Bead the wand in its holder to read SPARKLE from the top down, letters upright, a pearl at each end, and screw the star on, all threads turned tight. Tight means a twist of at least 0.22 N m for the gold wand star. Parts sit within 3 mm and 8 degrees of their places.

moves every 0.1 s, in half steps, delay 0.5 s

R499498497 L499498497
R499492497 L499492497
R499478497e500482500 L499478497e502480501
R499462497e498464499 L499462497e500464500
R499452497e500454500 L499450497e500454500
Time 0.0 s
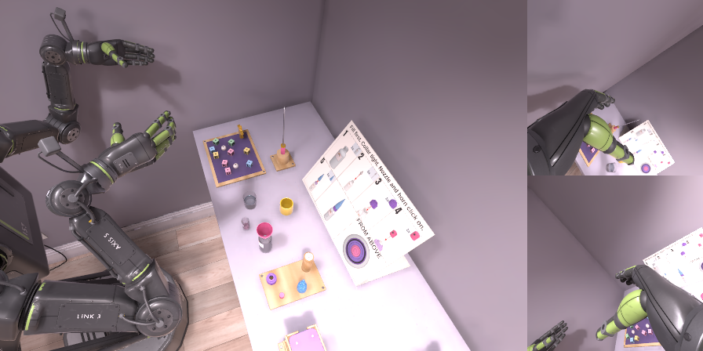C554 R431621379491519598599488511096t515488623i521606624m504606625r487607622l472604602e441675292 L406632457590516460464474410096t515512623i521394624m504394625r487393622l472396602e322687441

R499454497e500456500 L499452497e502456501
R499460497e499462497 L499458497e499460497
R499474497e496476494 L497474497e497474497
hold
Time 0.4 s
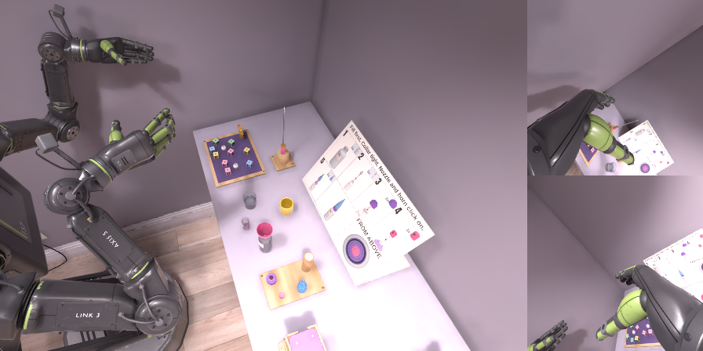C554 R431616379491519598599489511096t515488623i521606624m504606625r487607622l472604602e442670293 L406627457590516460464474410096t515512623i521394624m504394625r487393622l472396602e322682442

hold
R497498497
hold
hold
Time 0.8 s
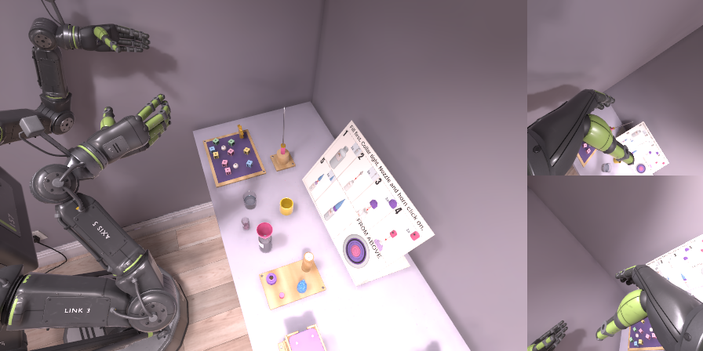C554 R431609379491519598599489511096t515488623i521606624m504606625r487607622l472604602e442663293 L406620457590516460464474410096t515512623i521394624m504394625r487393622l472396602e322675442

B502499500
B507495499
R502498496 B515489499
B525483498
B533478497
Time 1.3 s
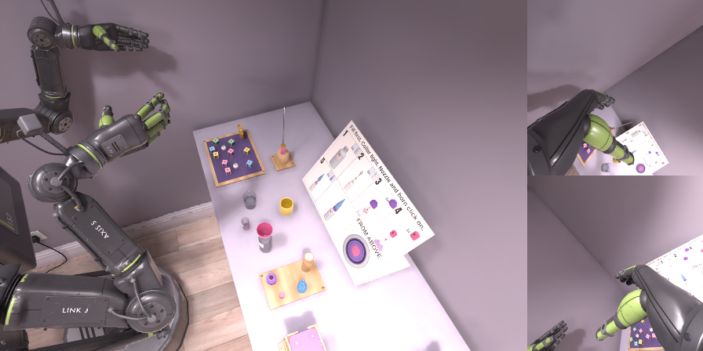C554 R431609379491519598599489511096t515488623i521606624m504606625r487607622l472604602e441662292 L405620457590516460464474410096t515512623i521394624m504394625r487393622l472396602e322674441

B540473496
B546468496
L503498499 B550465496
B553463496
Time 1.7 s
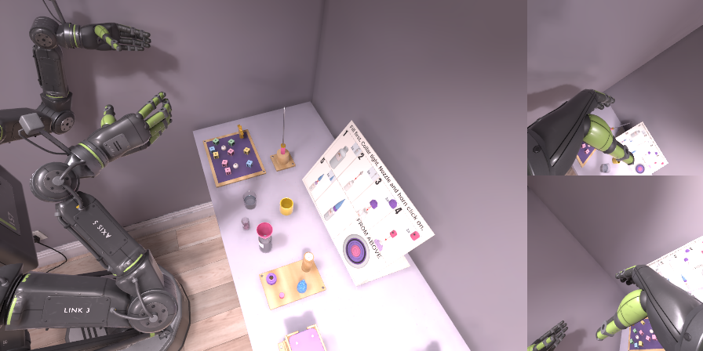C554 R433608379491519598599488511096t515488623i521606624m504606625r487607622l472604602e445662292 L408619457590515460464474410096t515512623i521394624m504394625r487393622l472396602e326674441

B555462495
B556462495
B555463495
B552464496
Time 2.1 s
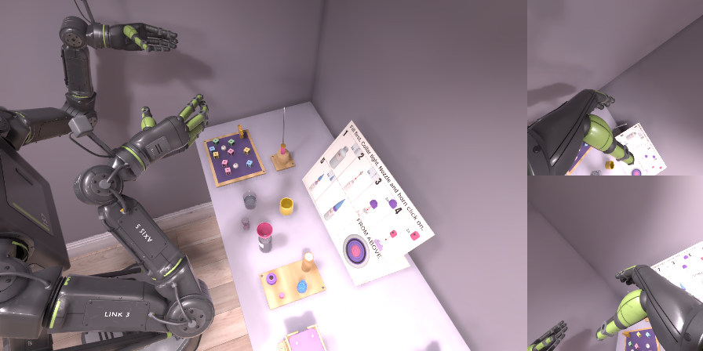C554 R455609377492519598599489510096t515488623i521606624m504606625r487607622l472604602e465662290 L431619455590516459463474411096t515512623i521394624m504394625r487393622l472396602e347674441

B548467496
B543470496
B536475497
B529480498
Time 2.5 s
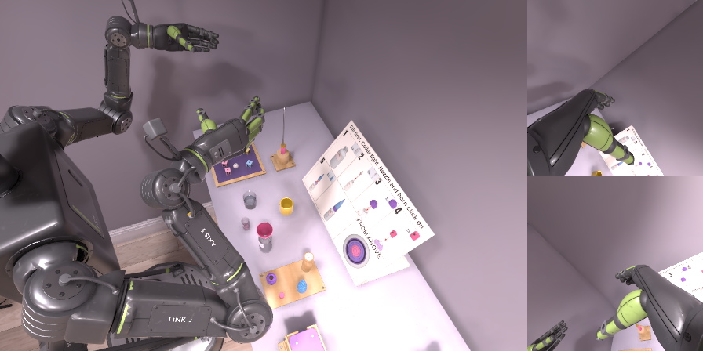C554 R485609374494519598599489509096t515488623i521606624m504606625r487607622l472604602e493662288 L462619453589516457462474411096t515512623i521394624m504394625r487393622l472396602e378674440

B521486498
B513491499
hold
hold
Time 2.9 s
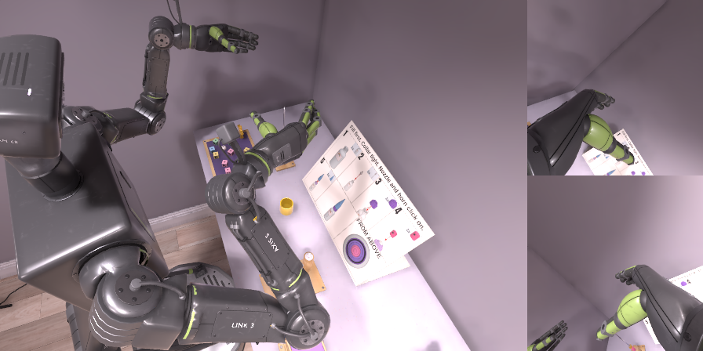C554 R514609371495519598599489507096t515488623i521606624m504606625r487607622l472604602e523662285 L492619450588516456461474412096t515512623i521394624m504394625r487393622l472396602e409674438

hold
hold
hold
hold
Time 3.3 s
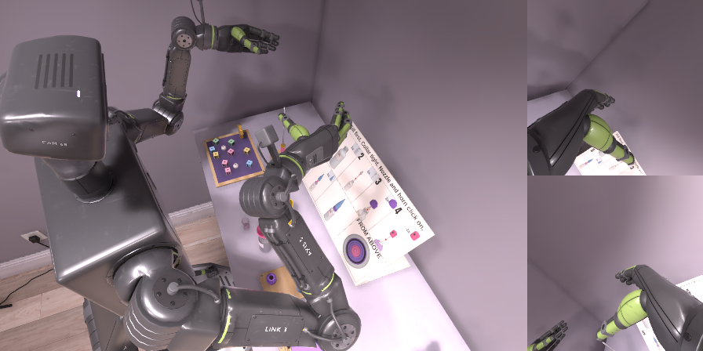C554 R524609370495518598599489507096t515488623i521606624m504606625r487607622l472604602e530662284 L502619449588516456460474412096t515512623i521394624m504394625r487393622l472396602e417674438

hold
hold
hold
hold
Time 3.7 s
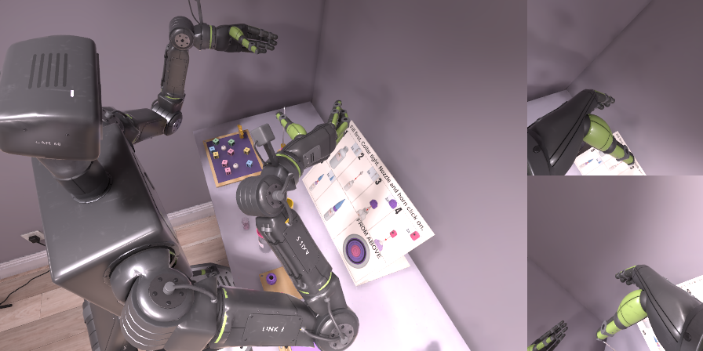C554 R522608370495519598599488507096t515488623i521606624m504606625r487607622l472604602e530662284 L500619450588516456460474412096t515512623i521394624m504394625r487393622l472396602e417674438

E504502
E523512
E554528
E588546
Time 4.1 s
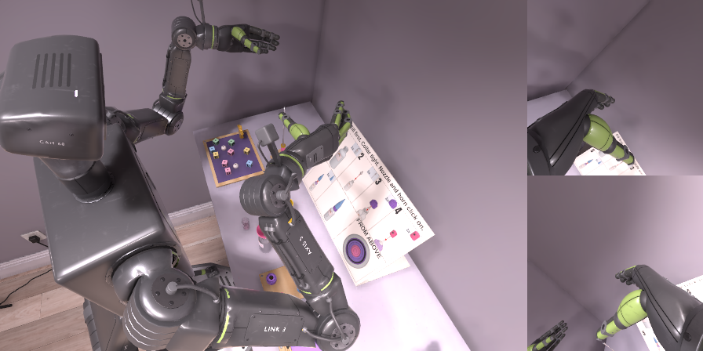C554 R523609370495519598599489507096t515488623i521606624m504606625r487607622l472604602e530662284 L501619450588516456460474412096t515512623i521394624m504394625r487393622l472396602e417674438

E615561
E629568
E626566
E606556
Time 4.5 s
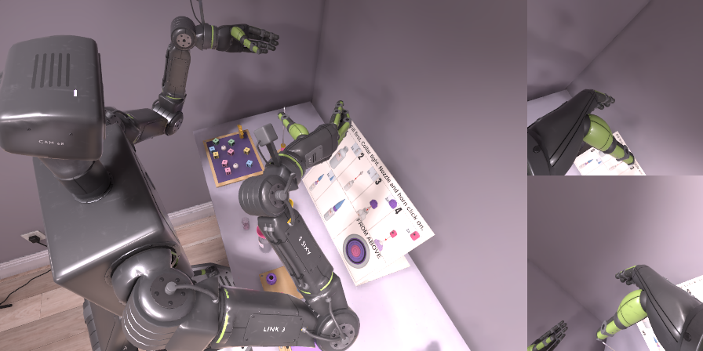C554 R523609370495519598599489507096t515488623i521606624m504606625r487607622l472604602e530662284 L501619450588516456460474412096t515512623i521394624m504394625r487393622l472396602e417674438

E572538
hold
hold
hold
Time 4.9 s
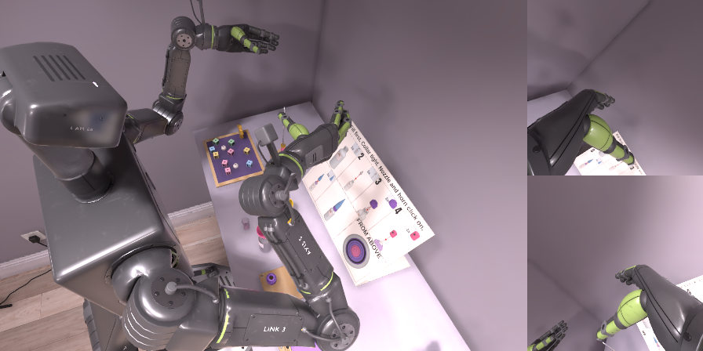C554 R523609370495519598599489507096t515488623i521606624m504606625r487607622l472604602e530662284 L501619450588516456460474412096t515512623i521394624m504394625r487393622l472396602e417674438

hold
hold
hold
hold
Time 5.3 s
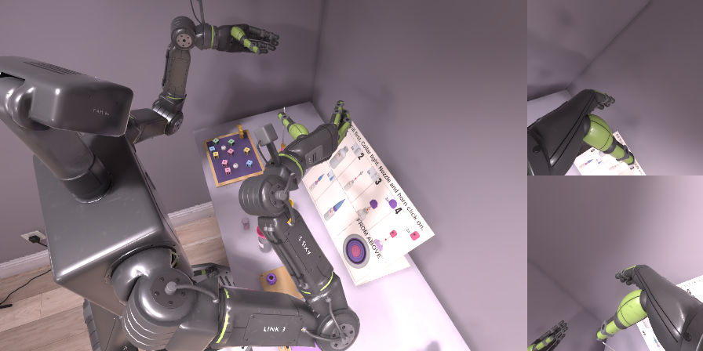C554 R523609371495519598599489507096t515488623i521606624m504606625r487607622l472604602e530662284 L501619450588516456460474412096t515512623i521394624m504394625r487393622l472396602e417674438

Lm500502500
Li498500500m500519499r500511501l500502501
Li496500500m500544485r500542494l502524507
Li495500500m502555462r502564467l506554496
Lm502542456r503552448l507561468
Li498500500m502518468r502524456l504538454
Ll502512463
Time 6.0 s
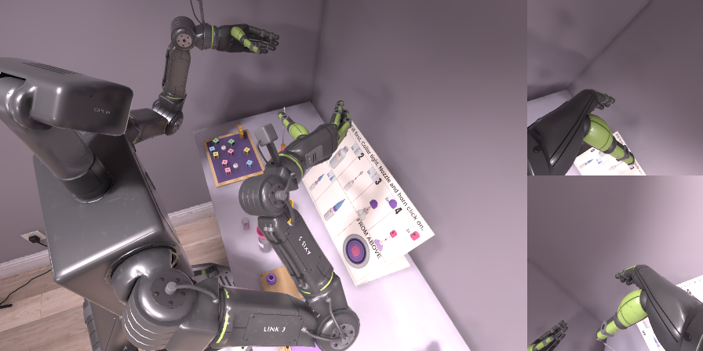C554 R523609370495519598599489507096t515488623i521606624m504606625r487607622l472604602e530662284 L501619450588516456460474412096t515512623i521394624m504399625r487395622l472396603e417674438

Lm500501494r500500495l500500483
Lt500499500i500501500m500500496r500499495l501500494
L498508501500496504500t500488501i500511501
L495522509501488513500t500486501i500512501
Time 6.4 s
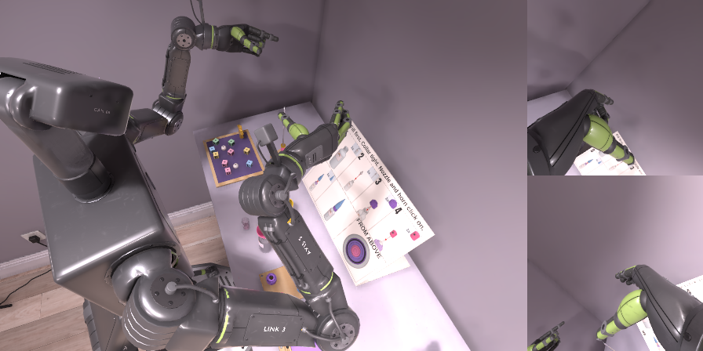C554 R523609370495519598599489507096t515488623i521606624m504606625r487607622l472604602e530662284 L501619450588516456460474412072t515512623i516396624m506455585r490460581l478458587e417674438

L491546521501478523500t500485501i500515501r500500499
L487568531500470532500t500487500i500514500
L477586535503464540500t500487500i500513500
L465594536508460542500t500487500i500512500
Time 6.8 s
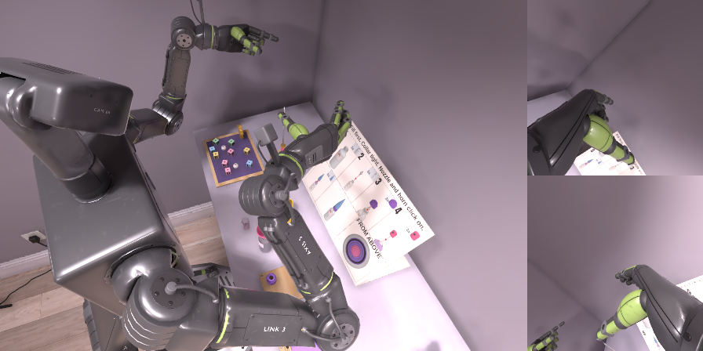C554 R523609371495519598599489507096t515488623i521606624m504606625r487607622l472604602e530662284 L501620450588516456461474412070t515511623i516396624m506456575r490460568l479461560e417674438

L448596532513462542500t500488500i500512500
L437596525516464541500t500490500i500511500
L427596516520468539500t500492500i500505500
L419592508523474536500t500498500i499504500
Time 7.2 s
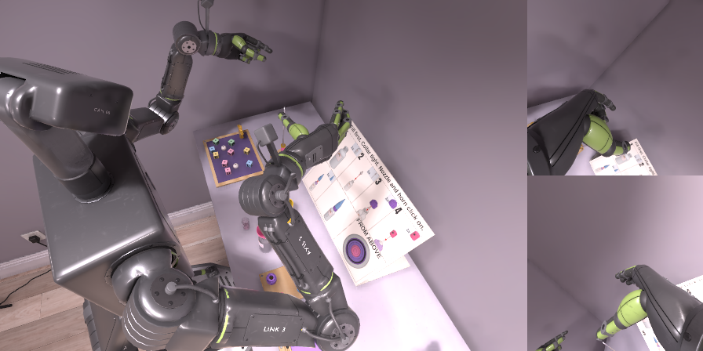C554 R523609370495519598599489507096t515488623i521606624m504606625r487607622l472604602e530662284 L499632456590534472483469407042t515493624i516415625m506456575r490460566l479461559e413674439

L416590499524482533500t500497500e404504480
L415590493527488530500t500496499i500506499m500500499r500500499e395498475
L414590485527492526500t501486496i502515496m500500497r500500497l500499498e391496464
L412590475527498524500t500495499i500506499m500500499r500500499l500499500e389490454
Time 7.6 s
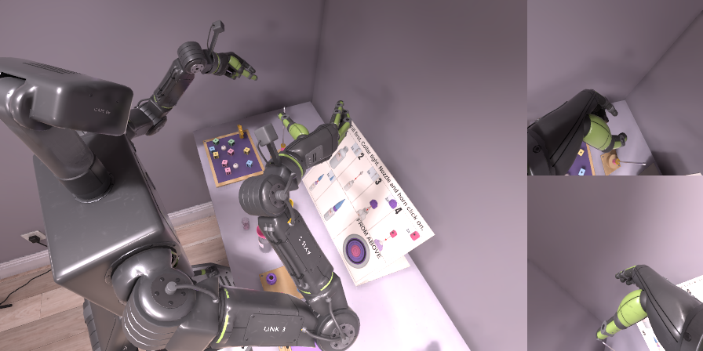C554 R523609371495519598599489507096t515488623i521606624m504606625r487607622l472604602e530662284 L487655464579561501518479404021t515479624i516429625m506456575r490460566l479461559e403675439

L414588468523504521500t499503501i499495501m500500501r500500501l500500501e390480445
L418588462520508518500t499507502e393472442
L421588454519512514500e400464439
L421588448516516513500e408456436
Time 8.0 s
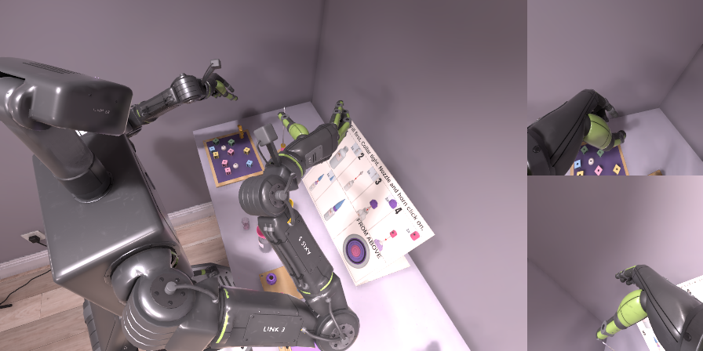C554 R523609371495519598599488507096t515488623i521606624m504606625r487607622l472604602e530662284 L468676465561575523532503405014t515474624i515434625m506456574r490460566l479461559e382676434

L423586442511520513500e418450436
L428582438508522510500e431450441
L438568443505522507500
L454548456501516504500
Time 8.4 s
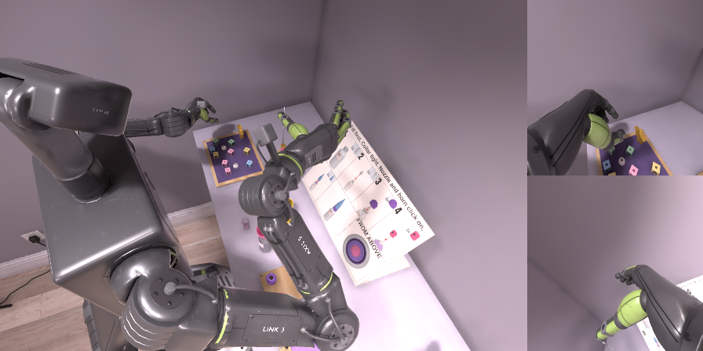C554 R523608371495519598599488507096t515488623i521606624m504606625r487607622l472604602e530662284 L450695458552578534527523406014t515474624i515433625m506456574r490460566l479461560e358672423

L474528474501510502500
L491512488
hold
hold
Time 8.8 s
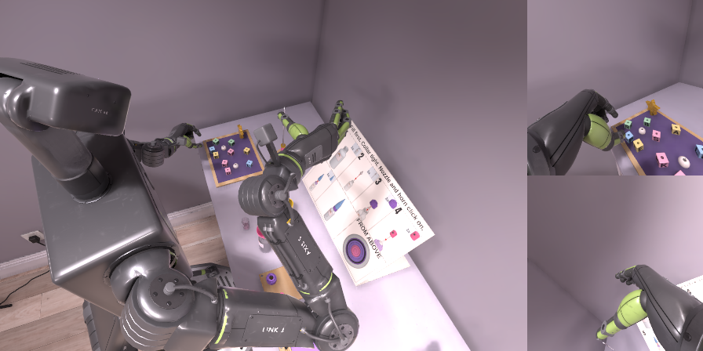C554 R523609370495519598599488507096t515488623i521606624m504606625r487607622l472604602e530662284 L434714446551580533510532406015t515474624i515432625m506456574r490460566l479461560e341662409

hold
hold
hold
hold
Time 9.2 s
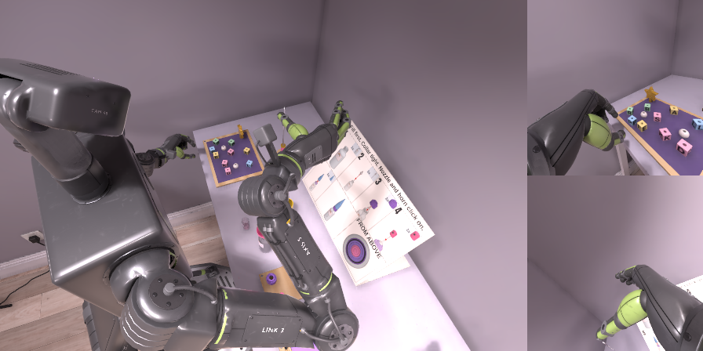C554 R523608370495519598599488507096t515488623i521606624m504606625r487607622l472604602e530662284 L429719441552580530503533406015t515474624i515432625m506456574r490460566l479461560e336658404

L502496499
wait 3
L514500514491496499500e514504525
L533502534480490499500e528512549
R502500499 L553504558470486499500e549518573
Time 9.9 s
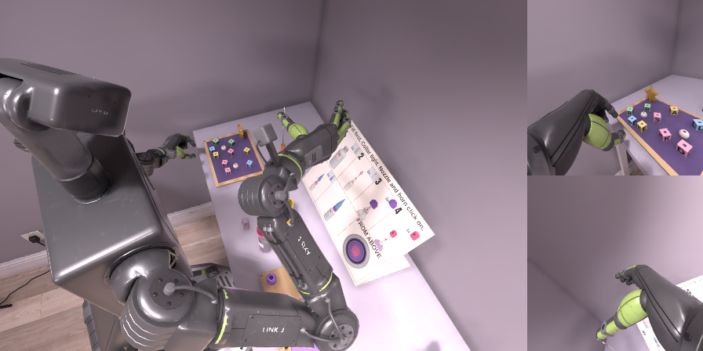C554 R523608370495519598599488507096t515488623i521606624m504606625r487607622l472604602e530662284 L429719441552580530504533406015t515474624i515432625m506456574r490460566l479461560e336658404

L566504573461484498500e562516585
L559502562464486497500e559508573
L542500541474488500500
L521500520487494501500
L505498502496498500500
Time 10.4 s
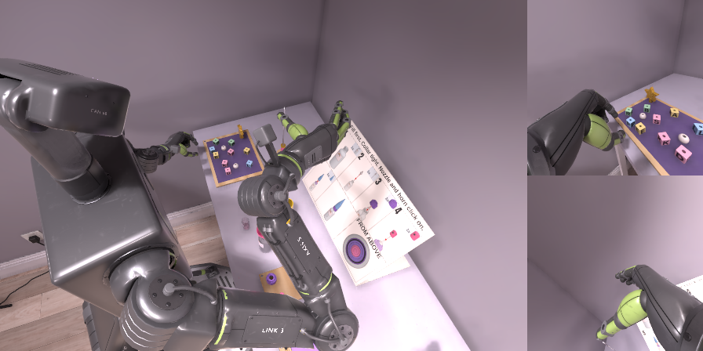C554 R523608370495518598599488507096t515488623i521606624m504606625r487607622l472604602e530662284 L432719444552582526507526404015t515474624i515432625m506456574r490460566l479461560e339659409

hold
hold
hold
L500498500
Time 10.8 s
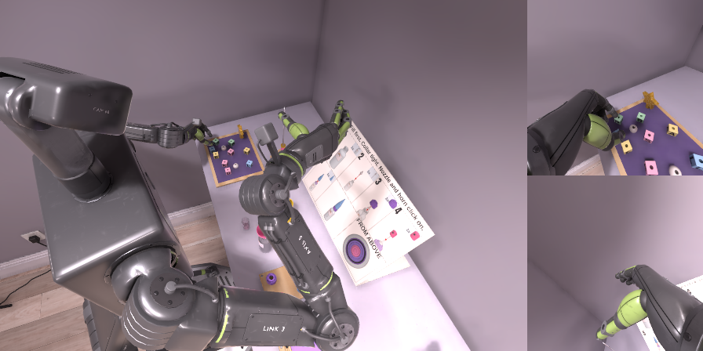C554 R523609371495519598599489507096t515488623i521606624m504606625r487607622l472604602e530662284 L444721457551585511518502402015t515474624i515432625m506456574r490460566l479461560e350662424

hold
hold
hold
hold
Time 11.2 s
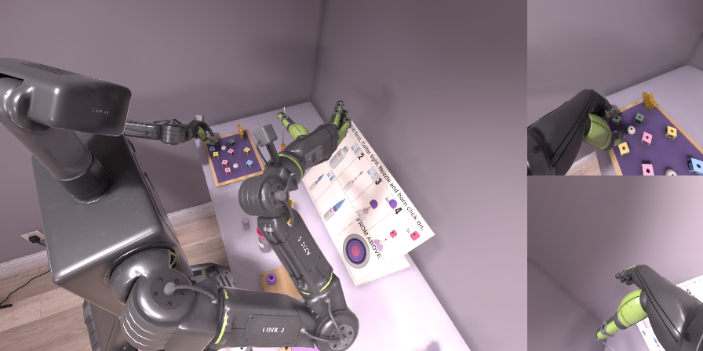C554 R523609371495519598599488507096t515488623i521606624m504606625r487607622l472604602e530662284 L445721457551586510519500402015t515474624i515432625m506456574r490460566l479461560e351662424

L499498496
L498498494
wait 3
L511514500
L522532502
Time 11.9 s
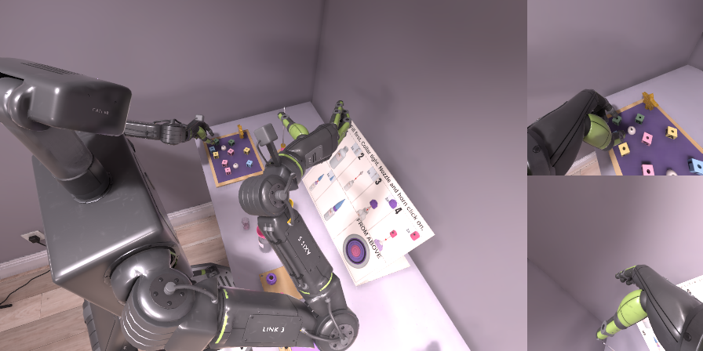C554 R523609371495519598599489507096t515488623i521606624m504606625r487607622l472604602e530662284 L445721457551586510519500402015t515474624i515432625m506456574r490460566l479461560e351662424

L531546503
L533552502e535550490
L528550500
L517542500
L508524499
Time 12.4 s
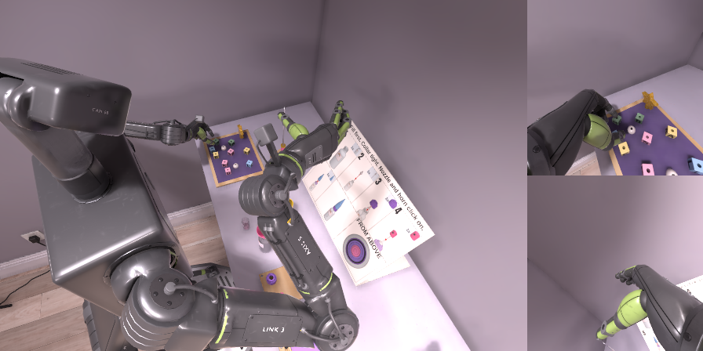C554 R523609371495519598599488507096t515488623i521606624m504606625r487607622l472604602e530662284 L446723458551586510519500402015t515474624i515432625m506456574r490460566l479461560e353666424

hold
hold
hold
hold
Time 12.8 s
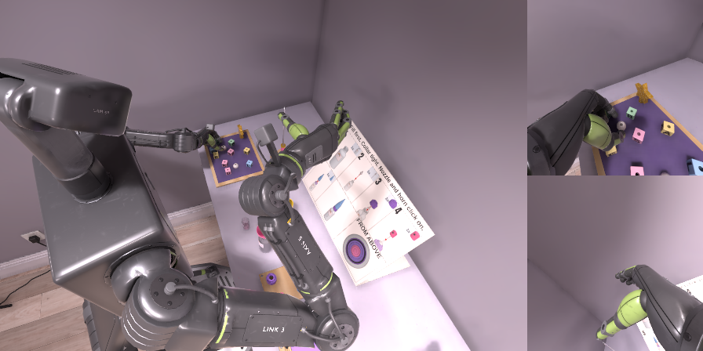C554 R523609371495519598599489507096t515488623i521606624m504606625r487607622l472604602e530662284 L453734458551586510518500402015t515474624i515432625m506456574r490460566l479461560e360676421

hold
L497498499
hold
L497496499
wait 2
Lt500495500i500504500
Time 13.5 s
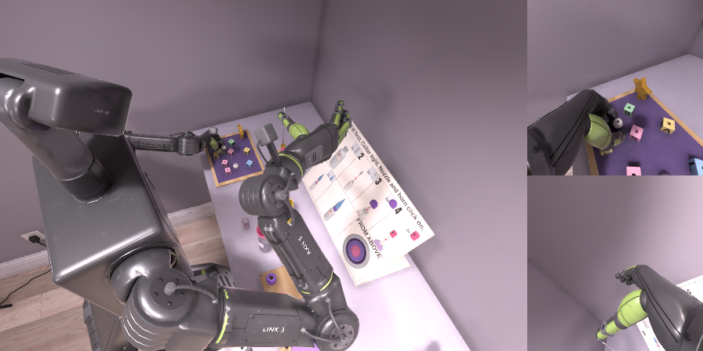C554 R523609371495519598599489507096t515488623i521606624m504606625r487607622l472604602e530662284 L453737459551586510518500402015t515474624i515432625m506456574r490460566l479461560e360677420

hold
Li500505500
Lt500496500i500505500
Lt500497500i500505500
Lt500499500i500503500
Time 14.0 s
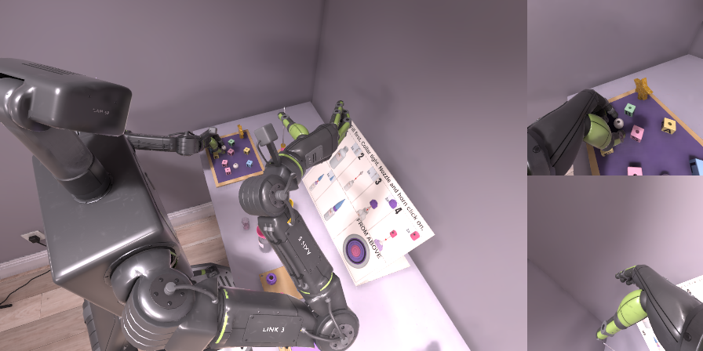C554 R523609371495519598599489507096t515488623i521606624m504606625r487607622l472604602e530662284 L453736459551586510518500402015t515474624i515432625m506456574r490460566l479461560e360676420

L499498498t501497499i501504499m500500499r500500499l500500499
Lt501493498i501507498m500500497r500500497l501500497
L499494498
L499476498t500491498i501508498m500500497r500500497
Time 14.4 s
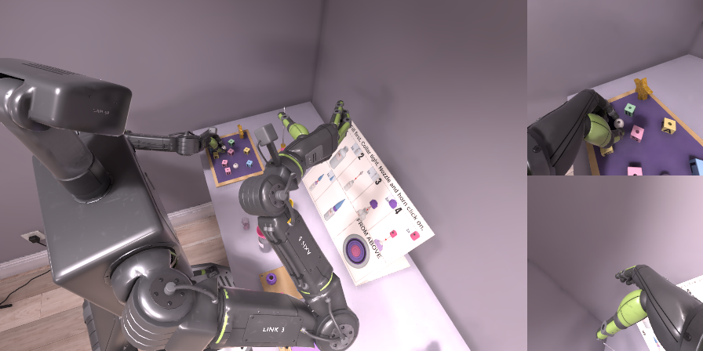C554 R523609371495519598599489507096t515488623i521606624m504606625r487607622l472604602e530662284 L453736459551586510518500402007t515469624i515437626m506456574r490460566l479461560e360676420

L504452499500502500500m500500497r500500497l501500497
L520422503500510500500m500500497e501460540
L541400505500518500500m500500497r500500497e512448558
L561392508500526500500t501492498m500500497r500500497l500500498e525446563
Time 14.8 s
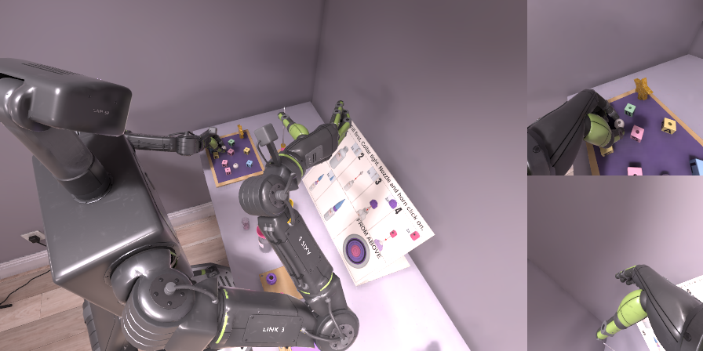C554 R523609371495519598599489507096t515488623i521606624m504606625r487607622l472604602e530662284 L453736459551586510518500402006t515469624i516439626m506456572r490460564l479461558e360676420

L573394505500532500500e537448561
L579394503500536500500m500500497r500499498l500499498e544454556
L581394498500538500500e548462550
L582396491500538500500
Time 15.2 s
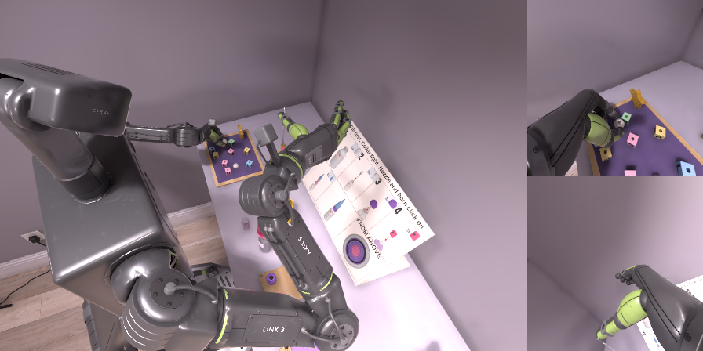C554 R523609371495519598599488507096t515488623i521606624m504606625r487607622l472604602e530662284 L456724459551586507514500401006t515468624i515439626m506456569r490460561l479461555e359672425

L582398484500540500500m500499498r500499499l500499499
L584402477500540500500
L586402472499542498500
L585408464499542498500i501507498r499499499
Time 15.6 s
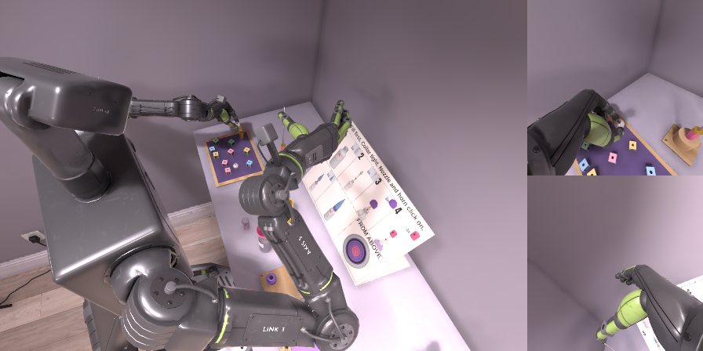C554 R523609371495519598599489507096t515488623i521606624m504606625r487607622l472604602e530662284 L472702461551586495490500401006t515468624i515439626m506456566r490460559l479460553e367661438

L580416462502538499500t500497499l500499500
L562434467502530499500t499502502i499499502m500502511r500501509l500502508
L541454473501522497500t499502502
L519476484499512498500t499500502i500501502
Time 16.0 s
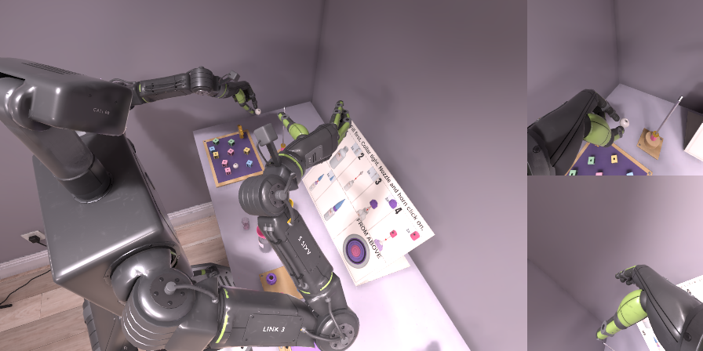C554 R523609371495519598599489507096t515488623i521606624m504606625r487607622l472604602e530662284 L490681457547586480461500408000t516464623i516444624m506455563r490459557l479459552e381659445

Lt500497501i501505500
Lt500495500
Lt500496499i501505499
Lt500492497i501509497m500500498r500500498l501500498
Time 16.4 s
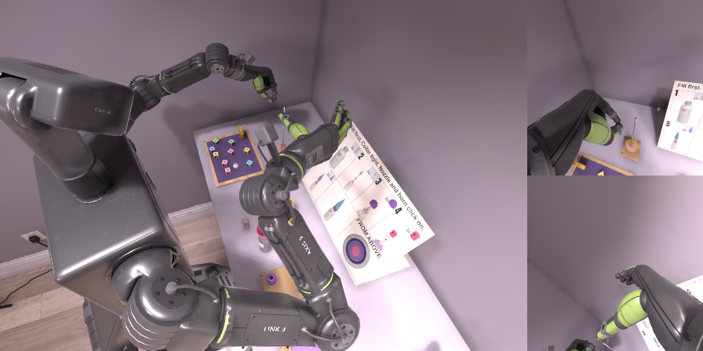C554 R524609371495519598599489507096t515488623i521606624m504606625r487607622l472604602e530662284 L505666450540586469439500421000t515462623i516445625m507457569r490459562l478460556e400659448

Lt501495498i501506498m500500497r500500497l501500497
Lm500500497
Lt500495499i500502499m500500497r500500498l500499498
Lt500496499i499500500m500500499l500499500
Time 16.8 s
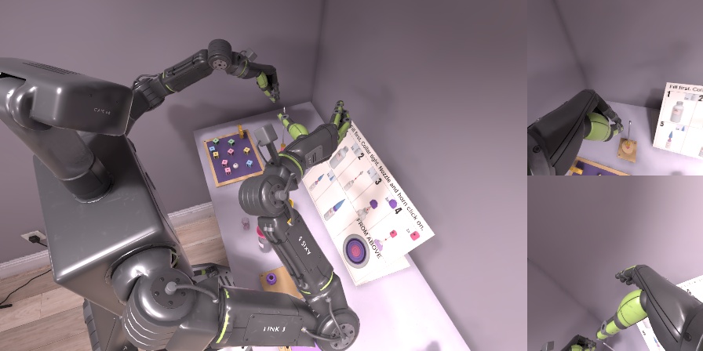C554 R523609371495519598599488507096t515488623i521606624m504606625r487607622l472604602e530662284 L507664448540586467436500423000t515460625i517448626m506457574r490459566l478461560e404659449

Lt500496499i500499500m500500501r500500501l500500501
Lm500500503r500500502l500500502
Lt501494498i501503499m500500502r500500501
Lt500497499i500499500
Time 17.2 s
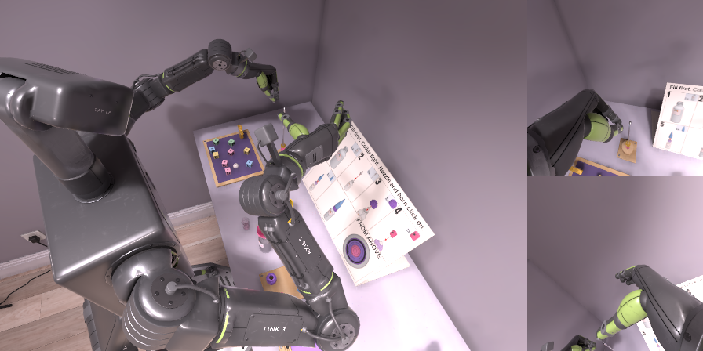C554 R523609371495519598599489507096t515488623i521606624m504606625r487607622l472604602e530662284 L507664448540586467436500423000t515461625i517450625m506457571r490460563l479461557e404659449

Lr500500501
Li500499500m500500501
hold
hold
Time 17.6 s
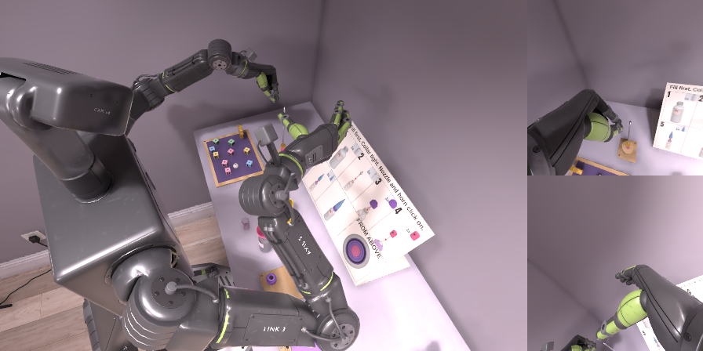C554 R523609371495519598599489507096t515488623i521606624m504606625r487607622l472604602e530662284 L507664449540586467436500423000t514461625i517450625m506457573r490460565l479460558e404659449

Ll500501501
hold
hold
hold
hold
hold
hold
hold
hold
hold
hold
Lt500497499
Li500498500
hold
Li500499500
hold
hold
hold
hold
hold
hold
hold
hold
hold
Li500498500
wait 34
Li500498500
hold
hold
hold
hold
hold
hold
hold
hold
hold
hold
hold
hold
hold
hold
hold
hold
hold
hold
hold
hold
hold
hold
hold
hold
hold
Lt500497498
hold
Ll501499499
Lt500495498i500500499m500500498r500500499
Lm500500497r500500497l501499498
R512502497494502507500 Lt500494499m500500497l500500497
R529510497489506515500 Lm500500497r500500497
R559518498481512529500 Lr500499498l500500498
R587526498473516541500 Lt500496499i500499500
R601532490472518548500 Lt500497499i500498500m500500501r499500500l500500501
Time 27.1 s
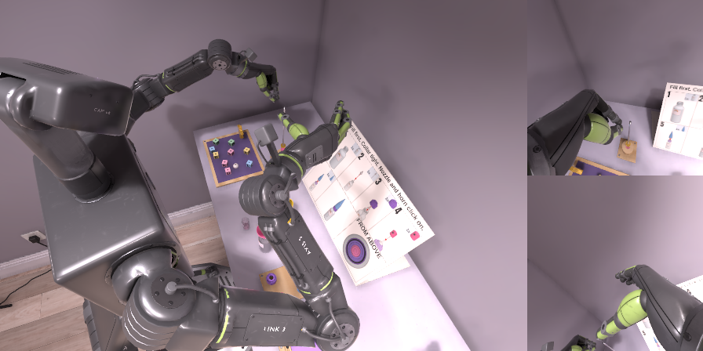C554 R523609371495519598599489507096t515488623i521606624m504606625r487607622l472604602e530662284 L507664448540586467436500423000t514462624i518451625m506457572r490460565l479460558e404659449

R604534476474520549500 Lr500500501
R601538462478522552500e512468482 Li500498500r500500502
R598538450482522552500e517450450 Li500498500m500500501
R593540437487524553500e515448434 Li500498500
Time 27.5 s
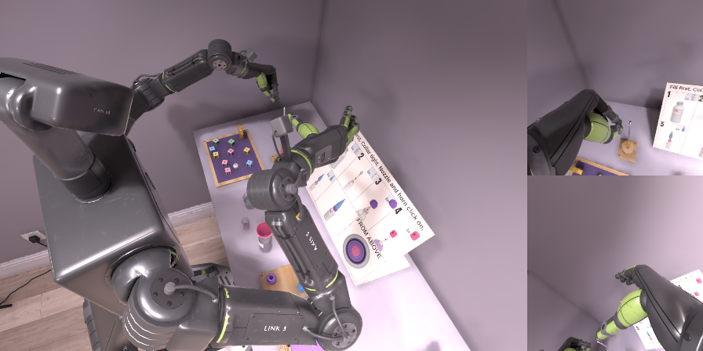C554 R530611371497526596600501503096t515488623i521606624m504606625r487607622l472604602e531660285 L507664448540586467436500423000t514461624i518451625m506457569r490459562l479460556e404659449

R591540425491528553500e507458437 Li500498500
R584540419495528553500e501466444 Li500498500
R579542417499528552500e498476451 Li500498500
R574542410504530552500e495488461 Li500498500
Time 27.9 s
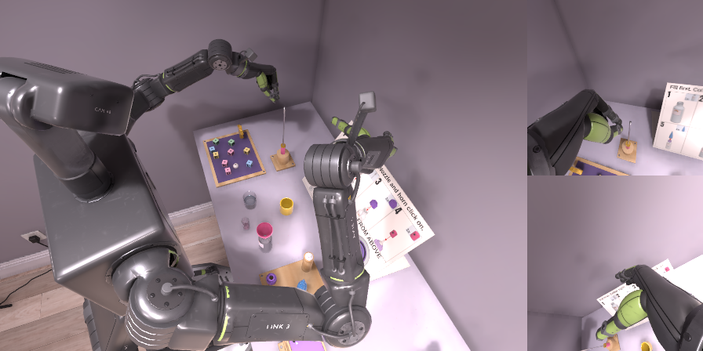C554 R555621365497545589590541483096t515488623i521606624m504606625r487607622l472604602e535650281 L507664449540585467436500423000t514462624i518451625m506457570r490459563l479460557e404659449

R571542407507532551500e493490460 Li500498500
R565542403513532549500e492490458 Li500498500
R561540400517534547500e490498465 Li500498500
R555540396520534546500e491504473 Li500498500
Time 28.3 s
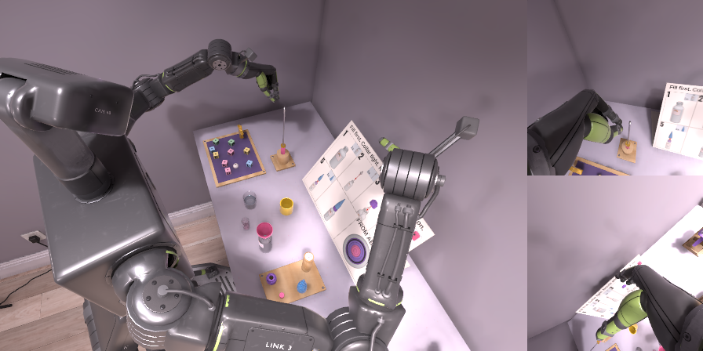C554 R572629352495549587566567467096t515488623i521606624m504606625r487607622l472604602e536644270 L507664448540585467436500423000t514462624i518451625m506457571r490459563l479460557e404659449

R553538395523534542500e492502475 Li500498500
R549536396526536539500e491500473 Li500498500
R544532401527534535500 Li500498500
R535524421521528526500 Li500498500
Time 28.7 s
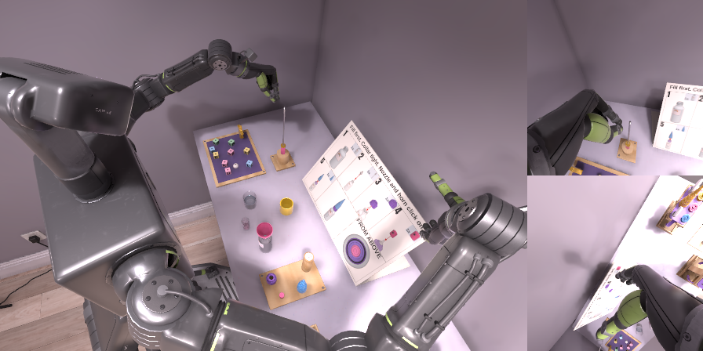C554 R590639330499540592521590461096t515488623i521606624m504606625r487607622l472604602e534641259 L507664448540586467436500423000t514462624i518451625m506457571r490459563l479460557e404659449

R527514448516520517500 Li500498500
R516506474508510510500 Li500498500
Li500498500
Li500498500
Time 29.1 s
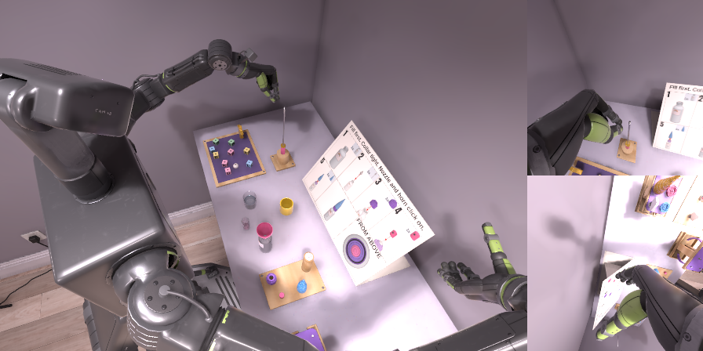C554 R601646310511526596487596475096t515488623i521606624m504606625r487607622l472604602e532642254 L507664448540586467436500423000t514462624i518451625m506457571r490459563l479460557e404659449

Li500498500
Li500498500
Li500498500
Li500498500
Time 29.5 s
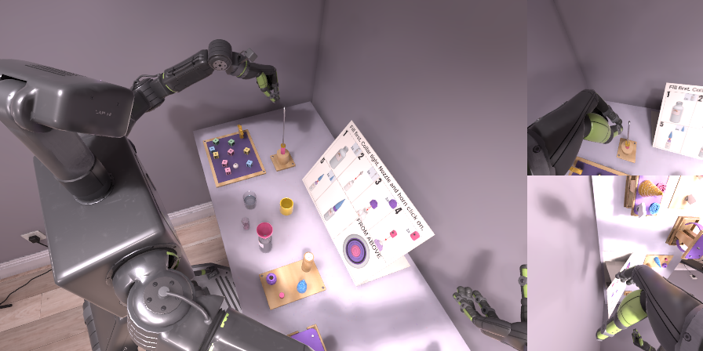C554 R608650297522516596470595491096t515488623i521606624m504606625r487607622l472604602e532639254 L507664448540586467436500423000t514462624i518451625m506457571r490459563l479460557e404659449

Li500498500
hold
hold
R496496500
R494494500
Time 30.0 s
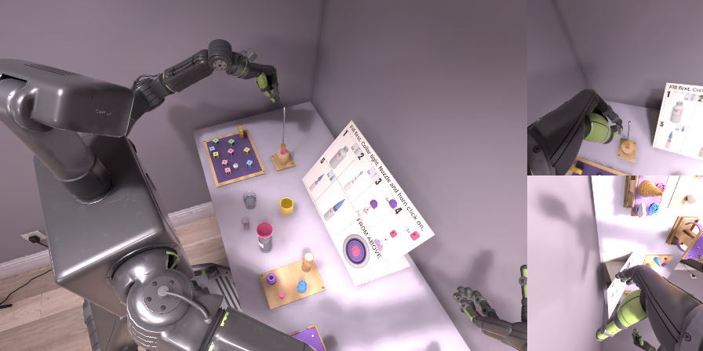C554 R608650298522517596470595490096t515488623i521606624m504606625r487607622l472604602e532640254 L507664448540586467436500423000t514462624i519451625m506457571r490459563l479460557e404659449

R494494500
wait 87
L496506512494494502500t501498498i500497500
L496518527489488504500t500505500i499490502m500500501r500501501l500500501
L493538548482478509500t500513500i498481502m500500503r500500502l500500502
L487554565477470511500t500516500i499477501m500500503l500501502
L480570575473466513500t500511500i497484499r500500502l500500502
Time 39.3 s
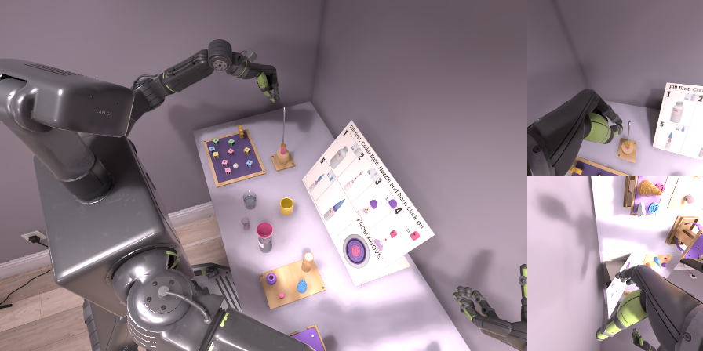C554 R608650298522517596470595490096t515488623i521606624m504606625r487607622l472604602e532640253 L507664448540586467436500423000t514462624i519451625m506457571r490459563l479460557e404659449

L474578575474466515500i498494499
L468584571474466515500i499500499
L465586563475466514500t501499500i500501499
L463582553479468513500
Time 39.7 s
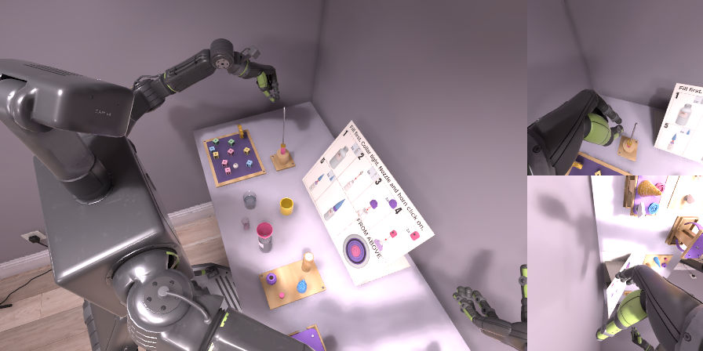C554 R608650298522517596470595490096t515488623i521606624m504606625r487607622l472604602e532640253 L507668454540584464444491418001t514466624i518444627m506457572r490460564l478460558e404660448

L462576545483472511500i499500500
L468560534488480509500t500499500
L478540520492486507500
L488518509
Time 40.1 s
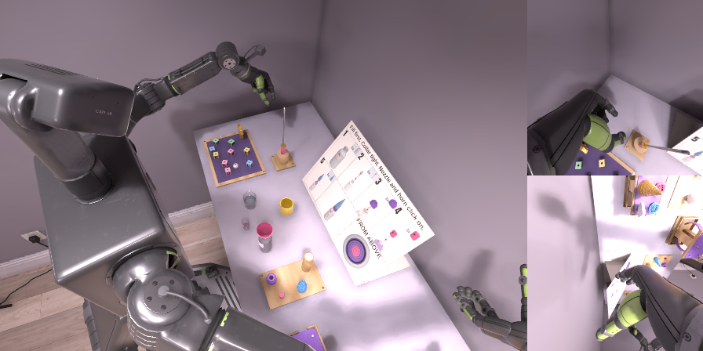C554 R608650298522517596470595490096t515488623i521606624m504606625r487607622l472604602e532640253 L501688471541580457471466410019t514477624i516430626m506457574r490460566l478461560e403663447

hold
hold
hold
hold
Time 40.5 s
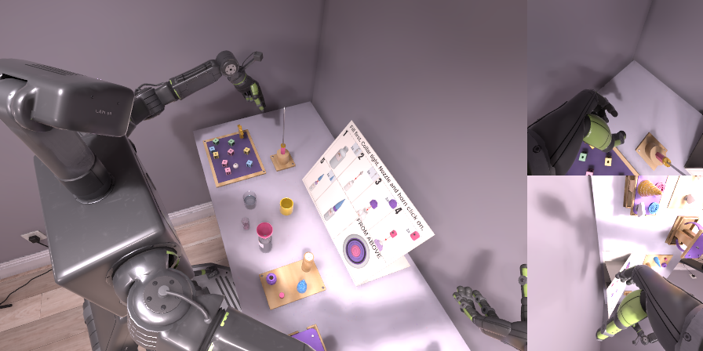C554 R608650298522517596470595490096t515488623i521606624m504606625r487607622l472604602e532640253 L494703480543578455490454412018t515476624i515429626m506457574r490460566l478461560e402666445

R485492517495494493500 L494496491501502502500t500499500
R472484539488486486500 L489496483500504504500
R460476568480478476500 L482498471499508509500
R453468592474470467500 L476498462499510513500
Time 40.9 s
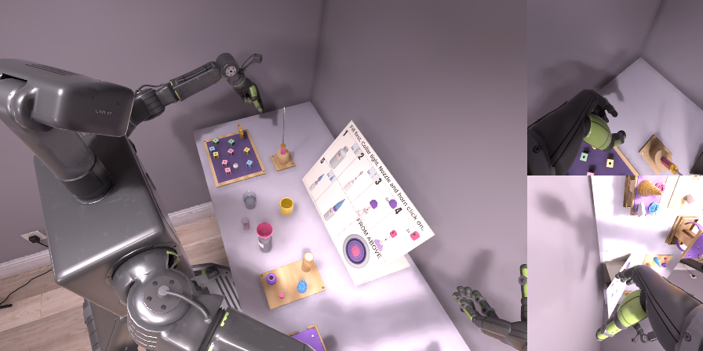C554 R608650298522517596470595490096t515488623i521606624m504606625r487607622l472604602e532640253 L493704481543578455493453412017t515476624i515430626m506457574r490460566l478461560e402666445

R448462602472466462500 L471496454500512515500
R445458606473464459500 L468496446500514517500e483488505
R440454604478464455500 L470498447500514517500
R436454599481466454500 L473496455500512515500
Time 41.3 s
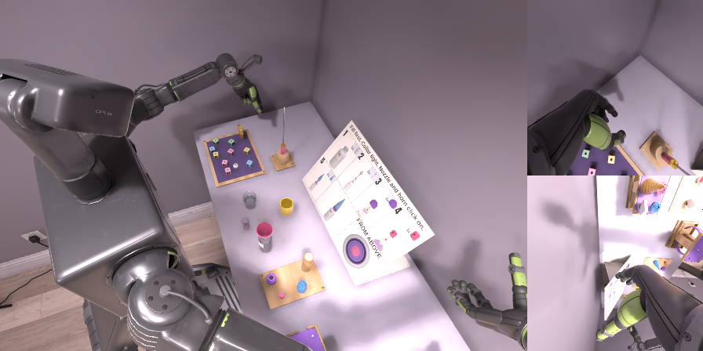C554 R603647306515523596481596480096t515488623i521606624m504606625r487607622l472604602e531642253 L492704477538580454492453412017t515475624i515430626m506457574r490460566l478461560e401665445

R432454594487468451500 L480498467498510512500
R429454593491468450500e509492527 L487498477499506507500
R423454589494470448500 L493496488
R419452584498470447500 L498496494501502502500
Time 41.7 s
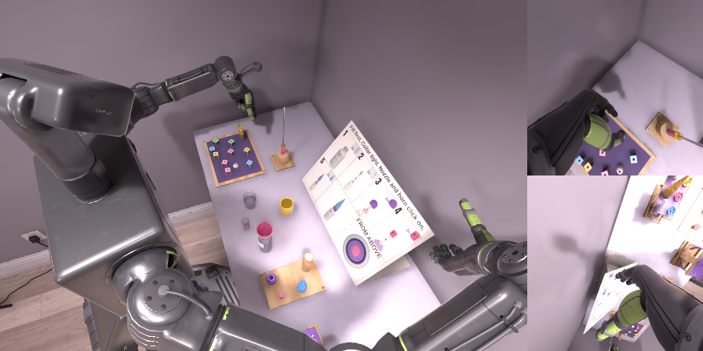C554 R591640328500540592518590461096t515488623i521606624m504606625r487607622l472604602e534641260 L485704466524584451489452413016t515475624i515430626m506457574r490460566l478461560e397663446

R414454577503472447500
R412456570507472448500 L499498498
R405456559511474446500
R402456550515476447500
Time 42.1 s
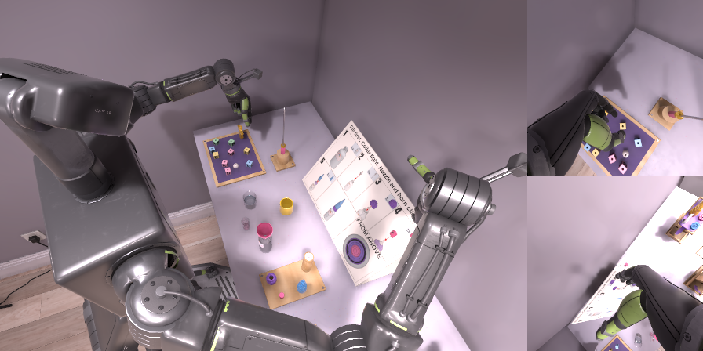C554 R576631348496548587559572463096t515488623i521606624m504606625r487607622l472604602e536640265 L482704461517585450488451414016t515475624i515430626m506457574r490460566l478461560e396663446

R396458537522476448500
R394460525525478449500e496516501
R394462510528480452500e495516493
R400466499530482456500
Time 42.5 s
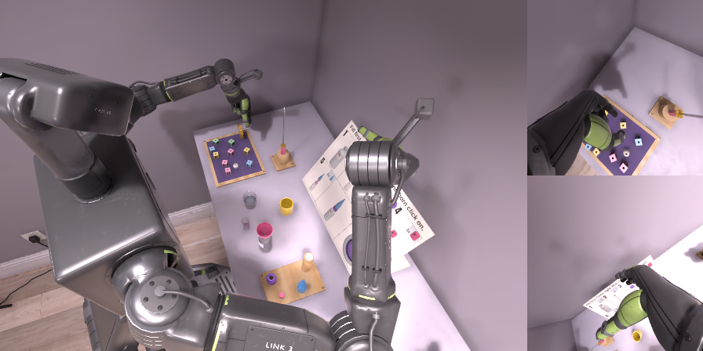C554 R559623363497547588585547478096t515488623i521606624m504606625r487607622l472604602e536640270 L482704461516585450488451414016t515475624i515430626m506457574r490460566l478461560e396663446

R425476495523486467500
R453482495517490478500
R477490496511494489500
hold
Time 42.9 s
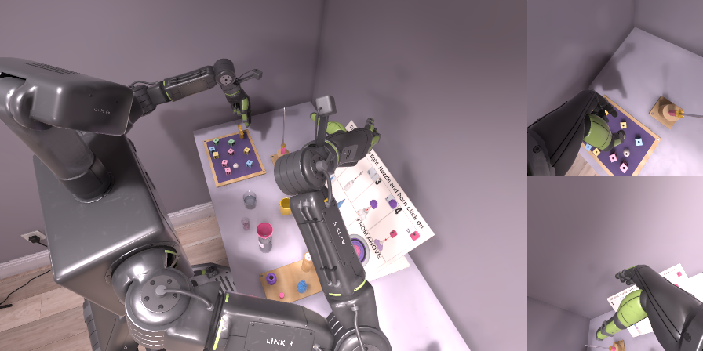C554 R534612371498531595600508500096t515488623i521606624m504606625r487607622l472604602e536643272 L482704461516585450487451414016t515475624i515430626m506457574r490460566l478461560e396663446

R499498498500500500500
hold
hold
hold
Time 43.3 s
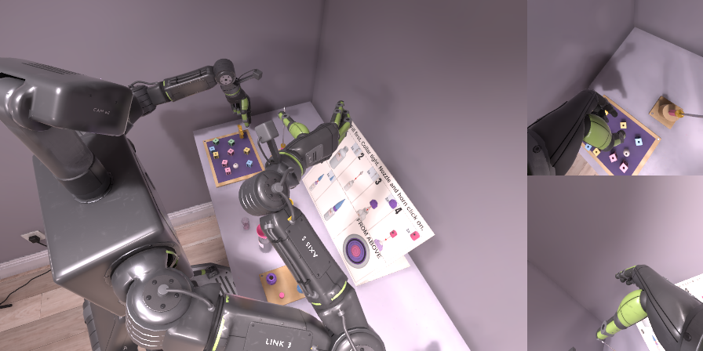C554 R523608370495519598599489507096t515488623i521606624m504606625r487607622l472604602e535648271 L482704461516585450487451414016t515475624i515430626m506457574r490460566l478461560e396663446

hold
R502498495
R503500492
hold
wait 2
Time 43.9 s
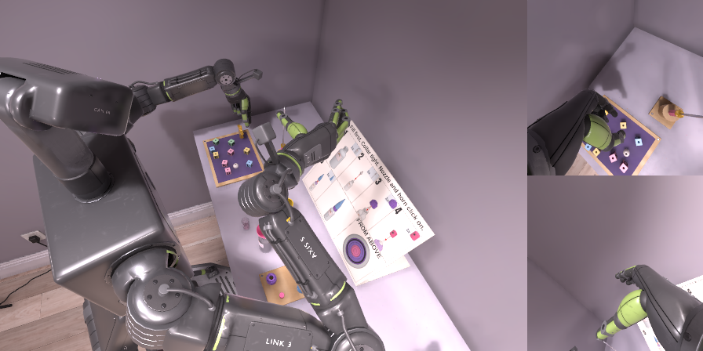C554 R523608371495519598599489507096t515488623i521606624m504606625r487607622l472604602e535647272 L482704461516585450487451414016t515475624i515430626m506457574r490460566l478461560e396663446

B500501498
B502505491
B504511478
B506518464
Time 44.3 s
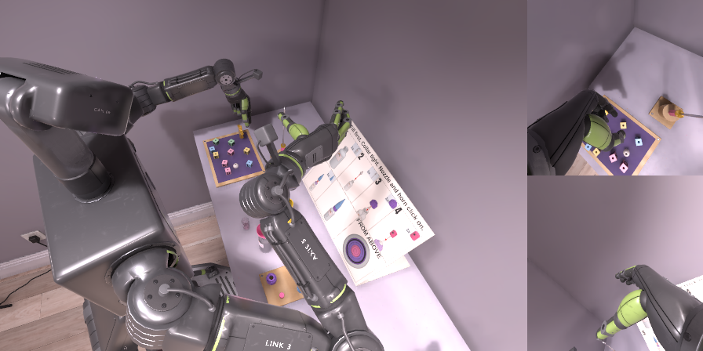C554 R523608370495519598599489507096t515488623i521606624m504606625r487607622l472604602e535648271 L482704461516585450488451414016t515475624i515430626m506457574r490460566l478461560e396663446

B509524451
B512529441
B513533433
B514536428
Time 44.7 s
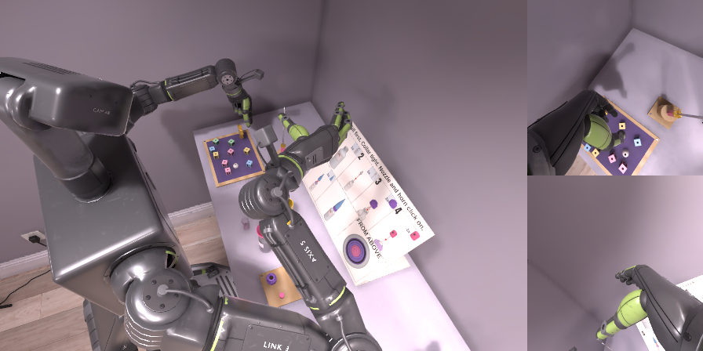C554 R524608369497518598599489505096t515488623i521606624m504606625r487607622l472604602e534648270 L484704461515585450486451414016t515475624i515430626m506457574r490460566l478461560e397663447

B515536426
B515536426
B514534429
B512531436
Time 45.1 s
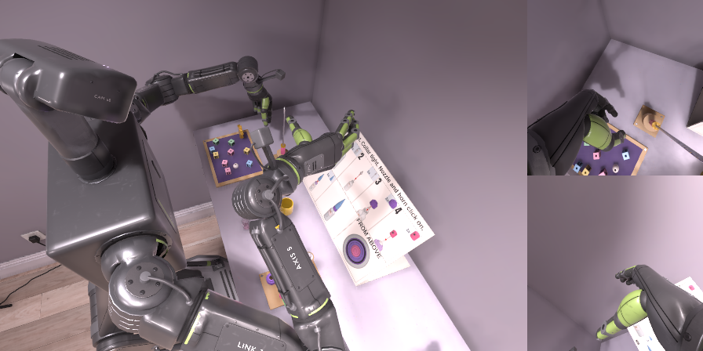C554 R528608365512519598599489490096t515488623i521606624m504606625r487607622l472604602e524648266 L503704461507585448473451417016t515475624i515430626m506457574r490460566l478461560e413663460

B510527444
B508523455
B506516467
B504509481
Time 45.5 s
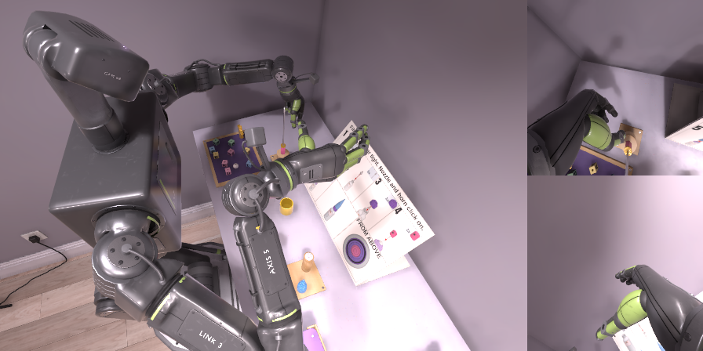C554 R533608357536519591593489466096t515488623i521606624m504606625r487607622l472604602e503648261 L532704457494585447453451426016t515475624i515430626m506457574r490460566l478461560e449663478

hold
hold
hold
hold
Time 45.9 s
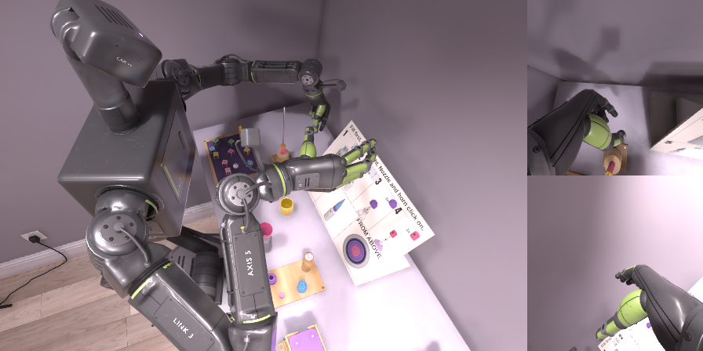C554 R535608352548519586588489453096t515488623i521606624m504606625r487607622l472604602e491648260 L548704450486585449443451434016t515475624i515430626m506457574r490460566l478461560e468663483

hold
hold
hold
hold
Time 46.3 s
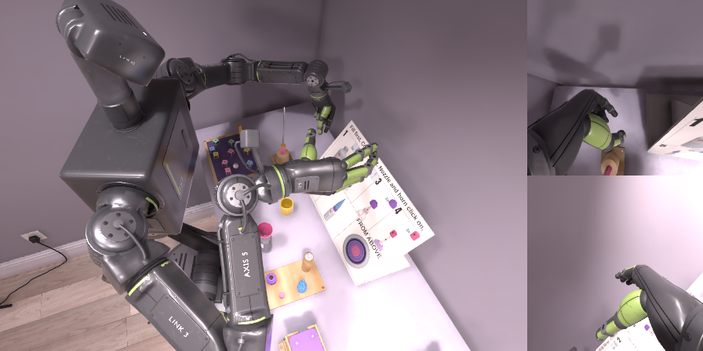C554 R535608350549519585587489452096t515488623i521606624m504606625r487607622l472604602e490648260 L550704449486585449443451434016t515475624i515430626m506457574r490460566l478461560e470663483

hold
hold
L496502495499504502500
L495510487495514504500e504498498
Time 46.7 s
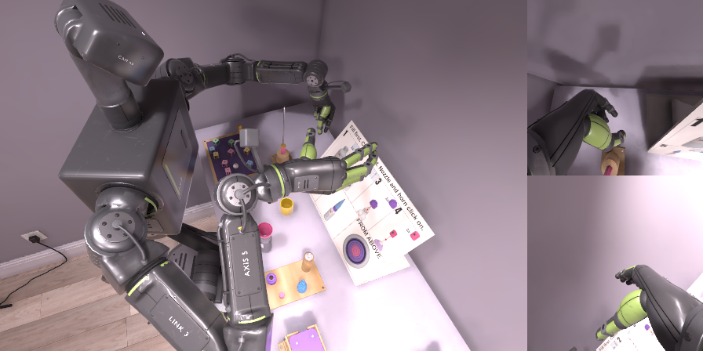C554 R535608351549519585587489452096t515488623i521606624m504606625r487607622l472604602e491648261 L550704450486585449443451434016t515475624i515430626m506457574r490460566l478461560e470663483

L492520477491524506500e506496499
L488526472488532506500e507494500
L485532465484540506500e510494500
L484534464478544504500e511492498
L483536466474546501500e511490498
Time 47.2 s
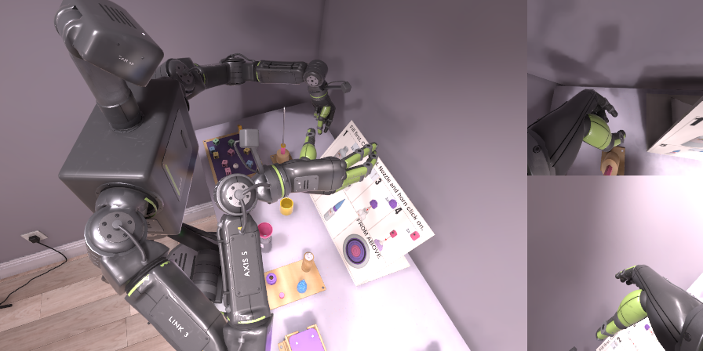C554 R535608351549519585587489452096t515488623i521606624m504606625r487607622l472604602e491648261 L549704449485585449442451435016t515475624i515430626m506457574r490460566l478461560e470663483

L485536470472544498500e513488499
L489534477473540493500e513488499
L495532487473536486500e513488499
L502530497477530481500e513488499
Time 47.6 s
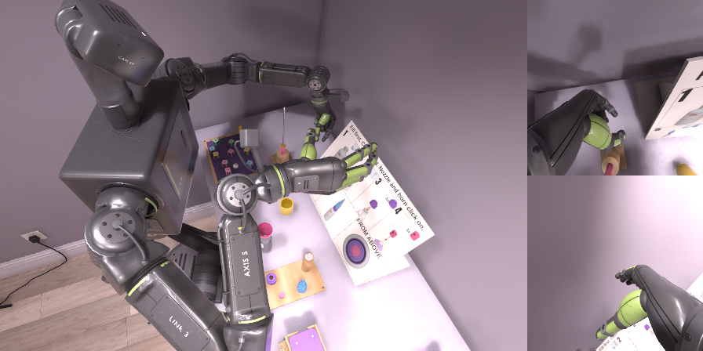C554 R535608351549519585587489452096t515488623i521606624m504606625r487607622l472604602e491648261 L547710443469579447432443455016t515475624i515430626m506457574r490460566l478461560e472662483

L509528509482524477500e510488500
L512524518486518475500e510488500
L514522525489512475500e507488500
L516520529495506477500e507490500
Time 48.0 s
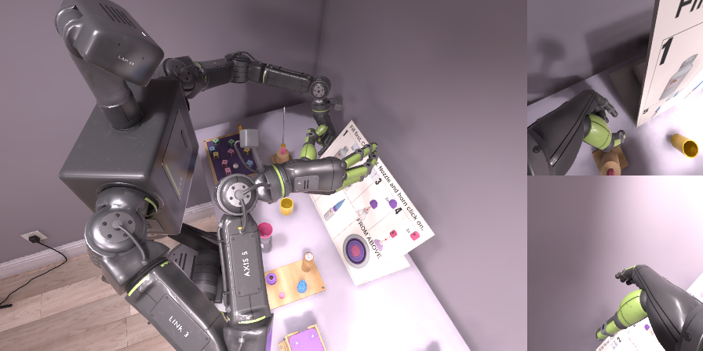C554 R535608351549519585587489452096t515488623i521606624m504606625r487607622l472604602e491648261 L543719437451567445421439495016t515475624i515430626m506457574r490460566l478461560e475659483

L516514529499504477500e506490502
L514510525501502481500e504494501
L509506519501502488500e504498498
L503502510502502494500
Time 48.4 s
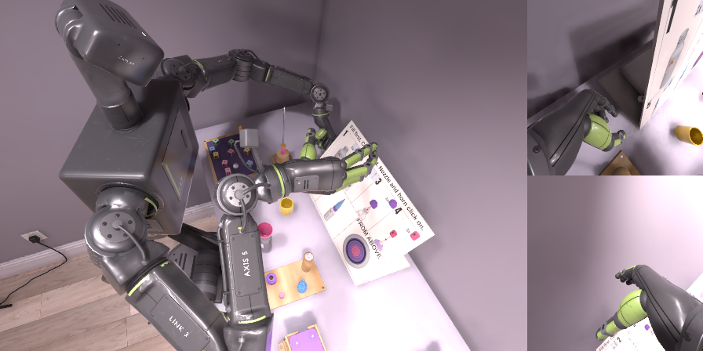C554 R535608351549519585587489452096t515488623i521606624m504606625r487607622l472604602e491648261 L545725439452567444414451515016t515475624i515430626m506457574r490460566l478461560e476657483

L499500502501500498500
hold
hold
L500496497
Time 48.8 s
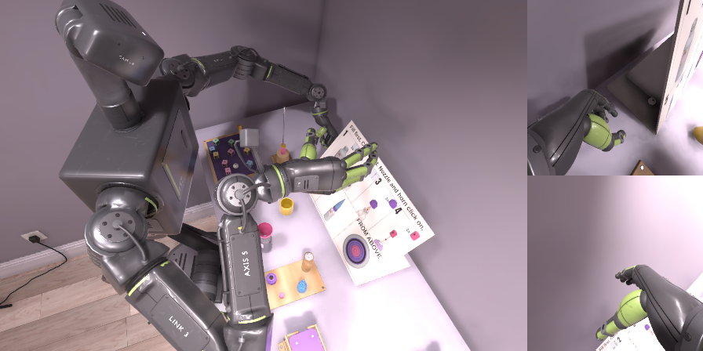C554 R535608351549519585587489452096t515488623i521606624m504606625r487607622l472604602e491648261 L549729445461573444408466519016t515475624i515430626m506457574r490460566l478461560e477655484

hold
L499498494500500497500i500501500
L501500488496500492500t500496500i501505499m500500499r500500499l501500499
L502502480492500487500t500501500i500501500m500500501r499500500l501500500
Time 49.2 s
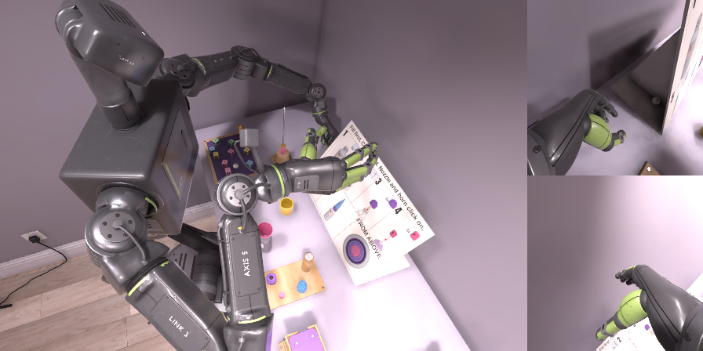C554 R535608351549519585587489452096t515488623i521606624m504606625r487607622l472604602e491648261 L550730446462574444407468520016t515475624i515430626m506457574r490460566l478461560e478655484

L506506470490502483500t500497499i500504499m500500499r500500499l500500499
L508506464487502481500t500501500i500499500m500500501r500500501l500500501
L509508463485502480500t500495499i500503499m500500499r500500499l500500499
L509508463485500480500t501494499i501505499m500500497r500500497l500500497
L508506469488500482500l501500497
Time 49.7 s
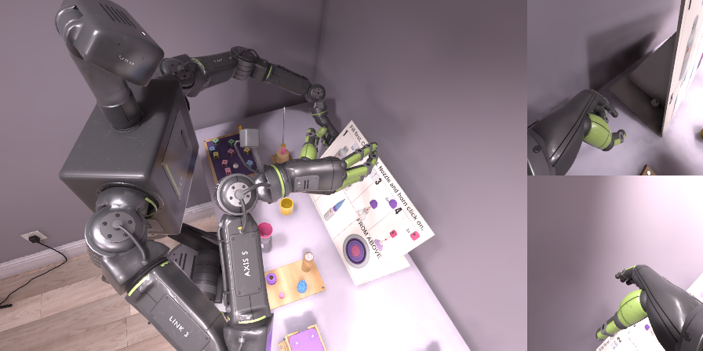C554 R535608351549519585587489452096t515488623i521606624m504606625r487607622l472604602e491648261 L551730445465574443406472520014t515473624i515432625m506457573r490460565l479461559e477655484

L505504476490500486500m500500497r500500497l501499497
Lt499506502i499495502m500500502r500500502l500500502
Lr500500502l500501503
Li499495501r500499503
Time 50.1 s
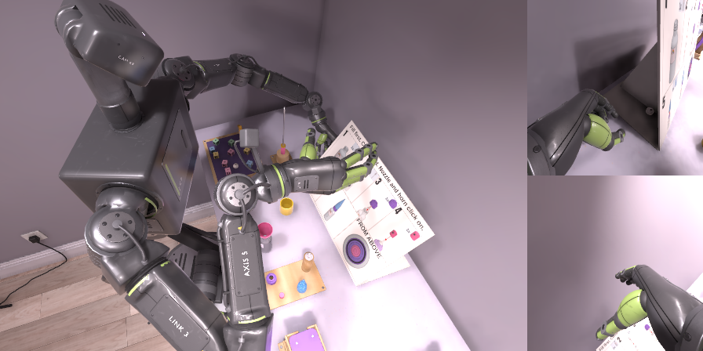C554 R535608351549519585587489452096t515488623i521606624m504606625r487607622l472604602e491648261 L554732436476572435403489524009t515470623i516434625m507457573r490460564l479461558e475662481

Lt500502500m500500502r500500502
Lm500499502
hold
hold
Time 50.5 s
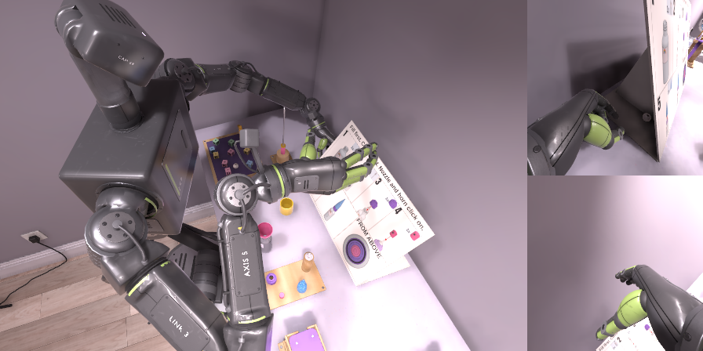C554 R535608351549519585587489452096t515488623i521606624m504606625r487607622l472604602e491648261 L555733433481571432403496524012t515472624i515433626m507457572r490460564l479461558e474665480

hold
L497500483t500499500i500501500
L494504467t501494499i501505499m500500498r500500499l500499499
L491508457t500498500i500502500m499500500r499500500l500499500
L491510457t500495499i500505499m500500498r500500498l500499499e506504495
L492508455t499500500i499500500m500500501r500500501l500500501
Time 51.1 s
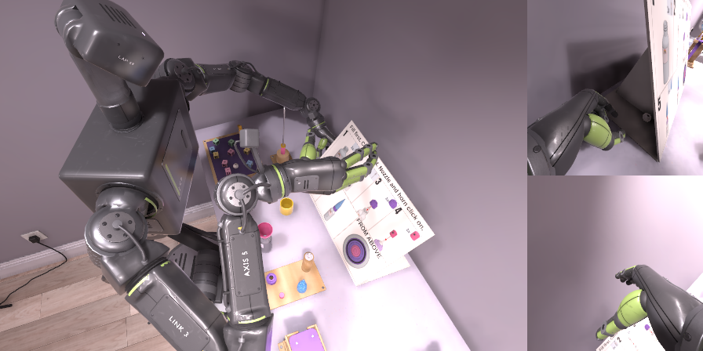C554 R535608351549519585587489452096t515488623i521606624m504606625r487607622l472604602e491648261 L555733433480571432403496524015t515474624i515431626m507456574r490460566l479461559e474665480

L494506457t500502500i500499500
L493508458t500503501
L490508459
L491506464
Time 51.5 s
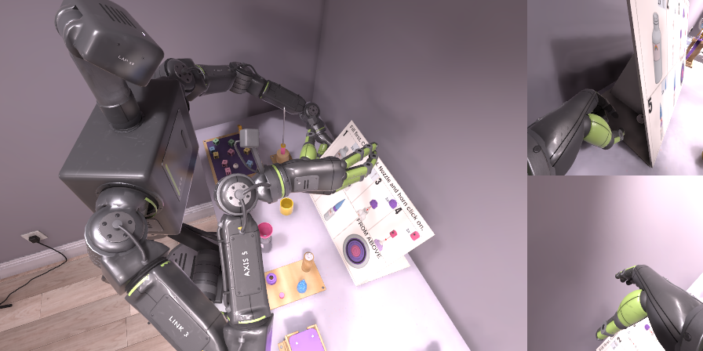C554 R535608351549519585587489452096t515488623i521606624m504606625r487607622l472604602e491648261 L554735427480571432403496524010t515470624i516434625m506456574r490460565l479461559e474666479

L492504470
L492504477i499500500
L494502481
L496500488
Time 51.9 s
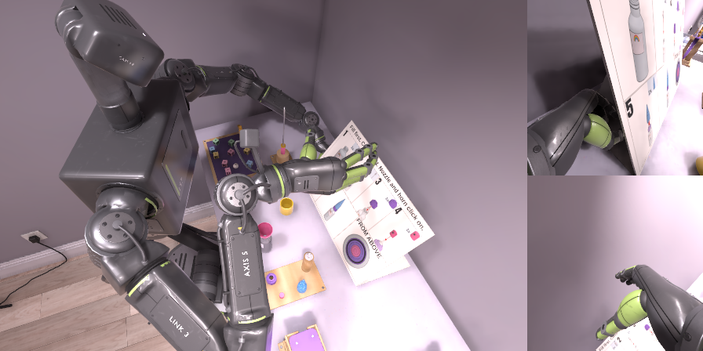C554 R535608350549519585587489452096t515488623i521606624m504606625r487607622l472604602e491648261 L552737417480571432403496524012t515472624i516433625m507456574r490460566l478461560e475668477

hold
hold
hold
hold
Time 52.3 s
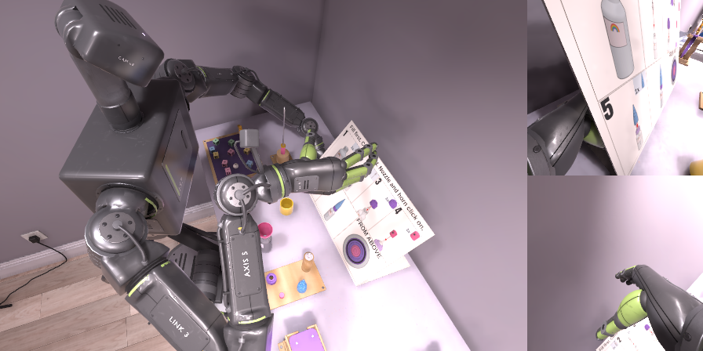C554 R535608350549519585587489452096t515488623i521606624m504606625r487607622l472604602e491648261 L551738412481571432403496524012t515472624i515434625m507456574r490460566l478461560e476669476

Li500500501
hold
hold
hold
hold
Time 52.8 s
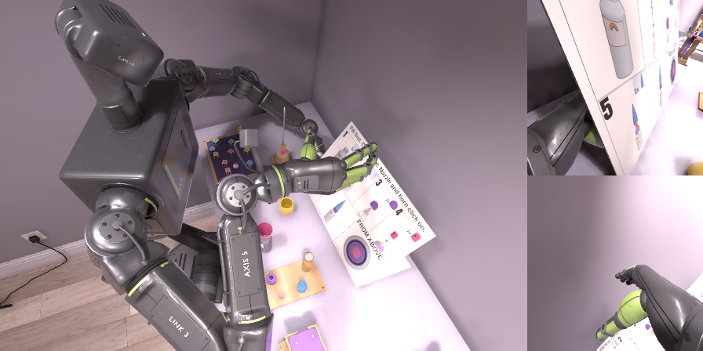C554 R535608350549519585587489452096t515488623i521606624m504606625r487607622l472604602e491648261 L551738411481571432403496524012t515472624i515434625m507456574r490460566l478461560e476669476

L497500500
Li499500499
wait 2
L498496499500506500500
L498494499500512500500
L498494496
L499494494
Li500499500
hold
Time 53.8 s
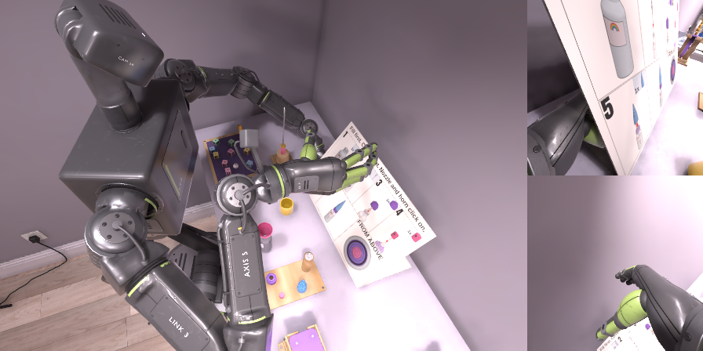C554 R535608350549519585587489452096t515488623i521606624m504606625r487607622l472604602e491648261 L551738411480570432403497524012t515472624i515434625m507456574r490460566l478461560e476669476

hold
Li500499501
hold
hold
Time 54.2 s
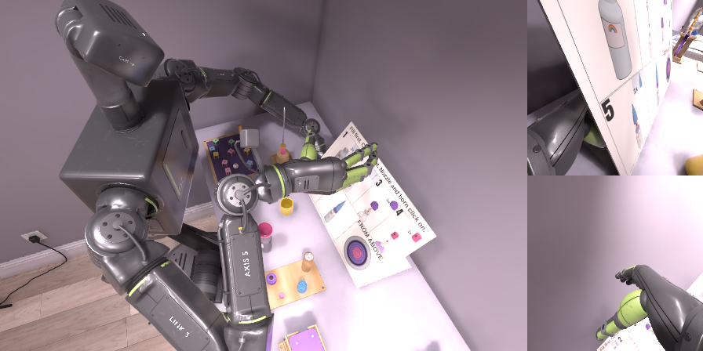C554 R535608351549519585587489452096t515488623i521606624m504606625r487607622l472604602e491648261 L551738410477570433404496529012t515472624i515434625m507456574r490460566l478461560e477669475

L498498499
hold
L497498498501496498500
L495498497501488498500
L495498497500484497500
L495500497500486497500
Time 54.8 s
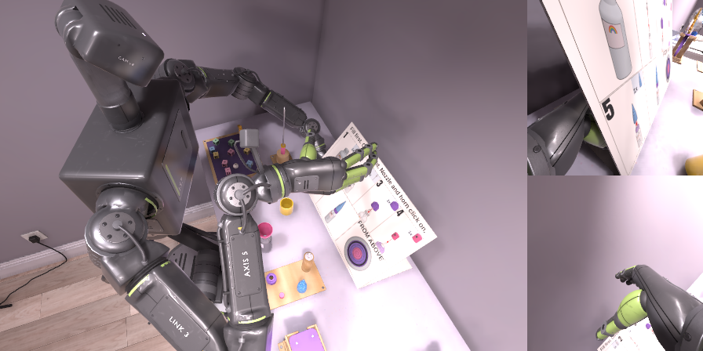C554 R535608350549519585587489452096t515488623i521606624m504606625r487607622l472604602e491648261 L551738410477570433404496529012t515472624i515433626m507456574r490460566l478461560e477669475

L495500497498490499500
L498500496500494500500i500500499
L500500497
hold
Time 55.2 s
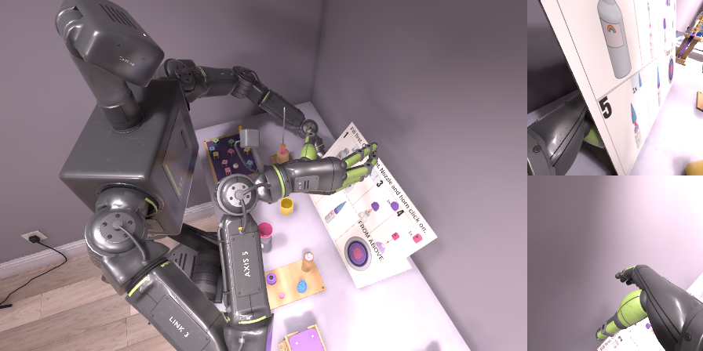C554 R535608350549519585587489452096t515488623i521606624m504606625r487607622l472604602e491648261 L551738410481571432403497524012t515472624i515433626m507456574r490460566l478461560e476669476

hold
hold
Lt500495500i500502501
hold
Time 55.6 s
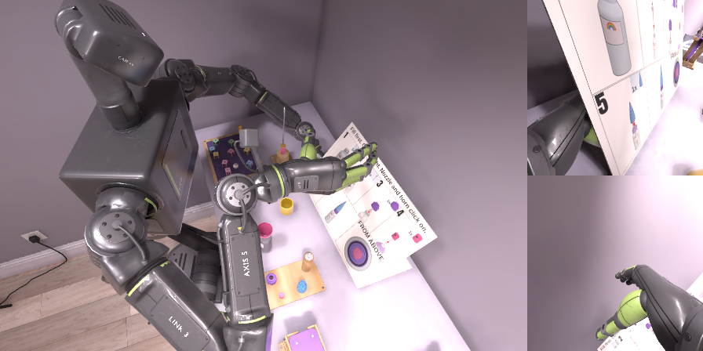C554 R535608351549519585587489452096t515488623i521606624m504606625r487607622l472604602e491648261 L551738409487571431402498517012t515472624i515434625m507456574r490460566l478461560e474669477

Lt500495500i500503500
Lt500495500i501506500
Lt500499500i500503500
Lt500495498i501506498m500500499r500500499l501500499
Lt500493497i501507497m500500497r500500497l501500497
Lt500493498i501507498
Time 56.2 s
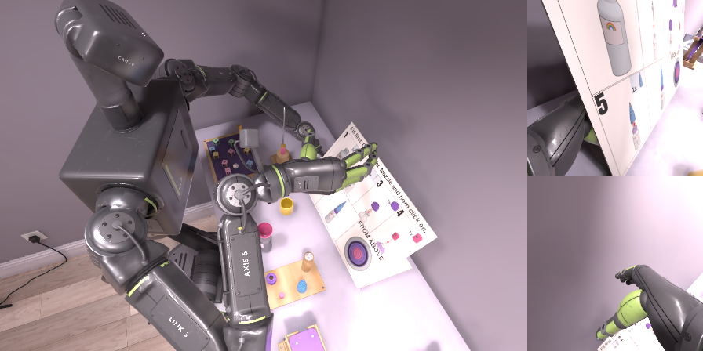C554 R535608350549519585587489452096t515488623i521606624m504606625r487607622l472604602e491648261 L551738409487571431402498517007t515468625i515435626m507456574r490460566l478461560e474669477

Li500506499m500500497r500500497
Lt500494499m500500497r500500497l500500498
Lm500500497r500499498l500499498
hold
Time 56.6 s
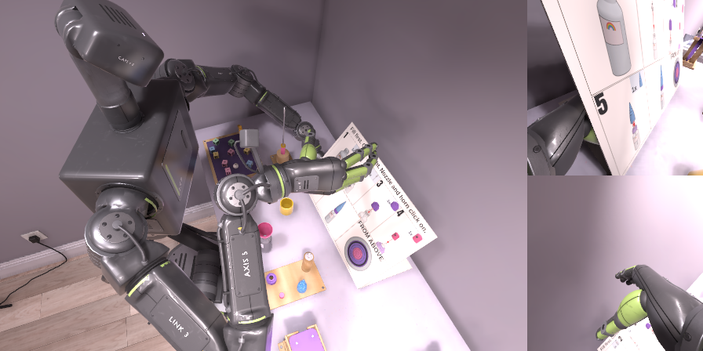C554 R535608350549519585587489452096t515488623i521606624m504606625r487607622l472604602e491648261 L551739409486571431402498517006t515468624i516437625m507456573r490460565l479461559e474669477

hold
hold
L501496508500504500500
L503492520500506500500
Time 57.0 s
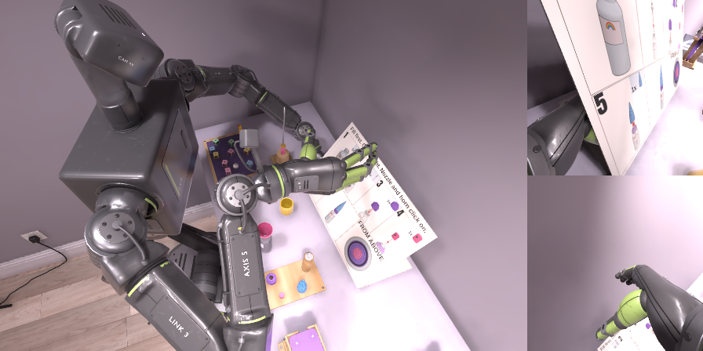C554 R535608350549519585587489452096t515488623i521606624m504606625r487607622l472604602e491648261 L551738409486571431402498517006t515468625i515437626m507456570r490460562l479460556e474669477

L505490531499506502500e506492502
L505490541500506503500e505490503
L506490546e500494503
L505492545500502500500e499496502
L505492545500502500500
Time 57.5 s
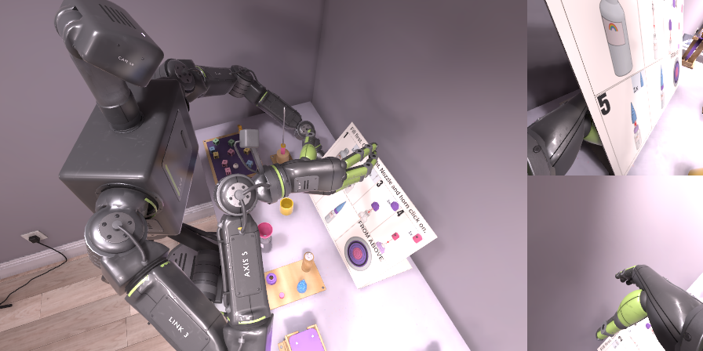C554 R535608350549519585587489452096t515488623i521606624m504606625r487607622l472604602e491648261 L551738411485571431402498520006t515468625i515437626m507456569r490459561l479460555e474669477

L506490546
L506490543500502500500
L503492537500502500500
L501496520
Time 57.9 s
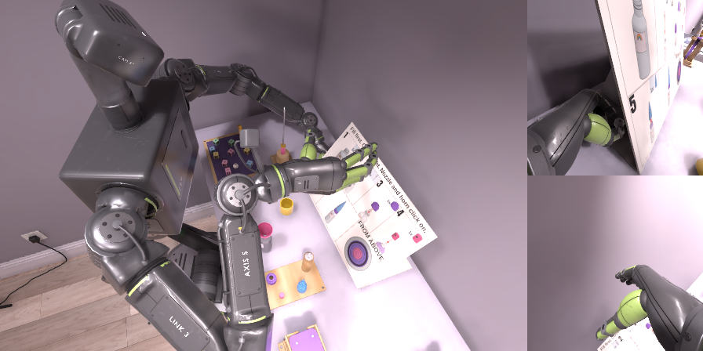C554 R535608351549519585587489452096t515488623i521606624m504606625r487607622l472604602e491648261 L553737421482571432403497522006t515468625i515437626m507456569r490459561l479460555e474667478

L501496506
hold
hold
L497498498
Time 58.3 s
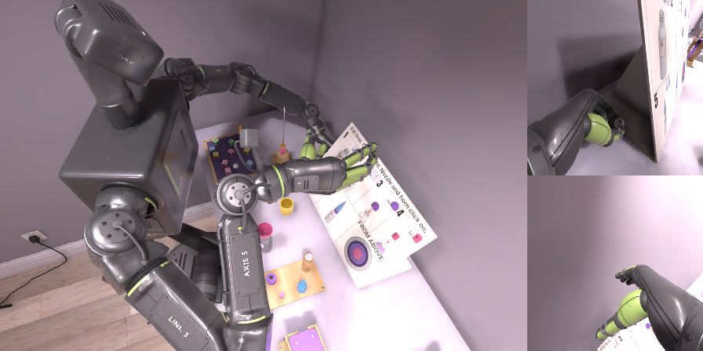C554 R535608351549519585587489452096t515488623i521606624m504606625r487607622l472604602e490648261 L554735429481571432403497524006t515468625i515437626m507456569r490459561l479460555e474666479

hold
hold
hold
L494492515
L488484534500498500500
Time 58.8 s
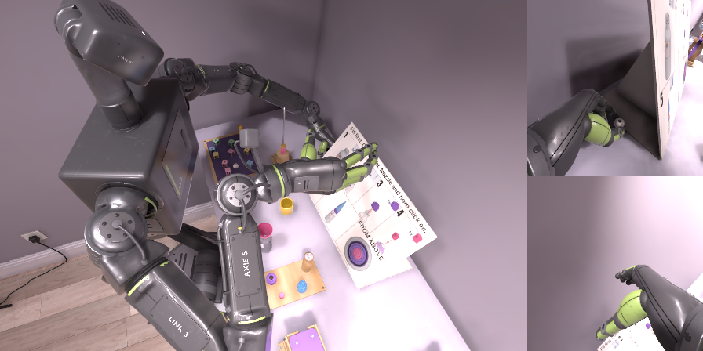C554 R535608351549519585587489452096t515488623i521606624m504606625r487607622l472604602e490648261 L554735431481571432403497524006t515468625i515437626m507456569r490459561l479460555e475666478

L483476552500494500500
L480472559500492500500
L482474553500494500500
L487480540500496500500
L493488520
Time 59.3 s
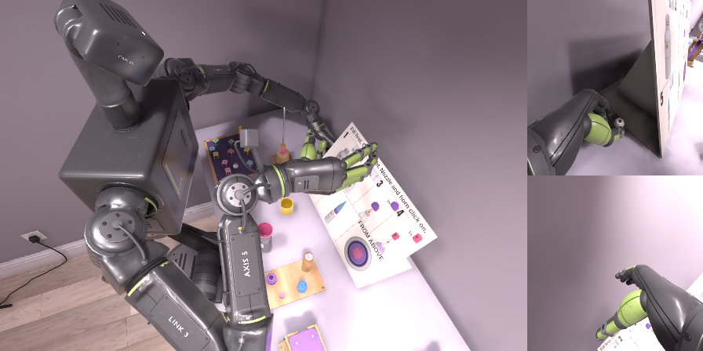C554 R535608350549519585587489452096t515488623i521606624m504606625r487607622l472604602e490648261 L554734434481571432403497524006t515468625i515437626m507456569r490459561l479460555e474666479

hold
hold
hold
hold
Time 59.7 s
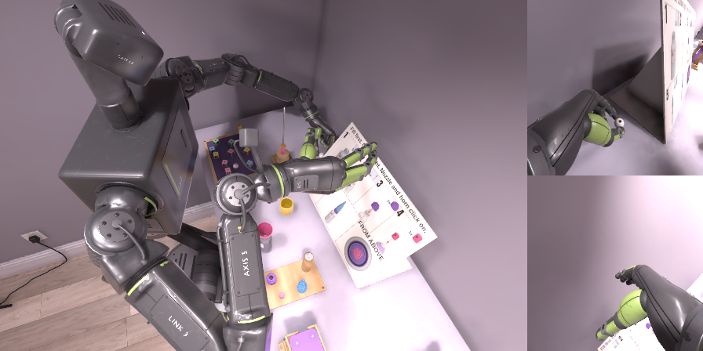C554 R535608351549519585587489452096t515488623i521606624m504606625r487607622l472604602e490648261 L550729446484571431402496519006t515468625i515437626m507456569r490459561l479460555e468661485

hold
L497498498
L495496494
L494494488502502501500
L492492480506504502500
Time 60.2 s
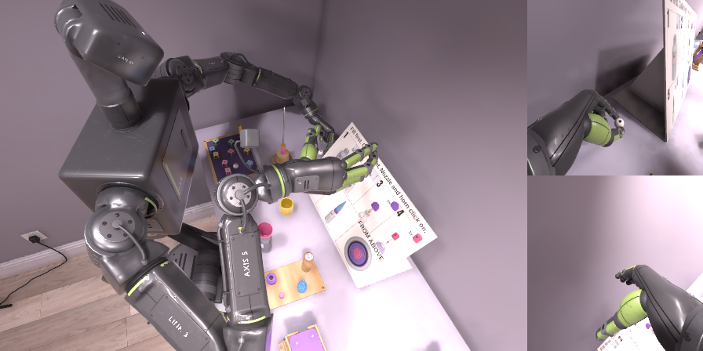C554 R535608351549519585587489452096t515488623i521606624m504606625r487607622l472604602e490648261 L550729447484571431402496519006t515468625i515437626m507456569r490459561l479460555e467661486

L488490472508506503500e498498503
L484488467508508503500e493504503
L483486466509508504500e492504501
L483484466509506504500e492504501
L483484466511504505500e489506502
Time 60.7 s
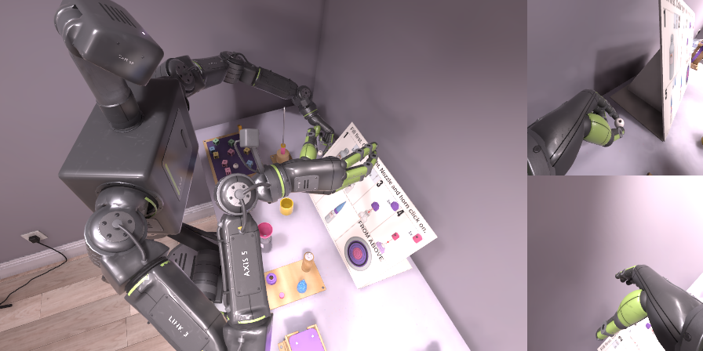C554 R535608351549519585587489452096t515488623i521606624m504606625r487607622l472604602e490648261 L549728445483572433402495520006t515468625i515437626m507456569r490459561l479460555e467660486

L482486467514502505500e487510501
L482484473515498506500e486512500
L487484481517492507500e487512498
L494486488517484507500e486518495
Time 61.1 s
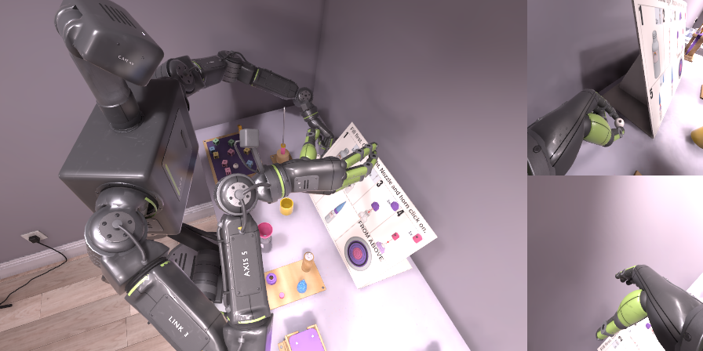C554 R535608351549519585587489452096t515488623i521606624m504606625r487607622l472604602e491648261 L546726438477575438404491525006t515468625i515437626m507456569r490459561l479460555e465661487

L500484497516478509500e489522492
L506482509517470510500e491524489
L512480518517462510500e495524487
L518478527516456512500e500526483
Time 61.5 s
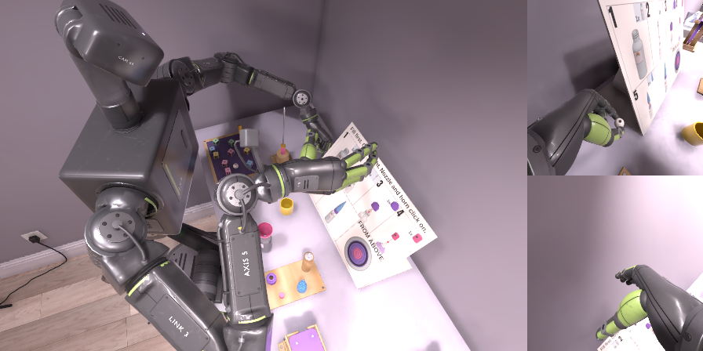C554 R535608351549519585587489452096t515488623i521606624m504606625r487607622l472604602e491648261 L543724433474580446404484522006t515468625i515437626m507456569r490459561l479460555e462663487

L523474536515450513500e508528479
L526466546514446515500e517526476
L524464546511446515500e522522476
L520466544508450513500e525514479
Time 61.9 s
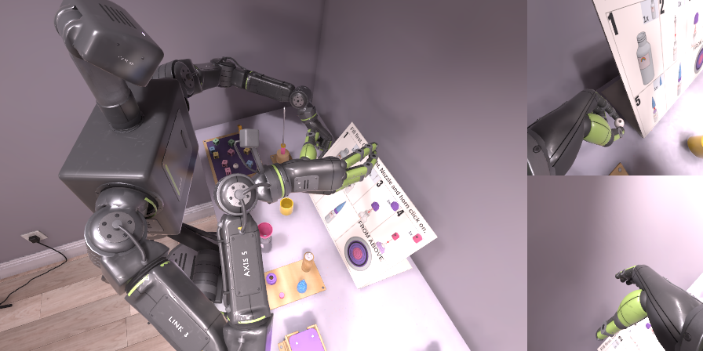C554 R535608351549519585587489452096t515488623i521606624m504606625r487607622l472604602e491648261 L544720435480585452403476498006t515468625i515437626m507456569r490459561l479460555e459667485

L515468540506456509500t501492498m500500499r500499499e523510482
L513472534504466508500t501493498i501505499e522506483
L507478525503476507500e518502488
L504484515502484504500e513500492
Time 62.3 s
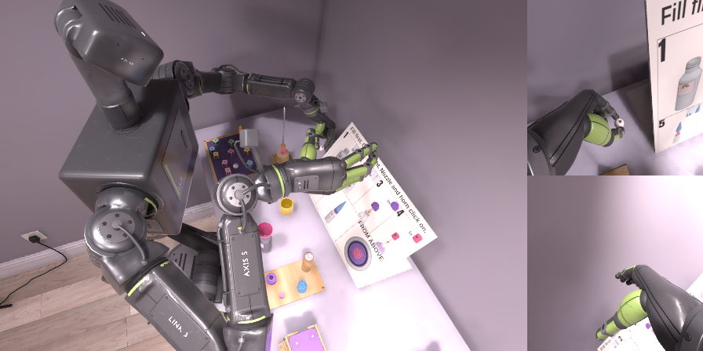C554 R535608351549519585587489452096t515488623i521606624m504606625r487607622l472604602e491648261 L549715443487588454412469464006t515468625i515437626m507456569r490459561l479460555e461672482

hold
hold
L498498499500500500500
hold
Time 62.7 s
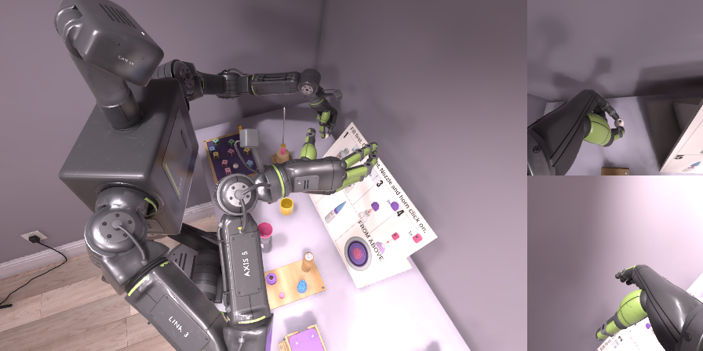C554 R535608351549519585587489452096t515488623i521606624m504606625r487607622l472604602e491648261 L554709452495589455430465438005t516467624i515437626m507456568r490458560l479460555e466674478

B500499501
B499496508
B497490521
B494483535
L495494494 B493476548
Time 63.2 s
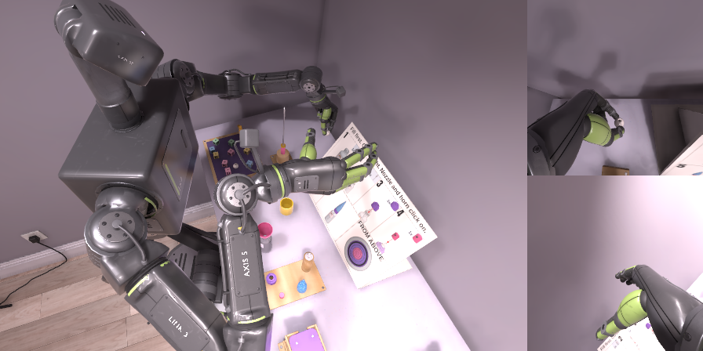C554 R535608351549519585587489452096t515488623i521606624m504606625r487607622l472604602e490648261 L554708453496589455433464435005t516467624i515436626m507456568r490458560l479460555e467674477

B492471558
B491467566
B490465572
B490463575
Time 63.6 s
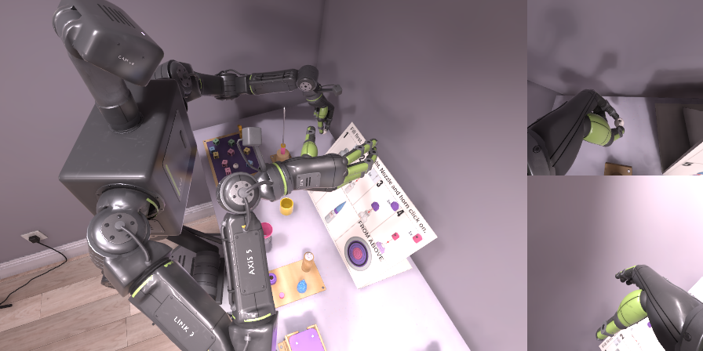C554 R535609354544519588590489457096t515488623i521606624m504606625r487607622l472604602e495648260 L548709456498589455437464431005t516467624i515436626m507456568r490458560l479460555e459674476

B490463575
B491465571
B491468566
B492471558
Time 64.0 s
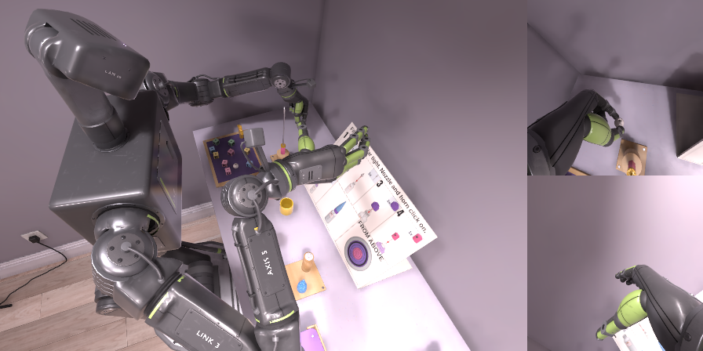C554 R532608359529519594595489472096t515488623i521606624m504606625r487607622l472604602e506648261 L527708463506589456449465422005t516467624i515436626m507456568r490458560l479460555e440674469

B493476547
B495483535
B497490522
hold
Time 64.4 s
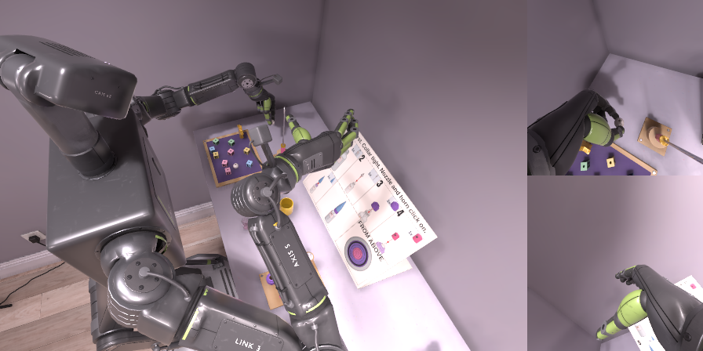C554 R526608367508519598599489494096t515488623i521606624m504606625r487607622l472604602e523648266 L500708467516589458467464413005t516467624i515436626m507456568r490458560l479460555e413674454

hold
Lt500495499i501507498
hold
hold
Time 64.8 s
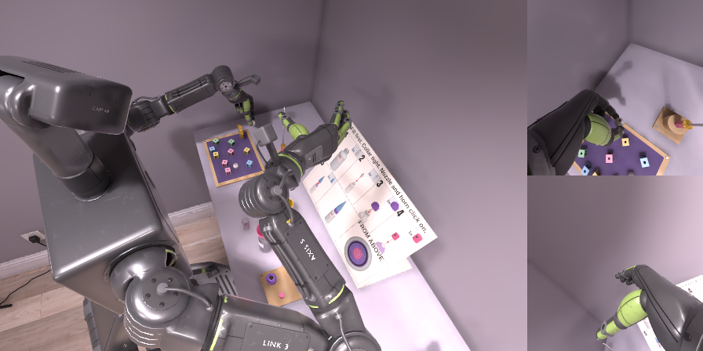C554 R523608370495518598599489507096t515488623i521606624m504606625r487607622l472604602e534648271 L483708466521589460479465409005t516467624i515436626m507456568r490458560l479460555e397674441

hold
hold
hold
hold
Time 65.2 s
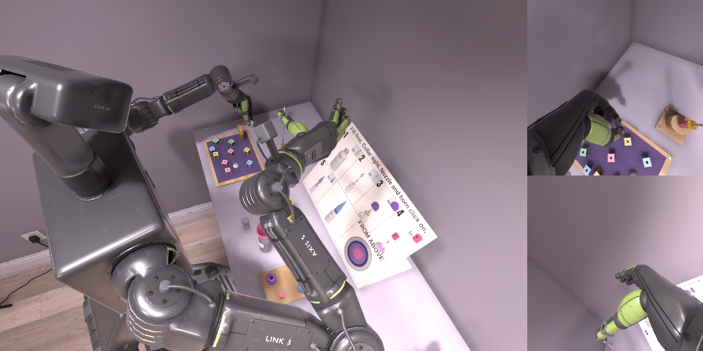C554 R523609372495519598599489508096t515488623i521606624m504606625r487607622l472604602e535648272 L483708467521589460479464409005t516467625i515437626m507456568r490458560l479460555e396674440

hold
L509478490502504493500
L521456481502510484500
L535430469505516474500
L547410460506520466500
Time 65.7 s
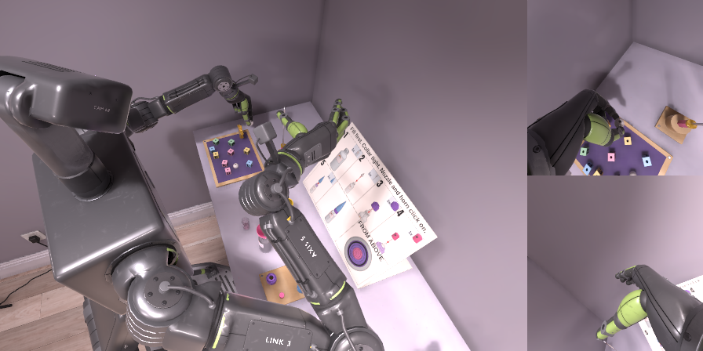C554 R523608371495519598599489508096t515488623i521606624m504606625r487607622l472604602e535648272 L482708467521589460479464409006t515468625i516437626m507456568r490458560l479460555e396674440

L553398455505524459500
L555394455505526459500
L555396455505526459500
L552402458504524462500
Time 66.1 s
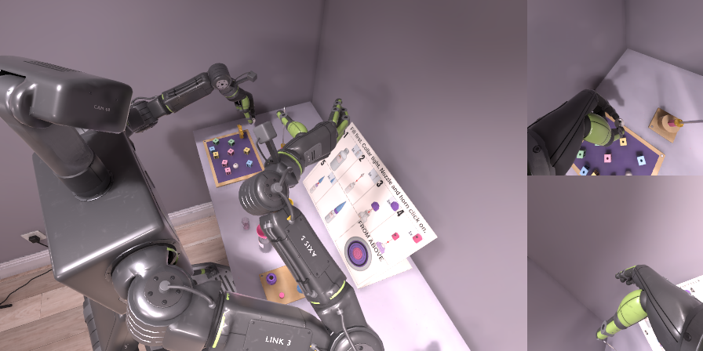C554 R523608372495519598599489508096t515488623i521606624m504606625r487607622l472604602e535648272 L487700464528587460470469410006t515468625i516437626m507456568r490458560l479460555e395674440

L541424467504518471500
L525448477503512480500t500493498i500505499
L512472487502506489500
hold
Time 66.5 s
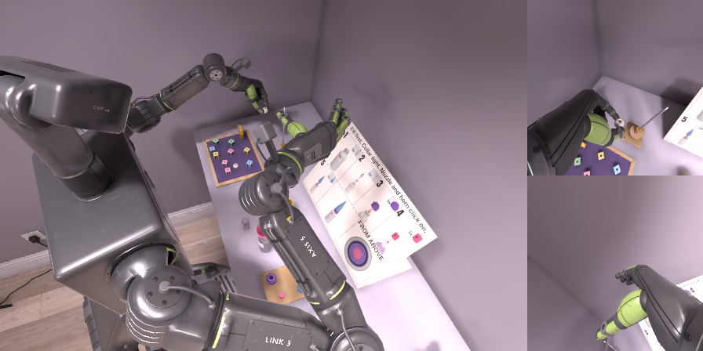C554 R523608371495519598599489508096t515488623i521606624m504606625r487607622l472604602e535648272 L498681456543580458449483416006t515468625i516437626m507456568r490458560l479460555e398674440

L499498498499500498500
hold
hold
hold
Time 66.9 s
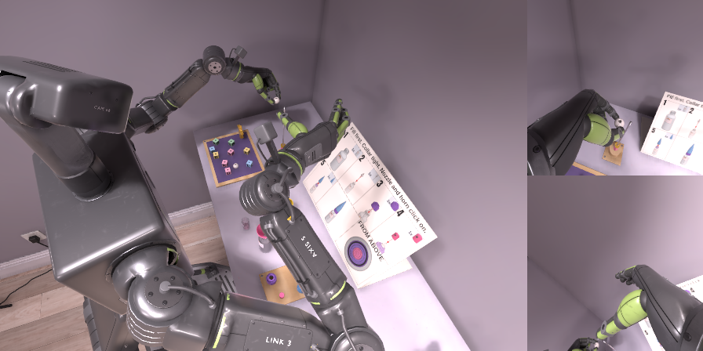C554 R523608371495519598599489508096t515488623i521606624m504606625r487607622l472604602e535648272 L507666449553571454437496422006t515467625i515437626m507456568r490458560l479460555e403674440

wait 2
L512498487
L523500476
L527504475
L522508480
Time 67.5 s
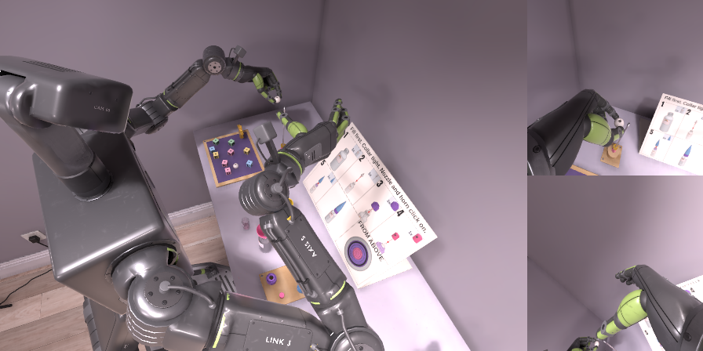C554 R523608371495519598599489508096t515488623i521606624m504606625r487607622l472604602e535648272 L507666449553571454437497422005t515467624i515437626m507456568r490458560l479460555e404675440

L515508490
L507508497
L502512499
L499516498
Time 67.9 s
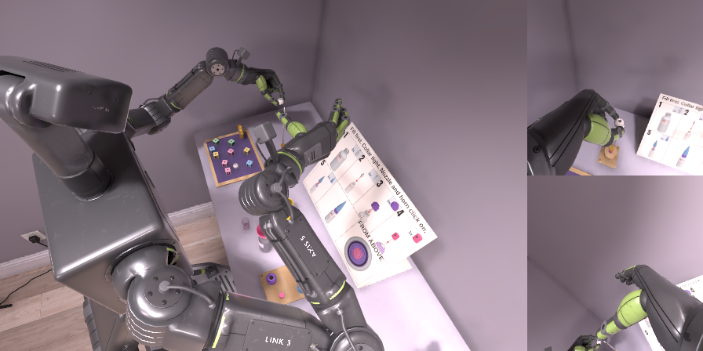C554 R523608372495519598599489508096t515488623i521606624m504606625r487607622l472604602e535648272 L510666447553571453437497423005t515467624i515437626m507456568r490458560l479460555e406675439

L497522499
L497532499
L497556499
L499576498
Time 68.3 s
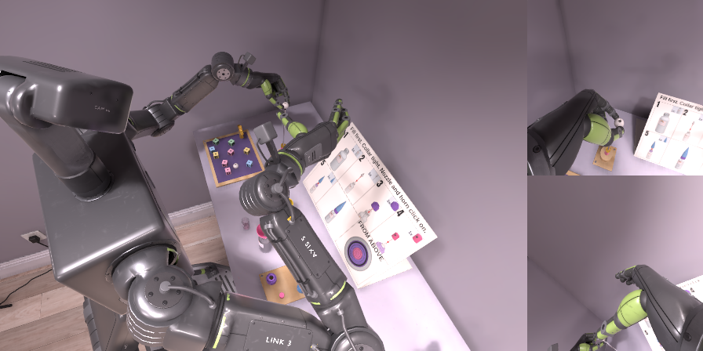C554 R523608371495519598599489508096t515488623i521606624m504606625r487607622l472604602e535648272 L513669445553571454437497422005t515467624i515437626m507456568r490458560l479460555e409677438

L499588498
L499592498
L499592498
L499590498
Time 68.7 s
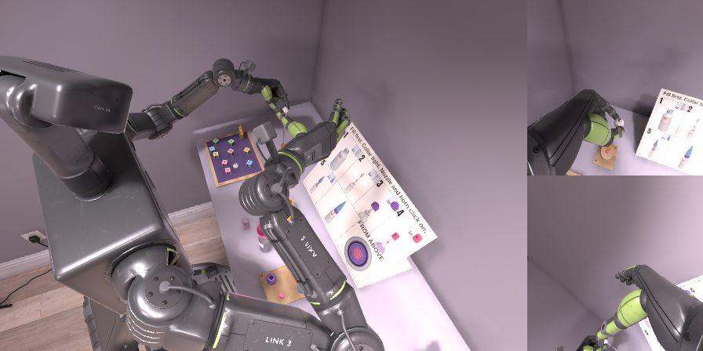C554 R523608371495519598599489508096t515488623i521606624m504606625r487607622l472604602e535648272 L513677445553571453437497422005t515467624i515437626m507456568r490458560l479460555e406680435

L497584499t501495499i501507498
L497574499
L499552498
L499530498
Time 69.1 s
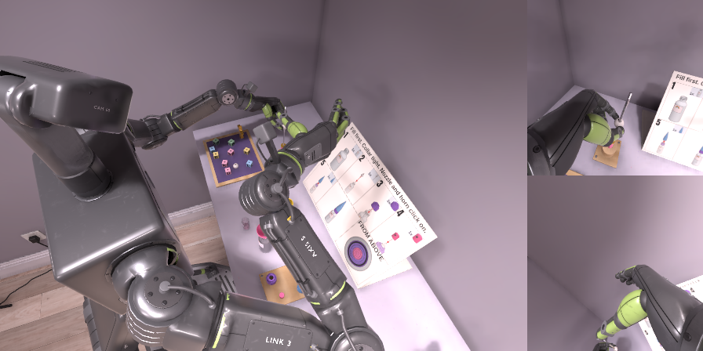C554 R523608371495519598599489508096t515488623i521606624m504606625r487607622l472604602e535648272 L513695445553571453437497423005t515467624i515437626m507456568r490458560l479460555e402685431

L499512498
Li501505499
hold
hold
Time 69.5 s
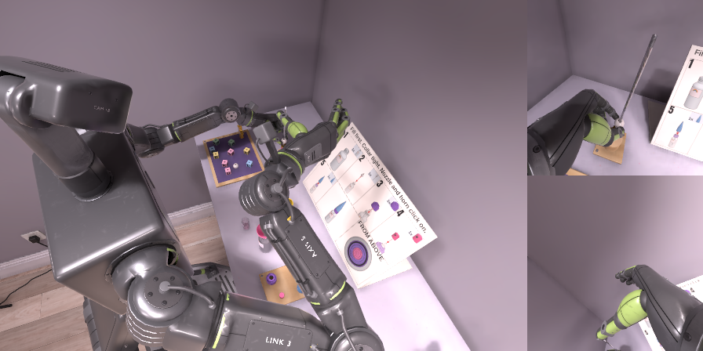C554 R523608371495519598599489508096t515488623i521606624m504606625r487607622l472604602e535648272 L513712445553570453437496423006t515468625i515437626m507456568r490458560l479460555e400689425

Lt500495499i500504499
Lt500498500i500501500
Lt500501500i500499500
Lt500503500i500497500
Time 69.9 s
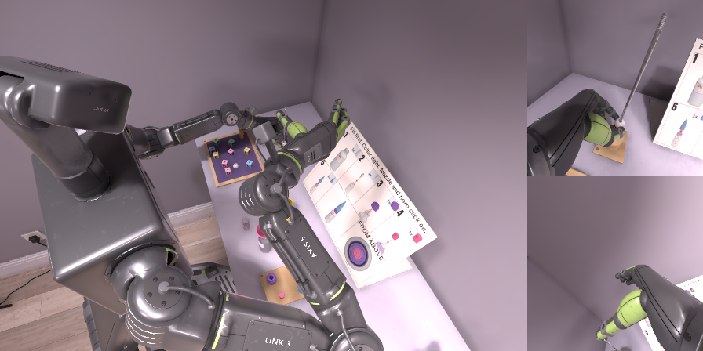C554 R523608371495519598599489508096t515488623i521606624m504606625r487607622l472604602e535648272 L513715445554570454437497422006t516468625i516438626m507456568r490458560l479460555e400690424

Lt500505500i500495500
Lt499507499i499493499m500500502r500500502l500500502
Lt499505499i499496499l500501503
Lt499502500m499499503l500502503
L496496501m499500502r499500502l500501503
L483494511t500499500i500501500m500500502
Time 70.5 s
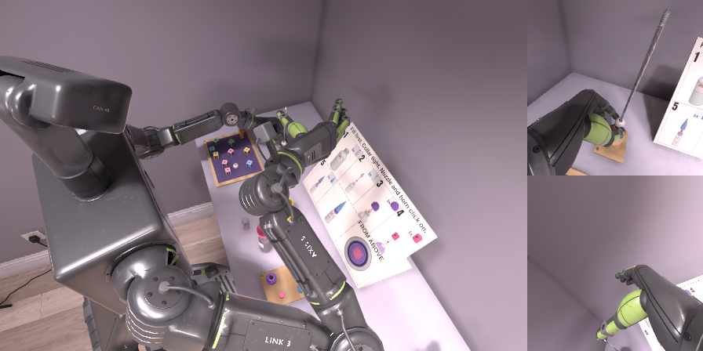C554 R523608371495519598599489508096t515488623i521606624m504606625r487607622l472604602e535648272 L513715445554571454437497422008t516470625i516437626m507456568r490458560l479460555e400690424

L466490522m500500502r500500502
L439490530503506503500m500500502
L416494533508514503500m500500502r500501501
L398500525510522505500m500500502r500501501
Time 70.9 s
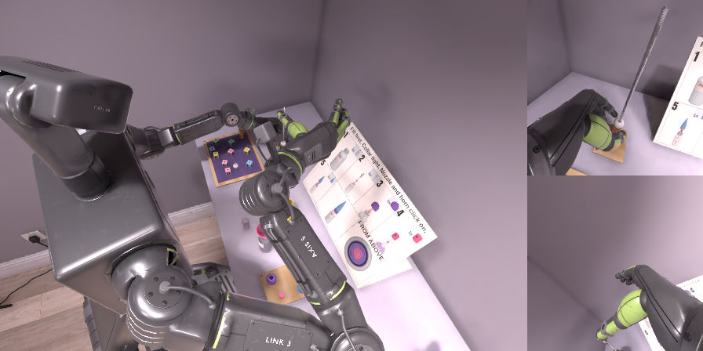C554 R523608371495519598599489508096t515488623i521606624m504606625r487607622l472604602e535648272 L513715445554571454437497422017t515476624i515431625m507456570r490458562l479461558e400690424

L388508516514528508500
L384510511514530508500m500500501r500501501
L386510510514530508500
L386510510514530509500
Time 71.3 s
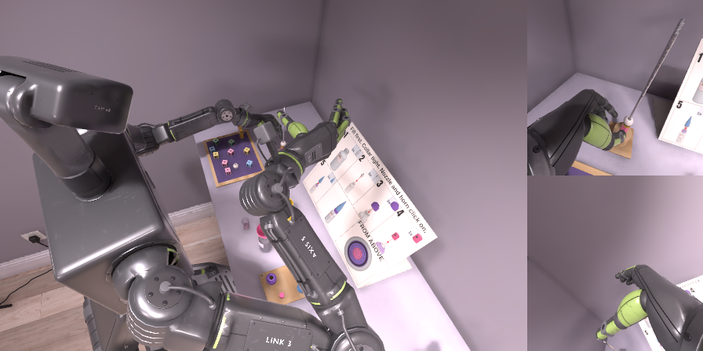C554 R523608371495519598599489508096t515488623i521606624m504606625r487607622l472604602e535648272 L506714449552571453436497423016t515475624i515431625m506456572r490458564l478461559e394687427

L385510508514532509500
L389510507514530508500
L398510508514528508500
L420508505511522506500
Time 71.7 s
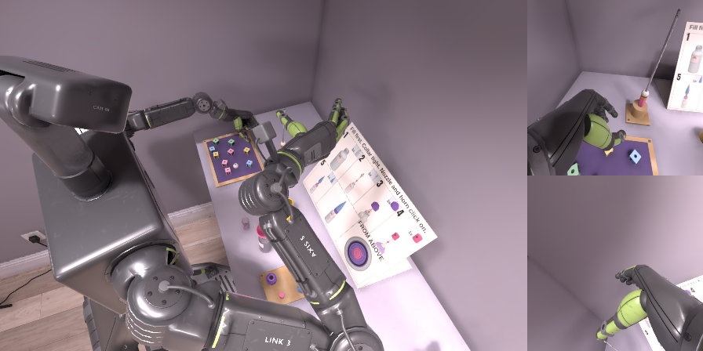C554 R522608372494519598599489508096t515488623i521606624m504606625r487607622l472604602e535648272 L482716454540578452423500436016t515475624i515431625m506456574r490460566l478461559e374676432

L448504503506514504500
L474502499503508503500
L491500499
hold
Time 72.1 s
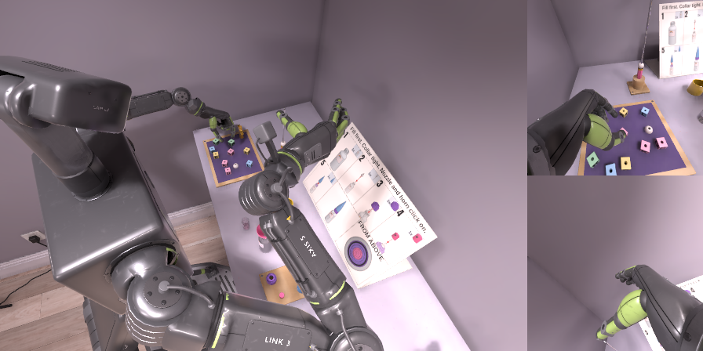C554 R523608372494519598599489508096t515488623i521606624m504606625r487607622l472604602e535648272 L454719457523586454410501457016t515475624i515432625m506456574r490460566l478461559e357665430

hold
hold
hold
hold
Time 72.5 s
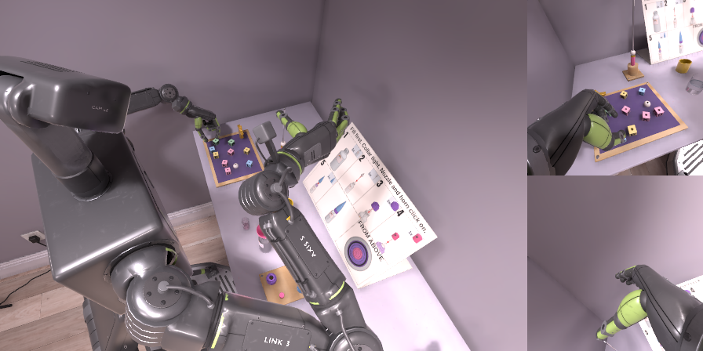C554 R523608372495519598599489508096t515488623i521606624m504606625r487607622l472604602e535648272 L444720458516588456406500466016t515475624i515432625m506456574r490460566l478461559e355664428

L501498497
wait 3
L503514486
L509532475
L511548468
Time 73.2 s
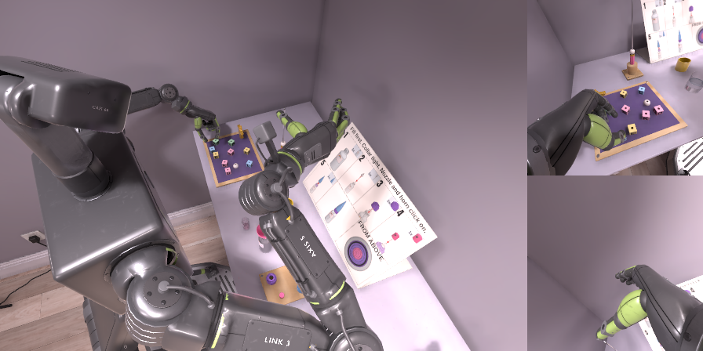C554 R523608372495519598599489508096t515488623i521606624m504606625r487607622l472604602e535648272 L444721458516588456406500466016t515475624i515432625m506456574r490460566l478461559e355664428

L513554467
L509552473
L506542483
L503524490
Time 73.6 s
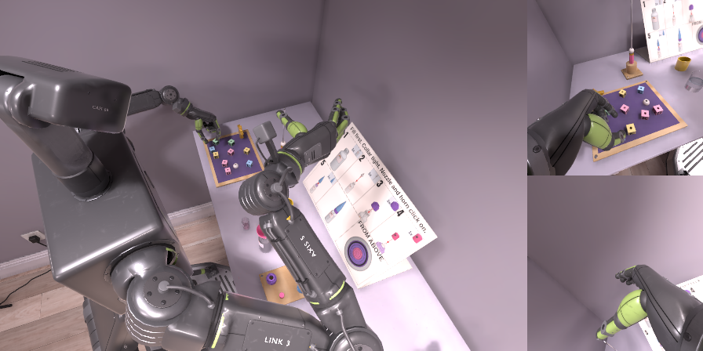C554 R523608372495519598599489508096t515488623i521606624m504606625r487607622l472604602e535648272 L445723456516588456406500466016t515475624i515432625m506456574r490460566l478461559e355665428

hold
hold
hold
hold
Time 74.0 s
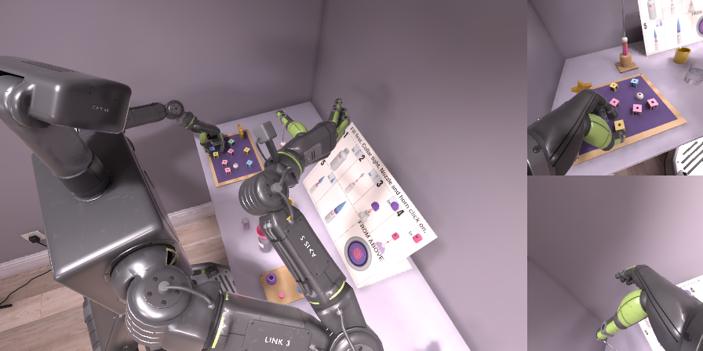C554 R523608372495519598599489508096t515488623i521606624m504606625r487607622l472604602e535648272 L447735450516588456406500466016t515475624i515432625m506456574r490460566l478461559e358672424

Lt500495500i500504500
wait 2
Lt499496500i500504500
Lt499496500i500504500
Lt500496500
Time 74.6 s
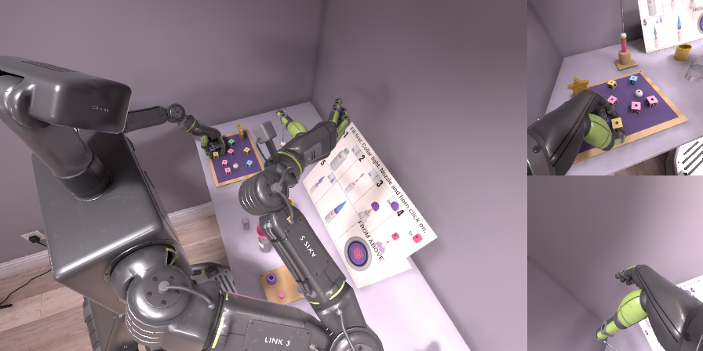C554 R523608372495519598599489508096t515488623i521606624m504606625r487607622l472604602e535648272 L447737450516588456406500466015t515474624i515432625m506456574r490460566l478461559e358673424

Lt500497499
Lt501492498i501507498m500500498r500499498l501500498
Lt501488496i502512496m500500497r500500497
Lm500500497r500500497l501500497
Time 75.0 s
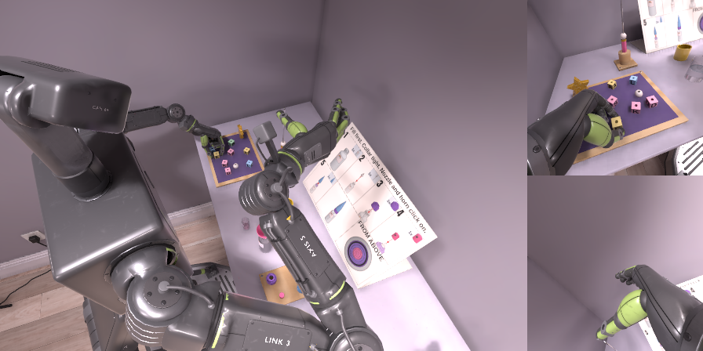C554 R523608372495519598599489508096t515488623i521606624m504606625r487607622l472604602e535648272 L447736450516588456406500466008t515469625i515436625m506456574r490460566l478461559e358673424

L499494498t501487496i502513496m500500497r500500497
L499476496m500500497r500500497l501500497
L503450497500498500500m500500497r500500497
L525422497500492500500m500500497r500500497l500500498
L550404496500484500500m500500497r500499497l500500498
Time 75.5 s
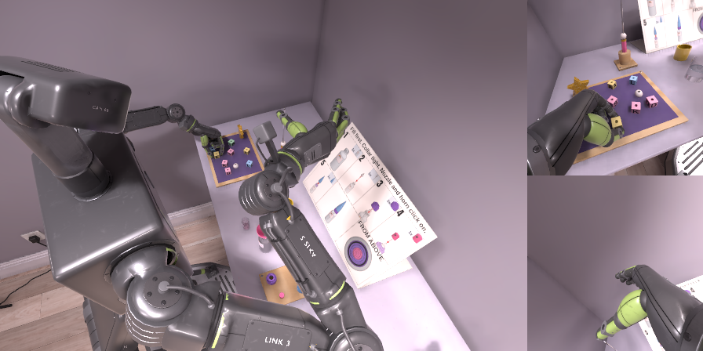C554 R523608372495519598599489508096t515488623i521606624m504606625r487607622l472604602e535648272 L447736450516588456406500466006t515468624i515437625m506456572r490460564l479461558e358673424

L572398493500476500500
L586398494500470500500m500500497r500499498l500499498
L590402495499470498500
L590402495499470498500
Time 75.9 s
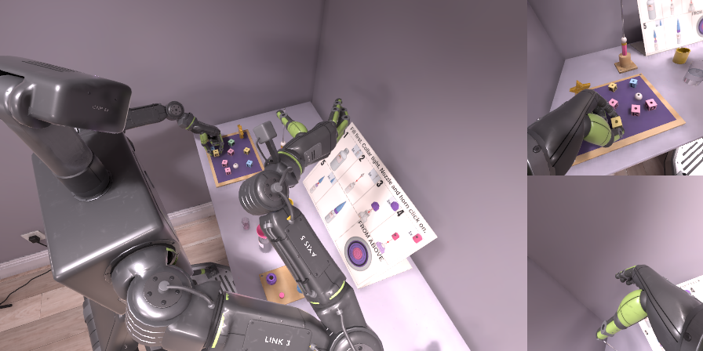C554 R523608372495519598599489508096t515488623i521606624m504606625r487607622l472604602e535648272 L448730450517588456407500464006t515468624i515438625m507456568r490460560l479461555e356668426

L588400494497468499500m500499498r499499499l500499499
L588400494497468499500
L590400493499468498500e611536525
L590400493500468500500r500499499l500499499
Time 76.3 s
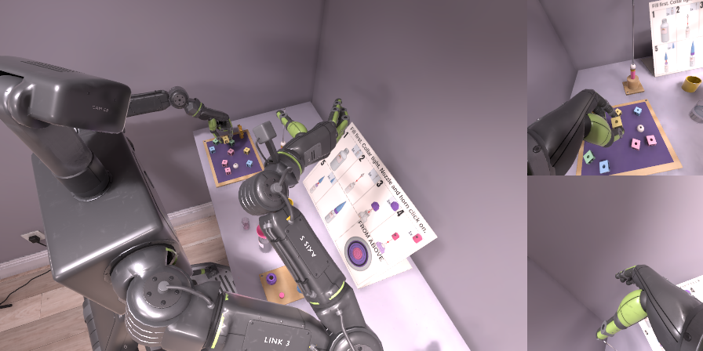C554 R523608372495519598599489508096t515488623i521606624m504606625r487607622l472604602e535648272 L465709449524589460414500448006t515468624i515438625m507456565r490459558l479460552e361661435

L587402492500470500500
L583406493501472497500
L564426494501478497500
L543448494500486500500
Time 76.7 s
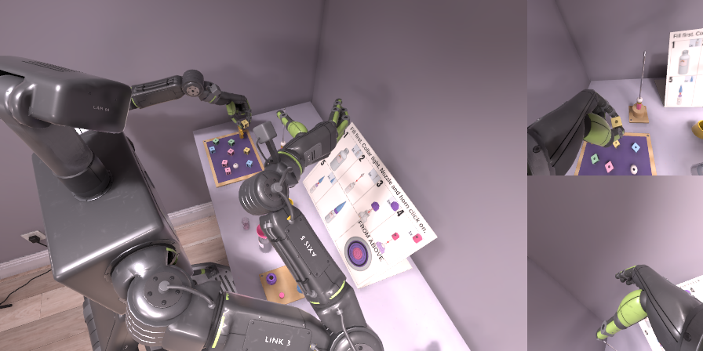C554 R523608372495519598599489508096t515488623i521606624m504606625r487607622l472604602e535648272 L485688449532588466428500431006t515468624i515438625m507455563r490458557l478459551e380665442

L519472495500494500500
hold
hold
hold
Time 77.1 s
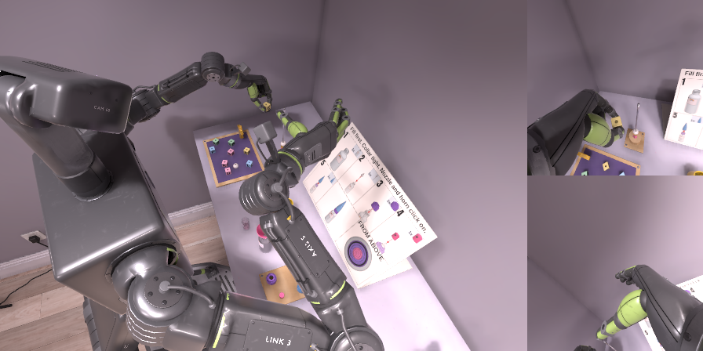C554 R523608372495519598599489508096t515488623i521606624m504606625r487607622l472604602e535648272 L501671449538588473443500418006t515468624i515438625m507455563r490458556l478458551e402667445

hold
hold
hold
hold
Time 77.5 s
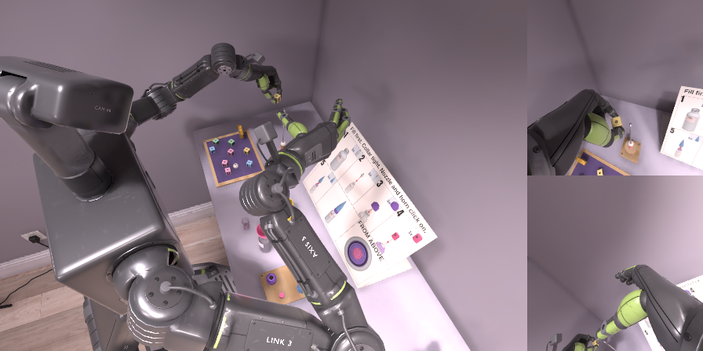C554 R523608371495519598599489508096t515488623i521606624m504606625r487607622l472604602e535648272 L508664448540588476448500414006t515468624i515438625m507455563r490458556l478458551e412665446

hold
hold
L498498501
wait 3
L511498485
L525500475
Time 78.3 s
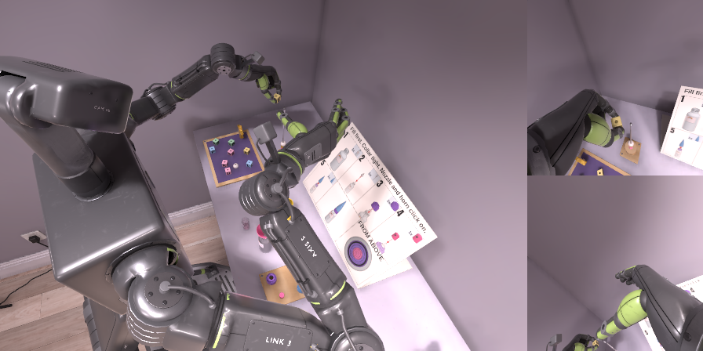C554 R523608371495519598599489508096t515488623i521606624m504606625r487607622l472604602e535648272 L508664448540588476448500414006t515468624i515438625m507455563r490458556l478458551e412665446

L529506476
L525508482
L515510488
L505510496
L500514500
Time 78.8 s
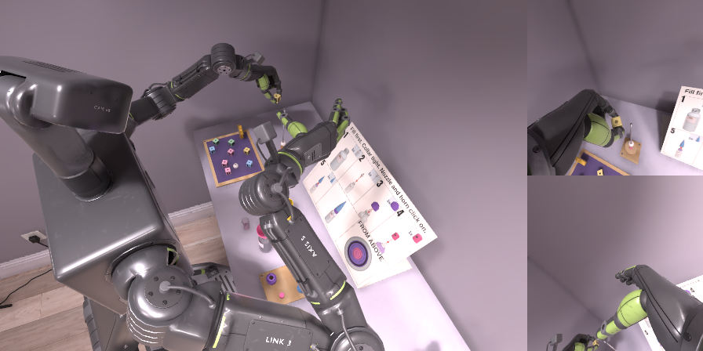C554 R523608371495519598599489508096t515488623i521606624m504606625r487607622l472604602e535648272 L508664447540588476448500414006t515468624i515438625m507455563r490458556l478458551e413665445

L497520499
L497532499
L497548499t502487496r500499500
L499572498
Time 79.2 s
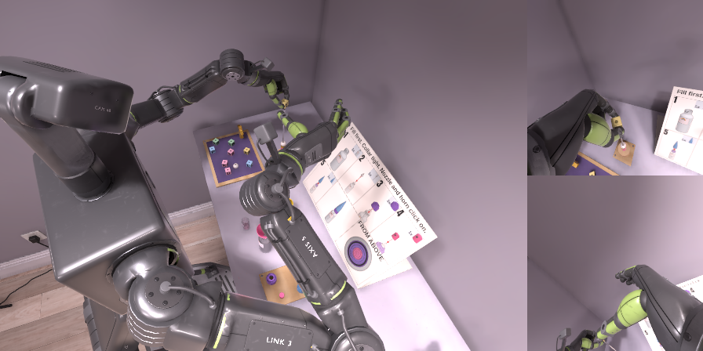C554 R523608371495519598599489508096t515488623i521606624m504606625r487607622l472604602e535648272 L514666444540588476448500415006t515468624i515438625m507455563r490458556l478458551e418666444

L499588498
L499596498
L498596501
L497590499e477526481
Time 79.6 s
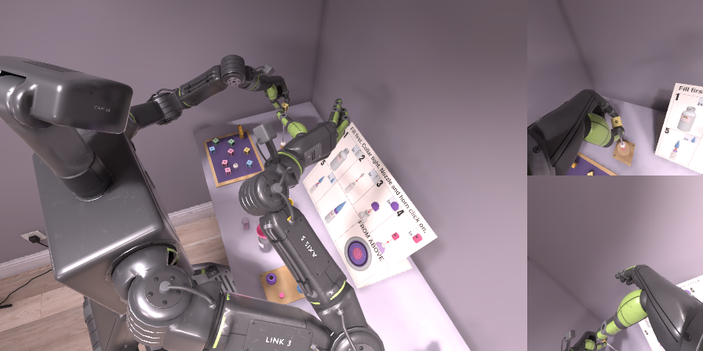C554 R523608371495519598599489508096t515488623i521606624m504606625r487607622l472604602e535648272 L514671444540588476448500414006t515468624i515438625m507455563r490458556l478458551e416669443

L499580498e485520482
L499558498
L499534498
L497514499
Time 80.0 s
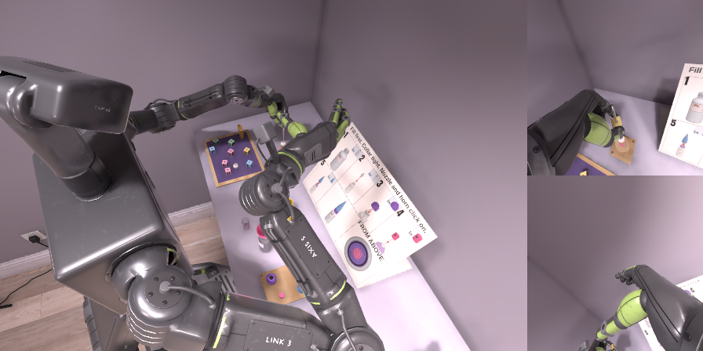C554 R523608371495519598599489508096t515488623i521606624m504606625r487607622l472604602e535648272 L514690444540588475448500415006t516467624i515438625m507455563r490457556l478458551e410676438

L497502499
hold
hold
hold
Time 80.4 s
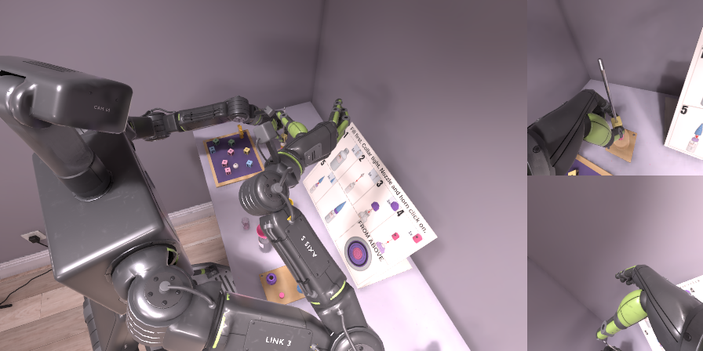C554 R523608371495519598599489508096t515488623i521606624m504606625r487607622l472604602e535648272 L514707444540588475448500415006t516467624i515438625m507455563r490457556l478458551e406681434

hold
L500496500
hold
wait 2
Lt500493498i501506498
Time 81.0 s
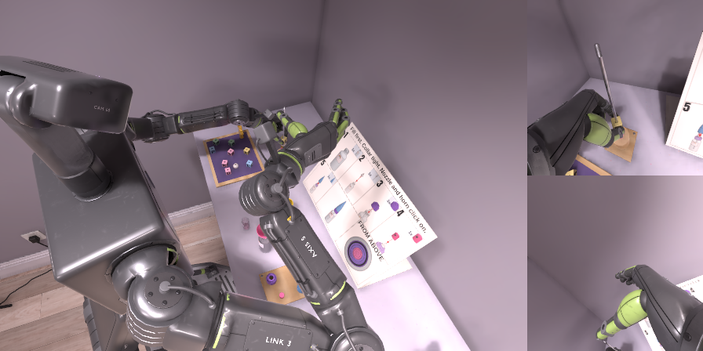C554 R523608371495519598599489508096t515488623i521606624m504606625r487607622l472604602e535648272 L514709444540588476448500414006t516467624i515438625m507455563r490457556l478458551e406681434

Lt499500500i500501500
Lt500502500i500498500
Lt500504500i500496500
Lt500504500i500496500
hold
Lt500503500i500499500m500501504r500502503l500501503
Lm500502507r500503504
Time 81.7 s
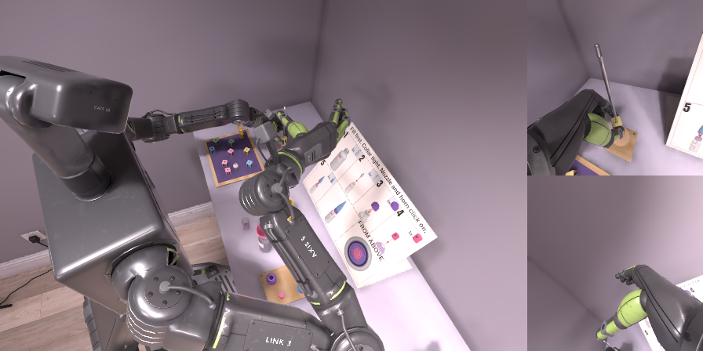C554 R523608371495519598599489508096t515488623i521606624m504606625r487607622l472604602e535648272 L514709444540588476448500414008t515468624i515436625m507455563r490457556l478458551e406681434

L491496504t500502500m500501508r500502506l501502506
L473490513m500502504r500501503l501501503
L447494519499498498500m500501503r500500502
L418508515498494494500m499500502r500500502l501501503
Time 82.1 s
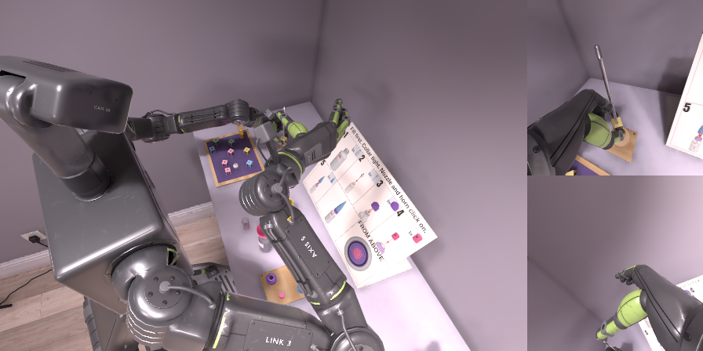C554 R523608371495519598599489508096t515488623i521606624m504606625r487607622l472604602e535648272 L514709444540588476448500414013t515472624i515433625m507455563r490457556l478458551e406681434

L396524504496492489500i500499500m499499504
L389538490492490486500m500499502r500500502
L388546482492488484500m500499502r500500502l500500502
L392548478492488484500r500500502e382478456
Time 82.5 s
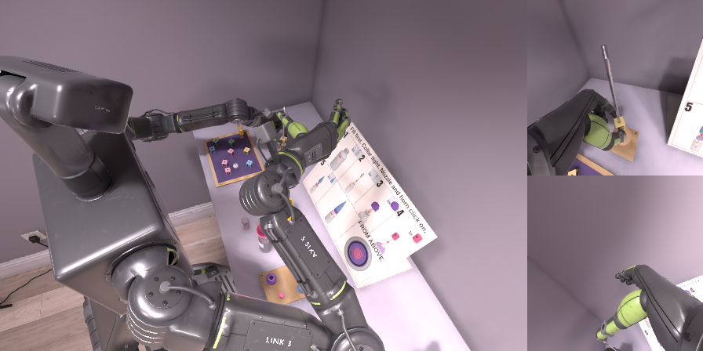C554 R523608371495519598599489508096t515488623i521606624m504606625r487607622l472604602e535648272 L510708446541588476448500414014t515474624i515432625m507457570r490460562l478460556e400680435

L408542480492490486500r500500502
L432532486494494490500
L458520491498496494500
L483508494
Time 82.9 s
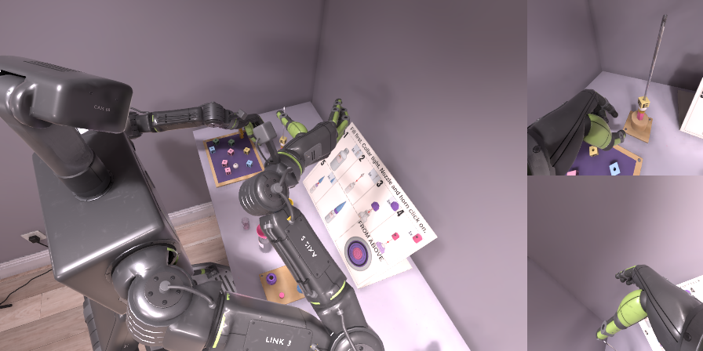C554 R522608371494519598599489508096t515488623i521606624m504606625r487607622l472604602e535648272 L491713447548584475453500412015t515475624i515431625m506457573r490460564l479461558e380678433

hold
hold
hold
hold
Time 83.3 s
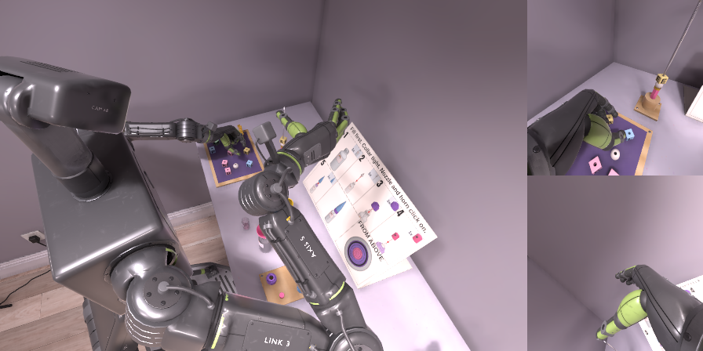C554 R523608371495519598599489508096t515488623i521606624m504606625r487607622l472604602e535648272 L471722443559577475460500408016t515475624i515431625m506456574r490460566l479461560e358674422

hold
hold
hold
hold
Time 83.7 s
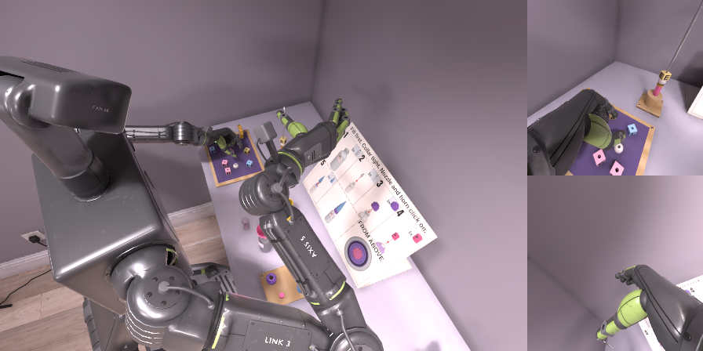C554 R523608372495519598599489508096t515488623i521606624m504606625r487607622l472604602e535648272 L470723443559577475461500408016t515475624i515431625m506456574r490460566l479461560e357674421

L501498497
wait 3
L512512491
L526528485
L538540483500502500500
L542544481
L532544483500502500500
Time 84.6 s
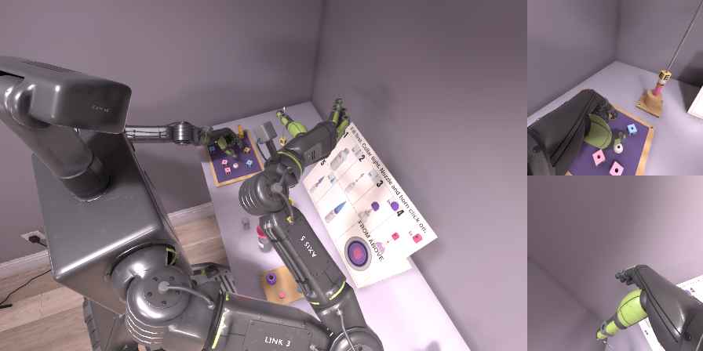C554 R523608372495519598599489508096t515488623i521606624m504606625r487607622l472604602e535648272 L471723442559577475461500408016t515475624i515431625m506456574r490460566l479461560e358674421

L519540488
L507524495
L501508497
hold
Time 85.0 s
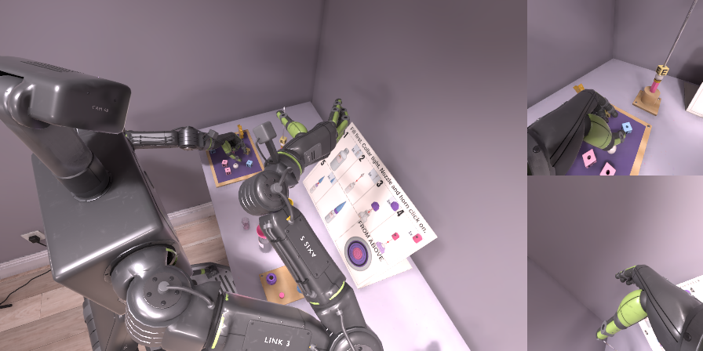C554 R523608371495519598599489508096t515488623i521606624m504606625r487607622l472604602e535648272 L476728440559577475460500408016t515475624i515431625m506456574r490460566l479461560e363680419

hold
hold
hold
L497498499
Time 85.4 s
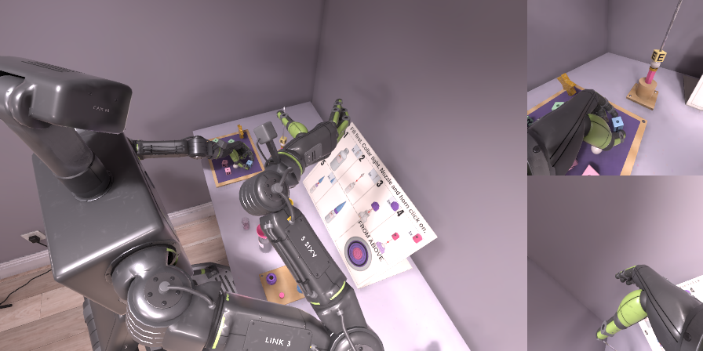C554 R523608371495519598599489508096t515488623i521606624m504606625r487607622l472604602e535648272 L481737438559577474459500409016t515475624i515431625m506456574r490460566l479461560e368687415

L498498501t499500500
hold
L497498499
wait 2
Lt500495500i500504500
hold
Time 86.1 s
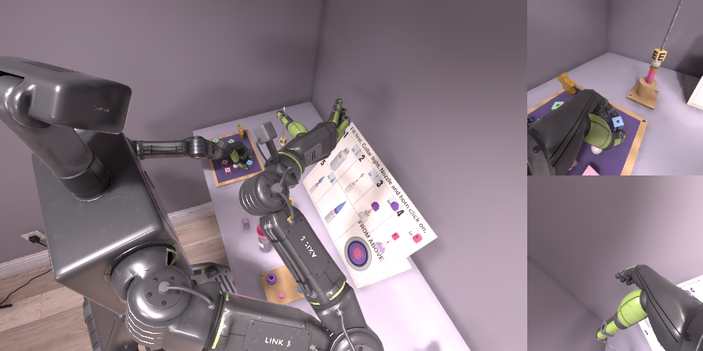C554 R523608371495519598599489508096t515488623i521606624m504606625r487607622l472604602e535648272 L481737438559577474459500409016t515475624i515431625m506456574r490460566l479461560e368687415

Li500504500
Lt499496500i500505500
Lt499496500
Lt499496500i500505500
Lt500497499i500503499
Lt500492497i501508497m500500498r500500498l500500498
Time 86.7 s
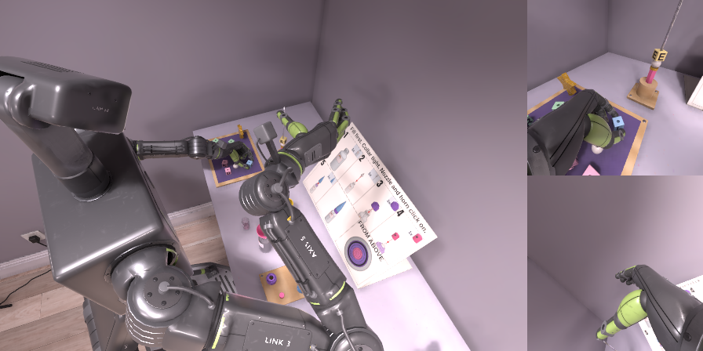C554 R523608371495519598599489508096t515488623i521606624m504606625r487607622l472604602e535648272 L481737438559577474459500409010t516471624i515434625m506456574r490460566l479461560e368687415

Lt501489496i502511496m500500497r500500497l501500497
Lt500493498i501506498
L499484498t500495499i501504499m500500497r500500497l501500497
L499464498m500500497r500500497e494484517
L504434505500502500500m500500497l500500498
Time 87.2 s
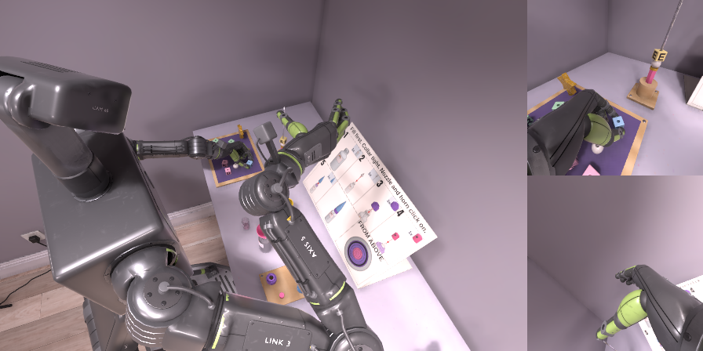C554 R523608371495519598599489508096t515488623i521606624m504606625r487607622l472604602e535648272 L480737438559577474459500409007t516469625i515437626m506456574r490460566l479461560e368687415

L511406517500504500500m500500497r500499498l500499498
L520386529500508500500t500494499i500505499m500500497r500499498
L528380534500510500500t500494498
L535376534500512500500t500493498i500507498m500500498r499499498l500499499e529428579
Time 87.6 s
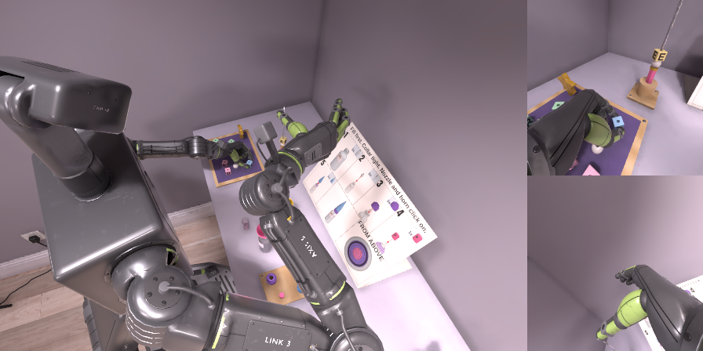C554 R523608371495519598599489508096t515488623i521606624m504606625r487607622l472604602e535648272 L481736438559577474459500409007t516468624i516438625m506456571r490460563l479461557e368686416

L540378530500514500500t501492498i501508498m500499498l500499498e537432572
L544378526499514498500t501491497i502510497m500499498r500499498e546446557
L550380517499514498500t501489497i502511497m500499498r500499498l500499498e558464544
L555382509500514500500t501493498i501507498e571478534
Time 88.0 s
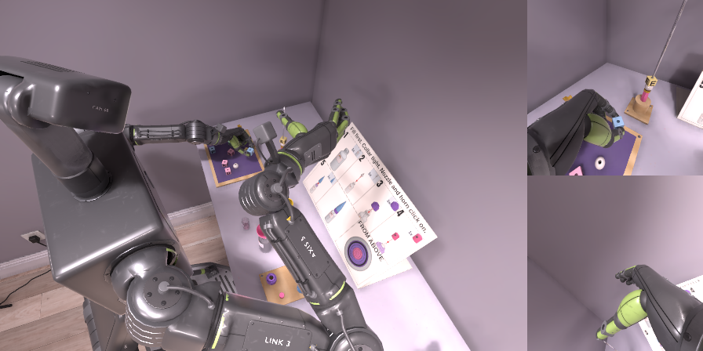C554 R523608371495519598599489508096t515488623i521606624m504606625r487607622l472604602e535648272 L483718442558577472457500410007t516469624i516437625m506456567r490459560l479460554e368678427

L558388501500514500500t500496499i500505499
L554404496499512498500m500501501r500500501l500500501
L542432492499510498500m500501502
L525458492t501495499l501501502
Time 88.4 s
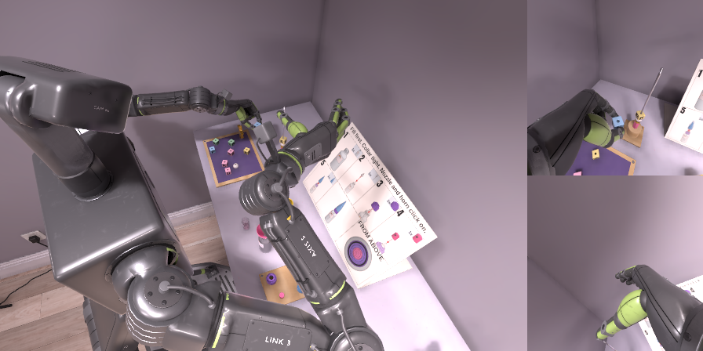C554 R523609372495519598599489508096t515488623i521606624m504606625r487607622l472604602e535648272 L492692449555577467449500414007t515468624i515438625m507455565r490458558l479459552e376664441

L509480496
hold
hold
hold
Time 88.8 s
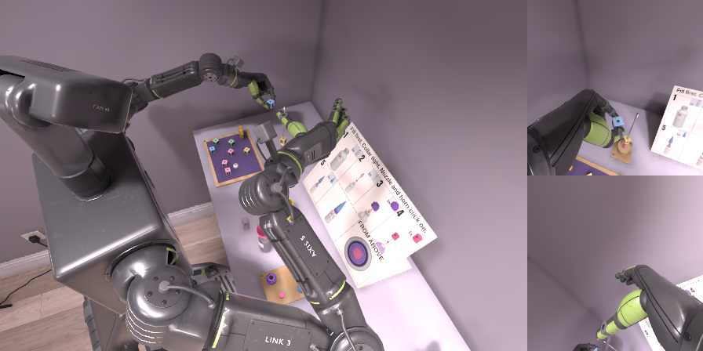C554 R523608372495519598599489508096t515488623i521606624m504606625r487607622l472604602e535648272 L504670450551577461440500420007t515468624i515437626m507455564r490458557l478458551e392660448

hold
hold
hold
L511498485
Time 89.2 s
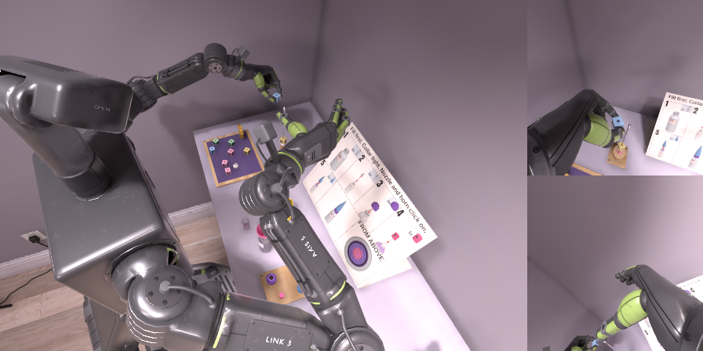C554 R523608371495519598599489508096t515488623i521606624m504606625r487607622l472604602e535648272 L507664449551576460438500421007t516468624i515437626m507456565r490458558l479459553e397660448

L523500472
L527504470
L524506478
L515508488
L507510495
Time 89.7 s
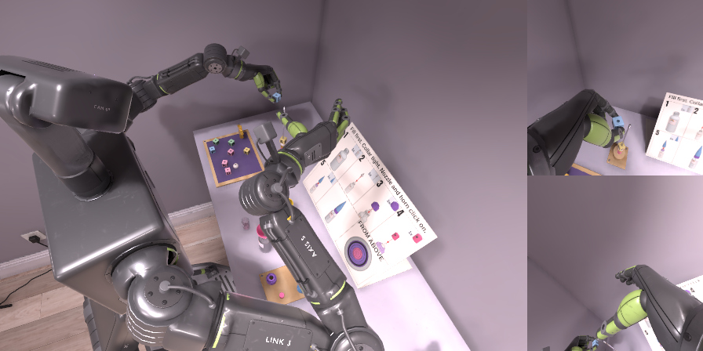C554 R523608372495519598599489508096t515488623i521606624m504606625r487607622l472604602e535648272 L508665449551576460438500421007t516468624i515437626m507456565r490458558l479459553e398660448

L501512497
L499516498
L499522498
L497532499
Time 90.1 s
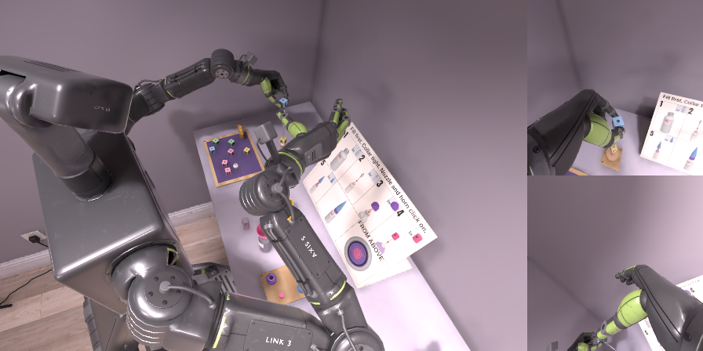C554 R523608371495519598599489508096t515488623i521606624m504606625r487607622l472604602e535648272 L513666444551576460438500421007t516468624i515437626m507456565r490458558l479459553e403663447

L497556499
L497578499
L499590498
L499590498
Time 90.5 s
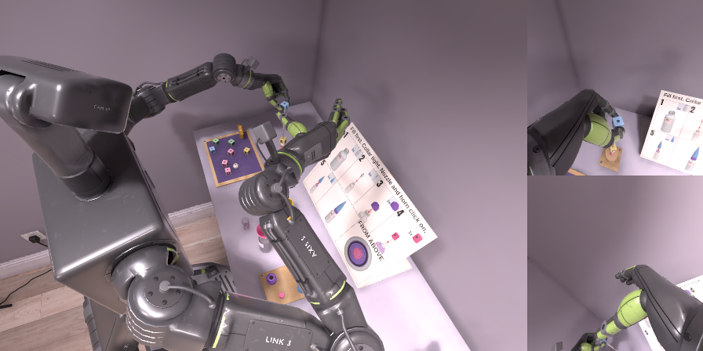C554 R523608371495519598599489508096t515488623i521606624m504606625r487607622l472604602e535648272 L514670444551576460438500421007t516468624i515437626m507456565r490458558l479459553e403665446

L499586498501500502500
L499576498t499495499i501506498r500500501e494520485
L499554498
L499530498m500500501
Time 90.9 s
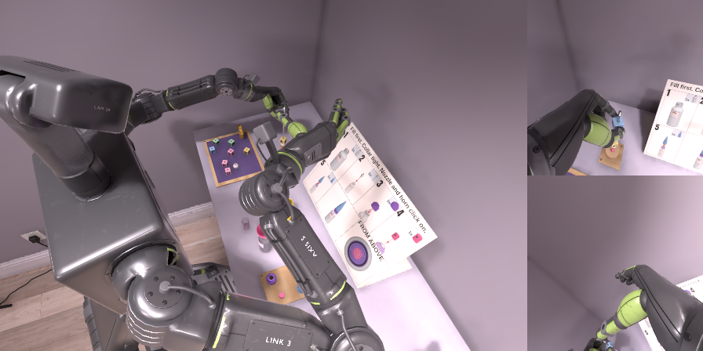C554 R523608371495519598599489508096t515488623i521606624m504606625r487607622l472604602e535648272 L513683444551576460438500421007t516468624i515437626m507456565r490458558l479459553e400668444

L499514498t501495499i501505499
hold
hold
hold
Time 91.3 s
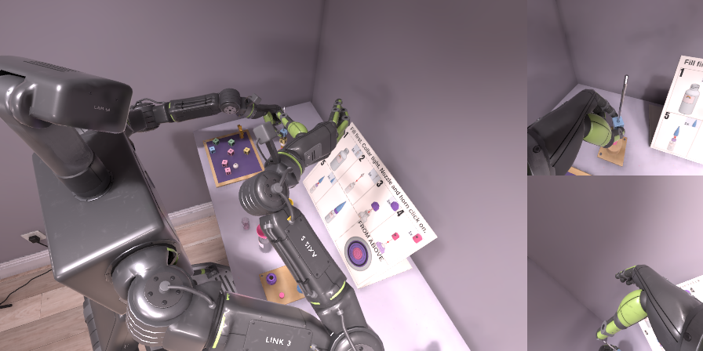C554 R523608371495519598599489508096t515488623i521606624m504606625r487607622l472604602e535648272 L513702444550577460438500421007t515469624i515438625m507456565r490458559l479459553e398675439

hold
hold
L499494498
hold
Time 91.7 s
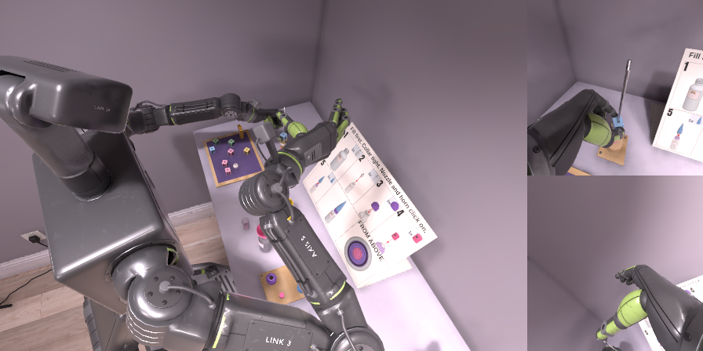C554 R523608371495519598599489508096t515488623i521606624m504606625r487607622l472604602e535648272 L513705444550577460438500421007t515469624i516437625m507456566r490458559l479459553e398676439

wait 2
Lt500497499i500503499
Lt500499500i500501500
Lt500502500i500498500
Lt500504500i500496500
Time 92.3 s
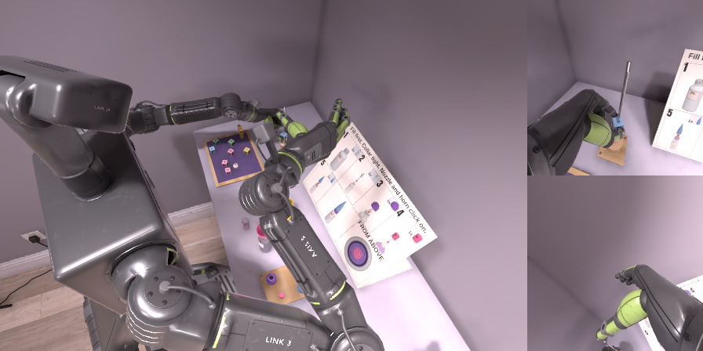C554 R523608371495519598599489508096t515488623i521606624m504606625r487607622l472604602e535648272 L514704444550577460438500421007t515469624i516437625m507456566r490458559l479459553e398676439

Lt500505500i500495500
Lm500500501r500500501l500500501
Lm500500502r500500502
Lm500500506r500500503l500501502
L491496504m500500503r499500503
L476492516m500500502l500500502
L450494522502496499500m500500502r500500502l500500502
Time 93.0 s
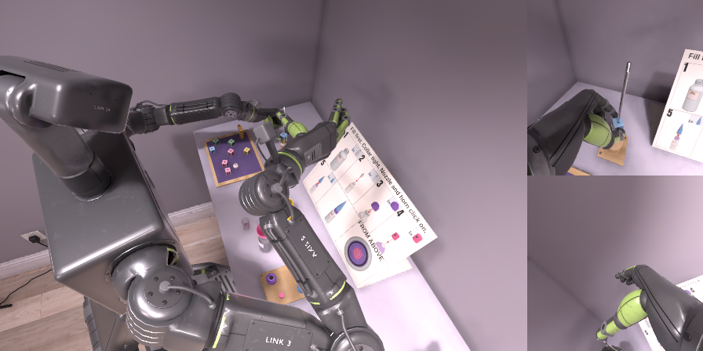C554 R523608371495519598599489508096t515488623i521606624m504606625r487607622l472604602e535648272 L513704444550577460438500421013t515472625i516434625m507456566r490458559l479459553e398676439

L422500520502492499500r500500502
L400514509500484500500l500500502
L389528492499478498500m500500502r500501501
L386536478499474498500r500501501
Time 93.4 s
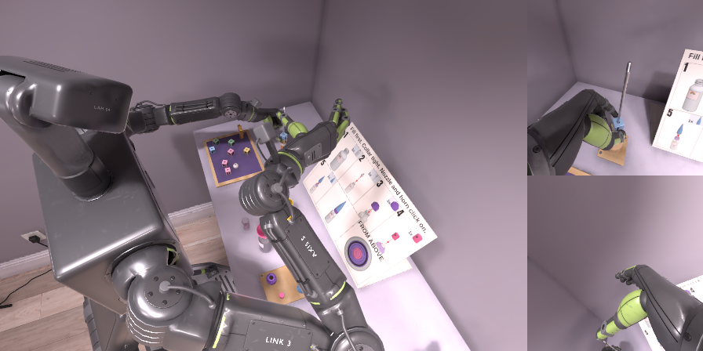C554 R523608371495519598599489508096t515488623i521606624m504606625r487607622l472604602e535648272 L513704445550577460438500421016t515474625i516431626m507456571r490458562l478460555e397675439

L385538476500472500500
L385538476500472500500r500501501l501501501
L384540477500472500500
L386540478500472500500
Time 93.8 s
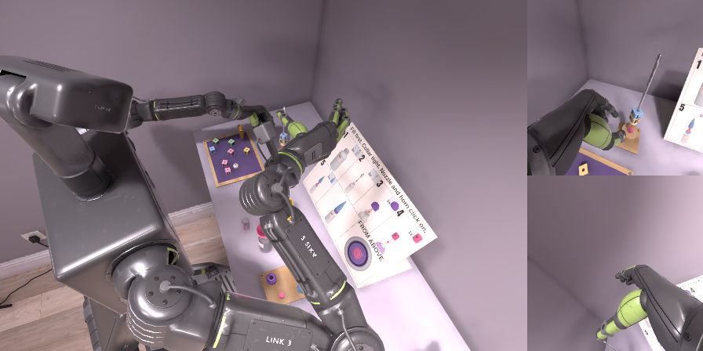C554 R523608372494519598599489508096t515488623i521606624m504606625r487607622l472604602e535648272 L495706449554577465446500416016t515474625i516431626m507456572r490458564l478460558e376670438

L389538479500472500500
L405532483500476500500
L430524487501484502500e461494427
L460514492501490502500
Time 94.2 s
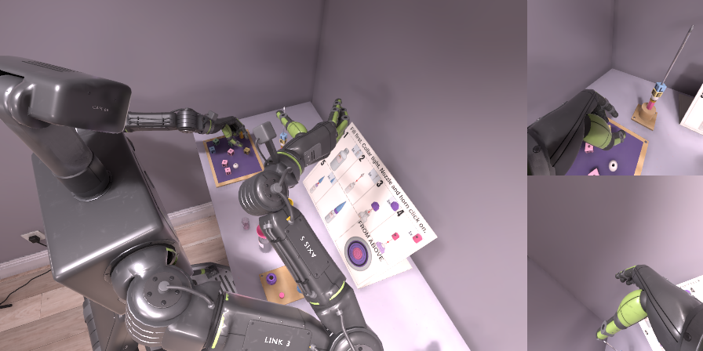C554 R523608371494519598599489508096t515488623i521606624m504606625r487607622l472604602e535648272 L473713445560576475461500408016t515474625i516431626m507456574r490459565l478460559e359670427

L484506498
hold
hold
hold
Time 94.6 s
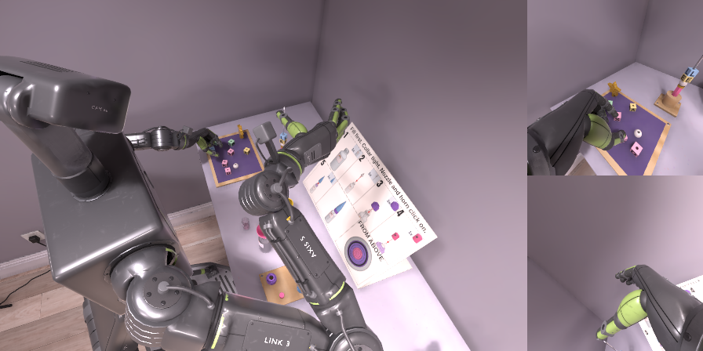C554 R522608371495519598599489508096t515488623i521606624m504606625r487607622l472604602e535648272 L449721441563576488481500402016t515474625i516431626m507456574r490460566l479461559e341671400

hold
hold
hold
L501500497
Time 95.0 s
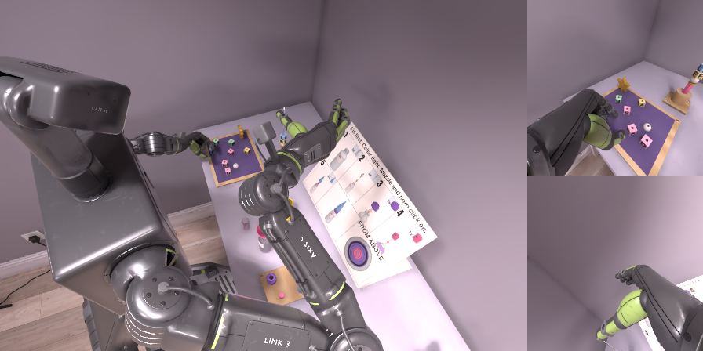C554 R523608371495519598599489508096t515488623i521606624m504606625r487607622l472604602e535648272 L445722441563577490484501401016t515474625i516431626m507456574r490460566l479461559e340670398

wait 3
L516512496
L532528494
L542538492
L544544491
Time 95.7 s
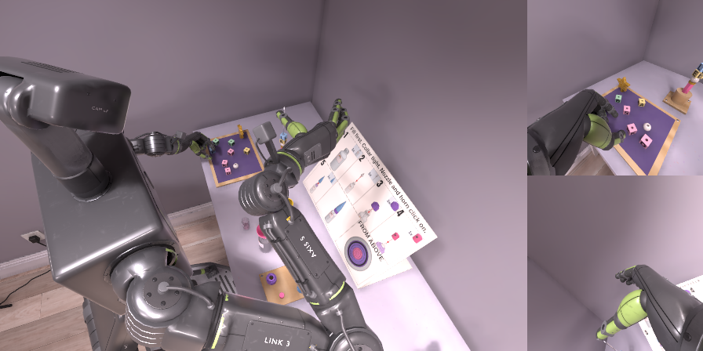C554 R523608371495519598599489508096t515488623i521606624m504606625r487607622l472604602e535648272 L445723441563577490484501401016t515474625i516431626m507456574r490460566l479461559e340671398

L534546493500498500500
L522542496
L509524496
hold
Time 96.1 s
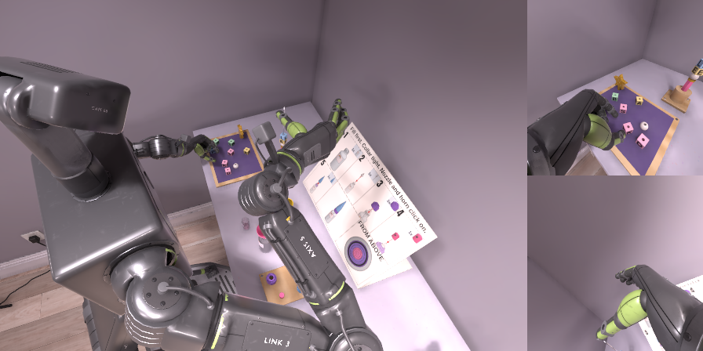C554 R522608371495519598599489508096t515488623i521606624m504606625r487607622l472604602e535648272 L451728440563577490484500401016t515474625i516431626m507456574r490460566l479461559e345678397

hold
hold
L500500500
Lt499501500
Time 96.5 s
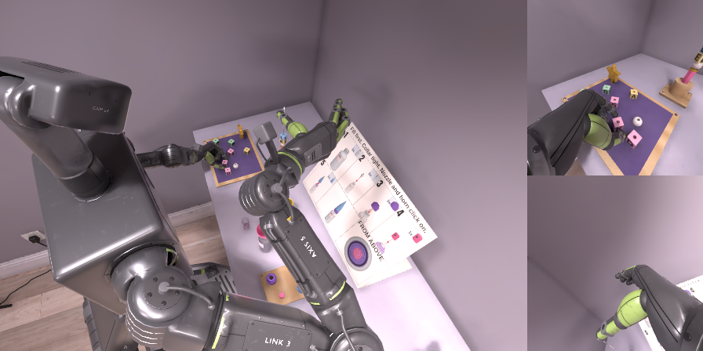C554 R523608371495519598599489508096t515488623i521606624m504606625r487607622l472604602e535648272 L457737439563577491485501401016t515474625i516431626m507456574r490460566l479461559e352685394

Lt499495500i500506500
hold
Lt499494500i500506500
Lt499494500i500506500
Lt498494500i500506500
Lt499496499i500504499
Lt499491497i501508497m500500499r500500499l500500499
Lt500487495i502512495m500500497r500500497l501500497
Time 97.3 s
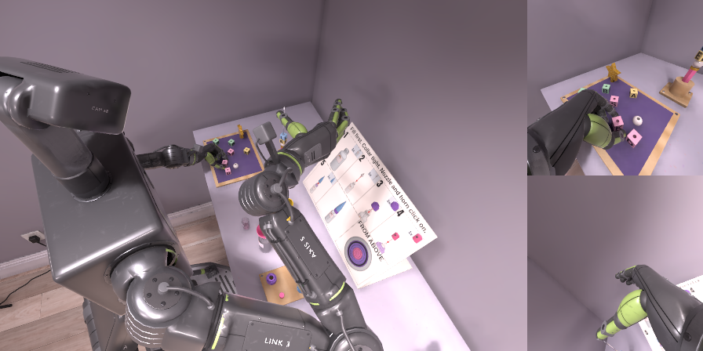C554 R523608371495519598599489508096t515488623i521606624m504606625r487607622l472604602e535648272 L456737439563577490485500401010t516471625i516436626m507456574r490460566l479461559e352685394

L499488498t500486495i502513495
L499468498t500488496i502510496m500500497r500500497e490484519
L510440503500504500500t500493498i501507498m500500497r500500497l501500498e491476542
L531414507500510500500t500494499i501505499m500500497l500500498e501472568
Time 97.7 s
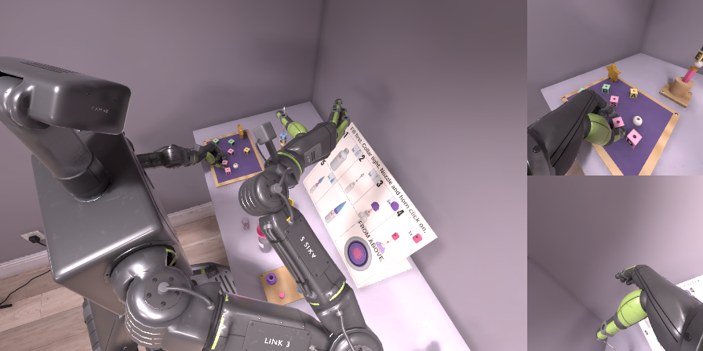C554 R523608371495519598599489508096t515488623i521606624m504606625r487607622l472604602e535648272 L456737439563577490485500401008t516470626i515438626m507456574r490460566l479461559e352685394

L551400510500516500500m500500497r500500497l500500498e519470593
L570396513500520500500m500500497r500499498l500499498e537468610
L579400514500522500500t500493498i501508498m500500497e553464614
L579400516500524500500t500492497i501509497r500499498
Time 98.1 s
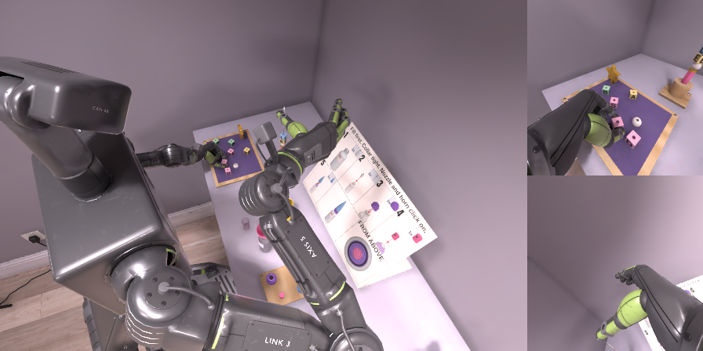C554 R523608371495519598599489508096t515488623i521606624m504606625r487607622l472604602e535648272 L456734439563577491485500401006t516469624i515439625m507456571r490460563l479461557e351684396

L578400517500524500500t500490497i501510497m500499498l500499499
L577398515500522500500t501489497i502511497m500499498r500499498l500499498
L579396514499522498500t501487496i502512496
L579398514499524498500m500500498l500499499
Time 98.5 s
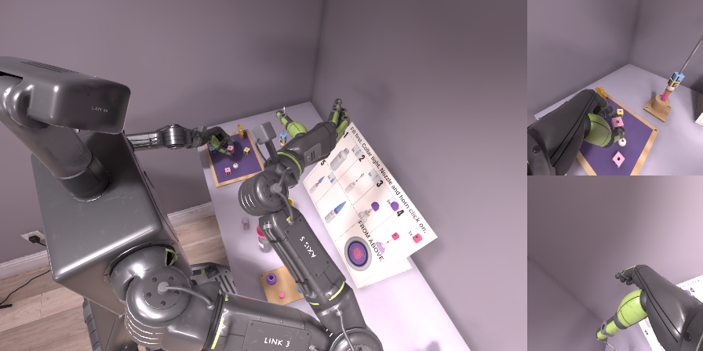C554 R523608371495519598599489508096t515488623i521606624m504606625r487607622l472604602e535648272 L469712441562577483473500404007t516469625i516438626m507456567r490460559l479460554e358676420

L579398514499524498500r499499499l500499499
L575402511499522498500
L564414509500518500500t501489497i501511496
L545436506502514499500t501493499i501507498r500499499
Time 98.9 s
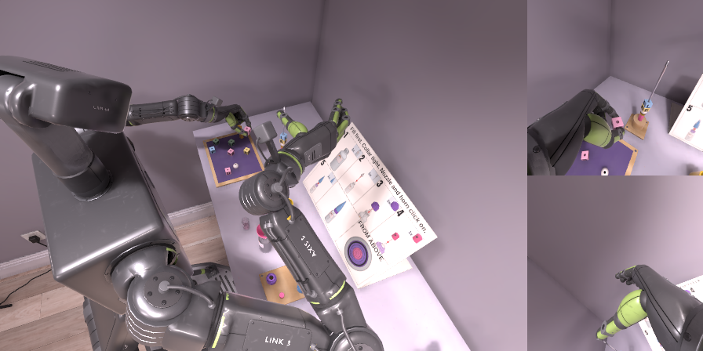C554 R523608372495519598599489508096t515488623i521606624m504606625r487607622l472604602e535648272 L484694444558577473458500409007t515469624i515439625m507455564r490459558l478459552e370669435

L527460502501508497500t501495499i501505499m499500501r500500501l501501501
Lt501494499m499501502
L499494498m500501503l501501502
Li501506498r500500501
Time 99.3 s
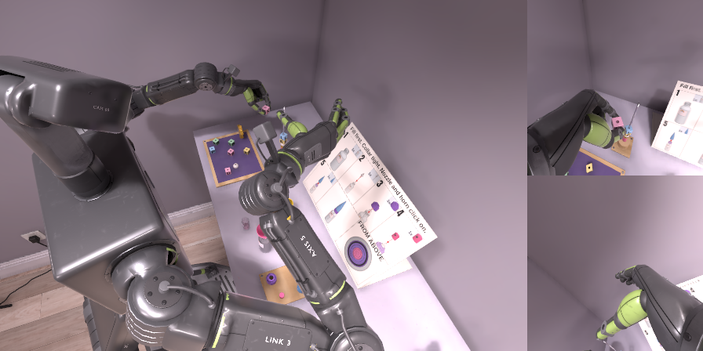C554 R523608372495519598599489508096t515488623i521606624m504606625r487607622l472604602e535648272 L501673448553577463443499418007t516469624i516439625m507455563r490458556l478458551e389664445

hold
hold
hold
hold
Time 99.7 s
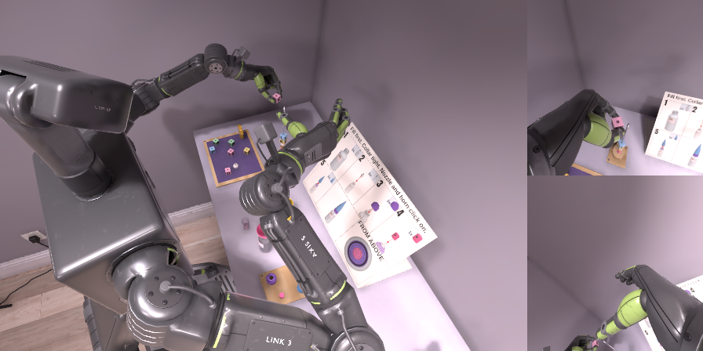C554 R523608371495519598599489508096t515488623i521606624m504606625r487607622l472604602e535648272 L507665449550577460438500422007t516469624i516438626m506456564r490458557l479459552e399662447

hold
hold
hold
L497498499
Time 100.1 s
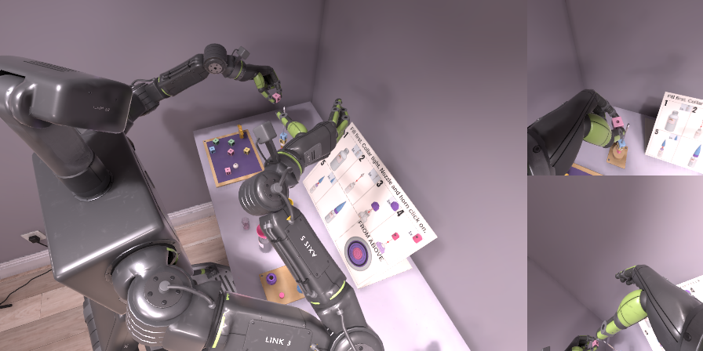C554 R523608371495519598599489508096t515488623i521606624m504606625r487607622l472604602e535648272 L507664449550577460438500422007t516469625i516438625m507456565r490458558l479459553e399662447

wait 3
L511498485
L524500473
L528504474
L522508480
L513508490
L506510498
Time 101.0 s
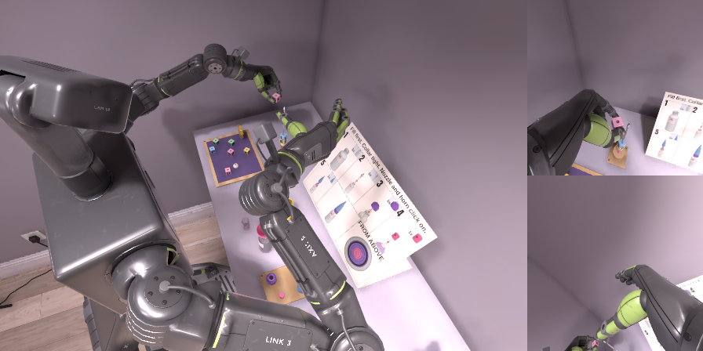C554 R523608372495519598599489508096t515488623i521606624m504606625r487607622l472604602e535648272 L508665448551577460438500422007t516469625i516438625m507456565r490458558l479459553e400663447

L501514497
L499520496
L497534497
L497552499
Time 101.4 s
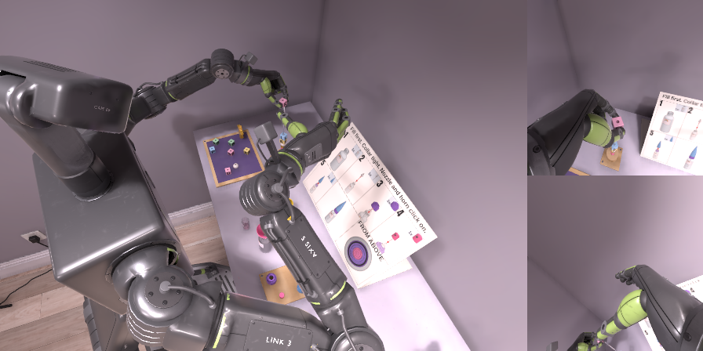C554 R523608371495519598599489508096t515488623i521606624m504606625r487607622l472604602e535648272 L513666444550577460438500422007t516469625i516438625m507456565r490458558l479459553e405665446

L500572500
L499588498
L497592499
L497584499
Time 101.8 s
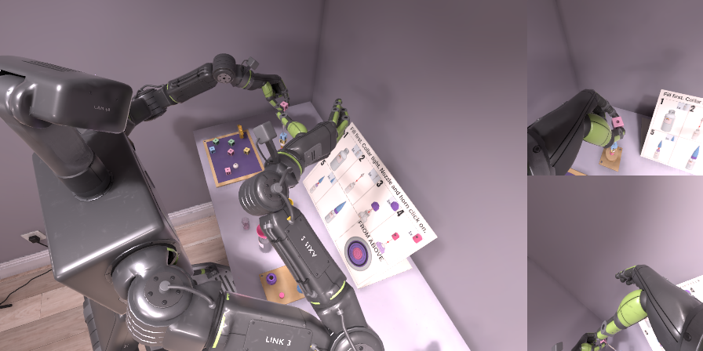C554 R523608371495519598599489508096t515488623i521606624m504606625r487607622l472604602e535648272 L513670444551577460438500422007t516469625i516438625m507456565r490458558l479459553e404666445

L499558498t502494498
L499536498
L499514498
L499502498
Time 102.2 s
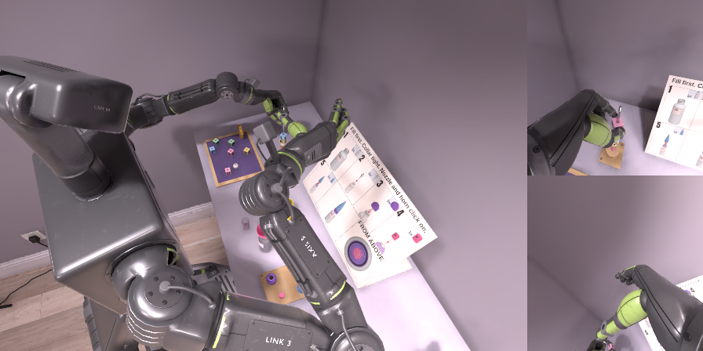C554 R523608371495519598599489508096t515488623i521606624m504606625r487607622l472604602e535648272 L513687444550577460438500422007t516469625i516438625m507456565r490458558l479459553e400672442

hold
hold
Lt500497499i500503499
Lt499500500i500501500
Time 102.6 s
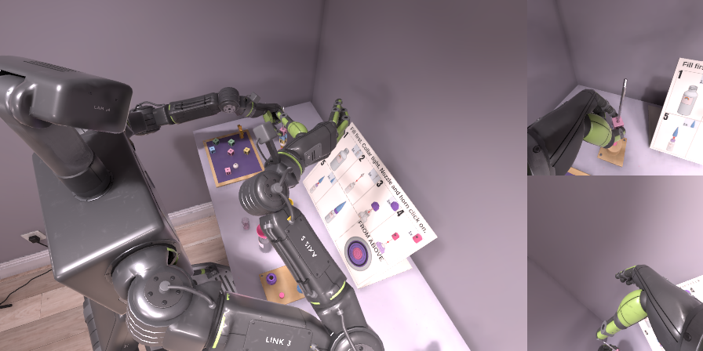C554 R523608371495519598599489508096t515488623i521606624m504606625r487607622l472604602e535648272 L513699444551576460438500422007t517469624i516438625m507456565r490458558l479459553e398677438

Lt500502500i500498500
Lt500504500i500496500
Lt500504500i500496500
Li500496500m500500501r500500501l500500501
Lt499501500m500501505r500501504l500502503
Lt499501500m500500506r500501505l501502503
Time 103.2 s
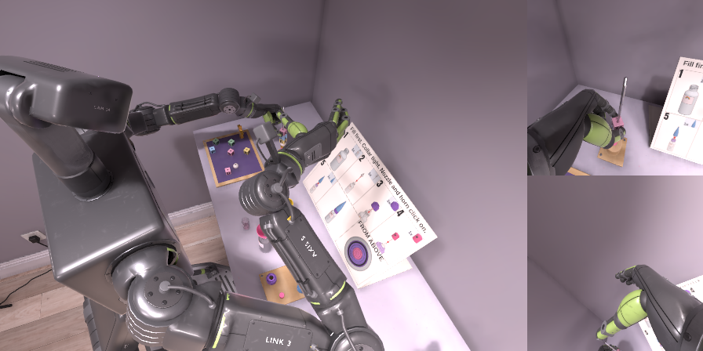C554 R523608371495519598599489508096t515488623i521606624m504606625r487607622l472604602e535648272 L513699444551576460438500422008t517470624i516437626m507456566r490458558l479459553e398677438

L489496504i499499500m499500506r500500503l501502503
L472492517t499501500m499500502r500500502l501501502
L451492528500492500500m500500502r500500502l500500502
L426502529500478500500t499500500m500500502
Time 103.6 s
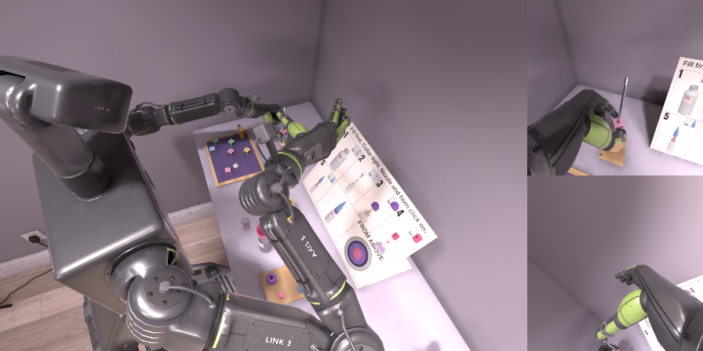C554 R523608371495519598599489508096t515488623i521606624m504606625r487607622l472604602e535648272 L513699444551576460438500422014t517474624i516433625m507456567r490458560l478460554e398677438

L412514522500462500500r500500502l500500501
L407526510500448500500l500500501
L410530505500442500500r500501501l500500501e437536443
L411532503500440500500r500501501e448542432
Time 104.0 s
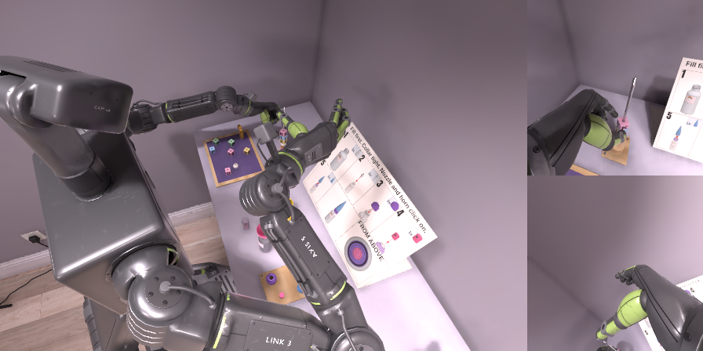C554 R523608371495519598599489508096t515488623i521606624m504606625r487607622l472604602e535648272 L509698447551576461439500421015t516475624i515432625m506457572r490459563l479462557e395675439

L411532503500440500500e459548424
L409534503500438500500e468550418
L409534503500438500500e478546416
L411532503500438500500e486540415
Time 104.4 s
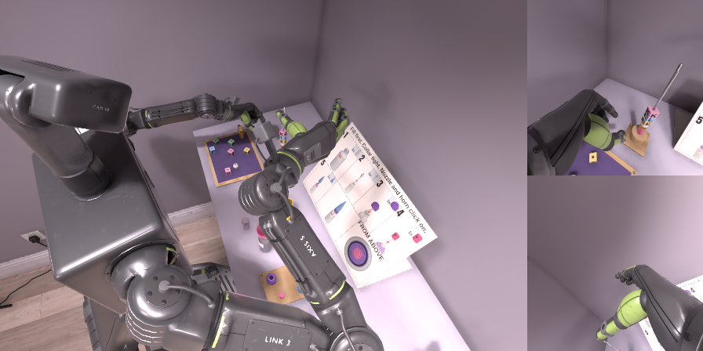C554 R522608371495519598599489508096t515488623i521606624m504606625r487607622l472604602e535648272 L489703452561577481470500404015t515475624i515431625m506457574r490459565l478461559e376678431

L413532502500438500500e494536419
L413534504500440500500e500534423
L413534504500440500500e505530429
L417532502500442500500e512524437
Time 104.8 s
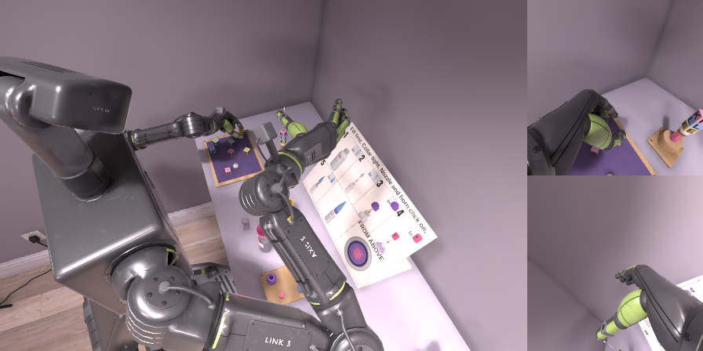C554 R523608371495519598599489508096t515488623i521606624m504606625r487607622l472604602e535648272 L470710454564576509515500401015t515475624i515431625m506457574r490460566l478461559e368687414

L430528502500450500500e515520451
L449522503499462503500e515514466
L470512501498476501500e512508480
L487504501500490500500e505504491
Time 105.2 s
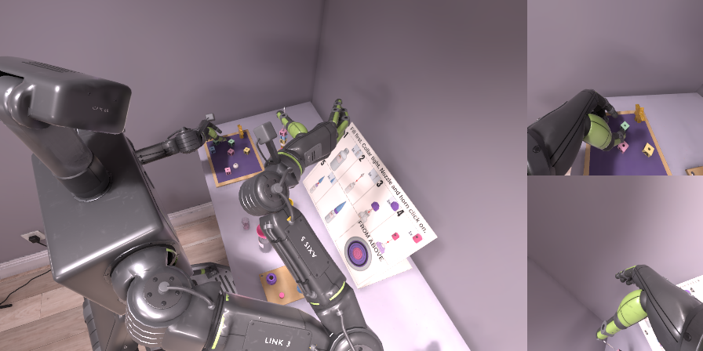C554 R523608371495519598599489508096t515488623i521606624m504606625r487607622l472604602e535648272 L450717457554576536556500417015t515475624i515431625m506457574r490460566l478461559e367694398

hold
L499498498
hold
hold
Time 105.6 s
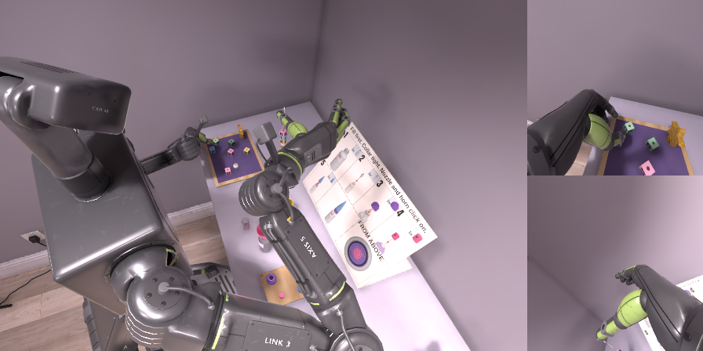C554 R523608371495519598599489508096t515488623i521606624m504606625r487607622l472604602e535648272 L439721458542577549576500435015t515475624i515431625m506457574r490460566l478461559e368697391

hold
hold
L509512512
L518526525500498500500
L524538534
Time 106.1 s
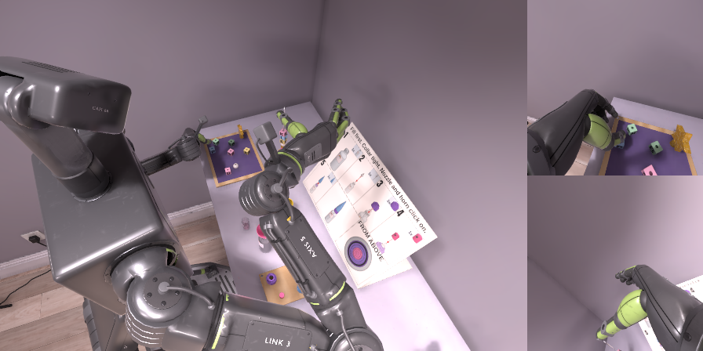C554 R523608371495519598599489508096t515488623i521606624m504606625r487607622l472604602e535648272 L438722458541577550577500437015t515475624i515431625m506457574r490460566l478461559e369697390

L525544535
L519546527e524506517
L512542515e515504511
L505524507
hold
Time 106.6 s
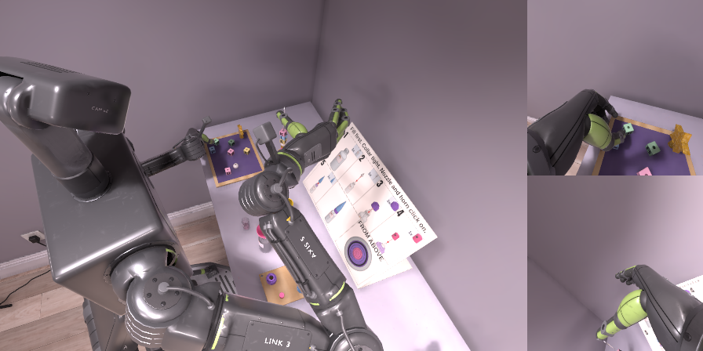C554 R523608371495519598599489508096t515488623i521606624m504606625r487607622l472604602e535648272 L442727463540577550578500437015t515475624i515431625m506457574r490460566l478461559e373699392

hold
hold
Lt500496500i500505500
hold
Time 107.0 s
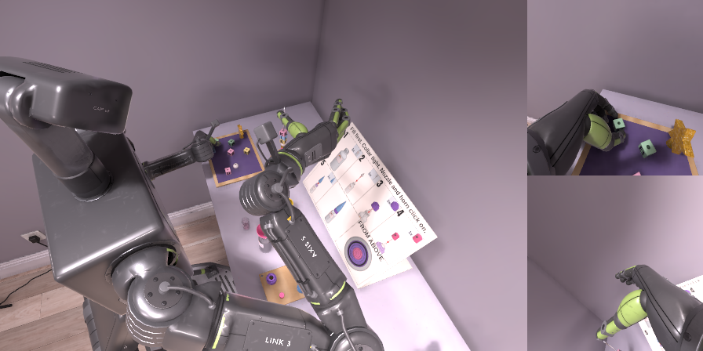C554 R523608371495519598599489508096t515488623i521606624m504606625r487607622l472604602e535648272 L445736467540577550578500437015t515475624i515431625m506457574r490460566l478461559e377700394

Lt500496500i501506500
Lt500496500i501506500
Li501506500
Lt499500500i500502499
Lt500495499i500506498m500500499r500500499
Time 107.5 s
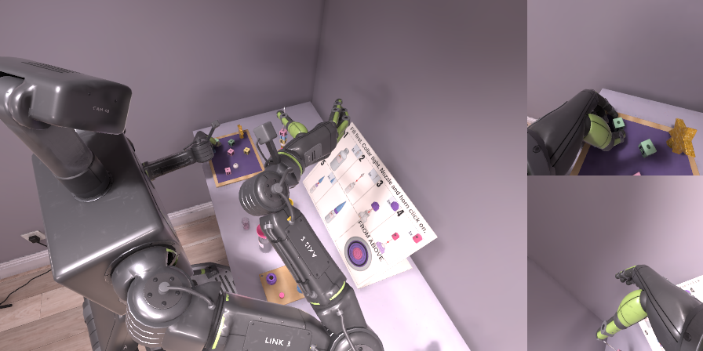C554 R523608371495519598599489508096t515488623i521606624m504606625r487607622l472604602e535648272 L445736467540577550578500437013t515473624i515433626m506457574r490460566l478461559e377700394

Lt501489497i501510496m500500497r500500497l501499498
L499496498t502486496i502512496
L499476498t501487496m500500497r500500497l501499497
L502452499500502500500t501487496i502512496m500500497r500500497
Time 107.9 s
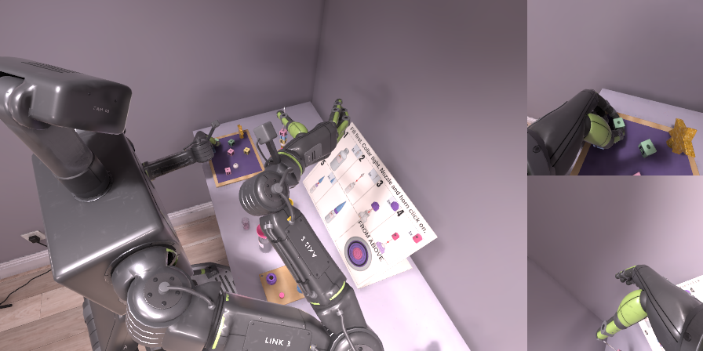C554 R523608371495519598599489508096t515488623i521606624m504606625r487607622l472604602e535648272 L445736467540577550578500437008t515470625i516438626m506457574r490460566l478461559e377700394

L520424501500516500500m500500497l500500498e496490527
L544404502500532500500m500500497r500500497l500500498e495484547
L566396504500546500500e499478563
L577398504500554500500m500500497r500499497l500499498e505472573
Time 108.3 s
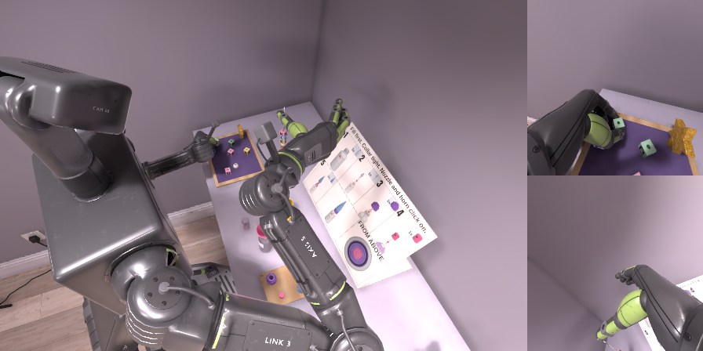C554 R523608371495519598599489508096t515488623i521606624m504606625r487607622l472604602e535648272 L445735467540577550578500437006t515470624i516440625m506456572r490460563l479460557e377700394

L582400500500558500500e507466579
L584402495500560500500m500500497r500499498l500499498e514462580
L583406491502560499500e519458581
L581410488501560497500m500499498r500499498l500499498
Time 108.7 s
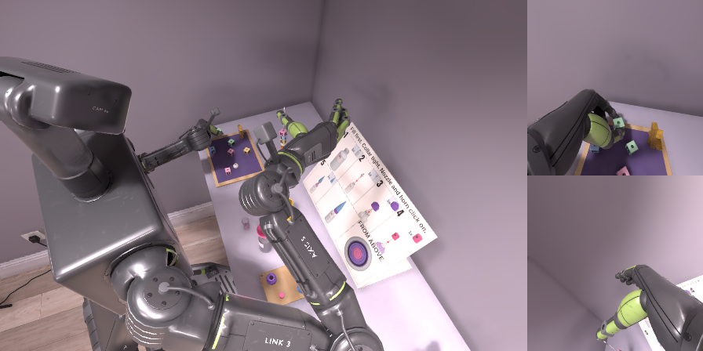C554 R523608371495519598599489508096t515488623i521606624m504606625r487607622l472604602e535648272 L454716467550577540563500422006t515469624i516440625m506456568r490460560l479460554e377697403

L580414479499562498500
L580418473500562500500
L580424469500560500500m500500499r499499499
L579428465499560498500
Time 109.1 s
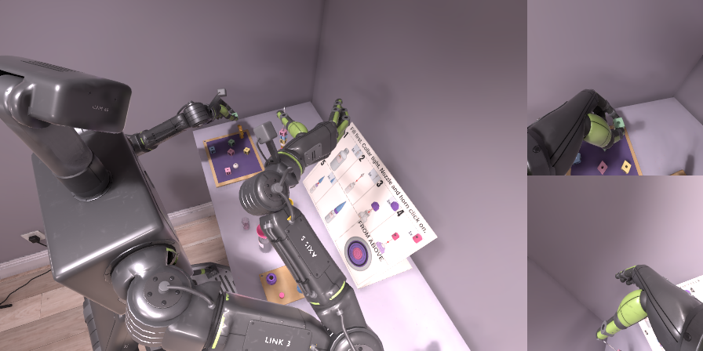C554 R523608372495519598599489508096t515488623i521606624m504606625r487607622l472604602e535648272 L473695466562577516524501403006t515469624i516440625m506456565r490459558l478459552e380689420

L576432459499560498500
L570438460500556500500
L555452465500542500500
L537468475497528499500
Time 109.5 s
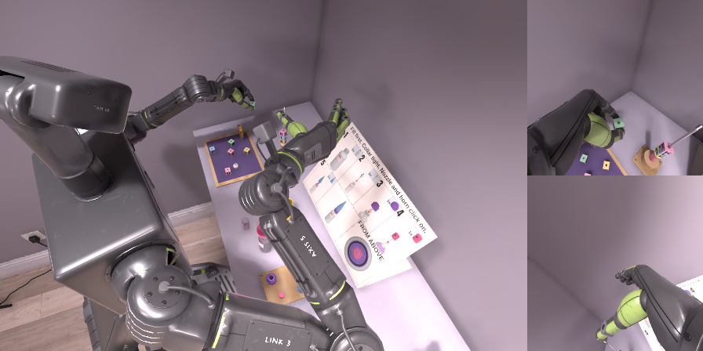C554 R523608372495519598599489508096t515488623i521606624m504606625r487607622l472604602e535648272 L490678460562577487479501402007t515469624i516440625m507455563r490458556l478458551e388679435

L520482486497516499500
hold
hold
hold
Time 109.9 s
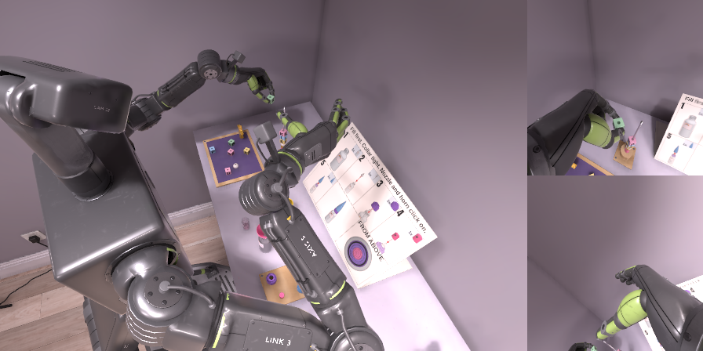C554 R523608372495519598599489508096t515488623i521606624m504606625r487607622l472604602e535648272 L504667452553577466445501416007t515469624i516440625m507455563r490457556l478458551e398672441

hold
hold
hold
L512500487
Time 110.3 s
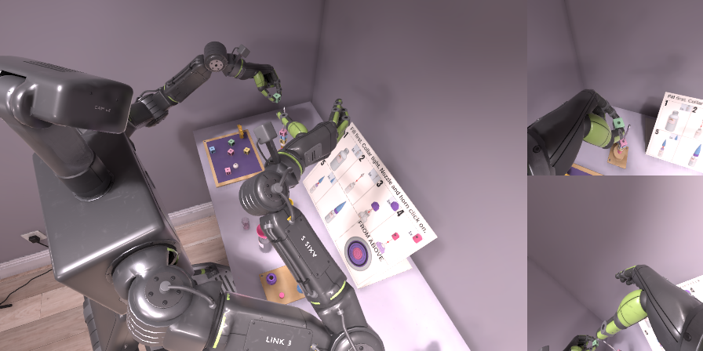C554 R523608371495519598599489508096t515488623i521606624m504606625r487607622l472604602e535648272 L507664449550577460437500422007t515469624i516440625m507455563r490457556l478458551e404670443

L523502476
L527506475
L522508480
L515508490
L507510495
L501512497
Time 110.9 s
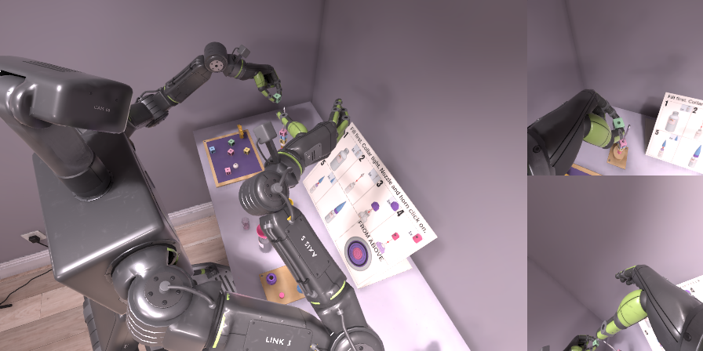C554 R523608372495519598599489508096t515488623i521606624m504606625r487607622l472604602e535648272 L509664448550577460438500422007t515469624i516440625m507455563r490457556l478458551e407671442

L497516499
L497524499
L497534499
L499558498
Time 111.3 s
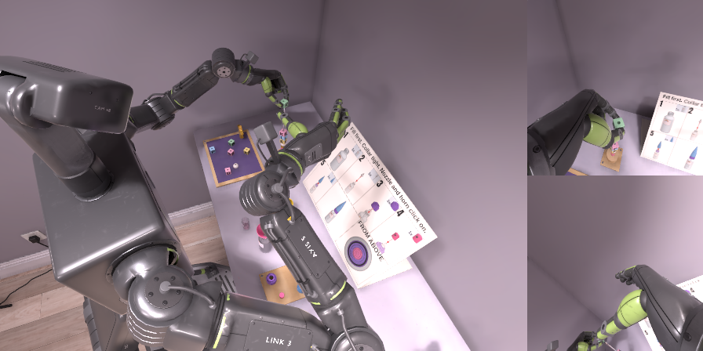C554 R523608371495519598599489508096t515488623i521606624m504606625r487607622l472604602e535648272 L514666445550577460438500422007t515469624i516440625m507455563r490457556l478458551e410672441

L499576498
L499582498
L497574499
L499554498
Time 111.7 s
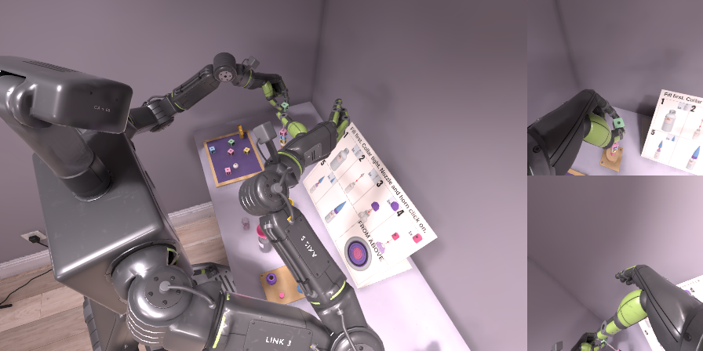C554 R523608371495519598599489508096t515488623i521606624m504606625r487607622l472604602e535648272 L514671445550577460438500422007t515469624i516440625m507455563r490457556l478458551e408675440

L499534498
L499514498
hold
hold
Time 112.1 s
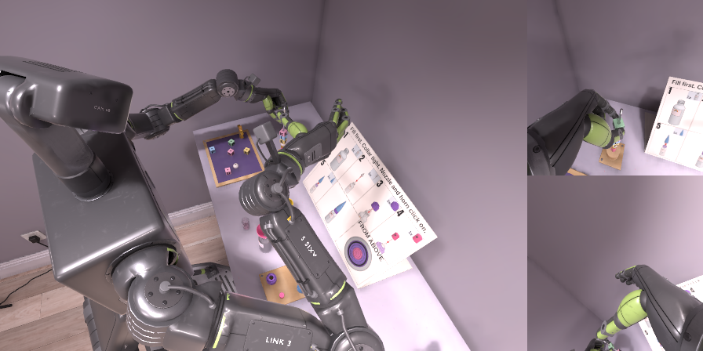C554 R523608371495519598599489508096t515488623i521606624m504606625r487607622l472604602e535648272 L514687445550577460438500422007t515469624i516440625m507455563r490457556l478458551e403681435

Lt501493498i501506498
Lt500501500i500501500
Lt500502500i500498500
Lt500504500i500496500
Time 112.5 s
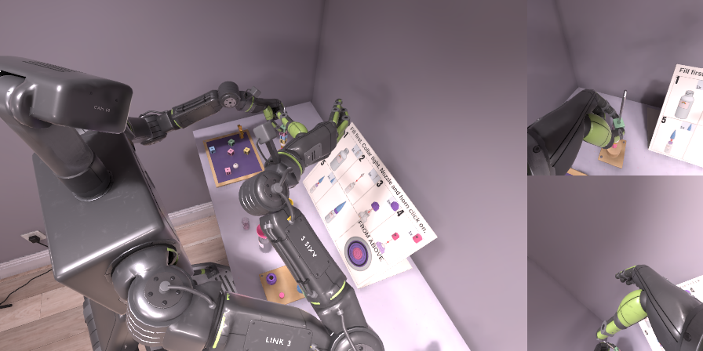C554 R523608371495519598599489508096t515488623i521606624m504606625r487607622l472604602e535648272 L514694445550576460438500422007t515469624i516440625m507455563r490457556l478458551e402682433

Lt500504500i500496500
hold
Lt500501500i500497500m500501505r500500503l500502504
Li499497500m500502507r500501503l500501503
L489494504m500501509r500502507l501502506
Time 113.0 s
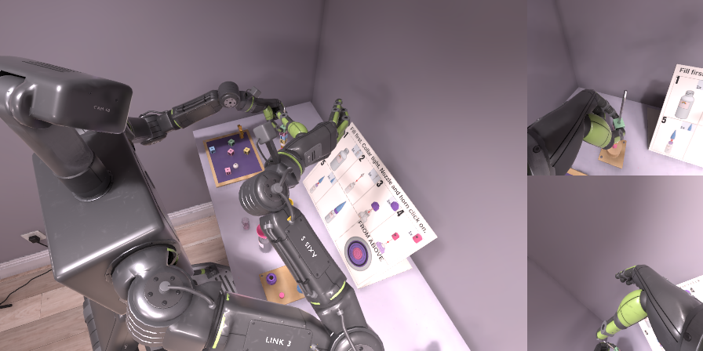C554 R523608371495519598599489508096t515488623i521606624m504606625r487607622l472604602e535648272 L514694445550577460438500422010t516472624i516438625m507455563r490457556l478458551e402682433

L476490516m500500505r500501504l501500503
L462494528503508501500t499500500m500499504r500500504l500500503
L451504534504522500500r500500502l500500502
L452516532507536502500m500500502r500500502
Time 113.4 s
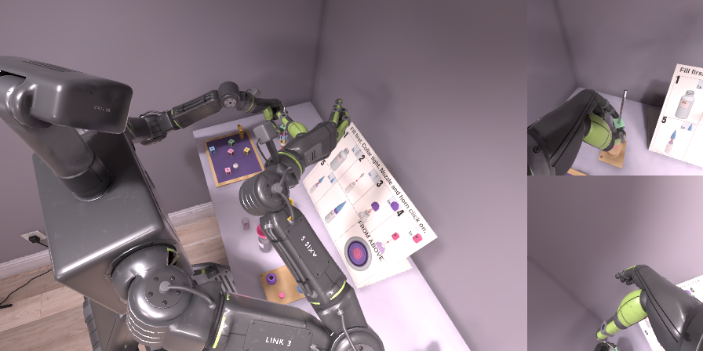C554 R523608371495519598599489508096t515488623i521606624m504606625r487607622l472604602e535648272 L514694445550577460438500422015t516475624i516434625m507456564r490458556l478459551e402682433

L461524522509546501500r500500502
L470530516511552502500r500500502l501500501
L473532513513556501500
L474532510513558501500r500501501
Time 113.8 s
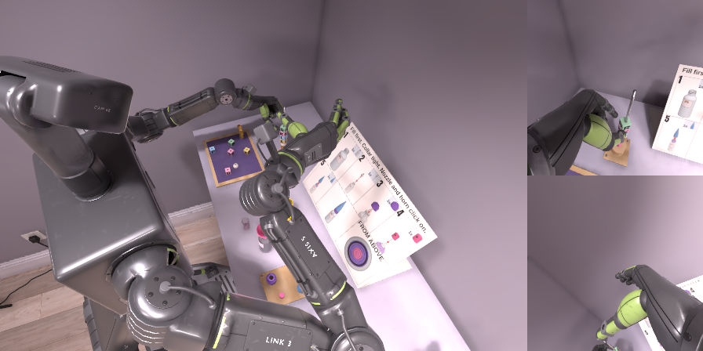C554 R523608371495519598599489508096t515488623i521606624m504606625r487607622l472604602e535648272 L509693448549577459436500423015t515474624i515432625m507457572r490459562l478460557e398680435

L473534508511556502500l500501501
L471534509511556502500
L471534509513556501500
L473534508513556501500
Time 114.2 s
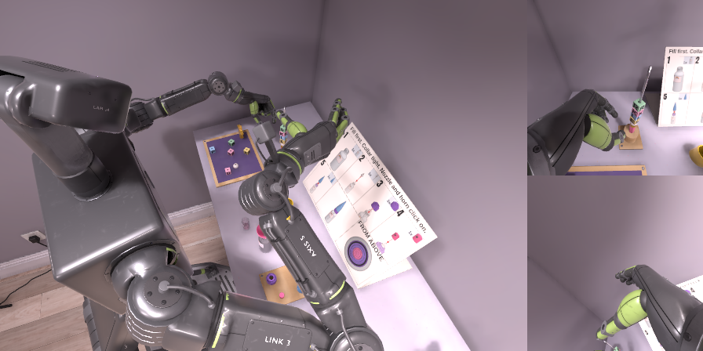C554 R523608372495519598599489508096t515488623i521606624m504606625r487607622l472604602e535648272 L499700454531581450413504452015t515475624i515432625m507457574r490459565l478460559e393673440

L472534506513556501500
L472532506511554502500
L473532508512552504500
L476526505511546502500
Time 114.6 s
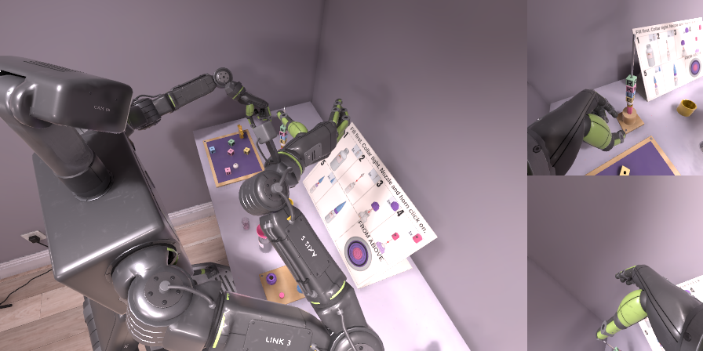C554 R523608372495519598599489508096t515488623i521606624m504606625r487607622l472604602e535648272 L492708457509585449400505492015t515475624i515432625m507457574r490460566l478461560e402672442

L482518503509534501500
L487510501505520502500
L496502500503508501500
hold
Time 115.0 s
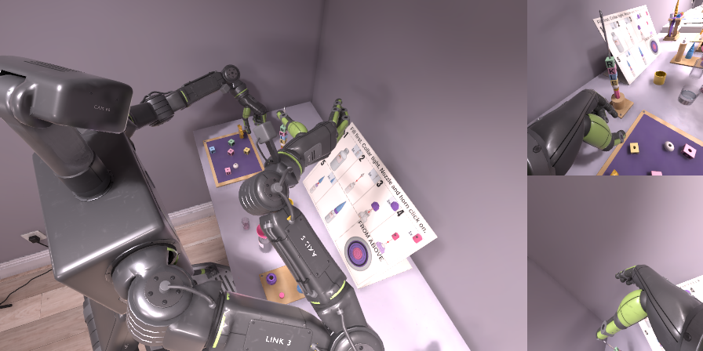C554 R523608372495519598599489508096t515488623i521606624m504606625r487607622l472604602e535648272 L487715459491589455404504527015t515475624i515432625m507457574r490460566l478461560e411669443

hold
hold
hold
L494516490
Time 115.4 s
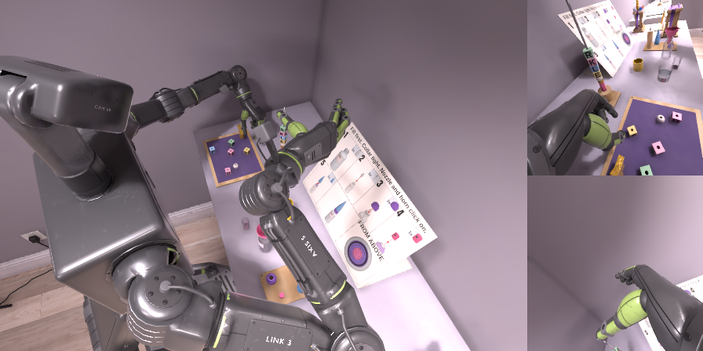C554 R523608372495519598599489508096t515488623i521606624m504606625r487607622l472604602e535648272 L482720461479591464414500551015t515475624i515432625m507457574r490460566l478461560e419666443

L488534481
L484550476500502500500
L484556476
L488554479
L492542484
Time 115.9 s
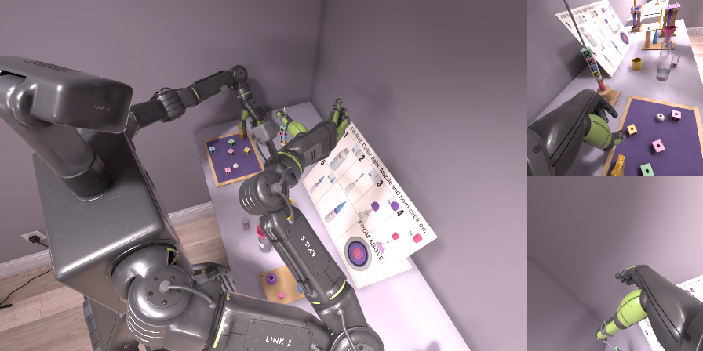C554 R523608372495519598599489508096t515488623i521606624m504606625r487607622l472604602e535648272 L482720461479591465415500552015t515475624i515432625m507457574r490460566l478461560e420666443

L496524491
hold
hold
hold
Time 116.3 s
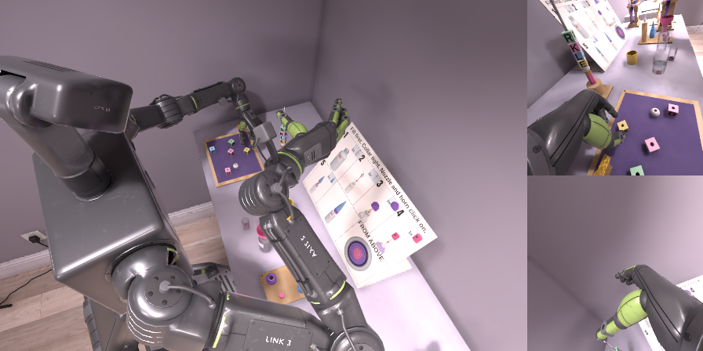C554 R523608371495519598599489508096t515488623i521606624m504606625r487607622l472604602e535648272 L479732456478591465415500553015t515475624i515432625m507457574r490460566l478461560e418671441

hold
Lt500496500i500505500
hold
Lt500496500i500505500
Lt500496500i501505500
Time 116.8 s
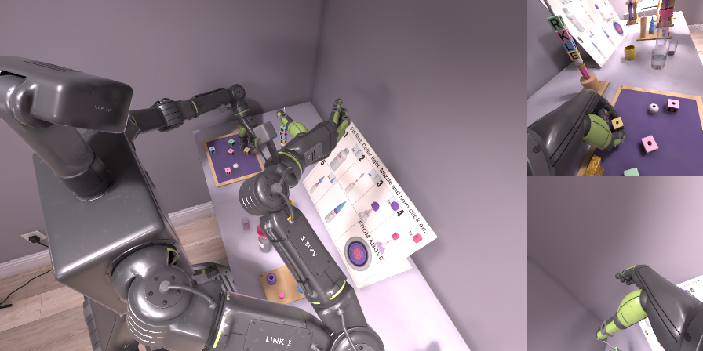C554 R523608371495519598599489508096t515488623i521606624m504606625r487607622l472604602e535648272 L479736455479591465415500553015t515475624i515432625m507457574r490460566l478461560e418673439

Li501505500
Lt500501500i500502500
Lt501496499i501505498l501499499
Lt501490497i501509496m500500497r500500497l501499498
L497494499t502486496i502512496l501500497
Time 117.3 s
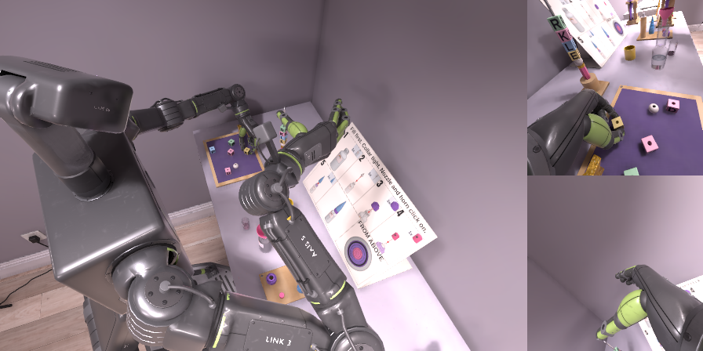C554 R523608371495519598599489508096t515488623i521606624m504606625r487607622l472604602e535648272 L479736455479591465415500553008t515470624i515437626m507457574r490460566l478461560e418673439

L497478499t501487496m500500497r500500497l501500497
L501456497500498500500m500500497r500500497
L507430495500486500500m500500497r500500497l501500498
L517412493500472500500t501489497m500500497r500500497l500500498
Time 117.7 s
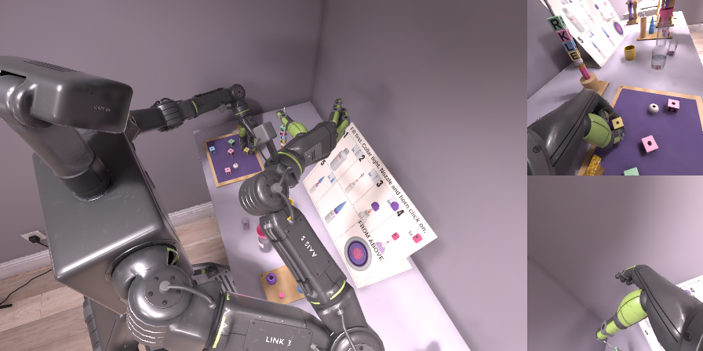C554 R523608371495519598599489508096t515488623i521606624m504606625r487607622l472604602e535648272 L479736455479591465415500553007t515470624i516439625m507457573r490460565l479461559e418673439

L525408492500458500500e444488516
L533412491500450500500m500500497r500499497l500500498
L535414491499446498500
L535414491499444498500m500500497r500499498l500499498
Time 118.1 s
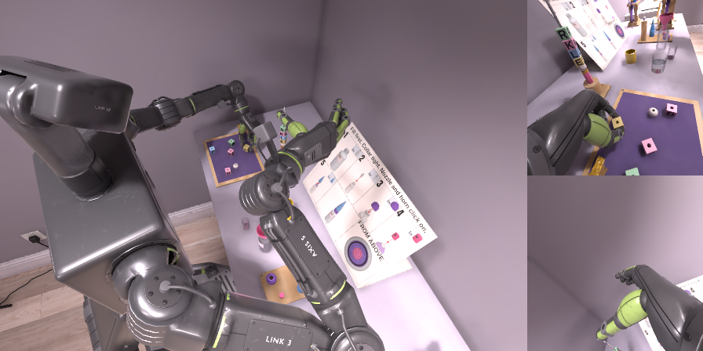C554 R523608372495519598599489508096t515488623i521606624m504606625r487607622l472604602e535648272 L479730455479591465414500551006t515469624i516439625m507457570r490460562l479461556e416672440

L534414489498442501500
L536414488498442501500m500499498r500499498
L536414488499444498500
L534414489499444498500m500499499r500499499l500499499
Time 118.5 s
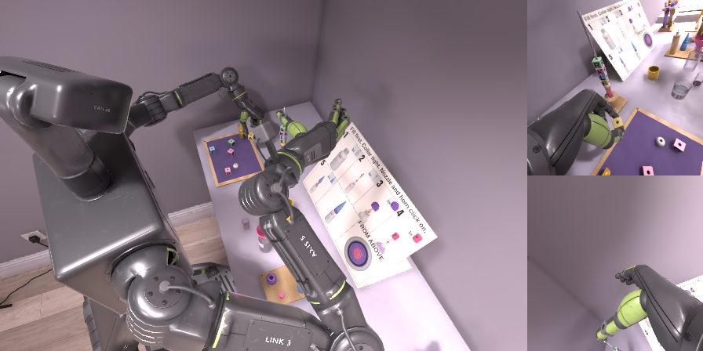C554 R523608372495519598599489508096t515488623i521606624m504606625r487607622l472604602e535648272 L487709454493592460401500517006t515469624i516439625m507457566r490460558l479461553e401670443

L534414489500444500500
L536416488498444501500t502489497r499498499l500499499
L535418486497446499500
L532424488499450498500
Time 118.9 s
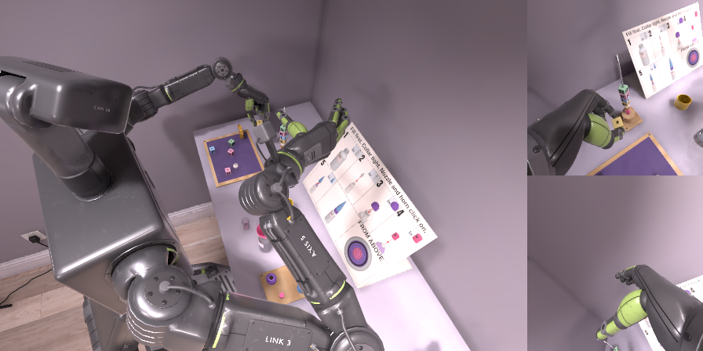C554 R523608372495519598599489508096t515488623i521606624m504606625r487607622l472604602e535648272 L494693452508592460402500480006t515469624i516439625m507456564r490459557l478460552e397667445

L524440491500460500500
L516460492500472500500
L507478495500486500500
hold
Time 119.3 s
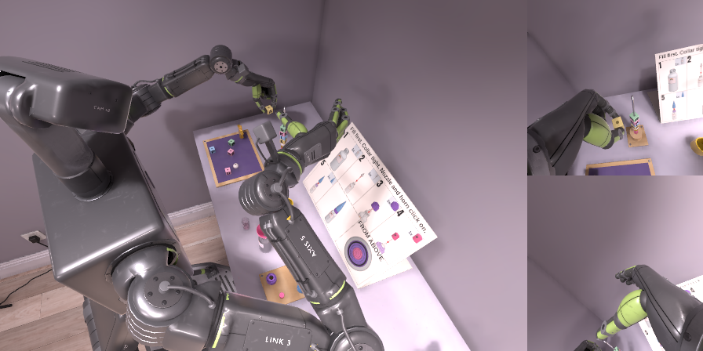C554 R523608372495519598599489508096t515488623i521606624m504606625r487607622l472604602e535648272 L502676450523591467418500442007t515469624i516439625m507455563r490457556l478459551e400663447

hold
hold
hold
hold
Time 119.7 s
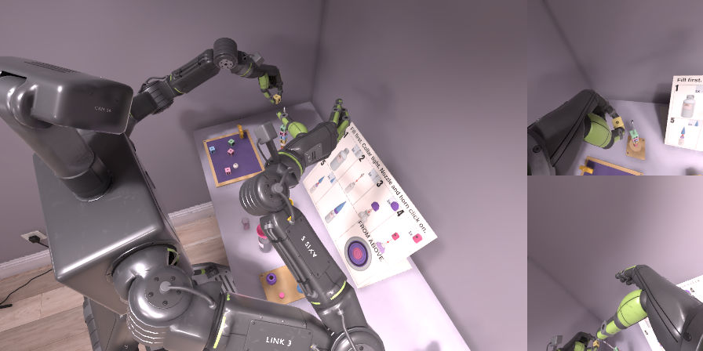C554 R523608371495519598599489508096t515488623i521606624m504606625r487607622l472604602e535648272 L508665449532591474436501423007t516469624i516439625m507455563r490457556l478458551e411661448

hold
L509500486
L523502476
L528504474
L525506477
L514508486
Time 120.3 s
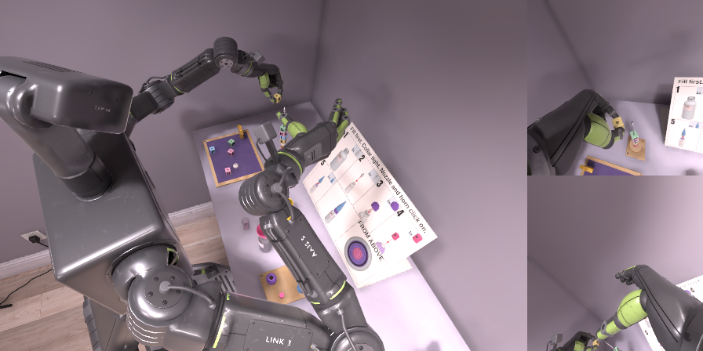C554 R523608371495519598599489508096t515488623i521606624m504606625r487607622l472604602e535648272 L508664449531591474436500423007t516469624i516439625m507455563r490457556l478458551e411661448

L505508496
L501510502
L500514500
L497518499
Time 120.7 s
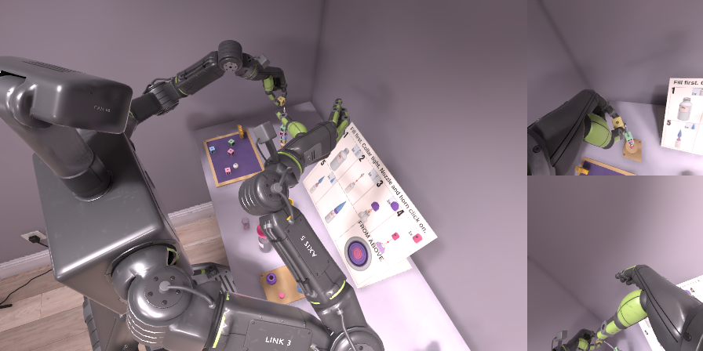C554 R523608371495519598599489508096t515488623i521606624m504606625r487607622l472604602e535648272 L513665445531591474436500423007t516469624i516439625m507455563r490457556l478458551e417662446

L497524497
L497542499
L499562498
L499568498
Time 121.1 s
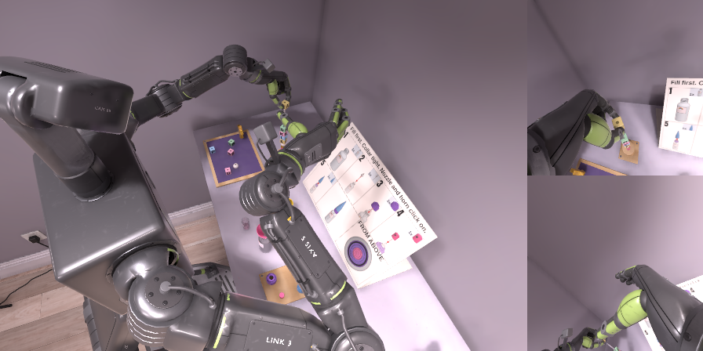C554 R523608371495519598599489508096t515488623i521606624m504606625r487607622l472604602e535648272 L514668444531591474436500423007t516469624i516439625m507455563r490457556l478458551e417663446

L499564498
L497546499
L497528499
L499512498
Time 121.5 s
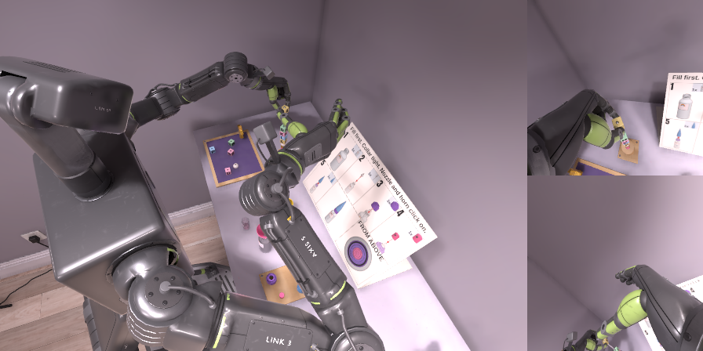C554 R523608371495519598599489508096t515488623i521606624m504606625r487607622l472604602e535648272 L514676444531591474436500423007t516469624i516439625m507455563r490457556l478458551e414667444

hold
hold
Lt501491498i501509498
Lt500497499i500503499
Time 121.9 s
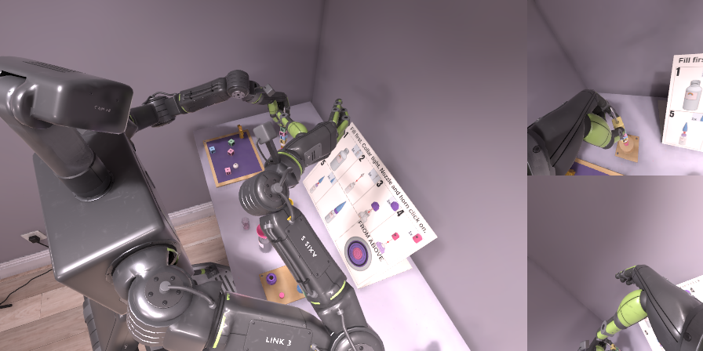C554 R523608371495519598599489508096t515488623i521606624m504606625r487607622l472604602e535648272 L514688444531591474436500423007t516469624i516439625m507455563r490457556l478458551e411671442

Lt500501500i500499500
Lt500503500i500497500
Lt500504500i500496500
hold
Li500496500m500501503r500502502l500501502
Lm500500506r500501504l500501503
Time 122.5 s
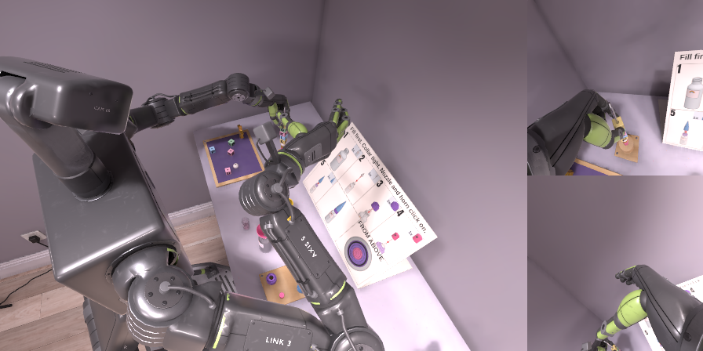C554 R523608371495519598599489508096t515488623i521606624m504606625r487607622l472604602e535648272 L514689444532591474436500423008t516470624i516439625m507455563r490457556l478458551e411672442

L496496500m499500506r500502507l501503504
L481492512m499500506l501501505
L463492525500498500500i499500500m499501505r500501503
L434502528499488496500m500501504r500500502l501500503
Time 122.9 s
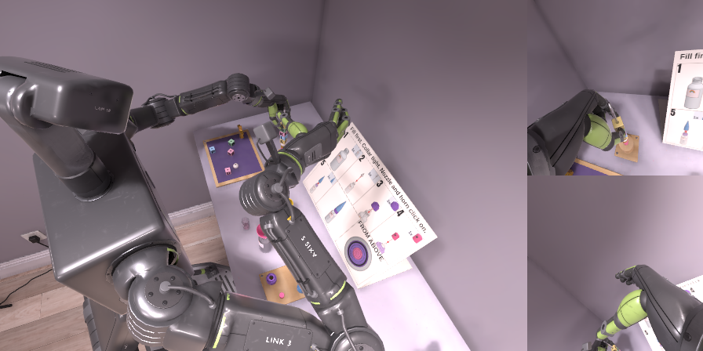C554 R523608371495519598599489508096t515488623i521606624m504606625r487607622l472604602e535648272 L514690444531591474436500423014t515474624i516435625m507455563r490457556l478458551e411672442

L407518526499476492500m500500502r500500502l500500502
L388536516498464490500m500500502
L381548504497456488500r500500502l500500502
L385552496499452487500
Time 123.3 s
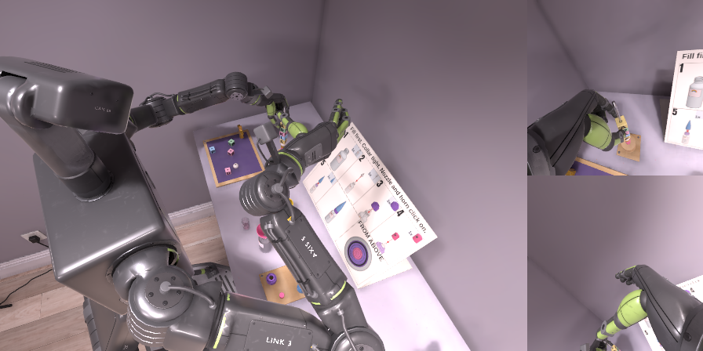C554 R523608371495519598599489508096t515488623i521606624m504606625r487607622l472604602e535648272 L510689447532591475437500423015t515474624i516432626m506456571r490459563l478461557e407670443

L388552494499452487500
L387554497497452488500e402500442
L383556498497452488500
L383558497497450488500
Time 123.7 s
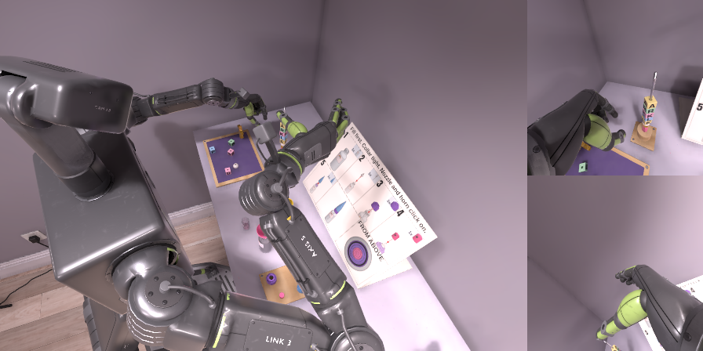C554 R522608372494519598599489508096t515488623i521606624m504606625r487607622l472604602e535648272 L488696451543588483458503409015t515474624i515432626m506457574r490459565l478461559e381670440

L381558497497450488500
L383556498499452487500e434522380
L389554496499454487500e447514381
L412542496499462492500e467512404
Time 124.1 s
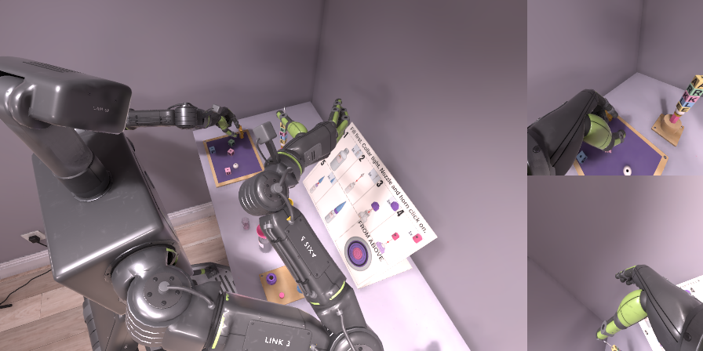C554 R523608371494519598599489508096t515488623i521606624m504606625r487607622l472604602e535648272 L464707451555584499492504400015t515474624i515432626m506457574r490459566l478461560e359670427

L439528498498472494500e483508434
L470516499499486498500
hold
hold
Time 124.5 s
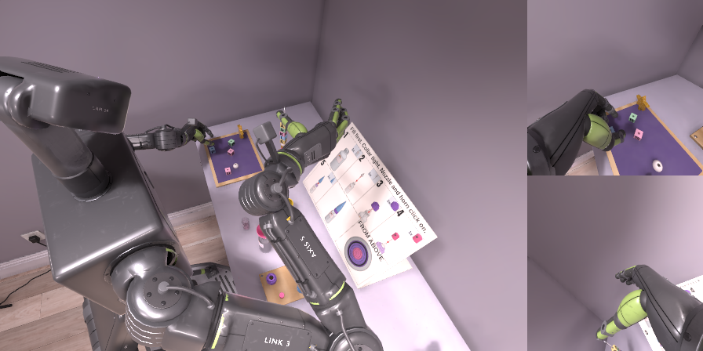C554 R522608371495519598599489508096t515488623i521606624m504606625r487607622l472604602e535648272 L440719452560578518527501404015t515474624i515432626m506457574r490459566l478461560e344674402

hold
hold
hold
hold
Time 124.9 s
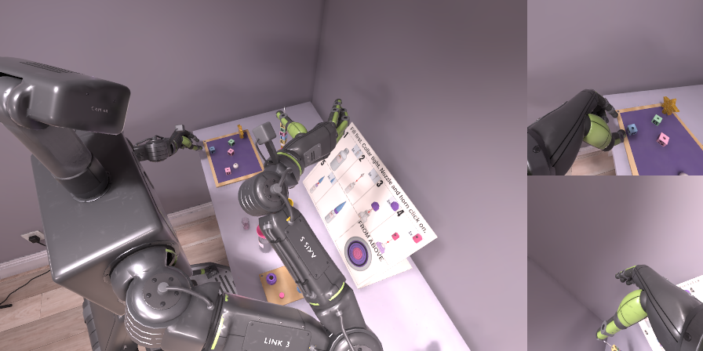C554 R523608371495519598599489508096t515488623i521606624m504606625r487607622l472604602e535648272 L432723452559577525539500408015t515474624i515432626m506457574r490459566l478461560e342675393

L502498499
hold
L502498499
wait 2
L515512505
L529526512
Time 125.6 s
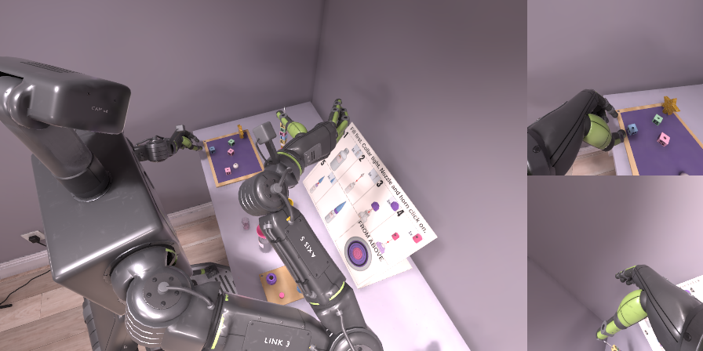C554 R523608371495519598599489508096t515488623i521606624m504606625r487607622l472604602e535648272 L432723452559577525539500408015t515474624i515432626m506457574r490459566l478461560e342675394

L538538515
L541544516e541536512
L533546513e536530510
L520540507
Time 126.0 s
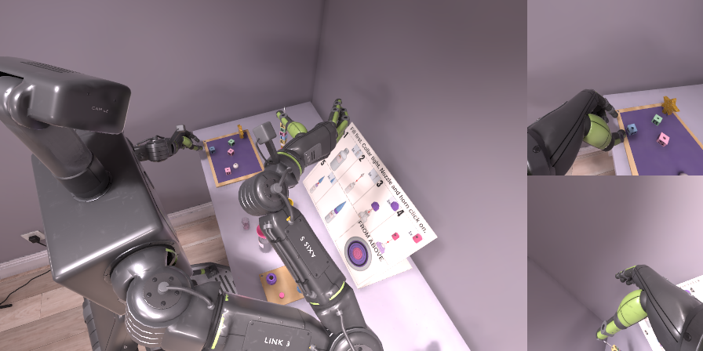C554 R522608371495519598599489508096t515488623i521606624m504606625r487607622l472604602e535648272 L432723452559577525539500408015t515474624i515432626m506457574r490459566l478461560e342675394

L507524502
hold
L499498498
hold
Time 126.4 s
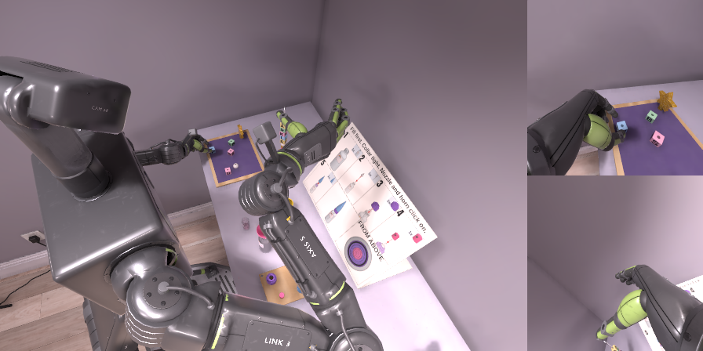C554 R523608371495519598599489508096t515488623i521606624m504606625r487607622l472604602e535648272 L441733456559577525539500408015t515474624i515432626m506457574r490459566l478461560e352684396

Lt499497501i500506500
hold
Lt500496500i501506500
Lt500494500i501506500
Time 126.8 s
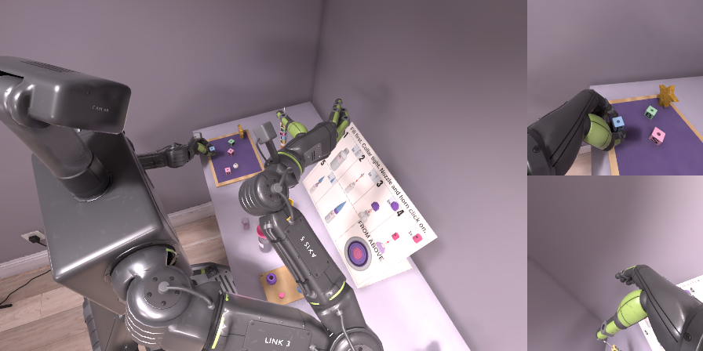C554 R523608371495519598599489508096t515488623i521606624m504606625r487607622l472604602e535648272 L442737456559577525539500408015t515474624i515432626m506457574r490459566l478461560e353686396

Li501506500
Lt500498499i500503499
Lt501493497i501508497m500500498r500500499l501500498
Lt501488496i502512495m500500497r500500497
L500494500t501486496i502512496l501500497
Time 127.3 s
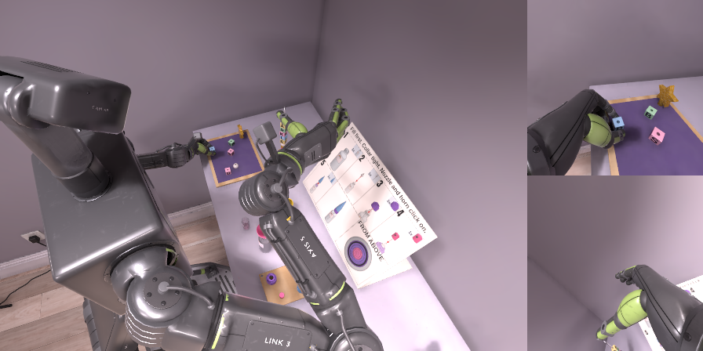C554 R523608371495519598599489508096t515488623i521606624m504606625r487607622l472604602e535648272 L442737456559577525539500408009t515471625i516437626m506457574r490459566l478461560e354686396

L499478498i502512496m500500497r500500497
L502456499500502500500m500500497r500500497l501500497
L519430503500510500500m500500497e490478540
L540410508500518500500m500500497r500500497l500499498e496470566
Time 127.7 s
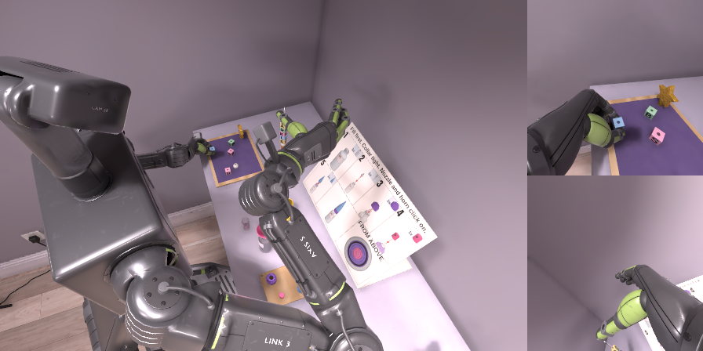C554 R523608371495519598599489508096t515488623i521606624m504606625r487607622l472604602e535648272 L442737456559577525539500408007t515470624i516440625m506457574r490459565l479461559e353686396

L559404513500526500500m500500497l500500498e509464584
L574406514500534500500m500500497r500499497l500500498e520458595
L582408513500538500500e529454600
L585406508500540500500m500500497r500499498l500499498e537448599
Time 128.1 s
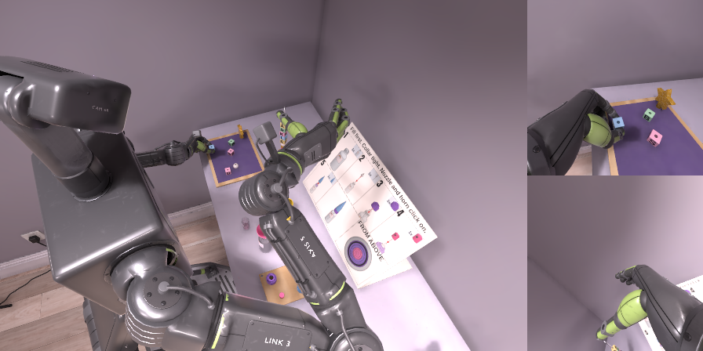C554 R523608371495519598599489508096t515488623i521606624m504606625r487607622l472604602e535648272 L442732456559577525538500408006t515470624i516440625m506457570r490459562l479461556e353685397

L585408503500540500500e543444593
L587410496499542498500e550442584
L587412492499542498500t502487496m500499498r500499499l500499499e557446574
L589414487500542500500
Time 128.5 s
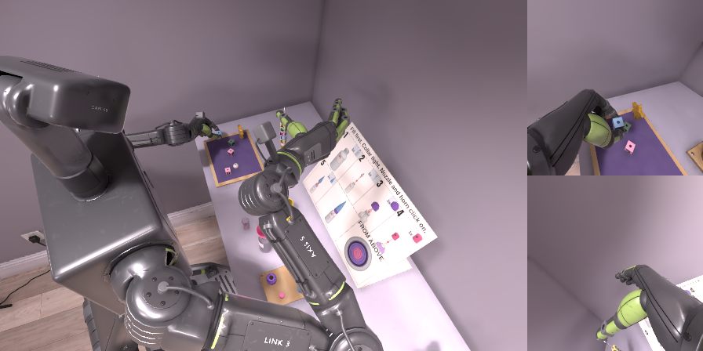C554 R523608371495519598599489508096t515488623i521606624m504606625r487607622l472604602e535648272 L454713458562577513521500402006t515470624i516440625m506456567r490459559l479461553e354677414

L590416482500544500500
L592420477499544498500
L590426473499544498500
L585432471499542498500
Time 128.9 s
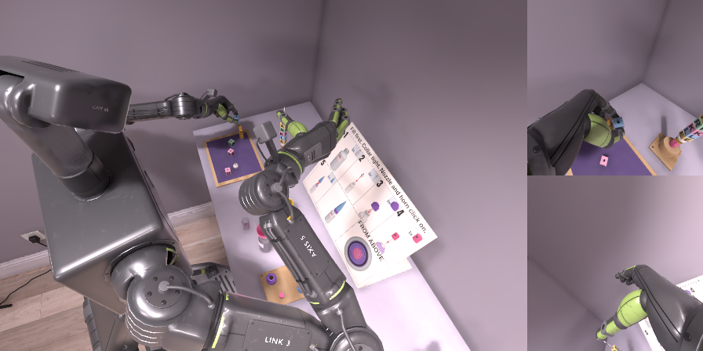C554 R523608372495519598599489508096t515488623i521606624m504606625r487607622l472604602e535648272 L473694459564577494491500400006t515470624i516440625m506456564r490459557l478460552e364666434

L569446473500532500500
L547464477500522500500
L522482485
hold
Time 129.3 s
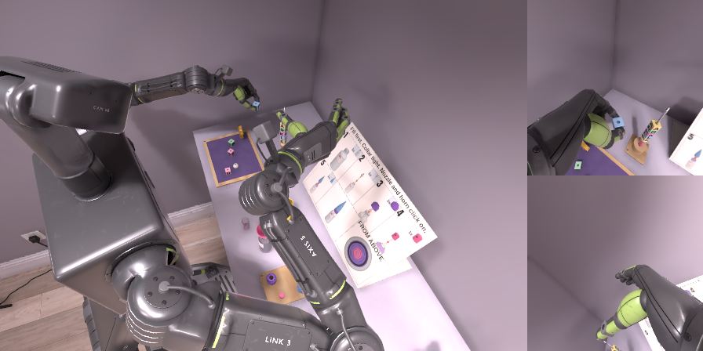C554 R523608372495519598599489508096t515488623i521606624m504606625r487607622l472604602e535648272 L492677455558577474460500408007t516470624i516440625m506455563r490458556l478459551e380660445

L497496499501500497500
hold
L499498498
hold
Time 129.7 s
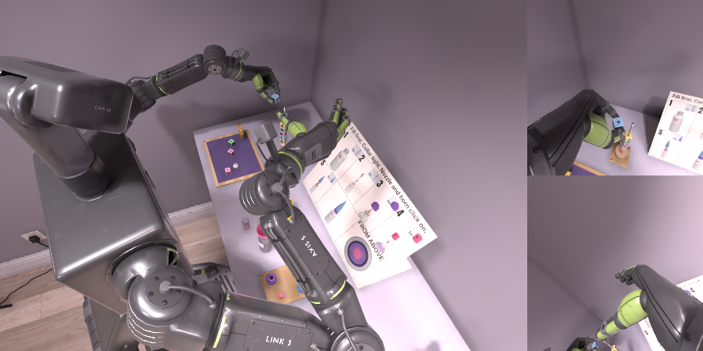C554 R523608372495519598599489508096t515488623i521606624m504606625r487607622l472604602e535648272 L507665450550577461439500421007t516470624i516440625m506455563r490458556l478459551e397660449

hold
hold
hold
hold
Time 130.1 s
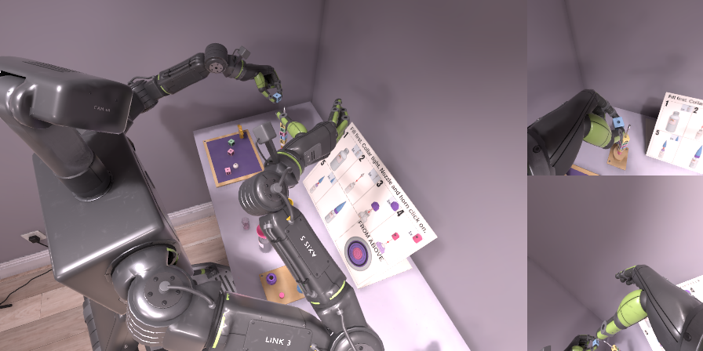C554 R523608371495519598599489508096t515488623i521606624m504606625r487607622l472604602e535648272 L508665450550577460438500422007t516470624i516440625m506455563r490458556l478459551e398660448

hold
L497498497
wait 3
L509498486
L522500474
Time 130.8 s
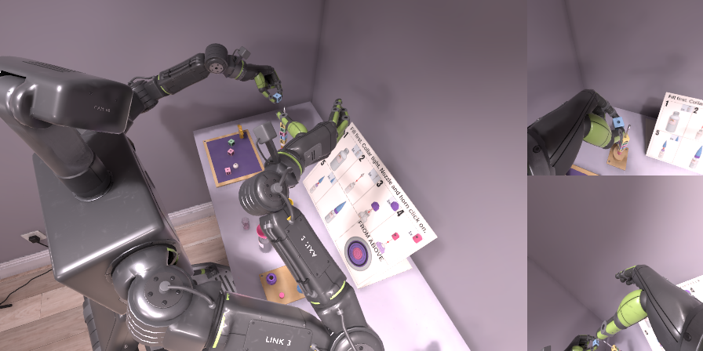C554 R523608371495519598599489508096t515488623i521606624m504606625r487607622l472604602e535648272 L508665450551577460438500422007t516470624i516440625m506455563r490458556l478459551e398660448

L526504473
L522508480500500500500
L515510488
L507508495
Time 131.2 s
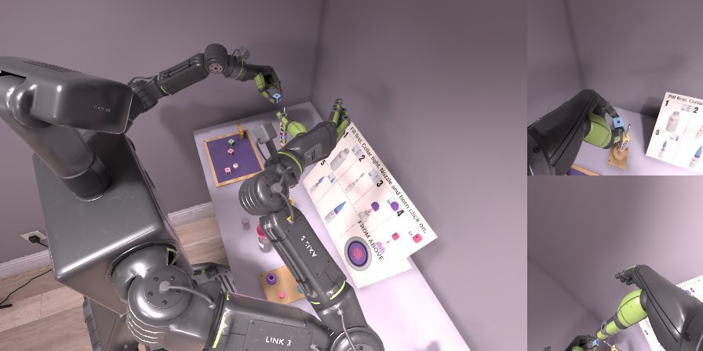C554 R523608372495519598599489508096t515488623i521606624m504606625r487607622l472604602e535648272 L508665449551577460438500422007t516470624i516440625m506455563r490458556l478459551e399661448

L501510497
L497516499
L497526499
L497536499
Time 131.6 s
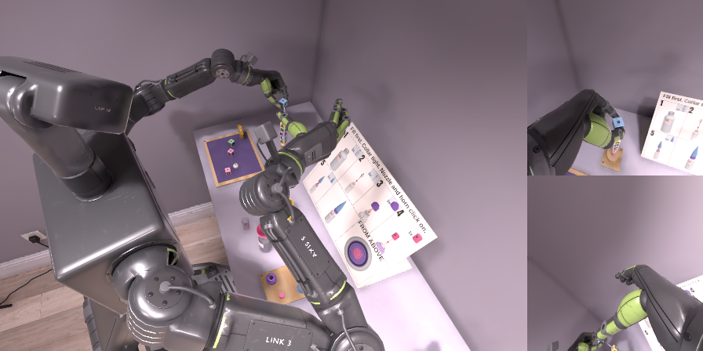C554 R523608371495519598599489508096t515488623i521606624m504606625r487607622l472604602e535648272 L513667445550577460438500422007t516470624i516440625m506455563r490458556l478459551e403663447

L499550498
L499560498
L499552498
L499532498
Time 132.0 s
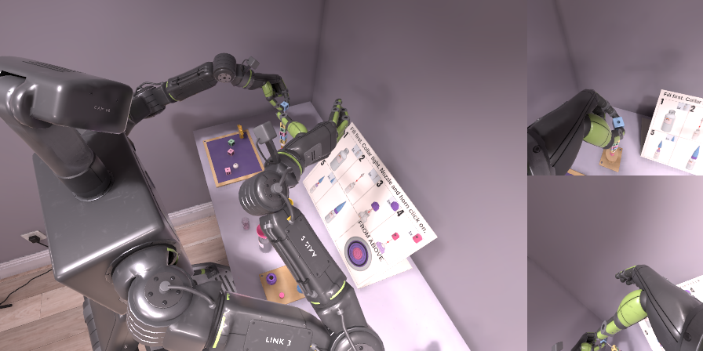C554 R523608371495519598599489508096t515488623i521606624m504606625r487607622l472604602e535648272 L514670445550577460438500422007t516470624i516440625m506455563r490458556l478459551e404664447

L497514497
L499502496
hold
hold
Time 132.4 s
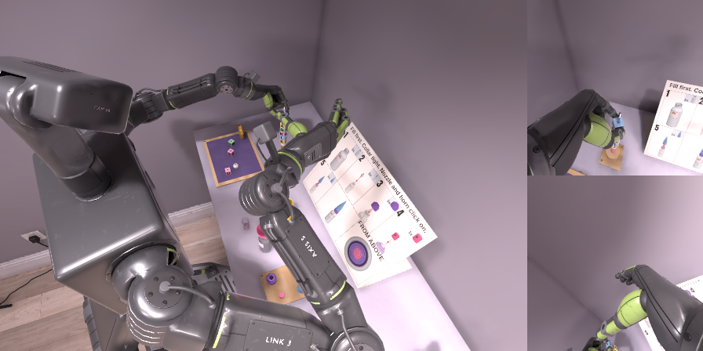C554 R523608371495519598599489508096t515488623i521606624m504606625r487607622l472604602e535648272 L513682445550577460438500422007t516470624i516440625m506455563r490458556l478459551e401668444

Lt502490497i501509497
Lt500497499i500503499
Lt500501500i500499500
Lt500503500i500497500
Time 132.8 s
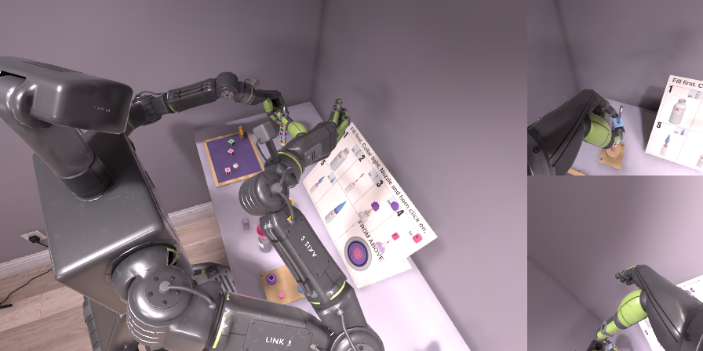C554 R523608371495519598599489508096t515488623i521606624m504606625r487607622l472604602e535648272 L513685445550577460438500422007t516470624i516440625m506455563r490458556l478459551e400670443

Lt500505500i500495500
hold
Lt500502500i500496500m500501503r500501502l500501501
Lm500501507r500503503l500501503
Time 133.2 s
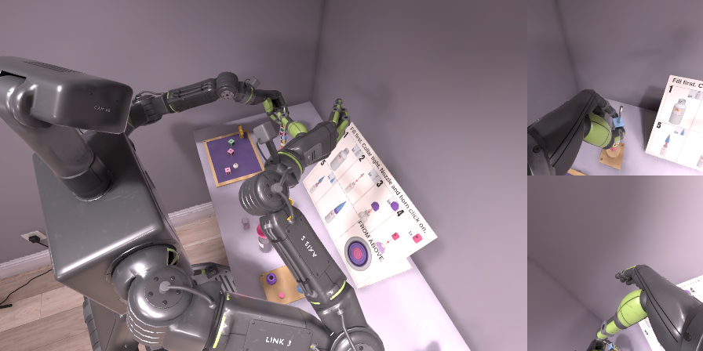C554 R523608371495519598599489508096t515488623i521606624m504606625r487607622l472604602e535648272 L514685445550577460438500422008t516470624i516439625m506455563r490458556l478459551e400670443

L496498500i499498500m500501509r500501506l501503504
L483494511t499500500r500501504l501501505
L468492521m500500502r500500503
L443504529501500504500m500500502r500500502l500500502
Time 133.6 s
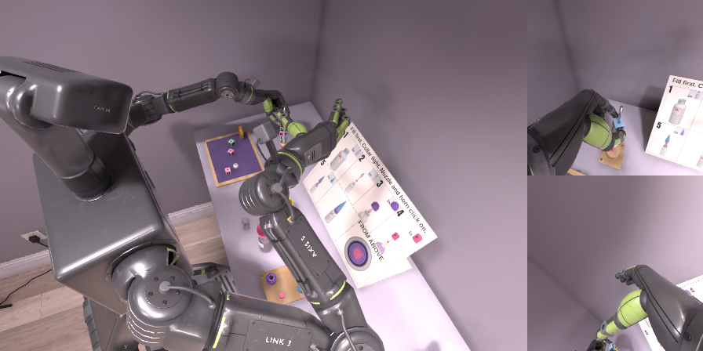C554 R523608371495519598599489508096t515488623i521606624m504606625r487607622l472604602e535648272 L514685445550577460438500422015t516475624i516434625m506455563r490458556l478459551e400670443

L422520531505498507500m500500502r500500502l500500502
L408542523507496508500r500500502
L406558513508496510500m500499502r500500502l501500502
L407568509510498513500r500500502e417446496
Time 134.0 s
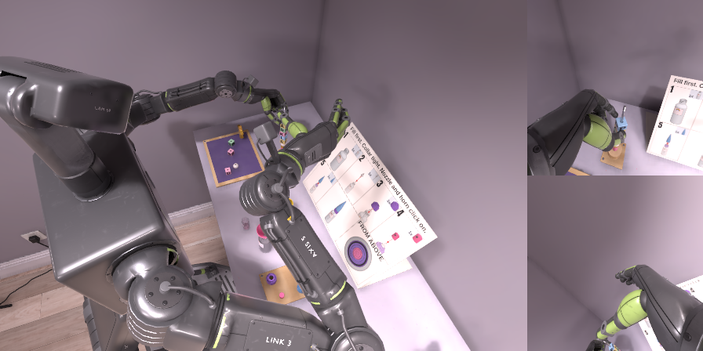C554 R523608371495519598599489508096t515488623i521606624m504606625r487607622l472604602e535648272 L511684446550577460438500422016t515475624i515432625m506457571r490460562l479461556e398669444

L407568509510496513500l500500501
L407568510510496513500
L407568509510496513500
L410566507509496512500
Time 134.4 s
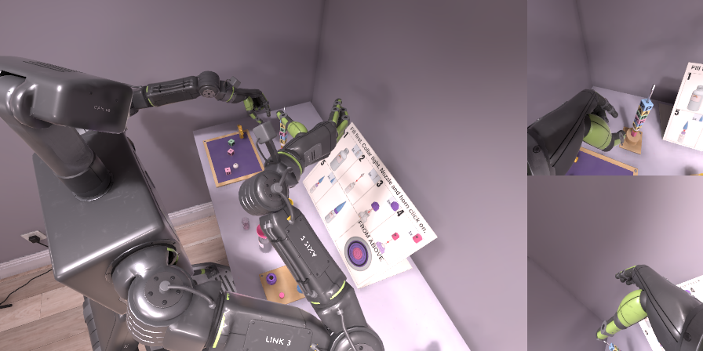C554 R522608372494519598599489508096t515488623i521606624m504606625r487607622l472604602e535648272 L492693453547581465440500420016t515475624i515432625m506457573r490460565l479461559e378661444

L416562505509498512500
L433548505506498510500
L454532503503498507500
L476516499
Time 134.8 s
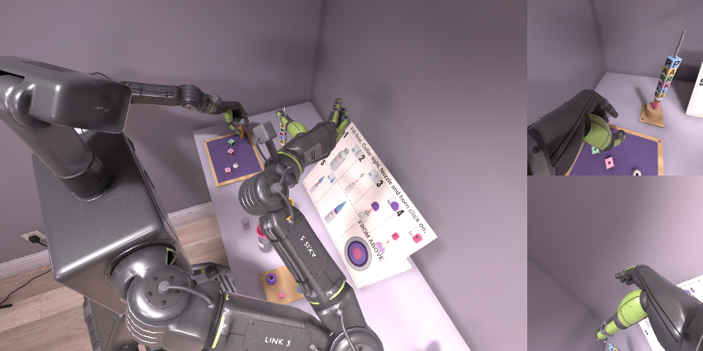C554 R523608372494519598599489508096t515488623i521606624m504606625r487607622l472604602e535648272 L474706455540587471441500419016t515475624i515432625m507456574r490460566l479461559e366650443

hold
hold
hold
hold
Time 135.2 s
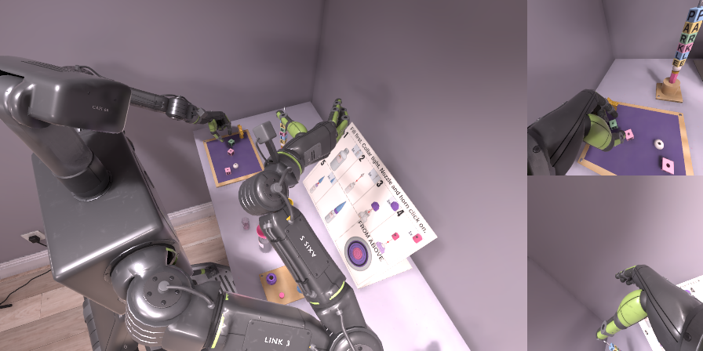C554 R523608372495519598599489508096t515488623i521606624m504606625r487607622l472604602e535648272 L457719457534591476443500418016t515475624i515432625m507456574r490460566l478461560e358641441

hold
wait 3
L506514493
L515534488
L520550486
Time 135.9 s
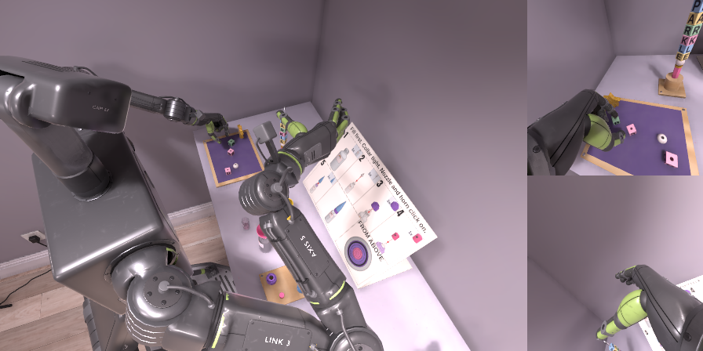C554 R523608372495519598599489508096t515488623i521606624m504606625r487607622l472604602e535648272 L456720457533591477443500418016t515475624i515432625m507456574r490460566l478461560e358642441

L521558483
L516554485
L510544487
L505524491
hold
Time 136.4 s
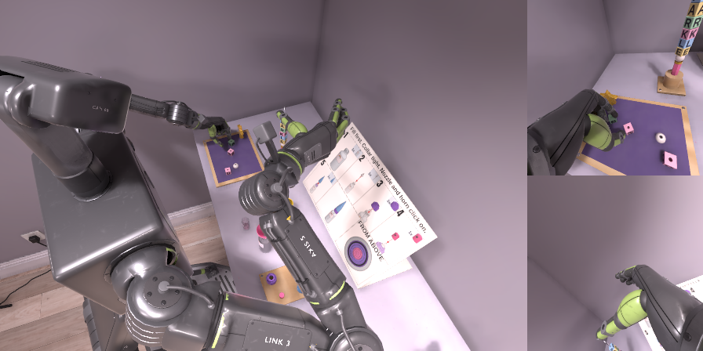C554 R523608372495519598599489508096t515488623i521606624m504606625r487607622l472604602e535648272 L458725456533591476443500418016t515475624i515432625m507456574r490460566l478461560e359647440

hold
hold
hold
Lt500496500i500505500
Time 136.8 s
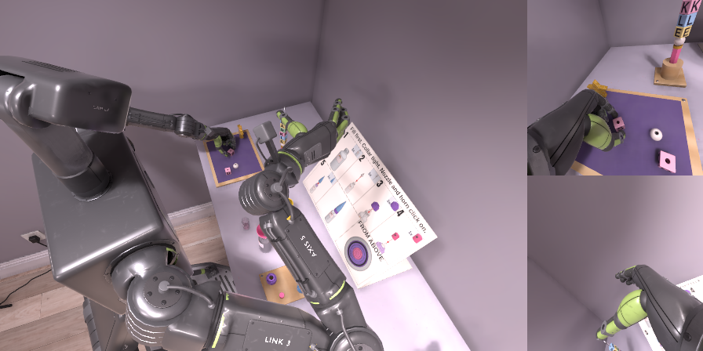C554 R523608372495519598599489508096t515488623i521606624m504606625r487607622l472604602e535648272 L461736453533591476443499418016t515475624i515432625m507456574r490460566l478461560e361661435

hold
Lt500496500i500505500
Lt500497500i500506500
Lt500497500i501505500
Lt500499500
Lt501496499i501505498m500500499
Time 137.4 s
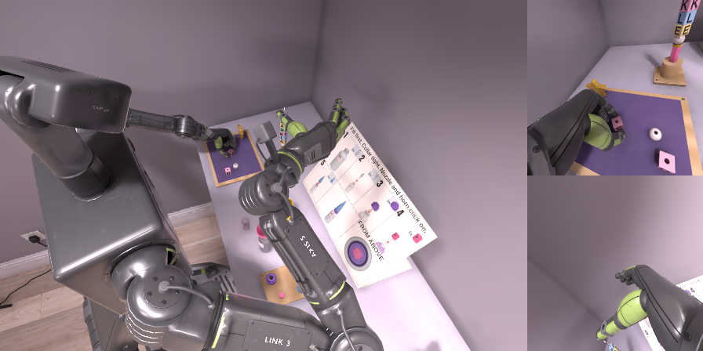C554 R523608372495519598599489508096t515488623i521606624m504606625r487607622l472604602e535648272 L461736453534591477443500418013t515473624i515434626m507456574r490460566l478461560e362662434

Lt501491498i501509497m500500497r500500497l501499498
L499494498t501487496i501512495
L499478498i502511496m500500497l501500497
L501456497t501487496i502512496m500500497r500500497l500500498
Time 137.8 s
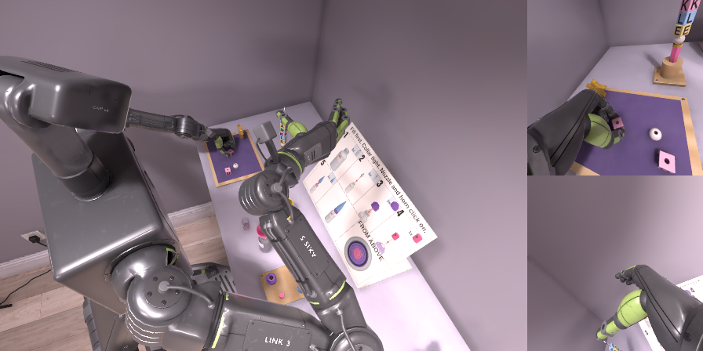C554 R523608372495519598599489508096t515488623i521606624m504606625r487607622l472604602e535648272 L461736453534591477443500418008t515471624i516439626m506456574r490460566l478461560e361662434

L517428495m500500497l500500498
L535408495m500500497r500500497l500500498
L555398493500502500500
L567398489500504500500m500500497r500500497l500499498
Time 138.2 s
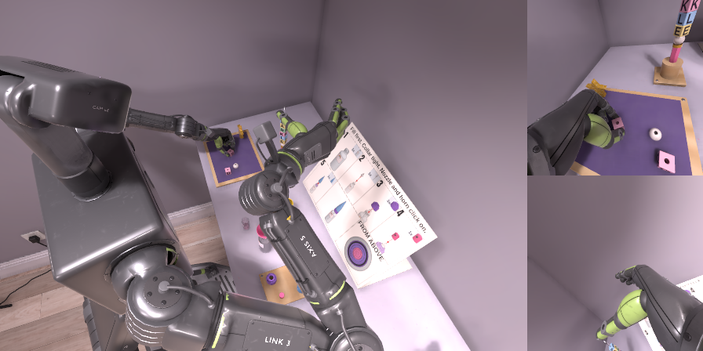C554 R523608372495519598599489508096t515488623i521606624m504606625r487607622l472604602e535648272 L461735453533591477443500418007t515470624i516440625m507456571r490460563l479460557e361661435

L571398489500504500500
L573400489500504500500m500500497r499499498l500499498
L573400489500504500500
L573398489m500500497r500499499l500499498
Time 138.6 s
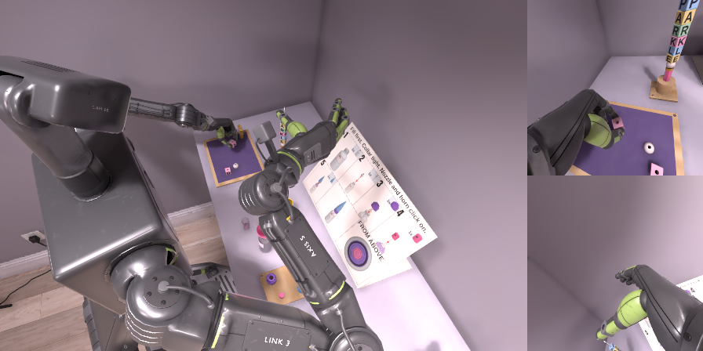C554 R523608372495519598599489508096t515488623i521606624m504606625r487607622l472604602e535648272 L468717453533591477443500418007t515469624i516440625m507456568r491460560l479460555e364654440

L572398491500504500500
L572400491m500499498r500499499
L569402490501502497500
L565408490501502497500
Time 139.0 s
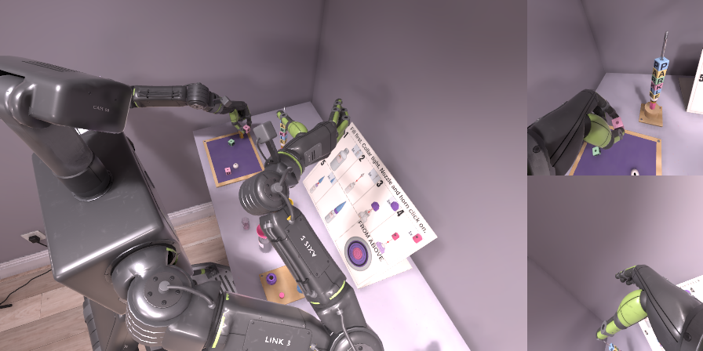C554 R523608372495519598599489508096t515488623i521606624m504606625r487607622l472604602e535648272 L482699451533591476441500419007t515469624i516439625m507456565r490460558l478459553e373657444

L548428492r500499499
L532450494500502500500
L514474497
L504490499
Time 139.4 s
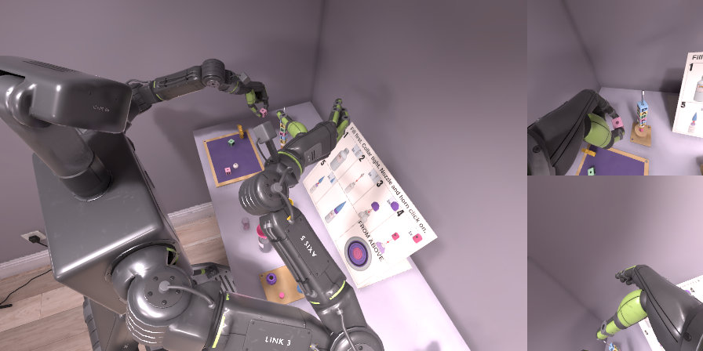C554 R523608372495519598599489508096t515488623i521606624m504606625r487607622l472604602e535648272 L500675449532591475439500421007t515469624i516439625m507455562r490458557l478458551e399662448

hold
hold
hold
hold
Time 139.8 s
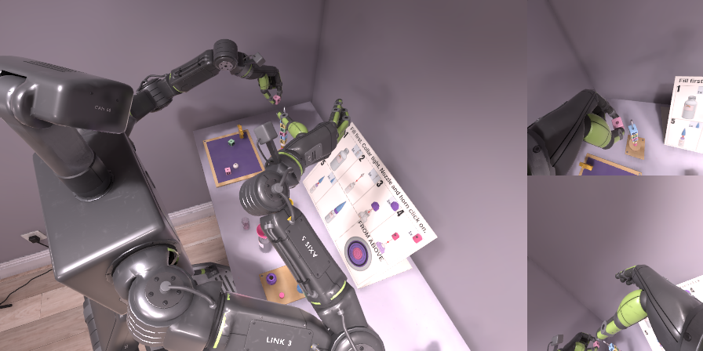C554 R523608371495519598599489508096t515488623i521606624m504606625r487607622l472604602e535648272 L508664448532591475438500422007t515469624i516439625m507455562r490458556l478458551e410659449

hold
hold
hold
L497498499
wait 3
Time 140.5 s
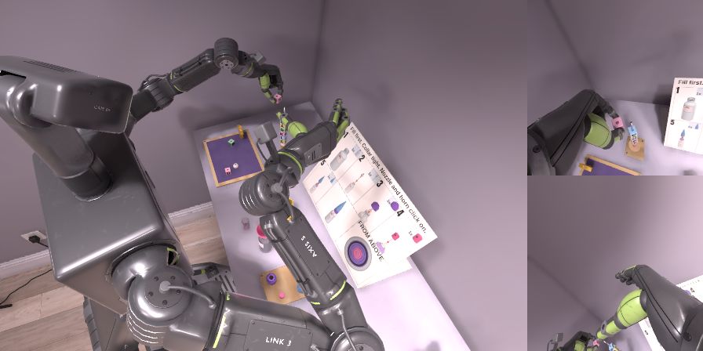C554 R523608371495519598599489508096t515488623i521606624m504606625r487607622l472604602e535648272 L508664449532591475438500422007t515469624i516439625m507455562r490458556l478458551e411659449

L512500487
L527502475
L528506474
L521508483
L512510493
L504510499
L500514500
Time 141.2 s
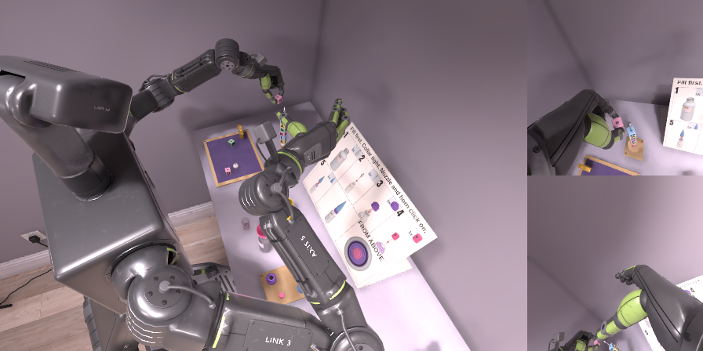C554 R523608372495519598599489508096t515488623i521606624m504606625r487607622l472604602e535648272 L511665446532591474438500422007t515469624i516439625m507455562r490458556l478458551e414660448

L497520499
L499534496
L499546496e483514496
L499542498
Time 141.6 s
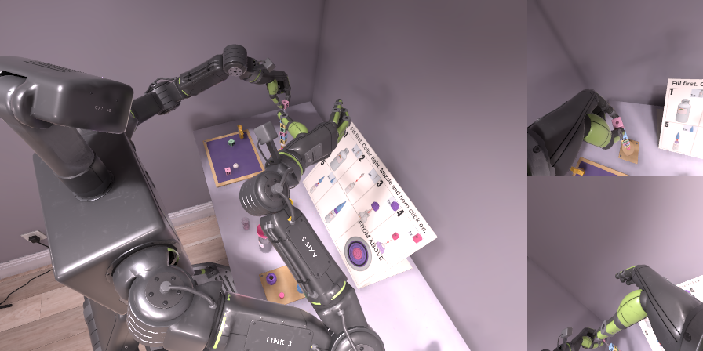C554 R523608371495519598599489508096t515488623i521606624m504606625r487607622l472604602e535648272 L514667445532591475438500422007t515469624i516439625m507455562r490458556l478458551e417661447

L498530501
L497514499
hold
L499498498
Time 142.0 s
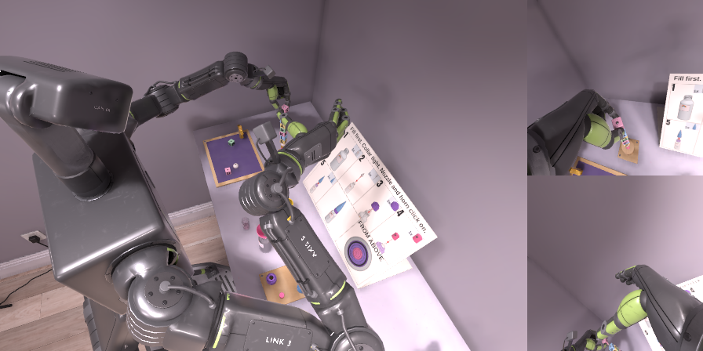C554 R523608371495519598599489508096t515488623i521606624m504606625r487607622l472604602e535648272 L514673444532591474438500422007t515469624i516439625m507455562r490458556l478458551e415663446

hold
Lt501491498i501509498
Lt500497499i500503499
Lt500501500i500499500
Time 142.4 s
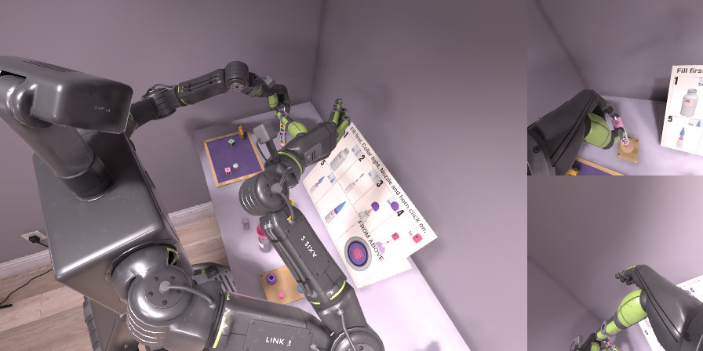C554 R523608371495519598599489508096t515488623i521606624m504606625r487607622l472604602e535648272 L514679444532591474438500422007t515469624i516439625m507455562r490458556l478458551e412665445

Lt500503500i500497500
Lt500504500i500496500
hold
Lt500501500i500496500m500501503r500501502l500501501
Lt500501500m500502507r500501504l501503503
L496496500m500501508l501502505
L484494508m499501507r500501506l500501503
L469494521500502500500m499500502l500500502
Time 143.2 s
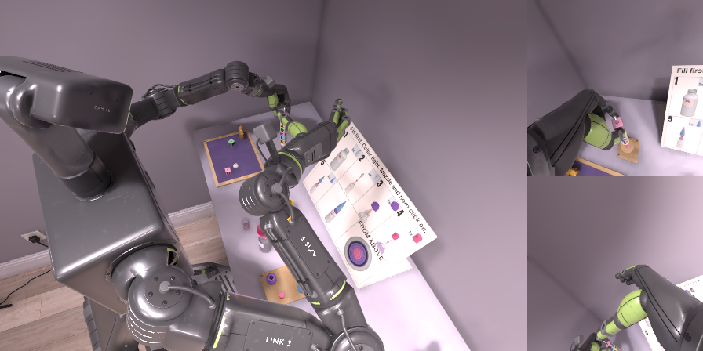C554 R523608371495519598599489508096t515488623i521606624m504606625r487607622l472604602e535648272 L514679445532591475438500422013t515473624i515436625m507455562r490458556l478458551e413665445

L448506527497510499500m500500502r500501505l500500502
L430528525495520498500m500500502r500500502
L424556515490534495500r500500502l500500502
L423578502486546492500m500500502l500500502
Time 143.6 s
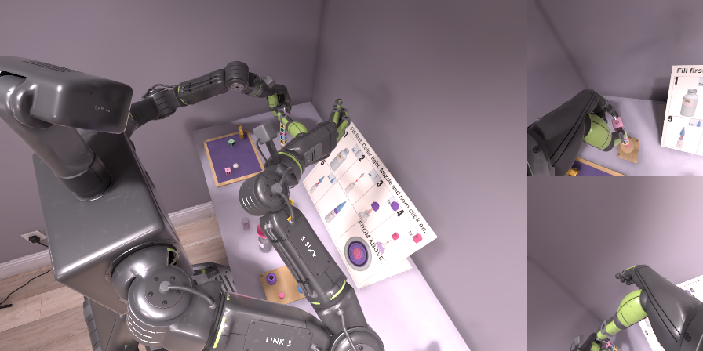C554 R523608371495519598599489508096t515488623i521606624m504606625r487607622l472604602e535648272 L514679445532591475438500422015t515474624i515432626m507457569r490459560l479461555e411665446

L426586497486550492500
L428586496486548492500l501500502
L429586495486548492500
L429588495486550492500
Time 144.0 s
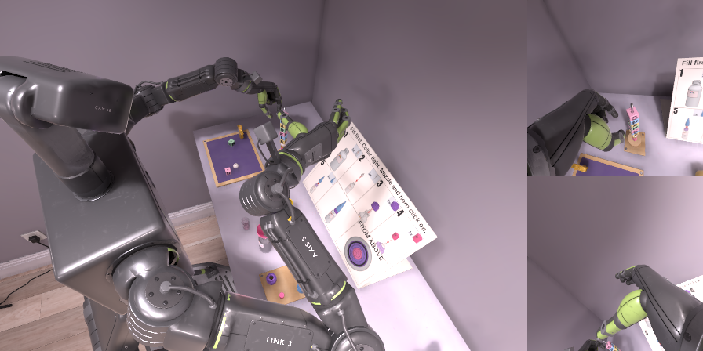C554 R523608371494519598599489508096t515488623i521606624m504606625r487607622l472604602e535648272 L502683450530590469430499429015t515474624i516432626m506457572r490460565l478461557e393662447

L432584492486550492500
L437576493486544492500
L452558493490534495500
L467536493494524496500
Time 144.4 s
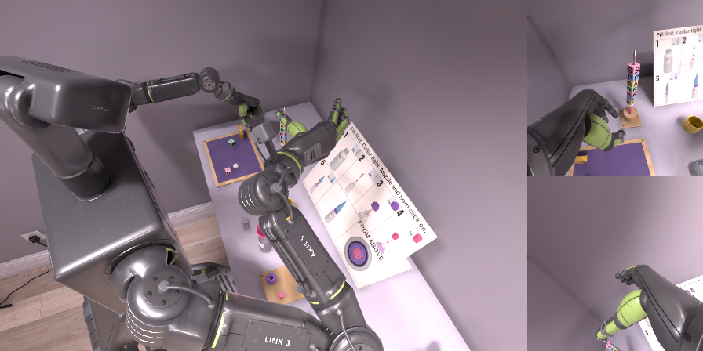C554 R523608372495519598599489508096t515488623i521606624m504606625r487607622l472604602e535648272 L485702449520584450409497458015t515474624i516432626m506457574r490460566l479461559e379661444

L483516496499514498500
L494504496
hold
L499496498500500500500
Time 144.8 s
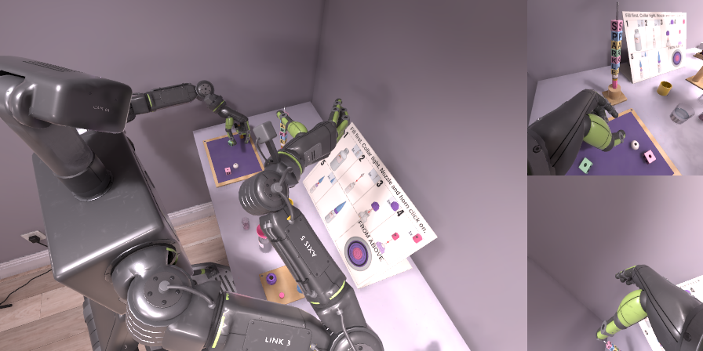C554 R523608372495519598599489508096t515488623i521606624m504606625r487607622l472604602e535648272 L472718448507578438401499487015t515474624i516432626m506457574r490460566l479461560e380668441

hold
hold
hold
L502512482
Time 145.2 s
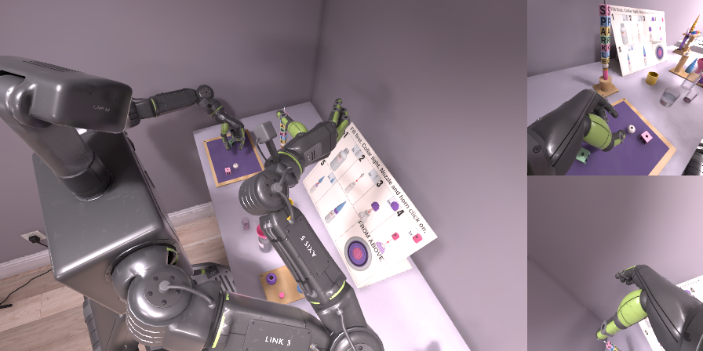C554 R523608372495519598599489508096t515488623i521606624m504606625r487607622l472604602e535648272 L467723448501577436400500498015t515474624i516432626m506457574r490460566l479461560e383671440

L502528467
L502540456
L501544454
L500546461
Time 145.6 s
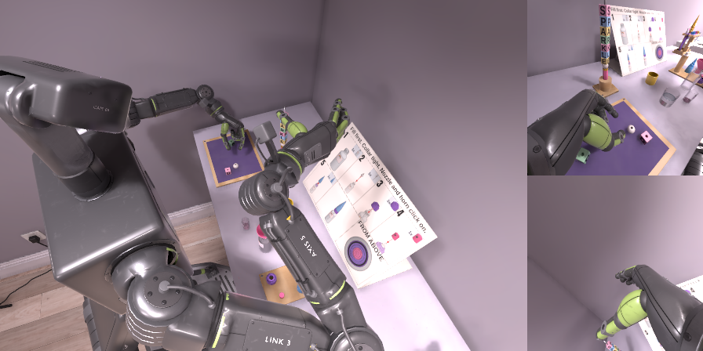C554 R523608372495519598599489508096t515488623i521606624m504606625r487607622l472604602e535648272 L467723448501576436400500498015t515474624i516432626m506457574r490460566l479461560e383671440

L501542476
L500524489
L500506496
Lt499500501
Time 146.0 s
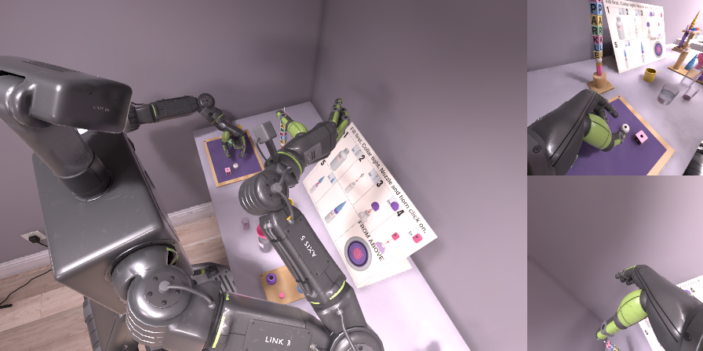C554 R523608372495519598599489508096t515488623i521606624m504606625r487607622l472604602e535648272 L468731440501576436400500499015t515474624i516432626m506457574r490460566l479461560e382675436

hold
Lt499496501i500505500
Lt499495500
Lt499494500i500505500
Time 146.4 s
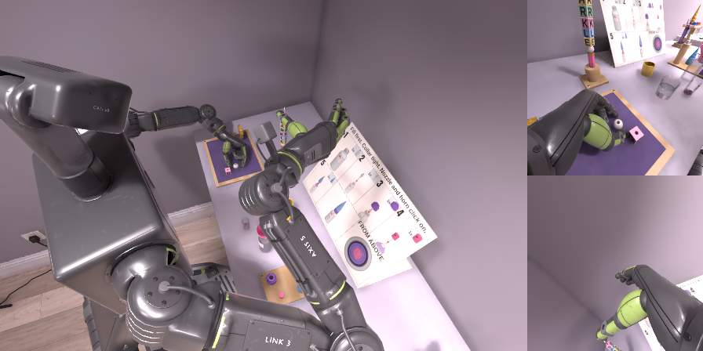C554 R523608371495519598599489508096t515488623i521606624m504606625r487607622l472604602e535648272 L468737437501577436400500498015t516474624i516432626m506457574r490460566l479461560e383677434

Lt498493499i500506500
Lt498493499i500505500
Lt498496500
Lt499495498i501505498l500500499
Lt499492497i501507497m500500497r500500497l500500497
L497498497
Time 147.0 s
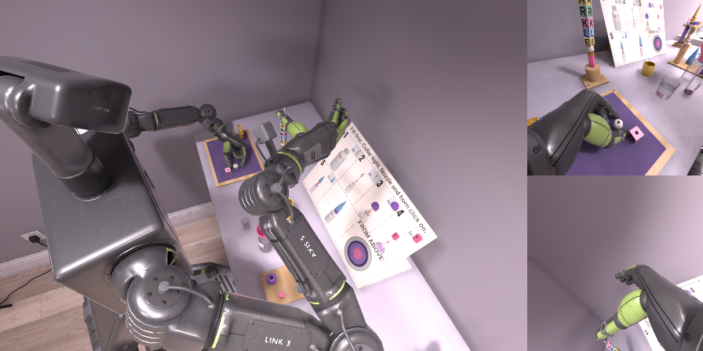C554 R523608372495519598599489508096t515488623i521606624m504606625r487607622l472604602e535648272 L468737437501577436400500498009t517471625i516437626m506457574r490460566l479461560e383677434

L499486498t499491498i501508498m500500497
L499470498m500500497r500500497l500500498
L499462498t500493499i501507499m500500497l500500498
L499464498i501506499m500500497l500499498
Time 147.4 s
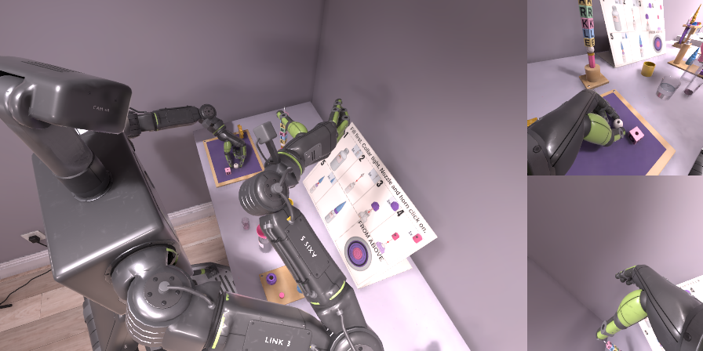C554 R523608371495519598599489508096t515488623i521606624m504606625r487607622l472604602e535648272 L468737437501577436400500498006t517469625i516439626m506457574r490460566l479461559e383677434

L499476498r499499499
hold
hold
hold
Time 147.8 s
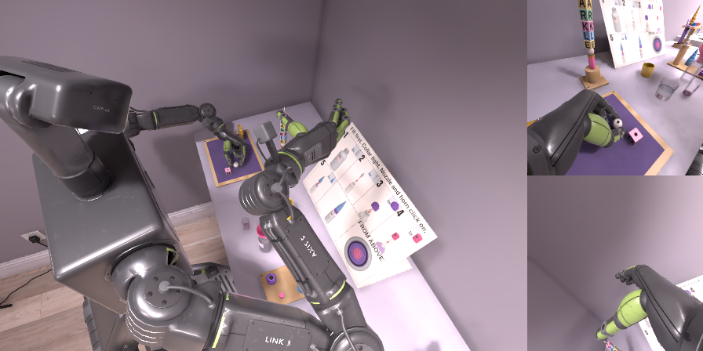C554 R523608372495519598599489508096t515488623i521606624m504606625r487607622l472604602e535648272 L468735437501577436400500498005t516468624i516439626m507457570r491460563l479461557e381676435

L501476497500498500500
L506452500500494500500
L524428508500482500500t502494499i501507498m500500501
L546410514500468500500
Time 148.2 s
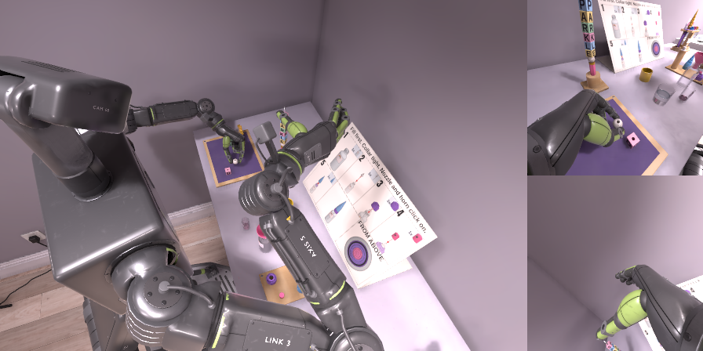C554 R523608372495519598599489508096t515488623i521606624m504606625r487607622l472604602e535648272 L468730437501577436400500498006t516468625i516439626m507457567r490459560l479460555e380674436

L559398518500460500500
L563394518500456500500
L565392518500456500500
L564392516500456500500
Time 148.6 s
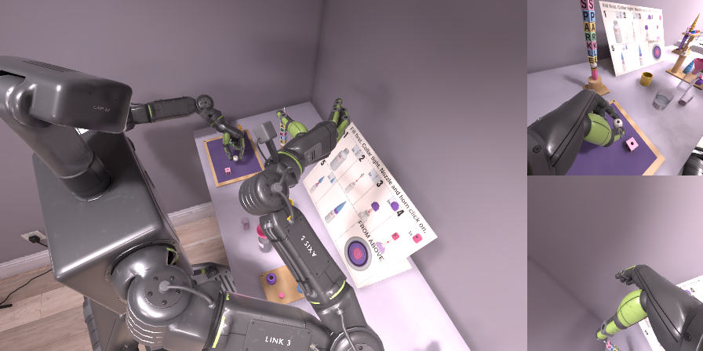C554 R523608372495519598599489508096t515488623i521606624m504606625r487607622l472604602e535648272 L471721438505576436400500492006t516468625i516439626m507457568r490459560l478460555e378671438

L564392516499454498500
L564394516499454498500
L562396516497456499500
L558404516498460501500
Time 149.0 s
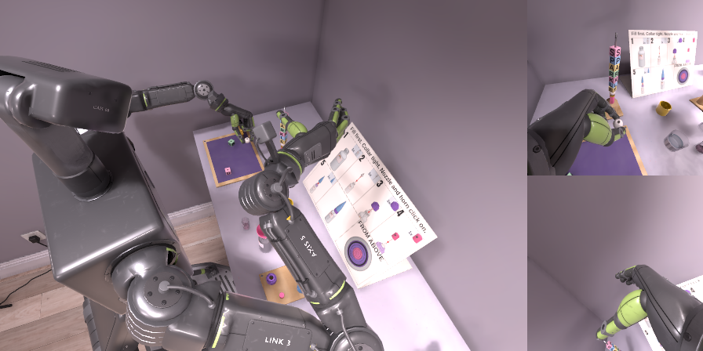C554 R523608372495519598599489508096t515488623i521606624m504606625r487607622l472604602e535648272 L485699442524577441407500462006t517469625i516439626m507457568r490459560l478460555e378662443

L546424512500468500500
L530448505500478500500
L513472501499488498500
hold
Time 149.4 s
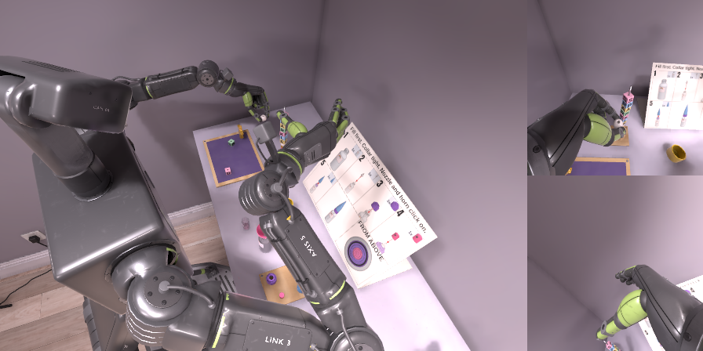C554 R523608372495519598599489508096t515488623i521606624m504606625r487607622l472604602e535648272 L500677447542577451424500435006t517469625i516439626m507457568r490459560l478460555e386658448

Lt499493498
hold
hold
hold
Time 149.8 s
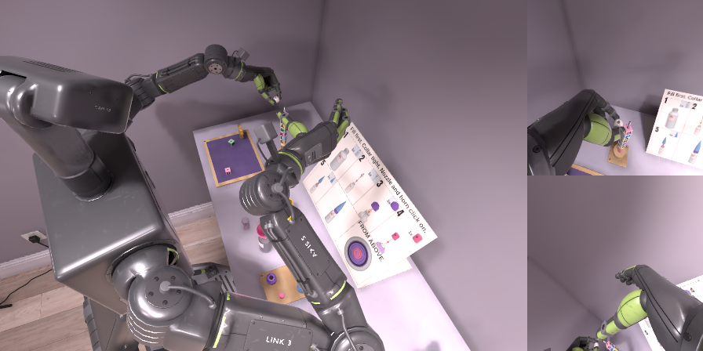C554 R523608372495519598599489508096t515488623i521606624m504606625r487607622l472604602e535648272 L507665449549577459436500423006t517469625i516439626m507457568r490459560l478460555e396659449

hold
hold
L512498487
L523500476
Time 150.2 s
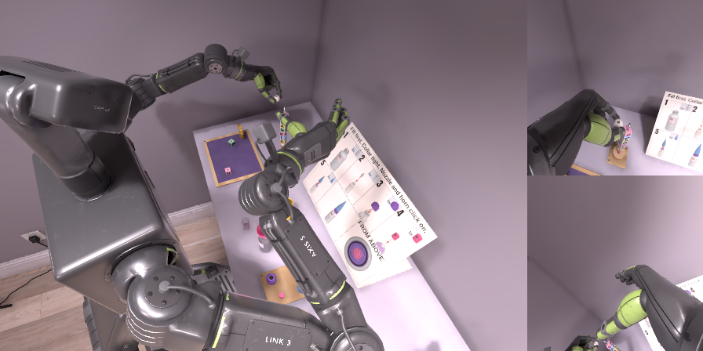C554 R523608372495519598599489508096t515488623i521606624m504606625r487607622l472604602e535648272 L507665449550576459437500422006t516469625i516439626m507457568r490459560l478460555e397659449

L526504473501500502500
L522508480
L515508490
L507510495
L501512497
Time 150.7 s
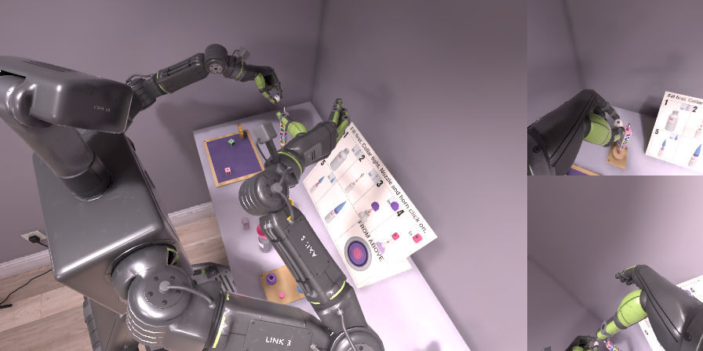C554 R523608372495519598599489508096t515488623i521606624m504606625r487607622l472604602e535648272 L509665448550576459437500422006t516469625i516439626m507457568r490459560l478460555e400660449

L499514498
L499516498
L497520499
L497522497
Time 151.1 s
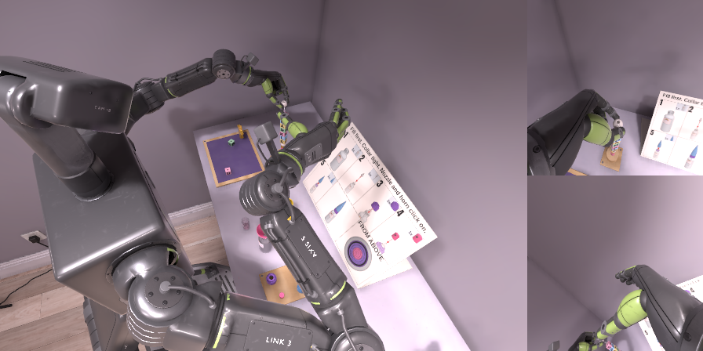C554 R523608371495519598599489508096t515488623i521606624m504606625r487607622l472604602e535648272 L514667445550577459437500422006t516469625i516439626m507457568r490459560l478460555e403662448

L499520498
L499512498
hold
hold
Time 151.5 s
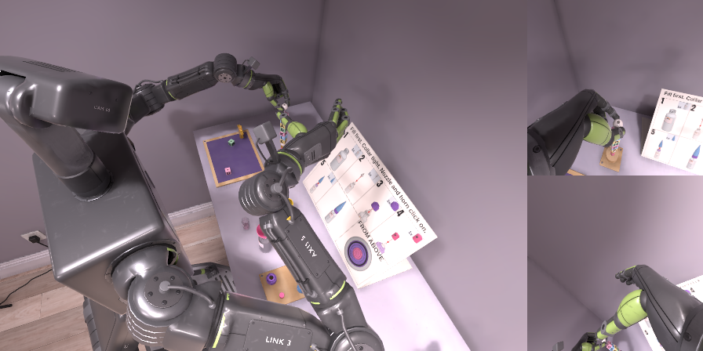C554 R523608371495519598599489508096t515488623i521606624m504606625r487607622l472604602e535648272 L514671445550577459437500422006t516469625i516439626m507457568r490459560l478460555e402663447

Lt500497499i500503499
Lt499500500i500501500
Lt500502500i500498500
Lt500504500i500496500
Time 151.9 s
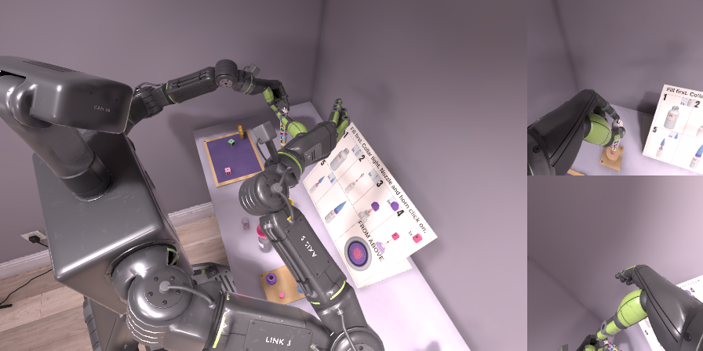C554 R523608371495519598599489508096t515488623i521606624m504606625r487607622l472604602e535648272 L514675445550577459437500422006t516469625i516439626m507457568r490459560l478460555e402665446

Lt500508499i500491499m500500502r500500501l500500501
Lt499505499i499493499r500500502l500500502
Lt499502500i499496500m500500502r500501503
Lm500500502r500501503l500500502
L489494504i500501500m500500502r500500502l500500502
L472490517m500500502r500500502
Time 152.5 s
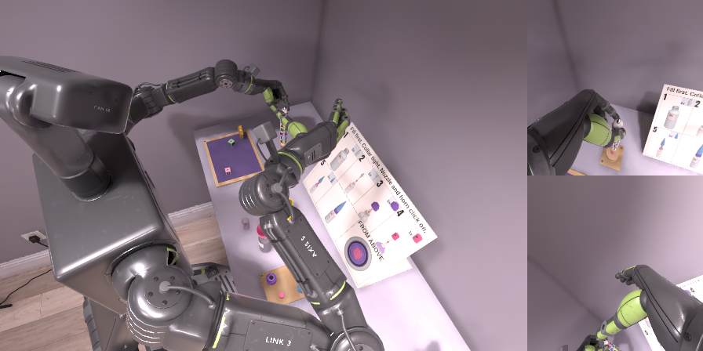C554 R523608371495519598599489508096t515488623i521606624m504606625r487607622l472604602e535648272 L514675445550577459437500422009t516471625i516437626m507457568r490459560l478460555e402665446

L454498535505504502500m499500502r500500502
L434520550514514509500m499500502
L422544554526524518500l501501501
L422564554535530523500
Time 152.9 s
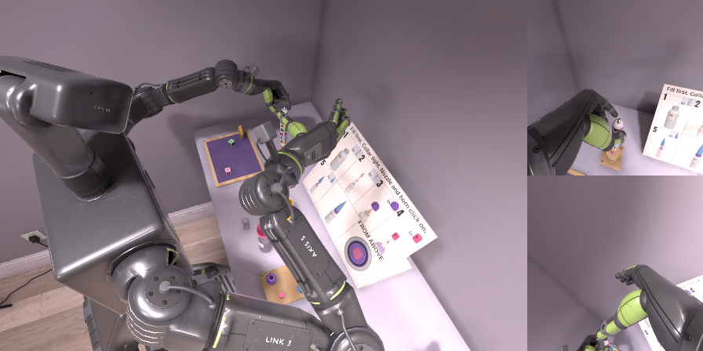C554 R523608371495519598599489508096t515488623i521606624m504606625r487607622l472604602e535648272 L514675445550577459437500422017t515476625i515430626m507457571r490460563l478460557e402665446

L424578553539534528500
L425582551539536528500
L425580549539536528500
L426576548539534528500
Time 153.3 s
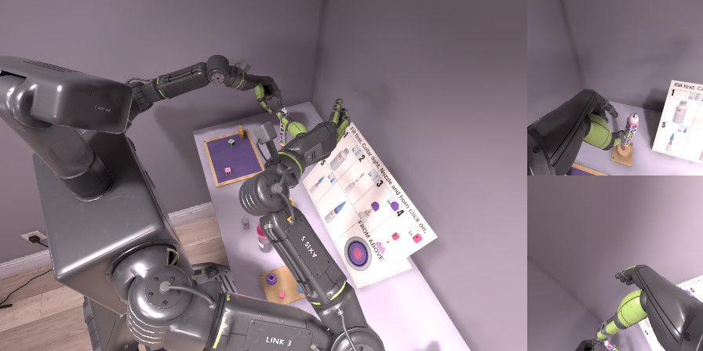C554 R523608371495519598599489508096t515488623i521606624m504606625r487607622l472604602e535648272 L504677452545580461434501425016t515475625i515431625m506457573r490460566l478460558e392660448

L436564540533530524500
L453548527524522517500
L470528516514512509500
L487510505506506504500
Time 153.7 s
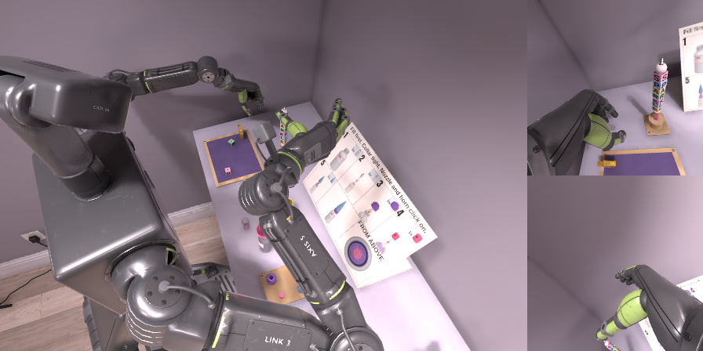C554 R523608372495519598599489508096t515488623i521606624m504606625r487607622l472604602e535648272 L485696466518596479415505448016t515475625i515431625m506457574r490460566l479461559e379651449

L497500499503502501500
L501496497
hold
hold
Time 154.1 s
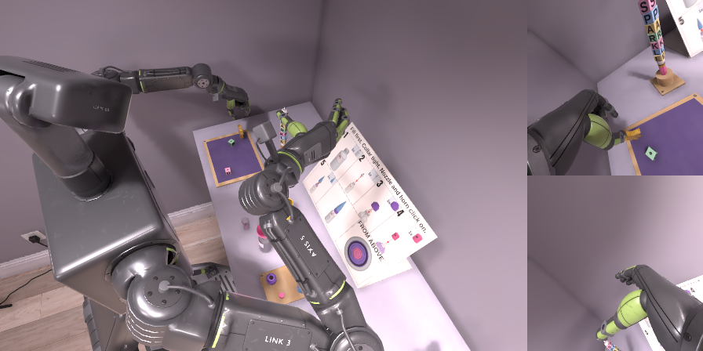C554 R523608372495519598599489508096t515488623i521606624m504606625r487607622l472604602e535648272 L472709475501600498406501466016t515475625i515431625m506457574r490460566l479461559e376649448

hold
hold
L500496496
hold
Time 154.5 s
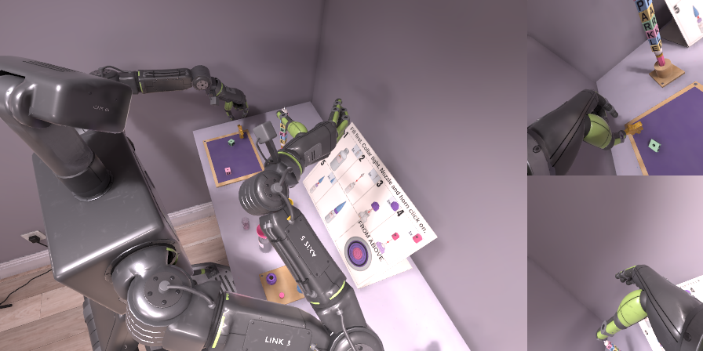C554 R523608372495519598599489508096t515488623i521606624m504606625r487607622l472604602e535648272 L471710476500600500406500467016t515475625i515431625m506457574r490460566l479461559e376649448

L501496497
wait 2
L499512498
L499528498
L502548499
L502558499500502500500
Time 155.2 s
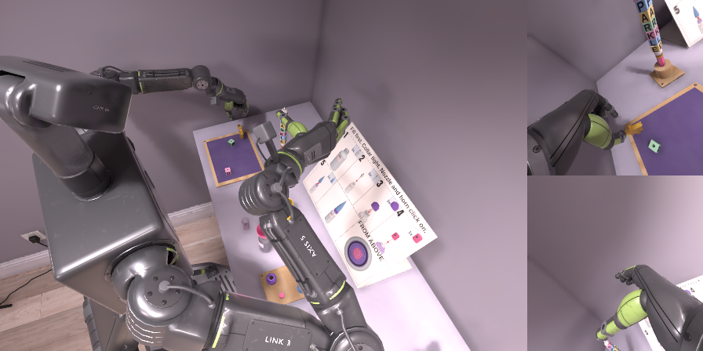C554 R523608372495519598599489508096t515488623i521606624m504606625r487607622l472604602e535648272 L471709476500600500406500467016t515475625i515431625m506457574r490460566l479461559e376649448

L499556498
L499546498
L499536498
L499524498
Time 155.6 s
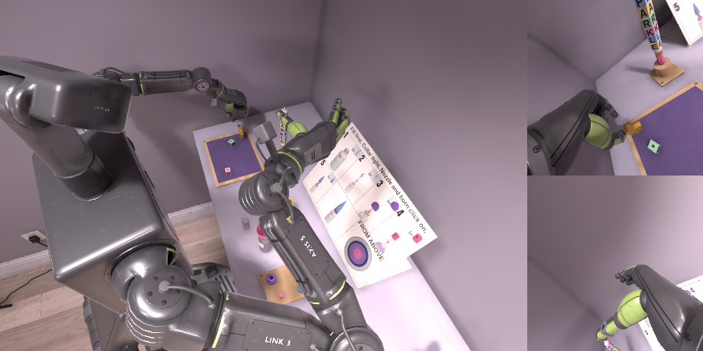C554 R523608372495519598599489508096t515488623i521606624m504606625r487607622l472604602e535648272 L471714476500600500405500467016t515475625i515431625m506457574r490460566l479461559e377652448

L499512498
hold
hold
hold
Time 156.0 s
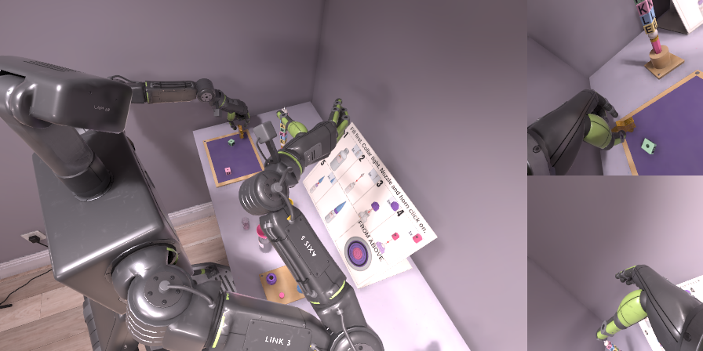C554 R523608372495519598599489508096t515488623i521606624m504606625r487607622l472604602e535648272 L472726476500600500405500468016t515475625i515431625m506457574r490460566l479461559e379658446

Lt500493499i500505500
hold
Li500505500
Lt500496500i500505500
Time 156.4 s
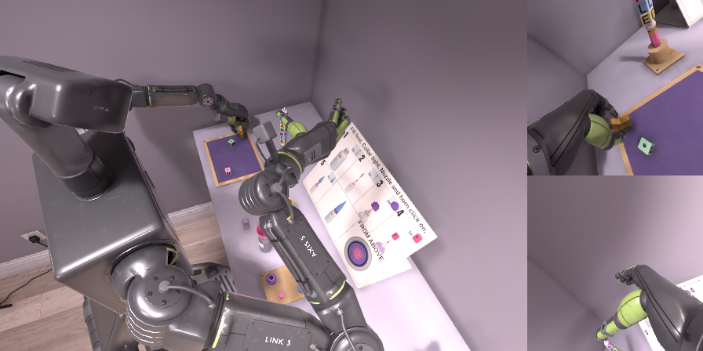C554 R523608372495519598599489508096t515488623i521606624m504606625r487607622l472604602e535648272 L472729476500600500405500468016t515475625i515431625m506457574r490460566l479461559e380659446

Li500505500
Lt499497500i500505500
Lt500496500i501506500
Lt500496500i501506500
Lt500499500i500502499
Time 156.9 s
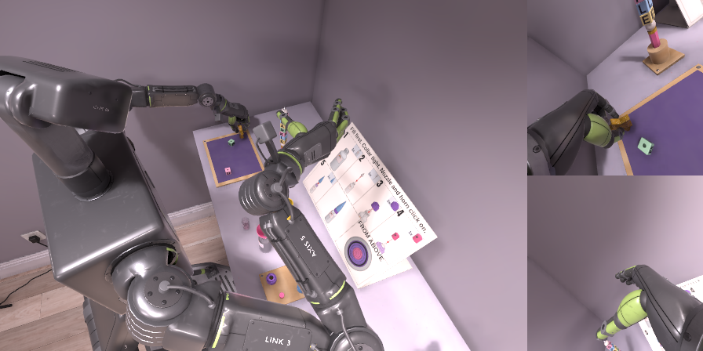C554 R523608372495519598599489508096t515488623i521606624m504606625r487607622l472604602e535648272 L472728476500600500405500468006t515468624i515437626m506457574r490460566l479461559e380659446

Lt501494498i501506497m500500499r500499499
Lt501488496i502511495m501500497r500500497l500500497
Lt501485495i502513495l501500497
L499486496m500500497r500500497
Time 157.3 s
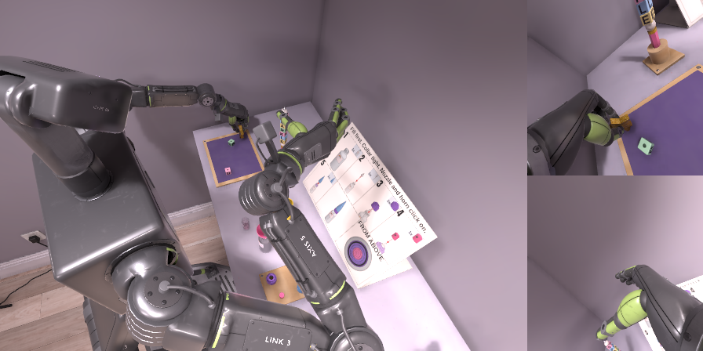C554 R523608372495519598599489508096t515488623i521606624m504606625r487607622l472604602e535648272 L472728476500600500405500468002t515466625i516442626m506457574r490460566l479461559e380659446

L499468496i502513495m500500497r500500497l501499498
L501446497500498500500m500500497l501500498e494470511
L504430494500496500500t502487495m500500497r500500497l500500498
L516416485500488500500m500500497r500500497l500500498
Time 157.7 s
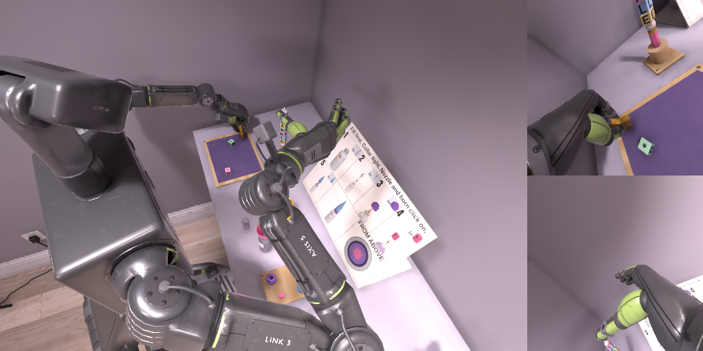C554 R523608372495519598599489508096t515488623i521606624m504606625r487607622l472604602e535648272 L472728476500600500405500468000t515465624i516443625m507457572r490460564l479461557e380659446

L534402472500476500500
L549396459500466500500m500500497r500499497l500499498
L555394455500462500500
L555394455500460500500
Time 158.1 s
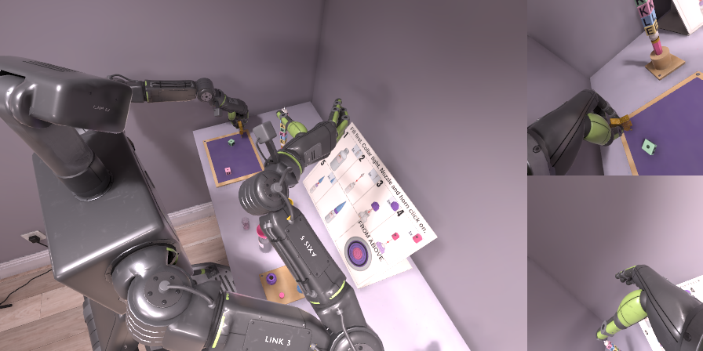C554 R523608372495519598599489508096t515488623i521606624m504606625r487607622l472604602e535648272 L472721476500600500406500467000t515465624i516443625m507456569r490460561l479460555e378655447

L554394457500460500500t502487496m500499498r500499499l500499499
L553396455500462500500
L553396455499462503500
L553396454499462503500r499499499
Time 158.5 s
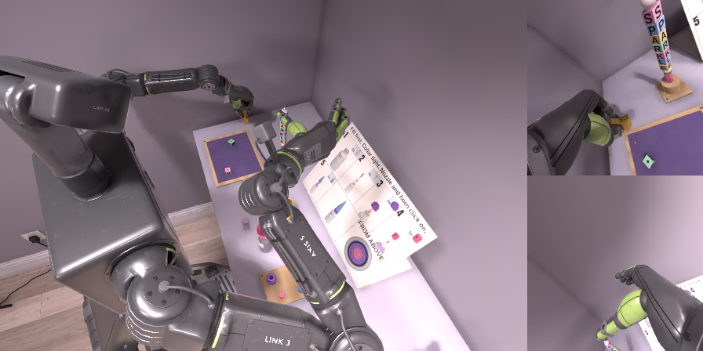C554 R523608372495519598599489508096t515488623i521606624m504606625r487607622l472604602e535648272 L480700470500600500413500450000t515465624i516443625m507456565r490460558l479460553e381652449

L553394454500462500500e631464489
L558404450500466500500e619436490
L565422447501472502500e606422486
L562446450501482502500e585434482
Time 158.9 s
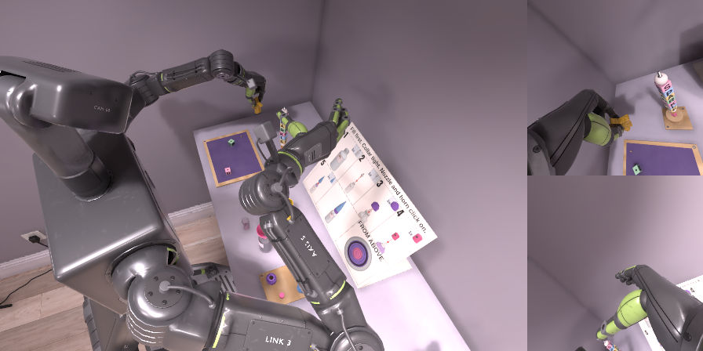C554 R523608372495519598599489508096t515488623i521606624m504606625r487607622l472604602e535648272 L492678461501600500431501427001t515465624i516443625m507455563r490459557l478459551e400656450

L550470459500492500500e562464478
L529488476e535486484
L511496489e516496492
Le504498499
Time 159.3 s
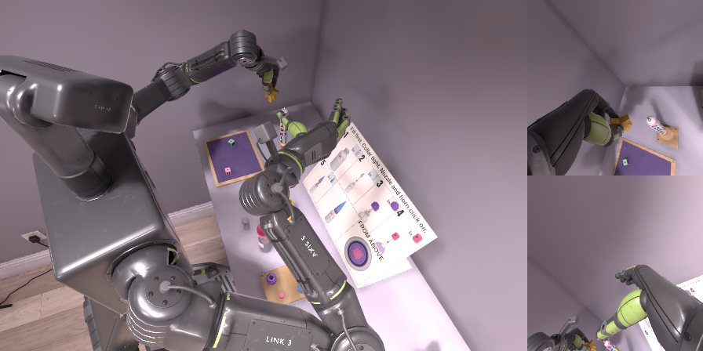C554 R523608371495519598599489508096t515488623i521606624m504606625r487607622l472604602e535648272 L505657451500600500453500412001t515465624i516443625m507455563r490458556l478459551e427648449

hold
hold
hold
hold
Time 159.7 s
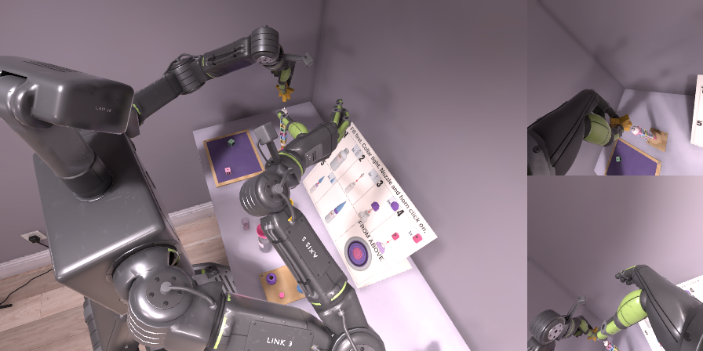C554 R523608371495519598599489508096t515488623i521606624m504606625r487607622l472604602e535648272 L515652444500600500459500409001t515465624i516443625m507455563r490458556l478459551e441639445

hold
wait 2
L496500500
hold
hold
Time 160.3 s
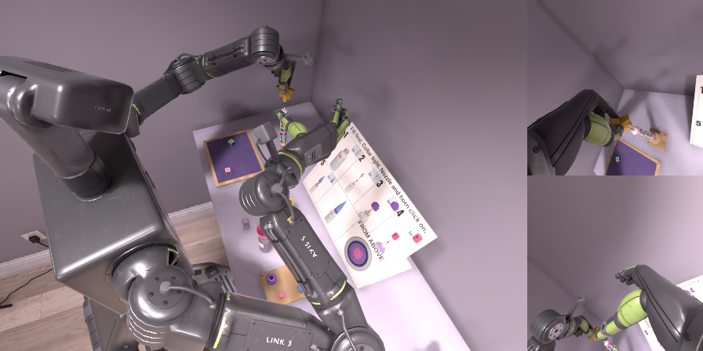C554 R523608371495519598599489508096t515488623i521606624m504606625r487607622l472604602e535648272 L515652444500600500459500409001t515465624i516443625m507455563r490458556l478459551e441639445

hold
L499512498502500499500e493496505
L499526496504500499500e488498507
L497528499504500499500e488498507
L496522501e488496507
L497514503e490494506
L497508503e491494506
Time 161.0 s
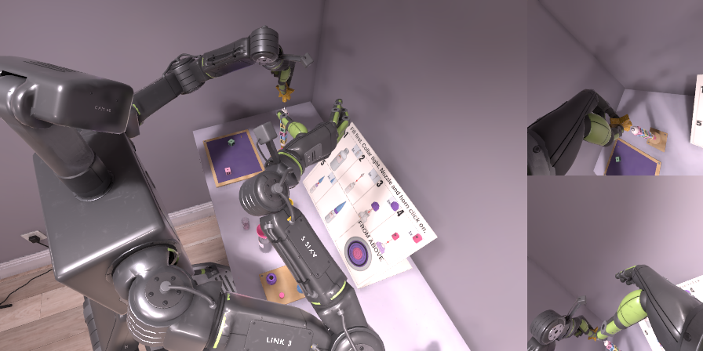C554 R523608371495519598599489508096t515488623i521606624m504606625r487607622l472604602e535648272 L515652444500600500459500409001t515465624i516443625m507455563r490458556l478459551e440639446

L495508504
L496508501
L497510499
L499510498
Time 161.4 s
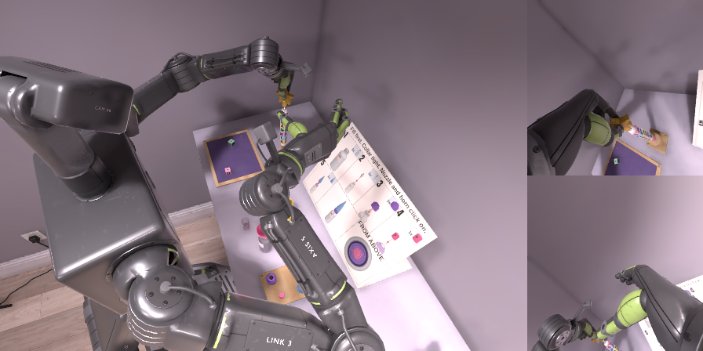C554 R523608371495519598599489508096t515488623i521606624m504606625r487607622l472604602e535648272 L514658444501600502458502409001t515465624i516443625m507455563r490458556l478459551e437638447

L499506498
hold
hold
L497502499500538500500
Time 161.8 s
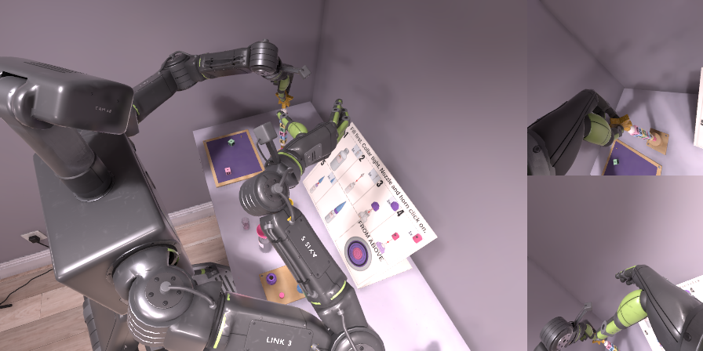C554 R523608371495519598599489508096t515488623i521606624m504606625r487607622l472604602e535648272 L514660445501600502458502409001t515465624i516443625m507455563r490458556l478459551e436638448

L497502497501576502500
L495502498503592501500
L496502500500596500500
L496502500500596500500
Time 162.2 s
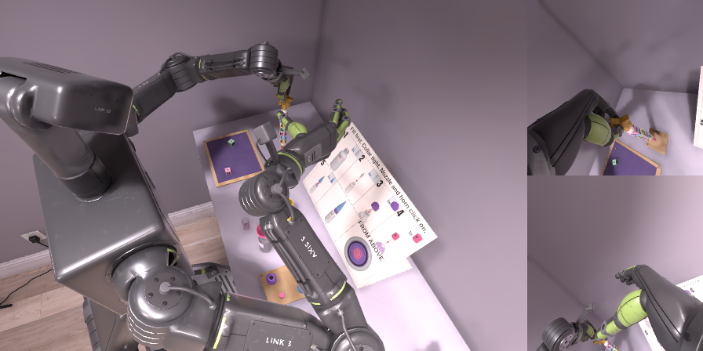C554 R523608371495519598599489508096t515488623i521606624m504606625r487607622l472604602e535648272 L514661445501600502458502409001t515465624i516443625m507455563r490458556l478459551e436639448

L497502499499590498500e461500509
L499502498499556498500
L497502499499520498500
Lt498487496i502513496r500499500
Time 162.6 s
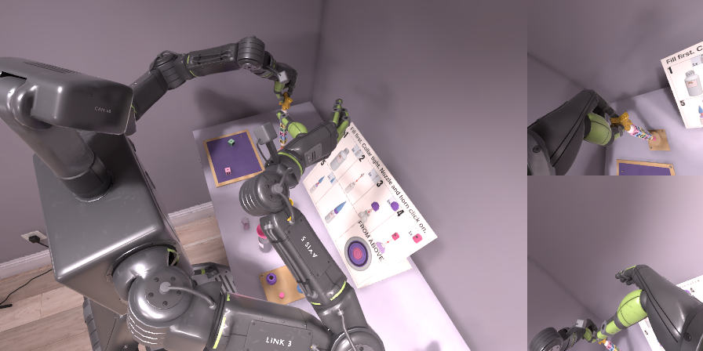C554 R523608371495519598599489508096t515488623i521606624m504606625r487607622l472604602e535648272 L514661444501600502413502450001t517465624i516443625m507455563r490458556l478459551e423640452

L497502497500502500500
hold
L497502499
Lt499491497i502511496
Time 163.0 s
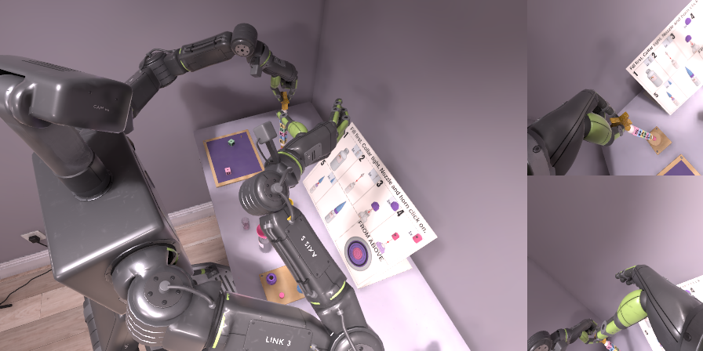C554 R523608371495519598599489508096t515488623i521606624m504606625r487607622l472604602e535648272 L514661444503600501401503489000t518465624i516443625m507455563r490458556l478459551e418640453

L496498501500496504500t500497499i501504499
L495496504498492507500t500501500i500499500
L489496511500484504500t500503500i500497500
L482496524501480502500t499505500i499495500
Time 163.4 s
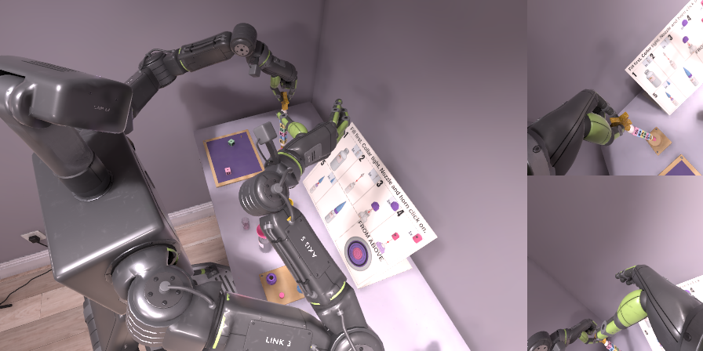C554 R523608371495519598599489508096t515488623i521606624m504606625r487607622l472604602e535648272 L514661444503600500401503490000t517464624i516442626m507455563r490457556l478459551e418640454

L484496547500478500500t499517500i499483499m500500502r500501502l500501501
L496496562499476498500t498522500i499473498m500501507r500502506l501502505
L530498559500478500500i500480499m500501505r500501504l500501504
L564498542500480500500t499510500i500492500m500500506r500501503l500501503
L576498502500482500500m500500505r500500502l500500502
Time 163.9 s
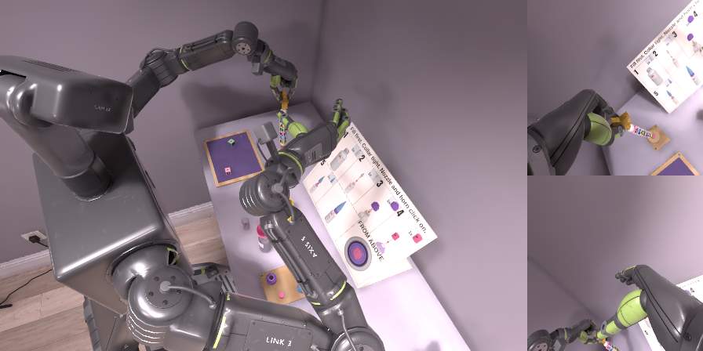C554 R523608371495519598599489508096t515488623i521606624m504606625r487607622l472604602e535648272 L513661446500600500402500482004t517466624i516439626m507455563r490457556l478459551e418639454

L569496469502482499500m500500505
L547496449502482499500i500501500r500500502l501500502
L522494446502482499500r500500502
L499496447502482499500r500500502l500500502e517496493
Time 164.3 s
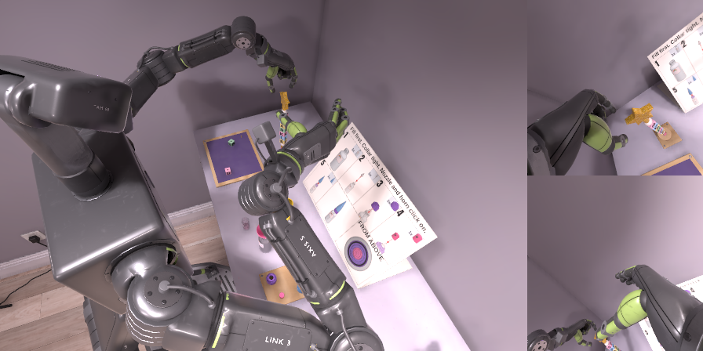C554 R522608372495519598599489508096t515488623i521606624m504606625r487607622l472604602e535648272 L514661457500600500405500467034t516486624i515416625m507456568r490459561l478460555e419638453

L485498452502482499500r500500502l500500502
L468498463500484500500
L456498474500484500500
L448500494500484500500r500501501
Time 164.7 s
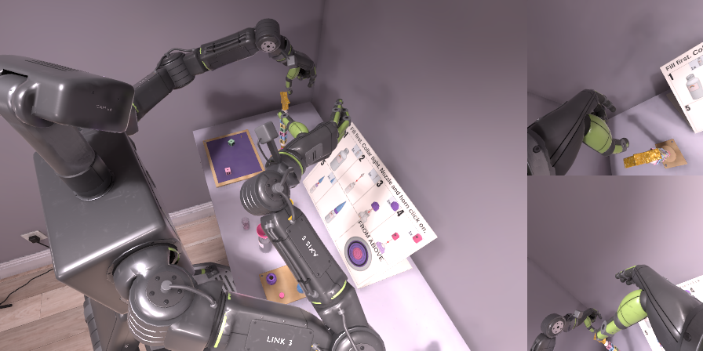C554 R523609371495519598599489508096t515488623i521606624m504606625r487607622l472604602e535648272 L528661453500600499412500453038t515489624i515417625m507456574r490459563l478461557e435638448

L444500511498484501500
L452498530498484501500t498503500
L466498545500484500500
L486498553500484500500t496503500
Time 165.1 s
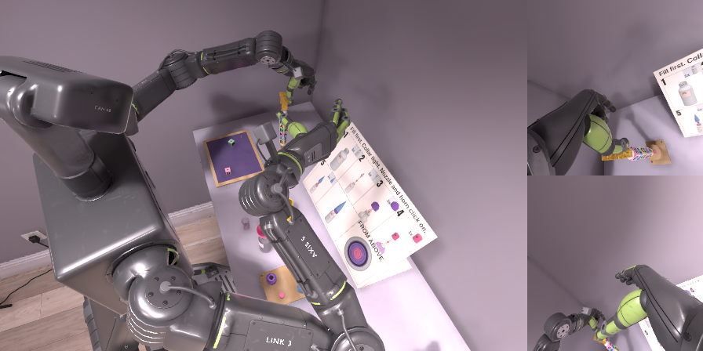C554 R523608371495519598599489508096t515488623i521606624m504606625r487607622l472604602e535648272 L526661444500600500417500444037t515488624i515417625m507456574r490459565l478461559e435637449

L505498552501484502500
L525498542501484502500
L539498528500484500500
L546498508499484498500t499497500
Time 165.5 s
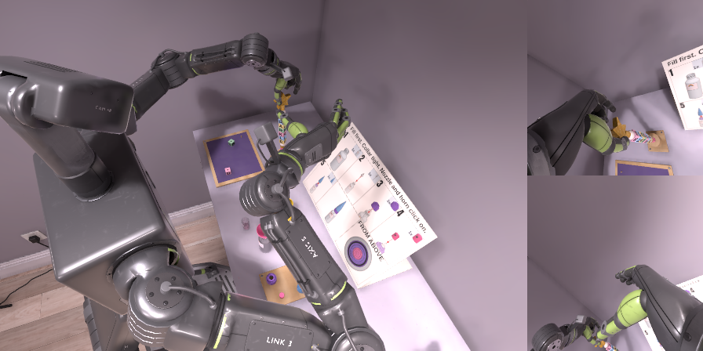C554 R523608371495519598599489508096t515488623i521606624m504606625r487607622l472604602e535648272 L515661446500600500425500434036t517488624i515417625m507456574r490460566l478461560e427638451

L542498488502484499500t501496500
L533498468502484499500t502495500e546490480
L519496456502484499500t504495500
L499496449500482500500
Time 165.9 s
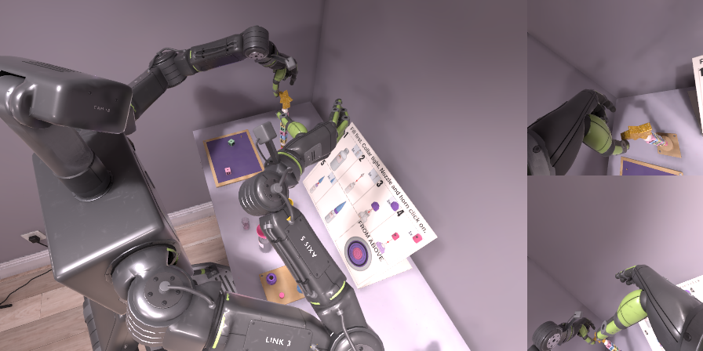C554 R523608371495519598599489508096t515488623i521606624m504606625r487607622l472604602e535648272 L516661457499600500434500425041t514493624i515417625m507456574r490460566l478461560e428638451

L480498448500482500500t505499500
L461500460500484500500t505502500
L447500475500484500500t504504501
L441500497500484500500t501506501
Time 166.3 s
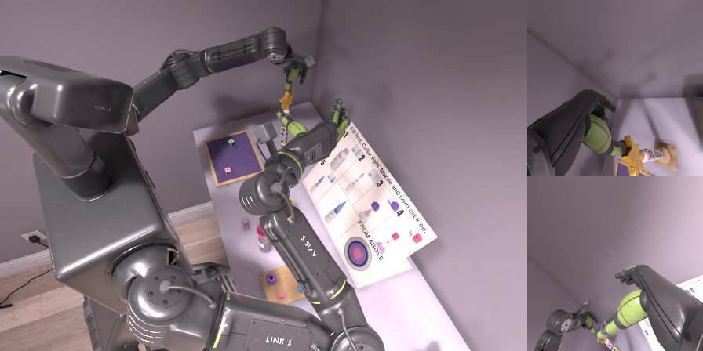C554 R523608372495519598599489508096t515488623i521606624m504606625r487607622l472604602e535648272 L524661456500600500443500418039t510490624i515417625m507456574r490460566l478461560e438636447

L445498517500484500500t499507500
L456500536498484501500t497506500
L471498548498482501500t496504500
L492498550500484500500t495501500
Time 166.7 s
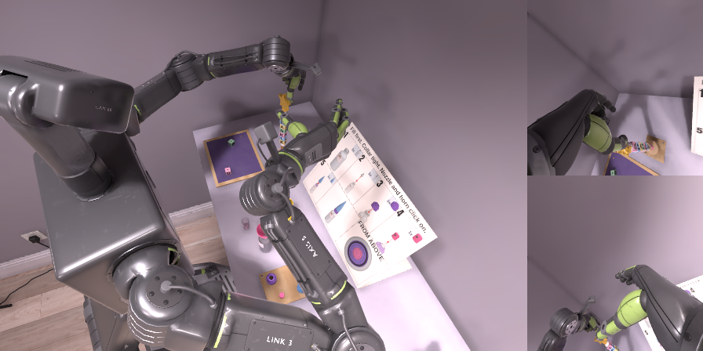C554 R523608371495519598599489508096t515488623i521606624m504606625r487607622l472604602e535648272 L522661447500600500454500411032t516484624i515417625m507456574r490460566l478461560e440637446

L511498549500484500500t495498500
L529498536500484500500
L541498518502484499500t498495500e544486481
L543498496502484499500t500494500e553486475
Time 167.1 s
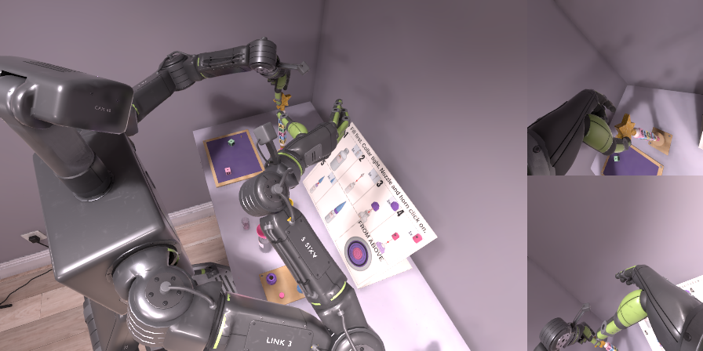C554 R523608371495519598599489508096t515488623i521606624m504606625r487607622l472604602e535648272 L510661451500600500467500406040t519492624i515417625m507456574r490460566l478461560e433639449

L541496478502484499500t502494500e554486473
L527498459500482500500t503495500e547498471
L512496448500482500500t505498500e535502475
L492498445500484500500t505501500e514486492
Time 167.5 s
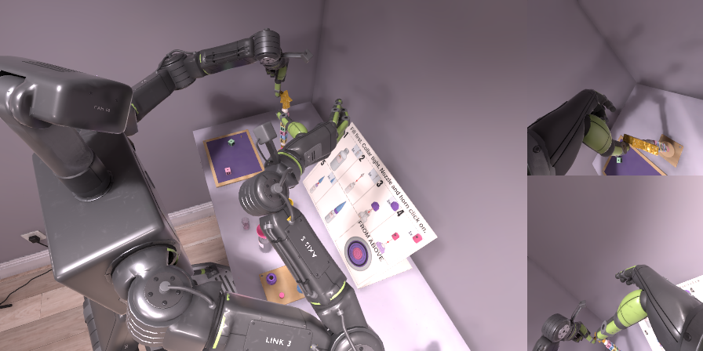C554 R523608371495519598599489508096t515488623i521606624m504606625r487607622l472604602e535648272 L513661460500600499478499402042t513494624i515417625m507456574r490460566l478461560e435638448

L472498451502484499500t504503500e493460509
L452498465500484500500t503505500e476446520
Re499502498 L442498484500484500500t501506500e466448522
L442500506498484501500t498506500e461462522
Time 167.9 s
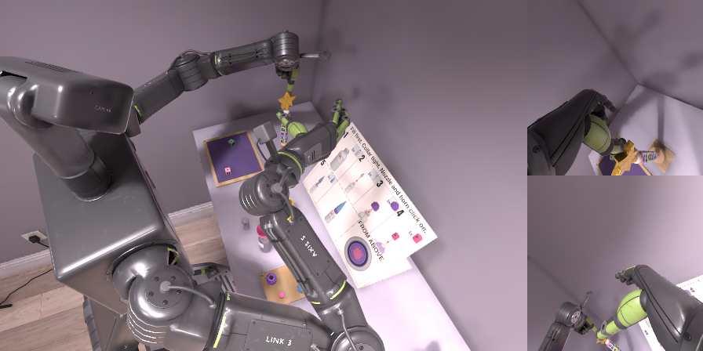C554 R523608371495519598599489508096t515488623i521606624m504606625r487607622l472604602e535647272 L521661455500600500492500400033t512485624i515417625m507456574r490460566l478461560e447635442

L447498523498484501500e462474519
L461498539498484501500t495503500e469476514
L480496547500484500500t495500500e483474507
L499498548500482500500t495498500e503476497
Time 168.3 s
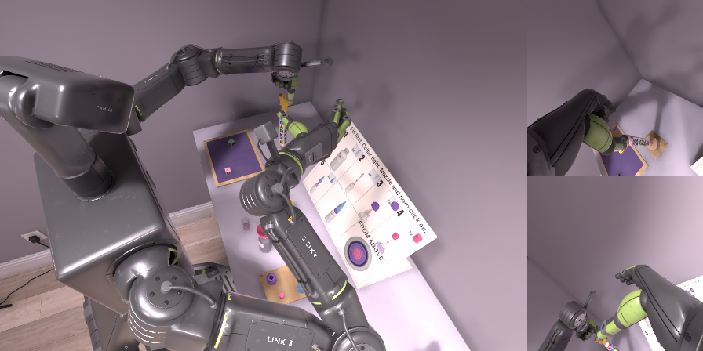C554 R523608371495518598599489508096t515488623i521606624m504606625r487607622l472604602e535647272 L517661447500600501502501400033t518485624i515417625m507456574r490460566l478461560e445628444

L519498542500482500500t496495500e525478486
L534498527500484500500t498494501e540476476
L543498507500484500500t501494501e551478467
L544496485500484500500t503495501e558484462
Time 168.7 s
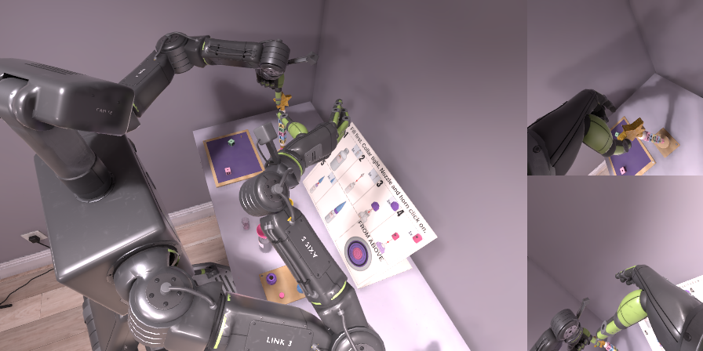C554 R523608371495519598599489508096t515488623i521606624m504606625r487607622l472604602e535648272 L506661452500600500516500401042t517494624i515417625m507456574r490460566l478461560e436620449

L537498468502484499500t505496500e554484462
L520498453502484499500t506499500e539480468
L504498445500484500500t506502500e527478475
L483496446500484500500t504504500e509474486
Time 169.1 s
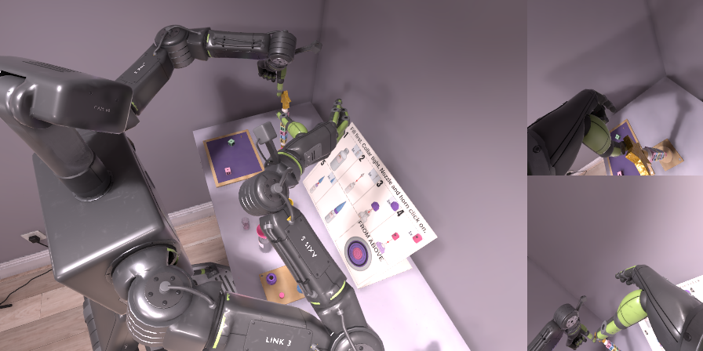C554 R523608371495519598599489508096t515488623i521606624m504606625r487607622l472604602e535648272 L509662460500600500527500404041t510492624i515417625m507456574r490460566l478461560e440616446

L465498454500484500500t501506500e492470497
L448498471500484500500t499506500e479468506
L442498488500484500500t497506500e471464509
L443498509498484501500t496504500e469466510
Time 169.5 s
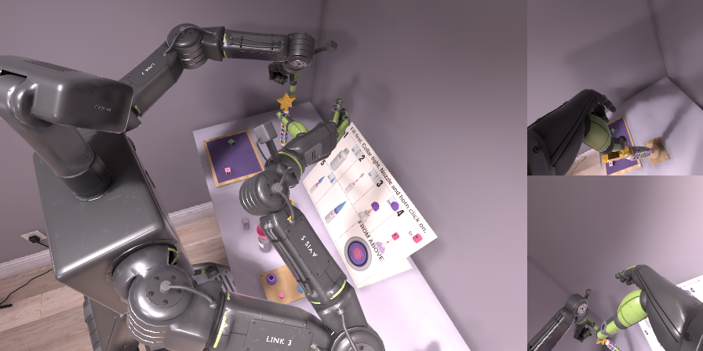C554 R523609372495519598599489508096t515488623i521606624m504606625r487607622l472604602e535648272 L517662455500600500539500408032t514484624i515417625m507456574r490460566l478461560e450612439

L453498527498484501500t495502500e473474508
L469498540498484501500t495499499e484484504
L489498547500484500500t495496499e500490496
L509498546500482500500t498495500e521502488
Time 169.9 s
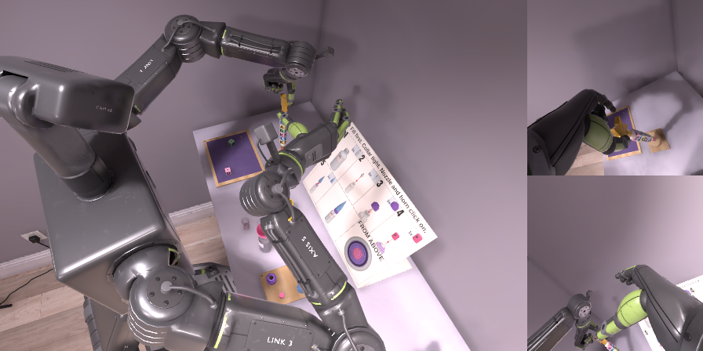C554 R523608371495519598599489508096t515488623i521606624m504606625r487607622l472604602e535648272 L511661446500600501550500413036t520487624i515417625m507456574r490460566l478461560e448605438

L527498535500482500500t500494500e539512478
L539498517500484500500t502494500
L545498500500484500500t504495500
L543498477502484499500t505498501
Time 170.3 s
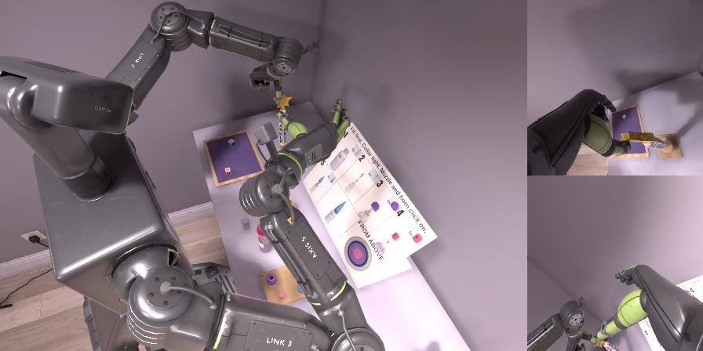C554 R523608371495519598599489508096t515488623i521606624m504606625r487607622l472604602e535648272 L501662451500600500561500421043t514495624i515417625m507456574r490460566l478461560e442599440

L533500459502484499500t505500501
L512500448500484500500t505503501
L493498445500484500500t503505500
L473498453500484500500t500506500e494484500
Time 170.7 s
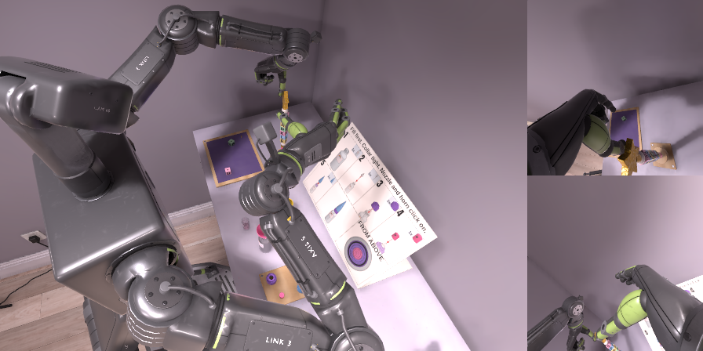C554 R523608371495519598599489508096t515488623i521606624m504606625r487607622l472604602e535648272 L506662458500600499570500428037t510489624i515417625m507456574r490460566l478461560e449601436

L462498463500484500500t498506500e484474504
L470498479500490500500t496506500e488482503
Lt494504500
Lt493501500
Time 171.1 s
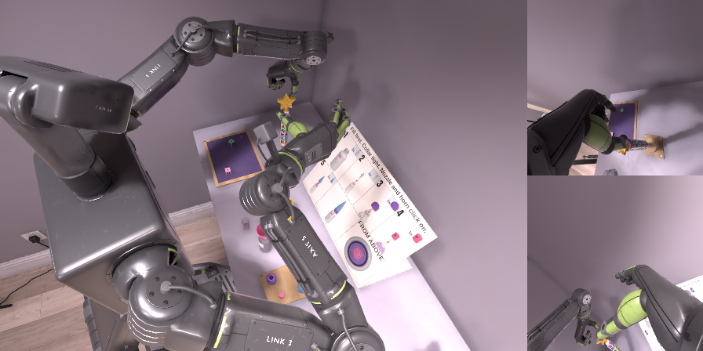C554 R523608371495519598599489508096t515488623i521606624m504606625r487607622l472604602e535648272 L513662450500600500579500439033t518484624i515417625m507456574r490460566l478461560e457603429

Lt493499500
Lt493498500
hold
L495498498t494497500
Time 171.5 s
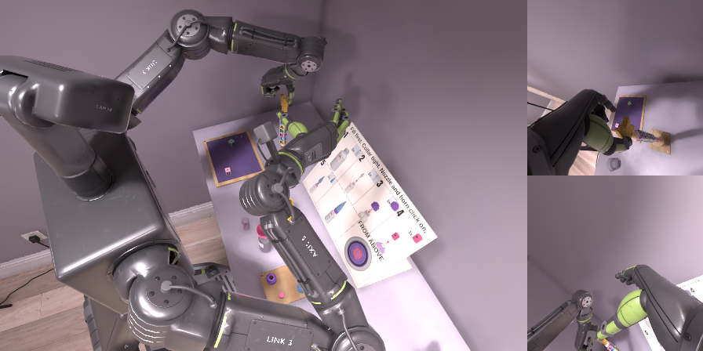C554 R523608371495519598599489508096t515488623i521606624m504606625r487607622l472604602e535648272 L508662444500600501584500446039t521491624i515417625m507456574r490460566l478461560e455599430

hold
L500498500t497501500i500511500
L511498506t498501500i500512500
L518500508t499498500i500503500
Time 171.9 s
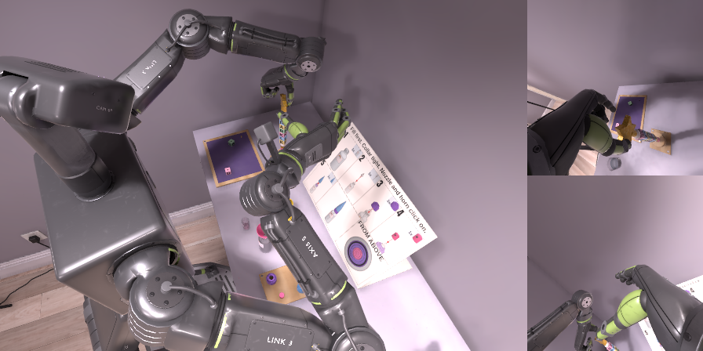C554 R523608371495519598599489508096t515488623i521606624m504606625r487607622l472604602e535648272 L508662443500600500585500447041t517492625i515417625m507456574r490460566l478461560e455599430

L516500507t501480498i502513498m500500498r500499498l501500499
L511498506t503462492i504528491m500500497r500500497l501500497
L508498503t500496500i500503500m500500501r500500501l501500500
L504498500t499504501i498494502r500500501l500500501
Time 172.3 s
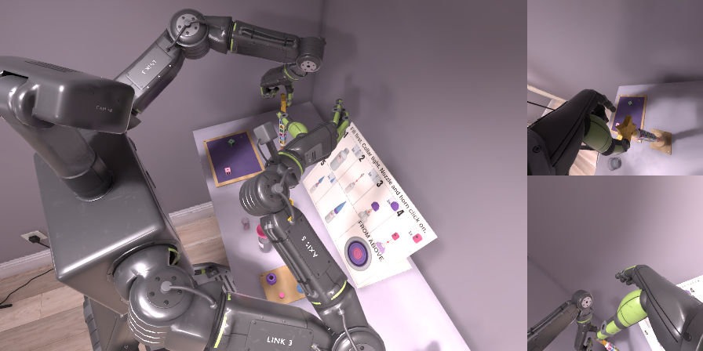C554 R523608371495519598599489508096t515488623i521606624m504606625r487607622l472604602e535648272 L509662444500600500585500447038t515492625i515422625m507456574r490460566l478461560e456600429

L501498497i498487503r500500502
L500498496t500501500i499494501
L502498495t500499500i500498500
L503498497500518500500
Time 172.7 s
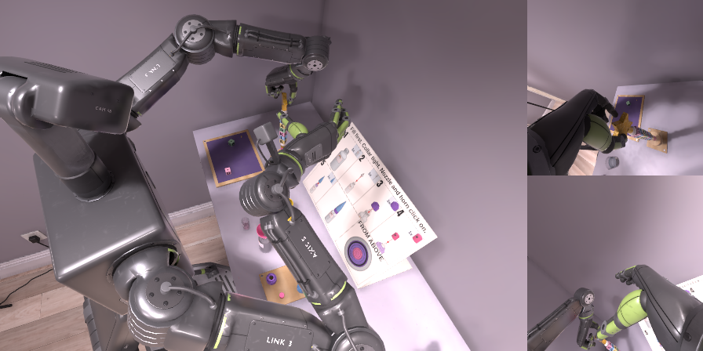C554 R523608371495519598599489508096t515488623i521606624m504606625r487607622l472604602e535648272 L512662445500600500584500446012t516474623i517438623m507456572r490460565l479461558e458602428

L499498498500558500500
L498496501500588500500e450462532
L496496500500598500500
L496496500500598500500
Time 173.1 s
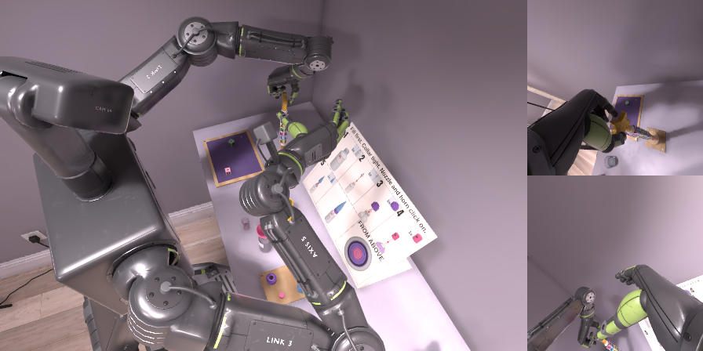C554 R523608371495519598599489508096t515488623i521606624m504606625r487607622l472604602e535648272 L513662445500600500584500446020t515478624i515429625m507456575r490460566l479461559e459602427

L498498501499598498500t499496500i500502500e429480543
L498498501501600497500t499490499i501508499m500500497r500499498l500500498
L497498499502600499500t500485497i502514497r500500497
L497498499500598500500t499489498i501511498m500500497l501500497e421512544
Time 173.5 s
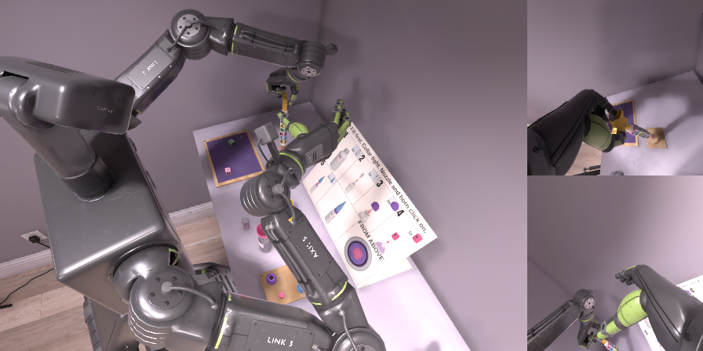C554 R523608371494519598599489508096t515488623i521606624m504606625r487607622l472604602e535648272 L514662444499600500551500414019t515477624i515430625m507456575r490460566l479461559e451596432

L498498501500600500500i501508498m500500497r500500497
L497498499500598500500t498496499i501505499m500500497r500500497l501499498
L497498499500594500500t498498499i501503499m500500497r500500497l500500498e438530529
L497498499500590500500t497500500i501502500m500500497r500499498l500500498
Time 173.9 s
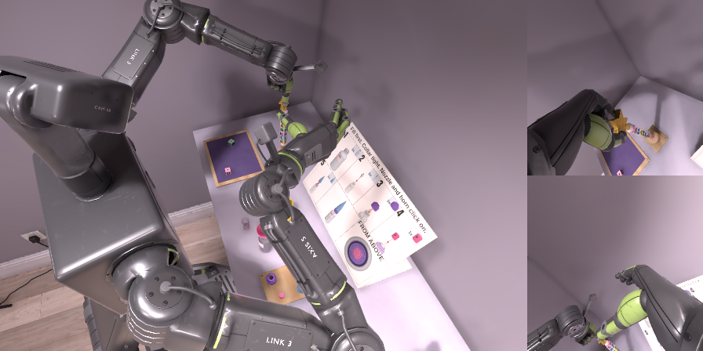C554 R523608371494519598599489508096t515488623i521606624m504606625r487607622l472604602e535648272 L514662444500600500488500401018t516476625i515430625m507456574r490460566l479461559e438593440

L497498499500584500500t497502500i500501500m500500499l500500499
L497498499500580500500i501501500m499500501r500499500l500500501
L499498498500580500500t497502500i501501500m499500502r500500502e500558515
L499498498500580500500i501501500m500500503l500500502e514576514
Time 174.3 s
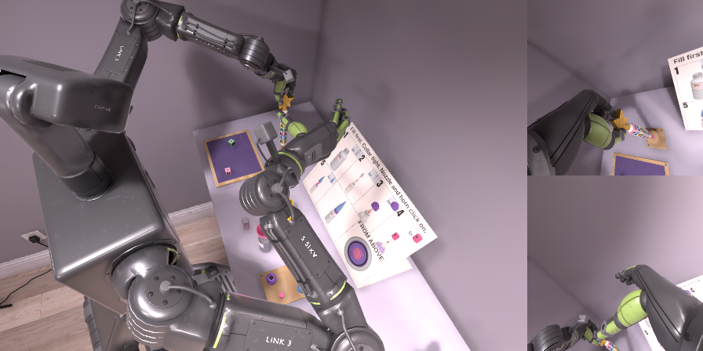C554 R523608371495519598599489508096t515488623i521606624m504606625r487607622l472604602e535648272 L514662444500600500419500441012t518472624i515432625m507456569r490460562l479460556e419599450

L497498499500582500500t496502500r500500502l500500502e529580508
L497498497502590499500i501501500m500500502r500500502
L497498497502596499500m500500502
L499498496502592499500l501500501
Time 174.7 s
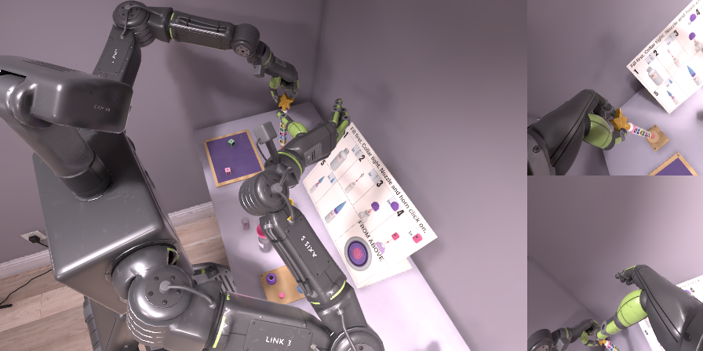C554 R523608371495519598599489508096t515488623i521606624m504606625r487607622l472604602e535648272 L514662444500600500400500491014t519473624i514431625m507456568r490459560l479460554e414605452

L498498494500582500500r500500501
L496498495500566500500
L496498495500552500500
L494498496503536501500
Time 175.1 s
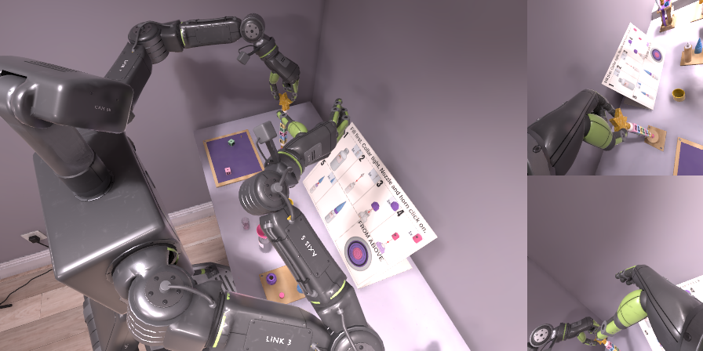C554 R523608372495519598599489508096t515488623i521606624m504606625r487607622l472604602e535648272 L514662445500600500413500550016t520474624i514429625m507456570r490459563l478460557e420619454

L495498498503524501500m500500501
Li501502500
hold
L495498498
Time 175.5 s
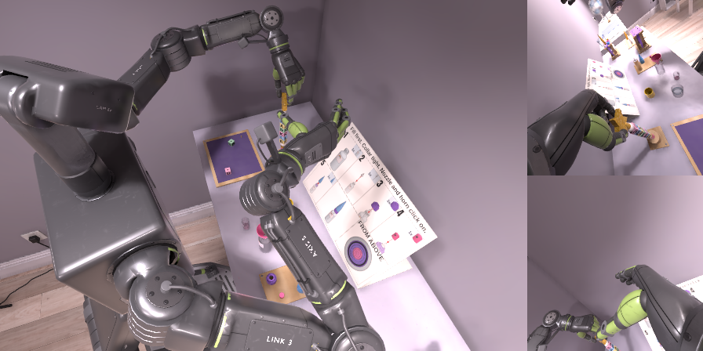C554 R523608371495519598599489508096t515488623i521606624m504606625r487607622l472604602e535648272 L514662445500600499455501589017t521475624i514429626m507457572r490459564l479460558e435622449

hold
hold
L495498498502470499500t494500500i501502500
L495498498502438499500t494505500i501496500r500500501l500501501e436498534
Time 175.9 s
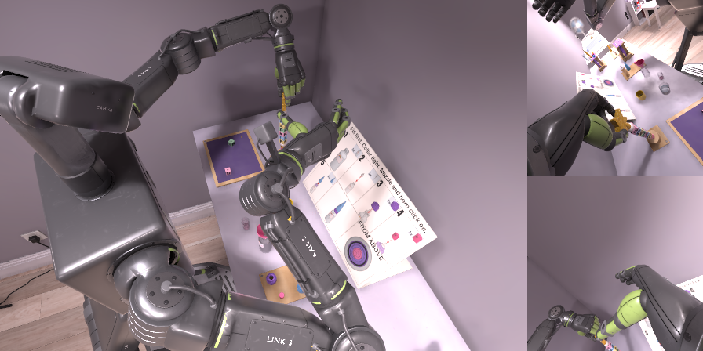C554 R523608371495519598599489508096t515488623i521606624m504606625r487607622l472604602e535648272 L514662444500600499473501596018t521476624i514429626m507457572r490459564l479460558e441622446

L494496500500422500500t496514500i501487500m499500501
L496492500500422500500t498518500i500482500m499500502r500500502l500500502
L499486498499440498500t500515500l500500501
L501476497499460498500t500508500
L501462497500462500500e477470502
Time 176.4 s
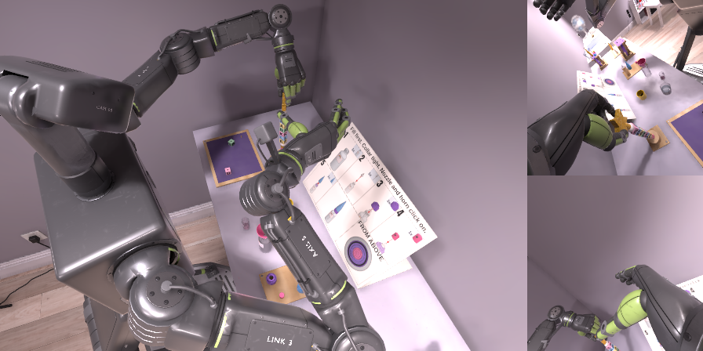C554 R523609371495519598599489508096t515488623i521606624m504606625r487607622l472604602e535648272 L514662444500600500459500591018t518476624i514430626m507457572r490459564l479460558e433622450

L496450495498454501500
L483448489494448500500
L473452485487444501500
L468456485483444500500
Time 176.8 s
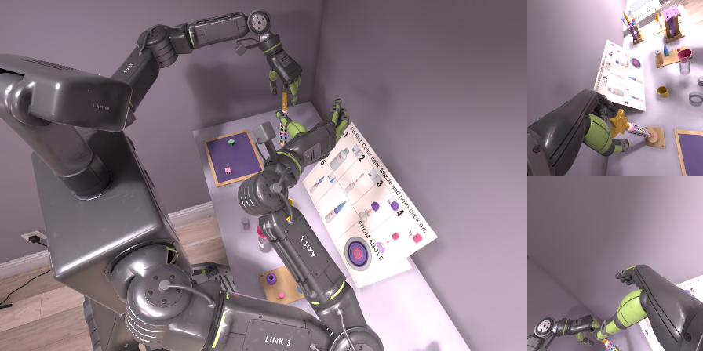C554 R522608371495519598599489508096t515488623i521606624m504606625r487607622l472604602e534648272 L513661444500600500423500564043t515492624i515413626m506457574r490459566l479461560e423621453

L468456485483444500500
L470458484483446500500
L472462483483450500500
L477470485486460501500e475480497
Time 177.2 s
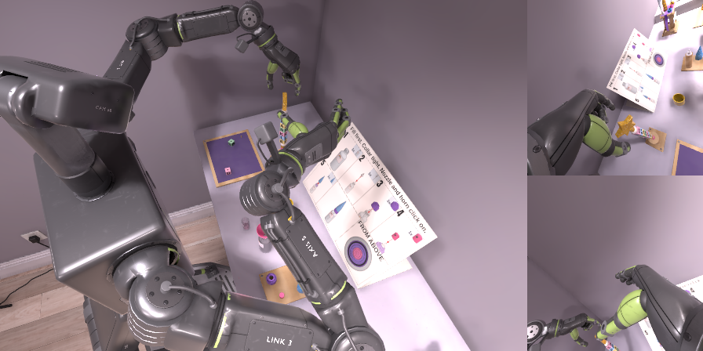C554 R523608371495519598599489508096t515488623i521606624m504606625r487607622l472604602e535648272 L513652444499600498406500535047t515496624i515411626m506457574r490459566l479461560e416615454

L485478489492472501500e488482496
L493488494496486501500
L497496497
hold
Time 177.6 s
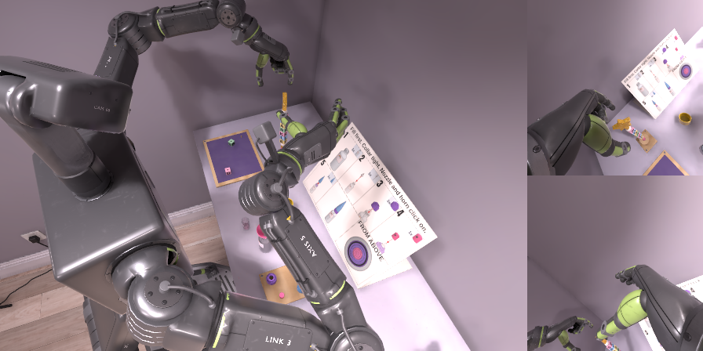C554 R523608372495519598599489508096t515488623i521606624m504606625r487607622l472604602e535648272 L505642440504599485401502490047t515496625i515411626m506457574r490459566l479461560e405610455

hold
hold
hold
hold
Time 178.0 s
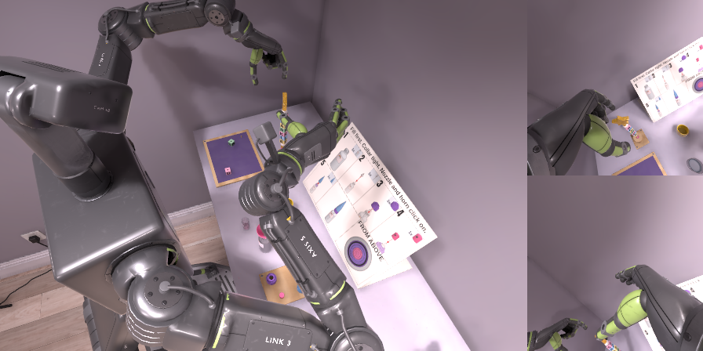C554 R523608371495519598599489508096t515488623i521606624m504606625r487607622l472604602e535648272 L503638438506598480404500473047t515496625i515411626m506457574r490459566l479461560e403608454

hold
L500498496
hold
hold
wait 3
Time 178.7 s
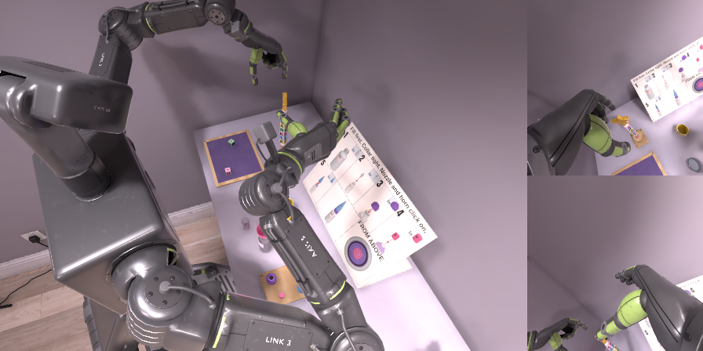C554 R523608371495519598599489508096t515488623i521606624m504606625r487607622l472604602e535648272 L503638438506598480404500473047t515496625i515411626m506457574r490459566l479461560e403608454

hold
hold
hold
hold
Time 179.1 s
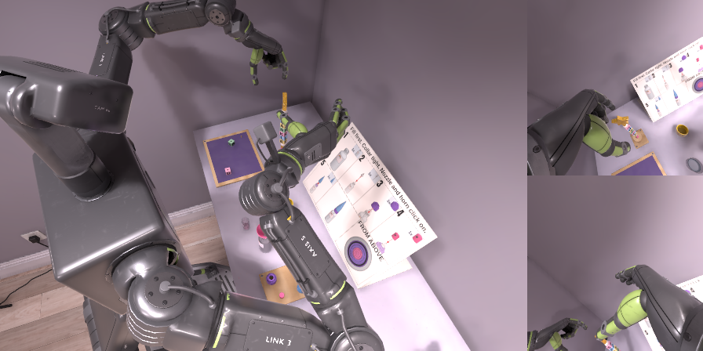C554 R523608371495519598599489508096t515488623i521606624m504606625r487607622l472604602e535648272 L503638438506598480404500473047t515496625i515411626m506457574r490459566l479461560e403608454

hold
hold
hold
hold
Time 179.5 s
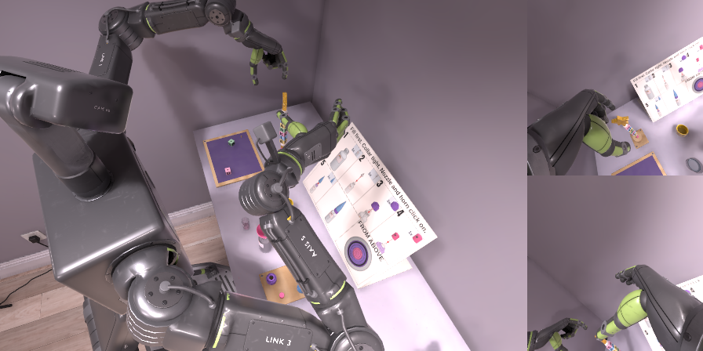C554 R523608371495519598599489508096t515488623i521606624m504606625r487607622l472604602e535648272 L503638438506598480404500473047t515496625i515411626m506457574r490459566l479461560e403608454

done
